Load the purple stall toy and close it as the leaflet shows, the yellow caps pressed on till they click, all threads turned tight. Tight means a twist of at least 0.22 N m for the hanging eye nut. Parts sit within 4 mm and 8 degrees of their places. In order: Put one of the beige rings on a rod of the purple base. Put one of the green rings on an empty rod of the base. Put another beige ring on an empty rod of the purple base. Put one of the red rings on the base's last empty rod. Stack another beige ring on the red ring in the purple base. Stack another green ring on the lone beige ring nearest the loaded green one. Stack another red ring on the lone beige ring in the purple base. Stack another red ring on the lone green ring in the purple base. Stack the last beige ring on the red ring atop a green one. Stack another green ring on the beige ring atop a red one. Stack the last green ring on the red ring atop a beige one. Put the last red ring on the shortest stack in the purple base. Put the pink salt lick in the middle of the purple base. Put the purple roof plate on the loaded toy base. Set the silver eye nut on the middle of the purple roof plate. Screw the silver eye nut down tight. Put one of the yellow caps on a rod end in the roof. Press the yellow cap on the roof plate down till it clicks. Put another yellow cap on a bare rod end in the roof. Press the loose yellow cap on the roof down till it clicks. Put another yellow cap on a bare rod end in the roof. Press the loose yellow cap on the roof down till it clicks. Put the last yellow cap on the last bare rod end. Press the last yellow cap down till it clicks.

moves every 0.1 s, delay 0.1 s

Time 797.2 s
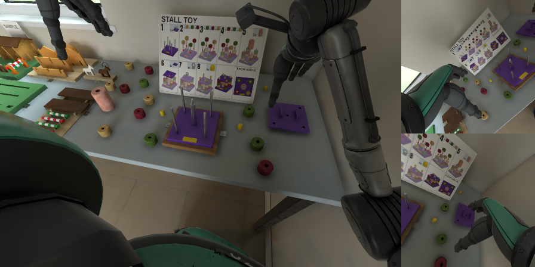C552 R548568338501600500542499591096t515488623i521606624m504606625r487607622l472604602e574575264 L440538343500600499458499409096t515512623i521394624m504394625r487393622l472396602e386546278 E526548

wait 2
Li501500500r500511501l500502501
Li502500500m501500500r500542494l502524507
Li502500500m502500500r502563467l506554496
Lr503550448l507560468
Ll505538455
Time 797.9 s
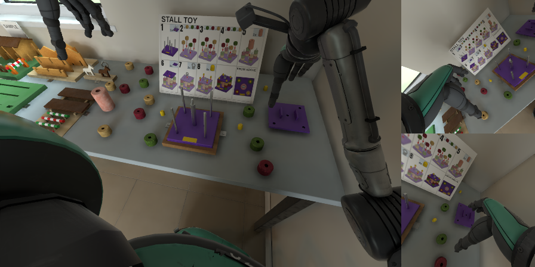C552 R548568338501600500542499591096t515488623i521606624m504606625r487607622l472604602e574575264 L440538343500600499458499409096t515512623i523395624m505394625r488438613l474424609e386546278 E526548

Ll501511465
Ll500500486
Lr500499495l500499494
hold
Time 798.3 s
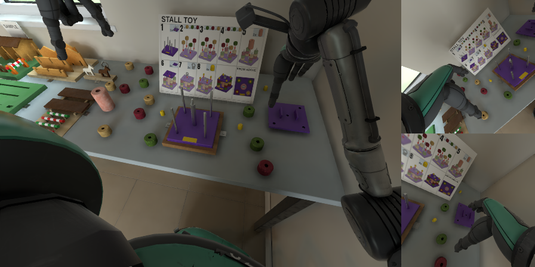C552 R548568338501600500542499591096t515488623i521606624m504606625r487607622l472604602e574575264 L440538343500600499458499409096t515512623i523394624m506394625r490461570l478462563e386546278 E526548

Ri501500500r500489501l500498501
Ri502500500m501500500r500458494l502476507
Ri502500500m502500500r502437467l506446496
Rm502500500r503450448l507440468
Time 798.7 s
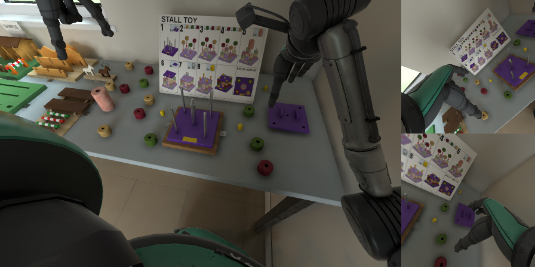C552 R548568338501600500542499591096t515488623i522605624m504606625r487589622l472597606e574575264 L440538343500600499458499409096t515512623i523394624m506394625r490460566l479461560e386546278 E526548

Rl505462455
Rl501489465
Rl500500486
Rr500501495l500501494
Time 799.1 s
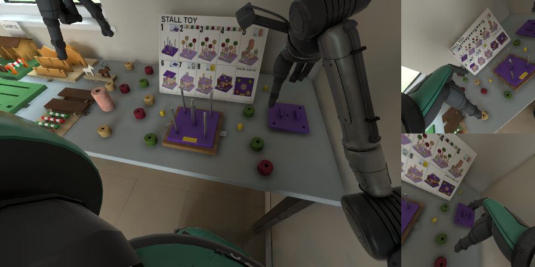C552 R548568338501600500542499591096t515488623i523606624m506606625r490539571l479538566e574575264 L440538343500600499458499409096t515512623i523394624m506394625r490460566l479461560e386546278 E526548

B500502500
B501508501
B502516501
B503524502
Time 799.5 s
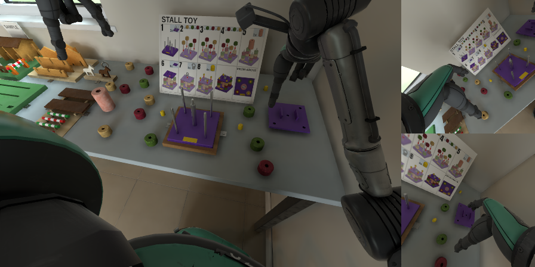C552 R548568338501600500542499591096t515488623i523606624m506606625r490540566l478539560e574575264 L440538343499600499458499409096t515512623i523394624m506394625r490460566l479461560e385546278 E526548

B503532503
B504539504
B505545504
B506550504
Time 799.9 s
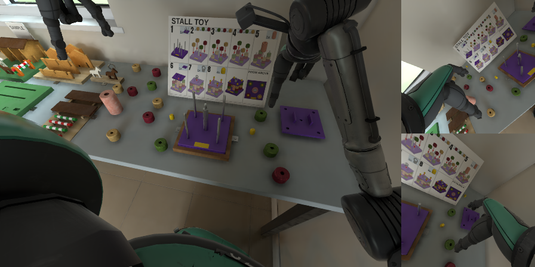C552 R548568338501600500542499591096t515488623i523606624m506606625r490540566l478539560e574575264 L440538343500600499458499409096t515512623i523394624m506394625r490460566l479461560e385546278 E526548

B506555505
R499500501 B506558505
B507561505
B507562505
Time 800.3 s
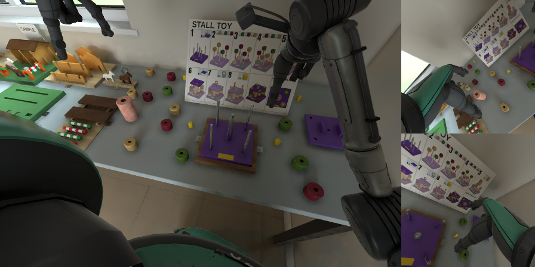C552 R548568338501600500542499591096t515488623i523606624m506606625r490540566l478539560e574575264 L440538343500600499458499409096t515512623i523394624m506394625r490460566l479461560e385546278 E526548

B507561506
B506559506
B506556505
B506553504
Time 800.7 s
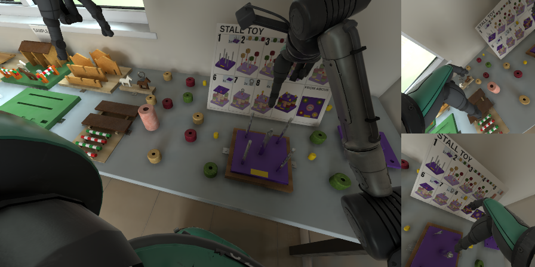C552 R548568338501600500542499591096t515488623i523606624m506606625r490540566l479539560e575575264 L440539343500600499458499409096t515512623i523394624m506394625r490460566l479461560e386546277 E526548

B505548504
B505542504
B504535503
B503528503
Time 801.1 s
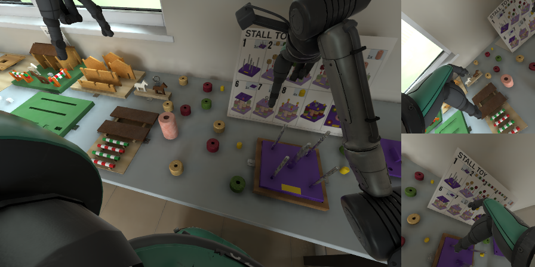C552 R548568338501600500542499591096t515488623i523606624m506606625r490540566l479539560e575575264 L440539343500600499458499409096t515512623i523394624m506394625r490460566l479461560e386546277 E526548

L503498498 B502520502
B501511501
hold
hold
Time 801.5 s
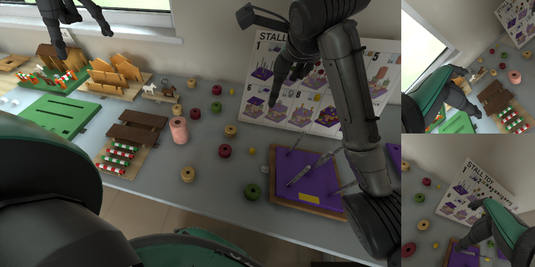C552 R549568338501600500542499591096t515488623i523606624m506606625r490540566l479539560e575575264 L440539343500600499458499409096t515512623i523394624m506394625r490460566l479461560e386546277 E526548

hold
hold
hold
E499500
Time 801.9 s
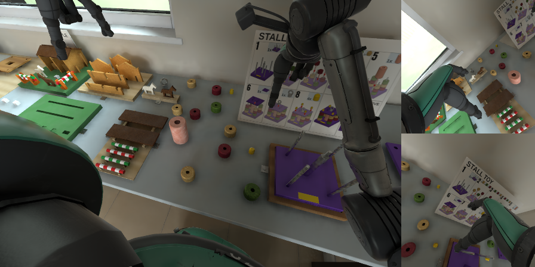C552 R548568338501600500542499591096t515488623i523606624m506606625r490540566l479539560e574575264 L440538343500600499458499409096t515512623i523394624m506394625r490460566l479461560e385546278 E526548

E484498
E455494
E421490
E394486
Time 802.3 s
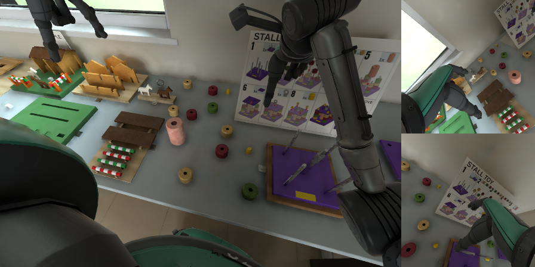C552 R543568340501600500538499593096t515488623i523606624m506606625r490540566l478539560e573575267 L435538339500600499463499407096t515512623i523394624m506394625r490460566l479461560e383546272 E523547

E385485
E396486
E427491
hold
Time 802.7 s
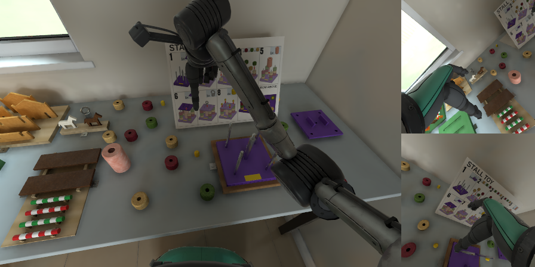C549 R494569345501600501495499600096t515488623i523606624m506606625r490540566l479539560e551576292 L396539300500600499505499400096t515512623i523394624m506394625r490460566l479461560e378547217 E498544

hold
hold
hold
hold
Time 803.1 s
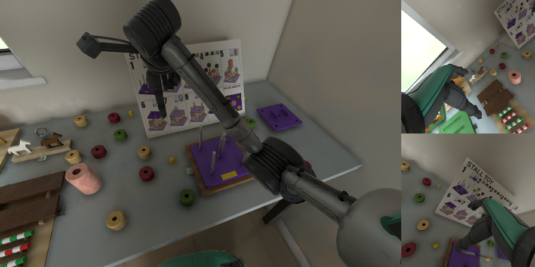C548 R478569343501600501482499598096t515488623i523606624m506606625r490540566l479539560e542576298 L387539284500600499519499402096t515512623i523394624m506394625r490460566l479461560e381547199 E490543

hold
R512500499500496501500t500501500i500497501m500499500e516502502 L508500499501504499500t500499500i500503501m500501500
R525500499500491502500t500506501i500490501m500493500e534504504 L517501498502509498500t500494501i500510501m500507500
R540502499499487504500t500512501i500486501m500488500e553505503 L527505497503513496500t500488501i500514501m500512500
R548504499498483505500t500515501i501488500m500488500e558509496 L533512497504516495500t500486501i501512500m500512500
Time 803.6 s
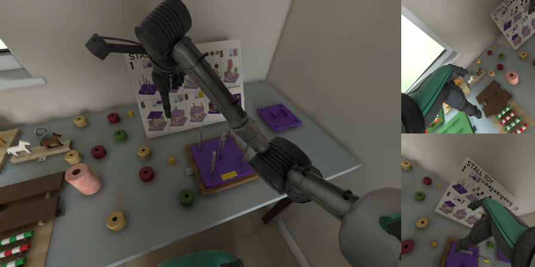C548 R483569342500600501476499597096t515490623i523601625m506604625r490540566l479539560e549577299 L390540283502600500513500401096t515510623i523399625m506396625r490460566l479461560e382548198 E490543

R553505498497482505500t500512500i501489500m500488500 L534523496504518494500t500488500i501511500m500512500
R553506498497481505500t500511500i500489500m500488500 L534534496504518494500t500488500i500511500m500512500
R553507498497481505500t500506500i500495500m500488500e552509479 L533541496503518493500t500489500i500505500m500512500
R553508499497481505500t500506500i500496500m500495500e555501478 L534543497502518493500t500494500i500504500m500505500
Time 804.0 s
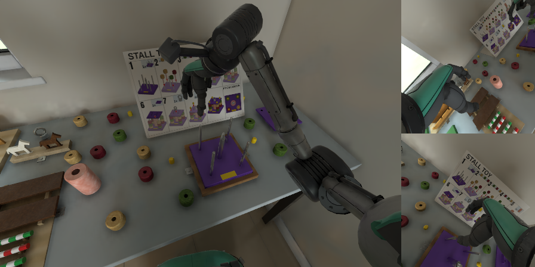C548 R502571342493600497454500589065t515506624i524584626m506588625r490540566l479539560e570582295 L404548282509599505490506401065t515494624i524416626m506412625r490460566l479461560e385556194 E490543

R553507499497481504500t500504500i500497500m500496500 L534543497502518493500t500496500i500503500m500504500
R553507499496481504500t500504500 L534543497502518493500
R553508498496481504500 L533544497502517493500t500490499i499505499m500506499r500500498l501499498
R552509499496481504500t500509499i500495499m500495499r500500498l500501498 L533544498501517493500t500499500i500501500m500501500r499500500l500499500e513509487
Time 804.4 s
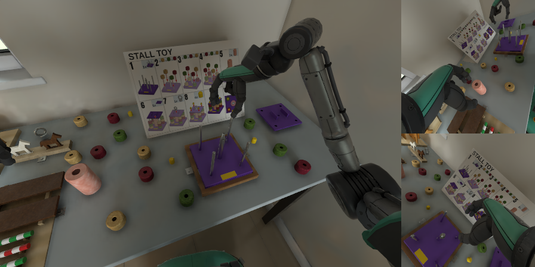C548 R523574341489599490432500573053t515512624i524580626m506580625r490540566l479539560e589583286 L418566281520598504466511407052t515487624i524420626m506420625r490460566l479461560e392566188 E490543

R551514499495482503500t500501500i500499500m500499500r500500499l500501500e531491482 L533544498500517493500r500500501
R550520499495482503500i500501500r500500501e529490483 L533543497500517494500r500500501l500500501
R548528499495483502500r500500501e523493484 L533543498500516494500
R544533500496483502500e521491485 L533542498500516493500
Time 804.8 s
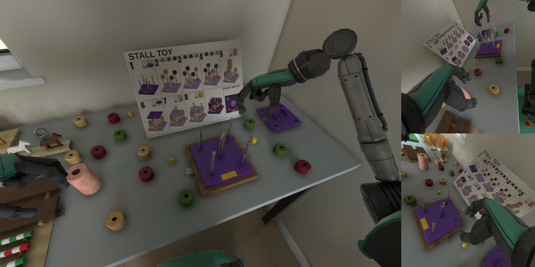C548 R544580341488597481416500554048t515516624i524578625m506578625r490540566l478539559e601580278 L432583280529596499446515417049t515485624i524421626m506421625r490460566l478461560e396569184 E490543

R542536500496484501500e518490488 L532542498499516493500
R542537500496485501500e513491493 L530541498499515494500
R540537499496485501500e512488497 L524535499499512496500
R538535500496486501500e509487501 L517526500499509497500
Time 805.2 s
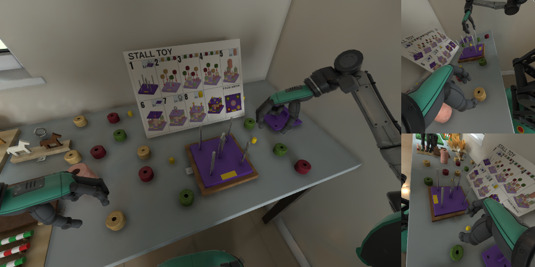C548 R562594340491596473406501533050t515514624i524579625m506579625r490540566l478540560e608577273 L446600279537592490430520431050t515485624i524421626m506421625r490460566l479461560e394568188 E490543

R531528500497489501500e507488503 L508514500
R522521499498492500500e505490503
R511512499e504493502
R504503500500498499500
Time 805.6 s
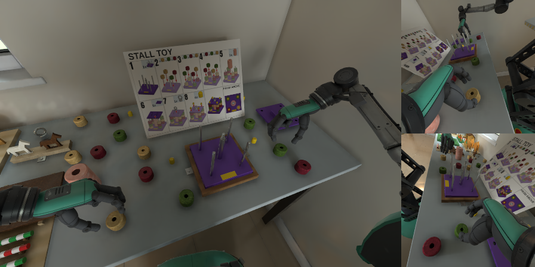C548 R575606339494594467402500518050t515514624i524579625m506579625r490540566l478540560e611573274 L450608279539591486426522437050t515485624i524421626m506421625r490460566l479461560e392569192 E490543

R500500500 L500500500
hold
hold
L500507500
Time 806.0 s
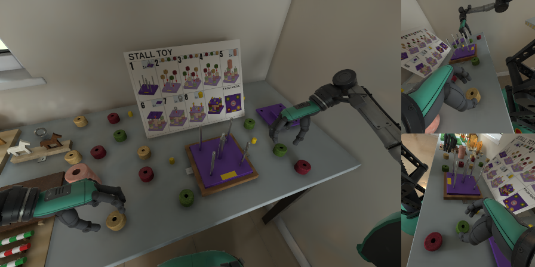C548 R576607340496594466401501516050t515514624i524579625m506579625r490540566l478540560e612572274 L450608279539591486426522437050t515485624i524421626m506421625r490460566l479461560e392569192 E490543

L500515501500501499500
L499519501
L499518501t500497500i500503500m500503500
L500514500t500491500i500509500m500508500
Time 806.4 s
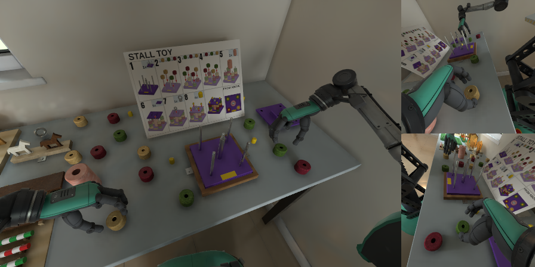C548 R576607340496594466401501516050t515514624i524579625m506579625r490540566l478540560e612572274 L450612279539591486425523437050t515485624i524421626m506421625r490460566l479461560e392570192 E490543

L500509500t500488500i500512500m500512500
L500504500t500498500i500502500m500502500
Lt500495499i499502499m500501499r500500499l500500499
L500503499t500488497i499505498m500503498r500500497l500500497
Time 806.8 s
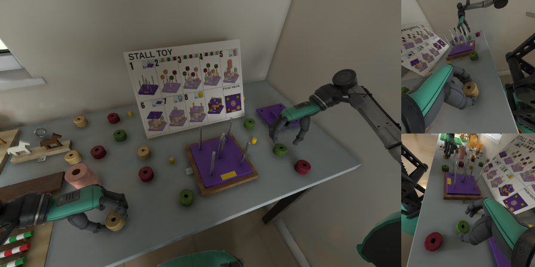C548 R576607340496594467401501516050t515514624i524579625m506579625r490540566l478540560e612572274 L450616279539591486425523437037t515479625i524428626m506428626r490460566l479461560e393571193 E490543

Lt501484496i499508498m500507498l501500497
L500501500i499509498m500507498r500500497
L500499501t500485497i499510498m500509498r500500497l501499498
L502490502l501500498
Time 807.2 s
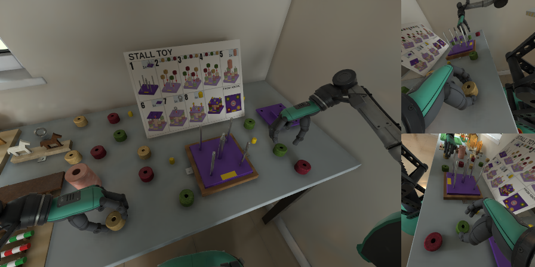C548 R576607340496594466401501516050t515514624i524579625m506579625r490540566l478540560e612572274 L450617279539591486425523437035t516477624i524428625m506428625r490460563l479461557e393571192 E490543

L505479505500499500500m500508498r500500497l500500498
L514469513500498500500t501484496m500507498r500500497l500500498
L522464522500497500500
L530465530500496500500t502483496i499508499r500499497l500499498
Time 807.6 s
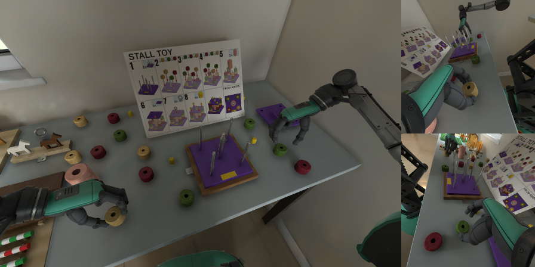C548 R576607340496594466401501516050t515514624i524579625m506579625r490540566l478540560e612572274 L453610282539591487426522436034t515478624i524429625m506429625r490460560l479460554e391570195 E490543

L533468534500495500500
L535471536501494500500e501516550
L536472536501494499500r500499499l500499499
L537472536501494499500
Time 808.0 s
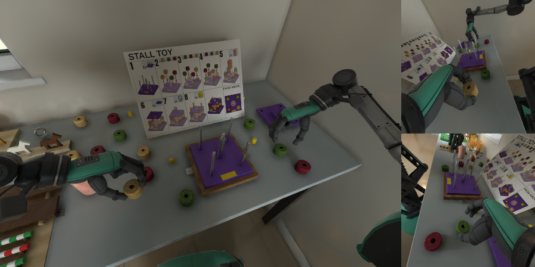C548 R576607340496594466401501516050t515514624i524579625m506579625r490540566l478540560e612572274 L465597295539591488430521432034t515478624i524429625m506429625r490459557l479459552e387571213 E490543

L537472536500494499500
L537472536500494499500r499499499
L536472537501495499500
L536472537501495500500
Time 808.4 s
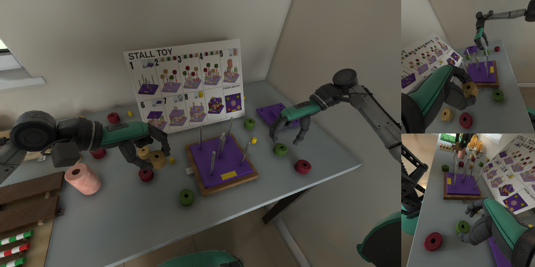C548 R576607340496594467401501516050t515514624i524579625m506579625r490540566l478540560e612572274 L480586309540591491435522427034t515478624i524429625m506429625r490458556l478458551e395580236 E490543

L537474536501494500500
L538480536500494500500
L537488536500494500500
L530499530
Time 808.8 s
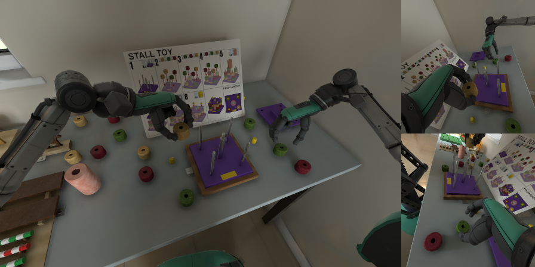C548 R576607340496594466401501516050t515514624i524579625m506579625r490540566l478540560e612572274 L494576324540591495441522422034t515478624i524429625m506429625r490458556l478458551e407581257 E490543

L522507521501497499500
L511507510
L504503503
hold
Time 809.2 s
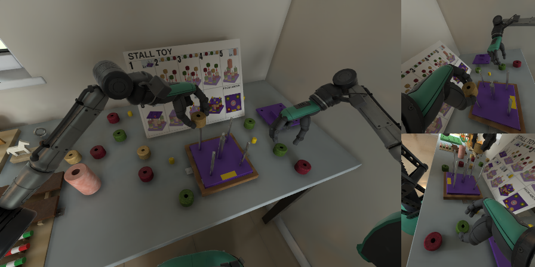C548 R576607339496594466401501516050t515514624i524579625m506579625r490540566l478540560e612572274 L503577333541591496444522420034t515478624i524429625m506429625r490458556l478458551e416580265 E490543

L500500500
hold
L501500500
L502500500
L503502500
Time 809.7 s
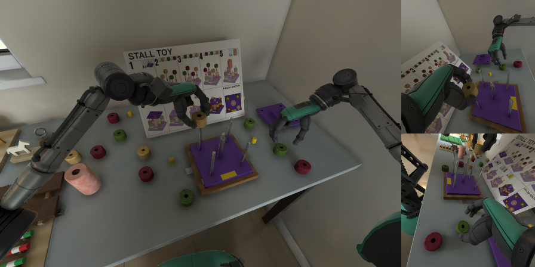C548 R576607340496594466401501516050t515514624i524579625m506579625r490540566l478540560e612572274 L503577334541591497444522420034t515478624i524429625m506429625r490458556l478458551e416581265 E490543

L503505501
L502510500
L500514500
L499519500
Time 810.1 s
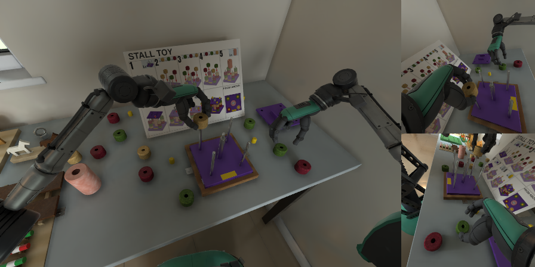C548 R576607340496594466401501516050t515514624i524579625m506579625r490540566l478540560e612572274 L504579334541591497444522420034t515478624i524429625m506429625r490458556l478458551e417581265 E490543

L499524500
L500531499
L500537499
L500540500
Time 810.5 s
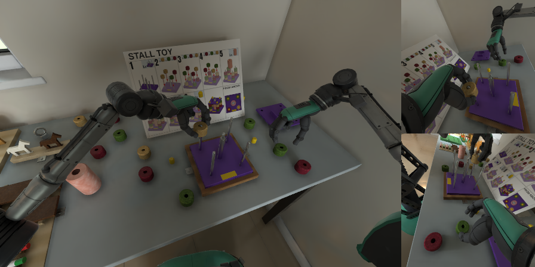C548 R576607340496594466401501516050t515514624i524579625m506579625r490540566l478540560e612572274 L504589334541591497444522420034t515478624i524429625m506429625r490458556l478458551e416585261 E490543

L500540500
L500535500t501492498i499504499m500503499
L499526500t499500500i500501500m500501500
L499516500t500501500i500499500m500499500
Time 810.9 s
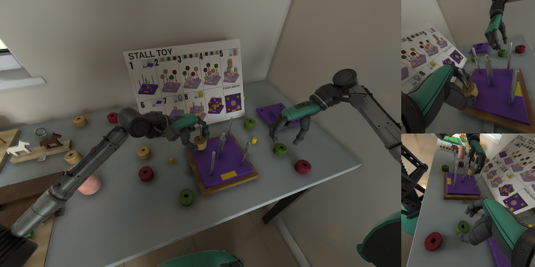C548 R576607340496594466401501516050t515514624i524579625m506579625r490540566l478540560e612572274 L505605334541591497444522420035t515478624i524429625m506429625r490458556l478458551e417589255 E490543

Lt500501500i500498500m500498500
Lt500501500i500497500m500498500
L500500500t500502500i500497500m500497500
Lt500504500i500497500m500497500
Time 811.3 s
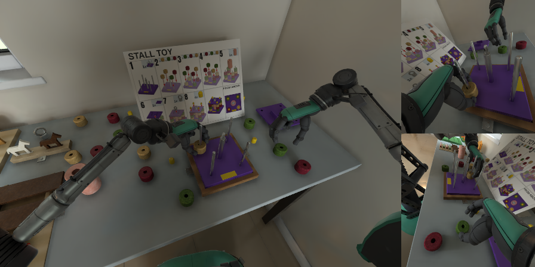C548 R576607340496594466401501516050t515514624i524579625m506579625r490540566l478540560e612572274 L504609334541591497444522420039t515480624i524426626m506426625r490458556l478458551e417590254 E490543

Lt500503500i500497500r500501502l500501501
R500503500 L500495500500499501500r500501504
R501512500500501500500 L498483500m500499500l501502505
R501520499499501500500 L492470502500497500500r500501506l500500504
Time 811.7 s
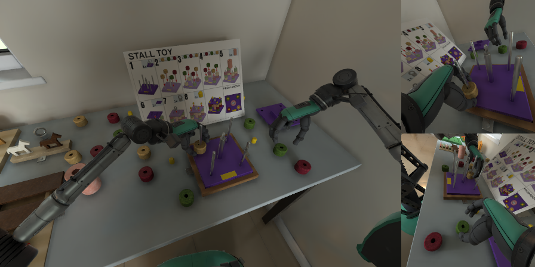C548 R576607340496594467401501516050t515514624i524579625m506579625r490540566l478540560e612572274 L504608334541591497444522420046t514484624i524423626m506423625r490459558l478459552e417590254 E490543

R501522499 L478463506499492500500l500501503
R500518500t500505500i500496500m500496500 L465464510498487501500t501502500i500498500m500498500r500501505l500500502
R500513500t500510500i500490500m500490500 L454472513498484502500r500500502
R499508500t500512500i500488500m500488500 L450481514498483502500r500500502l501500502
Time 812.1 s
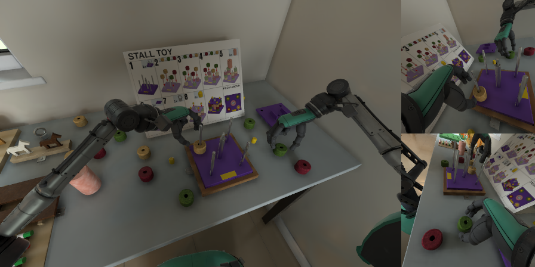C548 R576615339495594465401501517048t515515624i524578625m506578625r490540566l478540560e610574273 L496596336540591500453521414047t515484624i524422626m506422625r490460564l478460557e413586256 E490543

R500504500t500502500i500499500m500499500 L448487514497482501500t500501500
Rt500507498i499499499m500499498r500500499l501500499 L448489515497482501500
R501503500t501514497i499497499m500496498r500500497l501500497 L449490515497482501500l500500501
R500502500t501517496i499493498m500493497 L449490515497482501500
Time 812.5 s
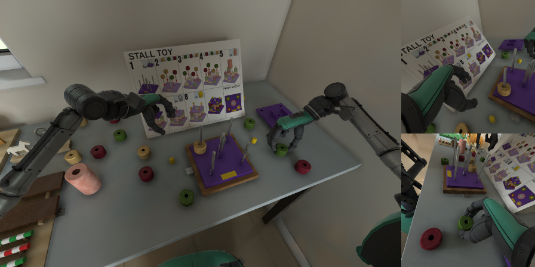C548 R576617339496594466401501517037t515521625i524573625m506572625r490540566l479540560e610575274 L476589342538592507475517405050t515486624i524421626m506421625r490460566l479460558e405583252 E490543

Rt501515497m500493498r500500497l501500497 L449490515497481501500
R499498499t500515496i499491498m500491498r500500497l500500498 L448490515497481501500
R498489499500501500500r500500497l500500498 L449490516497482501500
R494477497500503500500i499492499r500500497l500500498 L448491516497482501500
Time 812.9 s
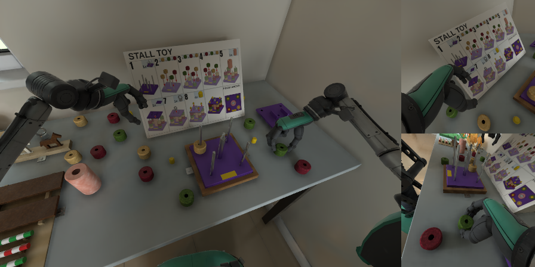C548 R576617339496594466401501517034t516523624i524572625m506572624r490540562l479540556e610575273 L455585348535593512501513401050t515486624i524421626m506421625r490460566l478460559e400579250 E490543

R487465493500505500500t501516497r500500497l500501498 L449492515498482500500
R480458489500508500500 L449494514498481500500
R473456486500511500500r500501498l500501498 L448494514497481500500
R469457484500512500500 L448494514497482500500
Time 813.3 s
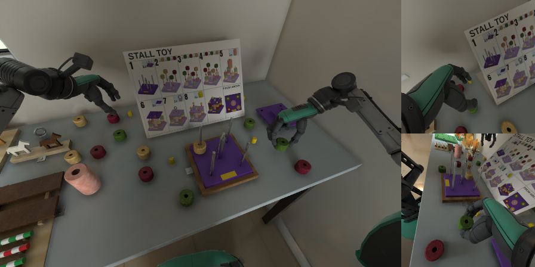C548 R571605337493594467403501523034t515523624i524572625m506572625r490540559l479541553e613573270 L434582355531593517526509404050t515486624i524421626m506421625r490460566l478460559e397576250 E490543

R468458484500513501500 L449494515497482500500
R468459484499513501500r499501499l500501499 L449495515498481500500
R467460483499513501500 L449495515498481499500
R465463482500514501500 L449496515498481499500
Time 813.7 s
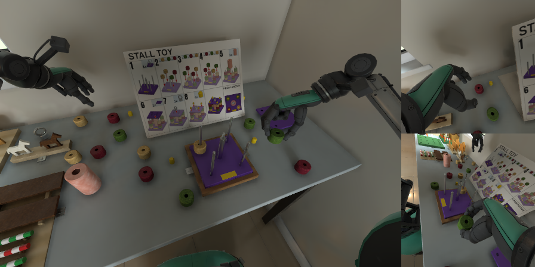C548 R558588331487594469408501540034t515523624i524572625m506572625r490541557l478541552e617570266 L413580361527594521550505413050t515486624i524421626m506421625r490460566l478460559e396572253 E490543

R462471481500515500500r500501499l500500499 L449498516498482499500
R463482481499515500500 L452506515498483499500
R469496484499512501500 L458522512499485499500
R479505489500509501500 L469539509499488499500
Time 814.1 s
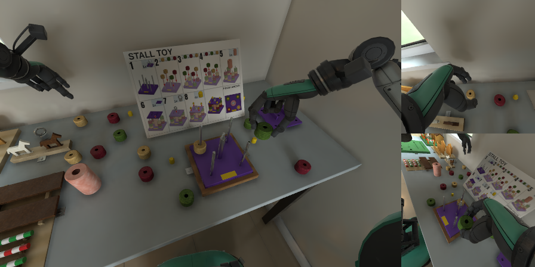C548 R543576323482594472418501558034t515523624i524572625m506572625r490542556l478542551e618569266 L392580367524594524570501428050t515486624i524421626m506421625r490460566l478460559e397568258 E490543

R489506495 L483552505e504511495
L495554502500497501500
R500500500 L500546500
L501533499
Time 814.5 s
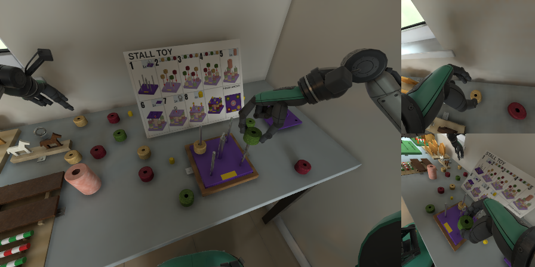C548 R537577321479594474423500564034t515523624i524572625m506572625r490542556l478542551e618570264 L383598369522594525577499436050t515486624i524421626m506421625r490460566l478460559e399571258 E490543

L501516499
L501505500
hold
L500500500
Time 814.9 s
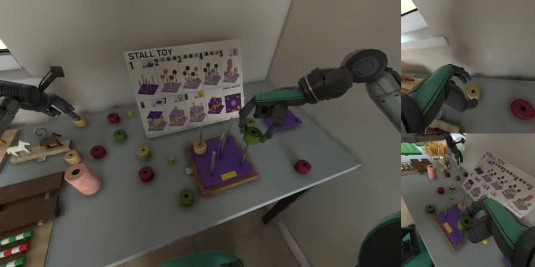C548 R537577321479594474423500564034t515523624i524572625m506572625r490542556l478542551e618570264 L383607369521594526577500437050t515486624i524421626m506421625r490460566l478460559e400574256 E490543

hold
R499503499
R499507499
R499511499
R499514500
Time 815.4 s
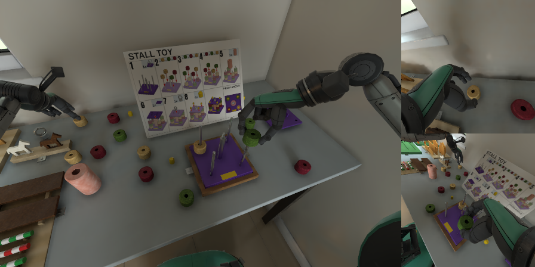C548 R537579320479594474423500564034t515523624i524572625m506572625r490542556l478542551e618570263 L383607369521594526577500437050t515486624i524421626m506421625r490460566l478460559e400574256 E490543

R500520500
R500526500
R500532499
R500537499
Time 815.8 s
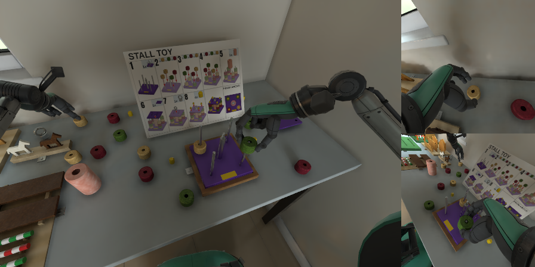C548 R537588320479594474423500564034t515523624i524572625m506572625r490542556l478542551e618573260 L383607369521594526577500437050t515486624i524421626m506421625r490460566l478460559e400574256 E490543

R500540500
R500540500t500514497i499493499m499493499r500501500
R500534500500500500500t500507499i500497500m500497500
R500525500t500499500i500501500m501500500r500499500
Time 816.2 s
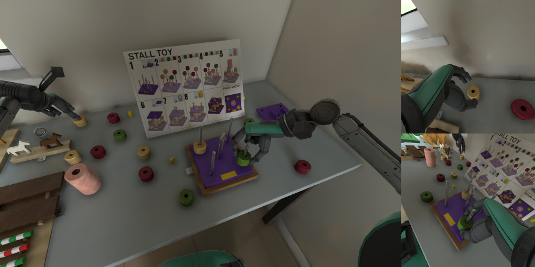C548 R537604320479594474423500563034t515523624i524572625m506572625r490543556l478542551e616577254 L383607369521594526577500437050t515486624i524421626m506421625r490460566l478460559e400574256 E490543

R500513500m501501499r500499500
R500505500t500499500i500502500m500502499
Rt500498500i500502500m500502500
Rt500496500i500504500m500504500
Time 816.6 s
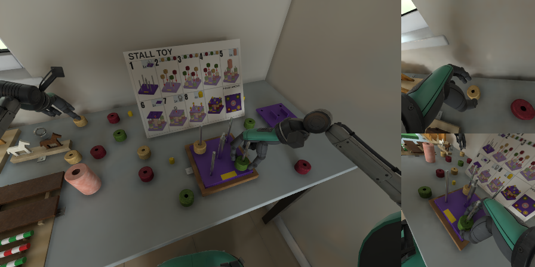C548 R537609320479594474423500563039t515520624i524574626m507574625r490542556l478542551e616579252 L383607369521594526577500437050t515486624i524421626m506421625r490460566l478460559e400574256 E490543

Ri500503500m500503500
Rr500498502l500499501
R500494500r500499506l501498505 L500503500
R500482500r500499505l501499504 L501511502500501499500
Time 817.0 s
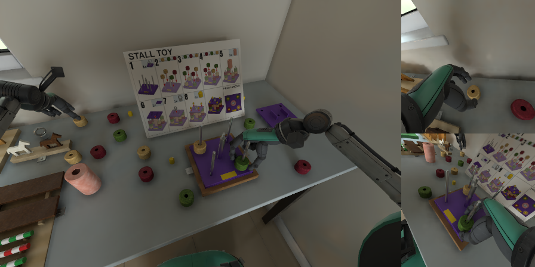C548 R537609320479594474423500563045t515517624i524577626m507577625r490541557l478541551e616579252 L383607369521594526577500437050t515486624i524421626m506421625r490460566l478460559e400574256 E490543

R501468500l501499506 L501518503
R503454500r500500502 L501520502
R508447500500501500500r500500502l500499504 L500518500t500495500i500505500m500504500
R519448500500503500500r500500502l500500502 L500512500t500490500i500510500m500510500
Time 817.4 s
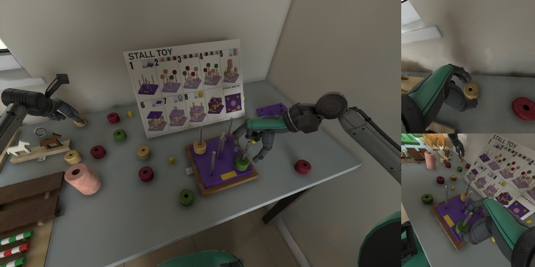C548 R538595320479594474423500564046t515517624i524577626m507577625r490540562l479539558e617576255 L384614370522594525577499436050t515486624i524421626m506421625r490460566l478460559e402575257 E490543

R532460500499505500500t500498500i500502500m500502500r500500502l500500501 L500507499t500488500i500513500m500512500
R545483500499506500500r500500502 L501503500t500499500i500501500m500501500
R552506501499507500500t500498500r500500502 L501503499t500495499i499502499m500501499r500500499
R553524501499507500500 Lt501487497i499505498m500503498r500500497l501500498
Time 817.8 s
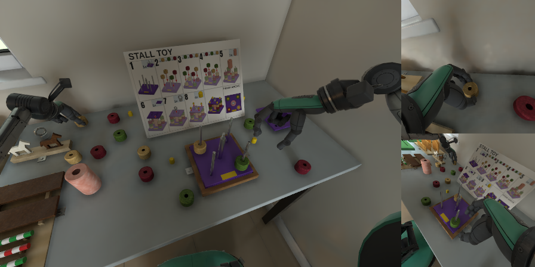C548 R551582321477594476428500569049t515515624i524579625m507579625r490540565l478539559e620572254 L383616370522594526577499436037t515480625i524428626m506428626r490460566l478460559e402576257 E490543

R550531501499507500500 Lt501483496i499508498m500507498
R549535501499507500500 Lt501485497r500500497l501500497
R549535501499507499500 L499497500t501484497i499510498m500508498r500500497
R549535501499507499500 L499486500r500500497l501500498
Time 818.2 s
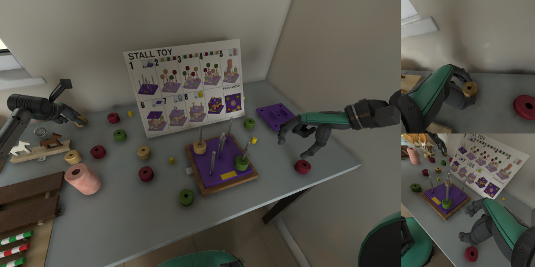C548 R571594322473594478435500576050t515515624i524579625m507579625r490540566l478539559e617579241 L384617370522594525577499436034t515477624i524429625m506429625r490460563l479460556e402576257 E490543

R544533500500506499500 L500470501r500500497l500500498
R535528500500505499500 L500454501r500500497l500500498
R523519499500503499500 L501445500
R511509500 L501441499t501483496r500499497l500499498e491481507
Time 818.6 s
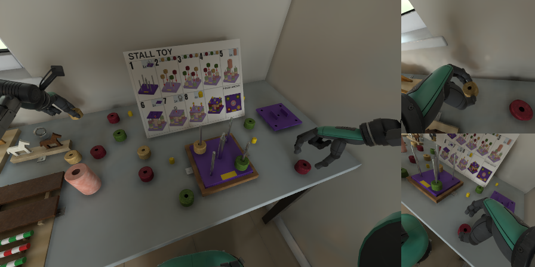C548 R587606322473594479441501581050t515515624i524579625m507579625r490540566l478539559e614582234 L383604370522594526577499436034t515478624i524429625m506429625r490460559l479460554e401574257 E490543

R503503500 L506443497500501500500e491481506
L516448492500503500500
L529457486500506500500r500499499l500499499
L541471481500508500500
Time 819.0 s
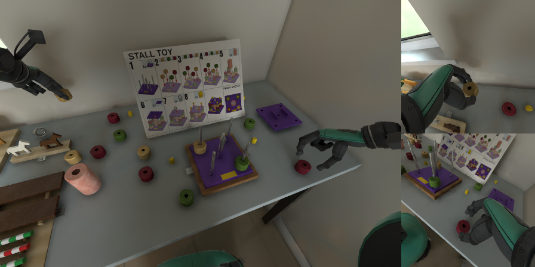C548 R589607322473594479442501581050t515515624i524579625m507579625r490540566l478539559e614582233 L388582368522594525575500434034t515478624i524429625m506429625r490459557l478459552e398567259 E490543

L549485477499509500500
L552494475499509499500t502483496r500498499
L553497475499510499500
L554498475500510499500
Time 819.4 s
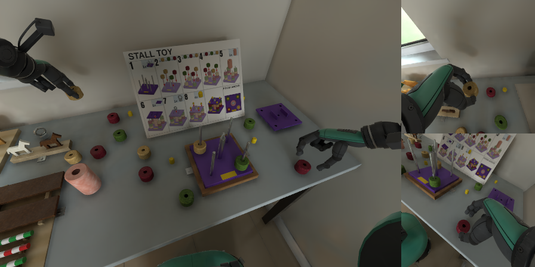C548 R589607322473594479442501581050t515515624i524579625m507579625r490540566l478539559e614582233 L407576359525594523567500426034t515478624i524429625m506429625r490458556l478458551e396569255 E490543

L554499475500510500500
L554499475499510500500
L554498476499510499500e505506500
L554498476499510499500e506506502
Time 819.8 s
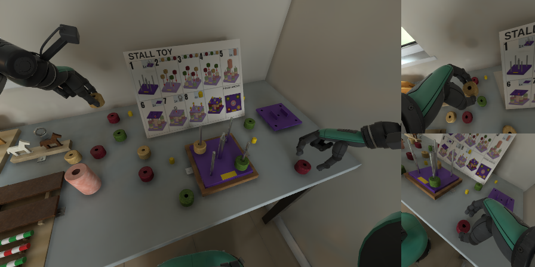C548 R589607322473594479442501581050t515515624i524579625m507579625r490540566l478539559e614582233 L429575349527594519557500418034t515478624i524429625m506429625r490457556l478458551e397574253 E490543

L554498475500510499500e508506504
L555499475500510499500
L554498475500510499500
L554498476499509500500
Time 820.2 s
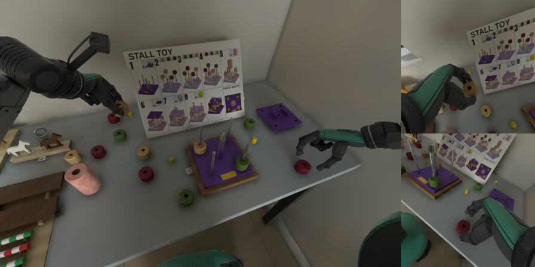C548 R589607322473594479442501581050t515515624i524579625m507579625r490540566l478539559e614582233 L450574339530594516546500411034t515478624i524429625m506429625r490457556l478458551e400576254 E490543

L553498476499509500500
L554498475499510500500
L553498475500510500500
L553497475500510500500
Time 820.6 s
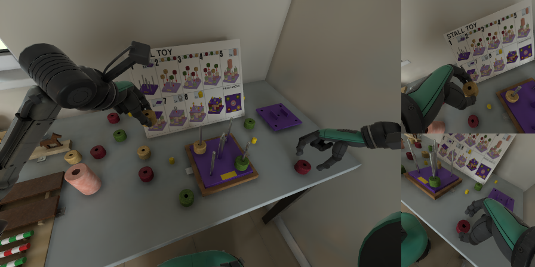C548 R589607322473594479442501581050t515515624i524579625m507579625r490540566l478539559e614582233 L472573329532594511534500406034t515478624i524429625m506429625r490457556l478458551e408579260 E490543

L553497476500509499500
L553498475499510499500
L553499476499509500500e529501519
L552503476500509500500e529500516
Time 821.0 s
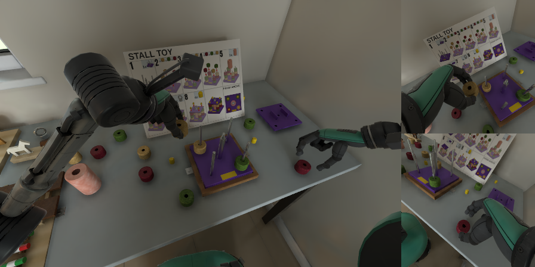C548 R589607322473594479442501581050t515515624i524579625m507579625r490540566l478539559e614582233 L494572319533594507521500402034t515478624i524429625m506429625r490457556l478458551e419581267 E490543

L547507478500508500500e526502511
L536511483500507499500
L523511489500505499500
L511507494
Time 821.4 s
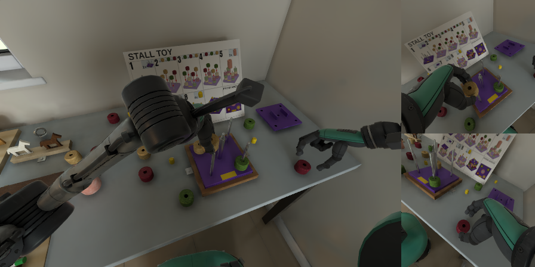C548 R589607322473594479442501581050t515515624i524579625m507579625r490540566l478539559e613582233 L511575311534594504511500401034t515478624i524429625m506429625r490457556l478458551e429581272 E490543

L503502498
hold
Lt503483496r499500500
hold
L499503501
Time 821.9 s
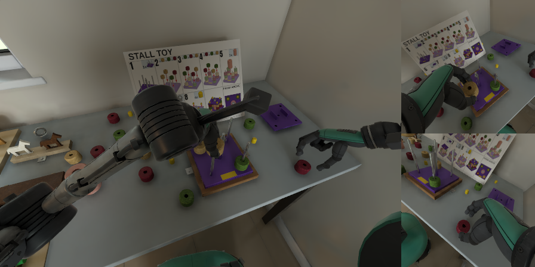C548 R589607322473594479442501581050t515515624i524579625m507579625r490540566l478539559e614582233 L513577310534594503510500400034t515478624i524429625m506429625r490457556l478458551e430582272 E490543

L499507501
L499512501
L500515501
L500521500
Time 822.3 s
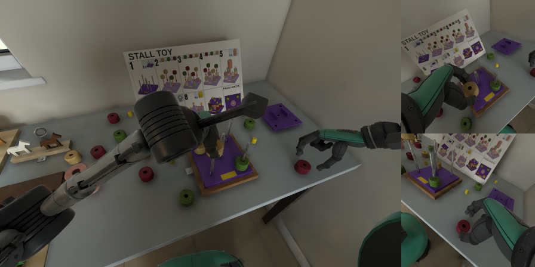C548 R589607322473594479442501581050t515515624i524579625m507579625r490540566l478539559e614582233 L513579311534594503509500400034t516478624i524429625m506429625r490457556l478458551e429583270 E490543

L500526500
L499533500
L499538500e487508484
L500541499
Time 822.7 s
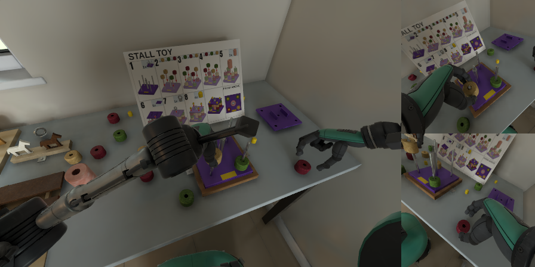C548 R589607322473594479442501581050t515515624i524579625m507579625r490540566l478539559e614582233 L513589311534594503509500400034t516478624i524429625m506429625r490457556l478458551e426587265 E490543

L500540500t501485497i499507499m500505499
L500533500500500500500t500494499i499503500m500502500
L499524500t500501500i500500499m500500499
L500512499i500499500m500499500
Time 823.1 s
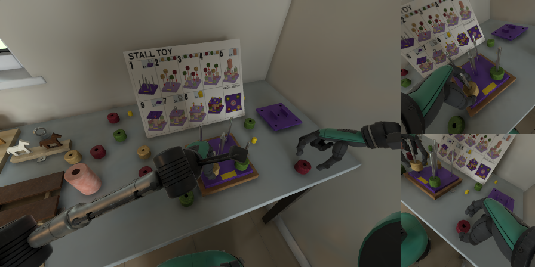C548 R589607322473594479442501581050t515515624i524579625m507579625r490540566l478539559e614582233 L513605311534594503509500400034t516478624i524428626m506429625r490457556l478458551e422590258 E490543

Lt500502500i500498500m500498500
L500500500t500502500i500498500m500498500
Lt500504500i500496500m500496500
Lr500501502l501502504
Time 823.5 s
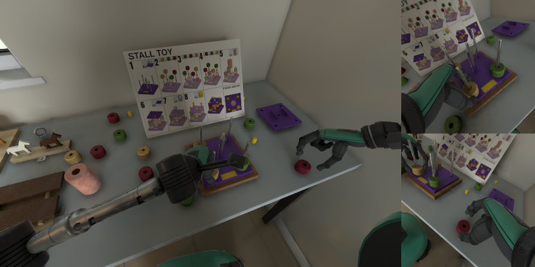C548 R589607322473594479442501581050t515515624i524579625m507579625r490540566l478539559e614582233 L513608311534594503509500400039t516481624i524426625m506427625r490457556l478458551e421591257 E490543

Lt499502500m500497500r500502506l500501503
R500504500 L498494500i499499500r500501504l501502504
R500511500 L495483501500502500500r501503504l501501504
R500518499 L486474502500505501500r501502504l501501504
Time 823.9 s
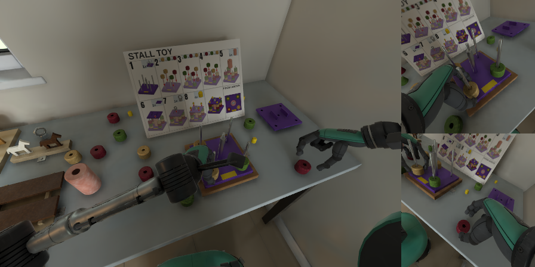C548 R589608322473594479442501581050t515515624i524579625m507579625r490540566l478539559e614582233 L512608311534594503510500400046t515484624i524423625m506423625r490459560l478460555e421590257 E490543

R500520499 L472470505500509502500r500501503l500500503e474481505
R500517500t500506500i500495500m500495500 L459474507500513503500e461475497
R500511500t500511500i500489500m500490500 L450482509500517504500r500499501l500500501
R500506500t500512500i500488500m500488500 L446490509500518504500t500502500i500498500m500498500r500499501
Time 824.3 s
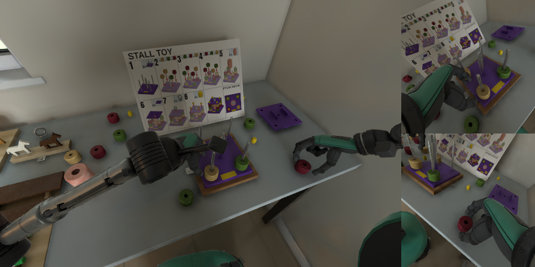C548 R589615322473594479442501581048t515516624i524578626m507578625r490540566l478539559e612584232 L502597312532595500498500400046t515484624i523423625m506423625r490461564l478461559e412584258 E490543

R500504499t500502500i500498500m499499500 L445495509500519504500r500499501
Rt500507498i499498499m499499499r500500499l501500499 L446497509501519504500r500500501
R500503499t501514496i499495498m499497498r500500497l501500497 L446498510501518503500
Rt501516496i499492498m500494498 L446498510501518503500
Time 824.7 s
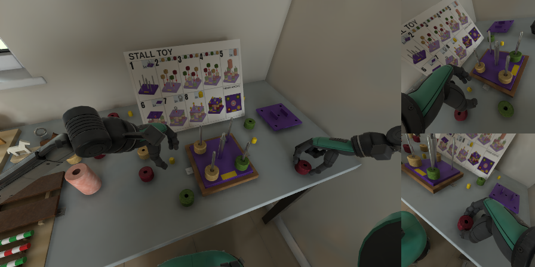C548 R589617322473594480442501581036t515521625i524572626m506572625r490540566l479539559e612584232 L480595315525597492472500404050t515485624i523421625m506421625r490460565l479461559e394573248 E490543

Rt501517496i499490498m500492498r500500497l501500497 L445498509501518503500
R499496501r500500497l500500498 L445498509502519504500
R496486502r500500497l500500498 L445498509502519504500
R489473505500498500500r500500497l500500498 L446498509502519503500
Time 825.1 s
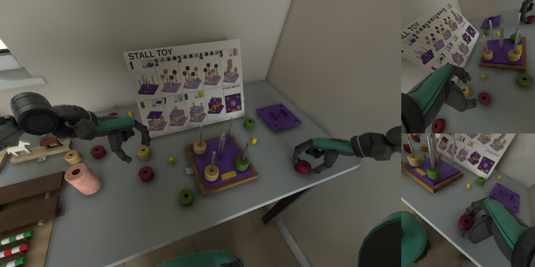C548 R589617322473594479442501581034t515523624i524571625m506571625r490540562l479539556e612584232 L458594319518598489449499414050t515486624i523421625m506421625r490460566l479461560e385563238 E490543

R477464509500494500500 L446499508502518503500
R466461513500491500500r500501497l500501498 L445502508503518503500
R458463516500490500500 L445505509503519503500
R455466517500489500500 L446510509503519503500
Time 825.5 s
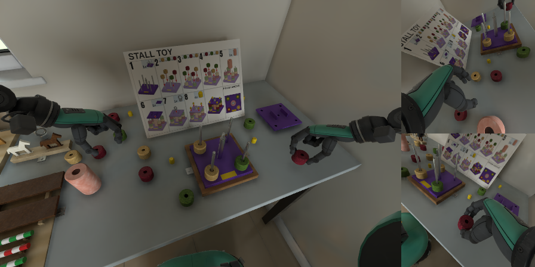C548 R581604325475594478436501577033t515523624i524571625m506571625r491540559l479540553e615581239 L436594322511599488429500430050t515486624i523421625m506421625r490460566l479461560e382558235 E490543

R453468517500488500500r499501499l500501499 L448515509503518503500
R454468518501489501500 L449519508503517503500
R454467518501489501500 L451520507503517502500
R454467517500489501500i498491498r500501499l500501499 L457519506503515502500
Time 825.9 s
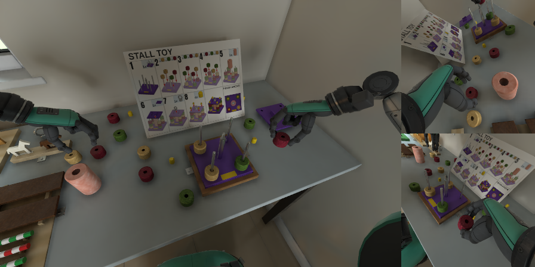C548 R563591332479594474425502566033t515523624i524571625m506571625r490541557l478541552e618574256 L414600325505599490414500450050t515486624i523421625m506421625r490460566l479461560e384560238 E490543

R454468517500489501500 L466516505502512502500
R452471518500488501500 L478512503501508502500
R450477519501488501500
R454487517501489501500 L498501500
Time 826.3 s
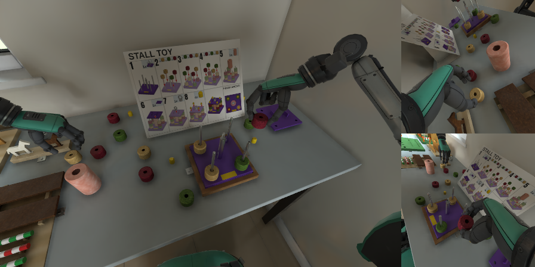C548 R544579338483594470415502553034t515523624i523571625m506571625r490542556l478542551e612569277 L400606327503600492406500465050t515486624i523421625m506421625r490460566l479461560e386561244 E490543

R464500513501492501500 L500499500
R477506508501495501500
R490505503
R497501500500499500500
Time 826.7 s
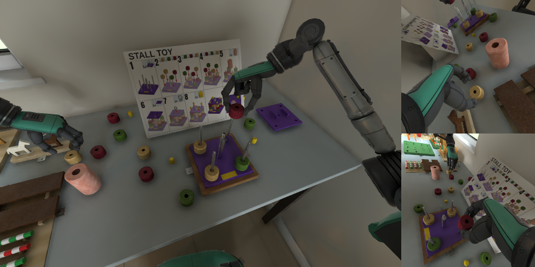C548 R529577344487594469409501543034t515523624i523571625m506571625r490542556l478542551e600570289 L399607327502600492406499466050t515486624i523421625m506421625r490460566l479461560e387561244 E490543

R500500500500500500500
L500500500
hold
R500503500
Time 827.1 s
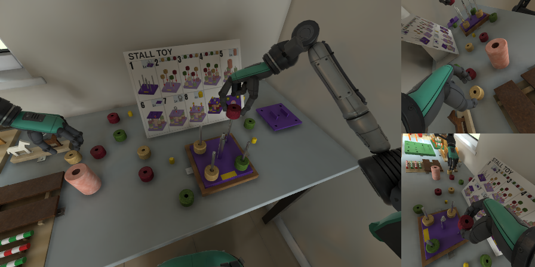C548 R528578344487594469409501542034t515523624i523571625m506571625r490542556l478542551e599570290 L399607327502600492406499466050t515486624i523421625m506421625r490460566l479461560e386561244 E490543

R500508500
R500513500
R500516500
R500521500
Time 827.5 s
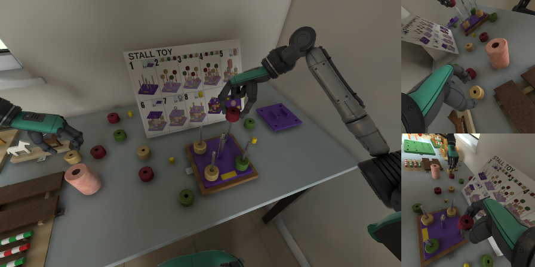C548 R528582344487594469409501542034t515523624i523571625m506571625r490542556l478542551e599571289 L399607327502600492406499466050t515486624i523421625m506421625r490460566l479461560e386561244 E490543

R500527500
R500534500
R500538500
R500540500
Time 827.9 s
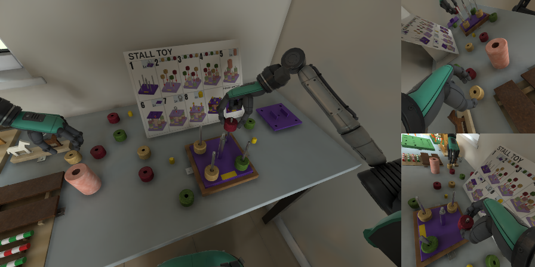C548 R528593344487594469409501542034t515523624i523571625m506571625r490542556l478542551e600575286 L399607327502600492406499466050t515486624i523421625m506421625r490460566l479461560e386561244 E490543

R500539500t501513498i499493499m500494499r500501500
R500532500t500505499i500497499m500498499
R500523500t500499500i500501500m500501500r500499500
R500512500t500499500i500501500m500501500r500499500
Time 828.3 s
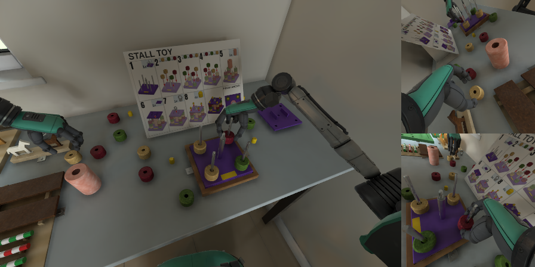C548 R529608344487594469409501542035t514522624i524572625m506572625r490543556l478542551e599579282 L399607327502600492406499466050t515486624i523421625m506421625r490460566l479461560e386561244 E490543

Rt500499500i500502500m500502500
Rt500498500i500502500m500502500
Rt500497500i500503500m500504500
Rm500503500
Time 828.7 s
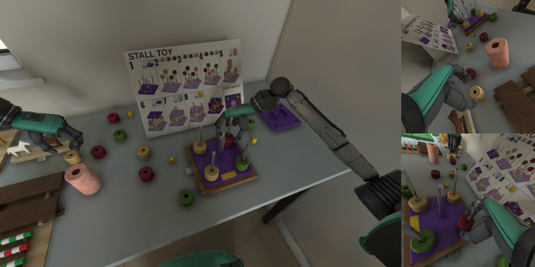C548 R529610344487594469409501542040t514520624i524574625m506574625r490542556l478542551e599580281 L399607327502600492406499466050t515486625i523421625m506421625r490460566l479461560e386561244 E490543

Rt500498500i500502500r500500503l500498503
R500492499r500499503l500499503 L499505500
R501480499t501499500r500499507l501498506 L498513499501500499500e500501499
R502465499501500500500l500500504 L498520499e501503499
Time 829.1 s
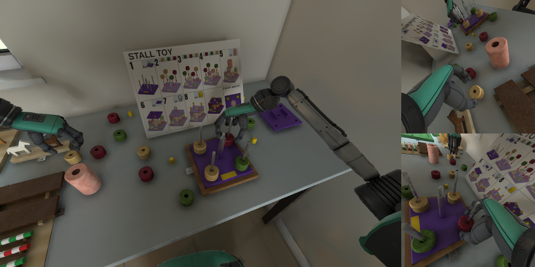C548 R529608344487594469409501542044t514518624i524577625m506577625r490541559l478541554e599580281 L399608327502600492406499466050t515486624i523421625m506421625r490460566l479461560e386561244 E490543

R504454498m500501500 L498520499t500499500
R507447497502501499500t500499500r500500502l500500502 L500516500t500493500i500506500m500506500
R510446496502502499500r500500502 L500510500t500488500i500512500m500511500
R515447494503502498500t500497500i500503500m500502500r500500502 L500506500t500488500i500512500m500512500
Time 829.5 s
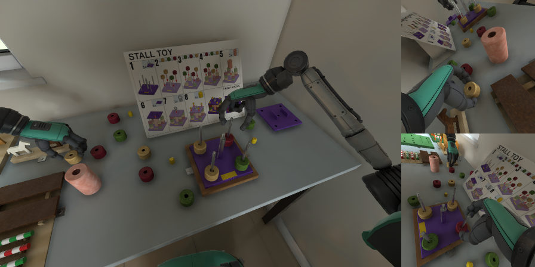C548 R531590343487595471410501543046t515517624i524577625m506577625r490541564l478540558e601575284 L398615327503600493406500466043t515482625i523424625m506424625r490460566l479461560e387563244 E490543

R522450491504502498500 Lt500498500i500501500m500501500
R528453488506503497500i500502500l501499501 L500503499t501492498i499502499m500501499r500499498l500500498
R532457486507504496500 Lt501484496i499505498m500504498r500500497l501500497
R534459486508505495500 Lt501483496i499507498m500506498
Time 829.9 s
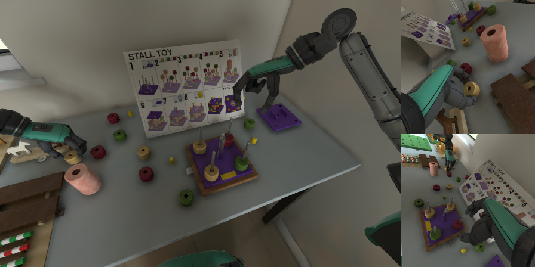C548 R540570340489597479412500547050t515514624i524579625m506579625r490541566l479539559e607567284 L398616327503600493406500466035t515478624i523428625m506428625r490460565l478461558e387564245 E490543

R535460486507505495500 Lt501483496i499510498m499508498r500500497l501499497
R537462485507505495500e519482485 L501494500r500500497
R539465485508505495500 L503483500r500500497l500500498
R538473485508504495500 L514470502500498500500m500508498r500500497l500500498
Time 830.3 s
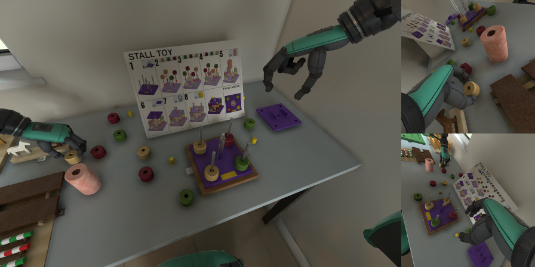C548 R555554335495599491415500553050t515514624i524579625m506579625r490541566l479539559e616559278 L399615327503600493406500466034t515477624i523428625m506429625r491460561l479460555e387563244 E490543

R535483485508504495500 L529463503500496500500
R525493489505503496500 L543466504500495500500r500499498l500499498
R513499495 L551472505500494500500
L555478506500494500500
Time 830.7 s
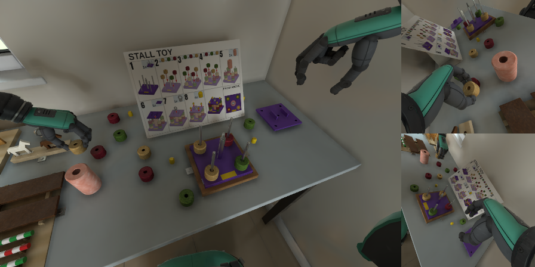C548 R567548331500600500418500557050t515514624i524579625m506579625r490541566l479539559e622557270 L411602329502600494408500461033t515477624i523428625m506429625r491459558l479460553e386561243 E490543

L556480507500493500500r499499498l500499499e503500509
L556481506500493499500e505500513
L557480506500493499500
L557480505500494499500r500498499l500499499
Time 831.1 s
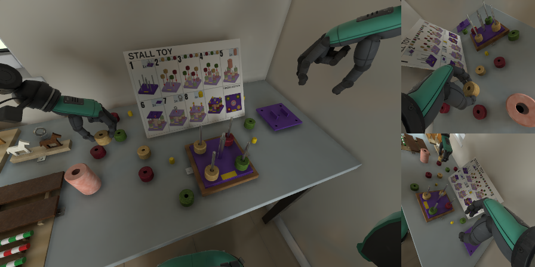C548 R567548331500600500418500557050t515514624i524579625m506579625r490541566l479539559e622557270 L434594331503600494412499452033t515477624i523428625m506429625r490458556l478459551e387561246 E490543

L557481506500494500500
L557481506500493500500
L557481506500493499500
L557481506501493499500
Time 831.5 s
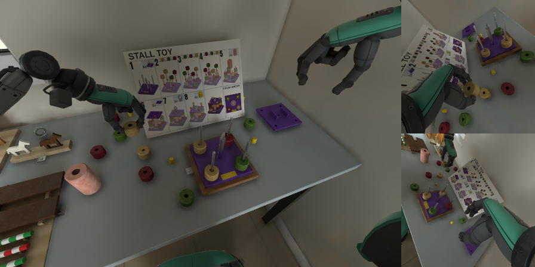C548 R567548331500600500418500557050t515514624i524579625m506579625r490541566l479539559e622557270 L457586334503600494417499444033t515477624i523428625m506429625r490457556l478458551e393563256 E490543

L556481506501494500500
L557481506500494500500
L557481506500493500500
L557481506500493500500
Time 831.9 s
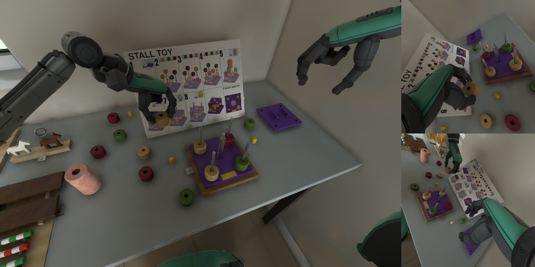C548 R567548331500600500418500557050t515514624i524579625m506579625r490541566l479539559e622557270 L480579337504600494422499437033t515477624i523428625m506429625r490457556l478458551e403563268 E490543

L556481505501493499500e534489529
L557485506501493499500e537488527
L558491506501493500500
L559497506500493500500
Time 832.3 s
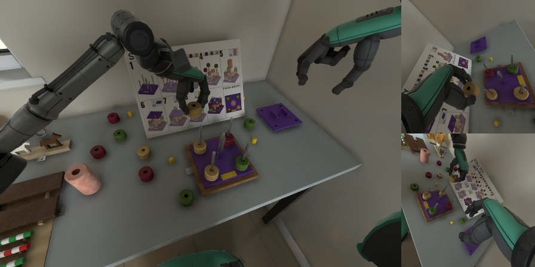C548 R567548331501600500418501557050t515514624i524579625m506579625r490541566l479539559e622557270 L503572340504600495429500430033t515477624i523428625m506429625r490457556l478458551e417559281 E490543

L558503506501494500500
L549509505501495499500
L535514503501496499500
L519512502
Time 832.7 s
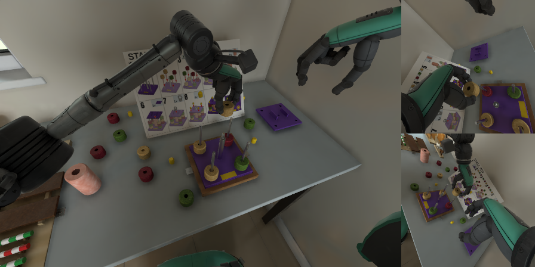C548 R567548331500600500418500557050t515514624i524579625m506579625r490541566l479539559e621557270 L524574342505600495435499424033t515477624i523428625m506429625r490457556l478458551e434556288 E490543

L507507501
L501502500500499500500
hold
hold
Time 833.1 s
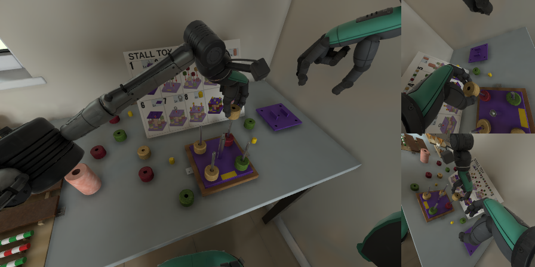C548 R567548331500600500418500557050t515514624i524579625m506579625r490541566l479539559e622557270 L528576343505600496436500423033t515477624i523428625m506429625r490457556l478458551e439557289 E490543

L500504500
L500509501
L500514501
L500517501
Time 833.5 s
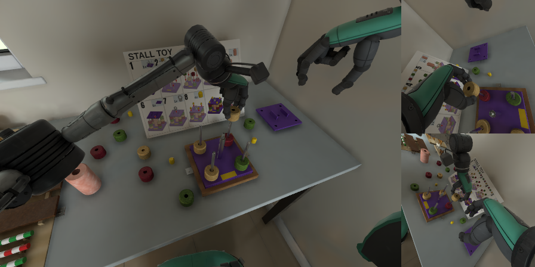C548 R567548331500600500418500557050t515514624i524579625m506579625r490541566l479539559e622557270 L528579343505600496436500423033t515477624i523428625m506429625r490457556l478458551e438558288 E490543

L500524500
L499530500
L499535499
L500536500t501487497i499507499m500506498e496513493
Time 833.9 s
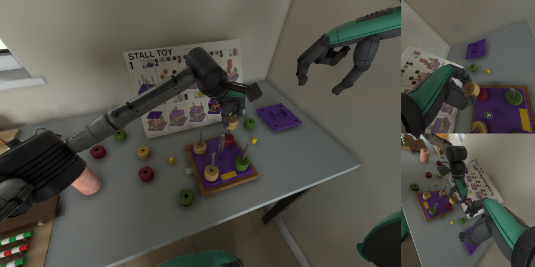C548 R567548331500600500418500557050t515514624i524579625m506579625r490541566l479539559e622557270 L528589343505600496436500423033t515477624i523428625m506429625r490457556l478458551e438562287 E490543

L500531500t500496499i500502499m500502499
L500522500t500501500i500499500m500499500
L500512500t500501500i500499500m500499500
Lt500501500i500498500m500498500
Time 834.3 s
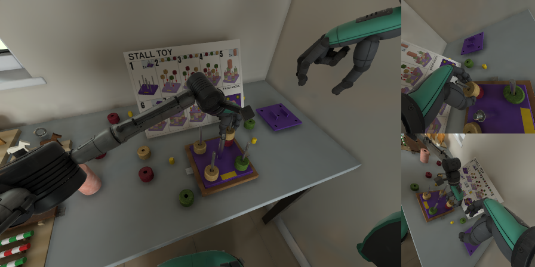C548 R567548331500600500418500557050t515514624i524579625m506579625r490541566l479539559e622557270 L528601343505600495436500423037t515479624i524427625m506428625r490457556l478458551e437567284 E490543

Lt500502500i500498500m500498500
Lt500504500i500496500m500496500r500501501l500501501
Lr500501502l501503503
Li500498500r500502506l501503506
L499493499m500499500r500501504l500501504
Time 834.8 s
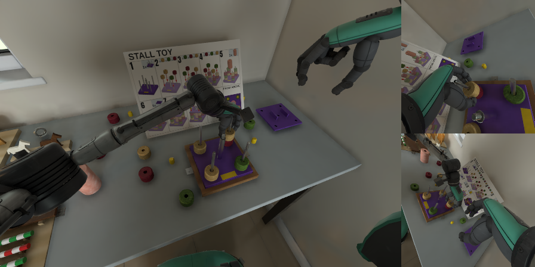C548 R567548331500600500418500557050t515514624i524579625m506579625r490541566l479539559e622557270 L528601343505600496436500423044t515482624i524423625m506424625r490458557l478459552e437567284 E490543

L498481499r500503504l500500502
L495466499r500501505l500500502
L491455499500499500500
R494500497500499500500 L482452498500498500500t500502500i500498500m500498500
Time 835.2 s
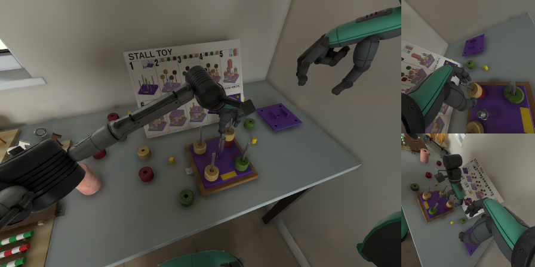C548 R567548331500600500418500557050t515514624i524579625m506579625r490541566l479539559e622557270 L527594343505600496436500423046t515483624i524423625m506423625r490461563l478461556e436565285 E490543

R483501492500497500500 L470457497500496500500l501500502
R470505486500495500500 L458468497500495500500r500500501
R459512481499493501500 L449481497500494500500e462494490
R454520479499492501500 L444490498499494500500l500500501
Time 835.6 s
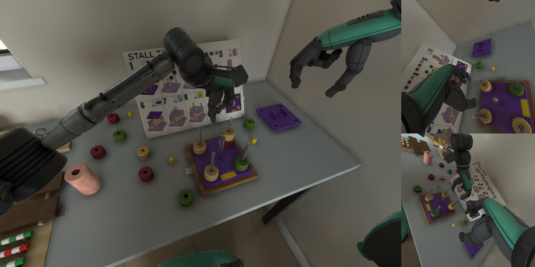C548 R561549328500600500416500554050t515514624i524579625m506579625r490541566l479539559e621557271 L516577342505600497440501420049t514485624i524421625m506421625r490460566l479461559e429560285 E490543

R454525479499492501500 L443494499499493500500
R456528479499492501500 L443496501499493501500
R457529479498492501500 L444496503499493501500
R456529479499492501500 L444496506500493500500
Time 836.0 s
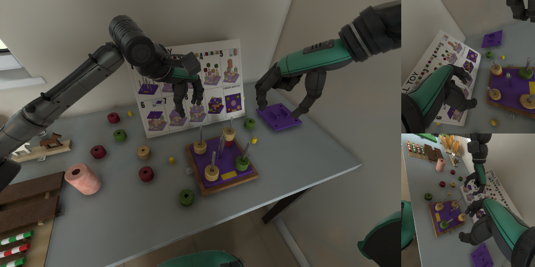C548 R543558319500600498410500544050t515514624i524579625m506579625r490541566l479539559e619561272 L494574341506600497448500415049t514485624i524421625m506421625r490460566l479461560e413559278 E490543

R456529479499493501500 L444495508500493500500
R456530479499493501500 L444496511500493500500
R456530480499492501500e477522513 L446495514499493500500
R457531480499492501500e474524513 L447495518499493501500
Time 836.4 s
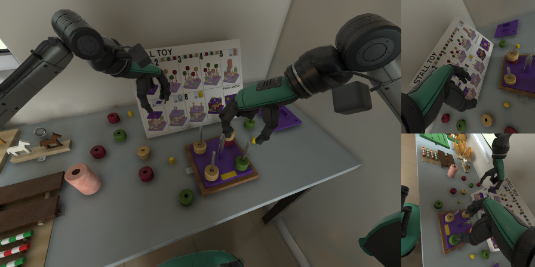C548 R526570310499600496406501534050t515514624i524579625m506579625r490541566l479539559e614566277 L471572344506600498457501410049t514485624i524421625m506421625r490460566l479461560e401558269 E490543

R458532480499493501500e474524510 L448495521500493501500
R461536482499494501500 L449496523500493500500
R465540484499494501500 L450495526500493500500
R470545486500494500500 L453500527500493500500
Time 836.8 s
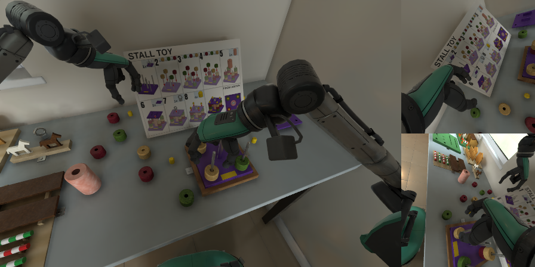C548 R509583301499600494403500524050t515514624i524579625m506579625r490541566l479539559e603576281 L450570352507600497466500406049t514485624i524421625m506421625r490460566l479461560e396556265 E490543

R474547488500495500500 L456509528501493500500
R480543491500497501500 L461522526501494501500
R486535493500498501500 L467535523500495501500e502504500
R492523496 L473544520500496501500
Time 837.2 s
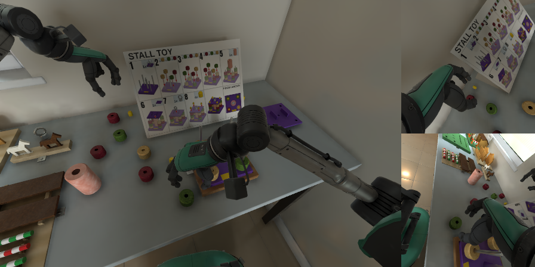C548 R498601296499600493402500517050t515514624i524579625m506579625r490541566l479539559e598584278 L432574363507600498474500403049t514485624i524421625m506421625r490460566l479461560e396555266 E490543

R496510498500499500500 L476548519501496500500
R499503500 L478549518501496500500
L479548518
L482542515500497501500
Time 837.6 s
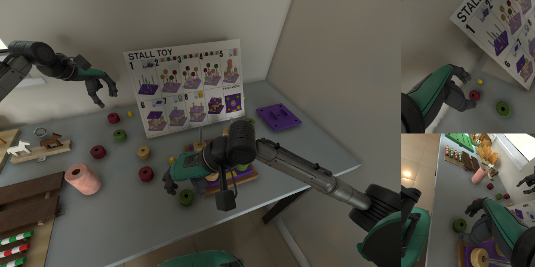C548 R496607295499600493401500516050t515514624i524579625m506579625r490541566l479539559e597586276 L421592371507600498480499402049t514485624i524421625m506421625r490460566l479461560e399559266 E490543

L487534511
L492522507501498501500
L497510503
hold
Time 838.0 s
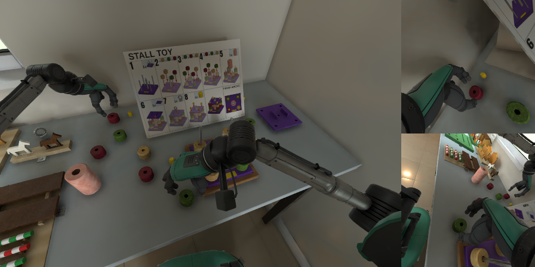C548 R496607295499600493401500516050t515514624i524579625m506579625r490541566l479539559e597586276 L415606375507600498482499402049t514485624i524421625m506421625r490460566l479461560e403562269 E490543

hold
hold
R501508500
R501516499
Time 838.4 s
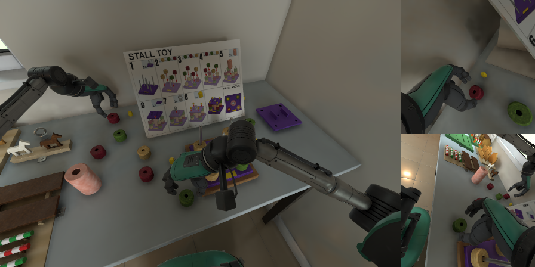C548 R496607295499600493401500516050t515514624i524579625m506579625r490541566l479539559e597586276 L415607376506600499483500401049t514485624i524421625m506421625r490460566l479461560e403562269 E490543

R500520499
R500518499t500503500i500497500m500498500
R500514500500501501500t500509500i500492500m500492500
R500509500t500512500i500488500m500488500
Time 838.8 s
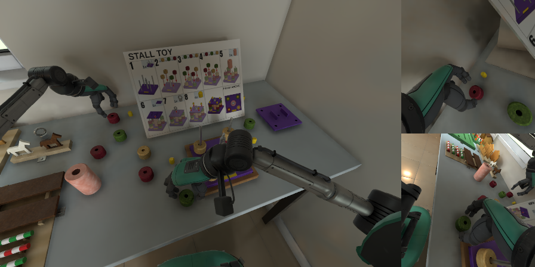C548 R496614295499600493401500516049t515515624i524579625m506579625r490541566l479539559e598587273 L415607376506600499483500401049t514485624i524421625m506421625r490460566l479461560e403562269 E490543

R500505500t500511500i500489500m500489500
Rt500503499i499499499m500500499
Rt501510498i499498499m500499499r500500497l500500498
Rt501517496i499495498m500496498
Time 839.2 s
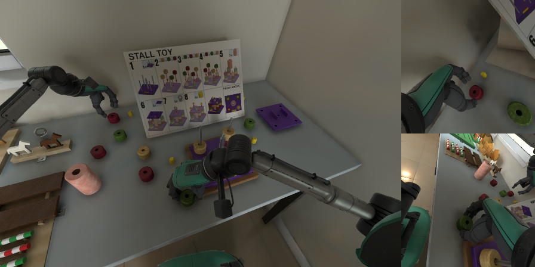C548 R496616295498600493401499517036t515521625i524571626m506571626r490541566l479539559e599587272 L415607376506600499483500401049t514485624i524421625m506421625r490460566l479461560e403562269 E490543

R500502500t501515496r500500497l501500497
R500500500t501516496i499491498m500492498r500500497
R501492500r500500497l501501498
R502480501500499500500r500500497l500500498
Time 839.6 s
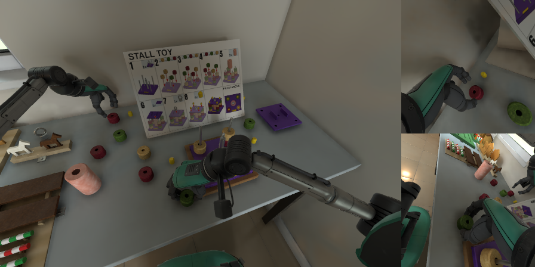C548 R496616295498600493401499517034t515523624i524572625m506572625r490540562l479539556e599587272 L415607376506600499483500401049t514485624i524421625m506421625r490460566l479461560e403562269 E490543

R505465504500497500500r500500497l500500498
R508455508500496500500
R512450511500495499500r500501497l500501498
R515450513500494499500
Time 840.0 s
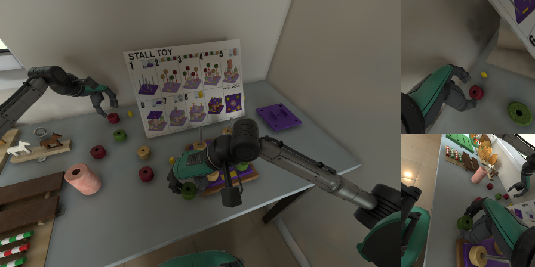C548 R498605296498600493401499514034t515523624i524572625m506572625r491540559l479539554e599584277 L415607376506600499483500401049t514485624i524421625m506421625r490460566l479461560e403562269 E490543

R517450514499493500500
R518451516499492500500r499501499l500501499
R521457519499491500500e497485517
R524466522500490500500
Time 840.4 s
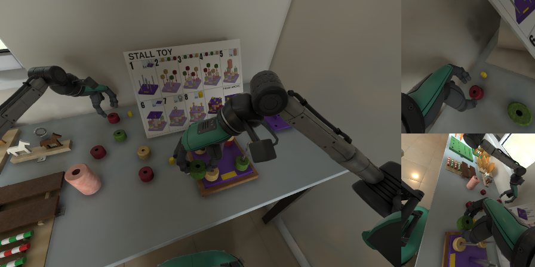C548 R504585302499600493400500505034t515523624i524572625m506572625r490541557l479541552e598577285 L415607376506600499483500401049t514485624i524421625m506421625r490460566l479461560e403562269 E490543

R523484520500490500500r500502499l500501499
R519498516500492500500
R511505509
hold
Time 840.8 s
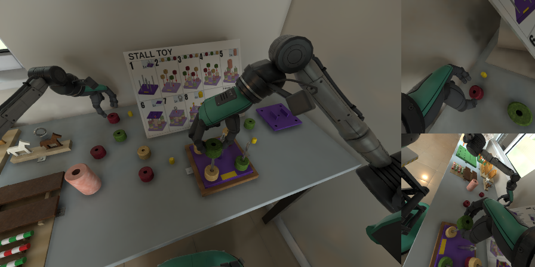C548 R513577310500600493400500492034t515523624i524572625m506572625r490543556l478542551e599573287 L415607376506600499483500401049t514485624i524421625m506421625r490460566l479461560e403562269 E490543

R500500501500500499500
hold
hold
R499504499
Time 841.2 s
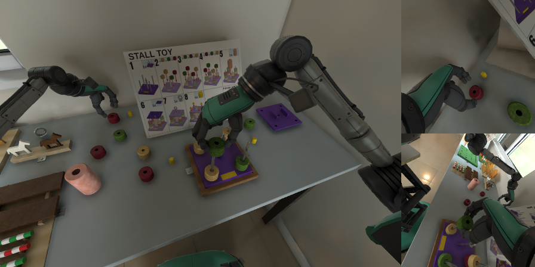C548 R514578311501600493400500491034t515523624i524572625m506572625r490543556l478542551e600573287 L415607376506600499483500401049t514485624i524421625m506421625r490460566l479461560e403562269 E490543

R498509499
R498514499
R499517500
R500523500
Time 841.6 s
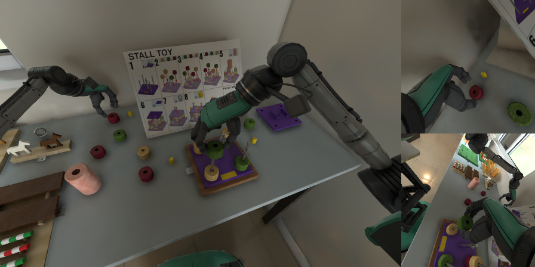C548 R513581311501600493400500491034t515523624i524572625m506572625r490543556l478542551e600574286 L415607376506600499483500401049t514485624i524421625m506421625r490460566l479461560e403562269 E490543

R500528500
R500534500
R500536500t501512498i499493499m500494498
R500530499t500504500i500498500m500498500
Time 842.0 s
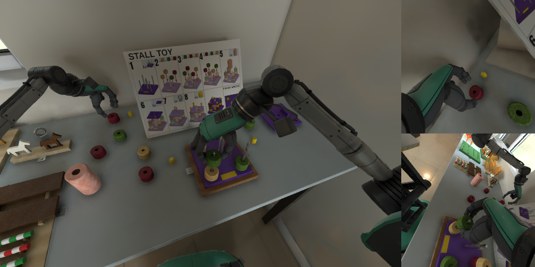C548 R513592311501600493400501491034t515523624i524572625m506572625r490543556l478542551e602577282 L415607376506600499483500401049t514485624i524421625m506421625r490460566l479461560e403562269 E490543

R500521499t500499500i500501500m500501500
R500511500i500502500
Rt500499500i500502500m500502500
Rt500498500i500502500m500502500
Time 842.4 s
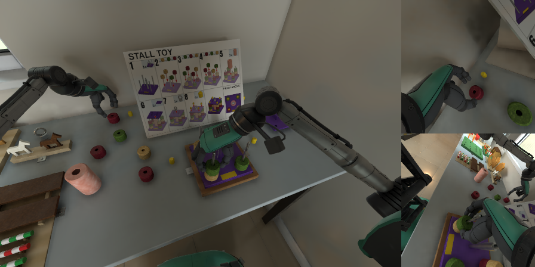C548 R513601311501600493400501491038t515521624i524573625m506573625r490543556l478542551e603579278 L415607376506600499483500401049t514485624i524421625m506421625r490460566l479461560e403562269 E490543

Rt500497500i500503500m500503500
Ri500502500
Rt500498500m500502500r500498504l500498504
R501498500r500499503l500499503 L500501500
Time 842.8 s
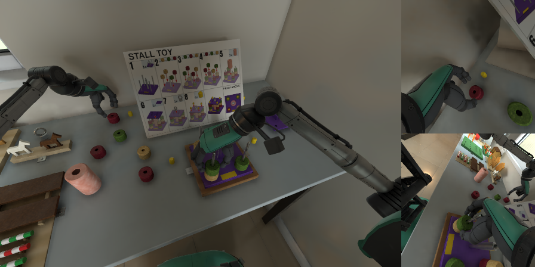C548 R513601311501600493400500491043t515518624i524576625m506576625r490543556l478542551e603579278 L415607376506600499483500401049t514485624i524421625m506421625r490460566l479461560e403562269 E490543

R502488501t500499500r500498506l501498506 L499508500
R503475504i499501500l501500503 L499516499499500499500
R506461509500501500500t500499500r500500504l500500503 L499520499
R509454514500502500500t500497500i500503500m500502500r500500502l500500502 L500519499500500500500t501497500i500503500m500503500
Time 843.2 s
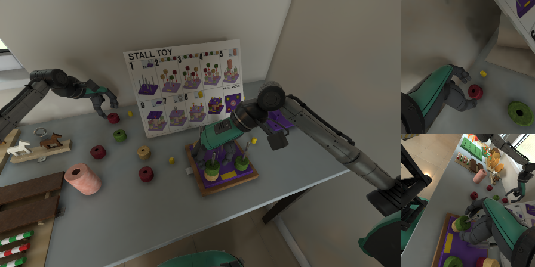C548 R514597312501600493400500491045t515517624i524577625m506577625r490541562l479540556e603578279 L415610376507600498483499401049t514485624i524421625m506421625r490460566l479461560e404563269 E490543

R516457523500503500500r500500502 L500514500t501491500i500508500m500508500
R522465532500504500500r500500502 L500509500t500488500i500512500m500512500
R528476539499505500500r500500502l500500501 L500505500t500499500i500502500m500502500
R531485543500505500500r500499501 Lt500495499i500501500m500501499r500500499l500500499
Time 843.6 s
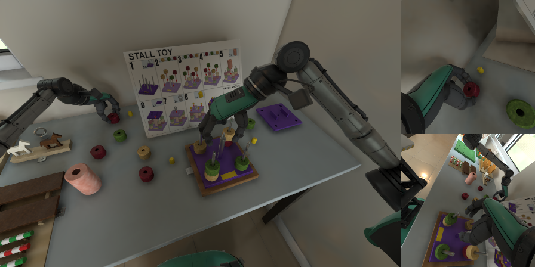C548 R520580321501600493400500495049t514515624i524579625m506579625r490541564l478540558e602572286 L415616376507600498483499401036t515479625i524428625m506428625r490460566l479461560e405565269 E490543

R532491545500505500500r500499501 Lt501488497i499503499m500503498r500500497l501500497
R532495546500506499500l501499501 L500501500t501483496i499507498m500507498
R531504545500506499500 L500501500r500500497l501499497
R530514543501505499500 L500499500t501484497i499509499m500509498r500500497l501500498
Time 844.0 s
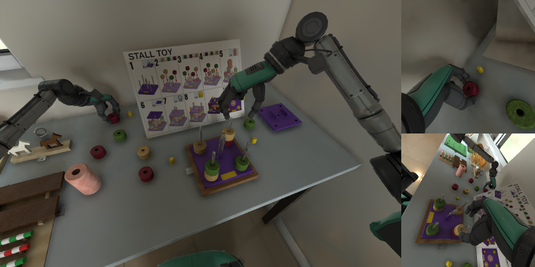C548 R532576339500600492400500503050t514515624i524579625m506579625r490540566l478540559e602567289 L415616376507600498483499401035t515477624i524428625m506428625r490460564l479461557e405565269 E490543

R527526539501505499500 L501489499r500500497l500500498
R524534535501504499500 L502477499r500500497l500500498
R522540532501504500500 L506460497500501500500i499508498r500500497l500500498
R522541531501504500500 L510450495500502500500e489483499
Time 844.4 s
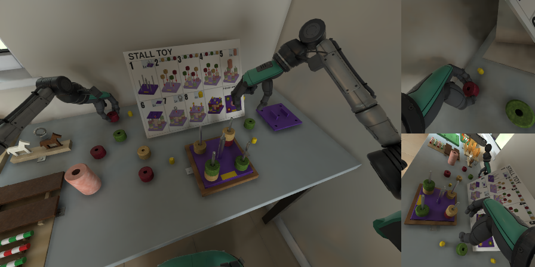C548 R543585355501600492400501509050t514515624i524579625m506579625r490540566l479539560e601566291 L415613375507600498483499401034t515477624i524429626m506428625r490460560l479460554e404564268 E490543

R521542530501504499500 L515443493500503500500r500499498l500499498
R520540528501504499500 L516443492500503500500
R515534522 L518444491499503499500
R511525516501502499500 L518444491499503499500r499499499l500499499
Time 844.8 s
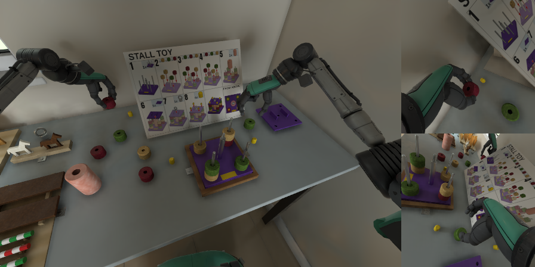C548 R552601367500600492401501515050t514515624i524579625m506579625r490540566l479539560e597568293 L420592373506600499480500402034t515477624i524429625m506428625r491460558l479460552e400558268 E490543

R505513508 L519444491500503499500
L521445490500504500500
L529453487500505500500r500499499
L538464483499507500500
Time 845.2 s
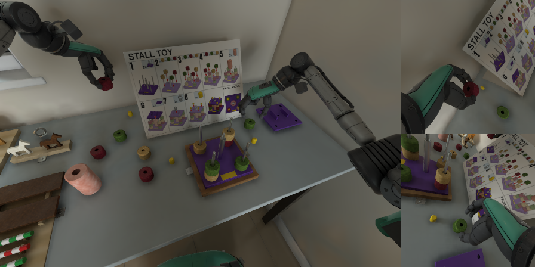C548 R555608371501600493401502516050t514515624i524579625m506579625r490540566l479539560e595568294 L427570369507600498476500403034t515477624i524429625m506428625r490459557l478459551e400551270 E490543

L546483478499508500500e501497502
L550498476499508500500e501503500
R500500500 L552508475500508500500
L552510476500509499500
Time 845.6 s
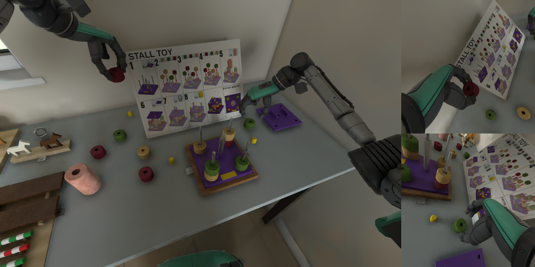C548 R555608371501600493401502516050t514515624i524579625m506579625r490540566l479539560e595568294 L445561362506600497466499406034t515477624i524429625m506428625r490458556l478459551e400549272 E490543

L552511476500509499500
L552511476499509500500
L552511475499509500500
L553511475499509500500
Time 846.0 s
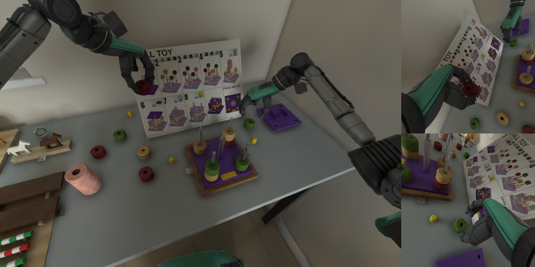C548 R555608372501600493401502516050t514515624i524579625m506579625r490540566l479539560e595568294 L466565352506600497455500411034t515477624i524429625m506428625r490458556l478459551e404554273 E490543

L552511475500509499500
L552511475500509500500
L550513476500509500500e518506510
L548515477500508500500
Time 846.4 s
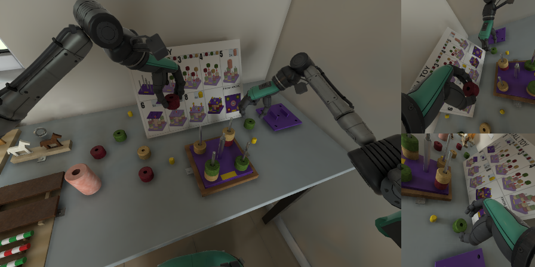C548 R555608372501600493401502516050t514515624i524579625m506579625r490540566l479539560e595568294 L487570342505600496444500417034t515477624i524429625m506428625r490458556l478459551e410558277 E490543

L538515482500506499500
L527513487500504499500
L514508493
L504503498500501500500
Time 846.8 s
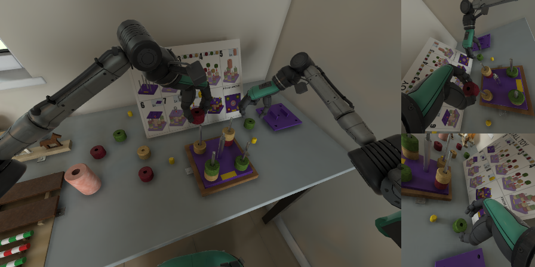C548 R555608371501600493401502516050t514515624i524579625m506579625r490540566l479539560e595568294 L503576335505600495437500422034t515477624i524429625m506428625r490458556l478459551e416560280 E490543

L500500500
hold
hold
L500504499
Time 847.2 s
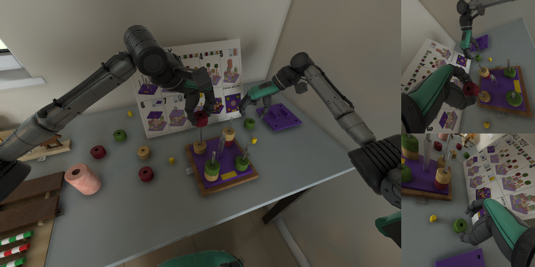C548 R555608371501600493401502516050t514515624i524579625m506579625r490540566l479539560e595568294 L504576334505600495436500423034t515477624i524429625m506428625r490458556l478459551e417561280 E490543

L500509499
L500514499
L500517500
L500523500
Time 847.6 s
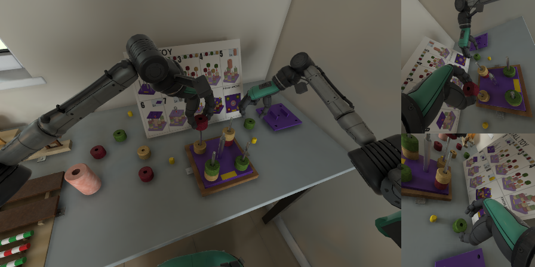C548 R555608371501600493401502516050t514515624i524579625m506579625r490540566l479539560e595568294 L504580334505600495436500423034t515477624i524429625m506428625r490458556l478459551e417562279 E490543

L500529500
L500535500
L500537500t501488498i499506499m500506499r500499499
L500531500t500496500i500502500m500502500r500499500
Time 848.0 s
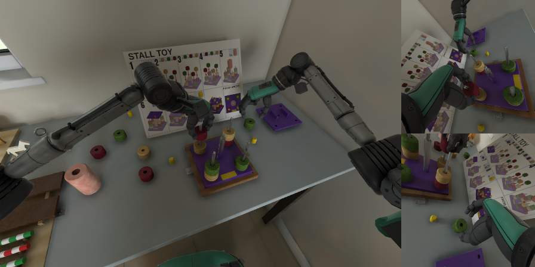C548 R555608371501600493401502516050t514515624i524579625m506579625r490540566l479539560e595568294 L504593334505600495436499423034t515477624i524429625m506428625r490458556l478459551e416567276 E490543

L500522499t500501500i500499500m500499500r500501500
L500511499i500499500r500501500
Lt500501500i500498500m500498500
Lt500502500i500498500m500498500
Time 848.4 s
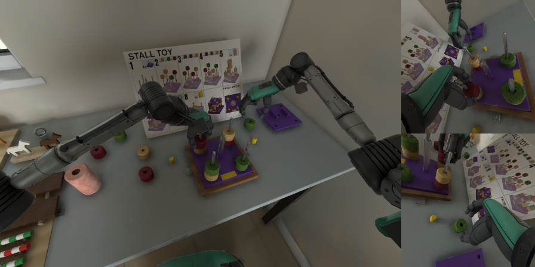C548 R555608371501600493401502516050t514515624i524579625m506579625r490540566l479539560e595568294 L504601334505600495436500423038t515480625i524427625m506427625r490458556l478459551e416571273 E490543

Lt500505500i500495500m500495500r500500502l500501501
Li500497500m500496500r500501504l501502503
Lt500502500i500498500m500498500l500502505
Lr500501506
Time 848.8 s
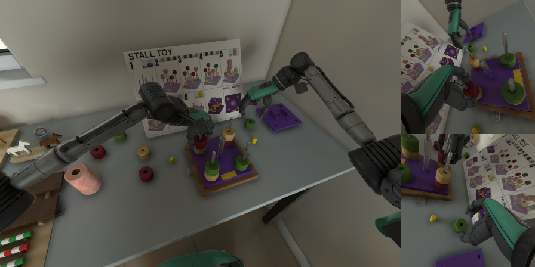C548 R555608371501600493401502516050t514515624i524579625m506579625r490540566l479539560e595568294 L504601334505600495436500423046t515484625i524423626m506422625r490459559l479460553e416571273 E490543

L499492500l500500502
L499481499r500500504l501500502
L496466498500501500500r500500502e496484507
L493456496t500501500i500499500r500500502l500500502
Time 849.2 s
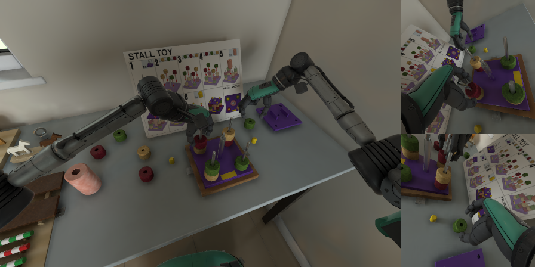C548 R555608371501600493401502516050t514515624i524579625m506579625r490540566l479539560e595568294 L504596334505600495436500423046t515484625i524423626m506422625r490460565l479461557e416570274 E490543

L484455493500503500500t500502500i500498500m500498500l500500502
L475462487500505500500i500498500
L466481483500506500500
L460503480500507500500
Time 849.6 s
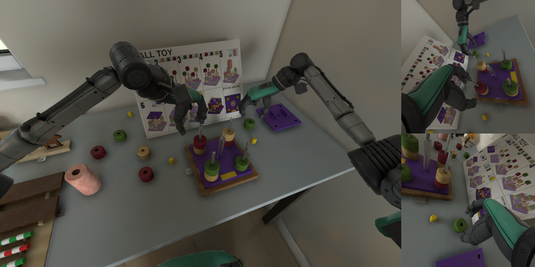C548 R555608372501600493401502516050t514515624i524579625m506579625r490540566l479539560e595568294 L497580330505600496433500426049t515485625i524421626m506421625r490460566l479461559e411563275 E490543

L459522479499508500500
L461530480499508500500
L464534482499507500500
L464535482499507500500
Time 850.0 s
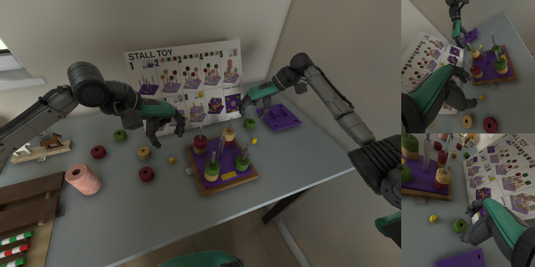C548 R555608372501600493401502516050t514515624i524579625m506579625r490540566l479539560e595568294 L481588322505600495425500433050t515485625i524421626m506420625r490460566l479461559e398565261 E490543

L465535482500506500500
L466534483500506500500
L472529486500505501500
L479522490500504501500
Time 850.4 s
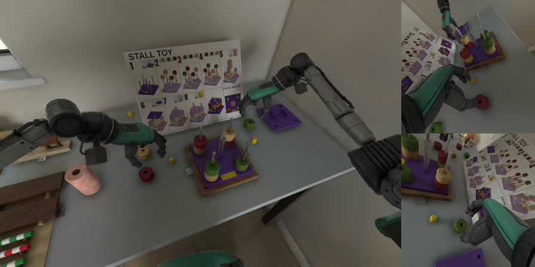C548 R555608372501600493401502516050t514515624i524579625m506579625r490540566l479539560e595568294 L467602315505600494420500440050t515485625i524421626m506420625r490460566l479461559e389565245 E490543

L489513494
L495506498499501500500
hold
L500499500
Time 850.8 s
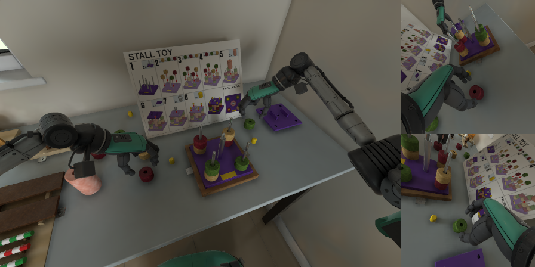C548 R555608372501600493401502516050t514515624i524579625m506579625r490540566l479539560e595568294 L463607313504600494418500443050t515485625i524421626m506420625r490460566l479461559e386564239 E490543

hold
hold
L499508499
L499517499
L499521499
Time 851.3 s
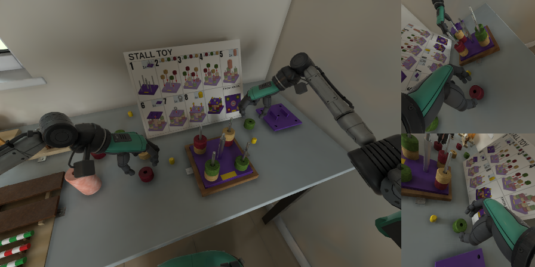C548 R555608372501600493401502516050t514515624i524579625m506579625r490540566l479539560e595568294 L463608313504600494418500443050t515485625i524421626m506420625r490460566l479461559e386564239 E490543

L500519500t500496500i500503500m500503500
L500514500t500491500i500509500m500509500
L500509499t500487500i500512500m500512500
L500504499t500498500i500501500m500501500
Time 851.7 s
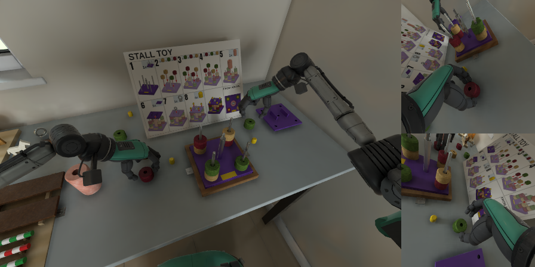C548 R555608372501600493401502516050t514515624i524579625m506579625r490540566l479539560e595568294 L463615313504600494418500443043t515482625i524425626m506424626r490460566l479461559e387567238 E490543

L500502500t501493498i499502499m500502499r500500499l500500499
Lt502486496i499505498m500505497r500500497l500500497
R500500500 L500501500t502483496i499508498m500508497l501500497
Lr500500497
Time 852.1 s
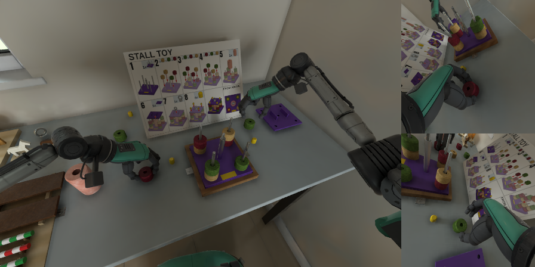C548 R555608372501600493401502516050t514515624i524579625m506579625r490540566l479539560e595568294 L463617313504600494418500443035t515477624i524428625m506427625r490460565l478461558e387567238 E490543

L500499500t501484496i499509498m500508498r500500497l501499498
L503490500r500500497l500499498
L507478500r500500497l500500498e498493507
L518465501i499508499r500500497l500500498
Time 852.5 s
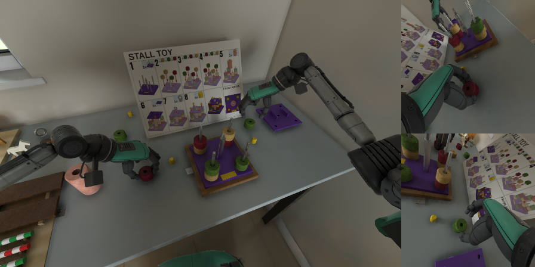C548 R555608372501600493401502516050t514515624i524579625m506579625r490540566l479539560e595568294 L463614313504600494418500443034t515476624i524428625m506428625r490460561l479460555e387567238 E490543

L529460502
L539458503t500485497r500499498l500499498
L543460504
L545462504
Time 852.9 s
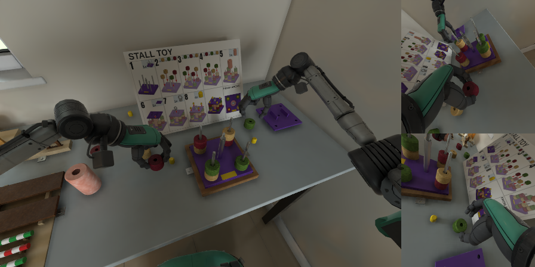C548 R555608371501600493401502516050t514515624i524579625m506579625r490540566l479539560e595568294 L475598314504600494418500443034t515477624i524429625m506428625r491460558l479460552e390566247 E490543

L545463504t501484496r499499499l500499499
L545463503
L545463503
L548466503r500499499
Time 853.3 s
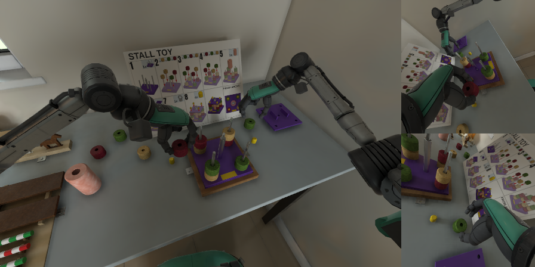C548 R555608371501600493401502516050t514515624i524579625m506579625r490540566l479539560e595568294 L494584315504600494418499442034t515477624i524429625m506428625r490459557l478458551e401566264 E490543

L551472504
L554480505
L556488505
L556497504501499499500
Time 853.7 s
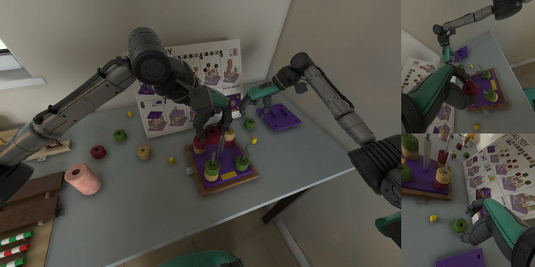C548 R555608371501600493401502516050t514515624i524579625m506579625r490540566l479539560e595568294 L514573318503600494418499442034t515477624i524429625m506428625r490458556l478458551e418562280 E490543

L554504504
L543509503
L530511503
L514508501
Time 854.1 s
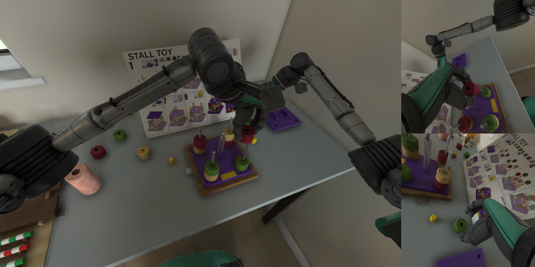C548 R555608371501600493401502516050t514515624i524579625m506579625r490540566l479539560e595568294 L534575319503600494419499442034t515477624i524429625m506428625r490458556l478458551e435560287 E490543

L504504500
hold
hold
hold
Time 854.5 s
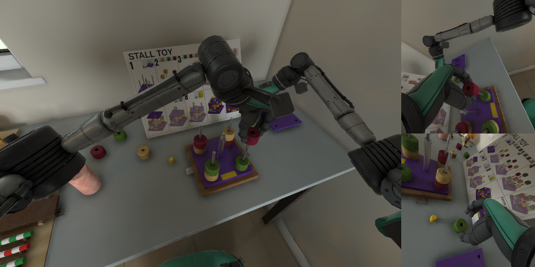C548 R555608371501600493401502516050t514515624i524579625m506579625r490540566l479539560e595568294 L536577319504600495419500442034t515477624i524429625m506428625r490458556l478458551e438560287 E490543

L501504500
L501508500
L500514500
L500517500e496505497
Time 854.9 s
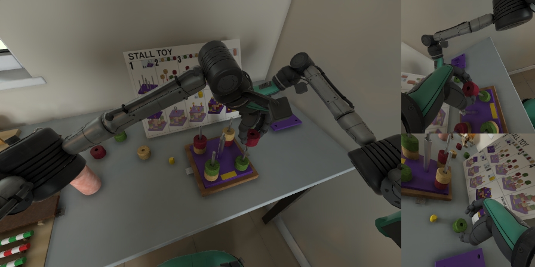C548 R555608371501600493401502516050t514515624i524579625m506579625r490540566l479539560e595568294 L537579320504600495419500442034t515477624i524429625m506428625r490458556l478458551e438561287 E490543

L500524499
L500529499
L500535499
L500536500t501488498i499506499m500506499r500499500
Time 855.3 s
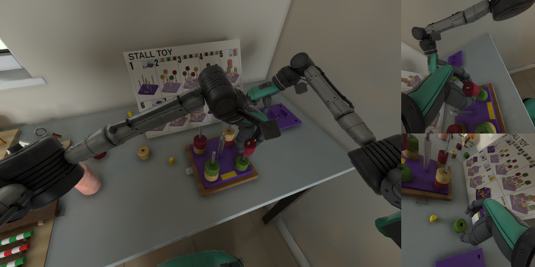C548 R555608371501600493401502516050t514515624i524579625m506579625r490540566l479539560e595568294 L537589319504600494419500442034t515477624i524429625m506428625r490458556l478458551e437565285 E490543

L499531500t500496500i500502500m500502500
L500522500t500501500i500499500m500499500r500501500
L500511499t500501500i500499500r500501500
Lt500501500i500498500m500498500
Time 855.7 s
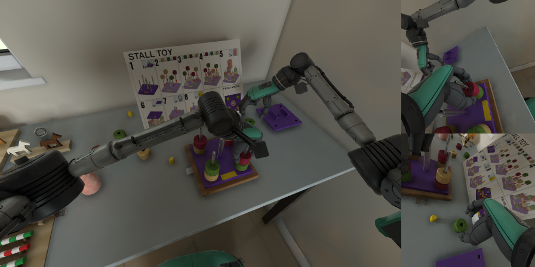C548 R555608371501600493401502516050t514515624i524579625m506579625r490540566l479539560e595568294 L537601319504600495419500442037t514479625i524427626m506426625r490458556l478458551e436570282 E490543

Lt500502500i500498500m500498500
L500499500t500505500i500496500m500496500r500500501l500501501
Lr500502503l501502503
Lm500499500r500501506l500502505
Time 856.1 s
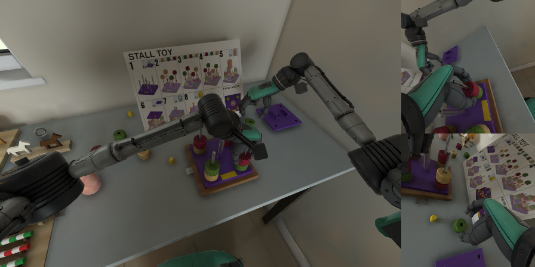C548 R555608371501600493401502516050t514515624i524579625m506579625r490540566l479539560e595568294 L536601319504600495419500442044t514482625i524424626m506423625r490458557l478459552e435571282 E490543

L500498500r500501504l500501503
L499488500t501500500r500500503l500500502
L498475500r500500502l501500502
L494461501500499500500r500500502
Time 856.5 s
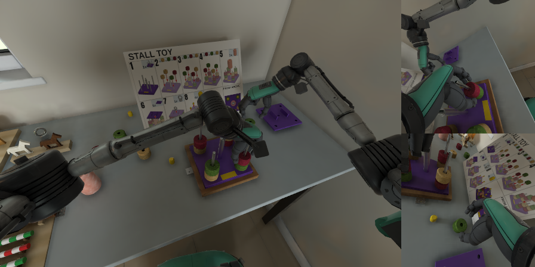C548 R555608371501600493401502516050t514515624i524579625m506579625r490540566l479539560e595568294 L536598319504600495419500442046t515484625i524423626m506423625r490460562l478461556e435570282 E490543

L489453502500498500500t500502500i500498500m500498500r500500502l500500502
L479454504500496501500r500500502l500500502
L469460505500494501500r500500502e480481504
L458472508500492500500l500500502
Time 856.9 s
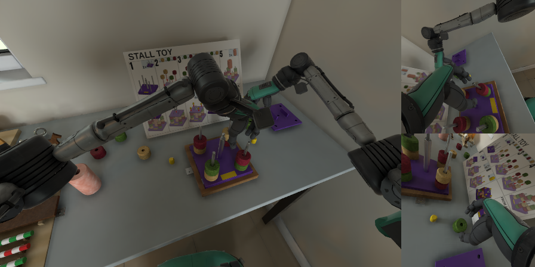C548 R555608371501600493401502516050t514515624i524579625m506579625r490540566l479539560e595568294 L530581321504600495421500439049t515485625i524421626m506421625r490460565l479461558e433564285 E490543

L450483509499491500500
L446492510499491500500
L446497509499490501500
L447503509500490501500
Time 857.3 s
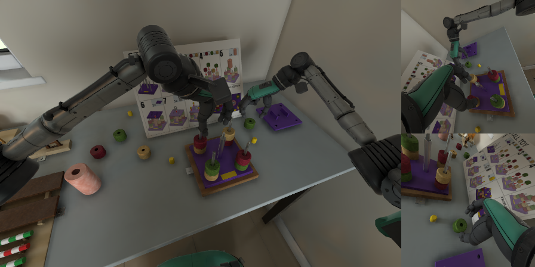C548 R555608371501600493401502516050t514515624i524579625m506579625r490540566l479539560e595568294 L510574324505600495429500429050t515485625i524421626m506421625r490460566l478461560e420560282 E490543

L448509509500491501500
L450518510500491500500
L453525509499491500500
L456530508499492501500
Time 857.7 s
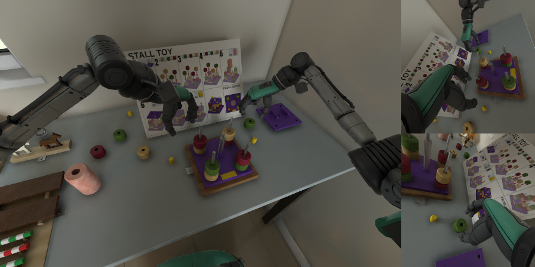C548 R555608371501600493401502516050t514515624i524579625m506579625r490540566l479539560e595568294 L490579328506600496440500420050t515485625i524421626m506421625r490460566l478461560e406562271 E490543

L457533507500492501500
L458534508500492501500e477503469
L458534508500492500500e479501470
L459533508500493500500
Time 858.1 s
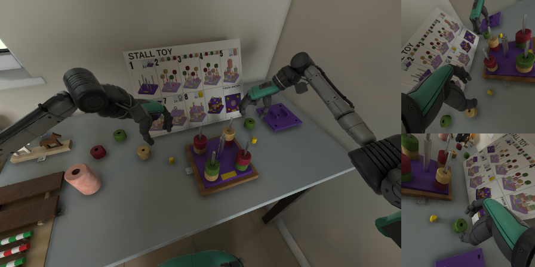C548 R555608371501600493401502516050t514515624i524579625m506579625r490540566l479539560e595569294 L473592331505600496449499414050t515485625i524421626m506421625r490460566l478461560e396565259 E490543

L461533507500493500500
L469526505500494500500
L478520503500496501500
L489510502
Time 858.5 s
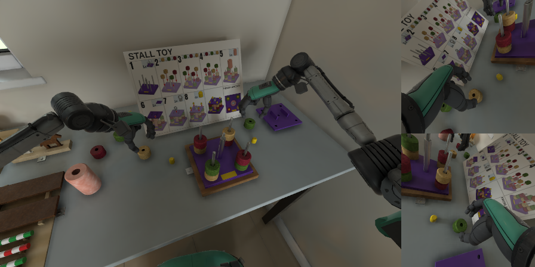C548 R555608371501600493401502516050t514515624i524579625m506579625r490540566l479539560e595568294 L459604333506600496457499410050t515485625i524421626m506421625r490460566l478461560e391565249 E490543

hold
hold
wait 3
L501499499
hold
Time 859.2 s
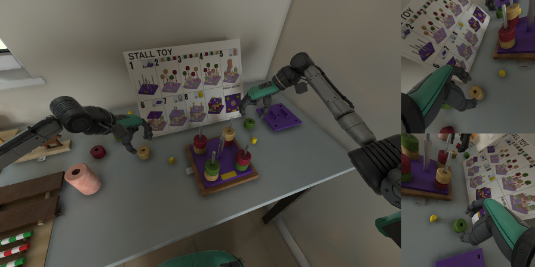C548 R555608371501600493401502516050t514515624i524579625m506579625r490540566l479539560e595568294 L457606333505600496457499410050t515485625i524421626m506421625r490460566l478461560e390566248 E490543

hold
L500500500
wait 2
L499510499501499499500
L498519499
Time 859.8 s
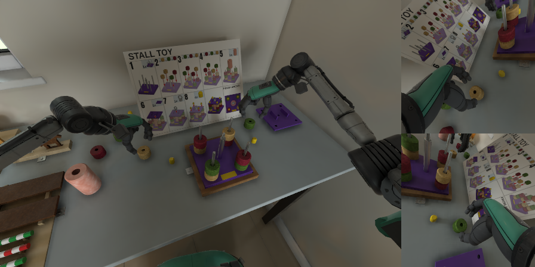C548 R555608371501600493401502516050t514515624i524579625m506579625r490540566l479539560e595568294 L457606333505600496457499410050t515485625i524421626m506421625r490460566l478461560e390566248 E490543

L498523498500499499500
L499519499t500497500i500503500m500503500
L500514500t500491500i500509500m500509500
L500509500t500488500i500513500m500512500
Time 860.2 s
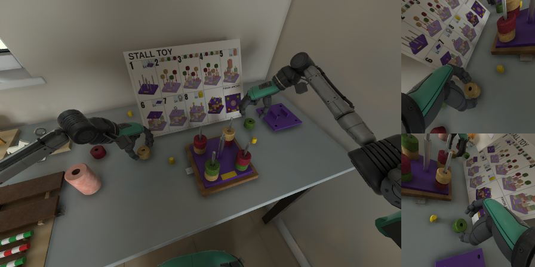C548 R555608371501600493401502516050t514515624i524579625m506579625r490540566l479539560e595568294 L456615333507600497458500409047t515484625i524423626m506423625r490460566l478461560e390568246 E490543

L500504500t500498500i500502500m500502500
L500503499t501495499i499502499m500501499r500500499l501500499
Lt501487497i499504498m500504498r500500497l501500497
Lt501483496i499508498m499508497
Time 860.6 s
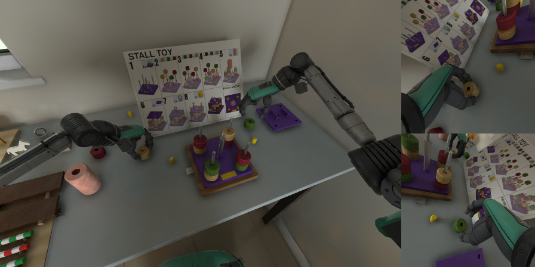C548 R555608371501600493401502516050t514515624i524579625m506579625r490540566l479539560e595568294 L456616333507600497458500409036t515479625i524428625m507428625r490460565l479461559e390569245 E490543

Lr500500497l501500497
L500499500t501484496i499509498m500509498r500500497l501500497
L502490500
L506479499500501500500r500500497l500500498
L516466497500503500500
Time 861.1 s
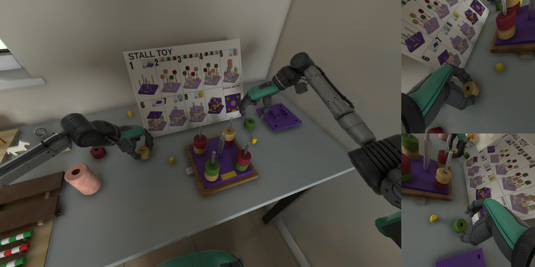C548 R555608371501600493401502516050t514515624i524579625m506579625r490540566l479539560e595568294 L457616333507600497458500409034t515477624i524429625m506428625r491460561l480461555e390569245 E490543

L527460495500505500500r500499497l500500498
L536458494500507500500
L540461493500508500500
L542463493500508500500r499499499l500499499e516494530
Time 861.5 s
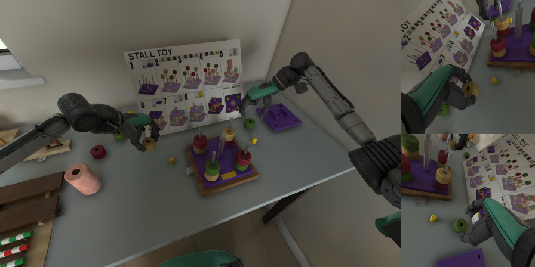C548 R555608371501600493401502516050t514515624i524579625m506579625r490540566l479539560e595568294 L466601331506600497453500412034t515477624i524429625m507429625r491459558l479461553e393567252 E490543

L542463493500508500500
L542463493500508500500
L543464492500508500500r500499499l500499499
L546467492500508500500
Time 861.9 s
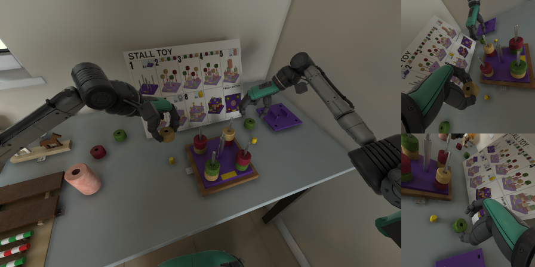C548 R555608371501600493401502516050t514515624i524579625m506579625r490540566l479539560e595568294 L483586329506600496443500418034t515477624i524429625m507429625r490459557l479460552e400564264 E490543

L548471492500509500500
L551478491500510499500
L553485490500510499500
L554491490500510500500
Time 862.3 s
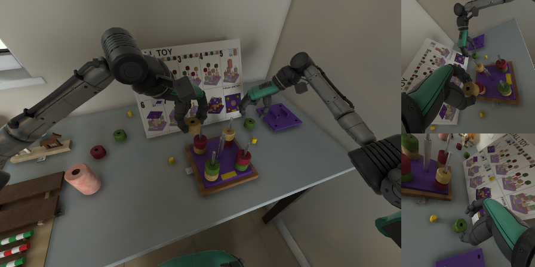C548 R555608371501600493401502516050t514515624i524579625m506579625r490540566l479539560e595568294 L502574326505600496434500425034t515477624i524429625m507429625r490458556l478459551e413561277 E490543

L554495490500510500500
L554501490500510500500
L551506491501509499500
L540511493501507499500
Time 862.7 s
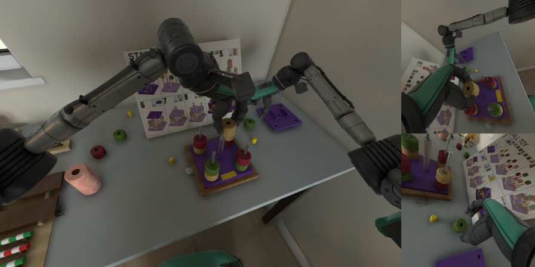C548 R555608371501600493401502516050t514515624i524579625m506579625r490540566l479539560e595568294 L524572322504600494424499435034t515477624i524429625m507429625r490458556l478459551e429559286 E490543

L527512495500505499500
L513508497
L505503499
hold
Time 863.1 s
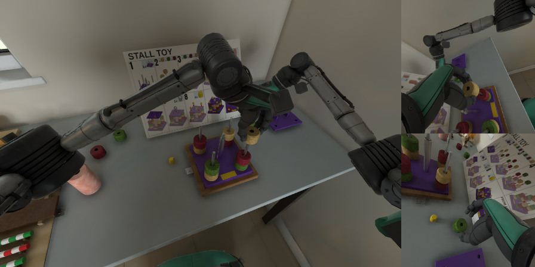C548 R555608371501600493401502516050t514515624i524579625m506579625r490540566l479539560e595568294 L536576320504600494419499442034t515477624i524429625m507429625r490458556l478459551e438560288 E490543

hold
L499499500501500500500
hold
hold
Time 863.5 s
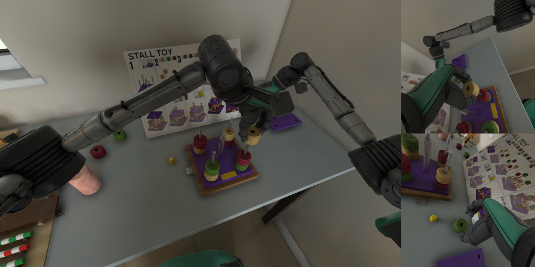C548 R555608371501600493401502516050t514515624i524579625m506579625r490540566l479539560e595568294 L536577320504600495419500442034t515477624i524429625m507429625r490458556l478459551e438560288 E490543

L500503499
L500507499
L500510499e497502499
L500512500
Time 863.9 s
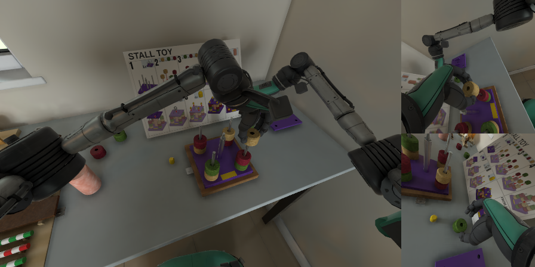C548 R555608371501600493401502516050t514515624i524579625m506579625r490540566l479539560e595568294 L536578320504600495419500442034t515477624i524429625m507429625r490458556l478459551e438561287 E490543

L500516500
L500520500
L499524499
L499525500t500488498i499506499m499507498r500499500
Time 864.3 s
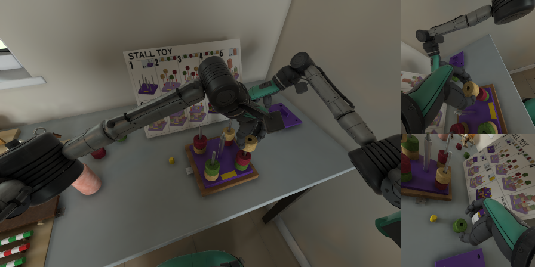C548 R555608371501600493401502516050t514515624i524579625m506579625r490540566l479539560e595568294 L536585320504600495419500442034t515477624i524429625m507429625r490458556l478459551e437563286 E490543

L500522500t500496500i500502500m500502500
L500516500t500501500i500499500m500499500r500501500
L500508499t500501500i500499500r500501500
Lt500501500i500498500m500498500
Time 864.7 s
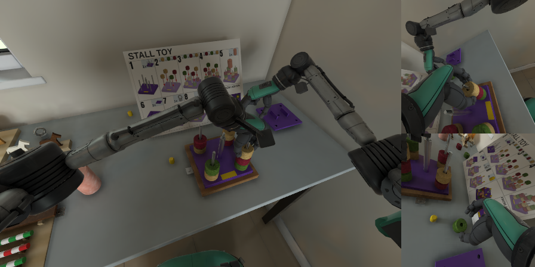C548 R555608371501600493401502516050t514515624i524579625m506579625r490540566l479539560e595568294 L536593319504600495419500442037t515479624i524428625m506427626r490458556l478459551e436567284 E490543

Lt500502500i500498500m500498500
Lt500503500i500496500m500496500
Li500498500
Lt500502500i500498500r500500503l500500503
Lr500501504l500501503
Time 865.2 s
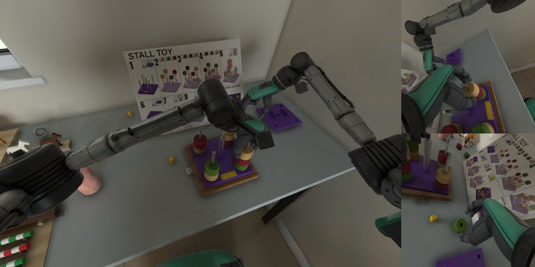C548 R555608371501600493401502516050t514515624i524579625m506579625r490540566l479539560e595568294 L536594319504600495419500442043t515482624i524424625m506423625r490458556l478459551e436567284 E490543

R500505500 L499491500t500501500r500501507l500502506
R501513500500500501500 L497479501
R501519500 L489467504500497500500t500503500i499497500m500498500r500500504l500500503
R500519500t501501500 L476462507500493500500l501500502
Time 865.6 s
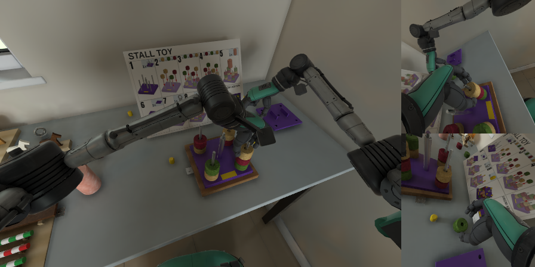C548 R555610371501600493401502516050t514515624i524579625m506579625r490540566l479539560e595569294 L536590320504600495419501442045t515483624i524424625m506423625r490460563l478461557e436566285 E490543

R500516499t501506500i500494500m500494500 L461466512500489500500r500500502
R499511499500501500500t500512500i500488500m500488500 L450478515500486500500
R499505500t500511500i500488500m500488500 L445489517499485501500l500500501e463494489
R499502500t500501500i499500500m500500499 L444496517499485501500e462496485
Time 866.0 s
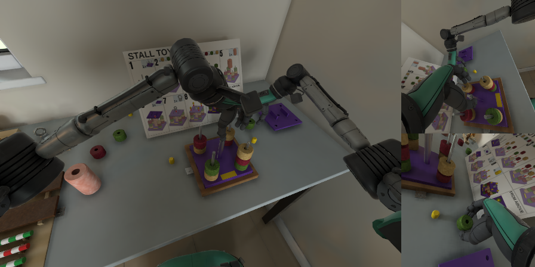C548 R555617371500600493401501517039t515520624i524574625m506573625r490540566l479539560e594571293 L522577324505600496428501431050t515486624i523421625m507421625r490459565l479461559e427561284 E490543

R500502500t501507498i499500499m500499498r500500498l500500498 L444499518500484501500
Rt501515497i499497499m500496498r500500497 L444502518500484500500
R500502500t501516496i499493498m500493498r500500497l501500497 L445505517500485500500
Rt501516496i499491498m500492498r500500497 L445509517499485500500
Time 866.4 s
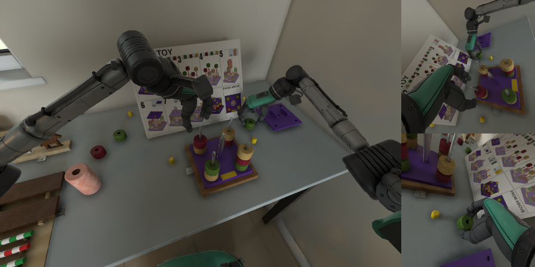C548 R555617371500600493401501517035t515522624i524572625m506572625r490540564l479539558e593571293 L500577331506600497444501417050t515486624i523421625m507421625r490459566l479461560e412561277 E490543

R499495499t501515497m500491498r500500497l501501497 L445511517500485501500
R498486498i499492499r500500497 L445513518500484501500
R495473494500501500500r500500497l500500498 L445513517500484501500
R490462489500503500500t501516497r500500497l500500498 L445513517500485500500
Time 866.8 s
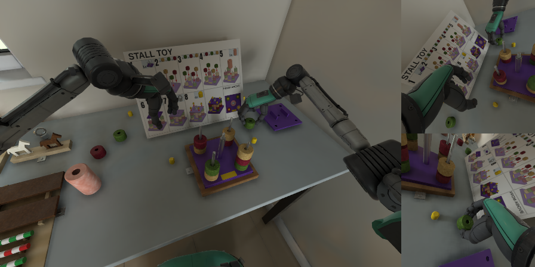C548 R555615371500600493401501517034t515522624i524571625m506571625r490540561l479540555e594571293 L477581338506600498463500407050t515486624i523421625m507421625r490459566l479461560e401562267 E490543

R485457483500505500500 L445512516500485500500e481495479
R480456479500506500500r500501498l500501498 L446512516500485500500
R478458477499506500500 L447516516500485501500
R478458476499506500500 L449523516500486500500
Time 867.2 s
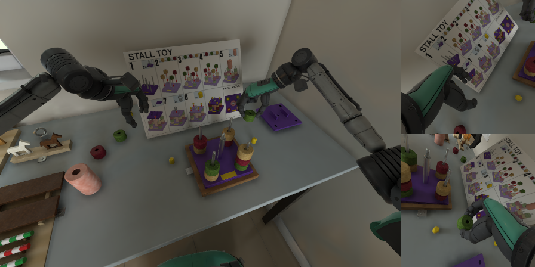C548 R549599365500600494403501523034t515522624i524571625m506571625r491540558l479540553e599570290 L455586344507600499484500401050t515486624i523421625m507421625r490459566l479461560e394561259 E490543

R477459476499506500500t500516496r499501499l500501499 L454530515500487500500
R477459476500506500500 L459537513500488500500
R475465474500507501500 L468536509500491501500
R473475471499508501500r500502499e505497498 L477530506500493501500
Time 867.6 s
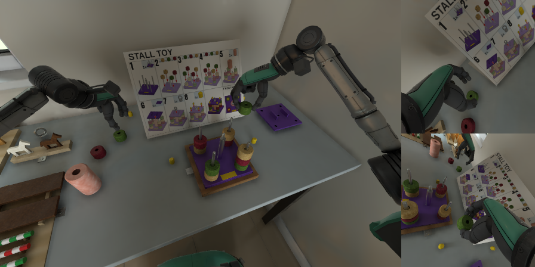C548 R540583356499600494405501531034t515523624i524571625m506571625r490541557l478541551e602568289 L436598350507600500502499400050t515486624i523421625m507421625r490459566l479461560e391563253 E490543

R474489472499507501500 L488518504
R480501478499505500500 L495509502
R488505487500503500500
R495503495
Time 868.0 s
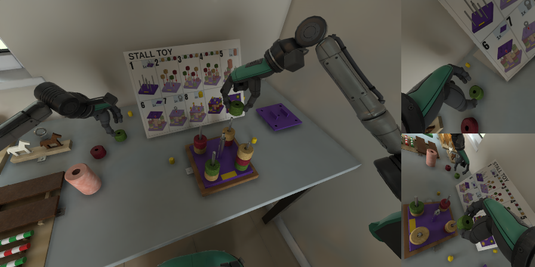C548 R530577345498600494408501540034t515523624i524571625m506571625r490543556l478541551e604568288 L430606352507600500509499400050t515486624i523421625m507421625r490459566l479461560e391565251 E490543

hold
R500500500499500501500
R500500500
hold
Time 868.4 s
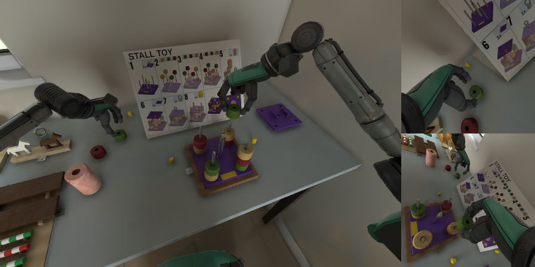C548 R528577344498600494409501541034t515523624i524571625m506571625r490543556l478541551e604568287 L430607352506600500509499400050t515486624i523421625m507421625r490459566l479461560e391565251 E490543

R500501500
R499504499
R499509499
R499514499
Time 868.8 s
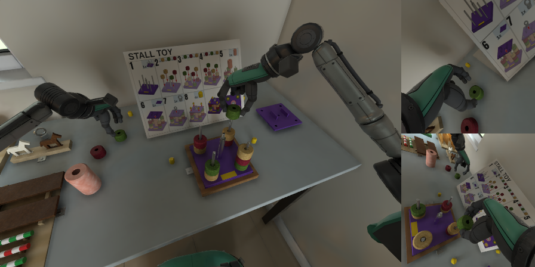C548 R528578344497600493409500541034t515523624i524571625m506571625r490543556l478541551e604569287 L430607352506600500509499400050t515486624i523421625m507421625r490459566l479461560e391565251 E490543

R500519500
R500525500
R500528500t501511498i500495499m500494499
R500526499t500503500i500498500m500498500
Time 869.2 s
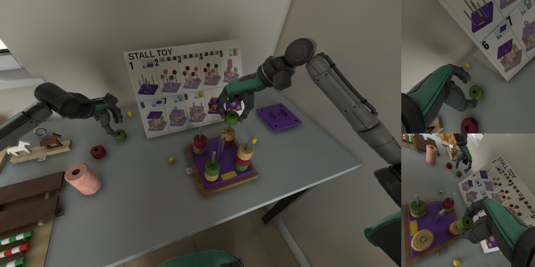C548 R528586343497600493409500541034t515523624i524571625m506571625r490543556l478541551e605571284 L430607352506600500509499400050t515486624i523421625m507421625r490459566l479461560e391565251 E490543

R500520500t500499500i500501500m500501500
R500511500t500499500i500502500
R500503500t500499500i500502500m500502500
Rt500498500i500502500m500502500
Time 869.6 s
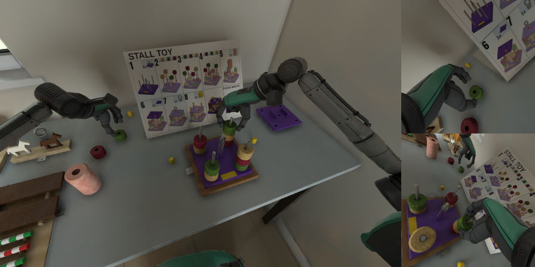C548 R528594343497600493409500541038t515520625i524573625m506573626r490543556l478541551e605573281 L430607352506600500509499400050t515486624i523421625m507421625r490459566l479461560e391565251 E490543

Rt500496500i500504500m500504500
hold
Rr500500503l501498503
R500499500r500499504l500498505
R502490501501501500500r500498507 L500507499
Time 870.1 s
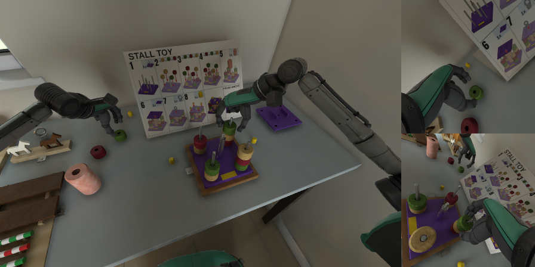C548 R528594343497600493409500541046t515517625i524577625m506577626r490543557l479541552e605573281 L430607352506600500509499400050t515486624i523421625m507421625r490459566l479461560e391565251 E490543

R505477502501503500500t500499500i500501500m500501500r500499504 L500516498500499499500
R512465506501508499500t500494500i500506500m500507500r500500503l501500502 L499521498
R520461511500513499500t500488500i500512500m500512500r500500502 L499520499t500498500i500501500m500502500
R528468515500517500500r500500502l500500502 L500514500t500492500i500507500m500508500
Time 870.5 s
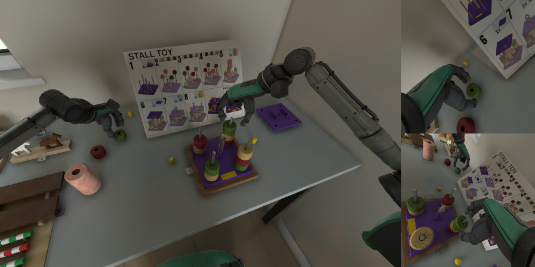C548 R530586345498600494411500546050t514515625i524579626m506579626r490541563l478539556e606571282 L430612352507600500509499400050t515486624i523421625m507421625r490459566l479461560e391566250 E490543

R532480516501519500500l500500502 L500510500t500488500i500512500m500512500
R533488516501520499500r500499501 L500504500t500488500i500512500m500511500
R532490516501520499500r500499501 L500503499t500501500i500501500m500500499
R532491517501520499500r500499501 Lt501494498i500500499m500502498
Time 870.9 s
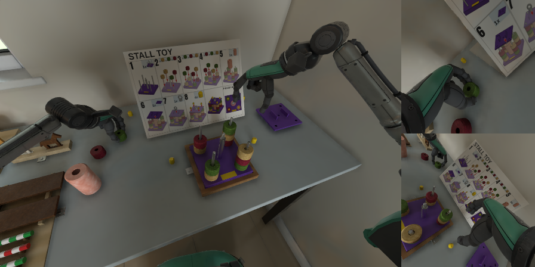C548 R542577351497600496426500567070t514504625i524589625m506589626r490541565l478539559e611565281 L429616352507600500509500400036t515480625i524429626m507429626r490459566l479461560e392568250 E490543

R532492517501520498500 Lt502487497i499503499m499506498r500500497l500500497
R532492517501520498500 Lt502481496i499507499m499509498l501500497
R532491517501520499500 Lt501483496i499508498r500500497
R532491517500520499500 L501493500t501483496i499509498m500509497r500500497l501499498e497495501
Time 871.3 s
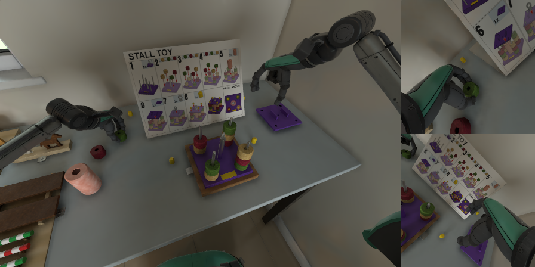C548 R555573358498600498447500585070t514504624i524589625m506589626r490540566l479539559e615562279 L430616352507600500509500400034t515478624i523428625m506429625r490459563l479461557e392568249 E490543

R531491517500520499500 L503483499500501500500l500500498
R531491517500520498500 L509468498501503500500r499500497l500500498
R532491517501520498500 L516458496500505500500r499500497l500500498
R533493516501520498500 L523453495500507500500
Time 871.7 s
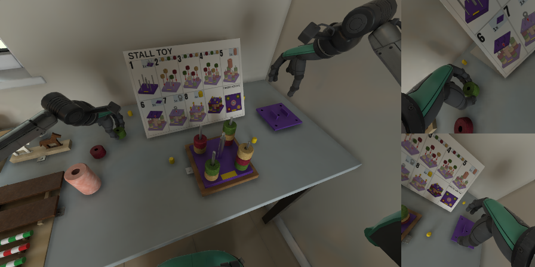C548 R568569365499600499473500596070t514504624i524589625m506589626r490540566l479539559e616559279 L431610351507600500508500400034t515478624i523429625m506430625r490460560l479460555e391565250 E490543

R532495516501520498500 L529455493500509500500t500483496m500509498r500499497l500499498
R528498515500517498500 L535461492500511500500
R523499513500514499500 L540466490499512500500
R514500508500509499500 L545473489499513500500r500499499l500499499
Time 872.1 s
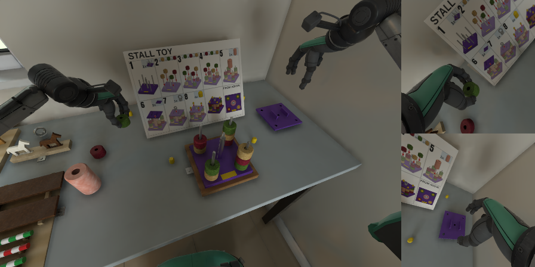C548 R581567372501600500499500600070t514504624i524589625m506589626r490540566l479539559e616557281 L442593349507600500496500400034t515478624i523429625m506429625r490459557l478459552e391562254 E490543

R506500503 L549478488500514500500e512496519
L551482488500515500500e514496520
R500499499 L550483488500516500500r500499499
L550484488500515500500
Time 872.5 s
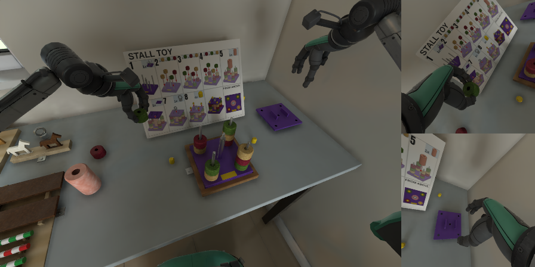C548 R584568374502600500507500600070t514504624i524589625m506589626r490540566l479539559e615557281 L461583344506600499477500403034t515478624i523429625m506429626r490458556l478458551e396560262 E490543

L551484488500515500500
L551484488500515499500
L550484488500515499500
L550490488500515500500
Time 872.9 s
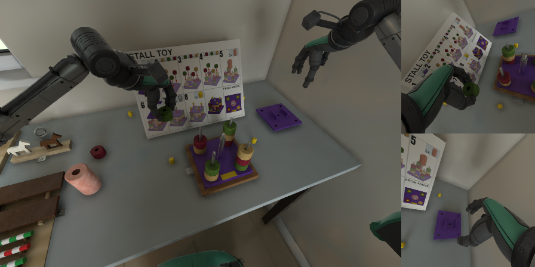C548 R584568374502600500507500600070t514504624i524589625m506589626r490540566l479539559e615557281 L481577340506600497457500410034t515478624i523429625m506429626r490457556l478458551e404560271 E490543

L549496488500515500500
L541503490500512500500
L529508493500509499500
L515508496
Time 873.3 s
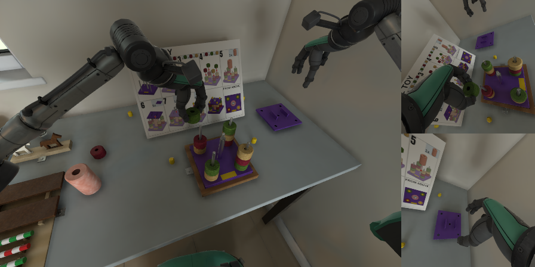C548 R584568374502600500507500600070t514504624i524589625m506589626r490540566l479539559e615557281 L500575335505600496440500420034t515478624i523429625m506429626r490457556l478458551e415560279 E490543

hold
L500500499500500500500
hold
hold
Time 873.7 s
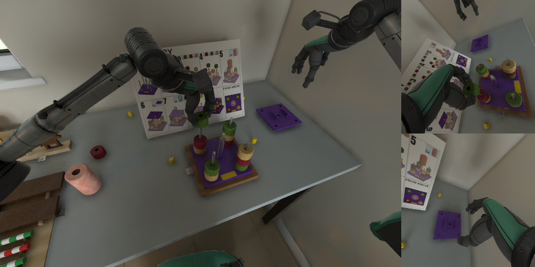C548 R584568374502600500507500600070t514504624i524589625m506589626r490540566l479539559e615557281 L504577334505600496437500423034t515478624i523429625m506429626r490457556l478458551e417561280 E490543

L500504500501500500500
L500509500
L499514500501500501500
L499518500
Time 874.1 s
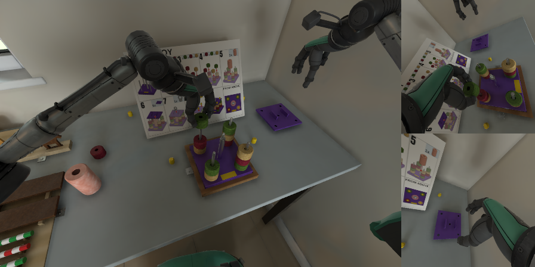C548 R584568374502600500507500600070t514504624i524589625m506589626r490540566l479539559e615557281 L504579334505600496436500423034t515478624i523429625m506429626r490457556l478458551e417561279 E490543

L500524500e496508494
L500529500t500487497i500506499m500507498e496509493
L500527500t500496499i500502499m500502499
L500520499t500501500i500499500m500499500
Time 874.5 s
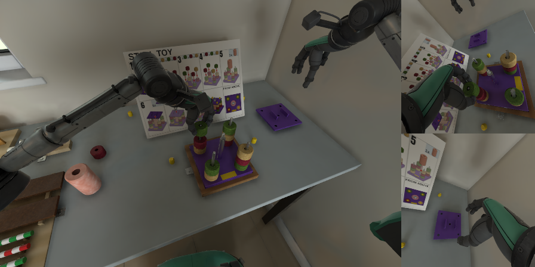C548 R584568374502600500507500600070t514504624i524589625m506589626r490540566l479539559e615557281 L504588334504600497437500423034t515478624i523429625m506429626r490457556l478458551e416565277 E490543

L500511500t500501500m500499500
Lt500501500i500498500m500498500
Lt500502500i500498500m500498500
Lt500504500i500495500m500494500r500501501l500501501
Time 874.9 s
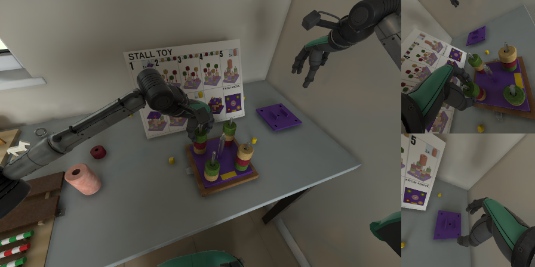C548 R584568374502600500507500600070t514504624i524589625m506589626r490540566l479539559e615557281 L504594334504600497437500423038t515480624i524427625m506428626r490457556l478458551e415567276 E490543

Li500496500m500496500r500503503l500501504
Lt500502500i500498500r500502506l500501503
L499492499l501502503
L498480499r500500503l501502503
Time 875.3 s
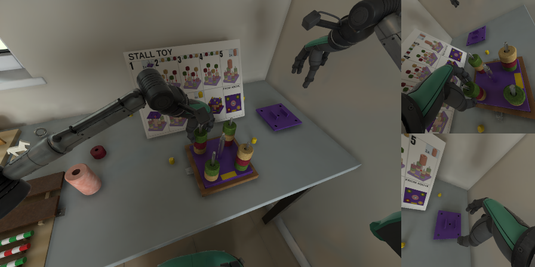C548 R584568374502600500507500600070t514504624i524589625m506589626r490540566l479539559e615557281 L504594334504600497437500423046t515484624i524423625m506423626r490460559l478460554e415567276 E490543

L490469500500498500500t500502500i500498500m500498500r500500502l501501503
L477463500500496500500r500500502
L462474499500494500500r500500502l500500502
L452494499499492499500r500500502
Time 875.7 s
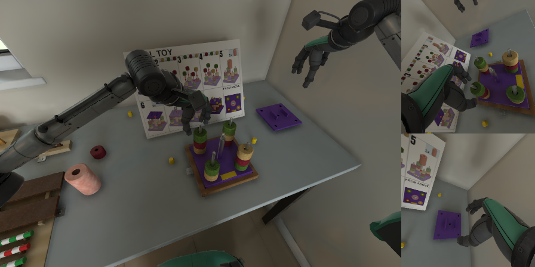C548 R584568374502600500507500600070t514504624i524589625m506589626r490540566l479539559e615557281 L500583334504600497439500421049t515485624i524422625m506421626r490460563l479461557e413563276 E490543

L447512499499491499500r500500502l500500502
L446517500499491500500
L447518499500491501500
L448518499500491500500e470496465
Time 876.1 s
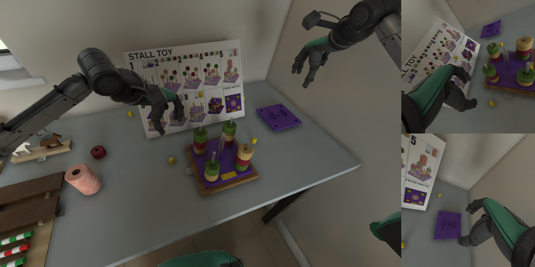C548 R584568374502600500507500600070t514504624i524589625m506589626r490540566l479539559e615557281 L480584334506600497448501414050t514486624i524421625m506421626r490460566l478461560e400563265 E490543

L447519499499491500500
L446519499499491500500
L447518499500491500500
L447518499500491500500
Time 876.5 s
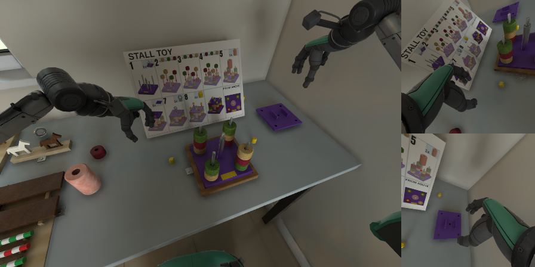C548 R584568374502600500507500600070t514504624i524589625m506589626r490540566l479539559e615557281 L459592333506600497460500409050t515486624i524421625m506421626r490460566l478461560e389561251 E490543

L447518499499491500500
L447518500500491500500
L448517500500491500500
L448517499500491500500
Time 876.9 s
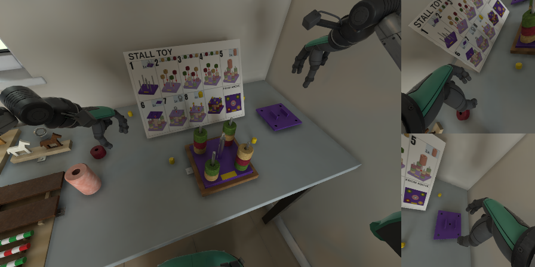C548 R584568374502600500507500600070t514504624i524589625m506589626r490540566l479539559e615557281 L437599333507600498471500404050t515486624i524421625m506421626r490460566l478461560e383558238 E490543

L456516499500492500500
L467515499500495500500
L481510500500497500500
hold
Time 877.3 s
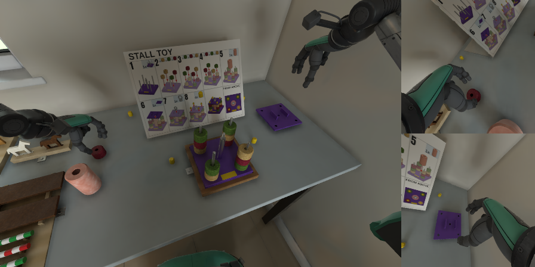C548 R584568374502600500507500600070t514504624i524589625m506589626r490540566l479539559e615557281 L420606332507600499481500402050t515486624i524421625m506421626r490460566l478461560e380554230 E490543

hold
hold
L500508499
L499516499499500501500
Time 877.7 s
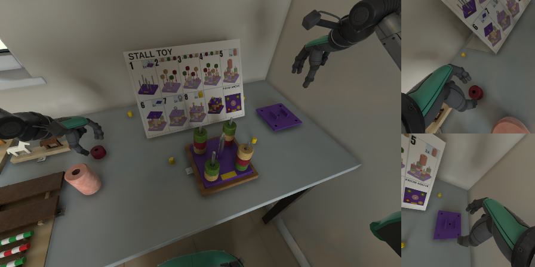C548 R584568374502600500507500600070t514504624i524589625m506589626r490540566l479539559e615557281 L418607332507600499483500401050t515486624i524421625m506421626r490460566l478461560e380554230 E490543

L499521499
L499518500t500497500i500503500m500503499
L500514500t500491500i500508500m500509499
L500509500t500488500i500512500m500512500
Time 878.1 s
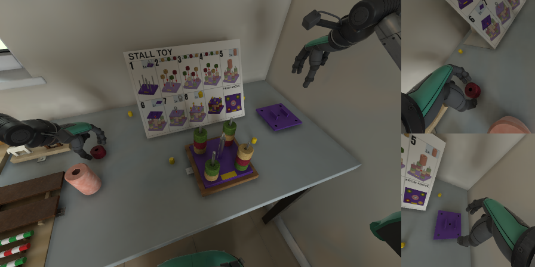C548 R584568374502600500507500600070t514504624i524589625m506589626r490540566l479539559e615557281 L417614332507600498483499402049t515485624i524422625m506421625r490460566l478461560e381556230 E490543

L500504500t500492500i500507500m500507500
L500502500t501496499i500500499m500500499l500500499
Lt501489497i499502499m500502498r500500497l501500498
L500502499t502484496i499506499m500505498l501500497
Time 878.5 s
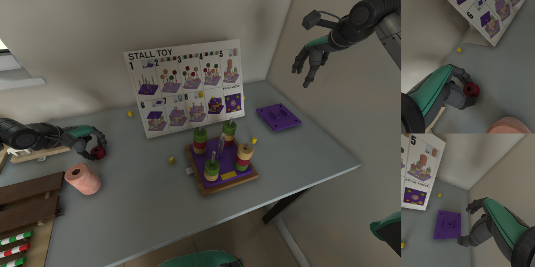C548 R584568374502600500507500600070t514504624i524589625m506589626r490540566l479539559e615557282 L417616332507600498483499402036t515479625i524429625m506429625r490460566l478461560e381557230 E490543

Li499507499r500500497
L500500500t501485497i499510498m500509498r500500497l501499497
L503491499r500500497
L508481498500502500500r500500497l500500498
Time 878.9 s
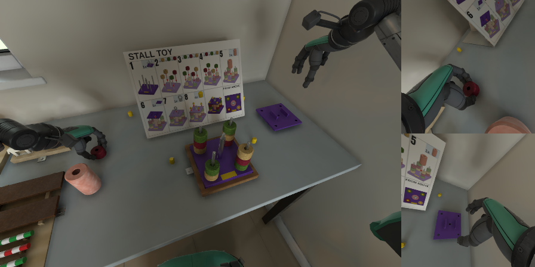C548 R584568374502600500507500600070t514504624i524589625m506589626r490540566l479539559e615557281 L417616332507600498483499402034t515477624i524428625m506428625r490460562l479461556e381557230 E490543

L519469496500505500500t501484497i499508499m500507498r500500497l500500498e497490502
L531466493500507500500
L541468490500509500500r500499498l500499498
L547474489500511500500
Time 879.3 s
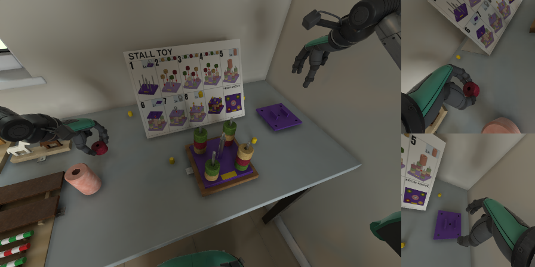C548 R584567374502600500507500600070t514504624i524589625m506589626r490540566l479539559e615556281 L424606331506600498477499403034t515477624i524429625m507429625r491460559l479461553e380554231 E490543

L550477488500512500500
L551479488499512500500t501484496i499508498r499499499l500499499
L551479488499512500500
L552479488500512499500
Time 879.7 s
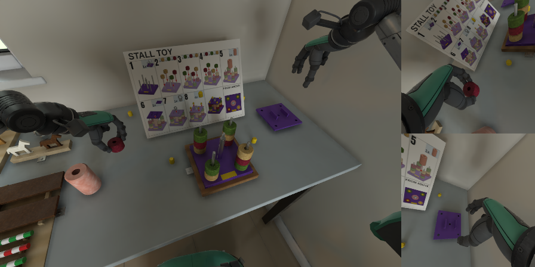C548 R584567374502600500507500600070t514504624i524589625m506589626r490540566l479539559e615556281 L444596326505600497463499407034t515477624i524429625m507429625r490459557l479459552e382556237 E490543

L552479488500512499500r500499499l500499499
L551479488500512500500
L551480488500512500500e519505534
L551480488500512500500e521503535
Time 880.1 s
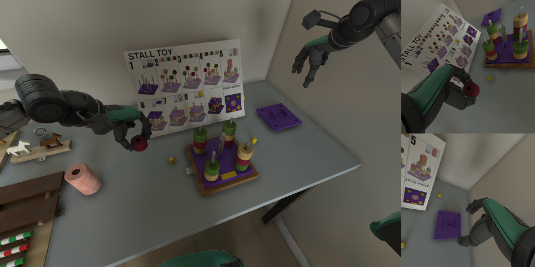C548 R584567374502600500507500600070t514504624i524589625m506589626r490540566l479539559e615556281 L464588322505600496448499415033t515477624i524429625m507429625r490458556l478458551e388560248 E490543

L551479488499512499500e524502536
L551479488499513499500
L551480488500512499500
L552481488500512500500
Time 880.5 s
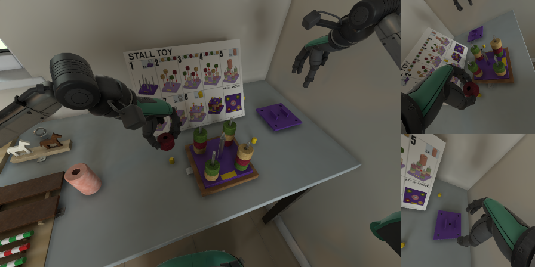C548 R584568374502600500507500600070t514504624i524589625m506589626r490540566l479539559e615557281 L485580317504600495434499425033t515477624i524429625m507429625r490458556l478458551e397561263 E490543

L552487488500512500500
L550494488500512500500
L539503490500509499500
L527508493500506499500
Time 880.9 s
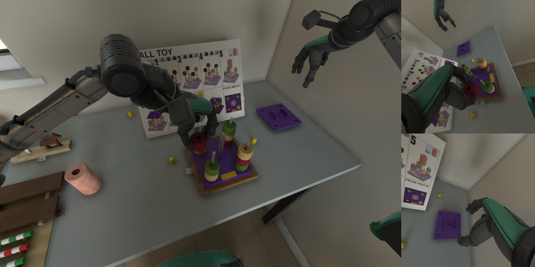C548 R584568374502600500507500600070t514504624i524589625m506589626r490540566l479539559e615556281 L506575312503600494422499437033t515477624i524429625m507429625r490458556l478458551e411561276 E490543

L513507497500503499500
L505503499
L500500500
hold
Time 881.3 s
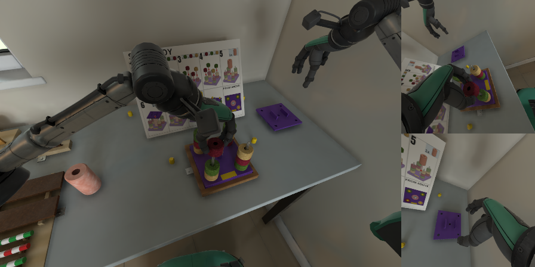C548 R584568374502600500507500600070t514504624i524589625m506589626r490540566l479539559e615556281 L513577311503600494419499442033t515477624i524429625m507429625r490458556l478458551e416562279 E490543

hold
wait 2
L499500500
hold
L499500500
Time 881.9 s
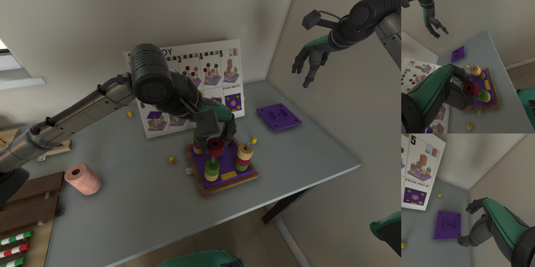C548 R584568374502600500507500600070t514504624i524589625m506589626r490540566l479539559e615556281 L513577311504600494419499442033t515477624i524429625m507429625r490458556l478458551e416562279 E490543

hold
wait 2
L500504500
L500508500
L500513500
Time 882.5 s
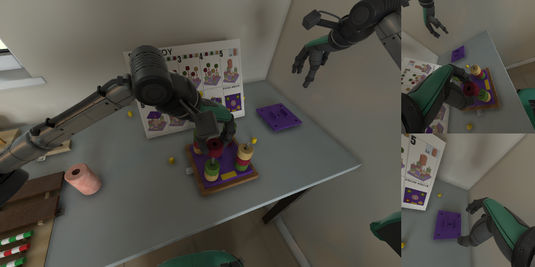C548 R584568374502600500507500600070t514504624i524589625m506589626r490540566l479539559e615556281 L513578311504600494419499442033t515477624i524429625m507429625r490458556l478458551e416563278 E490543

L500517500
L500523500
L500527499t502488498i499506499m499505499r500499500
L500526500t501496500i500502500m500502500
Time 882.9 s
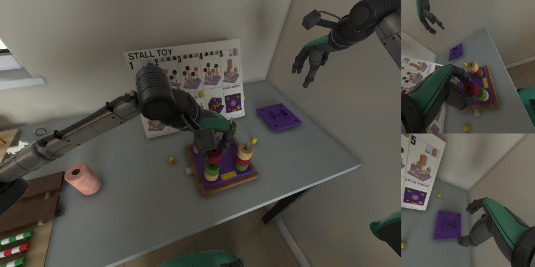C548 R584568374502600500507500600070t514504624i524589625m506589626r490540566l479539559e615556281 L513586311504600494419499442034t515477624i524429625m507429625r490458556l478458551e415566276 E490543

L500520500t500501500i500499500m500499500r500501500
L500511500t500501500i500499500r500501500
Lt500501500i500498500m500498500
Lt500502500i500498500m500498500
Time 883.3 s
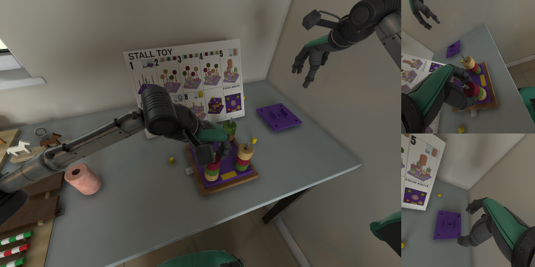C548 R584568374502600500507500600070t514504624i524589625m506589626r490540566l479539559e615556281 L513593311504600494419499442038t515480625i524427626m506428625r490458556l478458551e414569274 E490543

Lt500504500i500496500m500495500r500500501l500501501
Lm500496500r500502503
Lr500501506l501502505
Lr500501504l501501503
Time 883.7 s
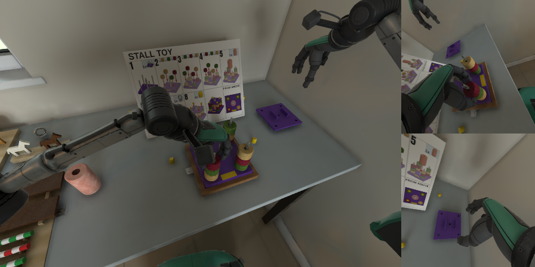C548 R584568374502600500507500600070t514504624i524589625m506589626r490540566l479539559e615557281 L513593311504600494419499442045t515483625i524423626m506423625r490460558l478459552e414569273 E490543

L498492499r500500503l501501506
L496480499501501500500r500500502
L488468499501503501500t500505500i500495500m500495500r500500502l500501504
L477461499501506501500t500510500i500490500m500490500r500500502e484479501
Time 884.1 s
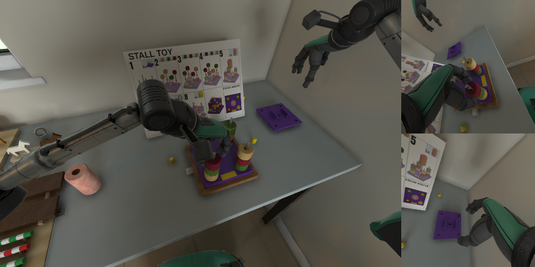C548 R584568374502600500507500600070t514504624i524589625m506589626r490540566l479539559e615556281 L512588311504600494418500443046t515484625i524423626m506422625r490460563l479461558e414568274 E490543

L463466497500509501500r500500502
L452479497500512500500r500500502
L446493496500514500500
L444503496501514501500
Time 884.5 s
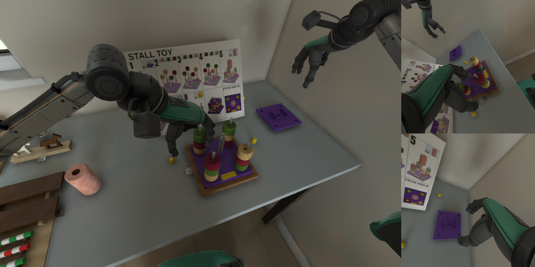C548 R584568374502600500507500600070t514504624i524589625m506589626r490540566l479539559e615557281 L496577310502600495411500454065t515493625i524413626m506413625r490460565l478461560e405562271 E490543

L444508496501514501500
L444510496501515501500
L444510496500515501500
L444511496500514501500
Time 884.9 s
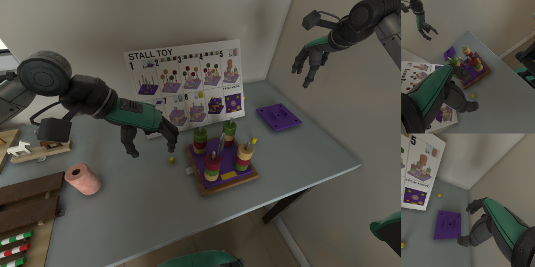C548 R584568374502600500507500600070t514504624i524589625m506589626r490540566l479539559e615557281 L474580308500600497404500473066t515493625i524413626m506413625r490460566l478461560e392560256 E490543

L443511497501514500500
L443511496501514500500
L443511496501514501500
L444511496500514501500
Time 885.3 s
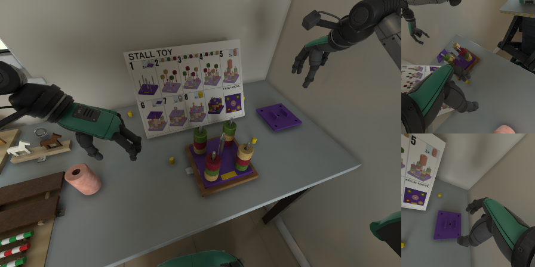C548 R584568374502600500507500600070t514504624i524589625m506589626r490540566l479539559e615557281 L452584306500600498400500492066t515493625i524413626m506413625r490460566l478461560e384557242 E490543

L445512496500514501500
L446514496500514501500e493490485
L453514497501512501500
L464513498501509500500
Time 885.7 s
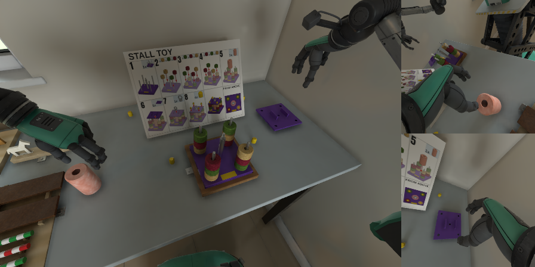C548 R584568374502600500507500600070t514504624i524589625m506589626r490540566l479539559e615556281 L430589304500600499401500511066t515493625i524413626m506413625r490460566l478461560e381553234 E490543

L479508498500505500500
L491504499
hold
hold
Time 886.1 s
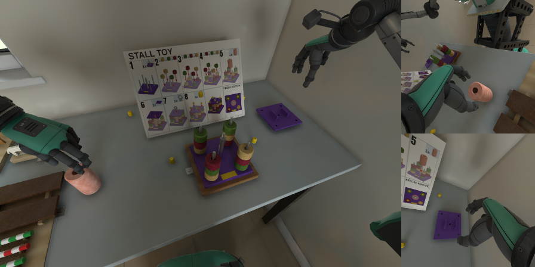C548 R584567374502600500507500600070t514504624i524589625m506589626r490540566l479539559e615556281 L422592304500600500402500517066t515493625i524413626m506413625r490460566l478461560e380552232 E490543

hold
L501510500
L501519499
L501523499
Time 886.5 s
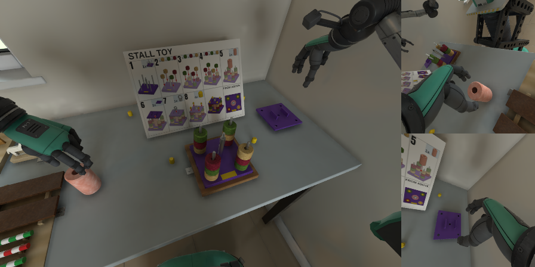C548 R584567374502600500507500600070t514504624i524589625m506589626r490540566l479539559e615556281 L423594304500600500401500517066t515493625i524413626m506413625r490460566l478461560e380552232 E490543

L500520500t500497500i500502500m500503500
L500514500t500492500i500508500m500508500
L500509500t500488500i500512500m500512500
L500505500t500489500i500512500m500512500
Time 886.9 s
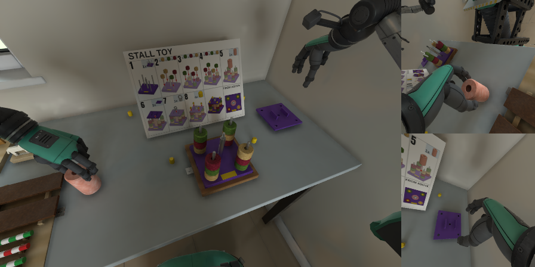C548 R584567374502600500507500600070t514504624i524589625m506589626r490540566l479539559e615556281 L423601304500600500401500517055t515488625i524418626m506418625r490460566l478461560e380554231 E490543

L499503500t501500500i499500500m500501500
Lt501488498i499504499m500504498r500500499l500499498
Lt502476495i498510498m500510497r500500497l501500497
Lt502471493i499515497m499514496l501499497
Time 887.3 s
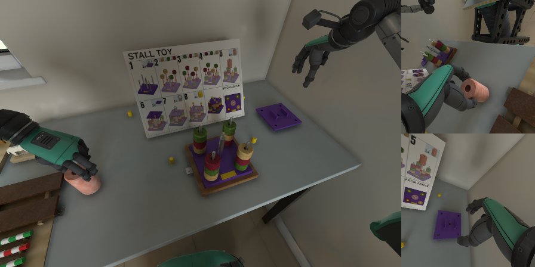C548 R584567374502600500507500600070t514504624i524589625m506589626r490540566l479539559e615556281 L423602304500600500401500517049t515484624i524421625m506420625r490460565l478461558e380554231 E490543

Lr500500497l501499497
Lt502470493i499519497m500518496r500500497
L500499500t502470492r500500497l500500498
L502491500r500500497l500500498
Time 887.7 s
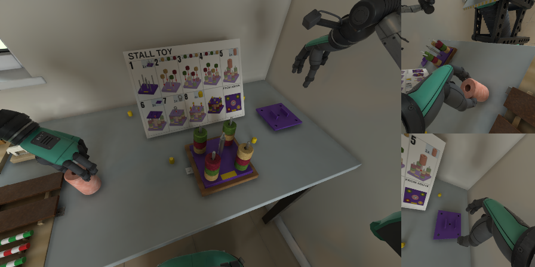C548 R584567374502600500507500600070t514504624i524589625m506589626r490540566l479539559e615556281 L423602304500600500401500517047t515484624i524422625m506421625r490460561l479460555e380554231 E490543

L507480501
L520468505500497500500i497517497r500499497l500499498
L533462507500495500500
L544465509500493500500
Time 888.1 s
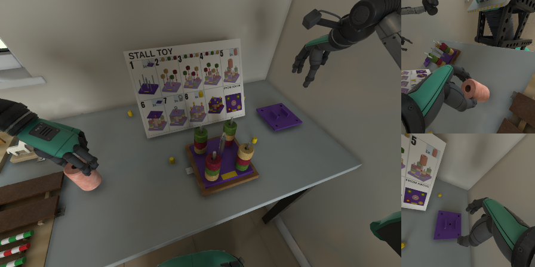C548 R585567374502600500507500600070t514504624i524589625m506589626r490540566l479539559e615556281 L428594305500600499401500515047t514484624i524423625m507422625r491459558l479459552e381554233 E490543

L550471510500493500500t503469492i498515497m499515495r499499499l500499499
L552476511500492500500e512506529
L552478512500492500500e513504531
L552478512500492500500t503470493m500515496r500498499
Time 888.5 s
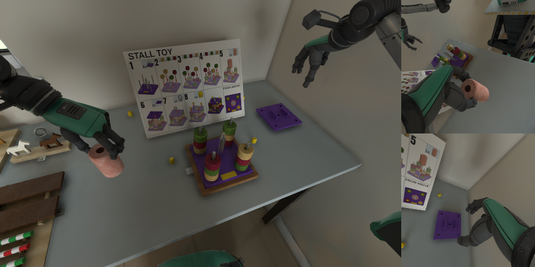C548 R584568374502600500507500600070t514504624i524589625m506589626r490540566l479539559e615557281 L447583310499600499400499504047t514484624i524423625m506422625r490458556l478458551e384557243 E490543

L553478511500492499500
L552477511501492499500
L552477511501492499500
L552478511501492500500
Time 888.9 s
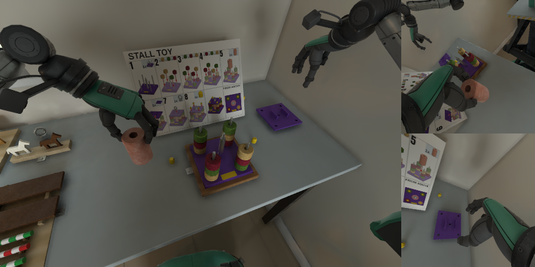C548 R584567374502600500507500600070t514504624i524589625m506589626r490540566l479539559e615556281 L468575315499600499400499493047t514485625i524423625m506422625r490457556l478458551e392558257 E490543

L552478511500492500500
L552478511500492499500
L552478511501491499500
L552479511501491499500
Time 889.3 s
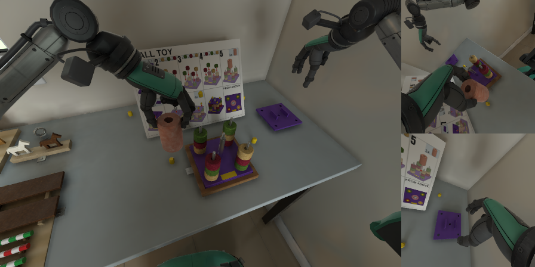C548 R584568374502600500507500600070t514504624i524589625m506589626r490540566l479539559e615556281 L489566319499600499402499482047t514484625i524423625m506422625r490457556l478458551e404556272 E490543

L553481511501492500500
L553488511501492500500e538485524
L551496511501492500500e536488519
L540505509501493499500e528495513
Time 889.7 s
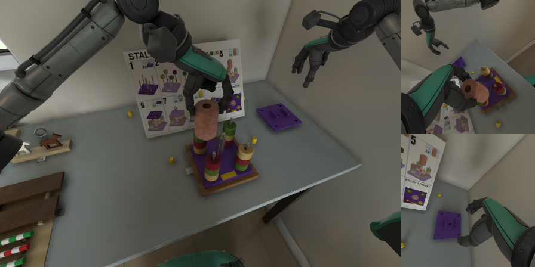C548 R584568374502600500507500600070t514504624i524589625m506589626r490540566l479539559e615557281 L510561324498600499404498471047t514485625i524423625m506422625r490457556l478458551e419550284 E490543

L528510507501495499500e519501507
L513507504
hold
hold
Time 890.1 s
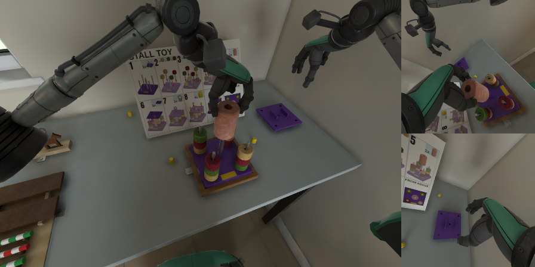C548 R584568374502600500507500600070t514504624i524589625m506589626r490540566l479539559e615556281 L521564327499600500406499465047t514485625i524423625m506422625r490457556l478458551e428549288 E490543

hold
hold
L501502501
L501507501
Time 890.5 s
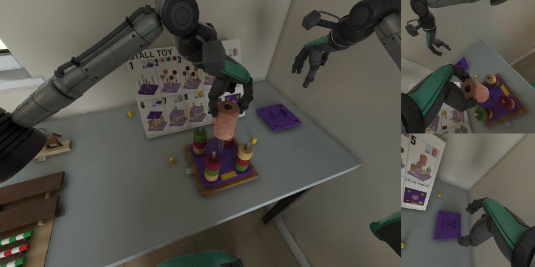C548 R584568374502600500507500600070t514504624i524589625m506589626r490540566l479539559e615557281 L520564327499600500406499465047t514485625i524423625m506422625r490457556l478458551e427549288 E490543

L501512501
L500514500
L500514499
L500513499
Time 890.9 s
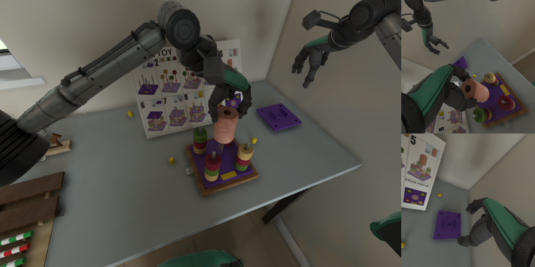C548 R584568374502600500507500600070t514504624i524589625m506589626r490540566l479539559e615557281 L521569327499600500406499465047t514485625i524423625m506422625r490457556l478458551e427551287 E490543

L500515499
L499520500
L499528500
L499534499
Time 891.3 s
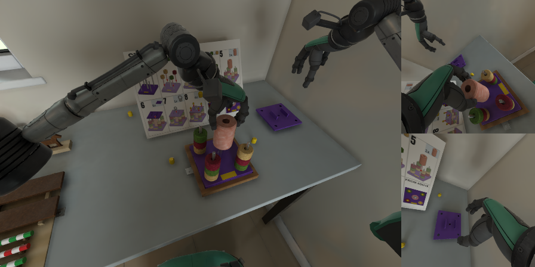C548 R584568374502600500507500600070t514504624i524589625m506589626r490540566l479539559e615557281 L521577327499600500406499465047t514485625i524423625m506422625r490457556l478458551e426555286 E490543

L500535499
L500534499t502478495i499511498m500511497
L500527500500500500500t500492499i500504499m500504499
L500518499t500501500i500499500m500499500
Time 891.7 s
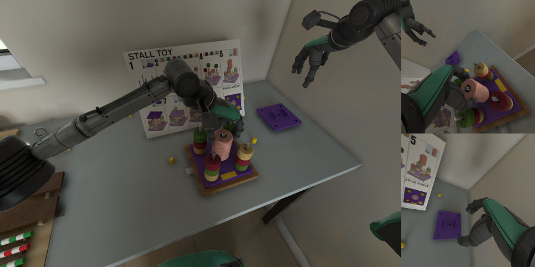C548 R584568374502600500507500600070t514504624i524589625m506589626r490540566l479539559e615557281 L521592327499600500406499466048t514485624i524422625m506422625r490457556l478458551e425562283 E490543

L500507499t500501500m500499500
Lt500501500i500498500m500498500
Lt500501500i500497500m500498500
Lt501506500i500494500m500494500r500501501l500501501
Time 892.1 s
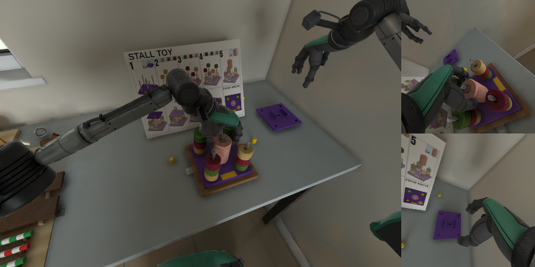C548 R584568374502600500507500600070t514504624i524589625m506589626r490540566l479539559e615557281 L521595327499600500406499465053t514488624i524420625m506420625r490457556l478458551e425564282 E490543

L500500500t501507500i500493500m500492500r500501502l500500503
Lt501505500i500496500m500495500r500502506l500501504
Lt500501500m500499500r500501504l501503504
R500500500500501500500 Lr500501507l501502504
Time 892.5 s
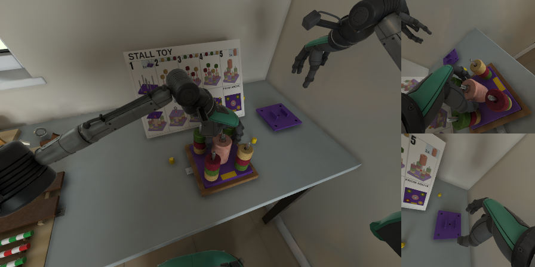C548 R584568374502600500507500600070t514504624i524589625m506589626r490540566l479539559e615557281 L521595327499600500406499465065t515494625i524414625m506413625r490459560l478459555e425564282 E490543

R499502503499505501500 Lr500501505l501501503
R499506507498511502500e496496508 Lr500501503
R499509511497518502500e494492512 Lr500500502l500500502
R502511514497524501500e493489514 Lr500500501
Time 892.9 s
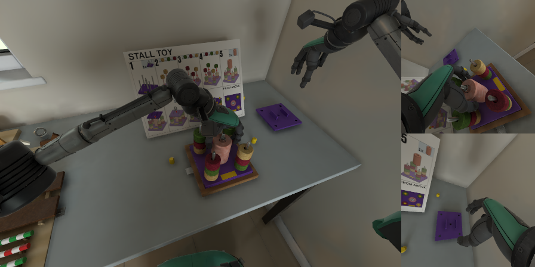C548 R584569376500600498517502599070t514504624i524589625m506589626r490540566l479539559e614556283 L521595327499600500406499465064t515493625i524414625m506414625r490460565l479461558e425564282 E490543

R504510515498527500500e490488517
R507507515500528498500e491486516
R508503513502525497500e492487514 Le499497501
R507500510503519497500e494489510
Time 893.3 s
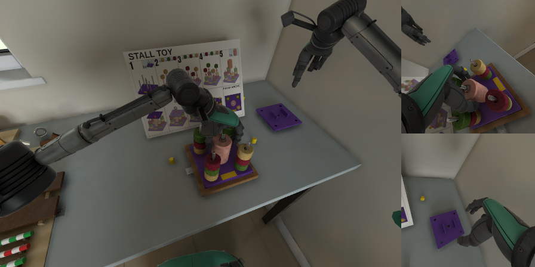C548 R586573382500600497552503585070t514504624i524589625m506589626r490540566l479539559e611551289 L521595327499600500406499465064t515493625i524414625m506414625r490460566l478461559e425564282 E490543

R505499506503512498500e497493505
hold
hold
R500499500
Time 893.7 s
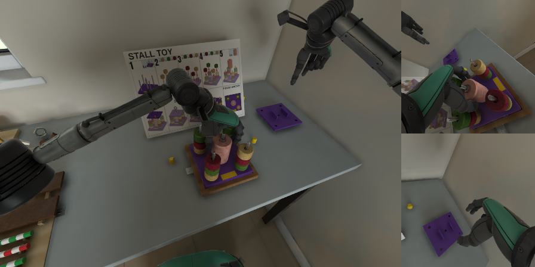C548 R588573384502600500564499577070t514504624i524589625m506589626r490540566l479539559e609548292 L521595327499600500406499465064t515493625i524414625m506414625r490460566l478461559e425563282 E490543

hold
R500499500500501500500 L499497500
R499500499500504500500 L498485500
R499503499500509500500 L494471501500499500500t500497500i500503500m500503500
R500512500500514500500 L484460503500498500500t500492500i500509500m500505500
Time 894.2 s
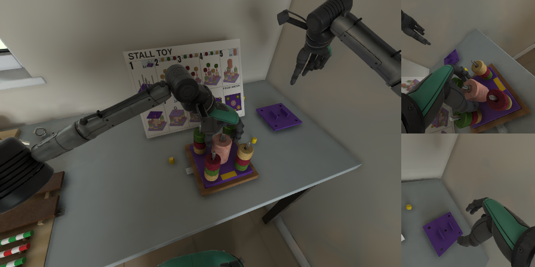C548 R588573384501600500566499575070t514504624i524589625m506589626r490540566l479539559e609548292 L520591327499600500406499465064t515493625i524414625m506414625r490460566l478461559e425563283 E490543

R500523500500517500500 L470458505500496500500t500490500i500505500m500505500
R500537500500519500500 L456466507501494501500t500496500i500505500m500505500
R499547500500519500500 L447479508501493501500t500497500i500503500m500505500
R499553499500519499500 L443490509501492501500m500502500
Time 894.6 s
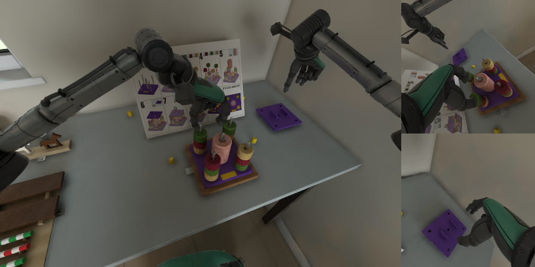C548 R588584384501600500582499557070t514504624i524589625m506589626r490540566l479539559e605552294 L507577329499600501409499459049t515485625i524421626m506420625r490460566l478461559e418557282 E490543

R500551499500517499500 L442497509501492500500t501489498i499506499m500505499r500500498l501500498e463496476
R500541499500513500500 L441503509501492501500t500499500i500502500m500502500r499500500l501500500
R500528500500509500500 L441507509500492501500t500493499i500504500m500506499r500500499l500500499
R500514500 L442509509500492501500t499504500i500498500m500499500r500500501l500500501
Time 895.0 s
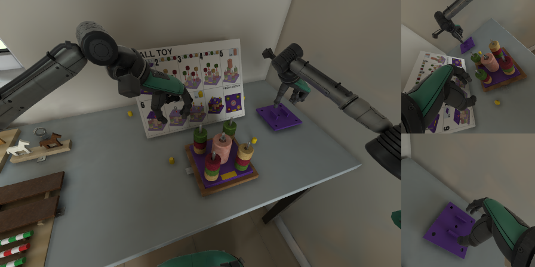C548 R588603384501600500592499538070t514504624i524589625m506589626r490540566l479539559e599559296 L483576333498600502414499449040t515480624i524426625m506424625r490460565l479461559e403555272 E490543

L442510509501492501500t500503500
L442510509501492501500i500497500
L442510509501492501500
L442509509501492501500
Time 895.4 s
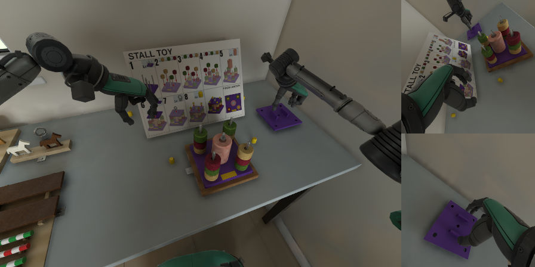C548 R588605384502600500593498536070t514504624i524589625m506589626r490540566l479539559e598560296 L460580336497600503420499440043t515482624i523424625m506424625r490460566l479461559e392555260 E490543

R500500500500501500500 L442509509501492501500
L442510509500492501500e486492478
L442510509501492501500
L442510509501492502500
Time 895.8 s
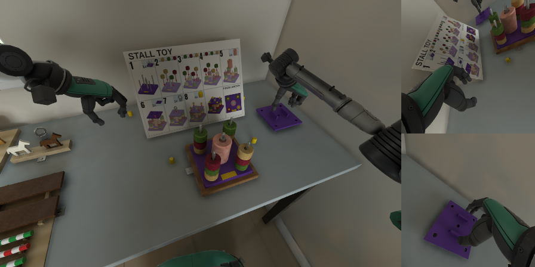C548 R588605384502600500594498535070t514504624i524589625m506589626r490540566l479539559e598560297 L436584340496600504427499432044t515482624i524424625m506424625r490460566l479461559e386554250 E490543

L443509509501492502500
L443509509501492501500
L442509509501492501500
L442510509501492501500
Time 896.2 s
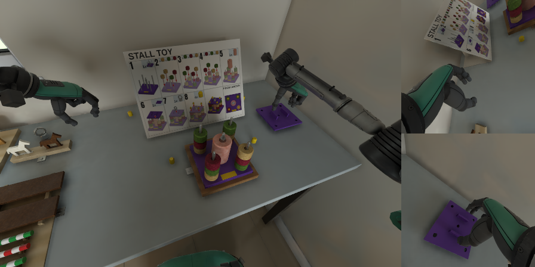C548 R588605384502600500594498535070t514504624i524589625m506589626r490540566l479539559e598560297 L413588343494600504435499424044t515482624i524424625m506424625r490460566l479461559e383552244 E490543

L442509509501492502500
L442510509501492502500
L443510509501492502500
L443512509501492501500
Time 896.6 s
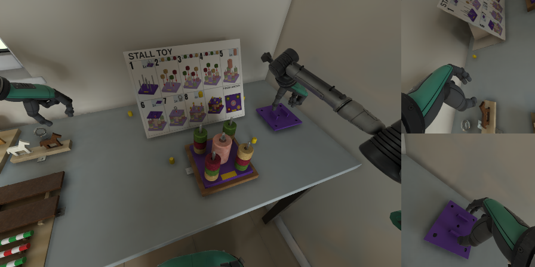C548 R588605384502600500594498535070t514504624i524589625m506589626r490540566l479539559e598560297 L389592347492600504444499417044t515482624i524424625m506424625r490460566l479461559e383552243 E490543

L444514509501492501500e505499514
L446518509501492502500
L451521509501493502500
L461521507501494502500
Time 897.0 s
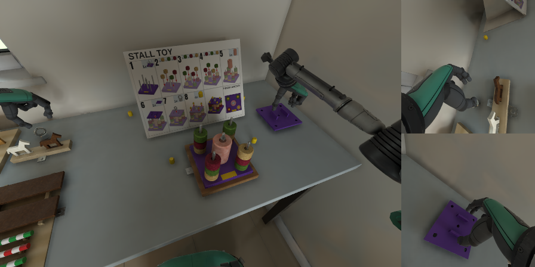C548 R588605384502600500594498535070t514504624i524589625m506589626r490540566l479539559e598560297 L367599350490599504453499412044t515482624i524424625m506424625r490460566l479461559e385552248 E490543

L473517505
L487510503500498501500
R500499499
L500499500
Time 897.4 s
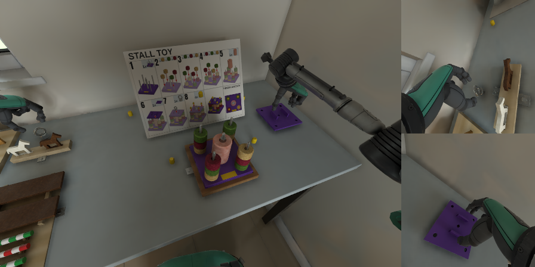C548 R588605384502600500594498535070t514504624i524589625m506589626r490540566l479539559e598560296 L357605352490599504458499409044t515482624i524424625m506424625r490460566l479461559e389553256 E490543

hold
hold
R500505500 L500496500500499500500
R499513500 L500490500499497498500
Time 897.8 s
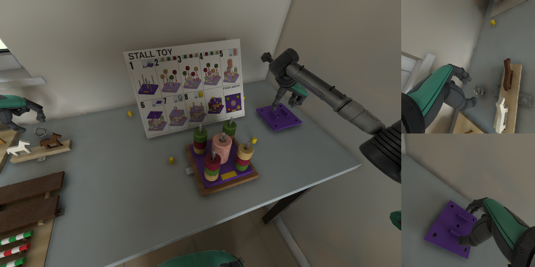C548 R588605384502600500594498535070t514504624i524589625m506589626r490540566l479539559e598560297 L357604352489599504458499409044t515482624i524424625m506424625r490460566l479461559e389553256 E490543

R499518500 L499493500499495497500
R500517500m500499500 L499503500498495496500
R500514500t501506500i500494500m500494500 L500508500499496497500
R499510500t501511500i500489500m500488500
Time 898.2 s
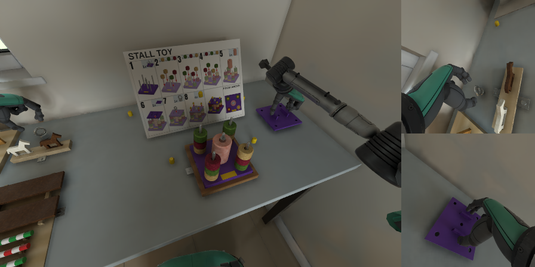C548 R588611384502600500594498535070t514504624i524589625m506589626r490540566l479539559e597562296 L357604351493600501463499407044t515482624i524424625m506424625r490460566l479461559e389552257 E490543

R500505500t500511500i500488500m500488500e501498500 L500501500
R500502499t500505500i500494500m500499500
Rt500510500i499497500m500496499r500500499l500500499
Rt501522497i499493499m500491497r500500497l501500497
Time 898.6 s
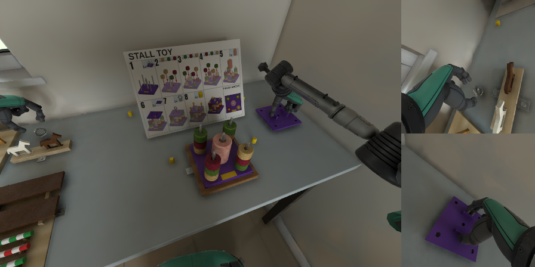C548 R588614384502600500594498535057t515510625i524581626m507582626r490540566l479539559e597562296 L357604352494600502464499407044t515482624i524424625m506424625r490460566l479461559e389553257 E490543

R500502500t502530494i498488498m499487496
Rt502528495r500500497l501501497
Rt502530494i499484498m499484497r500500497
Rl500500498
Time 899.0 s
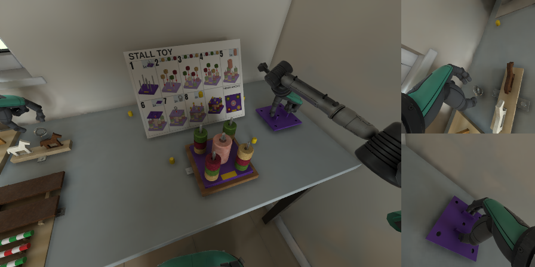C548 R588614384502600500593498536054t515512624i523582625m506582625r490540562l479540556e597563296 L357604352494600502464499407044t515482624i524424625m506424625r490460566l479461559e389553257 E490543

R499495498r500500497l500500498
R496485496
R487473489r500501497l500501498
R476466480
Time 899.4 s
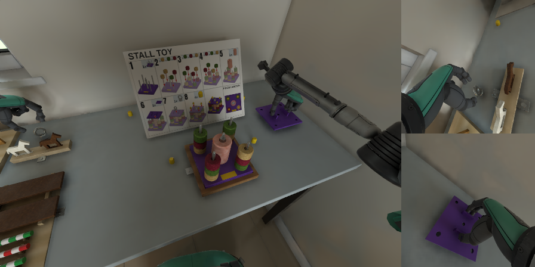C548 R586610383502600500594498535054t515512625i524581625m506581625r490540559l479540553e597562296 L357604352494600502464499407044t515482624i524424625m506424625r490460566l479461559e389553257 E490543

R468464473500499500500
R464464470r499501499l500501499
R465466470e502491502
R466469473e507470507
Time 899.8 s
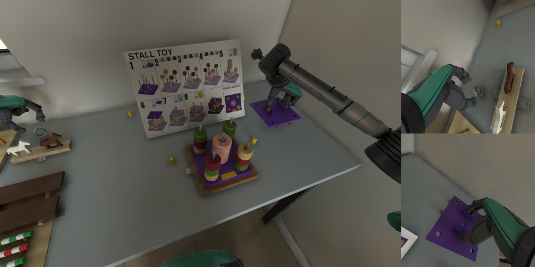C548 R574597372502600501593498536054t515512625i524581625m506581625r490541557l478541552e600561295 L357604352494600502464499407044t515482624i524424625m506424625r490460566l479461559e389553257 E490543

R467470474r500501499e510449510
R467469471e507439511
R465466469e501439509
R464466468e492442509
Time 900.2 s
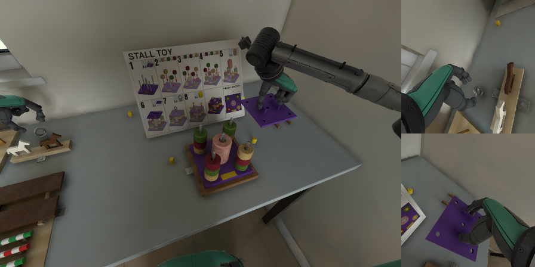C548 R560585361501600501593498536054t515512625i524581625m506581625r490542556l478542551e602544298 L357604352494600502464499407044t515482624i524424625m506424625r490460566l479461559e389553257 E490543

R462467468e488448507
R460473467e483453507
R459480465e478461507 Le500499500
R457488464e473470509
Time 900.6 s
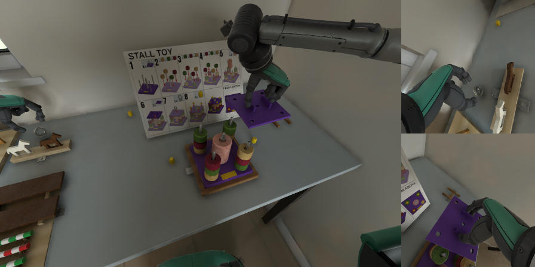C548 R545574348501600501593499536054t515512625i524581625m506581625r490542556l478542551e598524301 L357604352494600502464499407044t515482624i524424625m506424625r490460566l479461559e389553257 E490543

R455496463e468474510
R455504463e465471508
R460510466e463470505
R470514474e468477503
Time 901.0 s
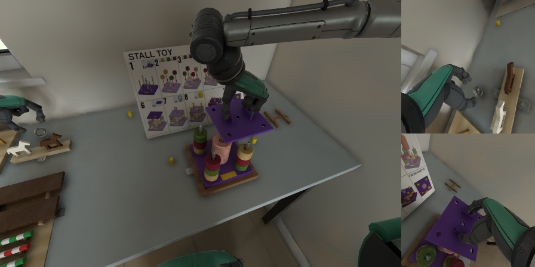C548 R528574333501600500593499536054t515512625i524581625m506581625r490542556l478542551e586512305 L357604352494600502464499407044t515482624i524424625m506424625r490460566l479461559e389552257 E490543

R481514484e478487502
R491508493e489495501
Re497498500
R500499500
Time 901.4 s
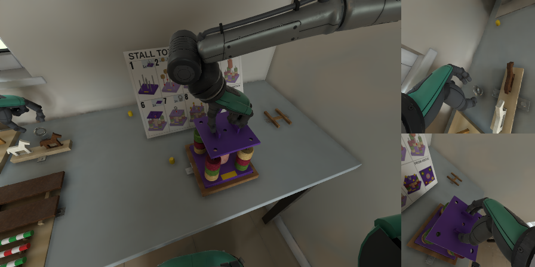C548 R521578327500600500594500535054t515512625i524581625m506581625r490542556l478542551e576506306 L357604352494600502464499407044t515482624i524424625m506424625r490460566l479461559e389552257 E490543

hold
hold
R500500500
R500501501499501500500e497496499
R500503501e496493498
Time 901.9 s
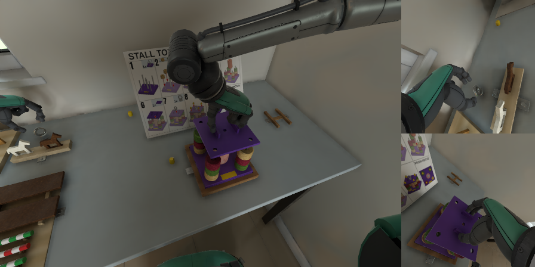C548 R521578327500600500593500535054t515512625i524581625m506581625r490542556l478542551e576506306 L357604352494600502464499407044t515482624i524424625m506424625r490460566l479461559e389553257 E490543

R500504500e495493498
R500504500e496494498
R500504500e496494498
R500504500e496494498
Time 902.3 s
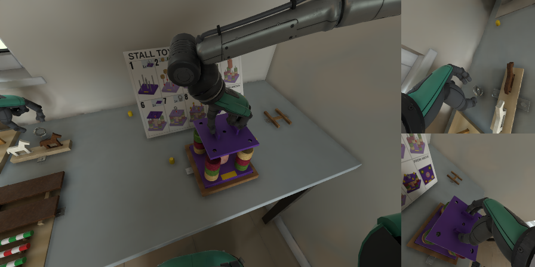C548 R521580328500600499594500535054t515512625i524581625m506581625r490542556l478542551e575503305 L357604352494600502464499407044t515482624i524424625m506424625r490460566l479461559e389553257 E490543

R500504499e496493498
R500504499e496496499
R500505499e498499500
R500505500
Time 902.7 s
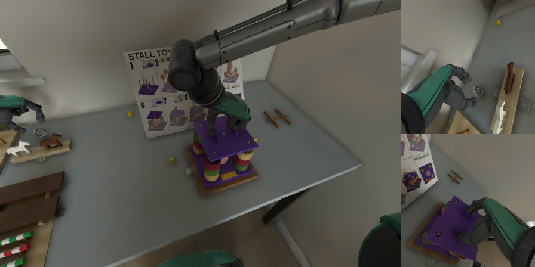C548 R521582328500600499594500535054t515512625i524581625m506581625r490542556l478542551e573501304 L357604352494600502464499407044t515482624i524424625m506424625r490460566l479461559e389553257 E490543

R500504500
R500504500
R500505500
R500504500
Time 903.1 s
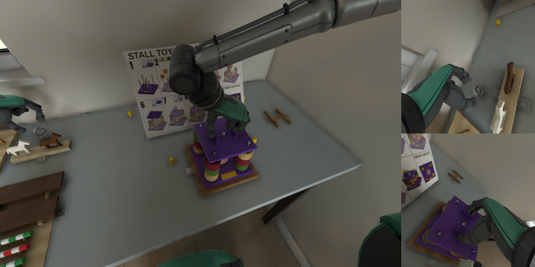C548 R521584327500600499594500535054t515512625i524581625m506581625r490542556l478542551e572502305 L357604352494600502464499407044t515482624i524424625m506424625r490460566l479461559e389552257 E490543

hold
R500499500
hold
hold
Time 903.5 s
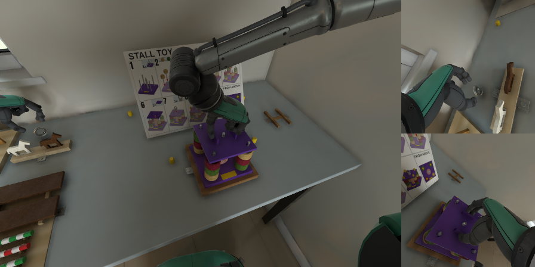C548 R521584328500600499594500535054t515512625i524581625m506581625r490542556l478542551e572502305 L357604352494600502464499407044t515482624i524424625m506424625r490460566l479461559e389553257 E490543

hold
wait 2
Rt501519497i499491499m500491498
R500499499t500503500i500498500m500498500
Rt500499500i500501500m500501500
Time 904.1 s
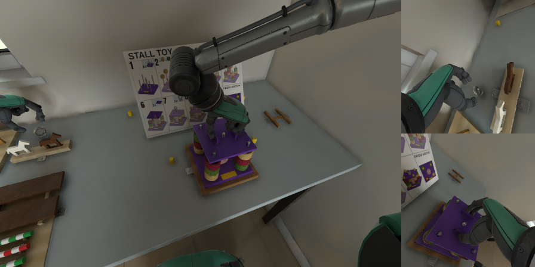C548 R521584328500600499594500535055t515511625i524581625m506581625r490542556l478542551e572502305 L357604352494600502464499407044t515482624i524424625m506424625r490460566l479461559e389552257 E490543

R500498499t500499500i500502500m500502500
Rt500499500i500502500m500502500
Rt500498500i500502500m500502500
Rt500493500i500506500m500506500r500499502l500499501
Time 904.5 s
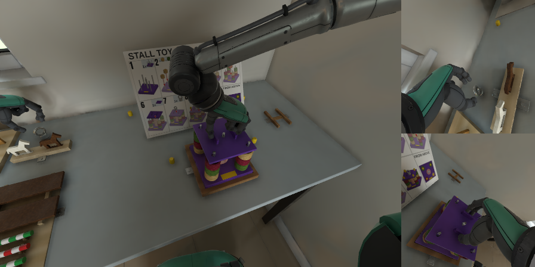C548 R521584327500600499594500535060t515509625i524583625m506584626r490542556l478542551e572502305 L357604352494600502464499407044t515482624i524424625m506424625r490460566l479461559e389552257 E490543

Rt500495500i500505500m500505500r500499504l501497503
Rt500497500r500499503l501498505
Ri500499500m500499500r500499506l501499507
R501492502500498500500t500505500i500493500m500493500r500499506 L500508500
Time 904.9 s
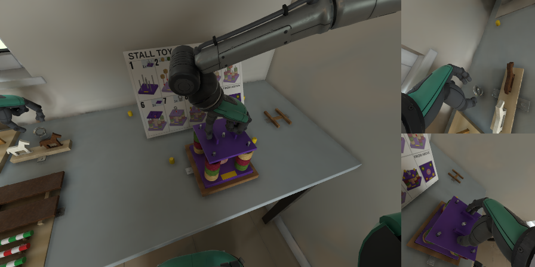C548 R521584327500600499594500535070t515504625i524588625m506589626r490541560l479539555e572502305 L357604352494600502464499407044t515482624i524424625m506424625r490460566l479461559e389552257 E490543

R503480506500495500500t500511500i500488500m500488500l500500503 L500522500
R505472512500490500500t500511500i500494500m500494500 L501531499
R508470518501484500500t500509500i500495500m500495500r500500501 L500531499t500499500
R509472521501481500500t500501500m500497499 L500524500500500500500t500494500i500506500m500505500
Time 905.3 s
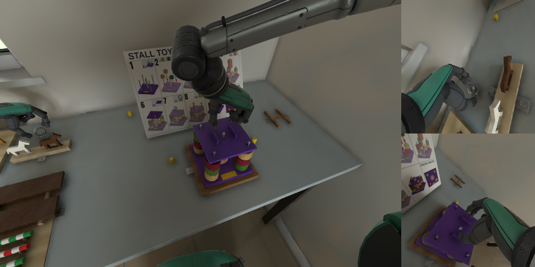C548 R522576331500600499590500544050t515514625i524579625m506579626r490540565l479539559e576499303 L357613351494600502464499407044t515482624i524424625m506424625r490460566l479461559e391555258 E490543

R510473523500480500500t501505499i499494499m500493498r500500498l500500498 L500517500t500488500i500511500m500511500
R510475523500480500500t500499500i500499500m500499500r500500501l501500500e521494487 L501509500t500489500i500512500m500511500
R510475523501480500500t500506499i500497500m500498500r500501500e521495487 L500504500t500491500m500510500
R509475522501480500500t499500500i500502500m500502501r500500501l500500501e521497487 L499503499t500498500i500502500m500501500r500500499
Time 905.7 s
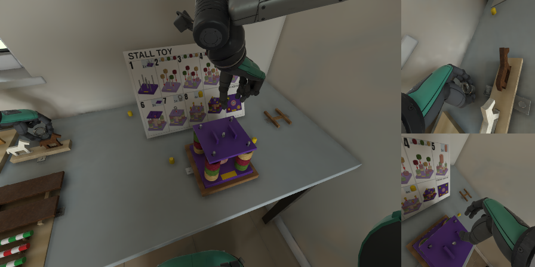C548 R526565340500600499574501567043t515517624i524575625m506575625r490540565l479539559e584497298 L357619352494600502464500407022t515471624i524434625m506434625r490460566l479461559e393557260 E490543

R509474522501480500500i500501500 Lt500493498i499504499m500502499r500500497l500500498
R509476523500480500500t500498500 Lt501488496i499506498m500505497l501500497
R508475523500480500500 Lr500500497
R508477523500480500500 L499503499t501488497i499509498m500508498r500500497l501499497
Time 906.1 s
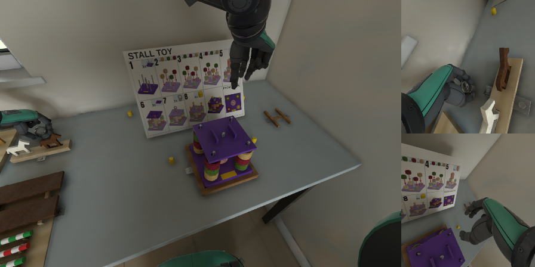C548 R530556350501600499553501585043t515518624i524576625m506576625r490540566l479539560e593497293 L357619352494600502464500407018t516468623i523436625m506435625r490460563l479461557e393557261 E490543

R509479523501480500500 Lr500500497
R510485523501480501500e516506492 Lm500507498r500500497l500500498
R509491523501480501500 Lm500507497r500500497l500500498
R508496521501481500500
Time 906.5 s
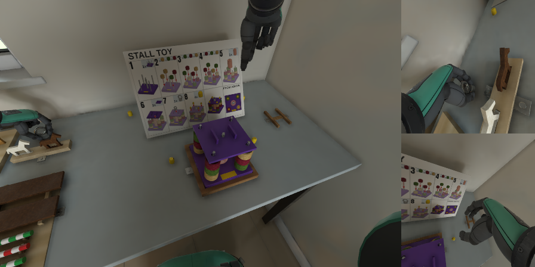C548 R533548359500600500527500596044t515517624i524576625m506576625r490540566l479539560e599499291 L357619352494600502464500407017t515468624i524436625m506436625r490460560l479460554e393557261 E490543

R507500518500484500500 Lt501487496r500499498l500499498
R504500512500489500500 L501495498
L503482498
L511466498500499500500r499499499l500499499
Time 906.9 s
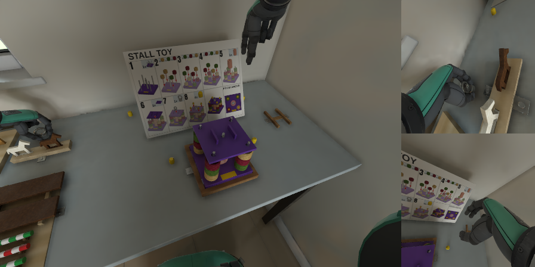C548 R536548365500600499507501600044t515517624i524576625m506576625r490540566l479539560e603503290 L358618351494600502464499407017t515468624i524437625m506436625r490459558l479459552e393557260 E490543

L522455496500497500500
L534453493500496500500
L542457493500496500500r500499499e482487471
R501500500 L549466492500495499500
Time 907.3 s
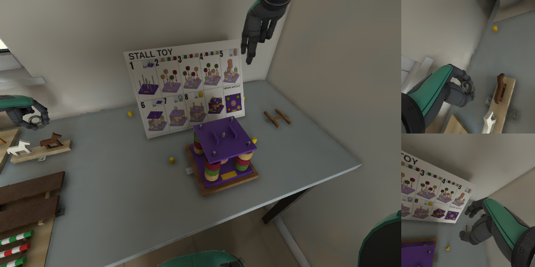C548 R536548365500600500507500600044t515517624i524576625m506576625r490540566l479539560e603503290 L368601350493600502468499405017t515468624i524437625m506436625r490459557l478458551e386555249 E490543

L554475492500494499500
L557484491499494499500
L558488491499494499500
L559490490500494499500
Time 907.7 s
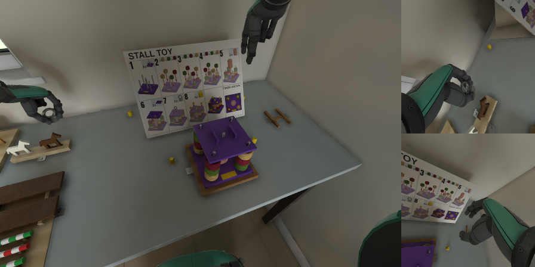C548 R536548365500600500508500600044t515517624i524576625m506576625r490540566l479539560e603503290 L389592347493600501476499403017t515468624i524437625m506436625r490458556l478458551e382551240 E490543

L559490490500494499500
L559491490500494499500
L559490491500494499500
L559491491500494500500e507504517
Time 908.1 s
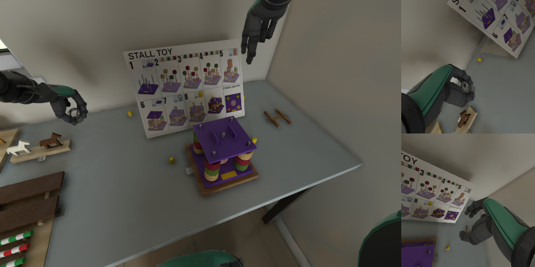C548 R536548365500600500508500600044t515517624i524576625m506576625r490540566l479539560e603503290 L413588343493600501485500401017t515468624i524437625m506436625r490458556l478458551e381551240 E490543

L559491491499494500500e509504522
L559491491499493500500
L559490490500493499500
L559490490500494500500
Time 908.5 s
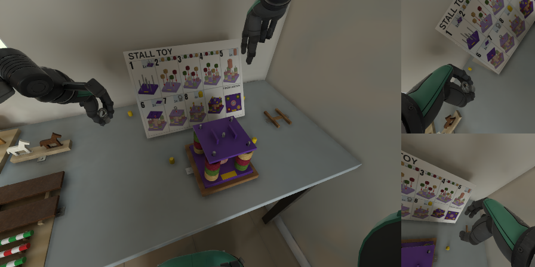C548 R536548365500600500508500600044t515517624i524576625m506576625r490540566l479539560e603503290 L436585339493600500494500400017t515468624i524437625m506436625r490458556l478458551e385553248 E490543

L559491490500494500500
L559491491499494500500
L559491491500494500500
L559491491500494500500e538501540
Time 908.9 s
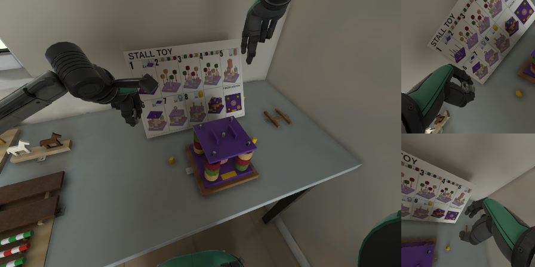C548 R536548365500600500508500600044t515517624i524576625m506576625r490540566l479539560e603503290 L460581336494600500503500400017t515468624i524437625m506436625r490458556l478458551e395557262 E490543

L559491490500494500500
L559490490499494500500
L559490490499494500500e550494533
L559491490500494500500e548481531
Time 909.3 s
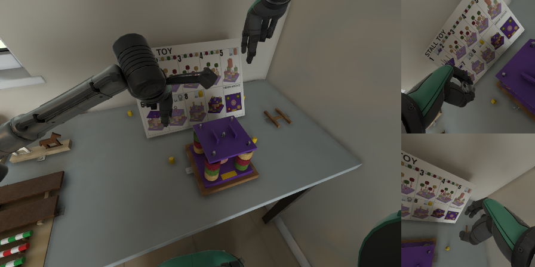C548 R536548365500600500508500600044t515517624i524576625m506576625r490540566l479539560e603503290 L484577332494600499511500401017t515468624i524437625m506436625r490458556l478458551e411558278 E490543

L559491490500494500500e546468528
L559495490500494500500e547462524
L558500490500494499500e548462518
L549508491500495499500e543469512
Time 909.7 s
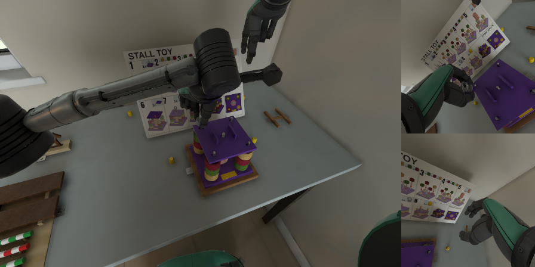C548 R536548365500600500508500600044t515517624i524576625m506576625r490540566l479539560e603503290 L508575329493600499520500402017t515468624i524437625m506436625r490458556l478458551e431547290 E490543

L535512494500496500500e531480506
L519511497e519490503
L507505499e508496501
L501501499500500499500
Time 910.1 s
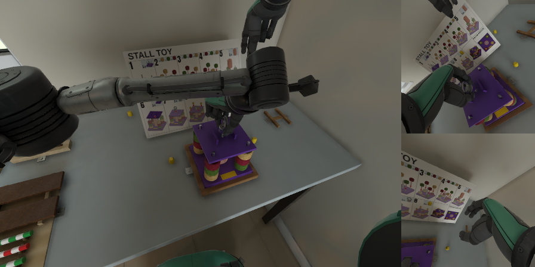C548 R536548365500600500508500600044t515517624i524576625m506576625r490540566l479539560e603503290 L520579327493600498525500403017t515468624i524437625m506436625r490458556l478458551e444538293 E490543

hold
hold
L500500500500500499500
L500501500500500497500e494498499
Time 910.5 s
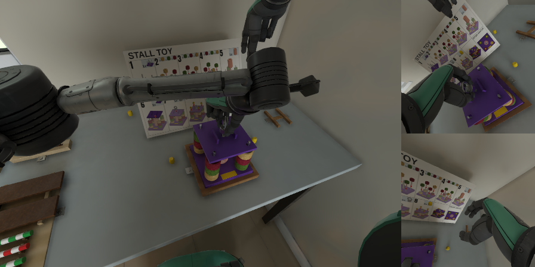C548 R536548365500600500508500600044t515517624i524576625m506576625r490540566l479539560e603503290 L521579326494600498525500403017t515468624i524437625m506436625r490458556l478458551e445538293 E490543

L499501500500500496500e492496499
L499502500e495493500
L499504499e497495500
L500504500e499497500
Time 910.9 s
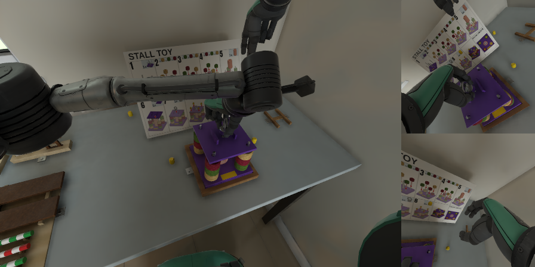C548 R536548365500600500508500600044t515517624i524576625m506576625r490540566l479539560e603503290 L521580327497600498525499403017t515468624i524437625m506436625r490458556l478458551e443536293 E490543

L500503500
L500505500
L500504499
L500504500
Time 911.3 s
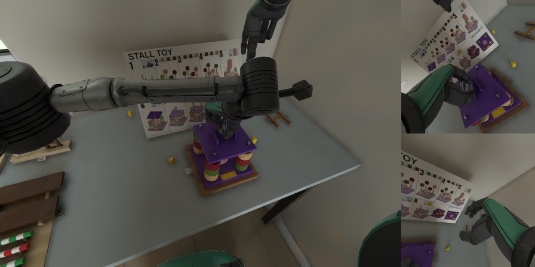C548 R536548365500600500508500600044t515517624i524576625m506576625r490540566l479539560e603503290 L520583327497600498525499403017t515468624i524437625m506436625r490458556l478458551e442536293 E490543

L500504499
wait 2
L499502499500500500500t501488496i499507498r500499499
L499501499t500494498i500503499m500503499r500499500
Lt500501500i500499500m500499500r500501500
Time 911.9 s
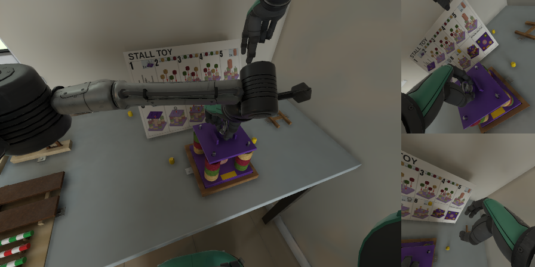C548 R536548365500600500508500600044t515517624i524576625m506576625r490540566l479539560e603503290 L521583327498600499525500403017t516468624i524437625m506437624r490457556l478458551e442537293 E490543

Lr500501500
L500500500t500501500i499498500m500498500
Lt500502500i500498500m500498500
L500499500t500503500i500497500m500497500
Lt500510500i500491500m500491500r500501504l500501503
Lt500512501i500489500m500489501
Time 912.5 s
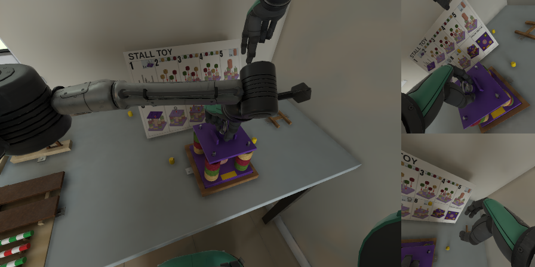C548 R536548365500600500508500600044t515517624i524576625m506576625r490540566l479539560e603503290 L520583327497600499525499403025t515472624i524433626m506433625r490458556l478458551e442537293 E490543

L500499500i500492500r500501507l501503504
Lt500505500l501501504
L500499499m500499500r500500504l501501504
L500499499r500500502
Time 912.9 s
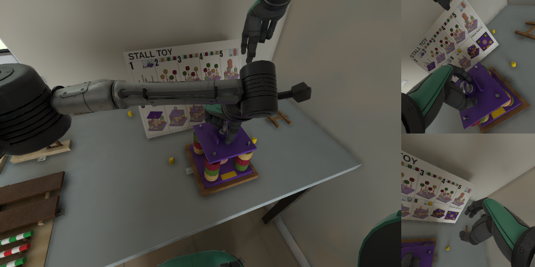C548 R536548365500600500508500600044t515517624i524576625m506576625r490540566l479539560e603503290 L520583327497600499525499403046t515483625i524423626m506423626r490460564l479461557e442537293 E490543

Lr500500502l500500502
hold
L500498500l500500501
L499487500
L497474500500502500500t500497500i500503500m500503500e496482500
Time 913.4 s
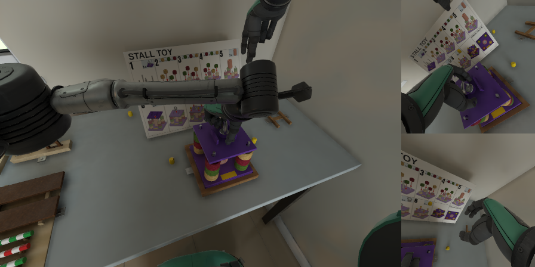C548 R536548365500600500508500600044t515517624i524576625m506576625r490540566l479539560e603503290 L520583327497600499525499403046t515484624i524423626m506423625r490460566l479461559e442537293 E490543

L487463500500506500500t500495500i500505500m500505500e483477498
L476462499500511500500i500506500m500505500e467478494
L466476499500516499500t499496500i500506500m500505500
R498500498t500499500i500501500m500501500 L461496499500519499500t499496500m500505500
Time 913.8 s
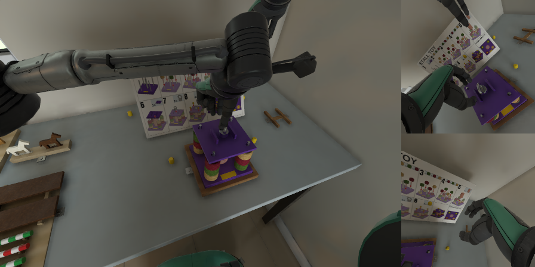C548 R536548365500600500508500600044t515517624i524576625m506576625r490540566l479539560e603503290 L514569326498600499515499401036t515479624i524428626m506428625r490460566l479461559e436529292 E490543

R495502490500496500500 L458514500500520499500t500496500m500503500
R492504480499492500500 L458523500500520499500t500498500i500502500
R489510468499488500500 L459530500500520500500t501493499i499504499m500504499r500500498l500500499
R486517461498485500500e514507490 L461536499500519500500t500499500i499500500m500501500r500500501l501500500
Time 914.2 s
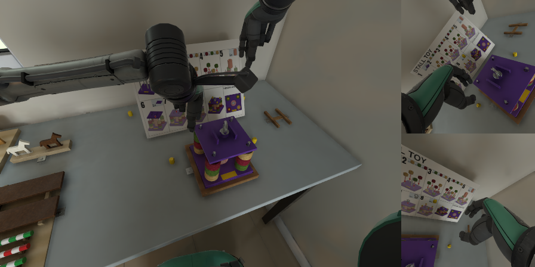C548 R534549360500600499501501600045t515517624i524577625m506577625r490540566l479539560e605504288 L498575326499600500487499401029t515476624i524432626m506431625r490460566l479461559e414533284 E490543

R484524458498484500500e514508490 L466543499500517499500i500499500m500499500r500500501
R484528459497484500500e511510493 L472549499500514499500r500500501l500500501e472519472
R485531461497485500500e510512495 L479554500500510499500m500499500e481519478
R487530465498486500500e508510496 L484553501500507500500
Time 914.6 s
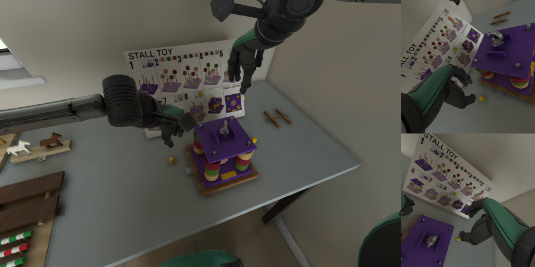C548 R527559343501600497479503598046t515516624i524577625m506577625r490540566l479539560e610507285 L485593326499600500464500407028t515474624i524432625m506431625r490460566l479461560e398542271 E490543

R490525472498489500500 L489544500500505500500
R493518480499492500500 L493531499500504500500
R496510489 L496516499
R498504496 L499506500
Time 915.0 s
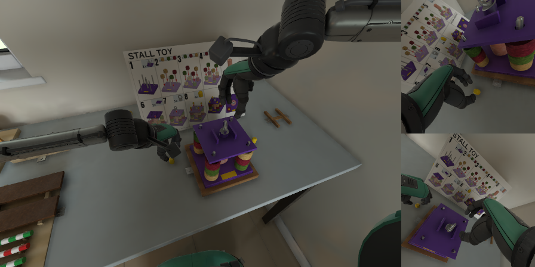C548 R524568332501600495465505594046t515516624i524577625m506577625r490540566l479539560e613510284 L481609326499600499458499409028t515475624i524432625m506431625r490460566l479461560e394548266 E490543

hold
hold
hold
hold
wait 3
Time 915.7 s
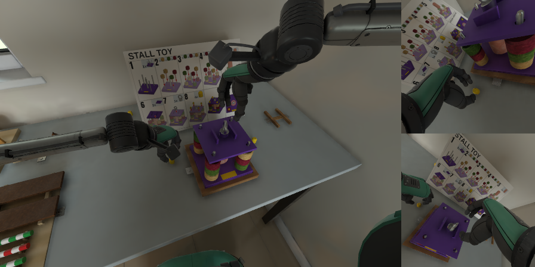C548 R523568332501600495465505593046t515516624i524577625m506577625r490540566l479539560e613511284 L481609326499600499458499409028t515475624i524432625m506431625r490460566l479461560e394549266 E490543

R500505500
R499511499499500499500
R499519499
R499521500
R500519499
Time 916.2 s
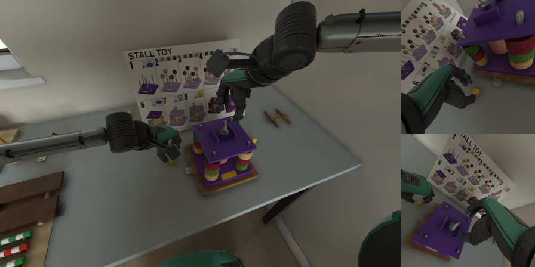C548 R523572332502600494465506593046t515516624i524577625m506577625r490540566l479539560e612512286 L481609326499600499458499409028t515475624i524432625m506431625r490460566l479461560e394549266 E490543

R500513500
R498508504498500500500
R494505507495500499500
R491504503492500497500
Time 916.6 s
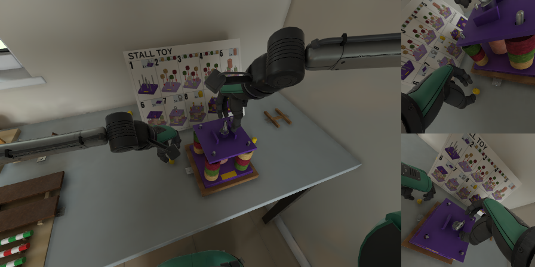C548 R523579332502600493465507593046t515516624i524577625m506577625r490540566l479539560e611513287 L481609326499600499458499409028t515475624i524432625m506431625r490460566l479461560e394549266 E490543

R490503497489500496500e482489513
R489503494489500496500
R487502497491500496500
R485501501494500498500
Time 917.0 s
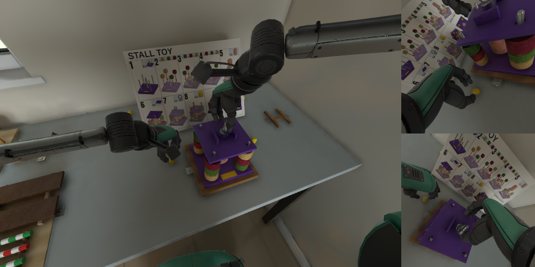C548 R520580332507598480466521591045t512517624i524577625m506577625r490540566l479539560e604510292 L481609326499600499458499409028t515475624i524432625m506431625r490460566l479461560e394549265 E490543

R486500505t505500501
R490500510t506502501
R494499513t506505500
R500499515t504507500
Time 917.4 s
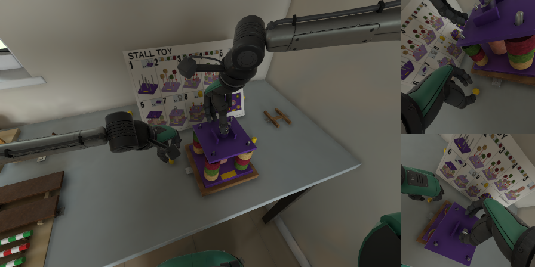C548 R515581333509596474466527590051t514511625i524577625m506577625r490540566l479539560e598509297 L481609326499600500458499409028t515475624i524432625m506431625r490460566l479461560e394549266 E490543

R506500514t502509500
R511500511t499509500
R514500506t497508499
R515500500t494504499 L501499500
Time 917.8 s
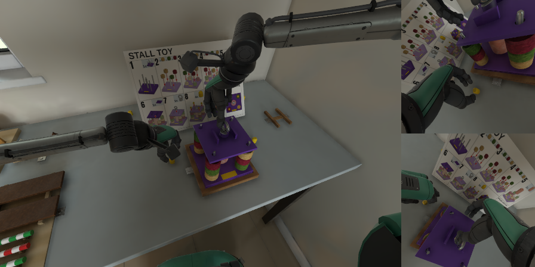C548 R516581338509596475466527590045t521517625i524577625m506577625r490540566l479539560e599510297 L481609326499600499458499409028t515475624i524432625m506431625r490460566l479461560e395549266 E490543

R514500494t493501499e512501491
R511500489t493498500e511499491
R506500486t494494500
R500500485t496492501
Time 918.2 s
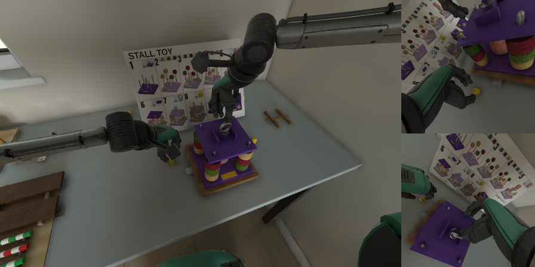C548 R521581336509596475466527590037t515525623i524577625m506577625r490540566l479539560e603510294 L481609326499600499458499409028t515475624i524432625m506431625r490460566l479461560e395549265 E490543

R495501486t499490501
R490500489t502490501
R487500493t504490501
R490500496t506493501
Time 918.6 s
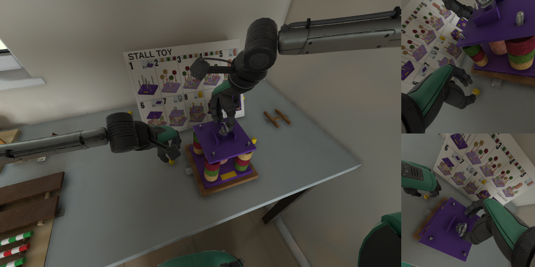C548 R520581332509596475466527590044t509518624i524577625m506577625r490540566l479539560e603510294 L481610326499600499458499409028t515475624i524432625m506431625r490460566l479461560e394549266 E490543

Rt507497501
R498499499t507501500
Rt506503500
Rt505505500
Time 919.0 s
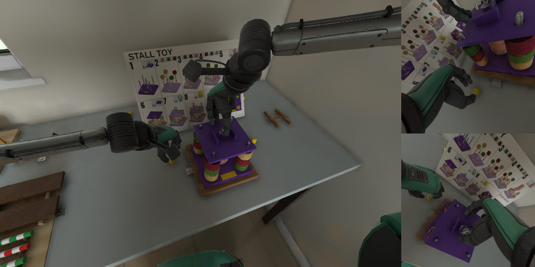C548 R517581331509596475466527590052t513510625i524577625m506577625r490540566l479539560e601510295 L481609326499600499458499409028t515475624i524432625m506431625r490460566l479461560e394549266 E490543

Rt504506500
R499500501t503507500
R495500504t502507500
R491500507t502508500
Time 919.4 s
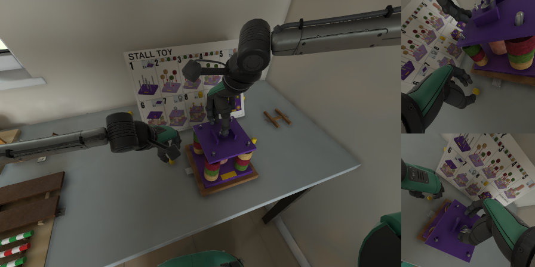C548 R517581331509596475466527590050t517512625i524577625m506577625r490540566l479539560e601510295 L481609326499600499458499409028t515475624i524432625m506431625r490460566l479461560e394549266 E490543

R491500511t501508500
R495500514t501508499
R501500515t500507499
R507500513t498507499
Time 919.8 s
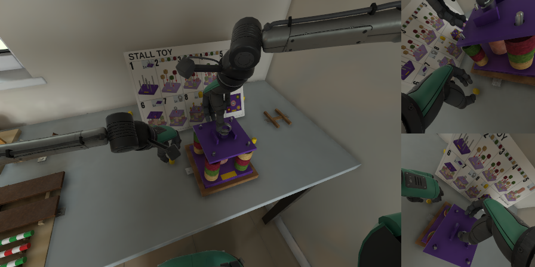C548 R515581335509596475466527590047t518515625i524577625m506577625r490540566l479539560e598509297 L481609326499600500458499409028t515475624i524432625m506431625r490460566l479461560e395549266 E490543

R512500509e505500496
R514500504t496503500
R515500498t495499500
R514500493t494497500
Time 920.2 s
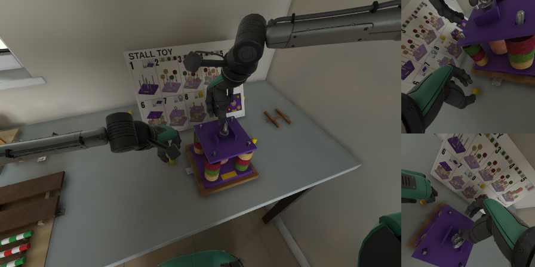C548 R518581338509596475466527590040t520522624i524577625m506577625r490540566l479539560e599510296 L481609326499600499458499409028t515475624i524432625m506431625r490460566l479461560e395549266 E490543

R510501489t494495500
R505501486t495493500
R499501484t497491501
R494500485t499491501
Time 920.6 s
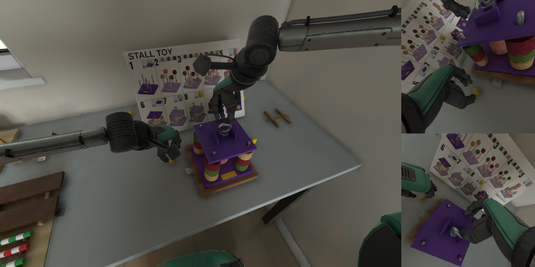C548 R522581335509596475466527590039t513523623i524577625m506577625r490540566l479539560e603511293 L481609326499600499458499409028t515475624i524432625m506431625r490460566l479461560e394549265 E490543

R489500489t501491501
R486500494t503493501
R485500499t505494501
R486500504t507498501
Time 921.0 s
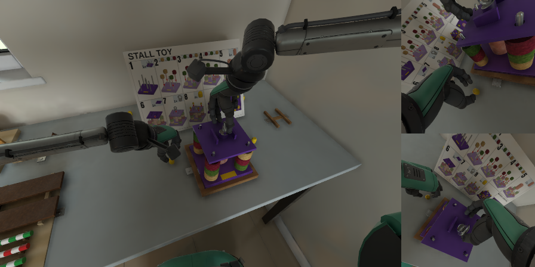C548 R518582332509596475466527590048t509514624i524577625m506577625r490540566l479539560e602510294 L481609326499600499458499409028t515475624i524432625m506431625r490460566l479461560e394549266 E490543

R489500509t508501500
R494500513t508505500e491497505
R500499514t506508500
R505499513t503510500
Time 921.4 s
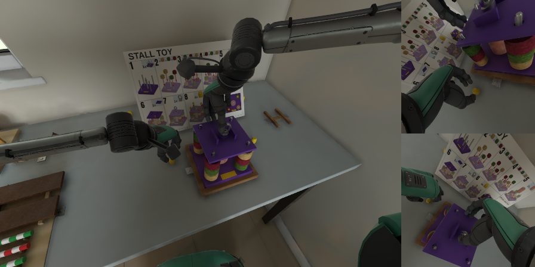C548 R515582335509596475466527590055t516507625i524577625m506577625r490540566l479539560e598509297 L481609326499600500458499409028t515475624i524432625m506431625r490460566l479461560e394549266 E490543

R510500510t500511499
R514500506t497510499
R515500500t494507499
R514501494t493502500
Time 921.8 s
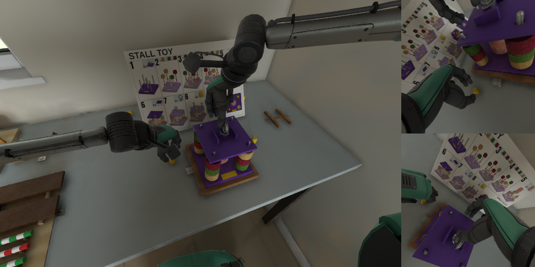C548 R518581338509596475467527590043t523519624i524577625m506577625r490540566l479539560e600510296 L481609326499600499458499409028t515475624i524432625m506431625r490460566l479461560e395549266 E490543

R510501489t492499500
R506501485t493495501
R500501484500499500500t495493501
R494501485t498491501
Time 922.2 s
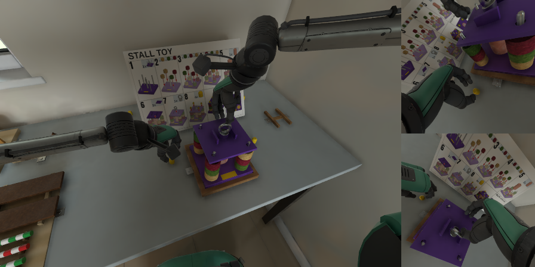C548 R521581335509596475467527590037t514525623i524577625m506577625r490540566l479539560e603511293 L481609326499600499458499409028t515475624i524432625m506431625r490460566l479461560e394549265 E490543

R489500489t501490501
R486500493t502490501e489493506
R485500498t505492501
R486499504t507497501
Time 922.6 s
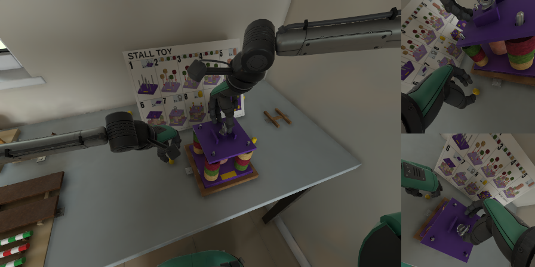C548 R518582332509596475466527590047t508515624i524577625m506577625r490540566l479539560e602510294 L481609326499600499458499409028t515475624i524432625m506431625r490460566l479461560e394549265 E490543

R489500509t508501500
R493500513t508504500
R500500514t506507500
R505499514t503510500
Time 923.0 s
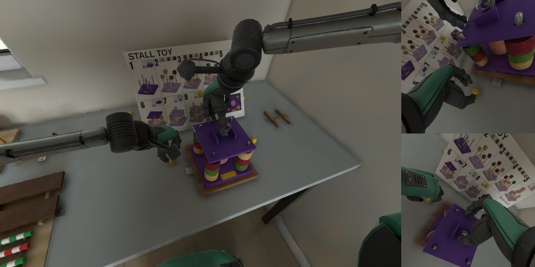C548 R515582335509596475466527590055t515507624i524577625m506577625r490540566l479539560e598509297 L481609326499600500458499409028t515475624i524432625m506431625r490460566l479461560e394549266 E490543

R510499510t500511500
R513500506t497511499
R515501500t495508499
R515501494t493503500
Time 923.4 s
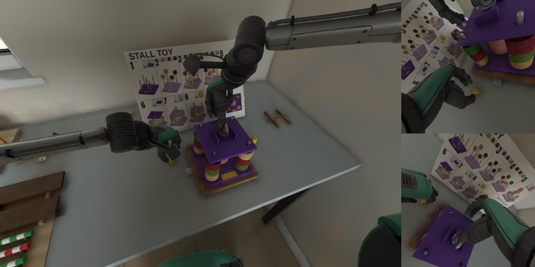C548 R518582338509596475466526590044t523518624i524577625m506577625r490540566l479539560e600510297 L481609326499600499458499409028t515475624i524432625m506431625r490460566l479461560e395549266 E490543

R511500488t492500500
R506500485500499500500t492495501
R498500483502495501500t495492501e506498494
R491499484506490502500t498490501
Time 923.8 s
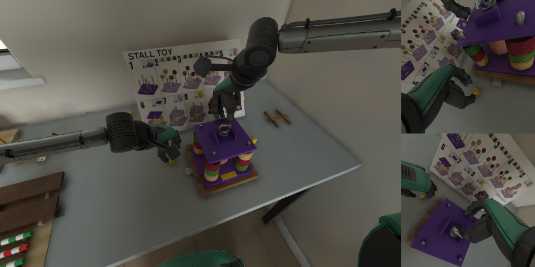C548 R522582335509596475466526590037t514526623i524577625m506577625r490540566l479539560e604512293 L481609326499600499458499409028t515475624i524432625m506431625r490460566l479461560e394549265 E490543

R486497486509488504500t501490501
R485496489511487506500t503491501
R490497492509486505500t506494500
R497498494505485503500t508497500
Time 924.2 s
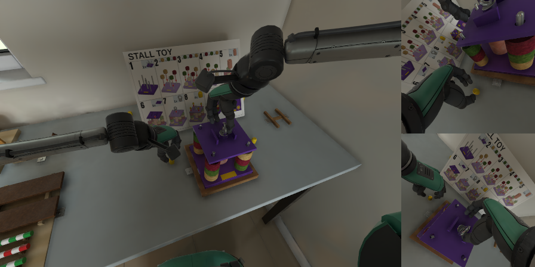C548 R517581331507599487451515586047t508515624i524577625m506577625r490540566l479539560e606512291 L481610326499600499458499409028t515475624i524432625m506431625r490460566l479461560e394549266 E490543

R501499495502483502500t508500500
R502499495502482502500t507502500
R504499495502482502500t505503500
R504499495502482502500t501503500i500498500m500497500
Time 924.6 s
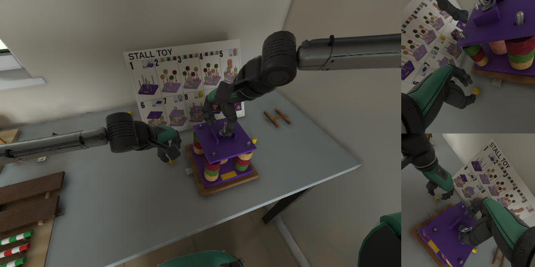C548 R517581329505600494432508573050t516512624i524577625m506577625r490540566l479539560e611515288 L481609326499600499458499409028t515475624i524432625m506431625r490460566l479461560e395549266 E490543

R505499495501482503500t498508500i500492500m500491500e509506490
R504499496501482503500t497512500i500489500m500489500
R505499496501482503500t498511500i500495500m500495500
R504500496501482502500t499505500i500496500m500496500
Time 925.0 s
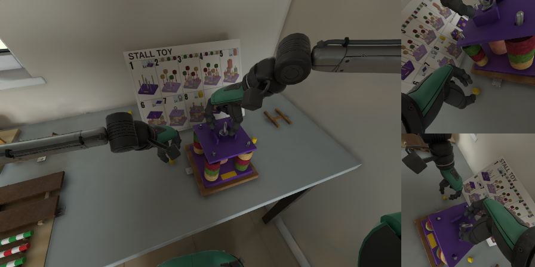C548 R519580328503600497416504554034t516520624i524570625m506569626r490540566l479539560e615518284 L481609326499600499458499409028t515475624i524432625m506431625r490460566l479461560e394549266 E490543

R504500496501484502500t500505499i499496499m500495498r500500499l500500499
R503500497501487502500t500500501i500498500m500498500r500501500l501500500
R502499498t500502500i500499500m500499500
R501499500500497500500t501511498i500495499m500496499r500500499l500500499
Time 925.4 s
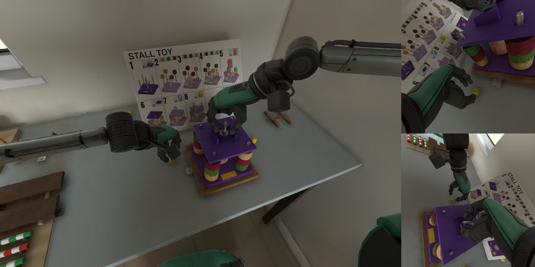C548 R520580326500600499406501535022t515527624i523565625m506564625r490540565l479539559e618521282 L481609326499600499458499409028t515475624i524432625m506431625r490460566l479461560e394549266 E490543

R500500500t500503499i500499500m500500499r500499500l500500501
Rt500499501i500501501m500502501r500500501
Ri500503501r500500501l500500501
Rt500502501i500496500m500497501
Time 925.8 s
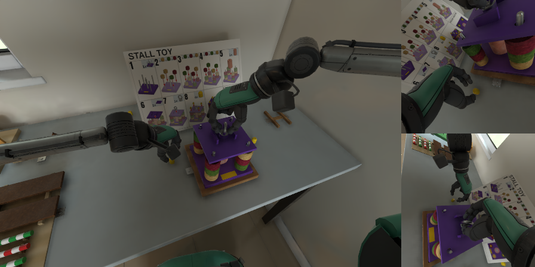C548 R520580326500600499405500532018t515531624i524564625m506564624r490540566l479539560e618522282 L481609326499600499458499409028t515475624i524432625m506431625r490460566l479461560e395549266 E490543

Rt500506500m500495500
Rt500507500i500495500m500494500
R500499500t500506500i500495500m500494500
Rt500505500i500495500m500494500
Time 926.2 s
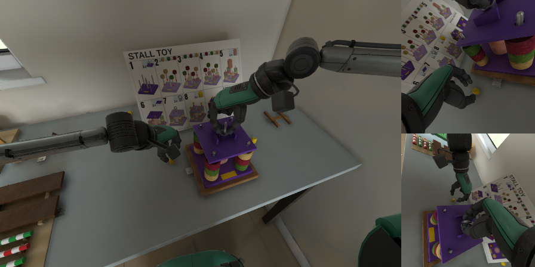C548 R520580326500600499405500532011t515534625i524560625m506560626r490540566l479539560e618522282 L481609326499600499458499409028t515475624i524432625m506431625r490460566l479461560e394549266 E490543

Rt500505500i500495500m500494500
Rt500506500i500495500m500494500
Rt500502499i500495500m500499499
Rt502513495i499495498m500493496r500500499l500500499
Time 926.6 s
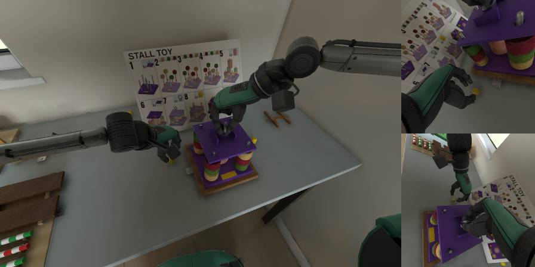C548 R520580326500600499405500532001t515539625i524555626m506555627r490540566l479539560e618522282 L481609326499600499458499409028t515475624i524432625m506431625r490460566l479461560e395549266 E490543

Rt503524489i497490495m499488493r500500497l501500497
Rm499488493
Rt504523490i497489495m498487493r500500497l501501497
R500499499500502500500t504524488i497487494m498486492r500500497l501500497
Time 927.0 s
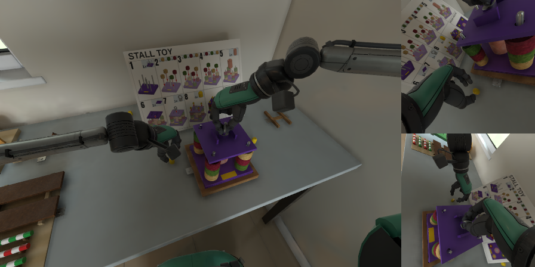C548 R520580326500600499405500532000t515542624i523554625m507554625r490540564l479539558e618522282 L481609326499600499458499409028t515475624i524432625m506431625r490460566l479461560e395549266 E490543

R500499500500506500500t505527486i497486493m498485491r500500497
R501499500500511499500t505528486i498484493m500484491r500500497l500500498
R500499500500516499500r500500497l500500498
R500499499500519499500i497485493l500500498
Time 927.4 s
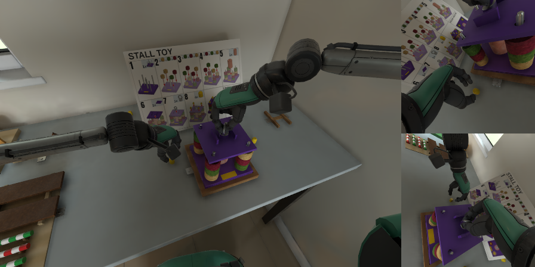C548 R520580326499600500408499539000t516544623i523553625m508553625r491540560l479539555e618522281 L481609326499600499458499409028t515475624i524432625m506431625r490460566l479461560e394549265 E490543

R500499499499520499500e497493501
R500499499499521498500i494487493r499501498l500501499
R499499499499521498500
R499499500499520499500
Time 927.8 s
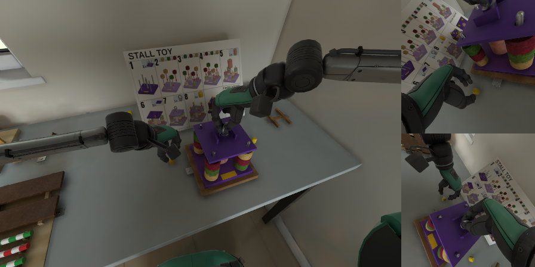C548 R520580326499600500421499562000t515543623i524553625m509553625r490540558l479540553e618520281 L481609326499600499458499409028t515475624i524432625m506431625r490460566l479461560e395549266 E490543

R500499500499520499500m496484490r500502499l500501499
R500499500500520499500
R500499500500520499500
R500499501499520499500e488488511
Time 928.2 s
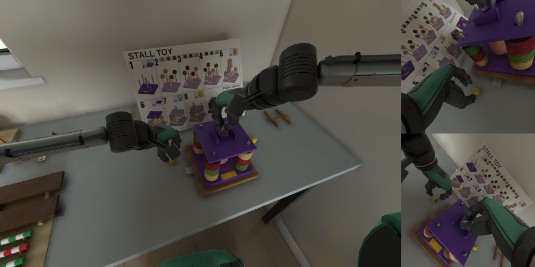C548 R520580327499600500441499581000t514543623i524552624m508554626r490542556l478541551e616518283 L481609326499600499458499409028t515475624i524432625m506431625r490460566l479461560e395549266 E490543

R500499501499520499500t507527487i496488495m497481489r500501499
R500499501499520499500
R500499501499520499500
R500499501498518499500
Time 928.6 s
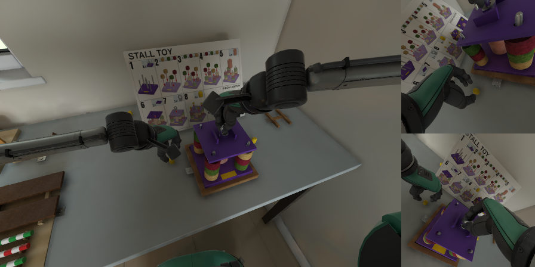C548 R520580327499600501465499594000t513543623i522551624m507556626r490543556l478541551e612515287 L481609326499600499458499409028t515475624i524432625m506431625r490460566l479461560e394549266 E490543

R500499500498513499500t509528486i499490495m497479487l500501500
R500499500499509499500
R500499500499507499500
R500499500499507499500t511528486i498492496m497477486
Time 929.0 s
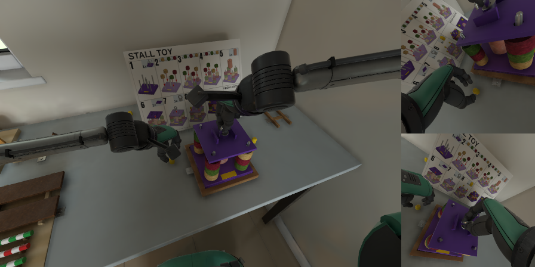C548 R520580327499600501483499599000t512543623i523550624m508557627r490543556l478542551e608513291 L481609326499600499458499409028t515475624i524432625m506431625r490460566l479461560e395549266 E490543

R500499500498507499500
R500499500498507499500e493492504
R501499500498507499500t512528486m498479487
R501499500499507499500
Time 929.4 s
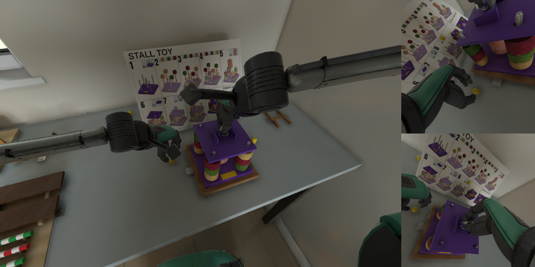C548 R520580327499600500491500600000t511543623i522550624m506557627r490543556l478542551e605512292 L481609326499600499458499409028t515475624i524432625m506431625r490460566l479461560e395549266 E490543

R501499500499507499500
R500499500499506499500
R500499500498506499500 L500500500
R500499501498506499500t514528486m497477486
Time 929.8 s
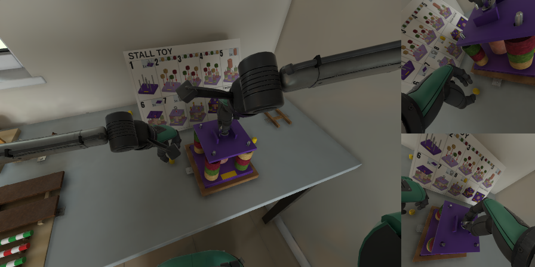C548 R520580327500600501499499600000t511543623i522550623m507558627r490543556l478542551e603510294 L481609326499600499458499409028t515475624i524432625m506431625r490460566l479461560e395549266 E490543

R501499501499506499500
R500499500499505499500t515528486i499493497m497476485
R500499500499505500500
R500499501498505500500
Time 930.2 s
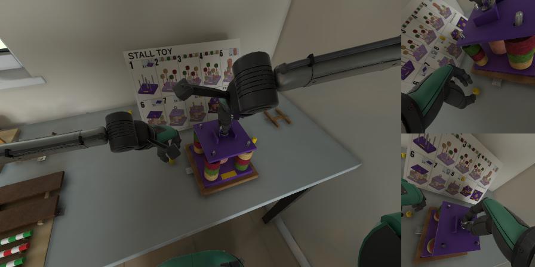C548 R520580327500600501505499600000t511543623i522549623m508558627r490543556l478542551e601510295 L481609326499600499458499409028t515475624i524432625m506431625r490460566l479461560e394549266 E490543

R500499500499505499500
R500499500499504499500
R500500500500499500500t516528485i499494497m497475484
hold
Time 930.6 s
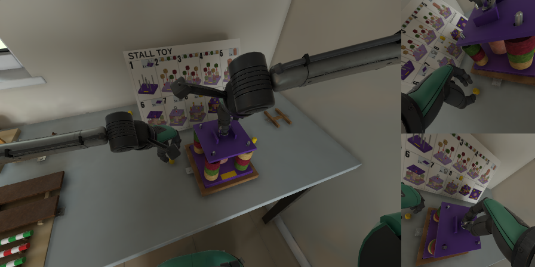C548 R520580327500600501510499599000t511543623i522549623m508558627r490543556l478542551e600509296 L481609326499600499458499409028t515475624i524432625m506431625r490460566l479461560e394549266 E490543

hold
hold
Rt517528486i499494498
R500499500498499499500t511517493i499497499m498484492
R500499500498491499500t502503499i500499500m500497499
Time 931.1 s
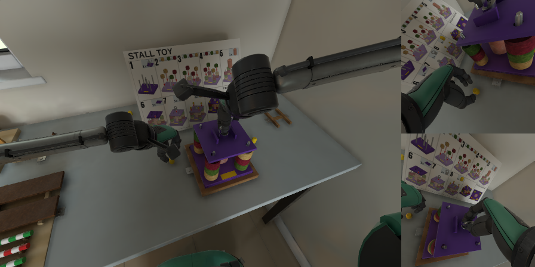C548 R520580327499600502507498600000t511543623i523550623m507557627r490543556l478542551e601510295 L481609326499600499458499409028t515475624i524432625m506431625r490460566l479461560e394549266 E490543

R500499500499485500500t500499500i500501500m500501500
R500499500499482500500t500499500i500501500m500502500
R500499499499481500500t500499499i500502499m500504500
R500499499499480500500t500499499i500502499m500504500e516506486
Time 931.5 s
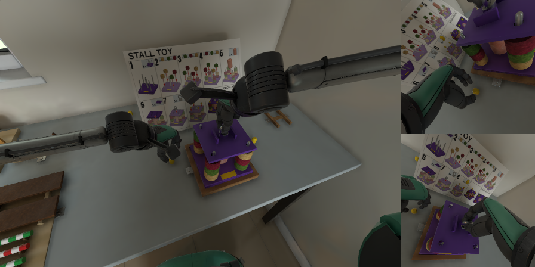C548 R520580327498600501489499599000t511541623i523552624m507558627r490543556l478542551e606512292 L481609326499600499458499409028t515475624i524432625m506431625r490460566l479461560e394549266 E490543

R500499499500483500500t502492500i501509500m500507499r500498502l500499502
R500498499500490500500t503486501i500515501m499509499r500499503l500499503
R500499499r500498507l501498505
Rt502492501i500507501m499503500l501499503
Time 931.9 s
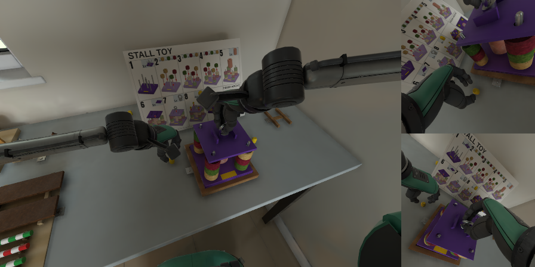C548 R520580327499600500467500595015t513533623i524561624m507565626r490542557l478541553e611514287 L481609326499600499458499409028t515475624i524432625m506431625r490460566l479461560e394549266 E490543

Rr500499503l501498503
Rr500500502l501499503 L500500500
R504492502500498500500r500500502 L500506500
R509482505500494500500l500500502 L499514500
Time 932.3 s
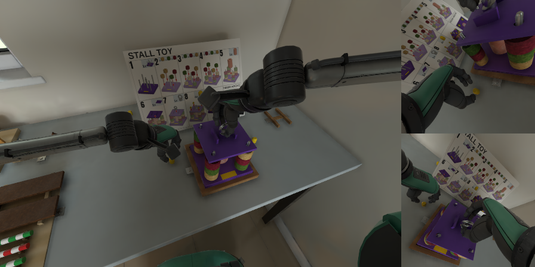C548 R520580327499600500467500594028t514525624i524568625m506569626r490540563l479539557e611514287 L481609326499600499458499409028t515475624i524432625m506431625r490460566l479461560e394549266 E490543

R518480511500489500500r500500502 L499518499
R525486516500484500500l500500501 L500518500t500498500i500502500m500502500
R529496519500482500500 L500513500t500495500i500505500m500507500
R530504519500481500500 L500509500m500505500
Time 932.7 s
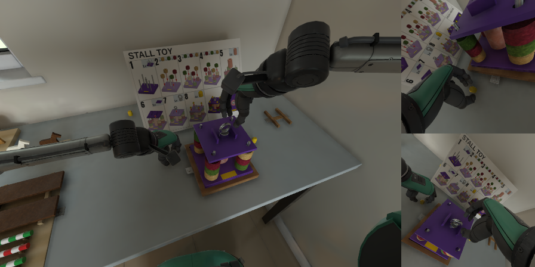C548 R526574331499600499454500589028t514525624i524568625m506569626r490540565l479539559e618518280 L481615326499600499458499409027t515474624i524433625m506432625r490460566l479461560e395552265 E490543

R530512519500481500500 L500504500t500496500i500505500m500505500
R530517519500481500500 L500502500t500496500i500505500m500505500
R530524519500481500500 L500501500t500496500
R530531518501481499500 Lt500498500i500501500m500501500
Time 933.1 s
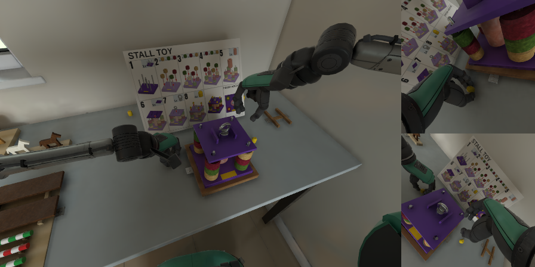C548 R538577339499600499433500574028t514525624i524568625m506569626r490540566l479539559e624526273 L481618326499600499458499409015t515469624i524439625m506439625r490460566l479461560e395553265 E490543

R528539517501482499500 Lt500496499i500502499m500501499r500500499l500500499
R525545516501484500500 Lt501491497i499504498m500503498r500500497l501500497
R521548514500486500500 Lt501488496i499506498m500505497
R519548512501487500500 Lr500500497l501499497
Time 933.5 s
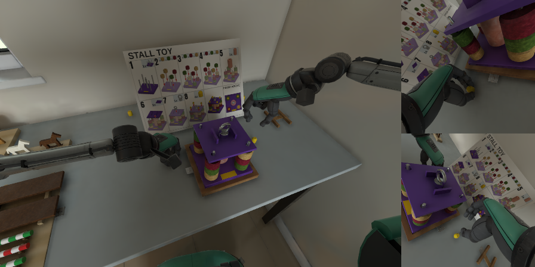C548 R549592346499600499417500556028t514525624i524568625m506569626r490540566l479539559e625530272 L481618326499600499458499409012t515467624i524440625m506440625r490460565l479461559e395553265 E490543

R515540509501490499500 L500491500500501500500i499506498m500506498r500500497l501500497
R511530506501493499500 L501479499r500500497l500500498
R505516503 L505462498501503500500r500500497l500500498e497481503
L509451495500506500500r500500497l500500498
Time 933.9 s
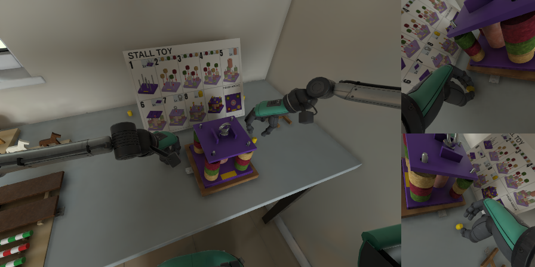C548 R556609349500600499410501543028t514525624i524568625m506569626r490540566l479539559e622532276 L481615326499600499457499410010t516466624i524441625m507441625r490460561l479461555e395552265 E490543

R500500500 L513444494500509500500
R500500499500499500500 L516444492499511500500r500499498l500499498
L521448490500515500500
L525453488500518500500e508478511
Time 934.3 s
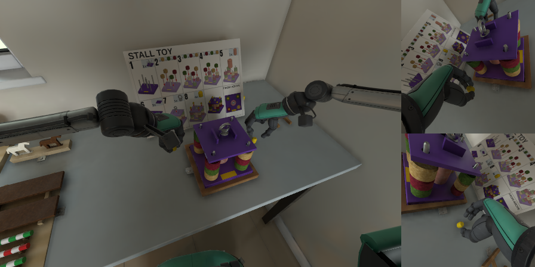C548 R556611350501600499409501542028t514525624i524568625m506569626r490540566l479539559e622533277 L485594324499600500448500415010t516466624i524441625m507441625r490460558l479461553e395542267 E490543

L528464486500520500500r499499499l500499499
L529474486499520500500
L529483486499520500500
L529487486499521499500r500499499l500499499
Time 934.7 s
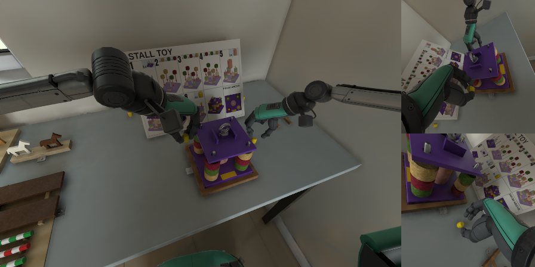C548 R556611350501600499409501542028t514525624i524568625m506569626r490540566l479539559e622533278 L496579319499600500427499431010t516466624i524441625m507441625r490459557l478459551e399536272 E490543

L528494486500521499500
L528501487500520499500
L523508489500516500500
L518512491500512500500
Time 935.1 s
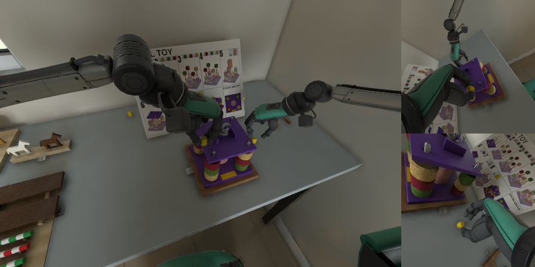C548 R556611350501600499409501542028t514525624i524568625m506569626r490540566l479539559e622533277 L508576313499600500411499455010t516466624i524441625m507441625r490458556l478458550e405536278 E490543

L510510494500507500500
hold
hold
hold
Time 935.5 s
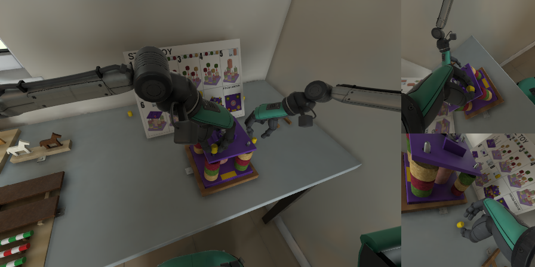C548 R556611350500600499409501542028t514525624i524568625m506569626r490540566l479539559e622533277 L513580311499600500406499466010t516466624i524441625m507441625r490458556l478458550e409538280 E490543

hold
L500503501
L501507501t500492498i499504499m499504499r500499500e499500500
L501509501t500497500i500501500m500501500r500499500
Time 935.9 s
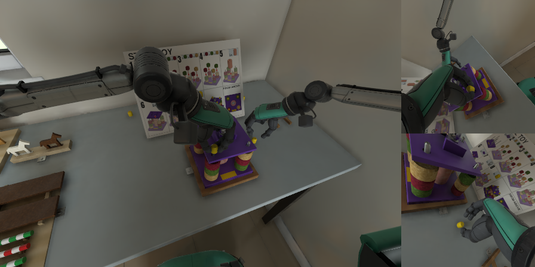C548 R556611350500600499409501542028t514525624i524568625m506569626r490540566l479539559e622533277 L513580311499600500406499466010t516466624i524441625m507441625r490458556l478458550e409539280 E490543

L500508500t500501500i500499500m500499500r500501500
L500506500t500501500i500499500r500501500
Lt500502499i500498499m500498499
L500499500t500502500i500498500m500497500
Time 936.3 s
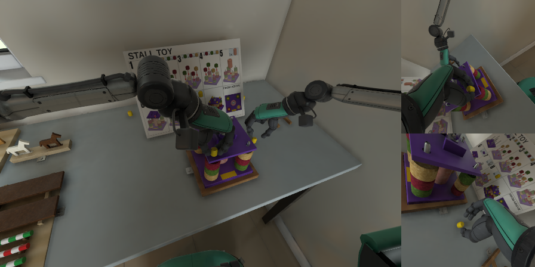C548 R556611350500600499409501542028t514525624i524568625m506569626r490540566l479539559e622533277 L513583311499600500406499466014t515468624i524440625m506440625r490458556l478458550e409539280 E490543

Lt500506500i500494500m500493500r500500501l500501501
L500494500i500494500m500493500r500502503l500501503
L500490500i500495500r500501506l501503504
L501485500500500499500l501502505
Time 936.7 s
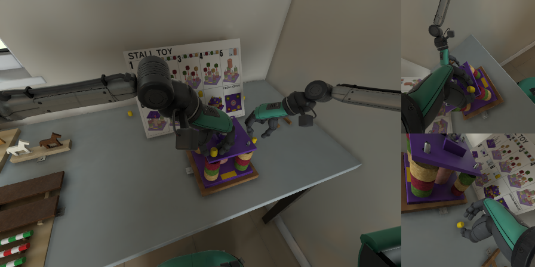C548 R556611350500600499409501542028t514525624i524568625m506569626r490540566l479539559e622533277 L513583311499600500406499466024t515473624i524434625m506434625r490459557l478459552e409539280 E490543

L503485501500500498500r500500503l500501503
L508488504502500495500r500500502l500500502
L512495506503500493500r500500502l500500502
L511501505502500493500r500500502
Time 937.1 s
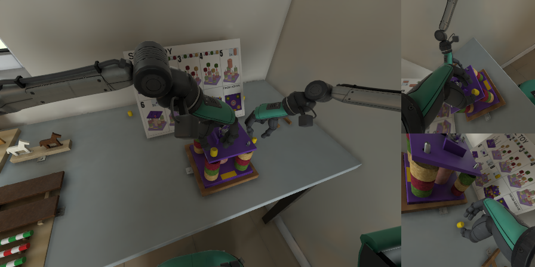C548 R556611350500600499409501542028t514525624i524568625m506569626r490540566l479539559e622533277 L514577312502600501406503466028t515474624i524432625m506431625r490460563l478461556e409538281 E490543

L508504503501500495500r500500502l501500502
L504507502r500500502l501500502
L501510500
L500512499
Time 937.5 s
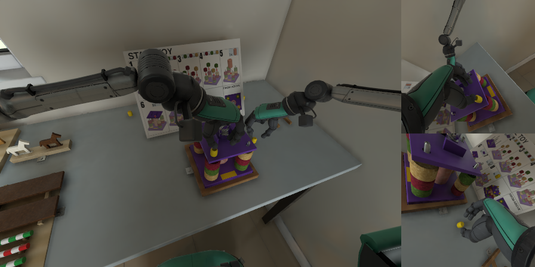C548 R556611350500600499409501542028t514525624i524568625m506569626r490540566l479539559e622533277 L518578313509600503407510466028t515474624i524432625m506431625r490459565l479461559e410541281 E490543

L499514499
L500514500t500502501
Lt500504502
hold
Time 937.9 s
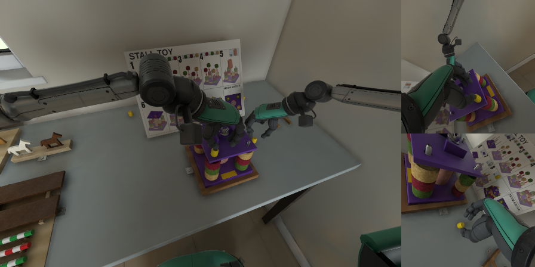C548 R556611350501600500409501542028t514525624i524568625m506569626r490540566l479539559e622533278 L518579314510599504407510466025t515471623i524432625m506431625r490459566l479461559e410541282 E490543

Lt500505502
Lt500506502
R501504502 L499507501
R502511504 L496494501500499500500t501507502e496494498
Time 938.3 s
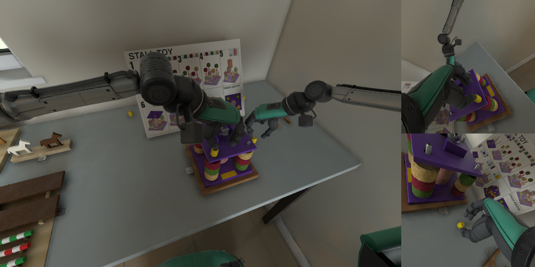C548 R556611350501600500409501542028t514525624i524568625m506569626r490540566l479539559e622533278 L518579314509600503407510466026t515472623i524432625m506431625r490459566l479461559e410541282 E490543

R502516504500501500500 L486482503500496499500e487489492
R501517502 L469472504500491499500t501504501
R500513499t501505500i500495500m500494499 L453477505500487500500t500498500
R499509498t501510500i500490500 L444492505500485501500t500497499
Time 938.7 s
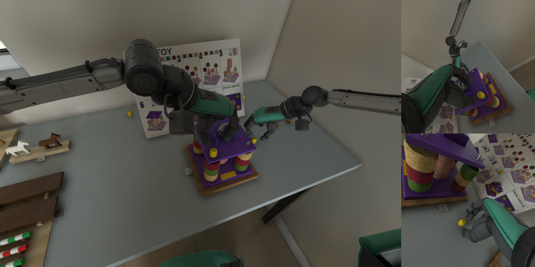C548 R556617350500600499410501543028t514525624i524568625m506569626r490540566l479539559e621534279 L512573314509600503409510460032t515478625i524432625m506431625r490459566l479461559e405537278 E490543

R499505500t500504500i500496500m500494500 L442504507499484501500t499497499
R500504501t500504500i500495500m500496500 L443510509499483502500
Rt500499500m500496500 L444512512499483502500e472499463
Rt500504499m500499499e499498501 L444512513499483502500e476498464
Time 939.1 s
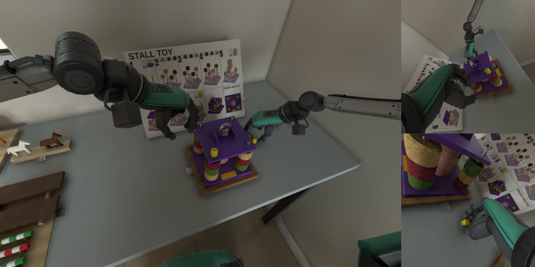C548 R557619350501600500409501542015t515532624i524561625m506561625r490540566l479539559e620535280 L490573317507600505420509441029t515475625i524432625m506431625r490459566l479461559e391537264 E490543

Rt501509497i499496498m500498498r500500497l500500498 L444512515498483501500e480500466
Rt501507498i499498499m500499499l501500497 L445512517498483501500e484501469
Rt501507498i499497498r500500497 L446513520498482501500
R500500500i499496499m500498500r500500497l501501497 L447513523499482502500
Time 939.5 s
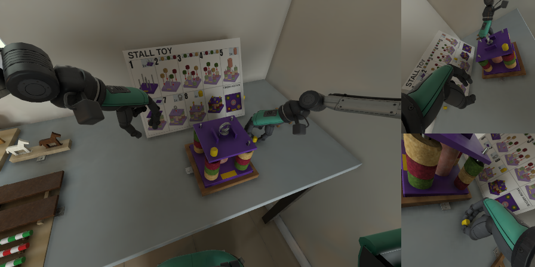C548 R557619350501600500409501542011t515534624i524560625m506560624r490540563l479539558e620534280 L467577323505600504436506424028t515475624i524432625m506431625r490459566l479461559e383537249 E490543

R500495499500499500500i499495499m500497499 L449514526499482502500
R499484498r500500497l500500498 L452514530499481502500
R497469496500497500500t500507498r500500497l500500498 L456513535499481501500
R495457492500494500500i499495498m500497499l500500498 L461513541499481501500
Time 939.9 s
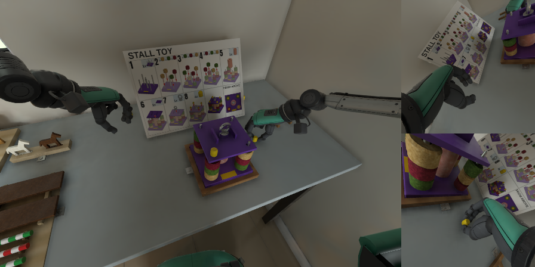C548 R557617350501600500409501542011t515534624i524560625m506560624r491540560l479540555e621533279 L446583333502600503457504410028t515475624i524432625m506431625r490459566l479461559e381538244 E490543

R492449487500490500500t501508498r499501498l500501498 L468512547499482501500e511502525
R490446484499487500500t501510497i499494498m500496498r499501498 L477511552499483501500e516502534
R488448481499485500500t501511497l500501499 L484510556499485501500e522503540
R486452478499483500500r500501499l500501499 L490511558499486501500e528505544
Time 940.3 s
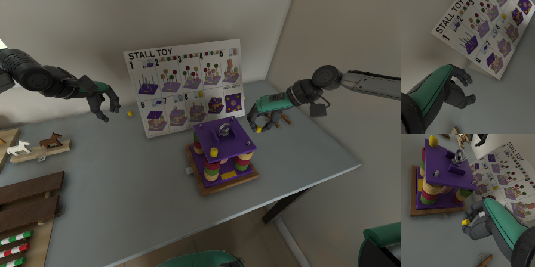C548 R554598346500600500405500531010t515534624i524560625m506559624r490541557l479540552e624531275 L432588351501600501481501402028t515475624i524432625m506431625r490459566l479461559e384539253 E490543

R484458475499482500500t501510497 L495509559500486501500e533504544
R484468473499480500500r500502499l500501499 L498511558500487501500e539504544
R483477473499479500500 L499519551501489501500
R483484473499479500500 L500533538501492501500
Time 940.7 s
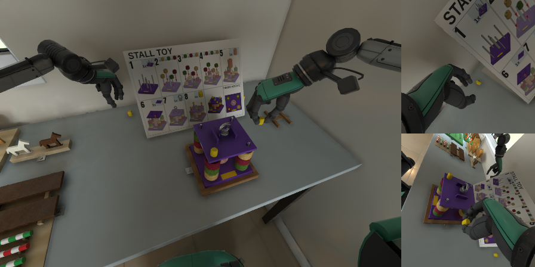C548 R548581336501600500400501507010t515535624i524560625m506560624r490542556l478542551e624528273 L428593374500600498501498400028t515475624i524432625m506431625r490459566l479461559e397541270 E490543

R483491473499480500500 L501541522501495500500
R483498473499481500500 L502537509
R485505476500483501500 L502524502
R488511481500486501500e496498505 L502512500
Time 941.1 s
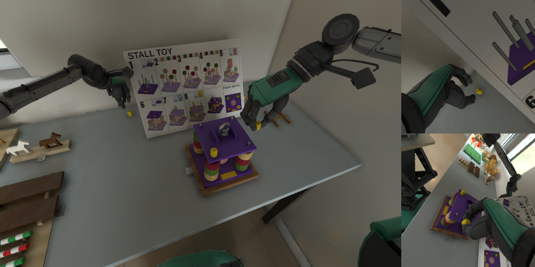C548 R541577326501600500402500479010t515535624i524560625m506559624r490543556l478542551e622527276 L428607384500600498509498400028t515475624i524432625m506431625r490459566l479461559e408547278 E490543

R493510488500491500500e497498505
R497505495e498496502
Re499498501
R500500500
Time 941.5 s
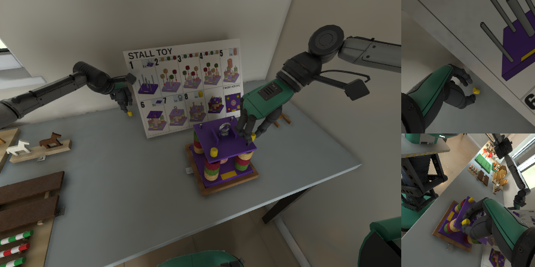C548 R538580320500600500406500466010t515535624i524560625m506559624r490543556l478542551e621526278 L428610384500600499508499400028t515475624i524432625m506431625r490459566l479461559e409549279 E490543

hold
R500500500499500500500
R499499500497500500500
R498500499495500500500
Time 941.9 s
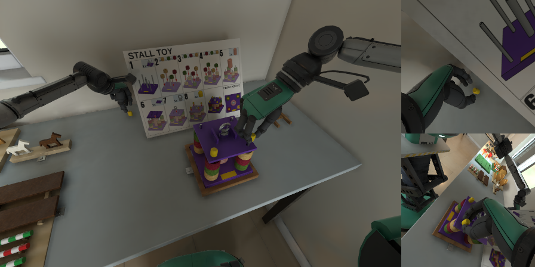C548 R538580320500600499406500466010t515535624i524560625m506559624r490543556l478542551e621526278 L428610384500600499508499400028t515475624i524432625m506431625r490459566l479461559e409549279 E490543

R498503499495500500500
R499507499496500500500t500507498i499495498m500497499
R500510499t500502500i500498500m500499500
R500510499t500499500i500501500m500501500
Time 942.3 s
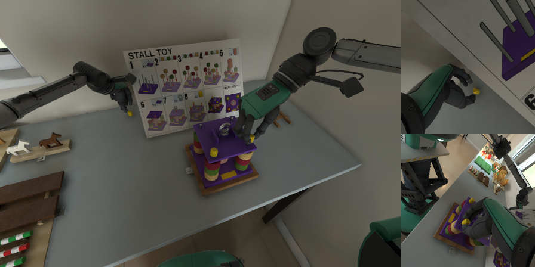C548 R537582320500600493406498466010t515535624i524560625m506560624r490543556l478542551e620526280 L428610384500600499508499400028t515475624i524432625m506431625r490459566l479461559e409549279 E490543

R500507500t500499500i500502500m500501500
R500502500t500499500i500502500m500502500
Rt500498500i500503500m500503500
R500498500t500495500i500506500m500506500r500499501l500499501
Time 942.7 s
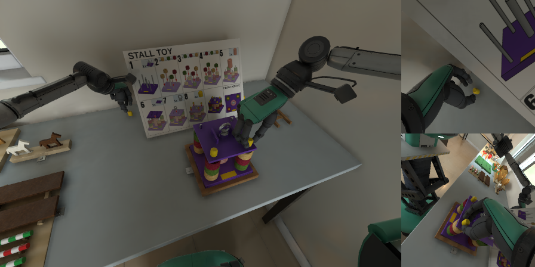C548 R537585320500600493406498466014t515532624i524562625m506561624r490543556l478542551e620526280 L428610384500600499508499400028t515475624i524432625m506431625r490459566l479461559e409549279 E490543

R500494500t500494500r500500503
R500489500i500504500m500504501r500499504l501498505
R499485499t500497500r500497504l501499503
R496484498500500502500r500498506l501499506
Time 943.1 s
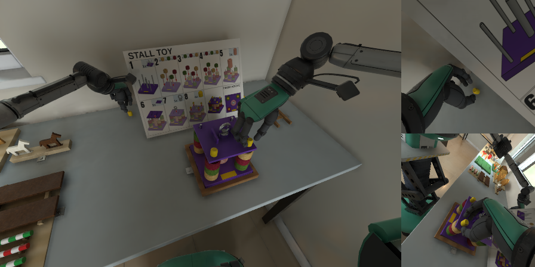C548 R537582320500600493406498466026t515527624i524568625m506567625r490542559l478541553e620526280 L428610384500600499508499400028t515475624i524432625m506431625r490459566l479461559e409549279 E490543

R491488497501500505500r500500504
R486494496502500507500r500501503l500499504
R488501495502500507500r500500502
R492504497
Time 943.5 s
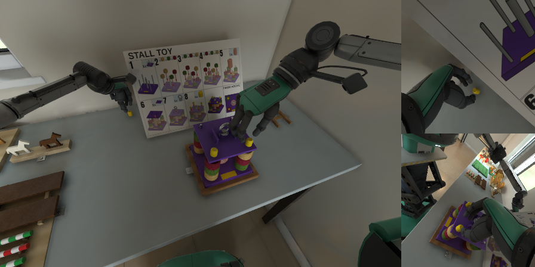C548 R534578319495600494406493466027t515526624i524568625m506568625r490541564l479539559e620526279 L428610384500600499508499400028t515475624i524432625m506431625r490459566l479461559e409549279 E490543

R496508498501501502500
R499510499
R500511500500500501500
R500513500
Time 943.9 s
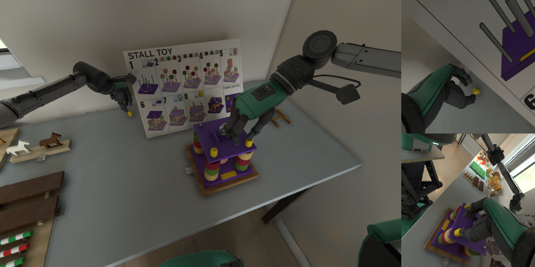C548 R531580318491599496406490467027t515526624i524568625m506568625r490540566l478539560e621527279 L428610384500600499508499400028t515475624i524432625m506431625r490459566l479461559e409549279 E490543

R500514499
Rt500498502
hold
Rt501497502
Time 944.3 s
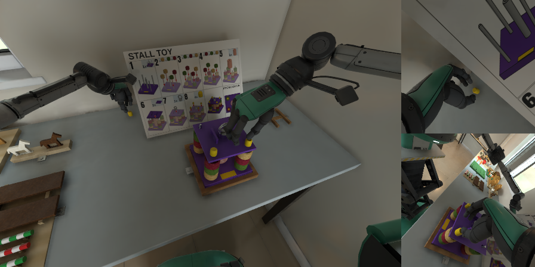C548 R531580319491600497406491466026t514527623i524568625m506568625r490540566l478539560e621527280 L428610385500600499508499400028t515475624i524432625m506431625r490459566l479461559e409549279 E490543

Rt501496502
R500507500 L500504502
R500495502498501501500t501495502 L500511502500500501500
R502483511499505502500 L500516502
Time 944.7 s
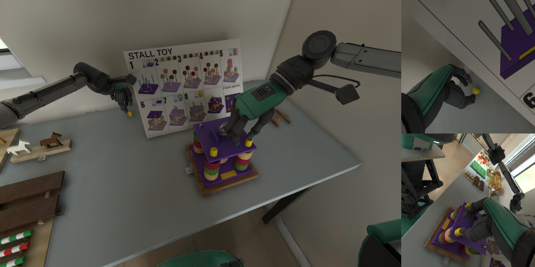C548 R532580319492600496406491466026t515527624i524568625m506568625r490540566l478539560e621527279 L429611385500600499508499400028t515475624i524432625m506431625r490459566l479461559e409549279 E490543

R506472524500511502500e499491498 L500517501
R510473534500516502500t500501499 L500513500t500494500i500504501m500505501
R512482539500519501500t499502499 L500509499t500490500i500510501m500510501
R512492541499520501500 L500506499t501496499i499501500m500501500
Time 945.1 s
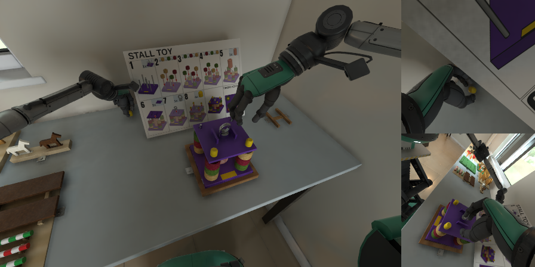C548 R534571329489599497402489482030t516524625i524568625m506568625r490540566l478539560e620525279 L428617385499600499508499400023t515472625i524434626m506434626r490459566l479461559e411552280 E490543

R511496543500520501500 L500504500t500499500i499503500m500502500
R511498543500519501500t500501500 Lt500499500i500502499m500501499
R511498542501519501500 L500501500t500495499i500506499m500505499r500500499
R511498541501520500500e494494507 Lt500499500i500503500m500502500r500501500
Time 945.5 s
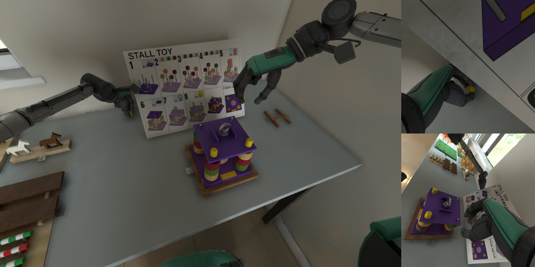C548 R538569346488599499401488509028t515525625i524568625m506568625r490540566l478539560e619524281 L428618385499600499508499400015t515468624i524439625m506438625r490459566l479461559e411552279 E490543

R511497541501520500500e493492508 Lt500498500i500501500
R511497542501520500500 Lt501494498i499503499m500502499r500500499l500500499
R511498542501520501500 Lt502488497i499505498m500504498r500500497l500500497
R511498542501520501500 L500494500t502488496i499506497m499505497l501500497
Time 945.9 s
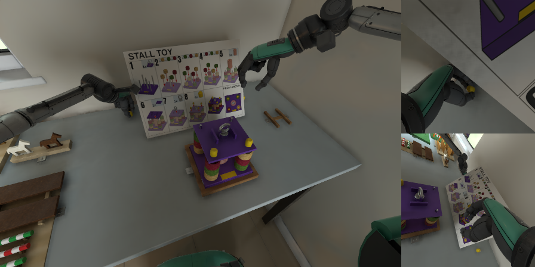C548 R543569363488599503408488536028t515525625i524568625m506568625r490540566l478539560e616522284 L428619385499600499508500400012t515466624i524440626m506440625r490460565l479461559e411553279 E490543

R511498541501519500500 L500483500i499508497m499505498r500500497
R511497541501519500500e487492513 L500468500t501493498i499506498m500503499r500500497l501499497e492484499
R511497541502520500500e485491513 L500456499m500502500e490479499
R511497542502520500500e484491514 L500449493500501500500m500501500r500500497l500500498e485477495
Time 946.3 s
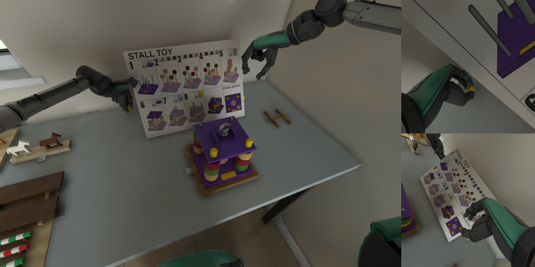C548 R548568380488599507421487559028t515525625i524568625m506568625r490540566l478539560e612520289 L428610385499600500508500400010t515465624i524439625m506441624r490460561l479460555e409550279 E490543

R511498542502520500500 L500449483499503500500t501492497i499507498m500502499r500500497l500500498
R510497542502520500500 L501456470499504500500t501490497m500503499l500500498
R510498541501520500500 L501469457499506500500t501489497i498508498r500499498l500499498
R509504540501519500500 L502480448500508500500
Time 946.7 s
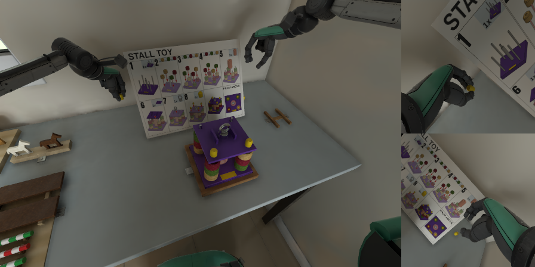C548 R552567397491599511440485578028t515525625i524568625m506568625r490540566l478539560e604518295 L429592376499600500505500400010t515465623i524440625m506441624r491460558l479460553e401542274 E490543

R508515537502518500500 L505487445500509499500l500499499e466493460
R507532530501514499500e478509516 L510491444499510499500r499499499l500499499
R506546520501510499500e483515514 L517492446498511500500
R503554512501506500500e488520511 L526491450498512500500
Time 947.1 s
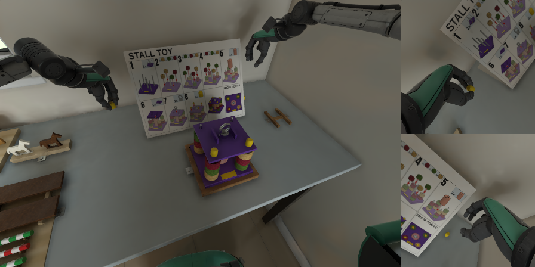C548 R556575411494599514458485590028t515525625i524568625m506568625r490540566l478539560e594519303 L432586355499600501492501400010t515465624i524439626m506441625r490459557l478459551e388539258 E490543

R502558508501504500500e489523509 L535491457499513500500t501490497r500498499
R502557507501503500500e488527509 L543490465499514499500
R502556507501503499500 L550490473499514499500
R501549506501503499500 L554490480499514500500
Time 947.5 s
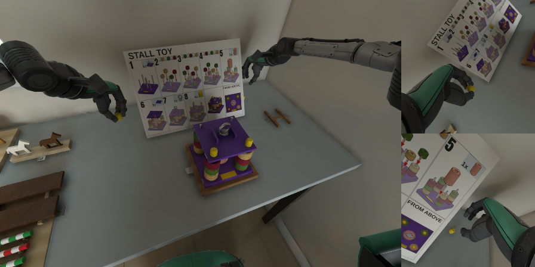C548 R557597414494599515463484592028t515525625i524568625m506568625r490540566l478539560e589528307 L446582339499600500475500403010t514465624i524440626m506441625r490457556l478459551e383537251 E490543

R501539504 L556491485499514500500t502493498m500502499
R501525502500502500500 L556491490499513500500t502494498i499507497
R501511501 L556491493499513499500i499506498m500501500
L557491496499512499500t501493498e526495534
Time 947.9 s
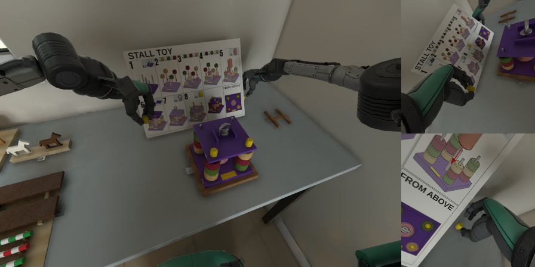C548 R557611416496599515466484593028t515525625i524568625m506568625r490540566l478539560e584539309 L468578333499600500457499410010t515466624i524440625m506442624r490457556l478459551e388537259 E490543

L557492499500512499500
L556495501500511500500
L555501502500511500500t501491498i499507498m500502499
L548507503500509500500t501490497
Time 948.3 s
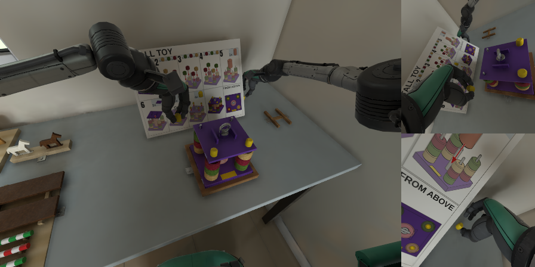C548 R557611416496599515466484593028t515525625i524568625m506568625r490540566l478539560e584539309 L491576333499600499443498418010t515466624i524440625m506441625r490457556l478459551e400536274 E490543

L536511502501507499500t502489497i498508497m500503498
L521510501501504499500e514502509
L508505500t502490497
Lt502493498i499507498m501500500
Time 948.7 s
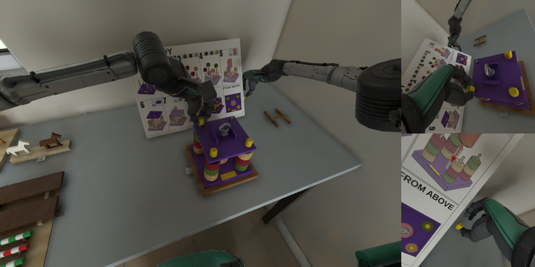C548 R557611416496599515466484593028t515525625i524568625m506568625r490540566l478539560e584539309 L504580334499600500436499423010t514465624i523440625m506442624r490457556l478459551e410537281 E490543

hold
L500500500
R500500500 Lt501493498
L500503500
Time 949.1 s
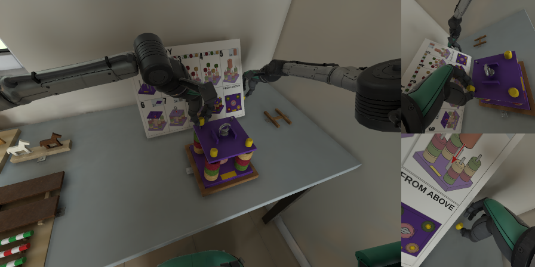C548 R557611416496599515466484593028t515525625i524568625m506568625r490540566l478539560e584539309 L504580335499600500436499423010t515465624i524440625m507441625r490457556l478459551e410537282 E490543

L499506500t501495499i499505499
L499509500t500498500i500502500
L499509500t500501500i500499500m500499500
L499506500i500498500m500498500
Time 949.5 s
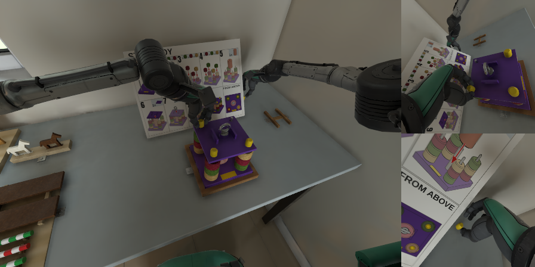C548 R557612416496599515466484593028t515525625i524568625m506568625r490540566l478539560e584539309 L504583335499600500436499423012t514466624i524440626m507441625r490457556l478459551e410538282 E490543

Lt500502500i500498500m500497500
Lt500502500i500498500m500497500
L500498499t500506500i500495500m500494500r500501501l500501501
L500494499t501506500i500494500r500501502l501502503
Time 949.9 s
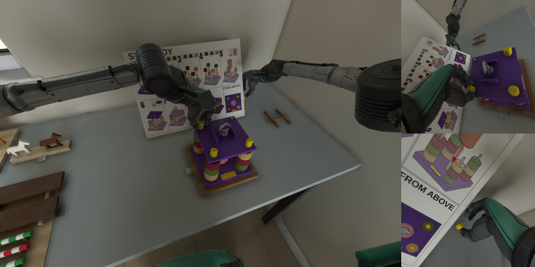C548 R557612416496599515466484593028t515525625i524568625m506568625r490540566l478539560e584539309 L504584335499600500436499423017t514469624i524437626m507437625r490457556l478459551e410539281 E490543

L500490500m500496501r500502506l500502505
L501485501i499498500r500501504
L503484503501500499500t500501500r500503504
L506488507504500497500r500502503l501500502
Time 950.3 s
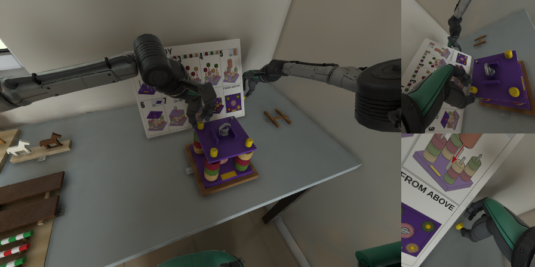C548 R557612416496599515466484593028t515525625i524568625m506568625r490540566l478539560e584539309 L504579335499600500436500423027t515474624i524431626m507432625r490459561l478461556e410538282 E490543

L508495511506500495500r500501503
L508501510505500495500l501500502
L505504507504500496500l500500502
L502507503r500499501
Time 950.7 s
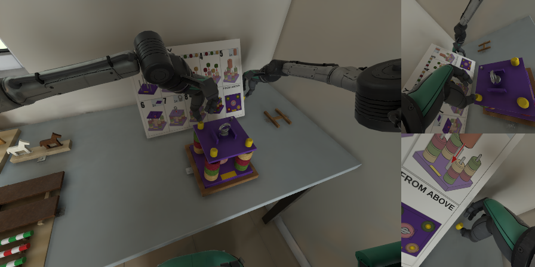C548 R557612416496599515466484593028t515525625i524568625m506568625r490540566l478539560e584539309 L507578339505600506436508423028t515474624i523431626m507432626r490461564l479461558e411538282 E490543

L501510500r500499501
L500512499r500499501l500500501
L500515500
Lt500503501
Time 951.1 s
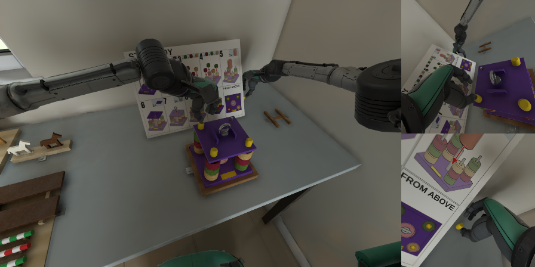C548 R557611416496599516466484593028t515525625i524568625m506568625r490540566l478539560e584539310 L508579340507599508436511424026t515472623i523431626m507432626r490460565l478461559e411540283 E490543

L500514501
Lt501505502
hold
Lt501506502
R500505502 L498508501t501512502i500495500m500494500
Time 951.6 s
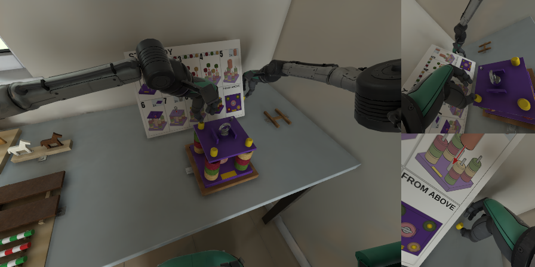C548 R557611416496599516466484593028t515525625i524568625m506568625r490540566l478539560e584540310 L508579340506599508436510424025t515472623i523431626m507432626r490460566l478461560e411540283 E490543

R501512504501500500500 L494496500499498500500t501520502i500489500m500488500
R501517504 L484484499499494501500t501523501e489488494
R500517502 L469473495499490501500t500519500e479482487
R499512499t500506500i500494500m500495500 L456472491499486501500t500501499
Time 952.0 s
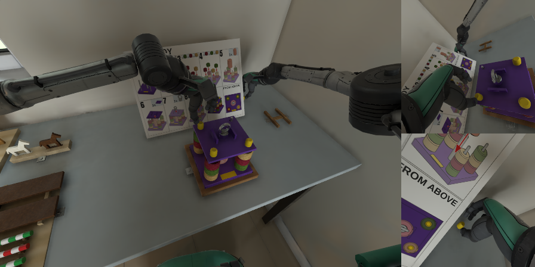C548 R557615416496599516466483593028t515525625i524568625m506568625r490540566l478539560e582542309 L505577339505600507439508421051t516488625i523422626m507422626r490460566l478461560e409538281 E490543

R499509498i500490500 L448481489498483501500t499494500
R500505499t500506500i500495500m500495500 L444489489497481502500t499492500
R500504500t500505500i500495500m500495500 L443494490496481502500
Rt500502499i500498499m500499499 L443495491496481502500e474494470
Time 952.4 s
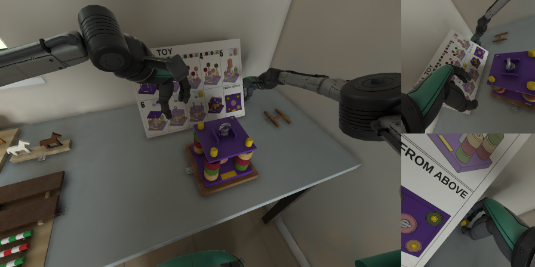C548 R557619417496599516466483593016t515531625i524561625m506563625r490540566l478539560e580546310 L486569335503600505458506410053t515488625i523420626m507420626r490460566l478461560e398534272 E490543

Rt500507498i499495499m500497499r500500499l501500499 L443496491496481502500e476494469
Rt501512496i499494498m500495498r500500497l501500497 L447497491497482501500e478496469
R500502500t501512496i499494498 L455498492497485501500e482499473
Ri499493498r500500497l501500497 L469500494497490501500e489500482
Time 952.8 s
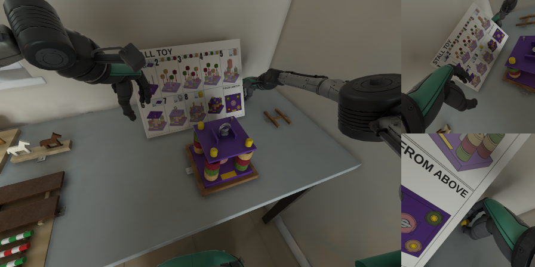C548 R557619416496599516466483593011t515534624i524559625m506560625r490540564l479539558e580546309 L463567331500600502482502402051t515486625i523420626m507420626r490460566l478461560e388532259 E490543

Rm499495498r500500497l501501497 L485499498498495501500e496498492
R500495501 L496500500
R500484500r500500497l500500498
R500468498500499500500l500500498
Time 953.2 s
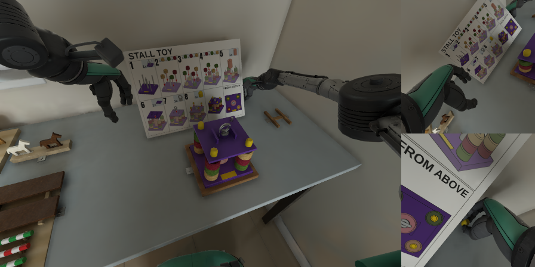C548 R557619417496599516466483593010t515534624i524559625m506560625r490540561l480540555e580546309 L455567329500600499492499400051t515486625i523420626m507420626r490460566l478461560e385532254 E490543

R499452496500498500500r500501497l500500498e519464496
R498442494500498500500e519460494
R498439493500498500500e517461492
R498439493499497500500r499501499l500501499e513466491
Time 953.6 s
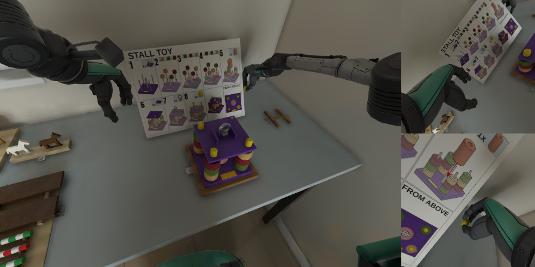C548 R556603415495599517464483592010t515534624i524559625m506560625r490541557l479540552e587533308 L455567329499600499492499400051t515486625i523420626m507420626r490460566l478461560e385532254 E490543

R498441493499497500500e510470491
R496441490499495500500e511474490
R494443484500493500500r500501499l500501499e514476487
R491455474500489500500e520483484
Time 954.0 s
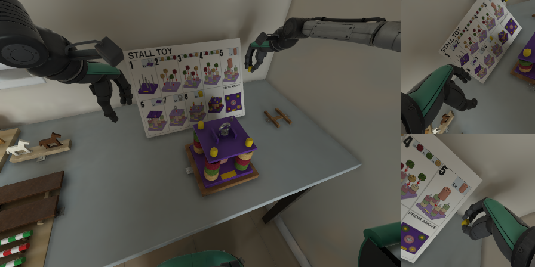C548 R555579413495599516461483590010t515534624i524559625m506560625r490542557l479541552e592520304 L455566329499600499492499400051t515486625i523420626m507420626r490460566l478461560e385532254 E490543

R486476461499484500500e526492481
R483495453499480500500e530500478
R482504450499479501500e529504478
R481508450500479501500
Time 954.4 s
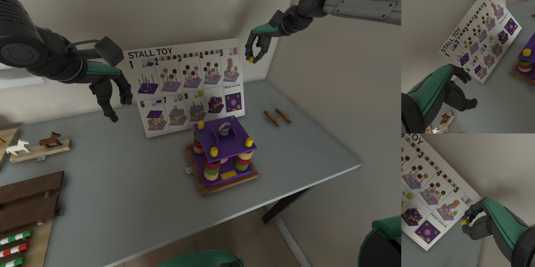C548 R550567399492599514444484581010t515534624i524559625m506560625r490542556l478541551e602516296 L455566329500600499492499400051t515486625i523420626m507420626r490460566l478461560e385532254 E490543

R481511450499479500500
R480511450499478500500
R481511450499478501500
R481511450499478501500e514508485
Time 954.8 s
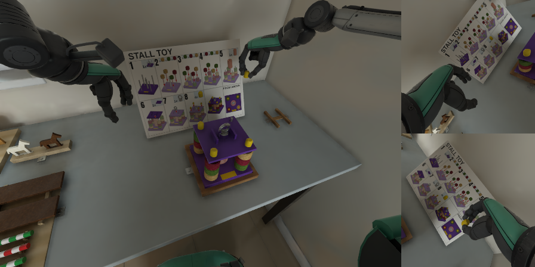C548 R543571379488599511423483562010t515534624i524559625m506560625r490542556l478541551e612520289 L455567329499600499492499400051t515486625i523420626m507420626r490460566l478461560e385532254 E490543

R481510450499479500500
R481511450499479500500
R481514450499479500500
R483516456499481501500
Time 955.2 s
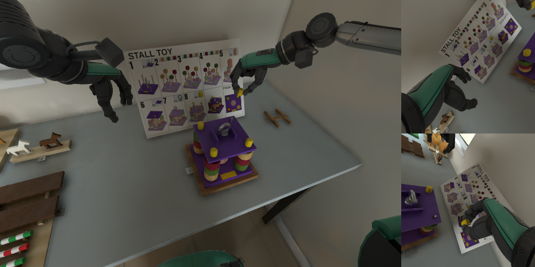C548 R535575358485599507409483537010t515534624i524559625m506560625r490542556l478541551e617523284 L455567329499600499492499400051t515486625i523420626m507420626r490460566l478461560e385532254 E490543

R487517466499485501500
R492513479499491501500
hold
R499502498
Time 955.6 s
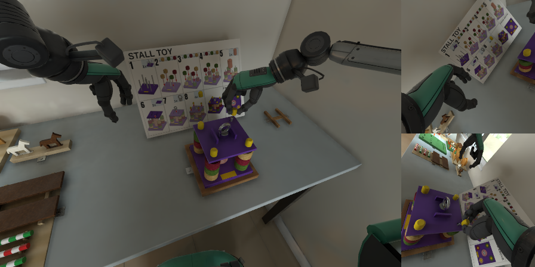C548 R530580344483599503403483518010t515534624i524559625m506560625r490542556l478541551e619526282 L455567329499600499492499400051t515486625i523420626m507420626r490460566l478461560e385532254 E490543

R500500500
hold
Rt502510497i498492497m500495497r500501500
R499503499
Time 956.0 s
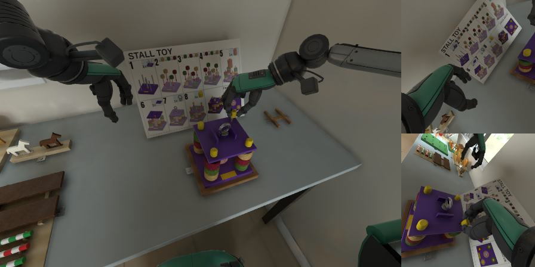C548 R529581344483598503403483517010t515534624i524559625m506560625r490542556l478541551e619527282 L455567329499600499492499400051t515486625i523420626m507420626r490460566l478461560e385532254 E490543

R498506499t501507498i498494498m500496498
R498508499t500503499i500498499m500499500r500499500
R499508499t499500500i501501500m500501501
Rt500499500i501502501m500502501
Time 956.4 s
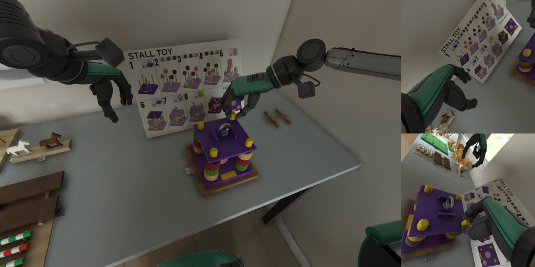C548 R529583343483598502403483517011t515533624i524559625m506559624r490543556l478541551e619527282 L455567329499600499492499400051t515486625i523420626m507420626r490460566l478461560e385532254 E490543

Ri500503500m500503500
Rt500498500i500503500m500503500
R500498500t500495500i500507500m500506500r500500501l500499501
R500494500t500494500i500507500r500499502l500499503
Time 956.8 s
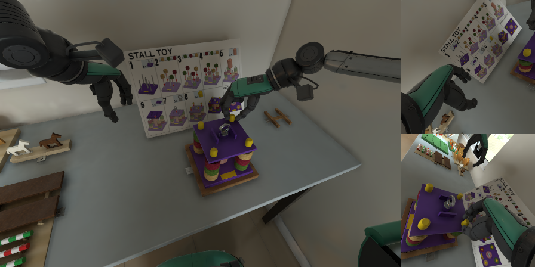C548 R529584343483598502403483517017t515531624i525562625m506563625r490542556l478541551e619527282 L455567329499600499492499400051t515486625i523420626m507420626r490460566l478461560e385532254 E490543

R500490500i499505500m500504500r500499506
R499486500500499499500r500499504l501499506e499492501 Le500499500
R496485501500500498500l500500504
R489489503500500496500r500500502l500500503
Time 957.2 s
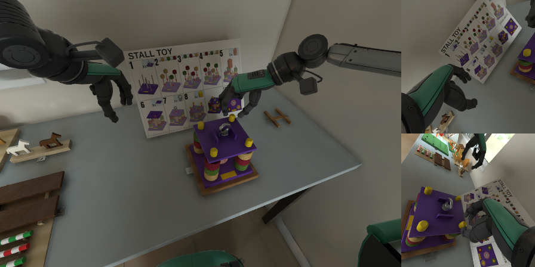C548 R529580343484599503403483517027t515526624i524568625m506568625r490541561l478540556e619526282 L455567329499600499492499400051t515486625i523420626m507420626r490460566l478461560e385532254 E490543

R483496504499500495500l500500502
R485500504499500495500r500500502
R490503503499500497500r500500502
R496507501r500500502l501500501
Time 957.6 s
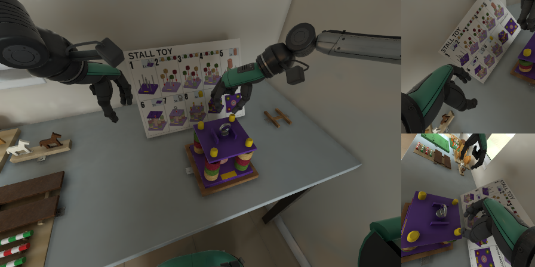C548 R524578345490599501402490517028t515526624i524568625m506568625r490541563l478540558e614522287 L455567329499600499492499400051t515486625i523420626m507420626r490460566l478461560e385531254 E490543

R499511500r500500502
R501511500l500499501
R501514499
R500514500t500498501
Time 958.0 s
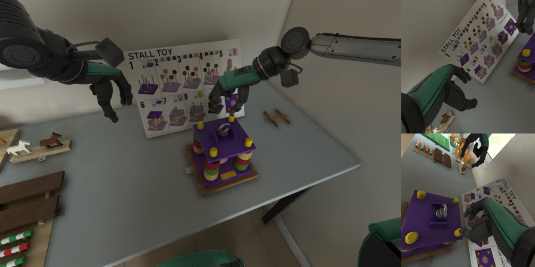C548 R523580345490599502402490517026t515528623i524568625m506568625r490541565l479539560e613522289 L455566330499600499492499400051t515486625i523420626m507420626r490460566l478461560e385532255 E490543

Rt500497502
Rt500496502l501500500
Rt500495502
hold
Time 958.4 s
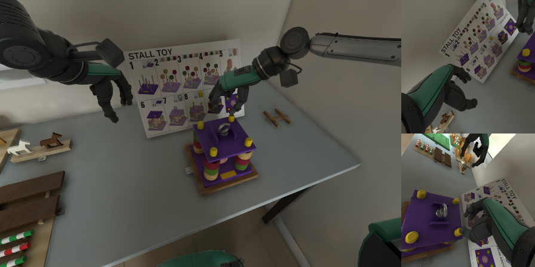C548 R523580346491600502402491517026t515528623i524568625m506568625r490541565l479539560e613522289 L455567330499600499492499400051t515486625i523420626m507420626r490460566l478461560e385532255 E490543

R500507500t499487502i500506500m500507500
R500496499t499479502i500512500m500513501
R500479500t500472501i500515500m500515501e501491496
R501459500t500475499i500510500m500510500
R500446499t500496499
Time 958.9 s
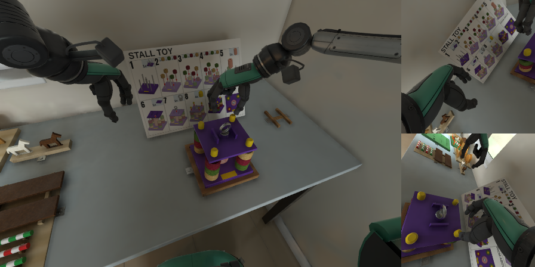C548 R523577345491600501402491517055t515509626i524580626m506580626r490541565l479539560e613521287 L455567329499600499492499400051t515486625i523420626m507420626r490460566l478461560e385531254 E490543

R500443499t500506500
R500448499t500509500
R499456500e495485500
R499470501500500499500
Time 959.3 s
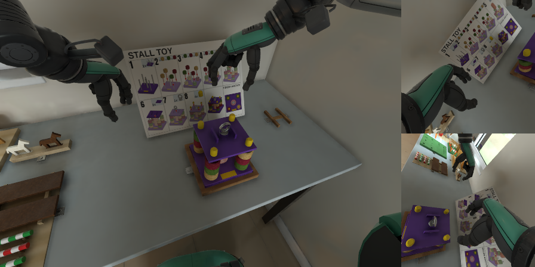C548 R523555345490599502402490517063t515507625i524584626m506584625r490541565l479539560e613516287 L455566329499600499492499400051t515486625i523420626m507420626r490460566l478461560e385531254 E490543

R500485500
hold
hold
hold
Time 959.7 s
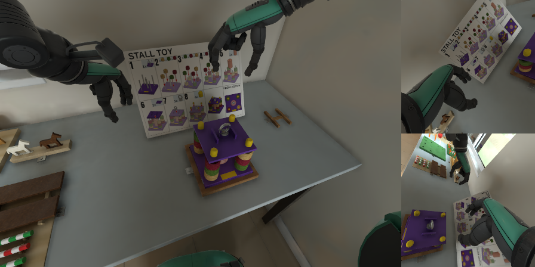C548 R523548345491600502402491517061t515509624i524584626m506584625r490541565l479539560e612513286 L455567329499600499492499400051t515486625i523420626m507420626r490460566l478461560e385531254 E490543

hold
hold
hold
hold
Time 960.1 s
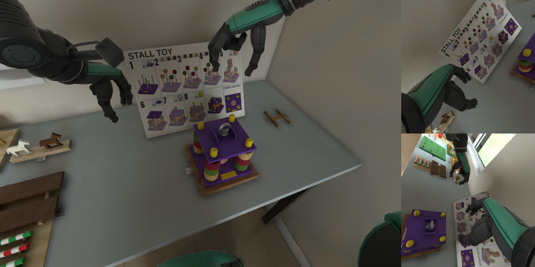C548 R523548345491600502402491517061t515509624i524584626m506584625r490541565l479539560e612513286 L455567329499600499492499400051t515486625i523420626m507420626r490460566l478461560e385531254 E490543

hold
hold
hold
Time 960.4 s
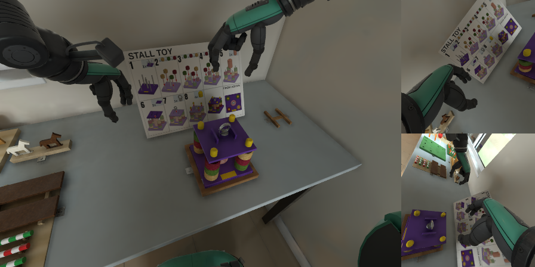C548 R523548345491600502402491517061t515509624i524584626m506584625r490541565l479539560e611513286 L455567329499600499492499400051t515486625i523420626m507420626r490460566l478461560e385531254 E490543

R500499500
hold
hold
R500500500
done
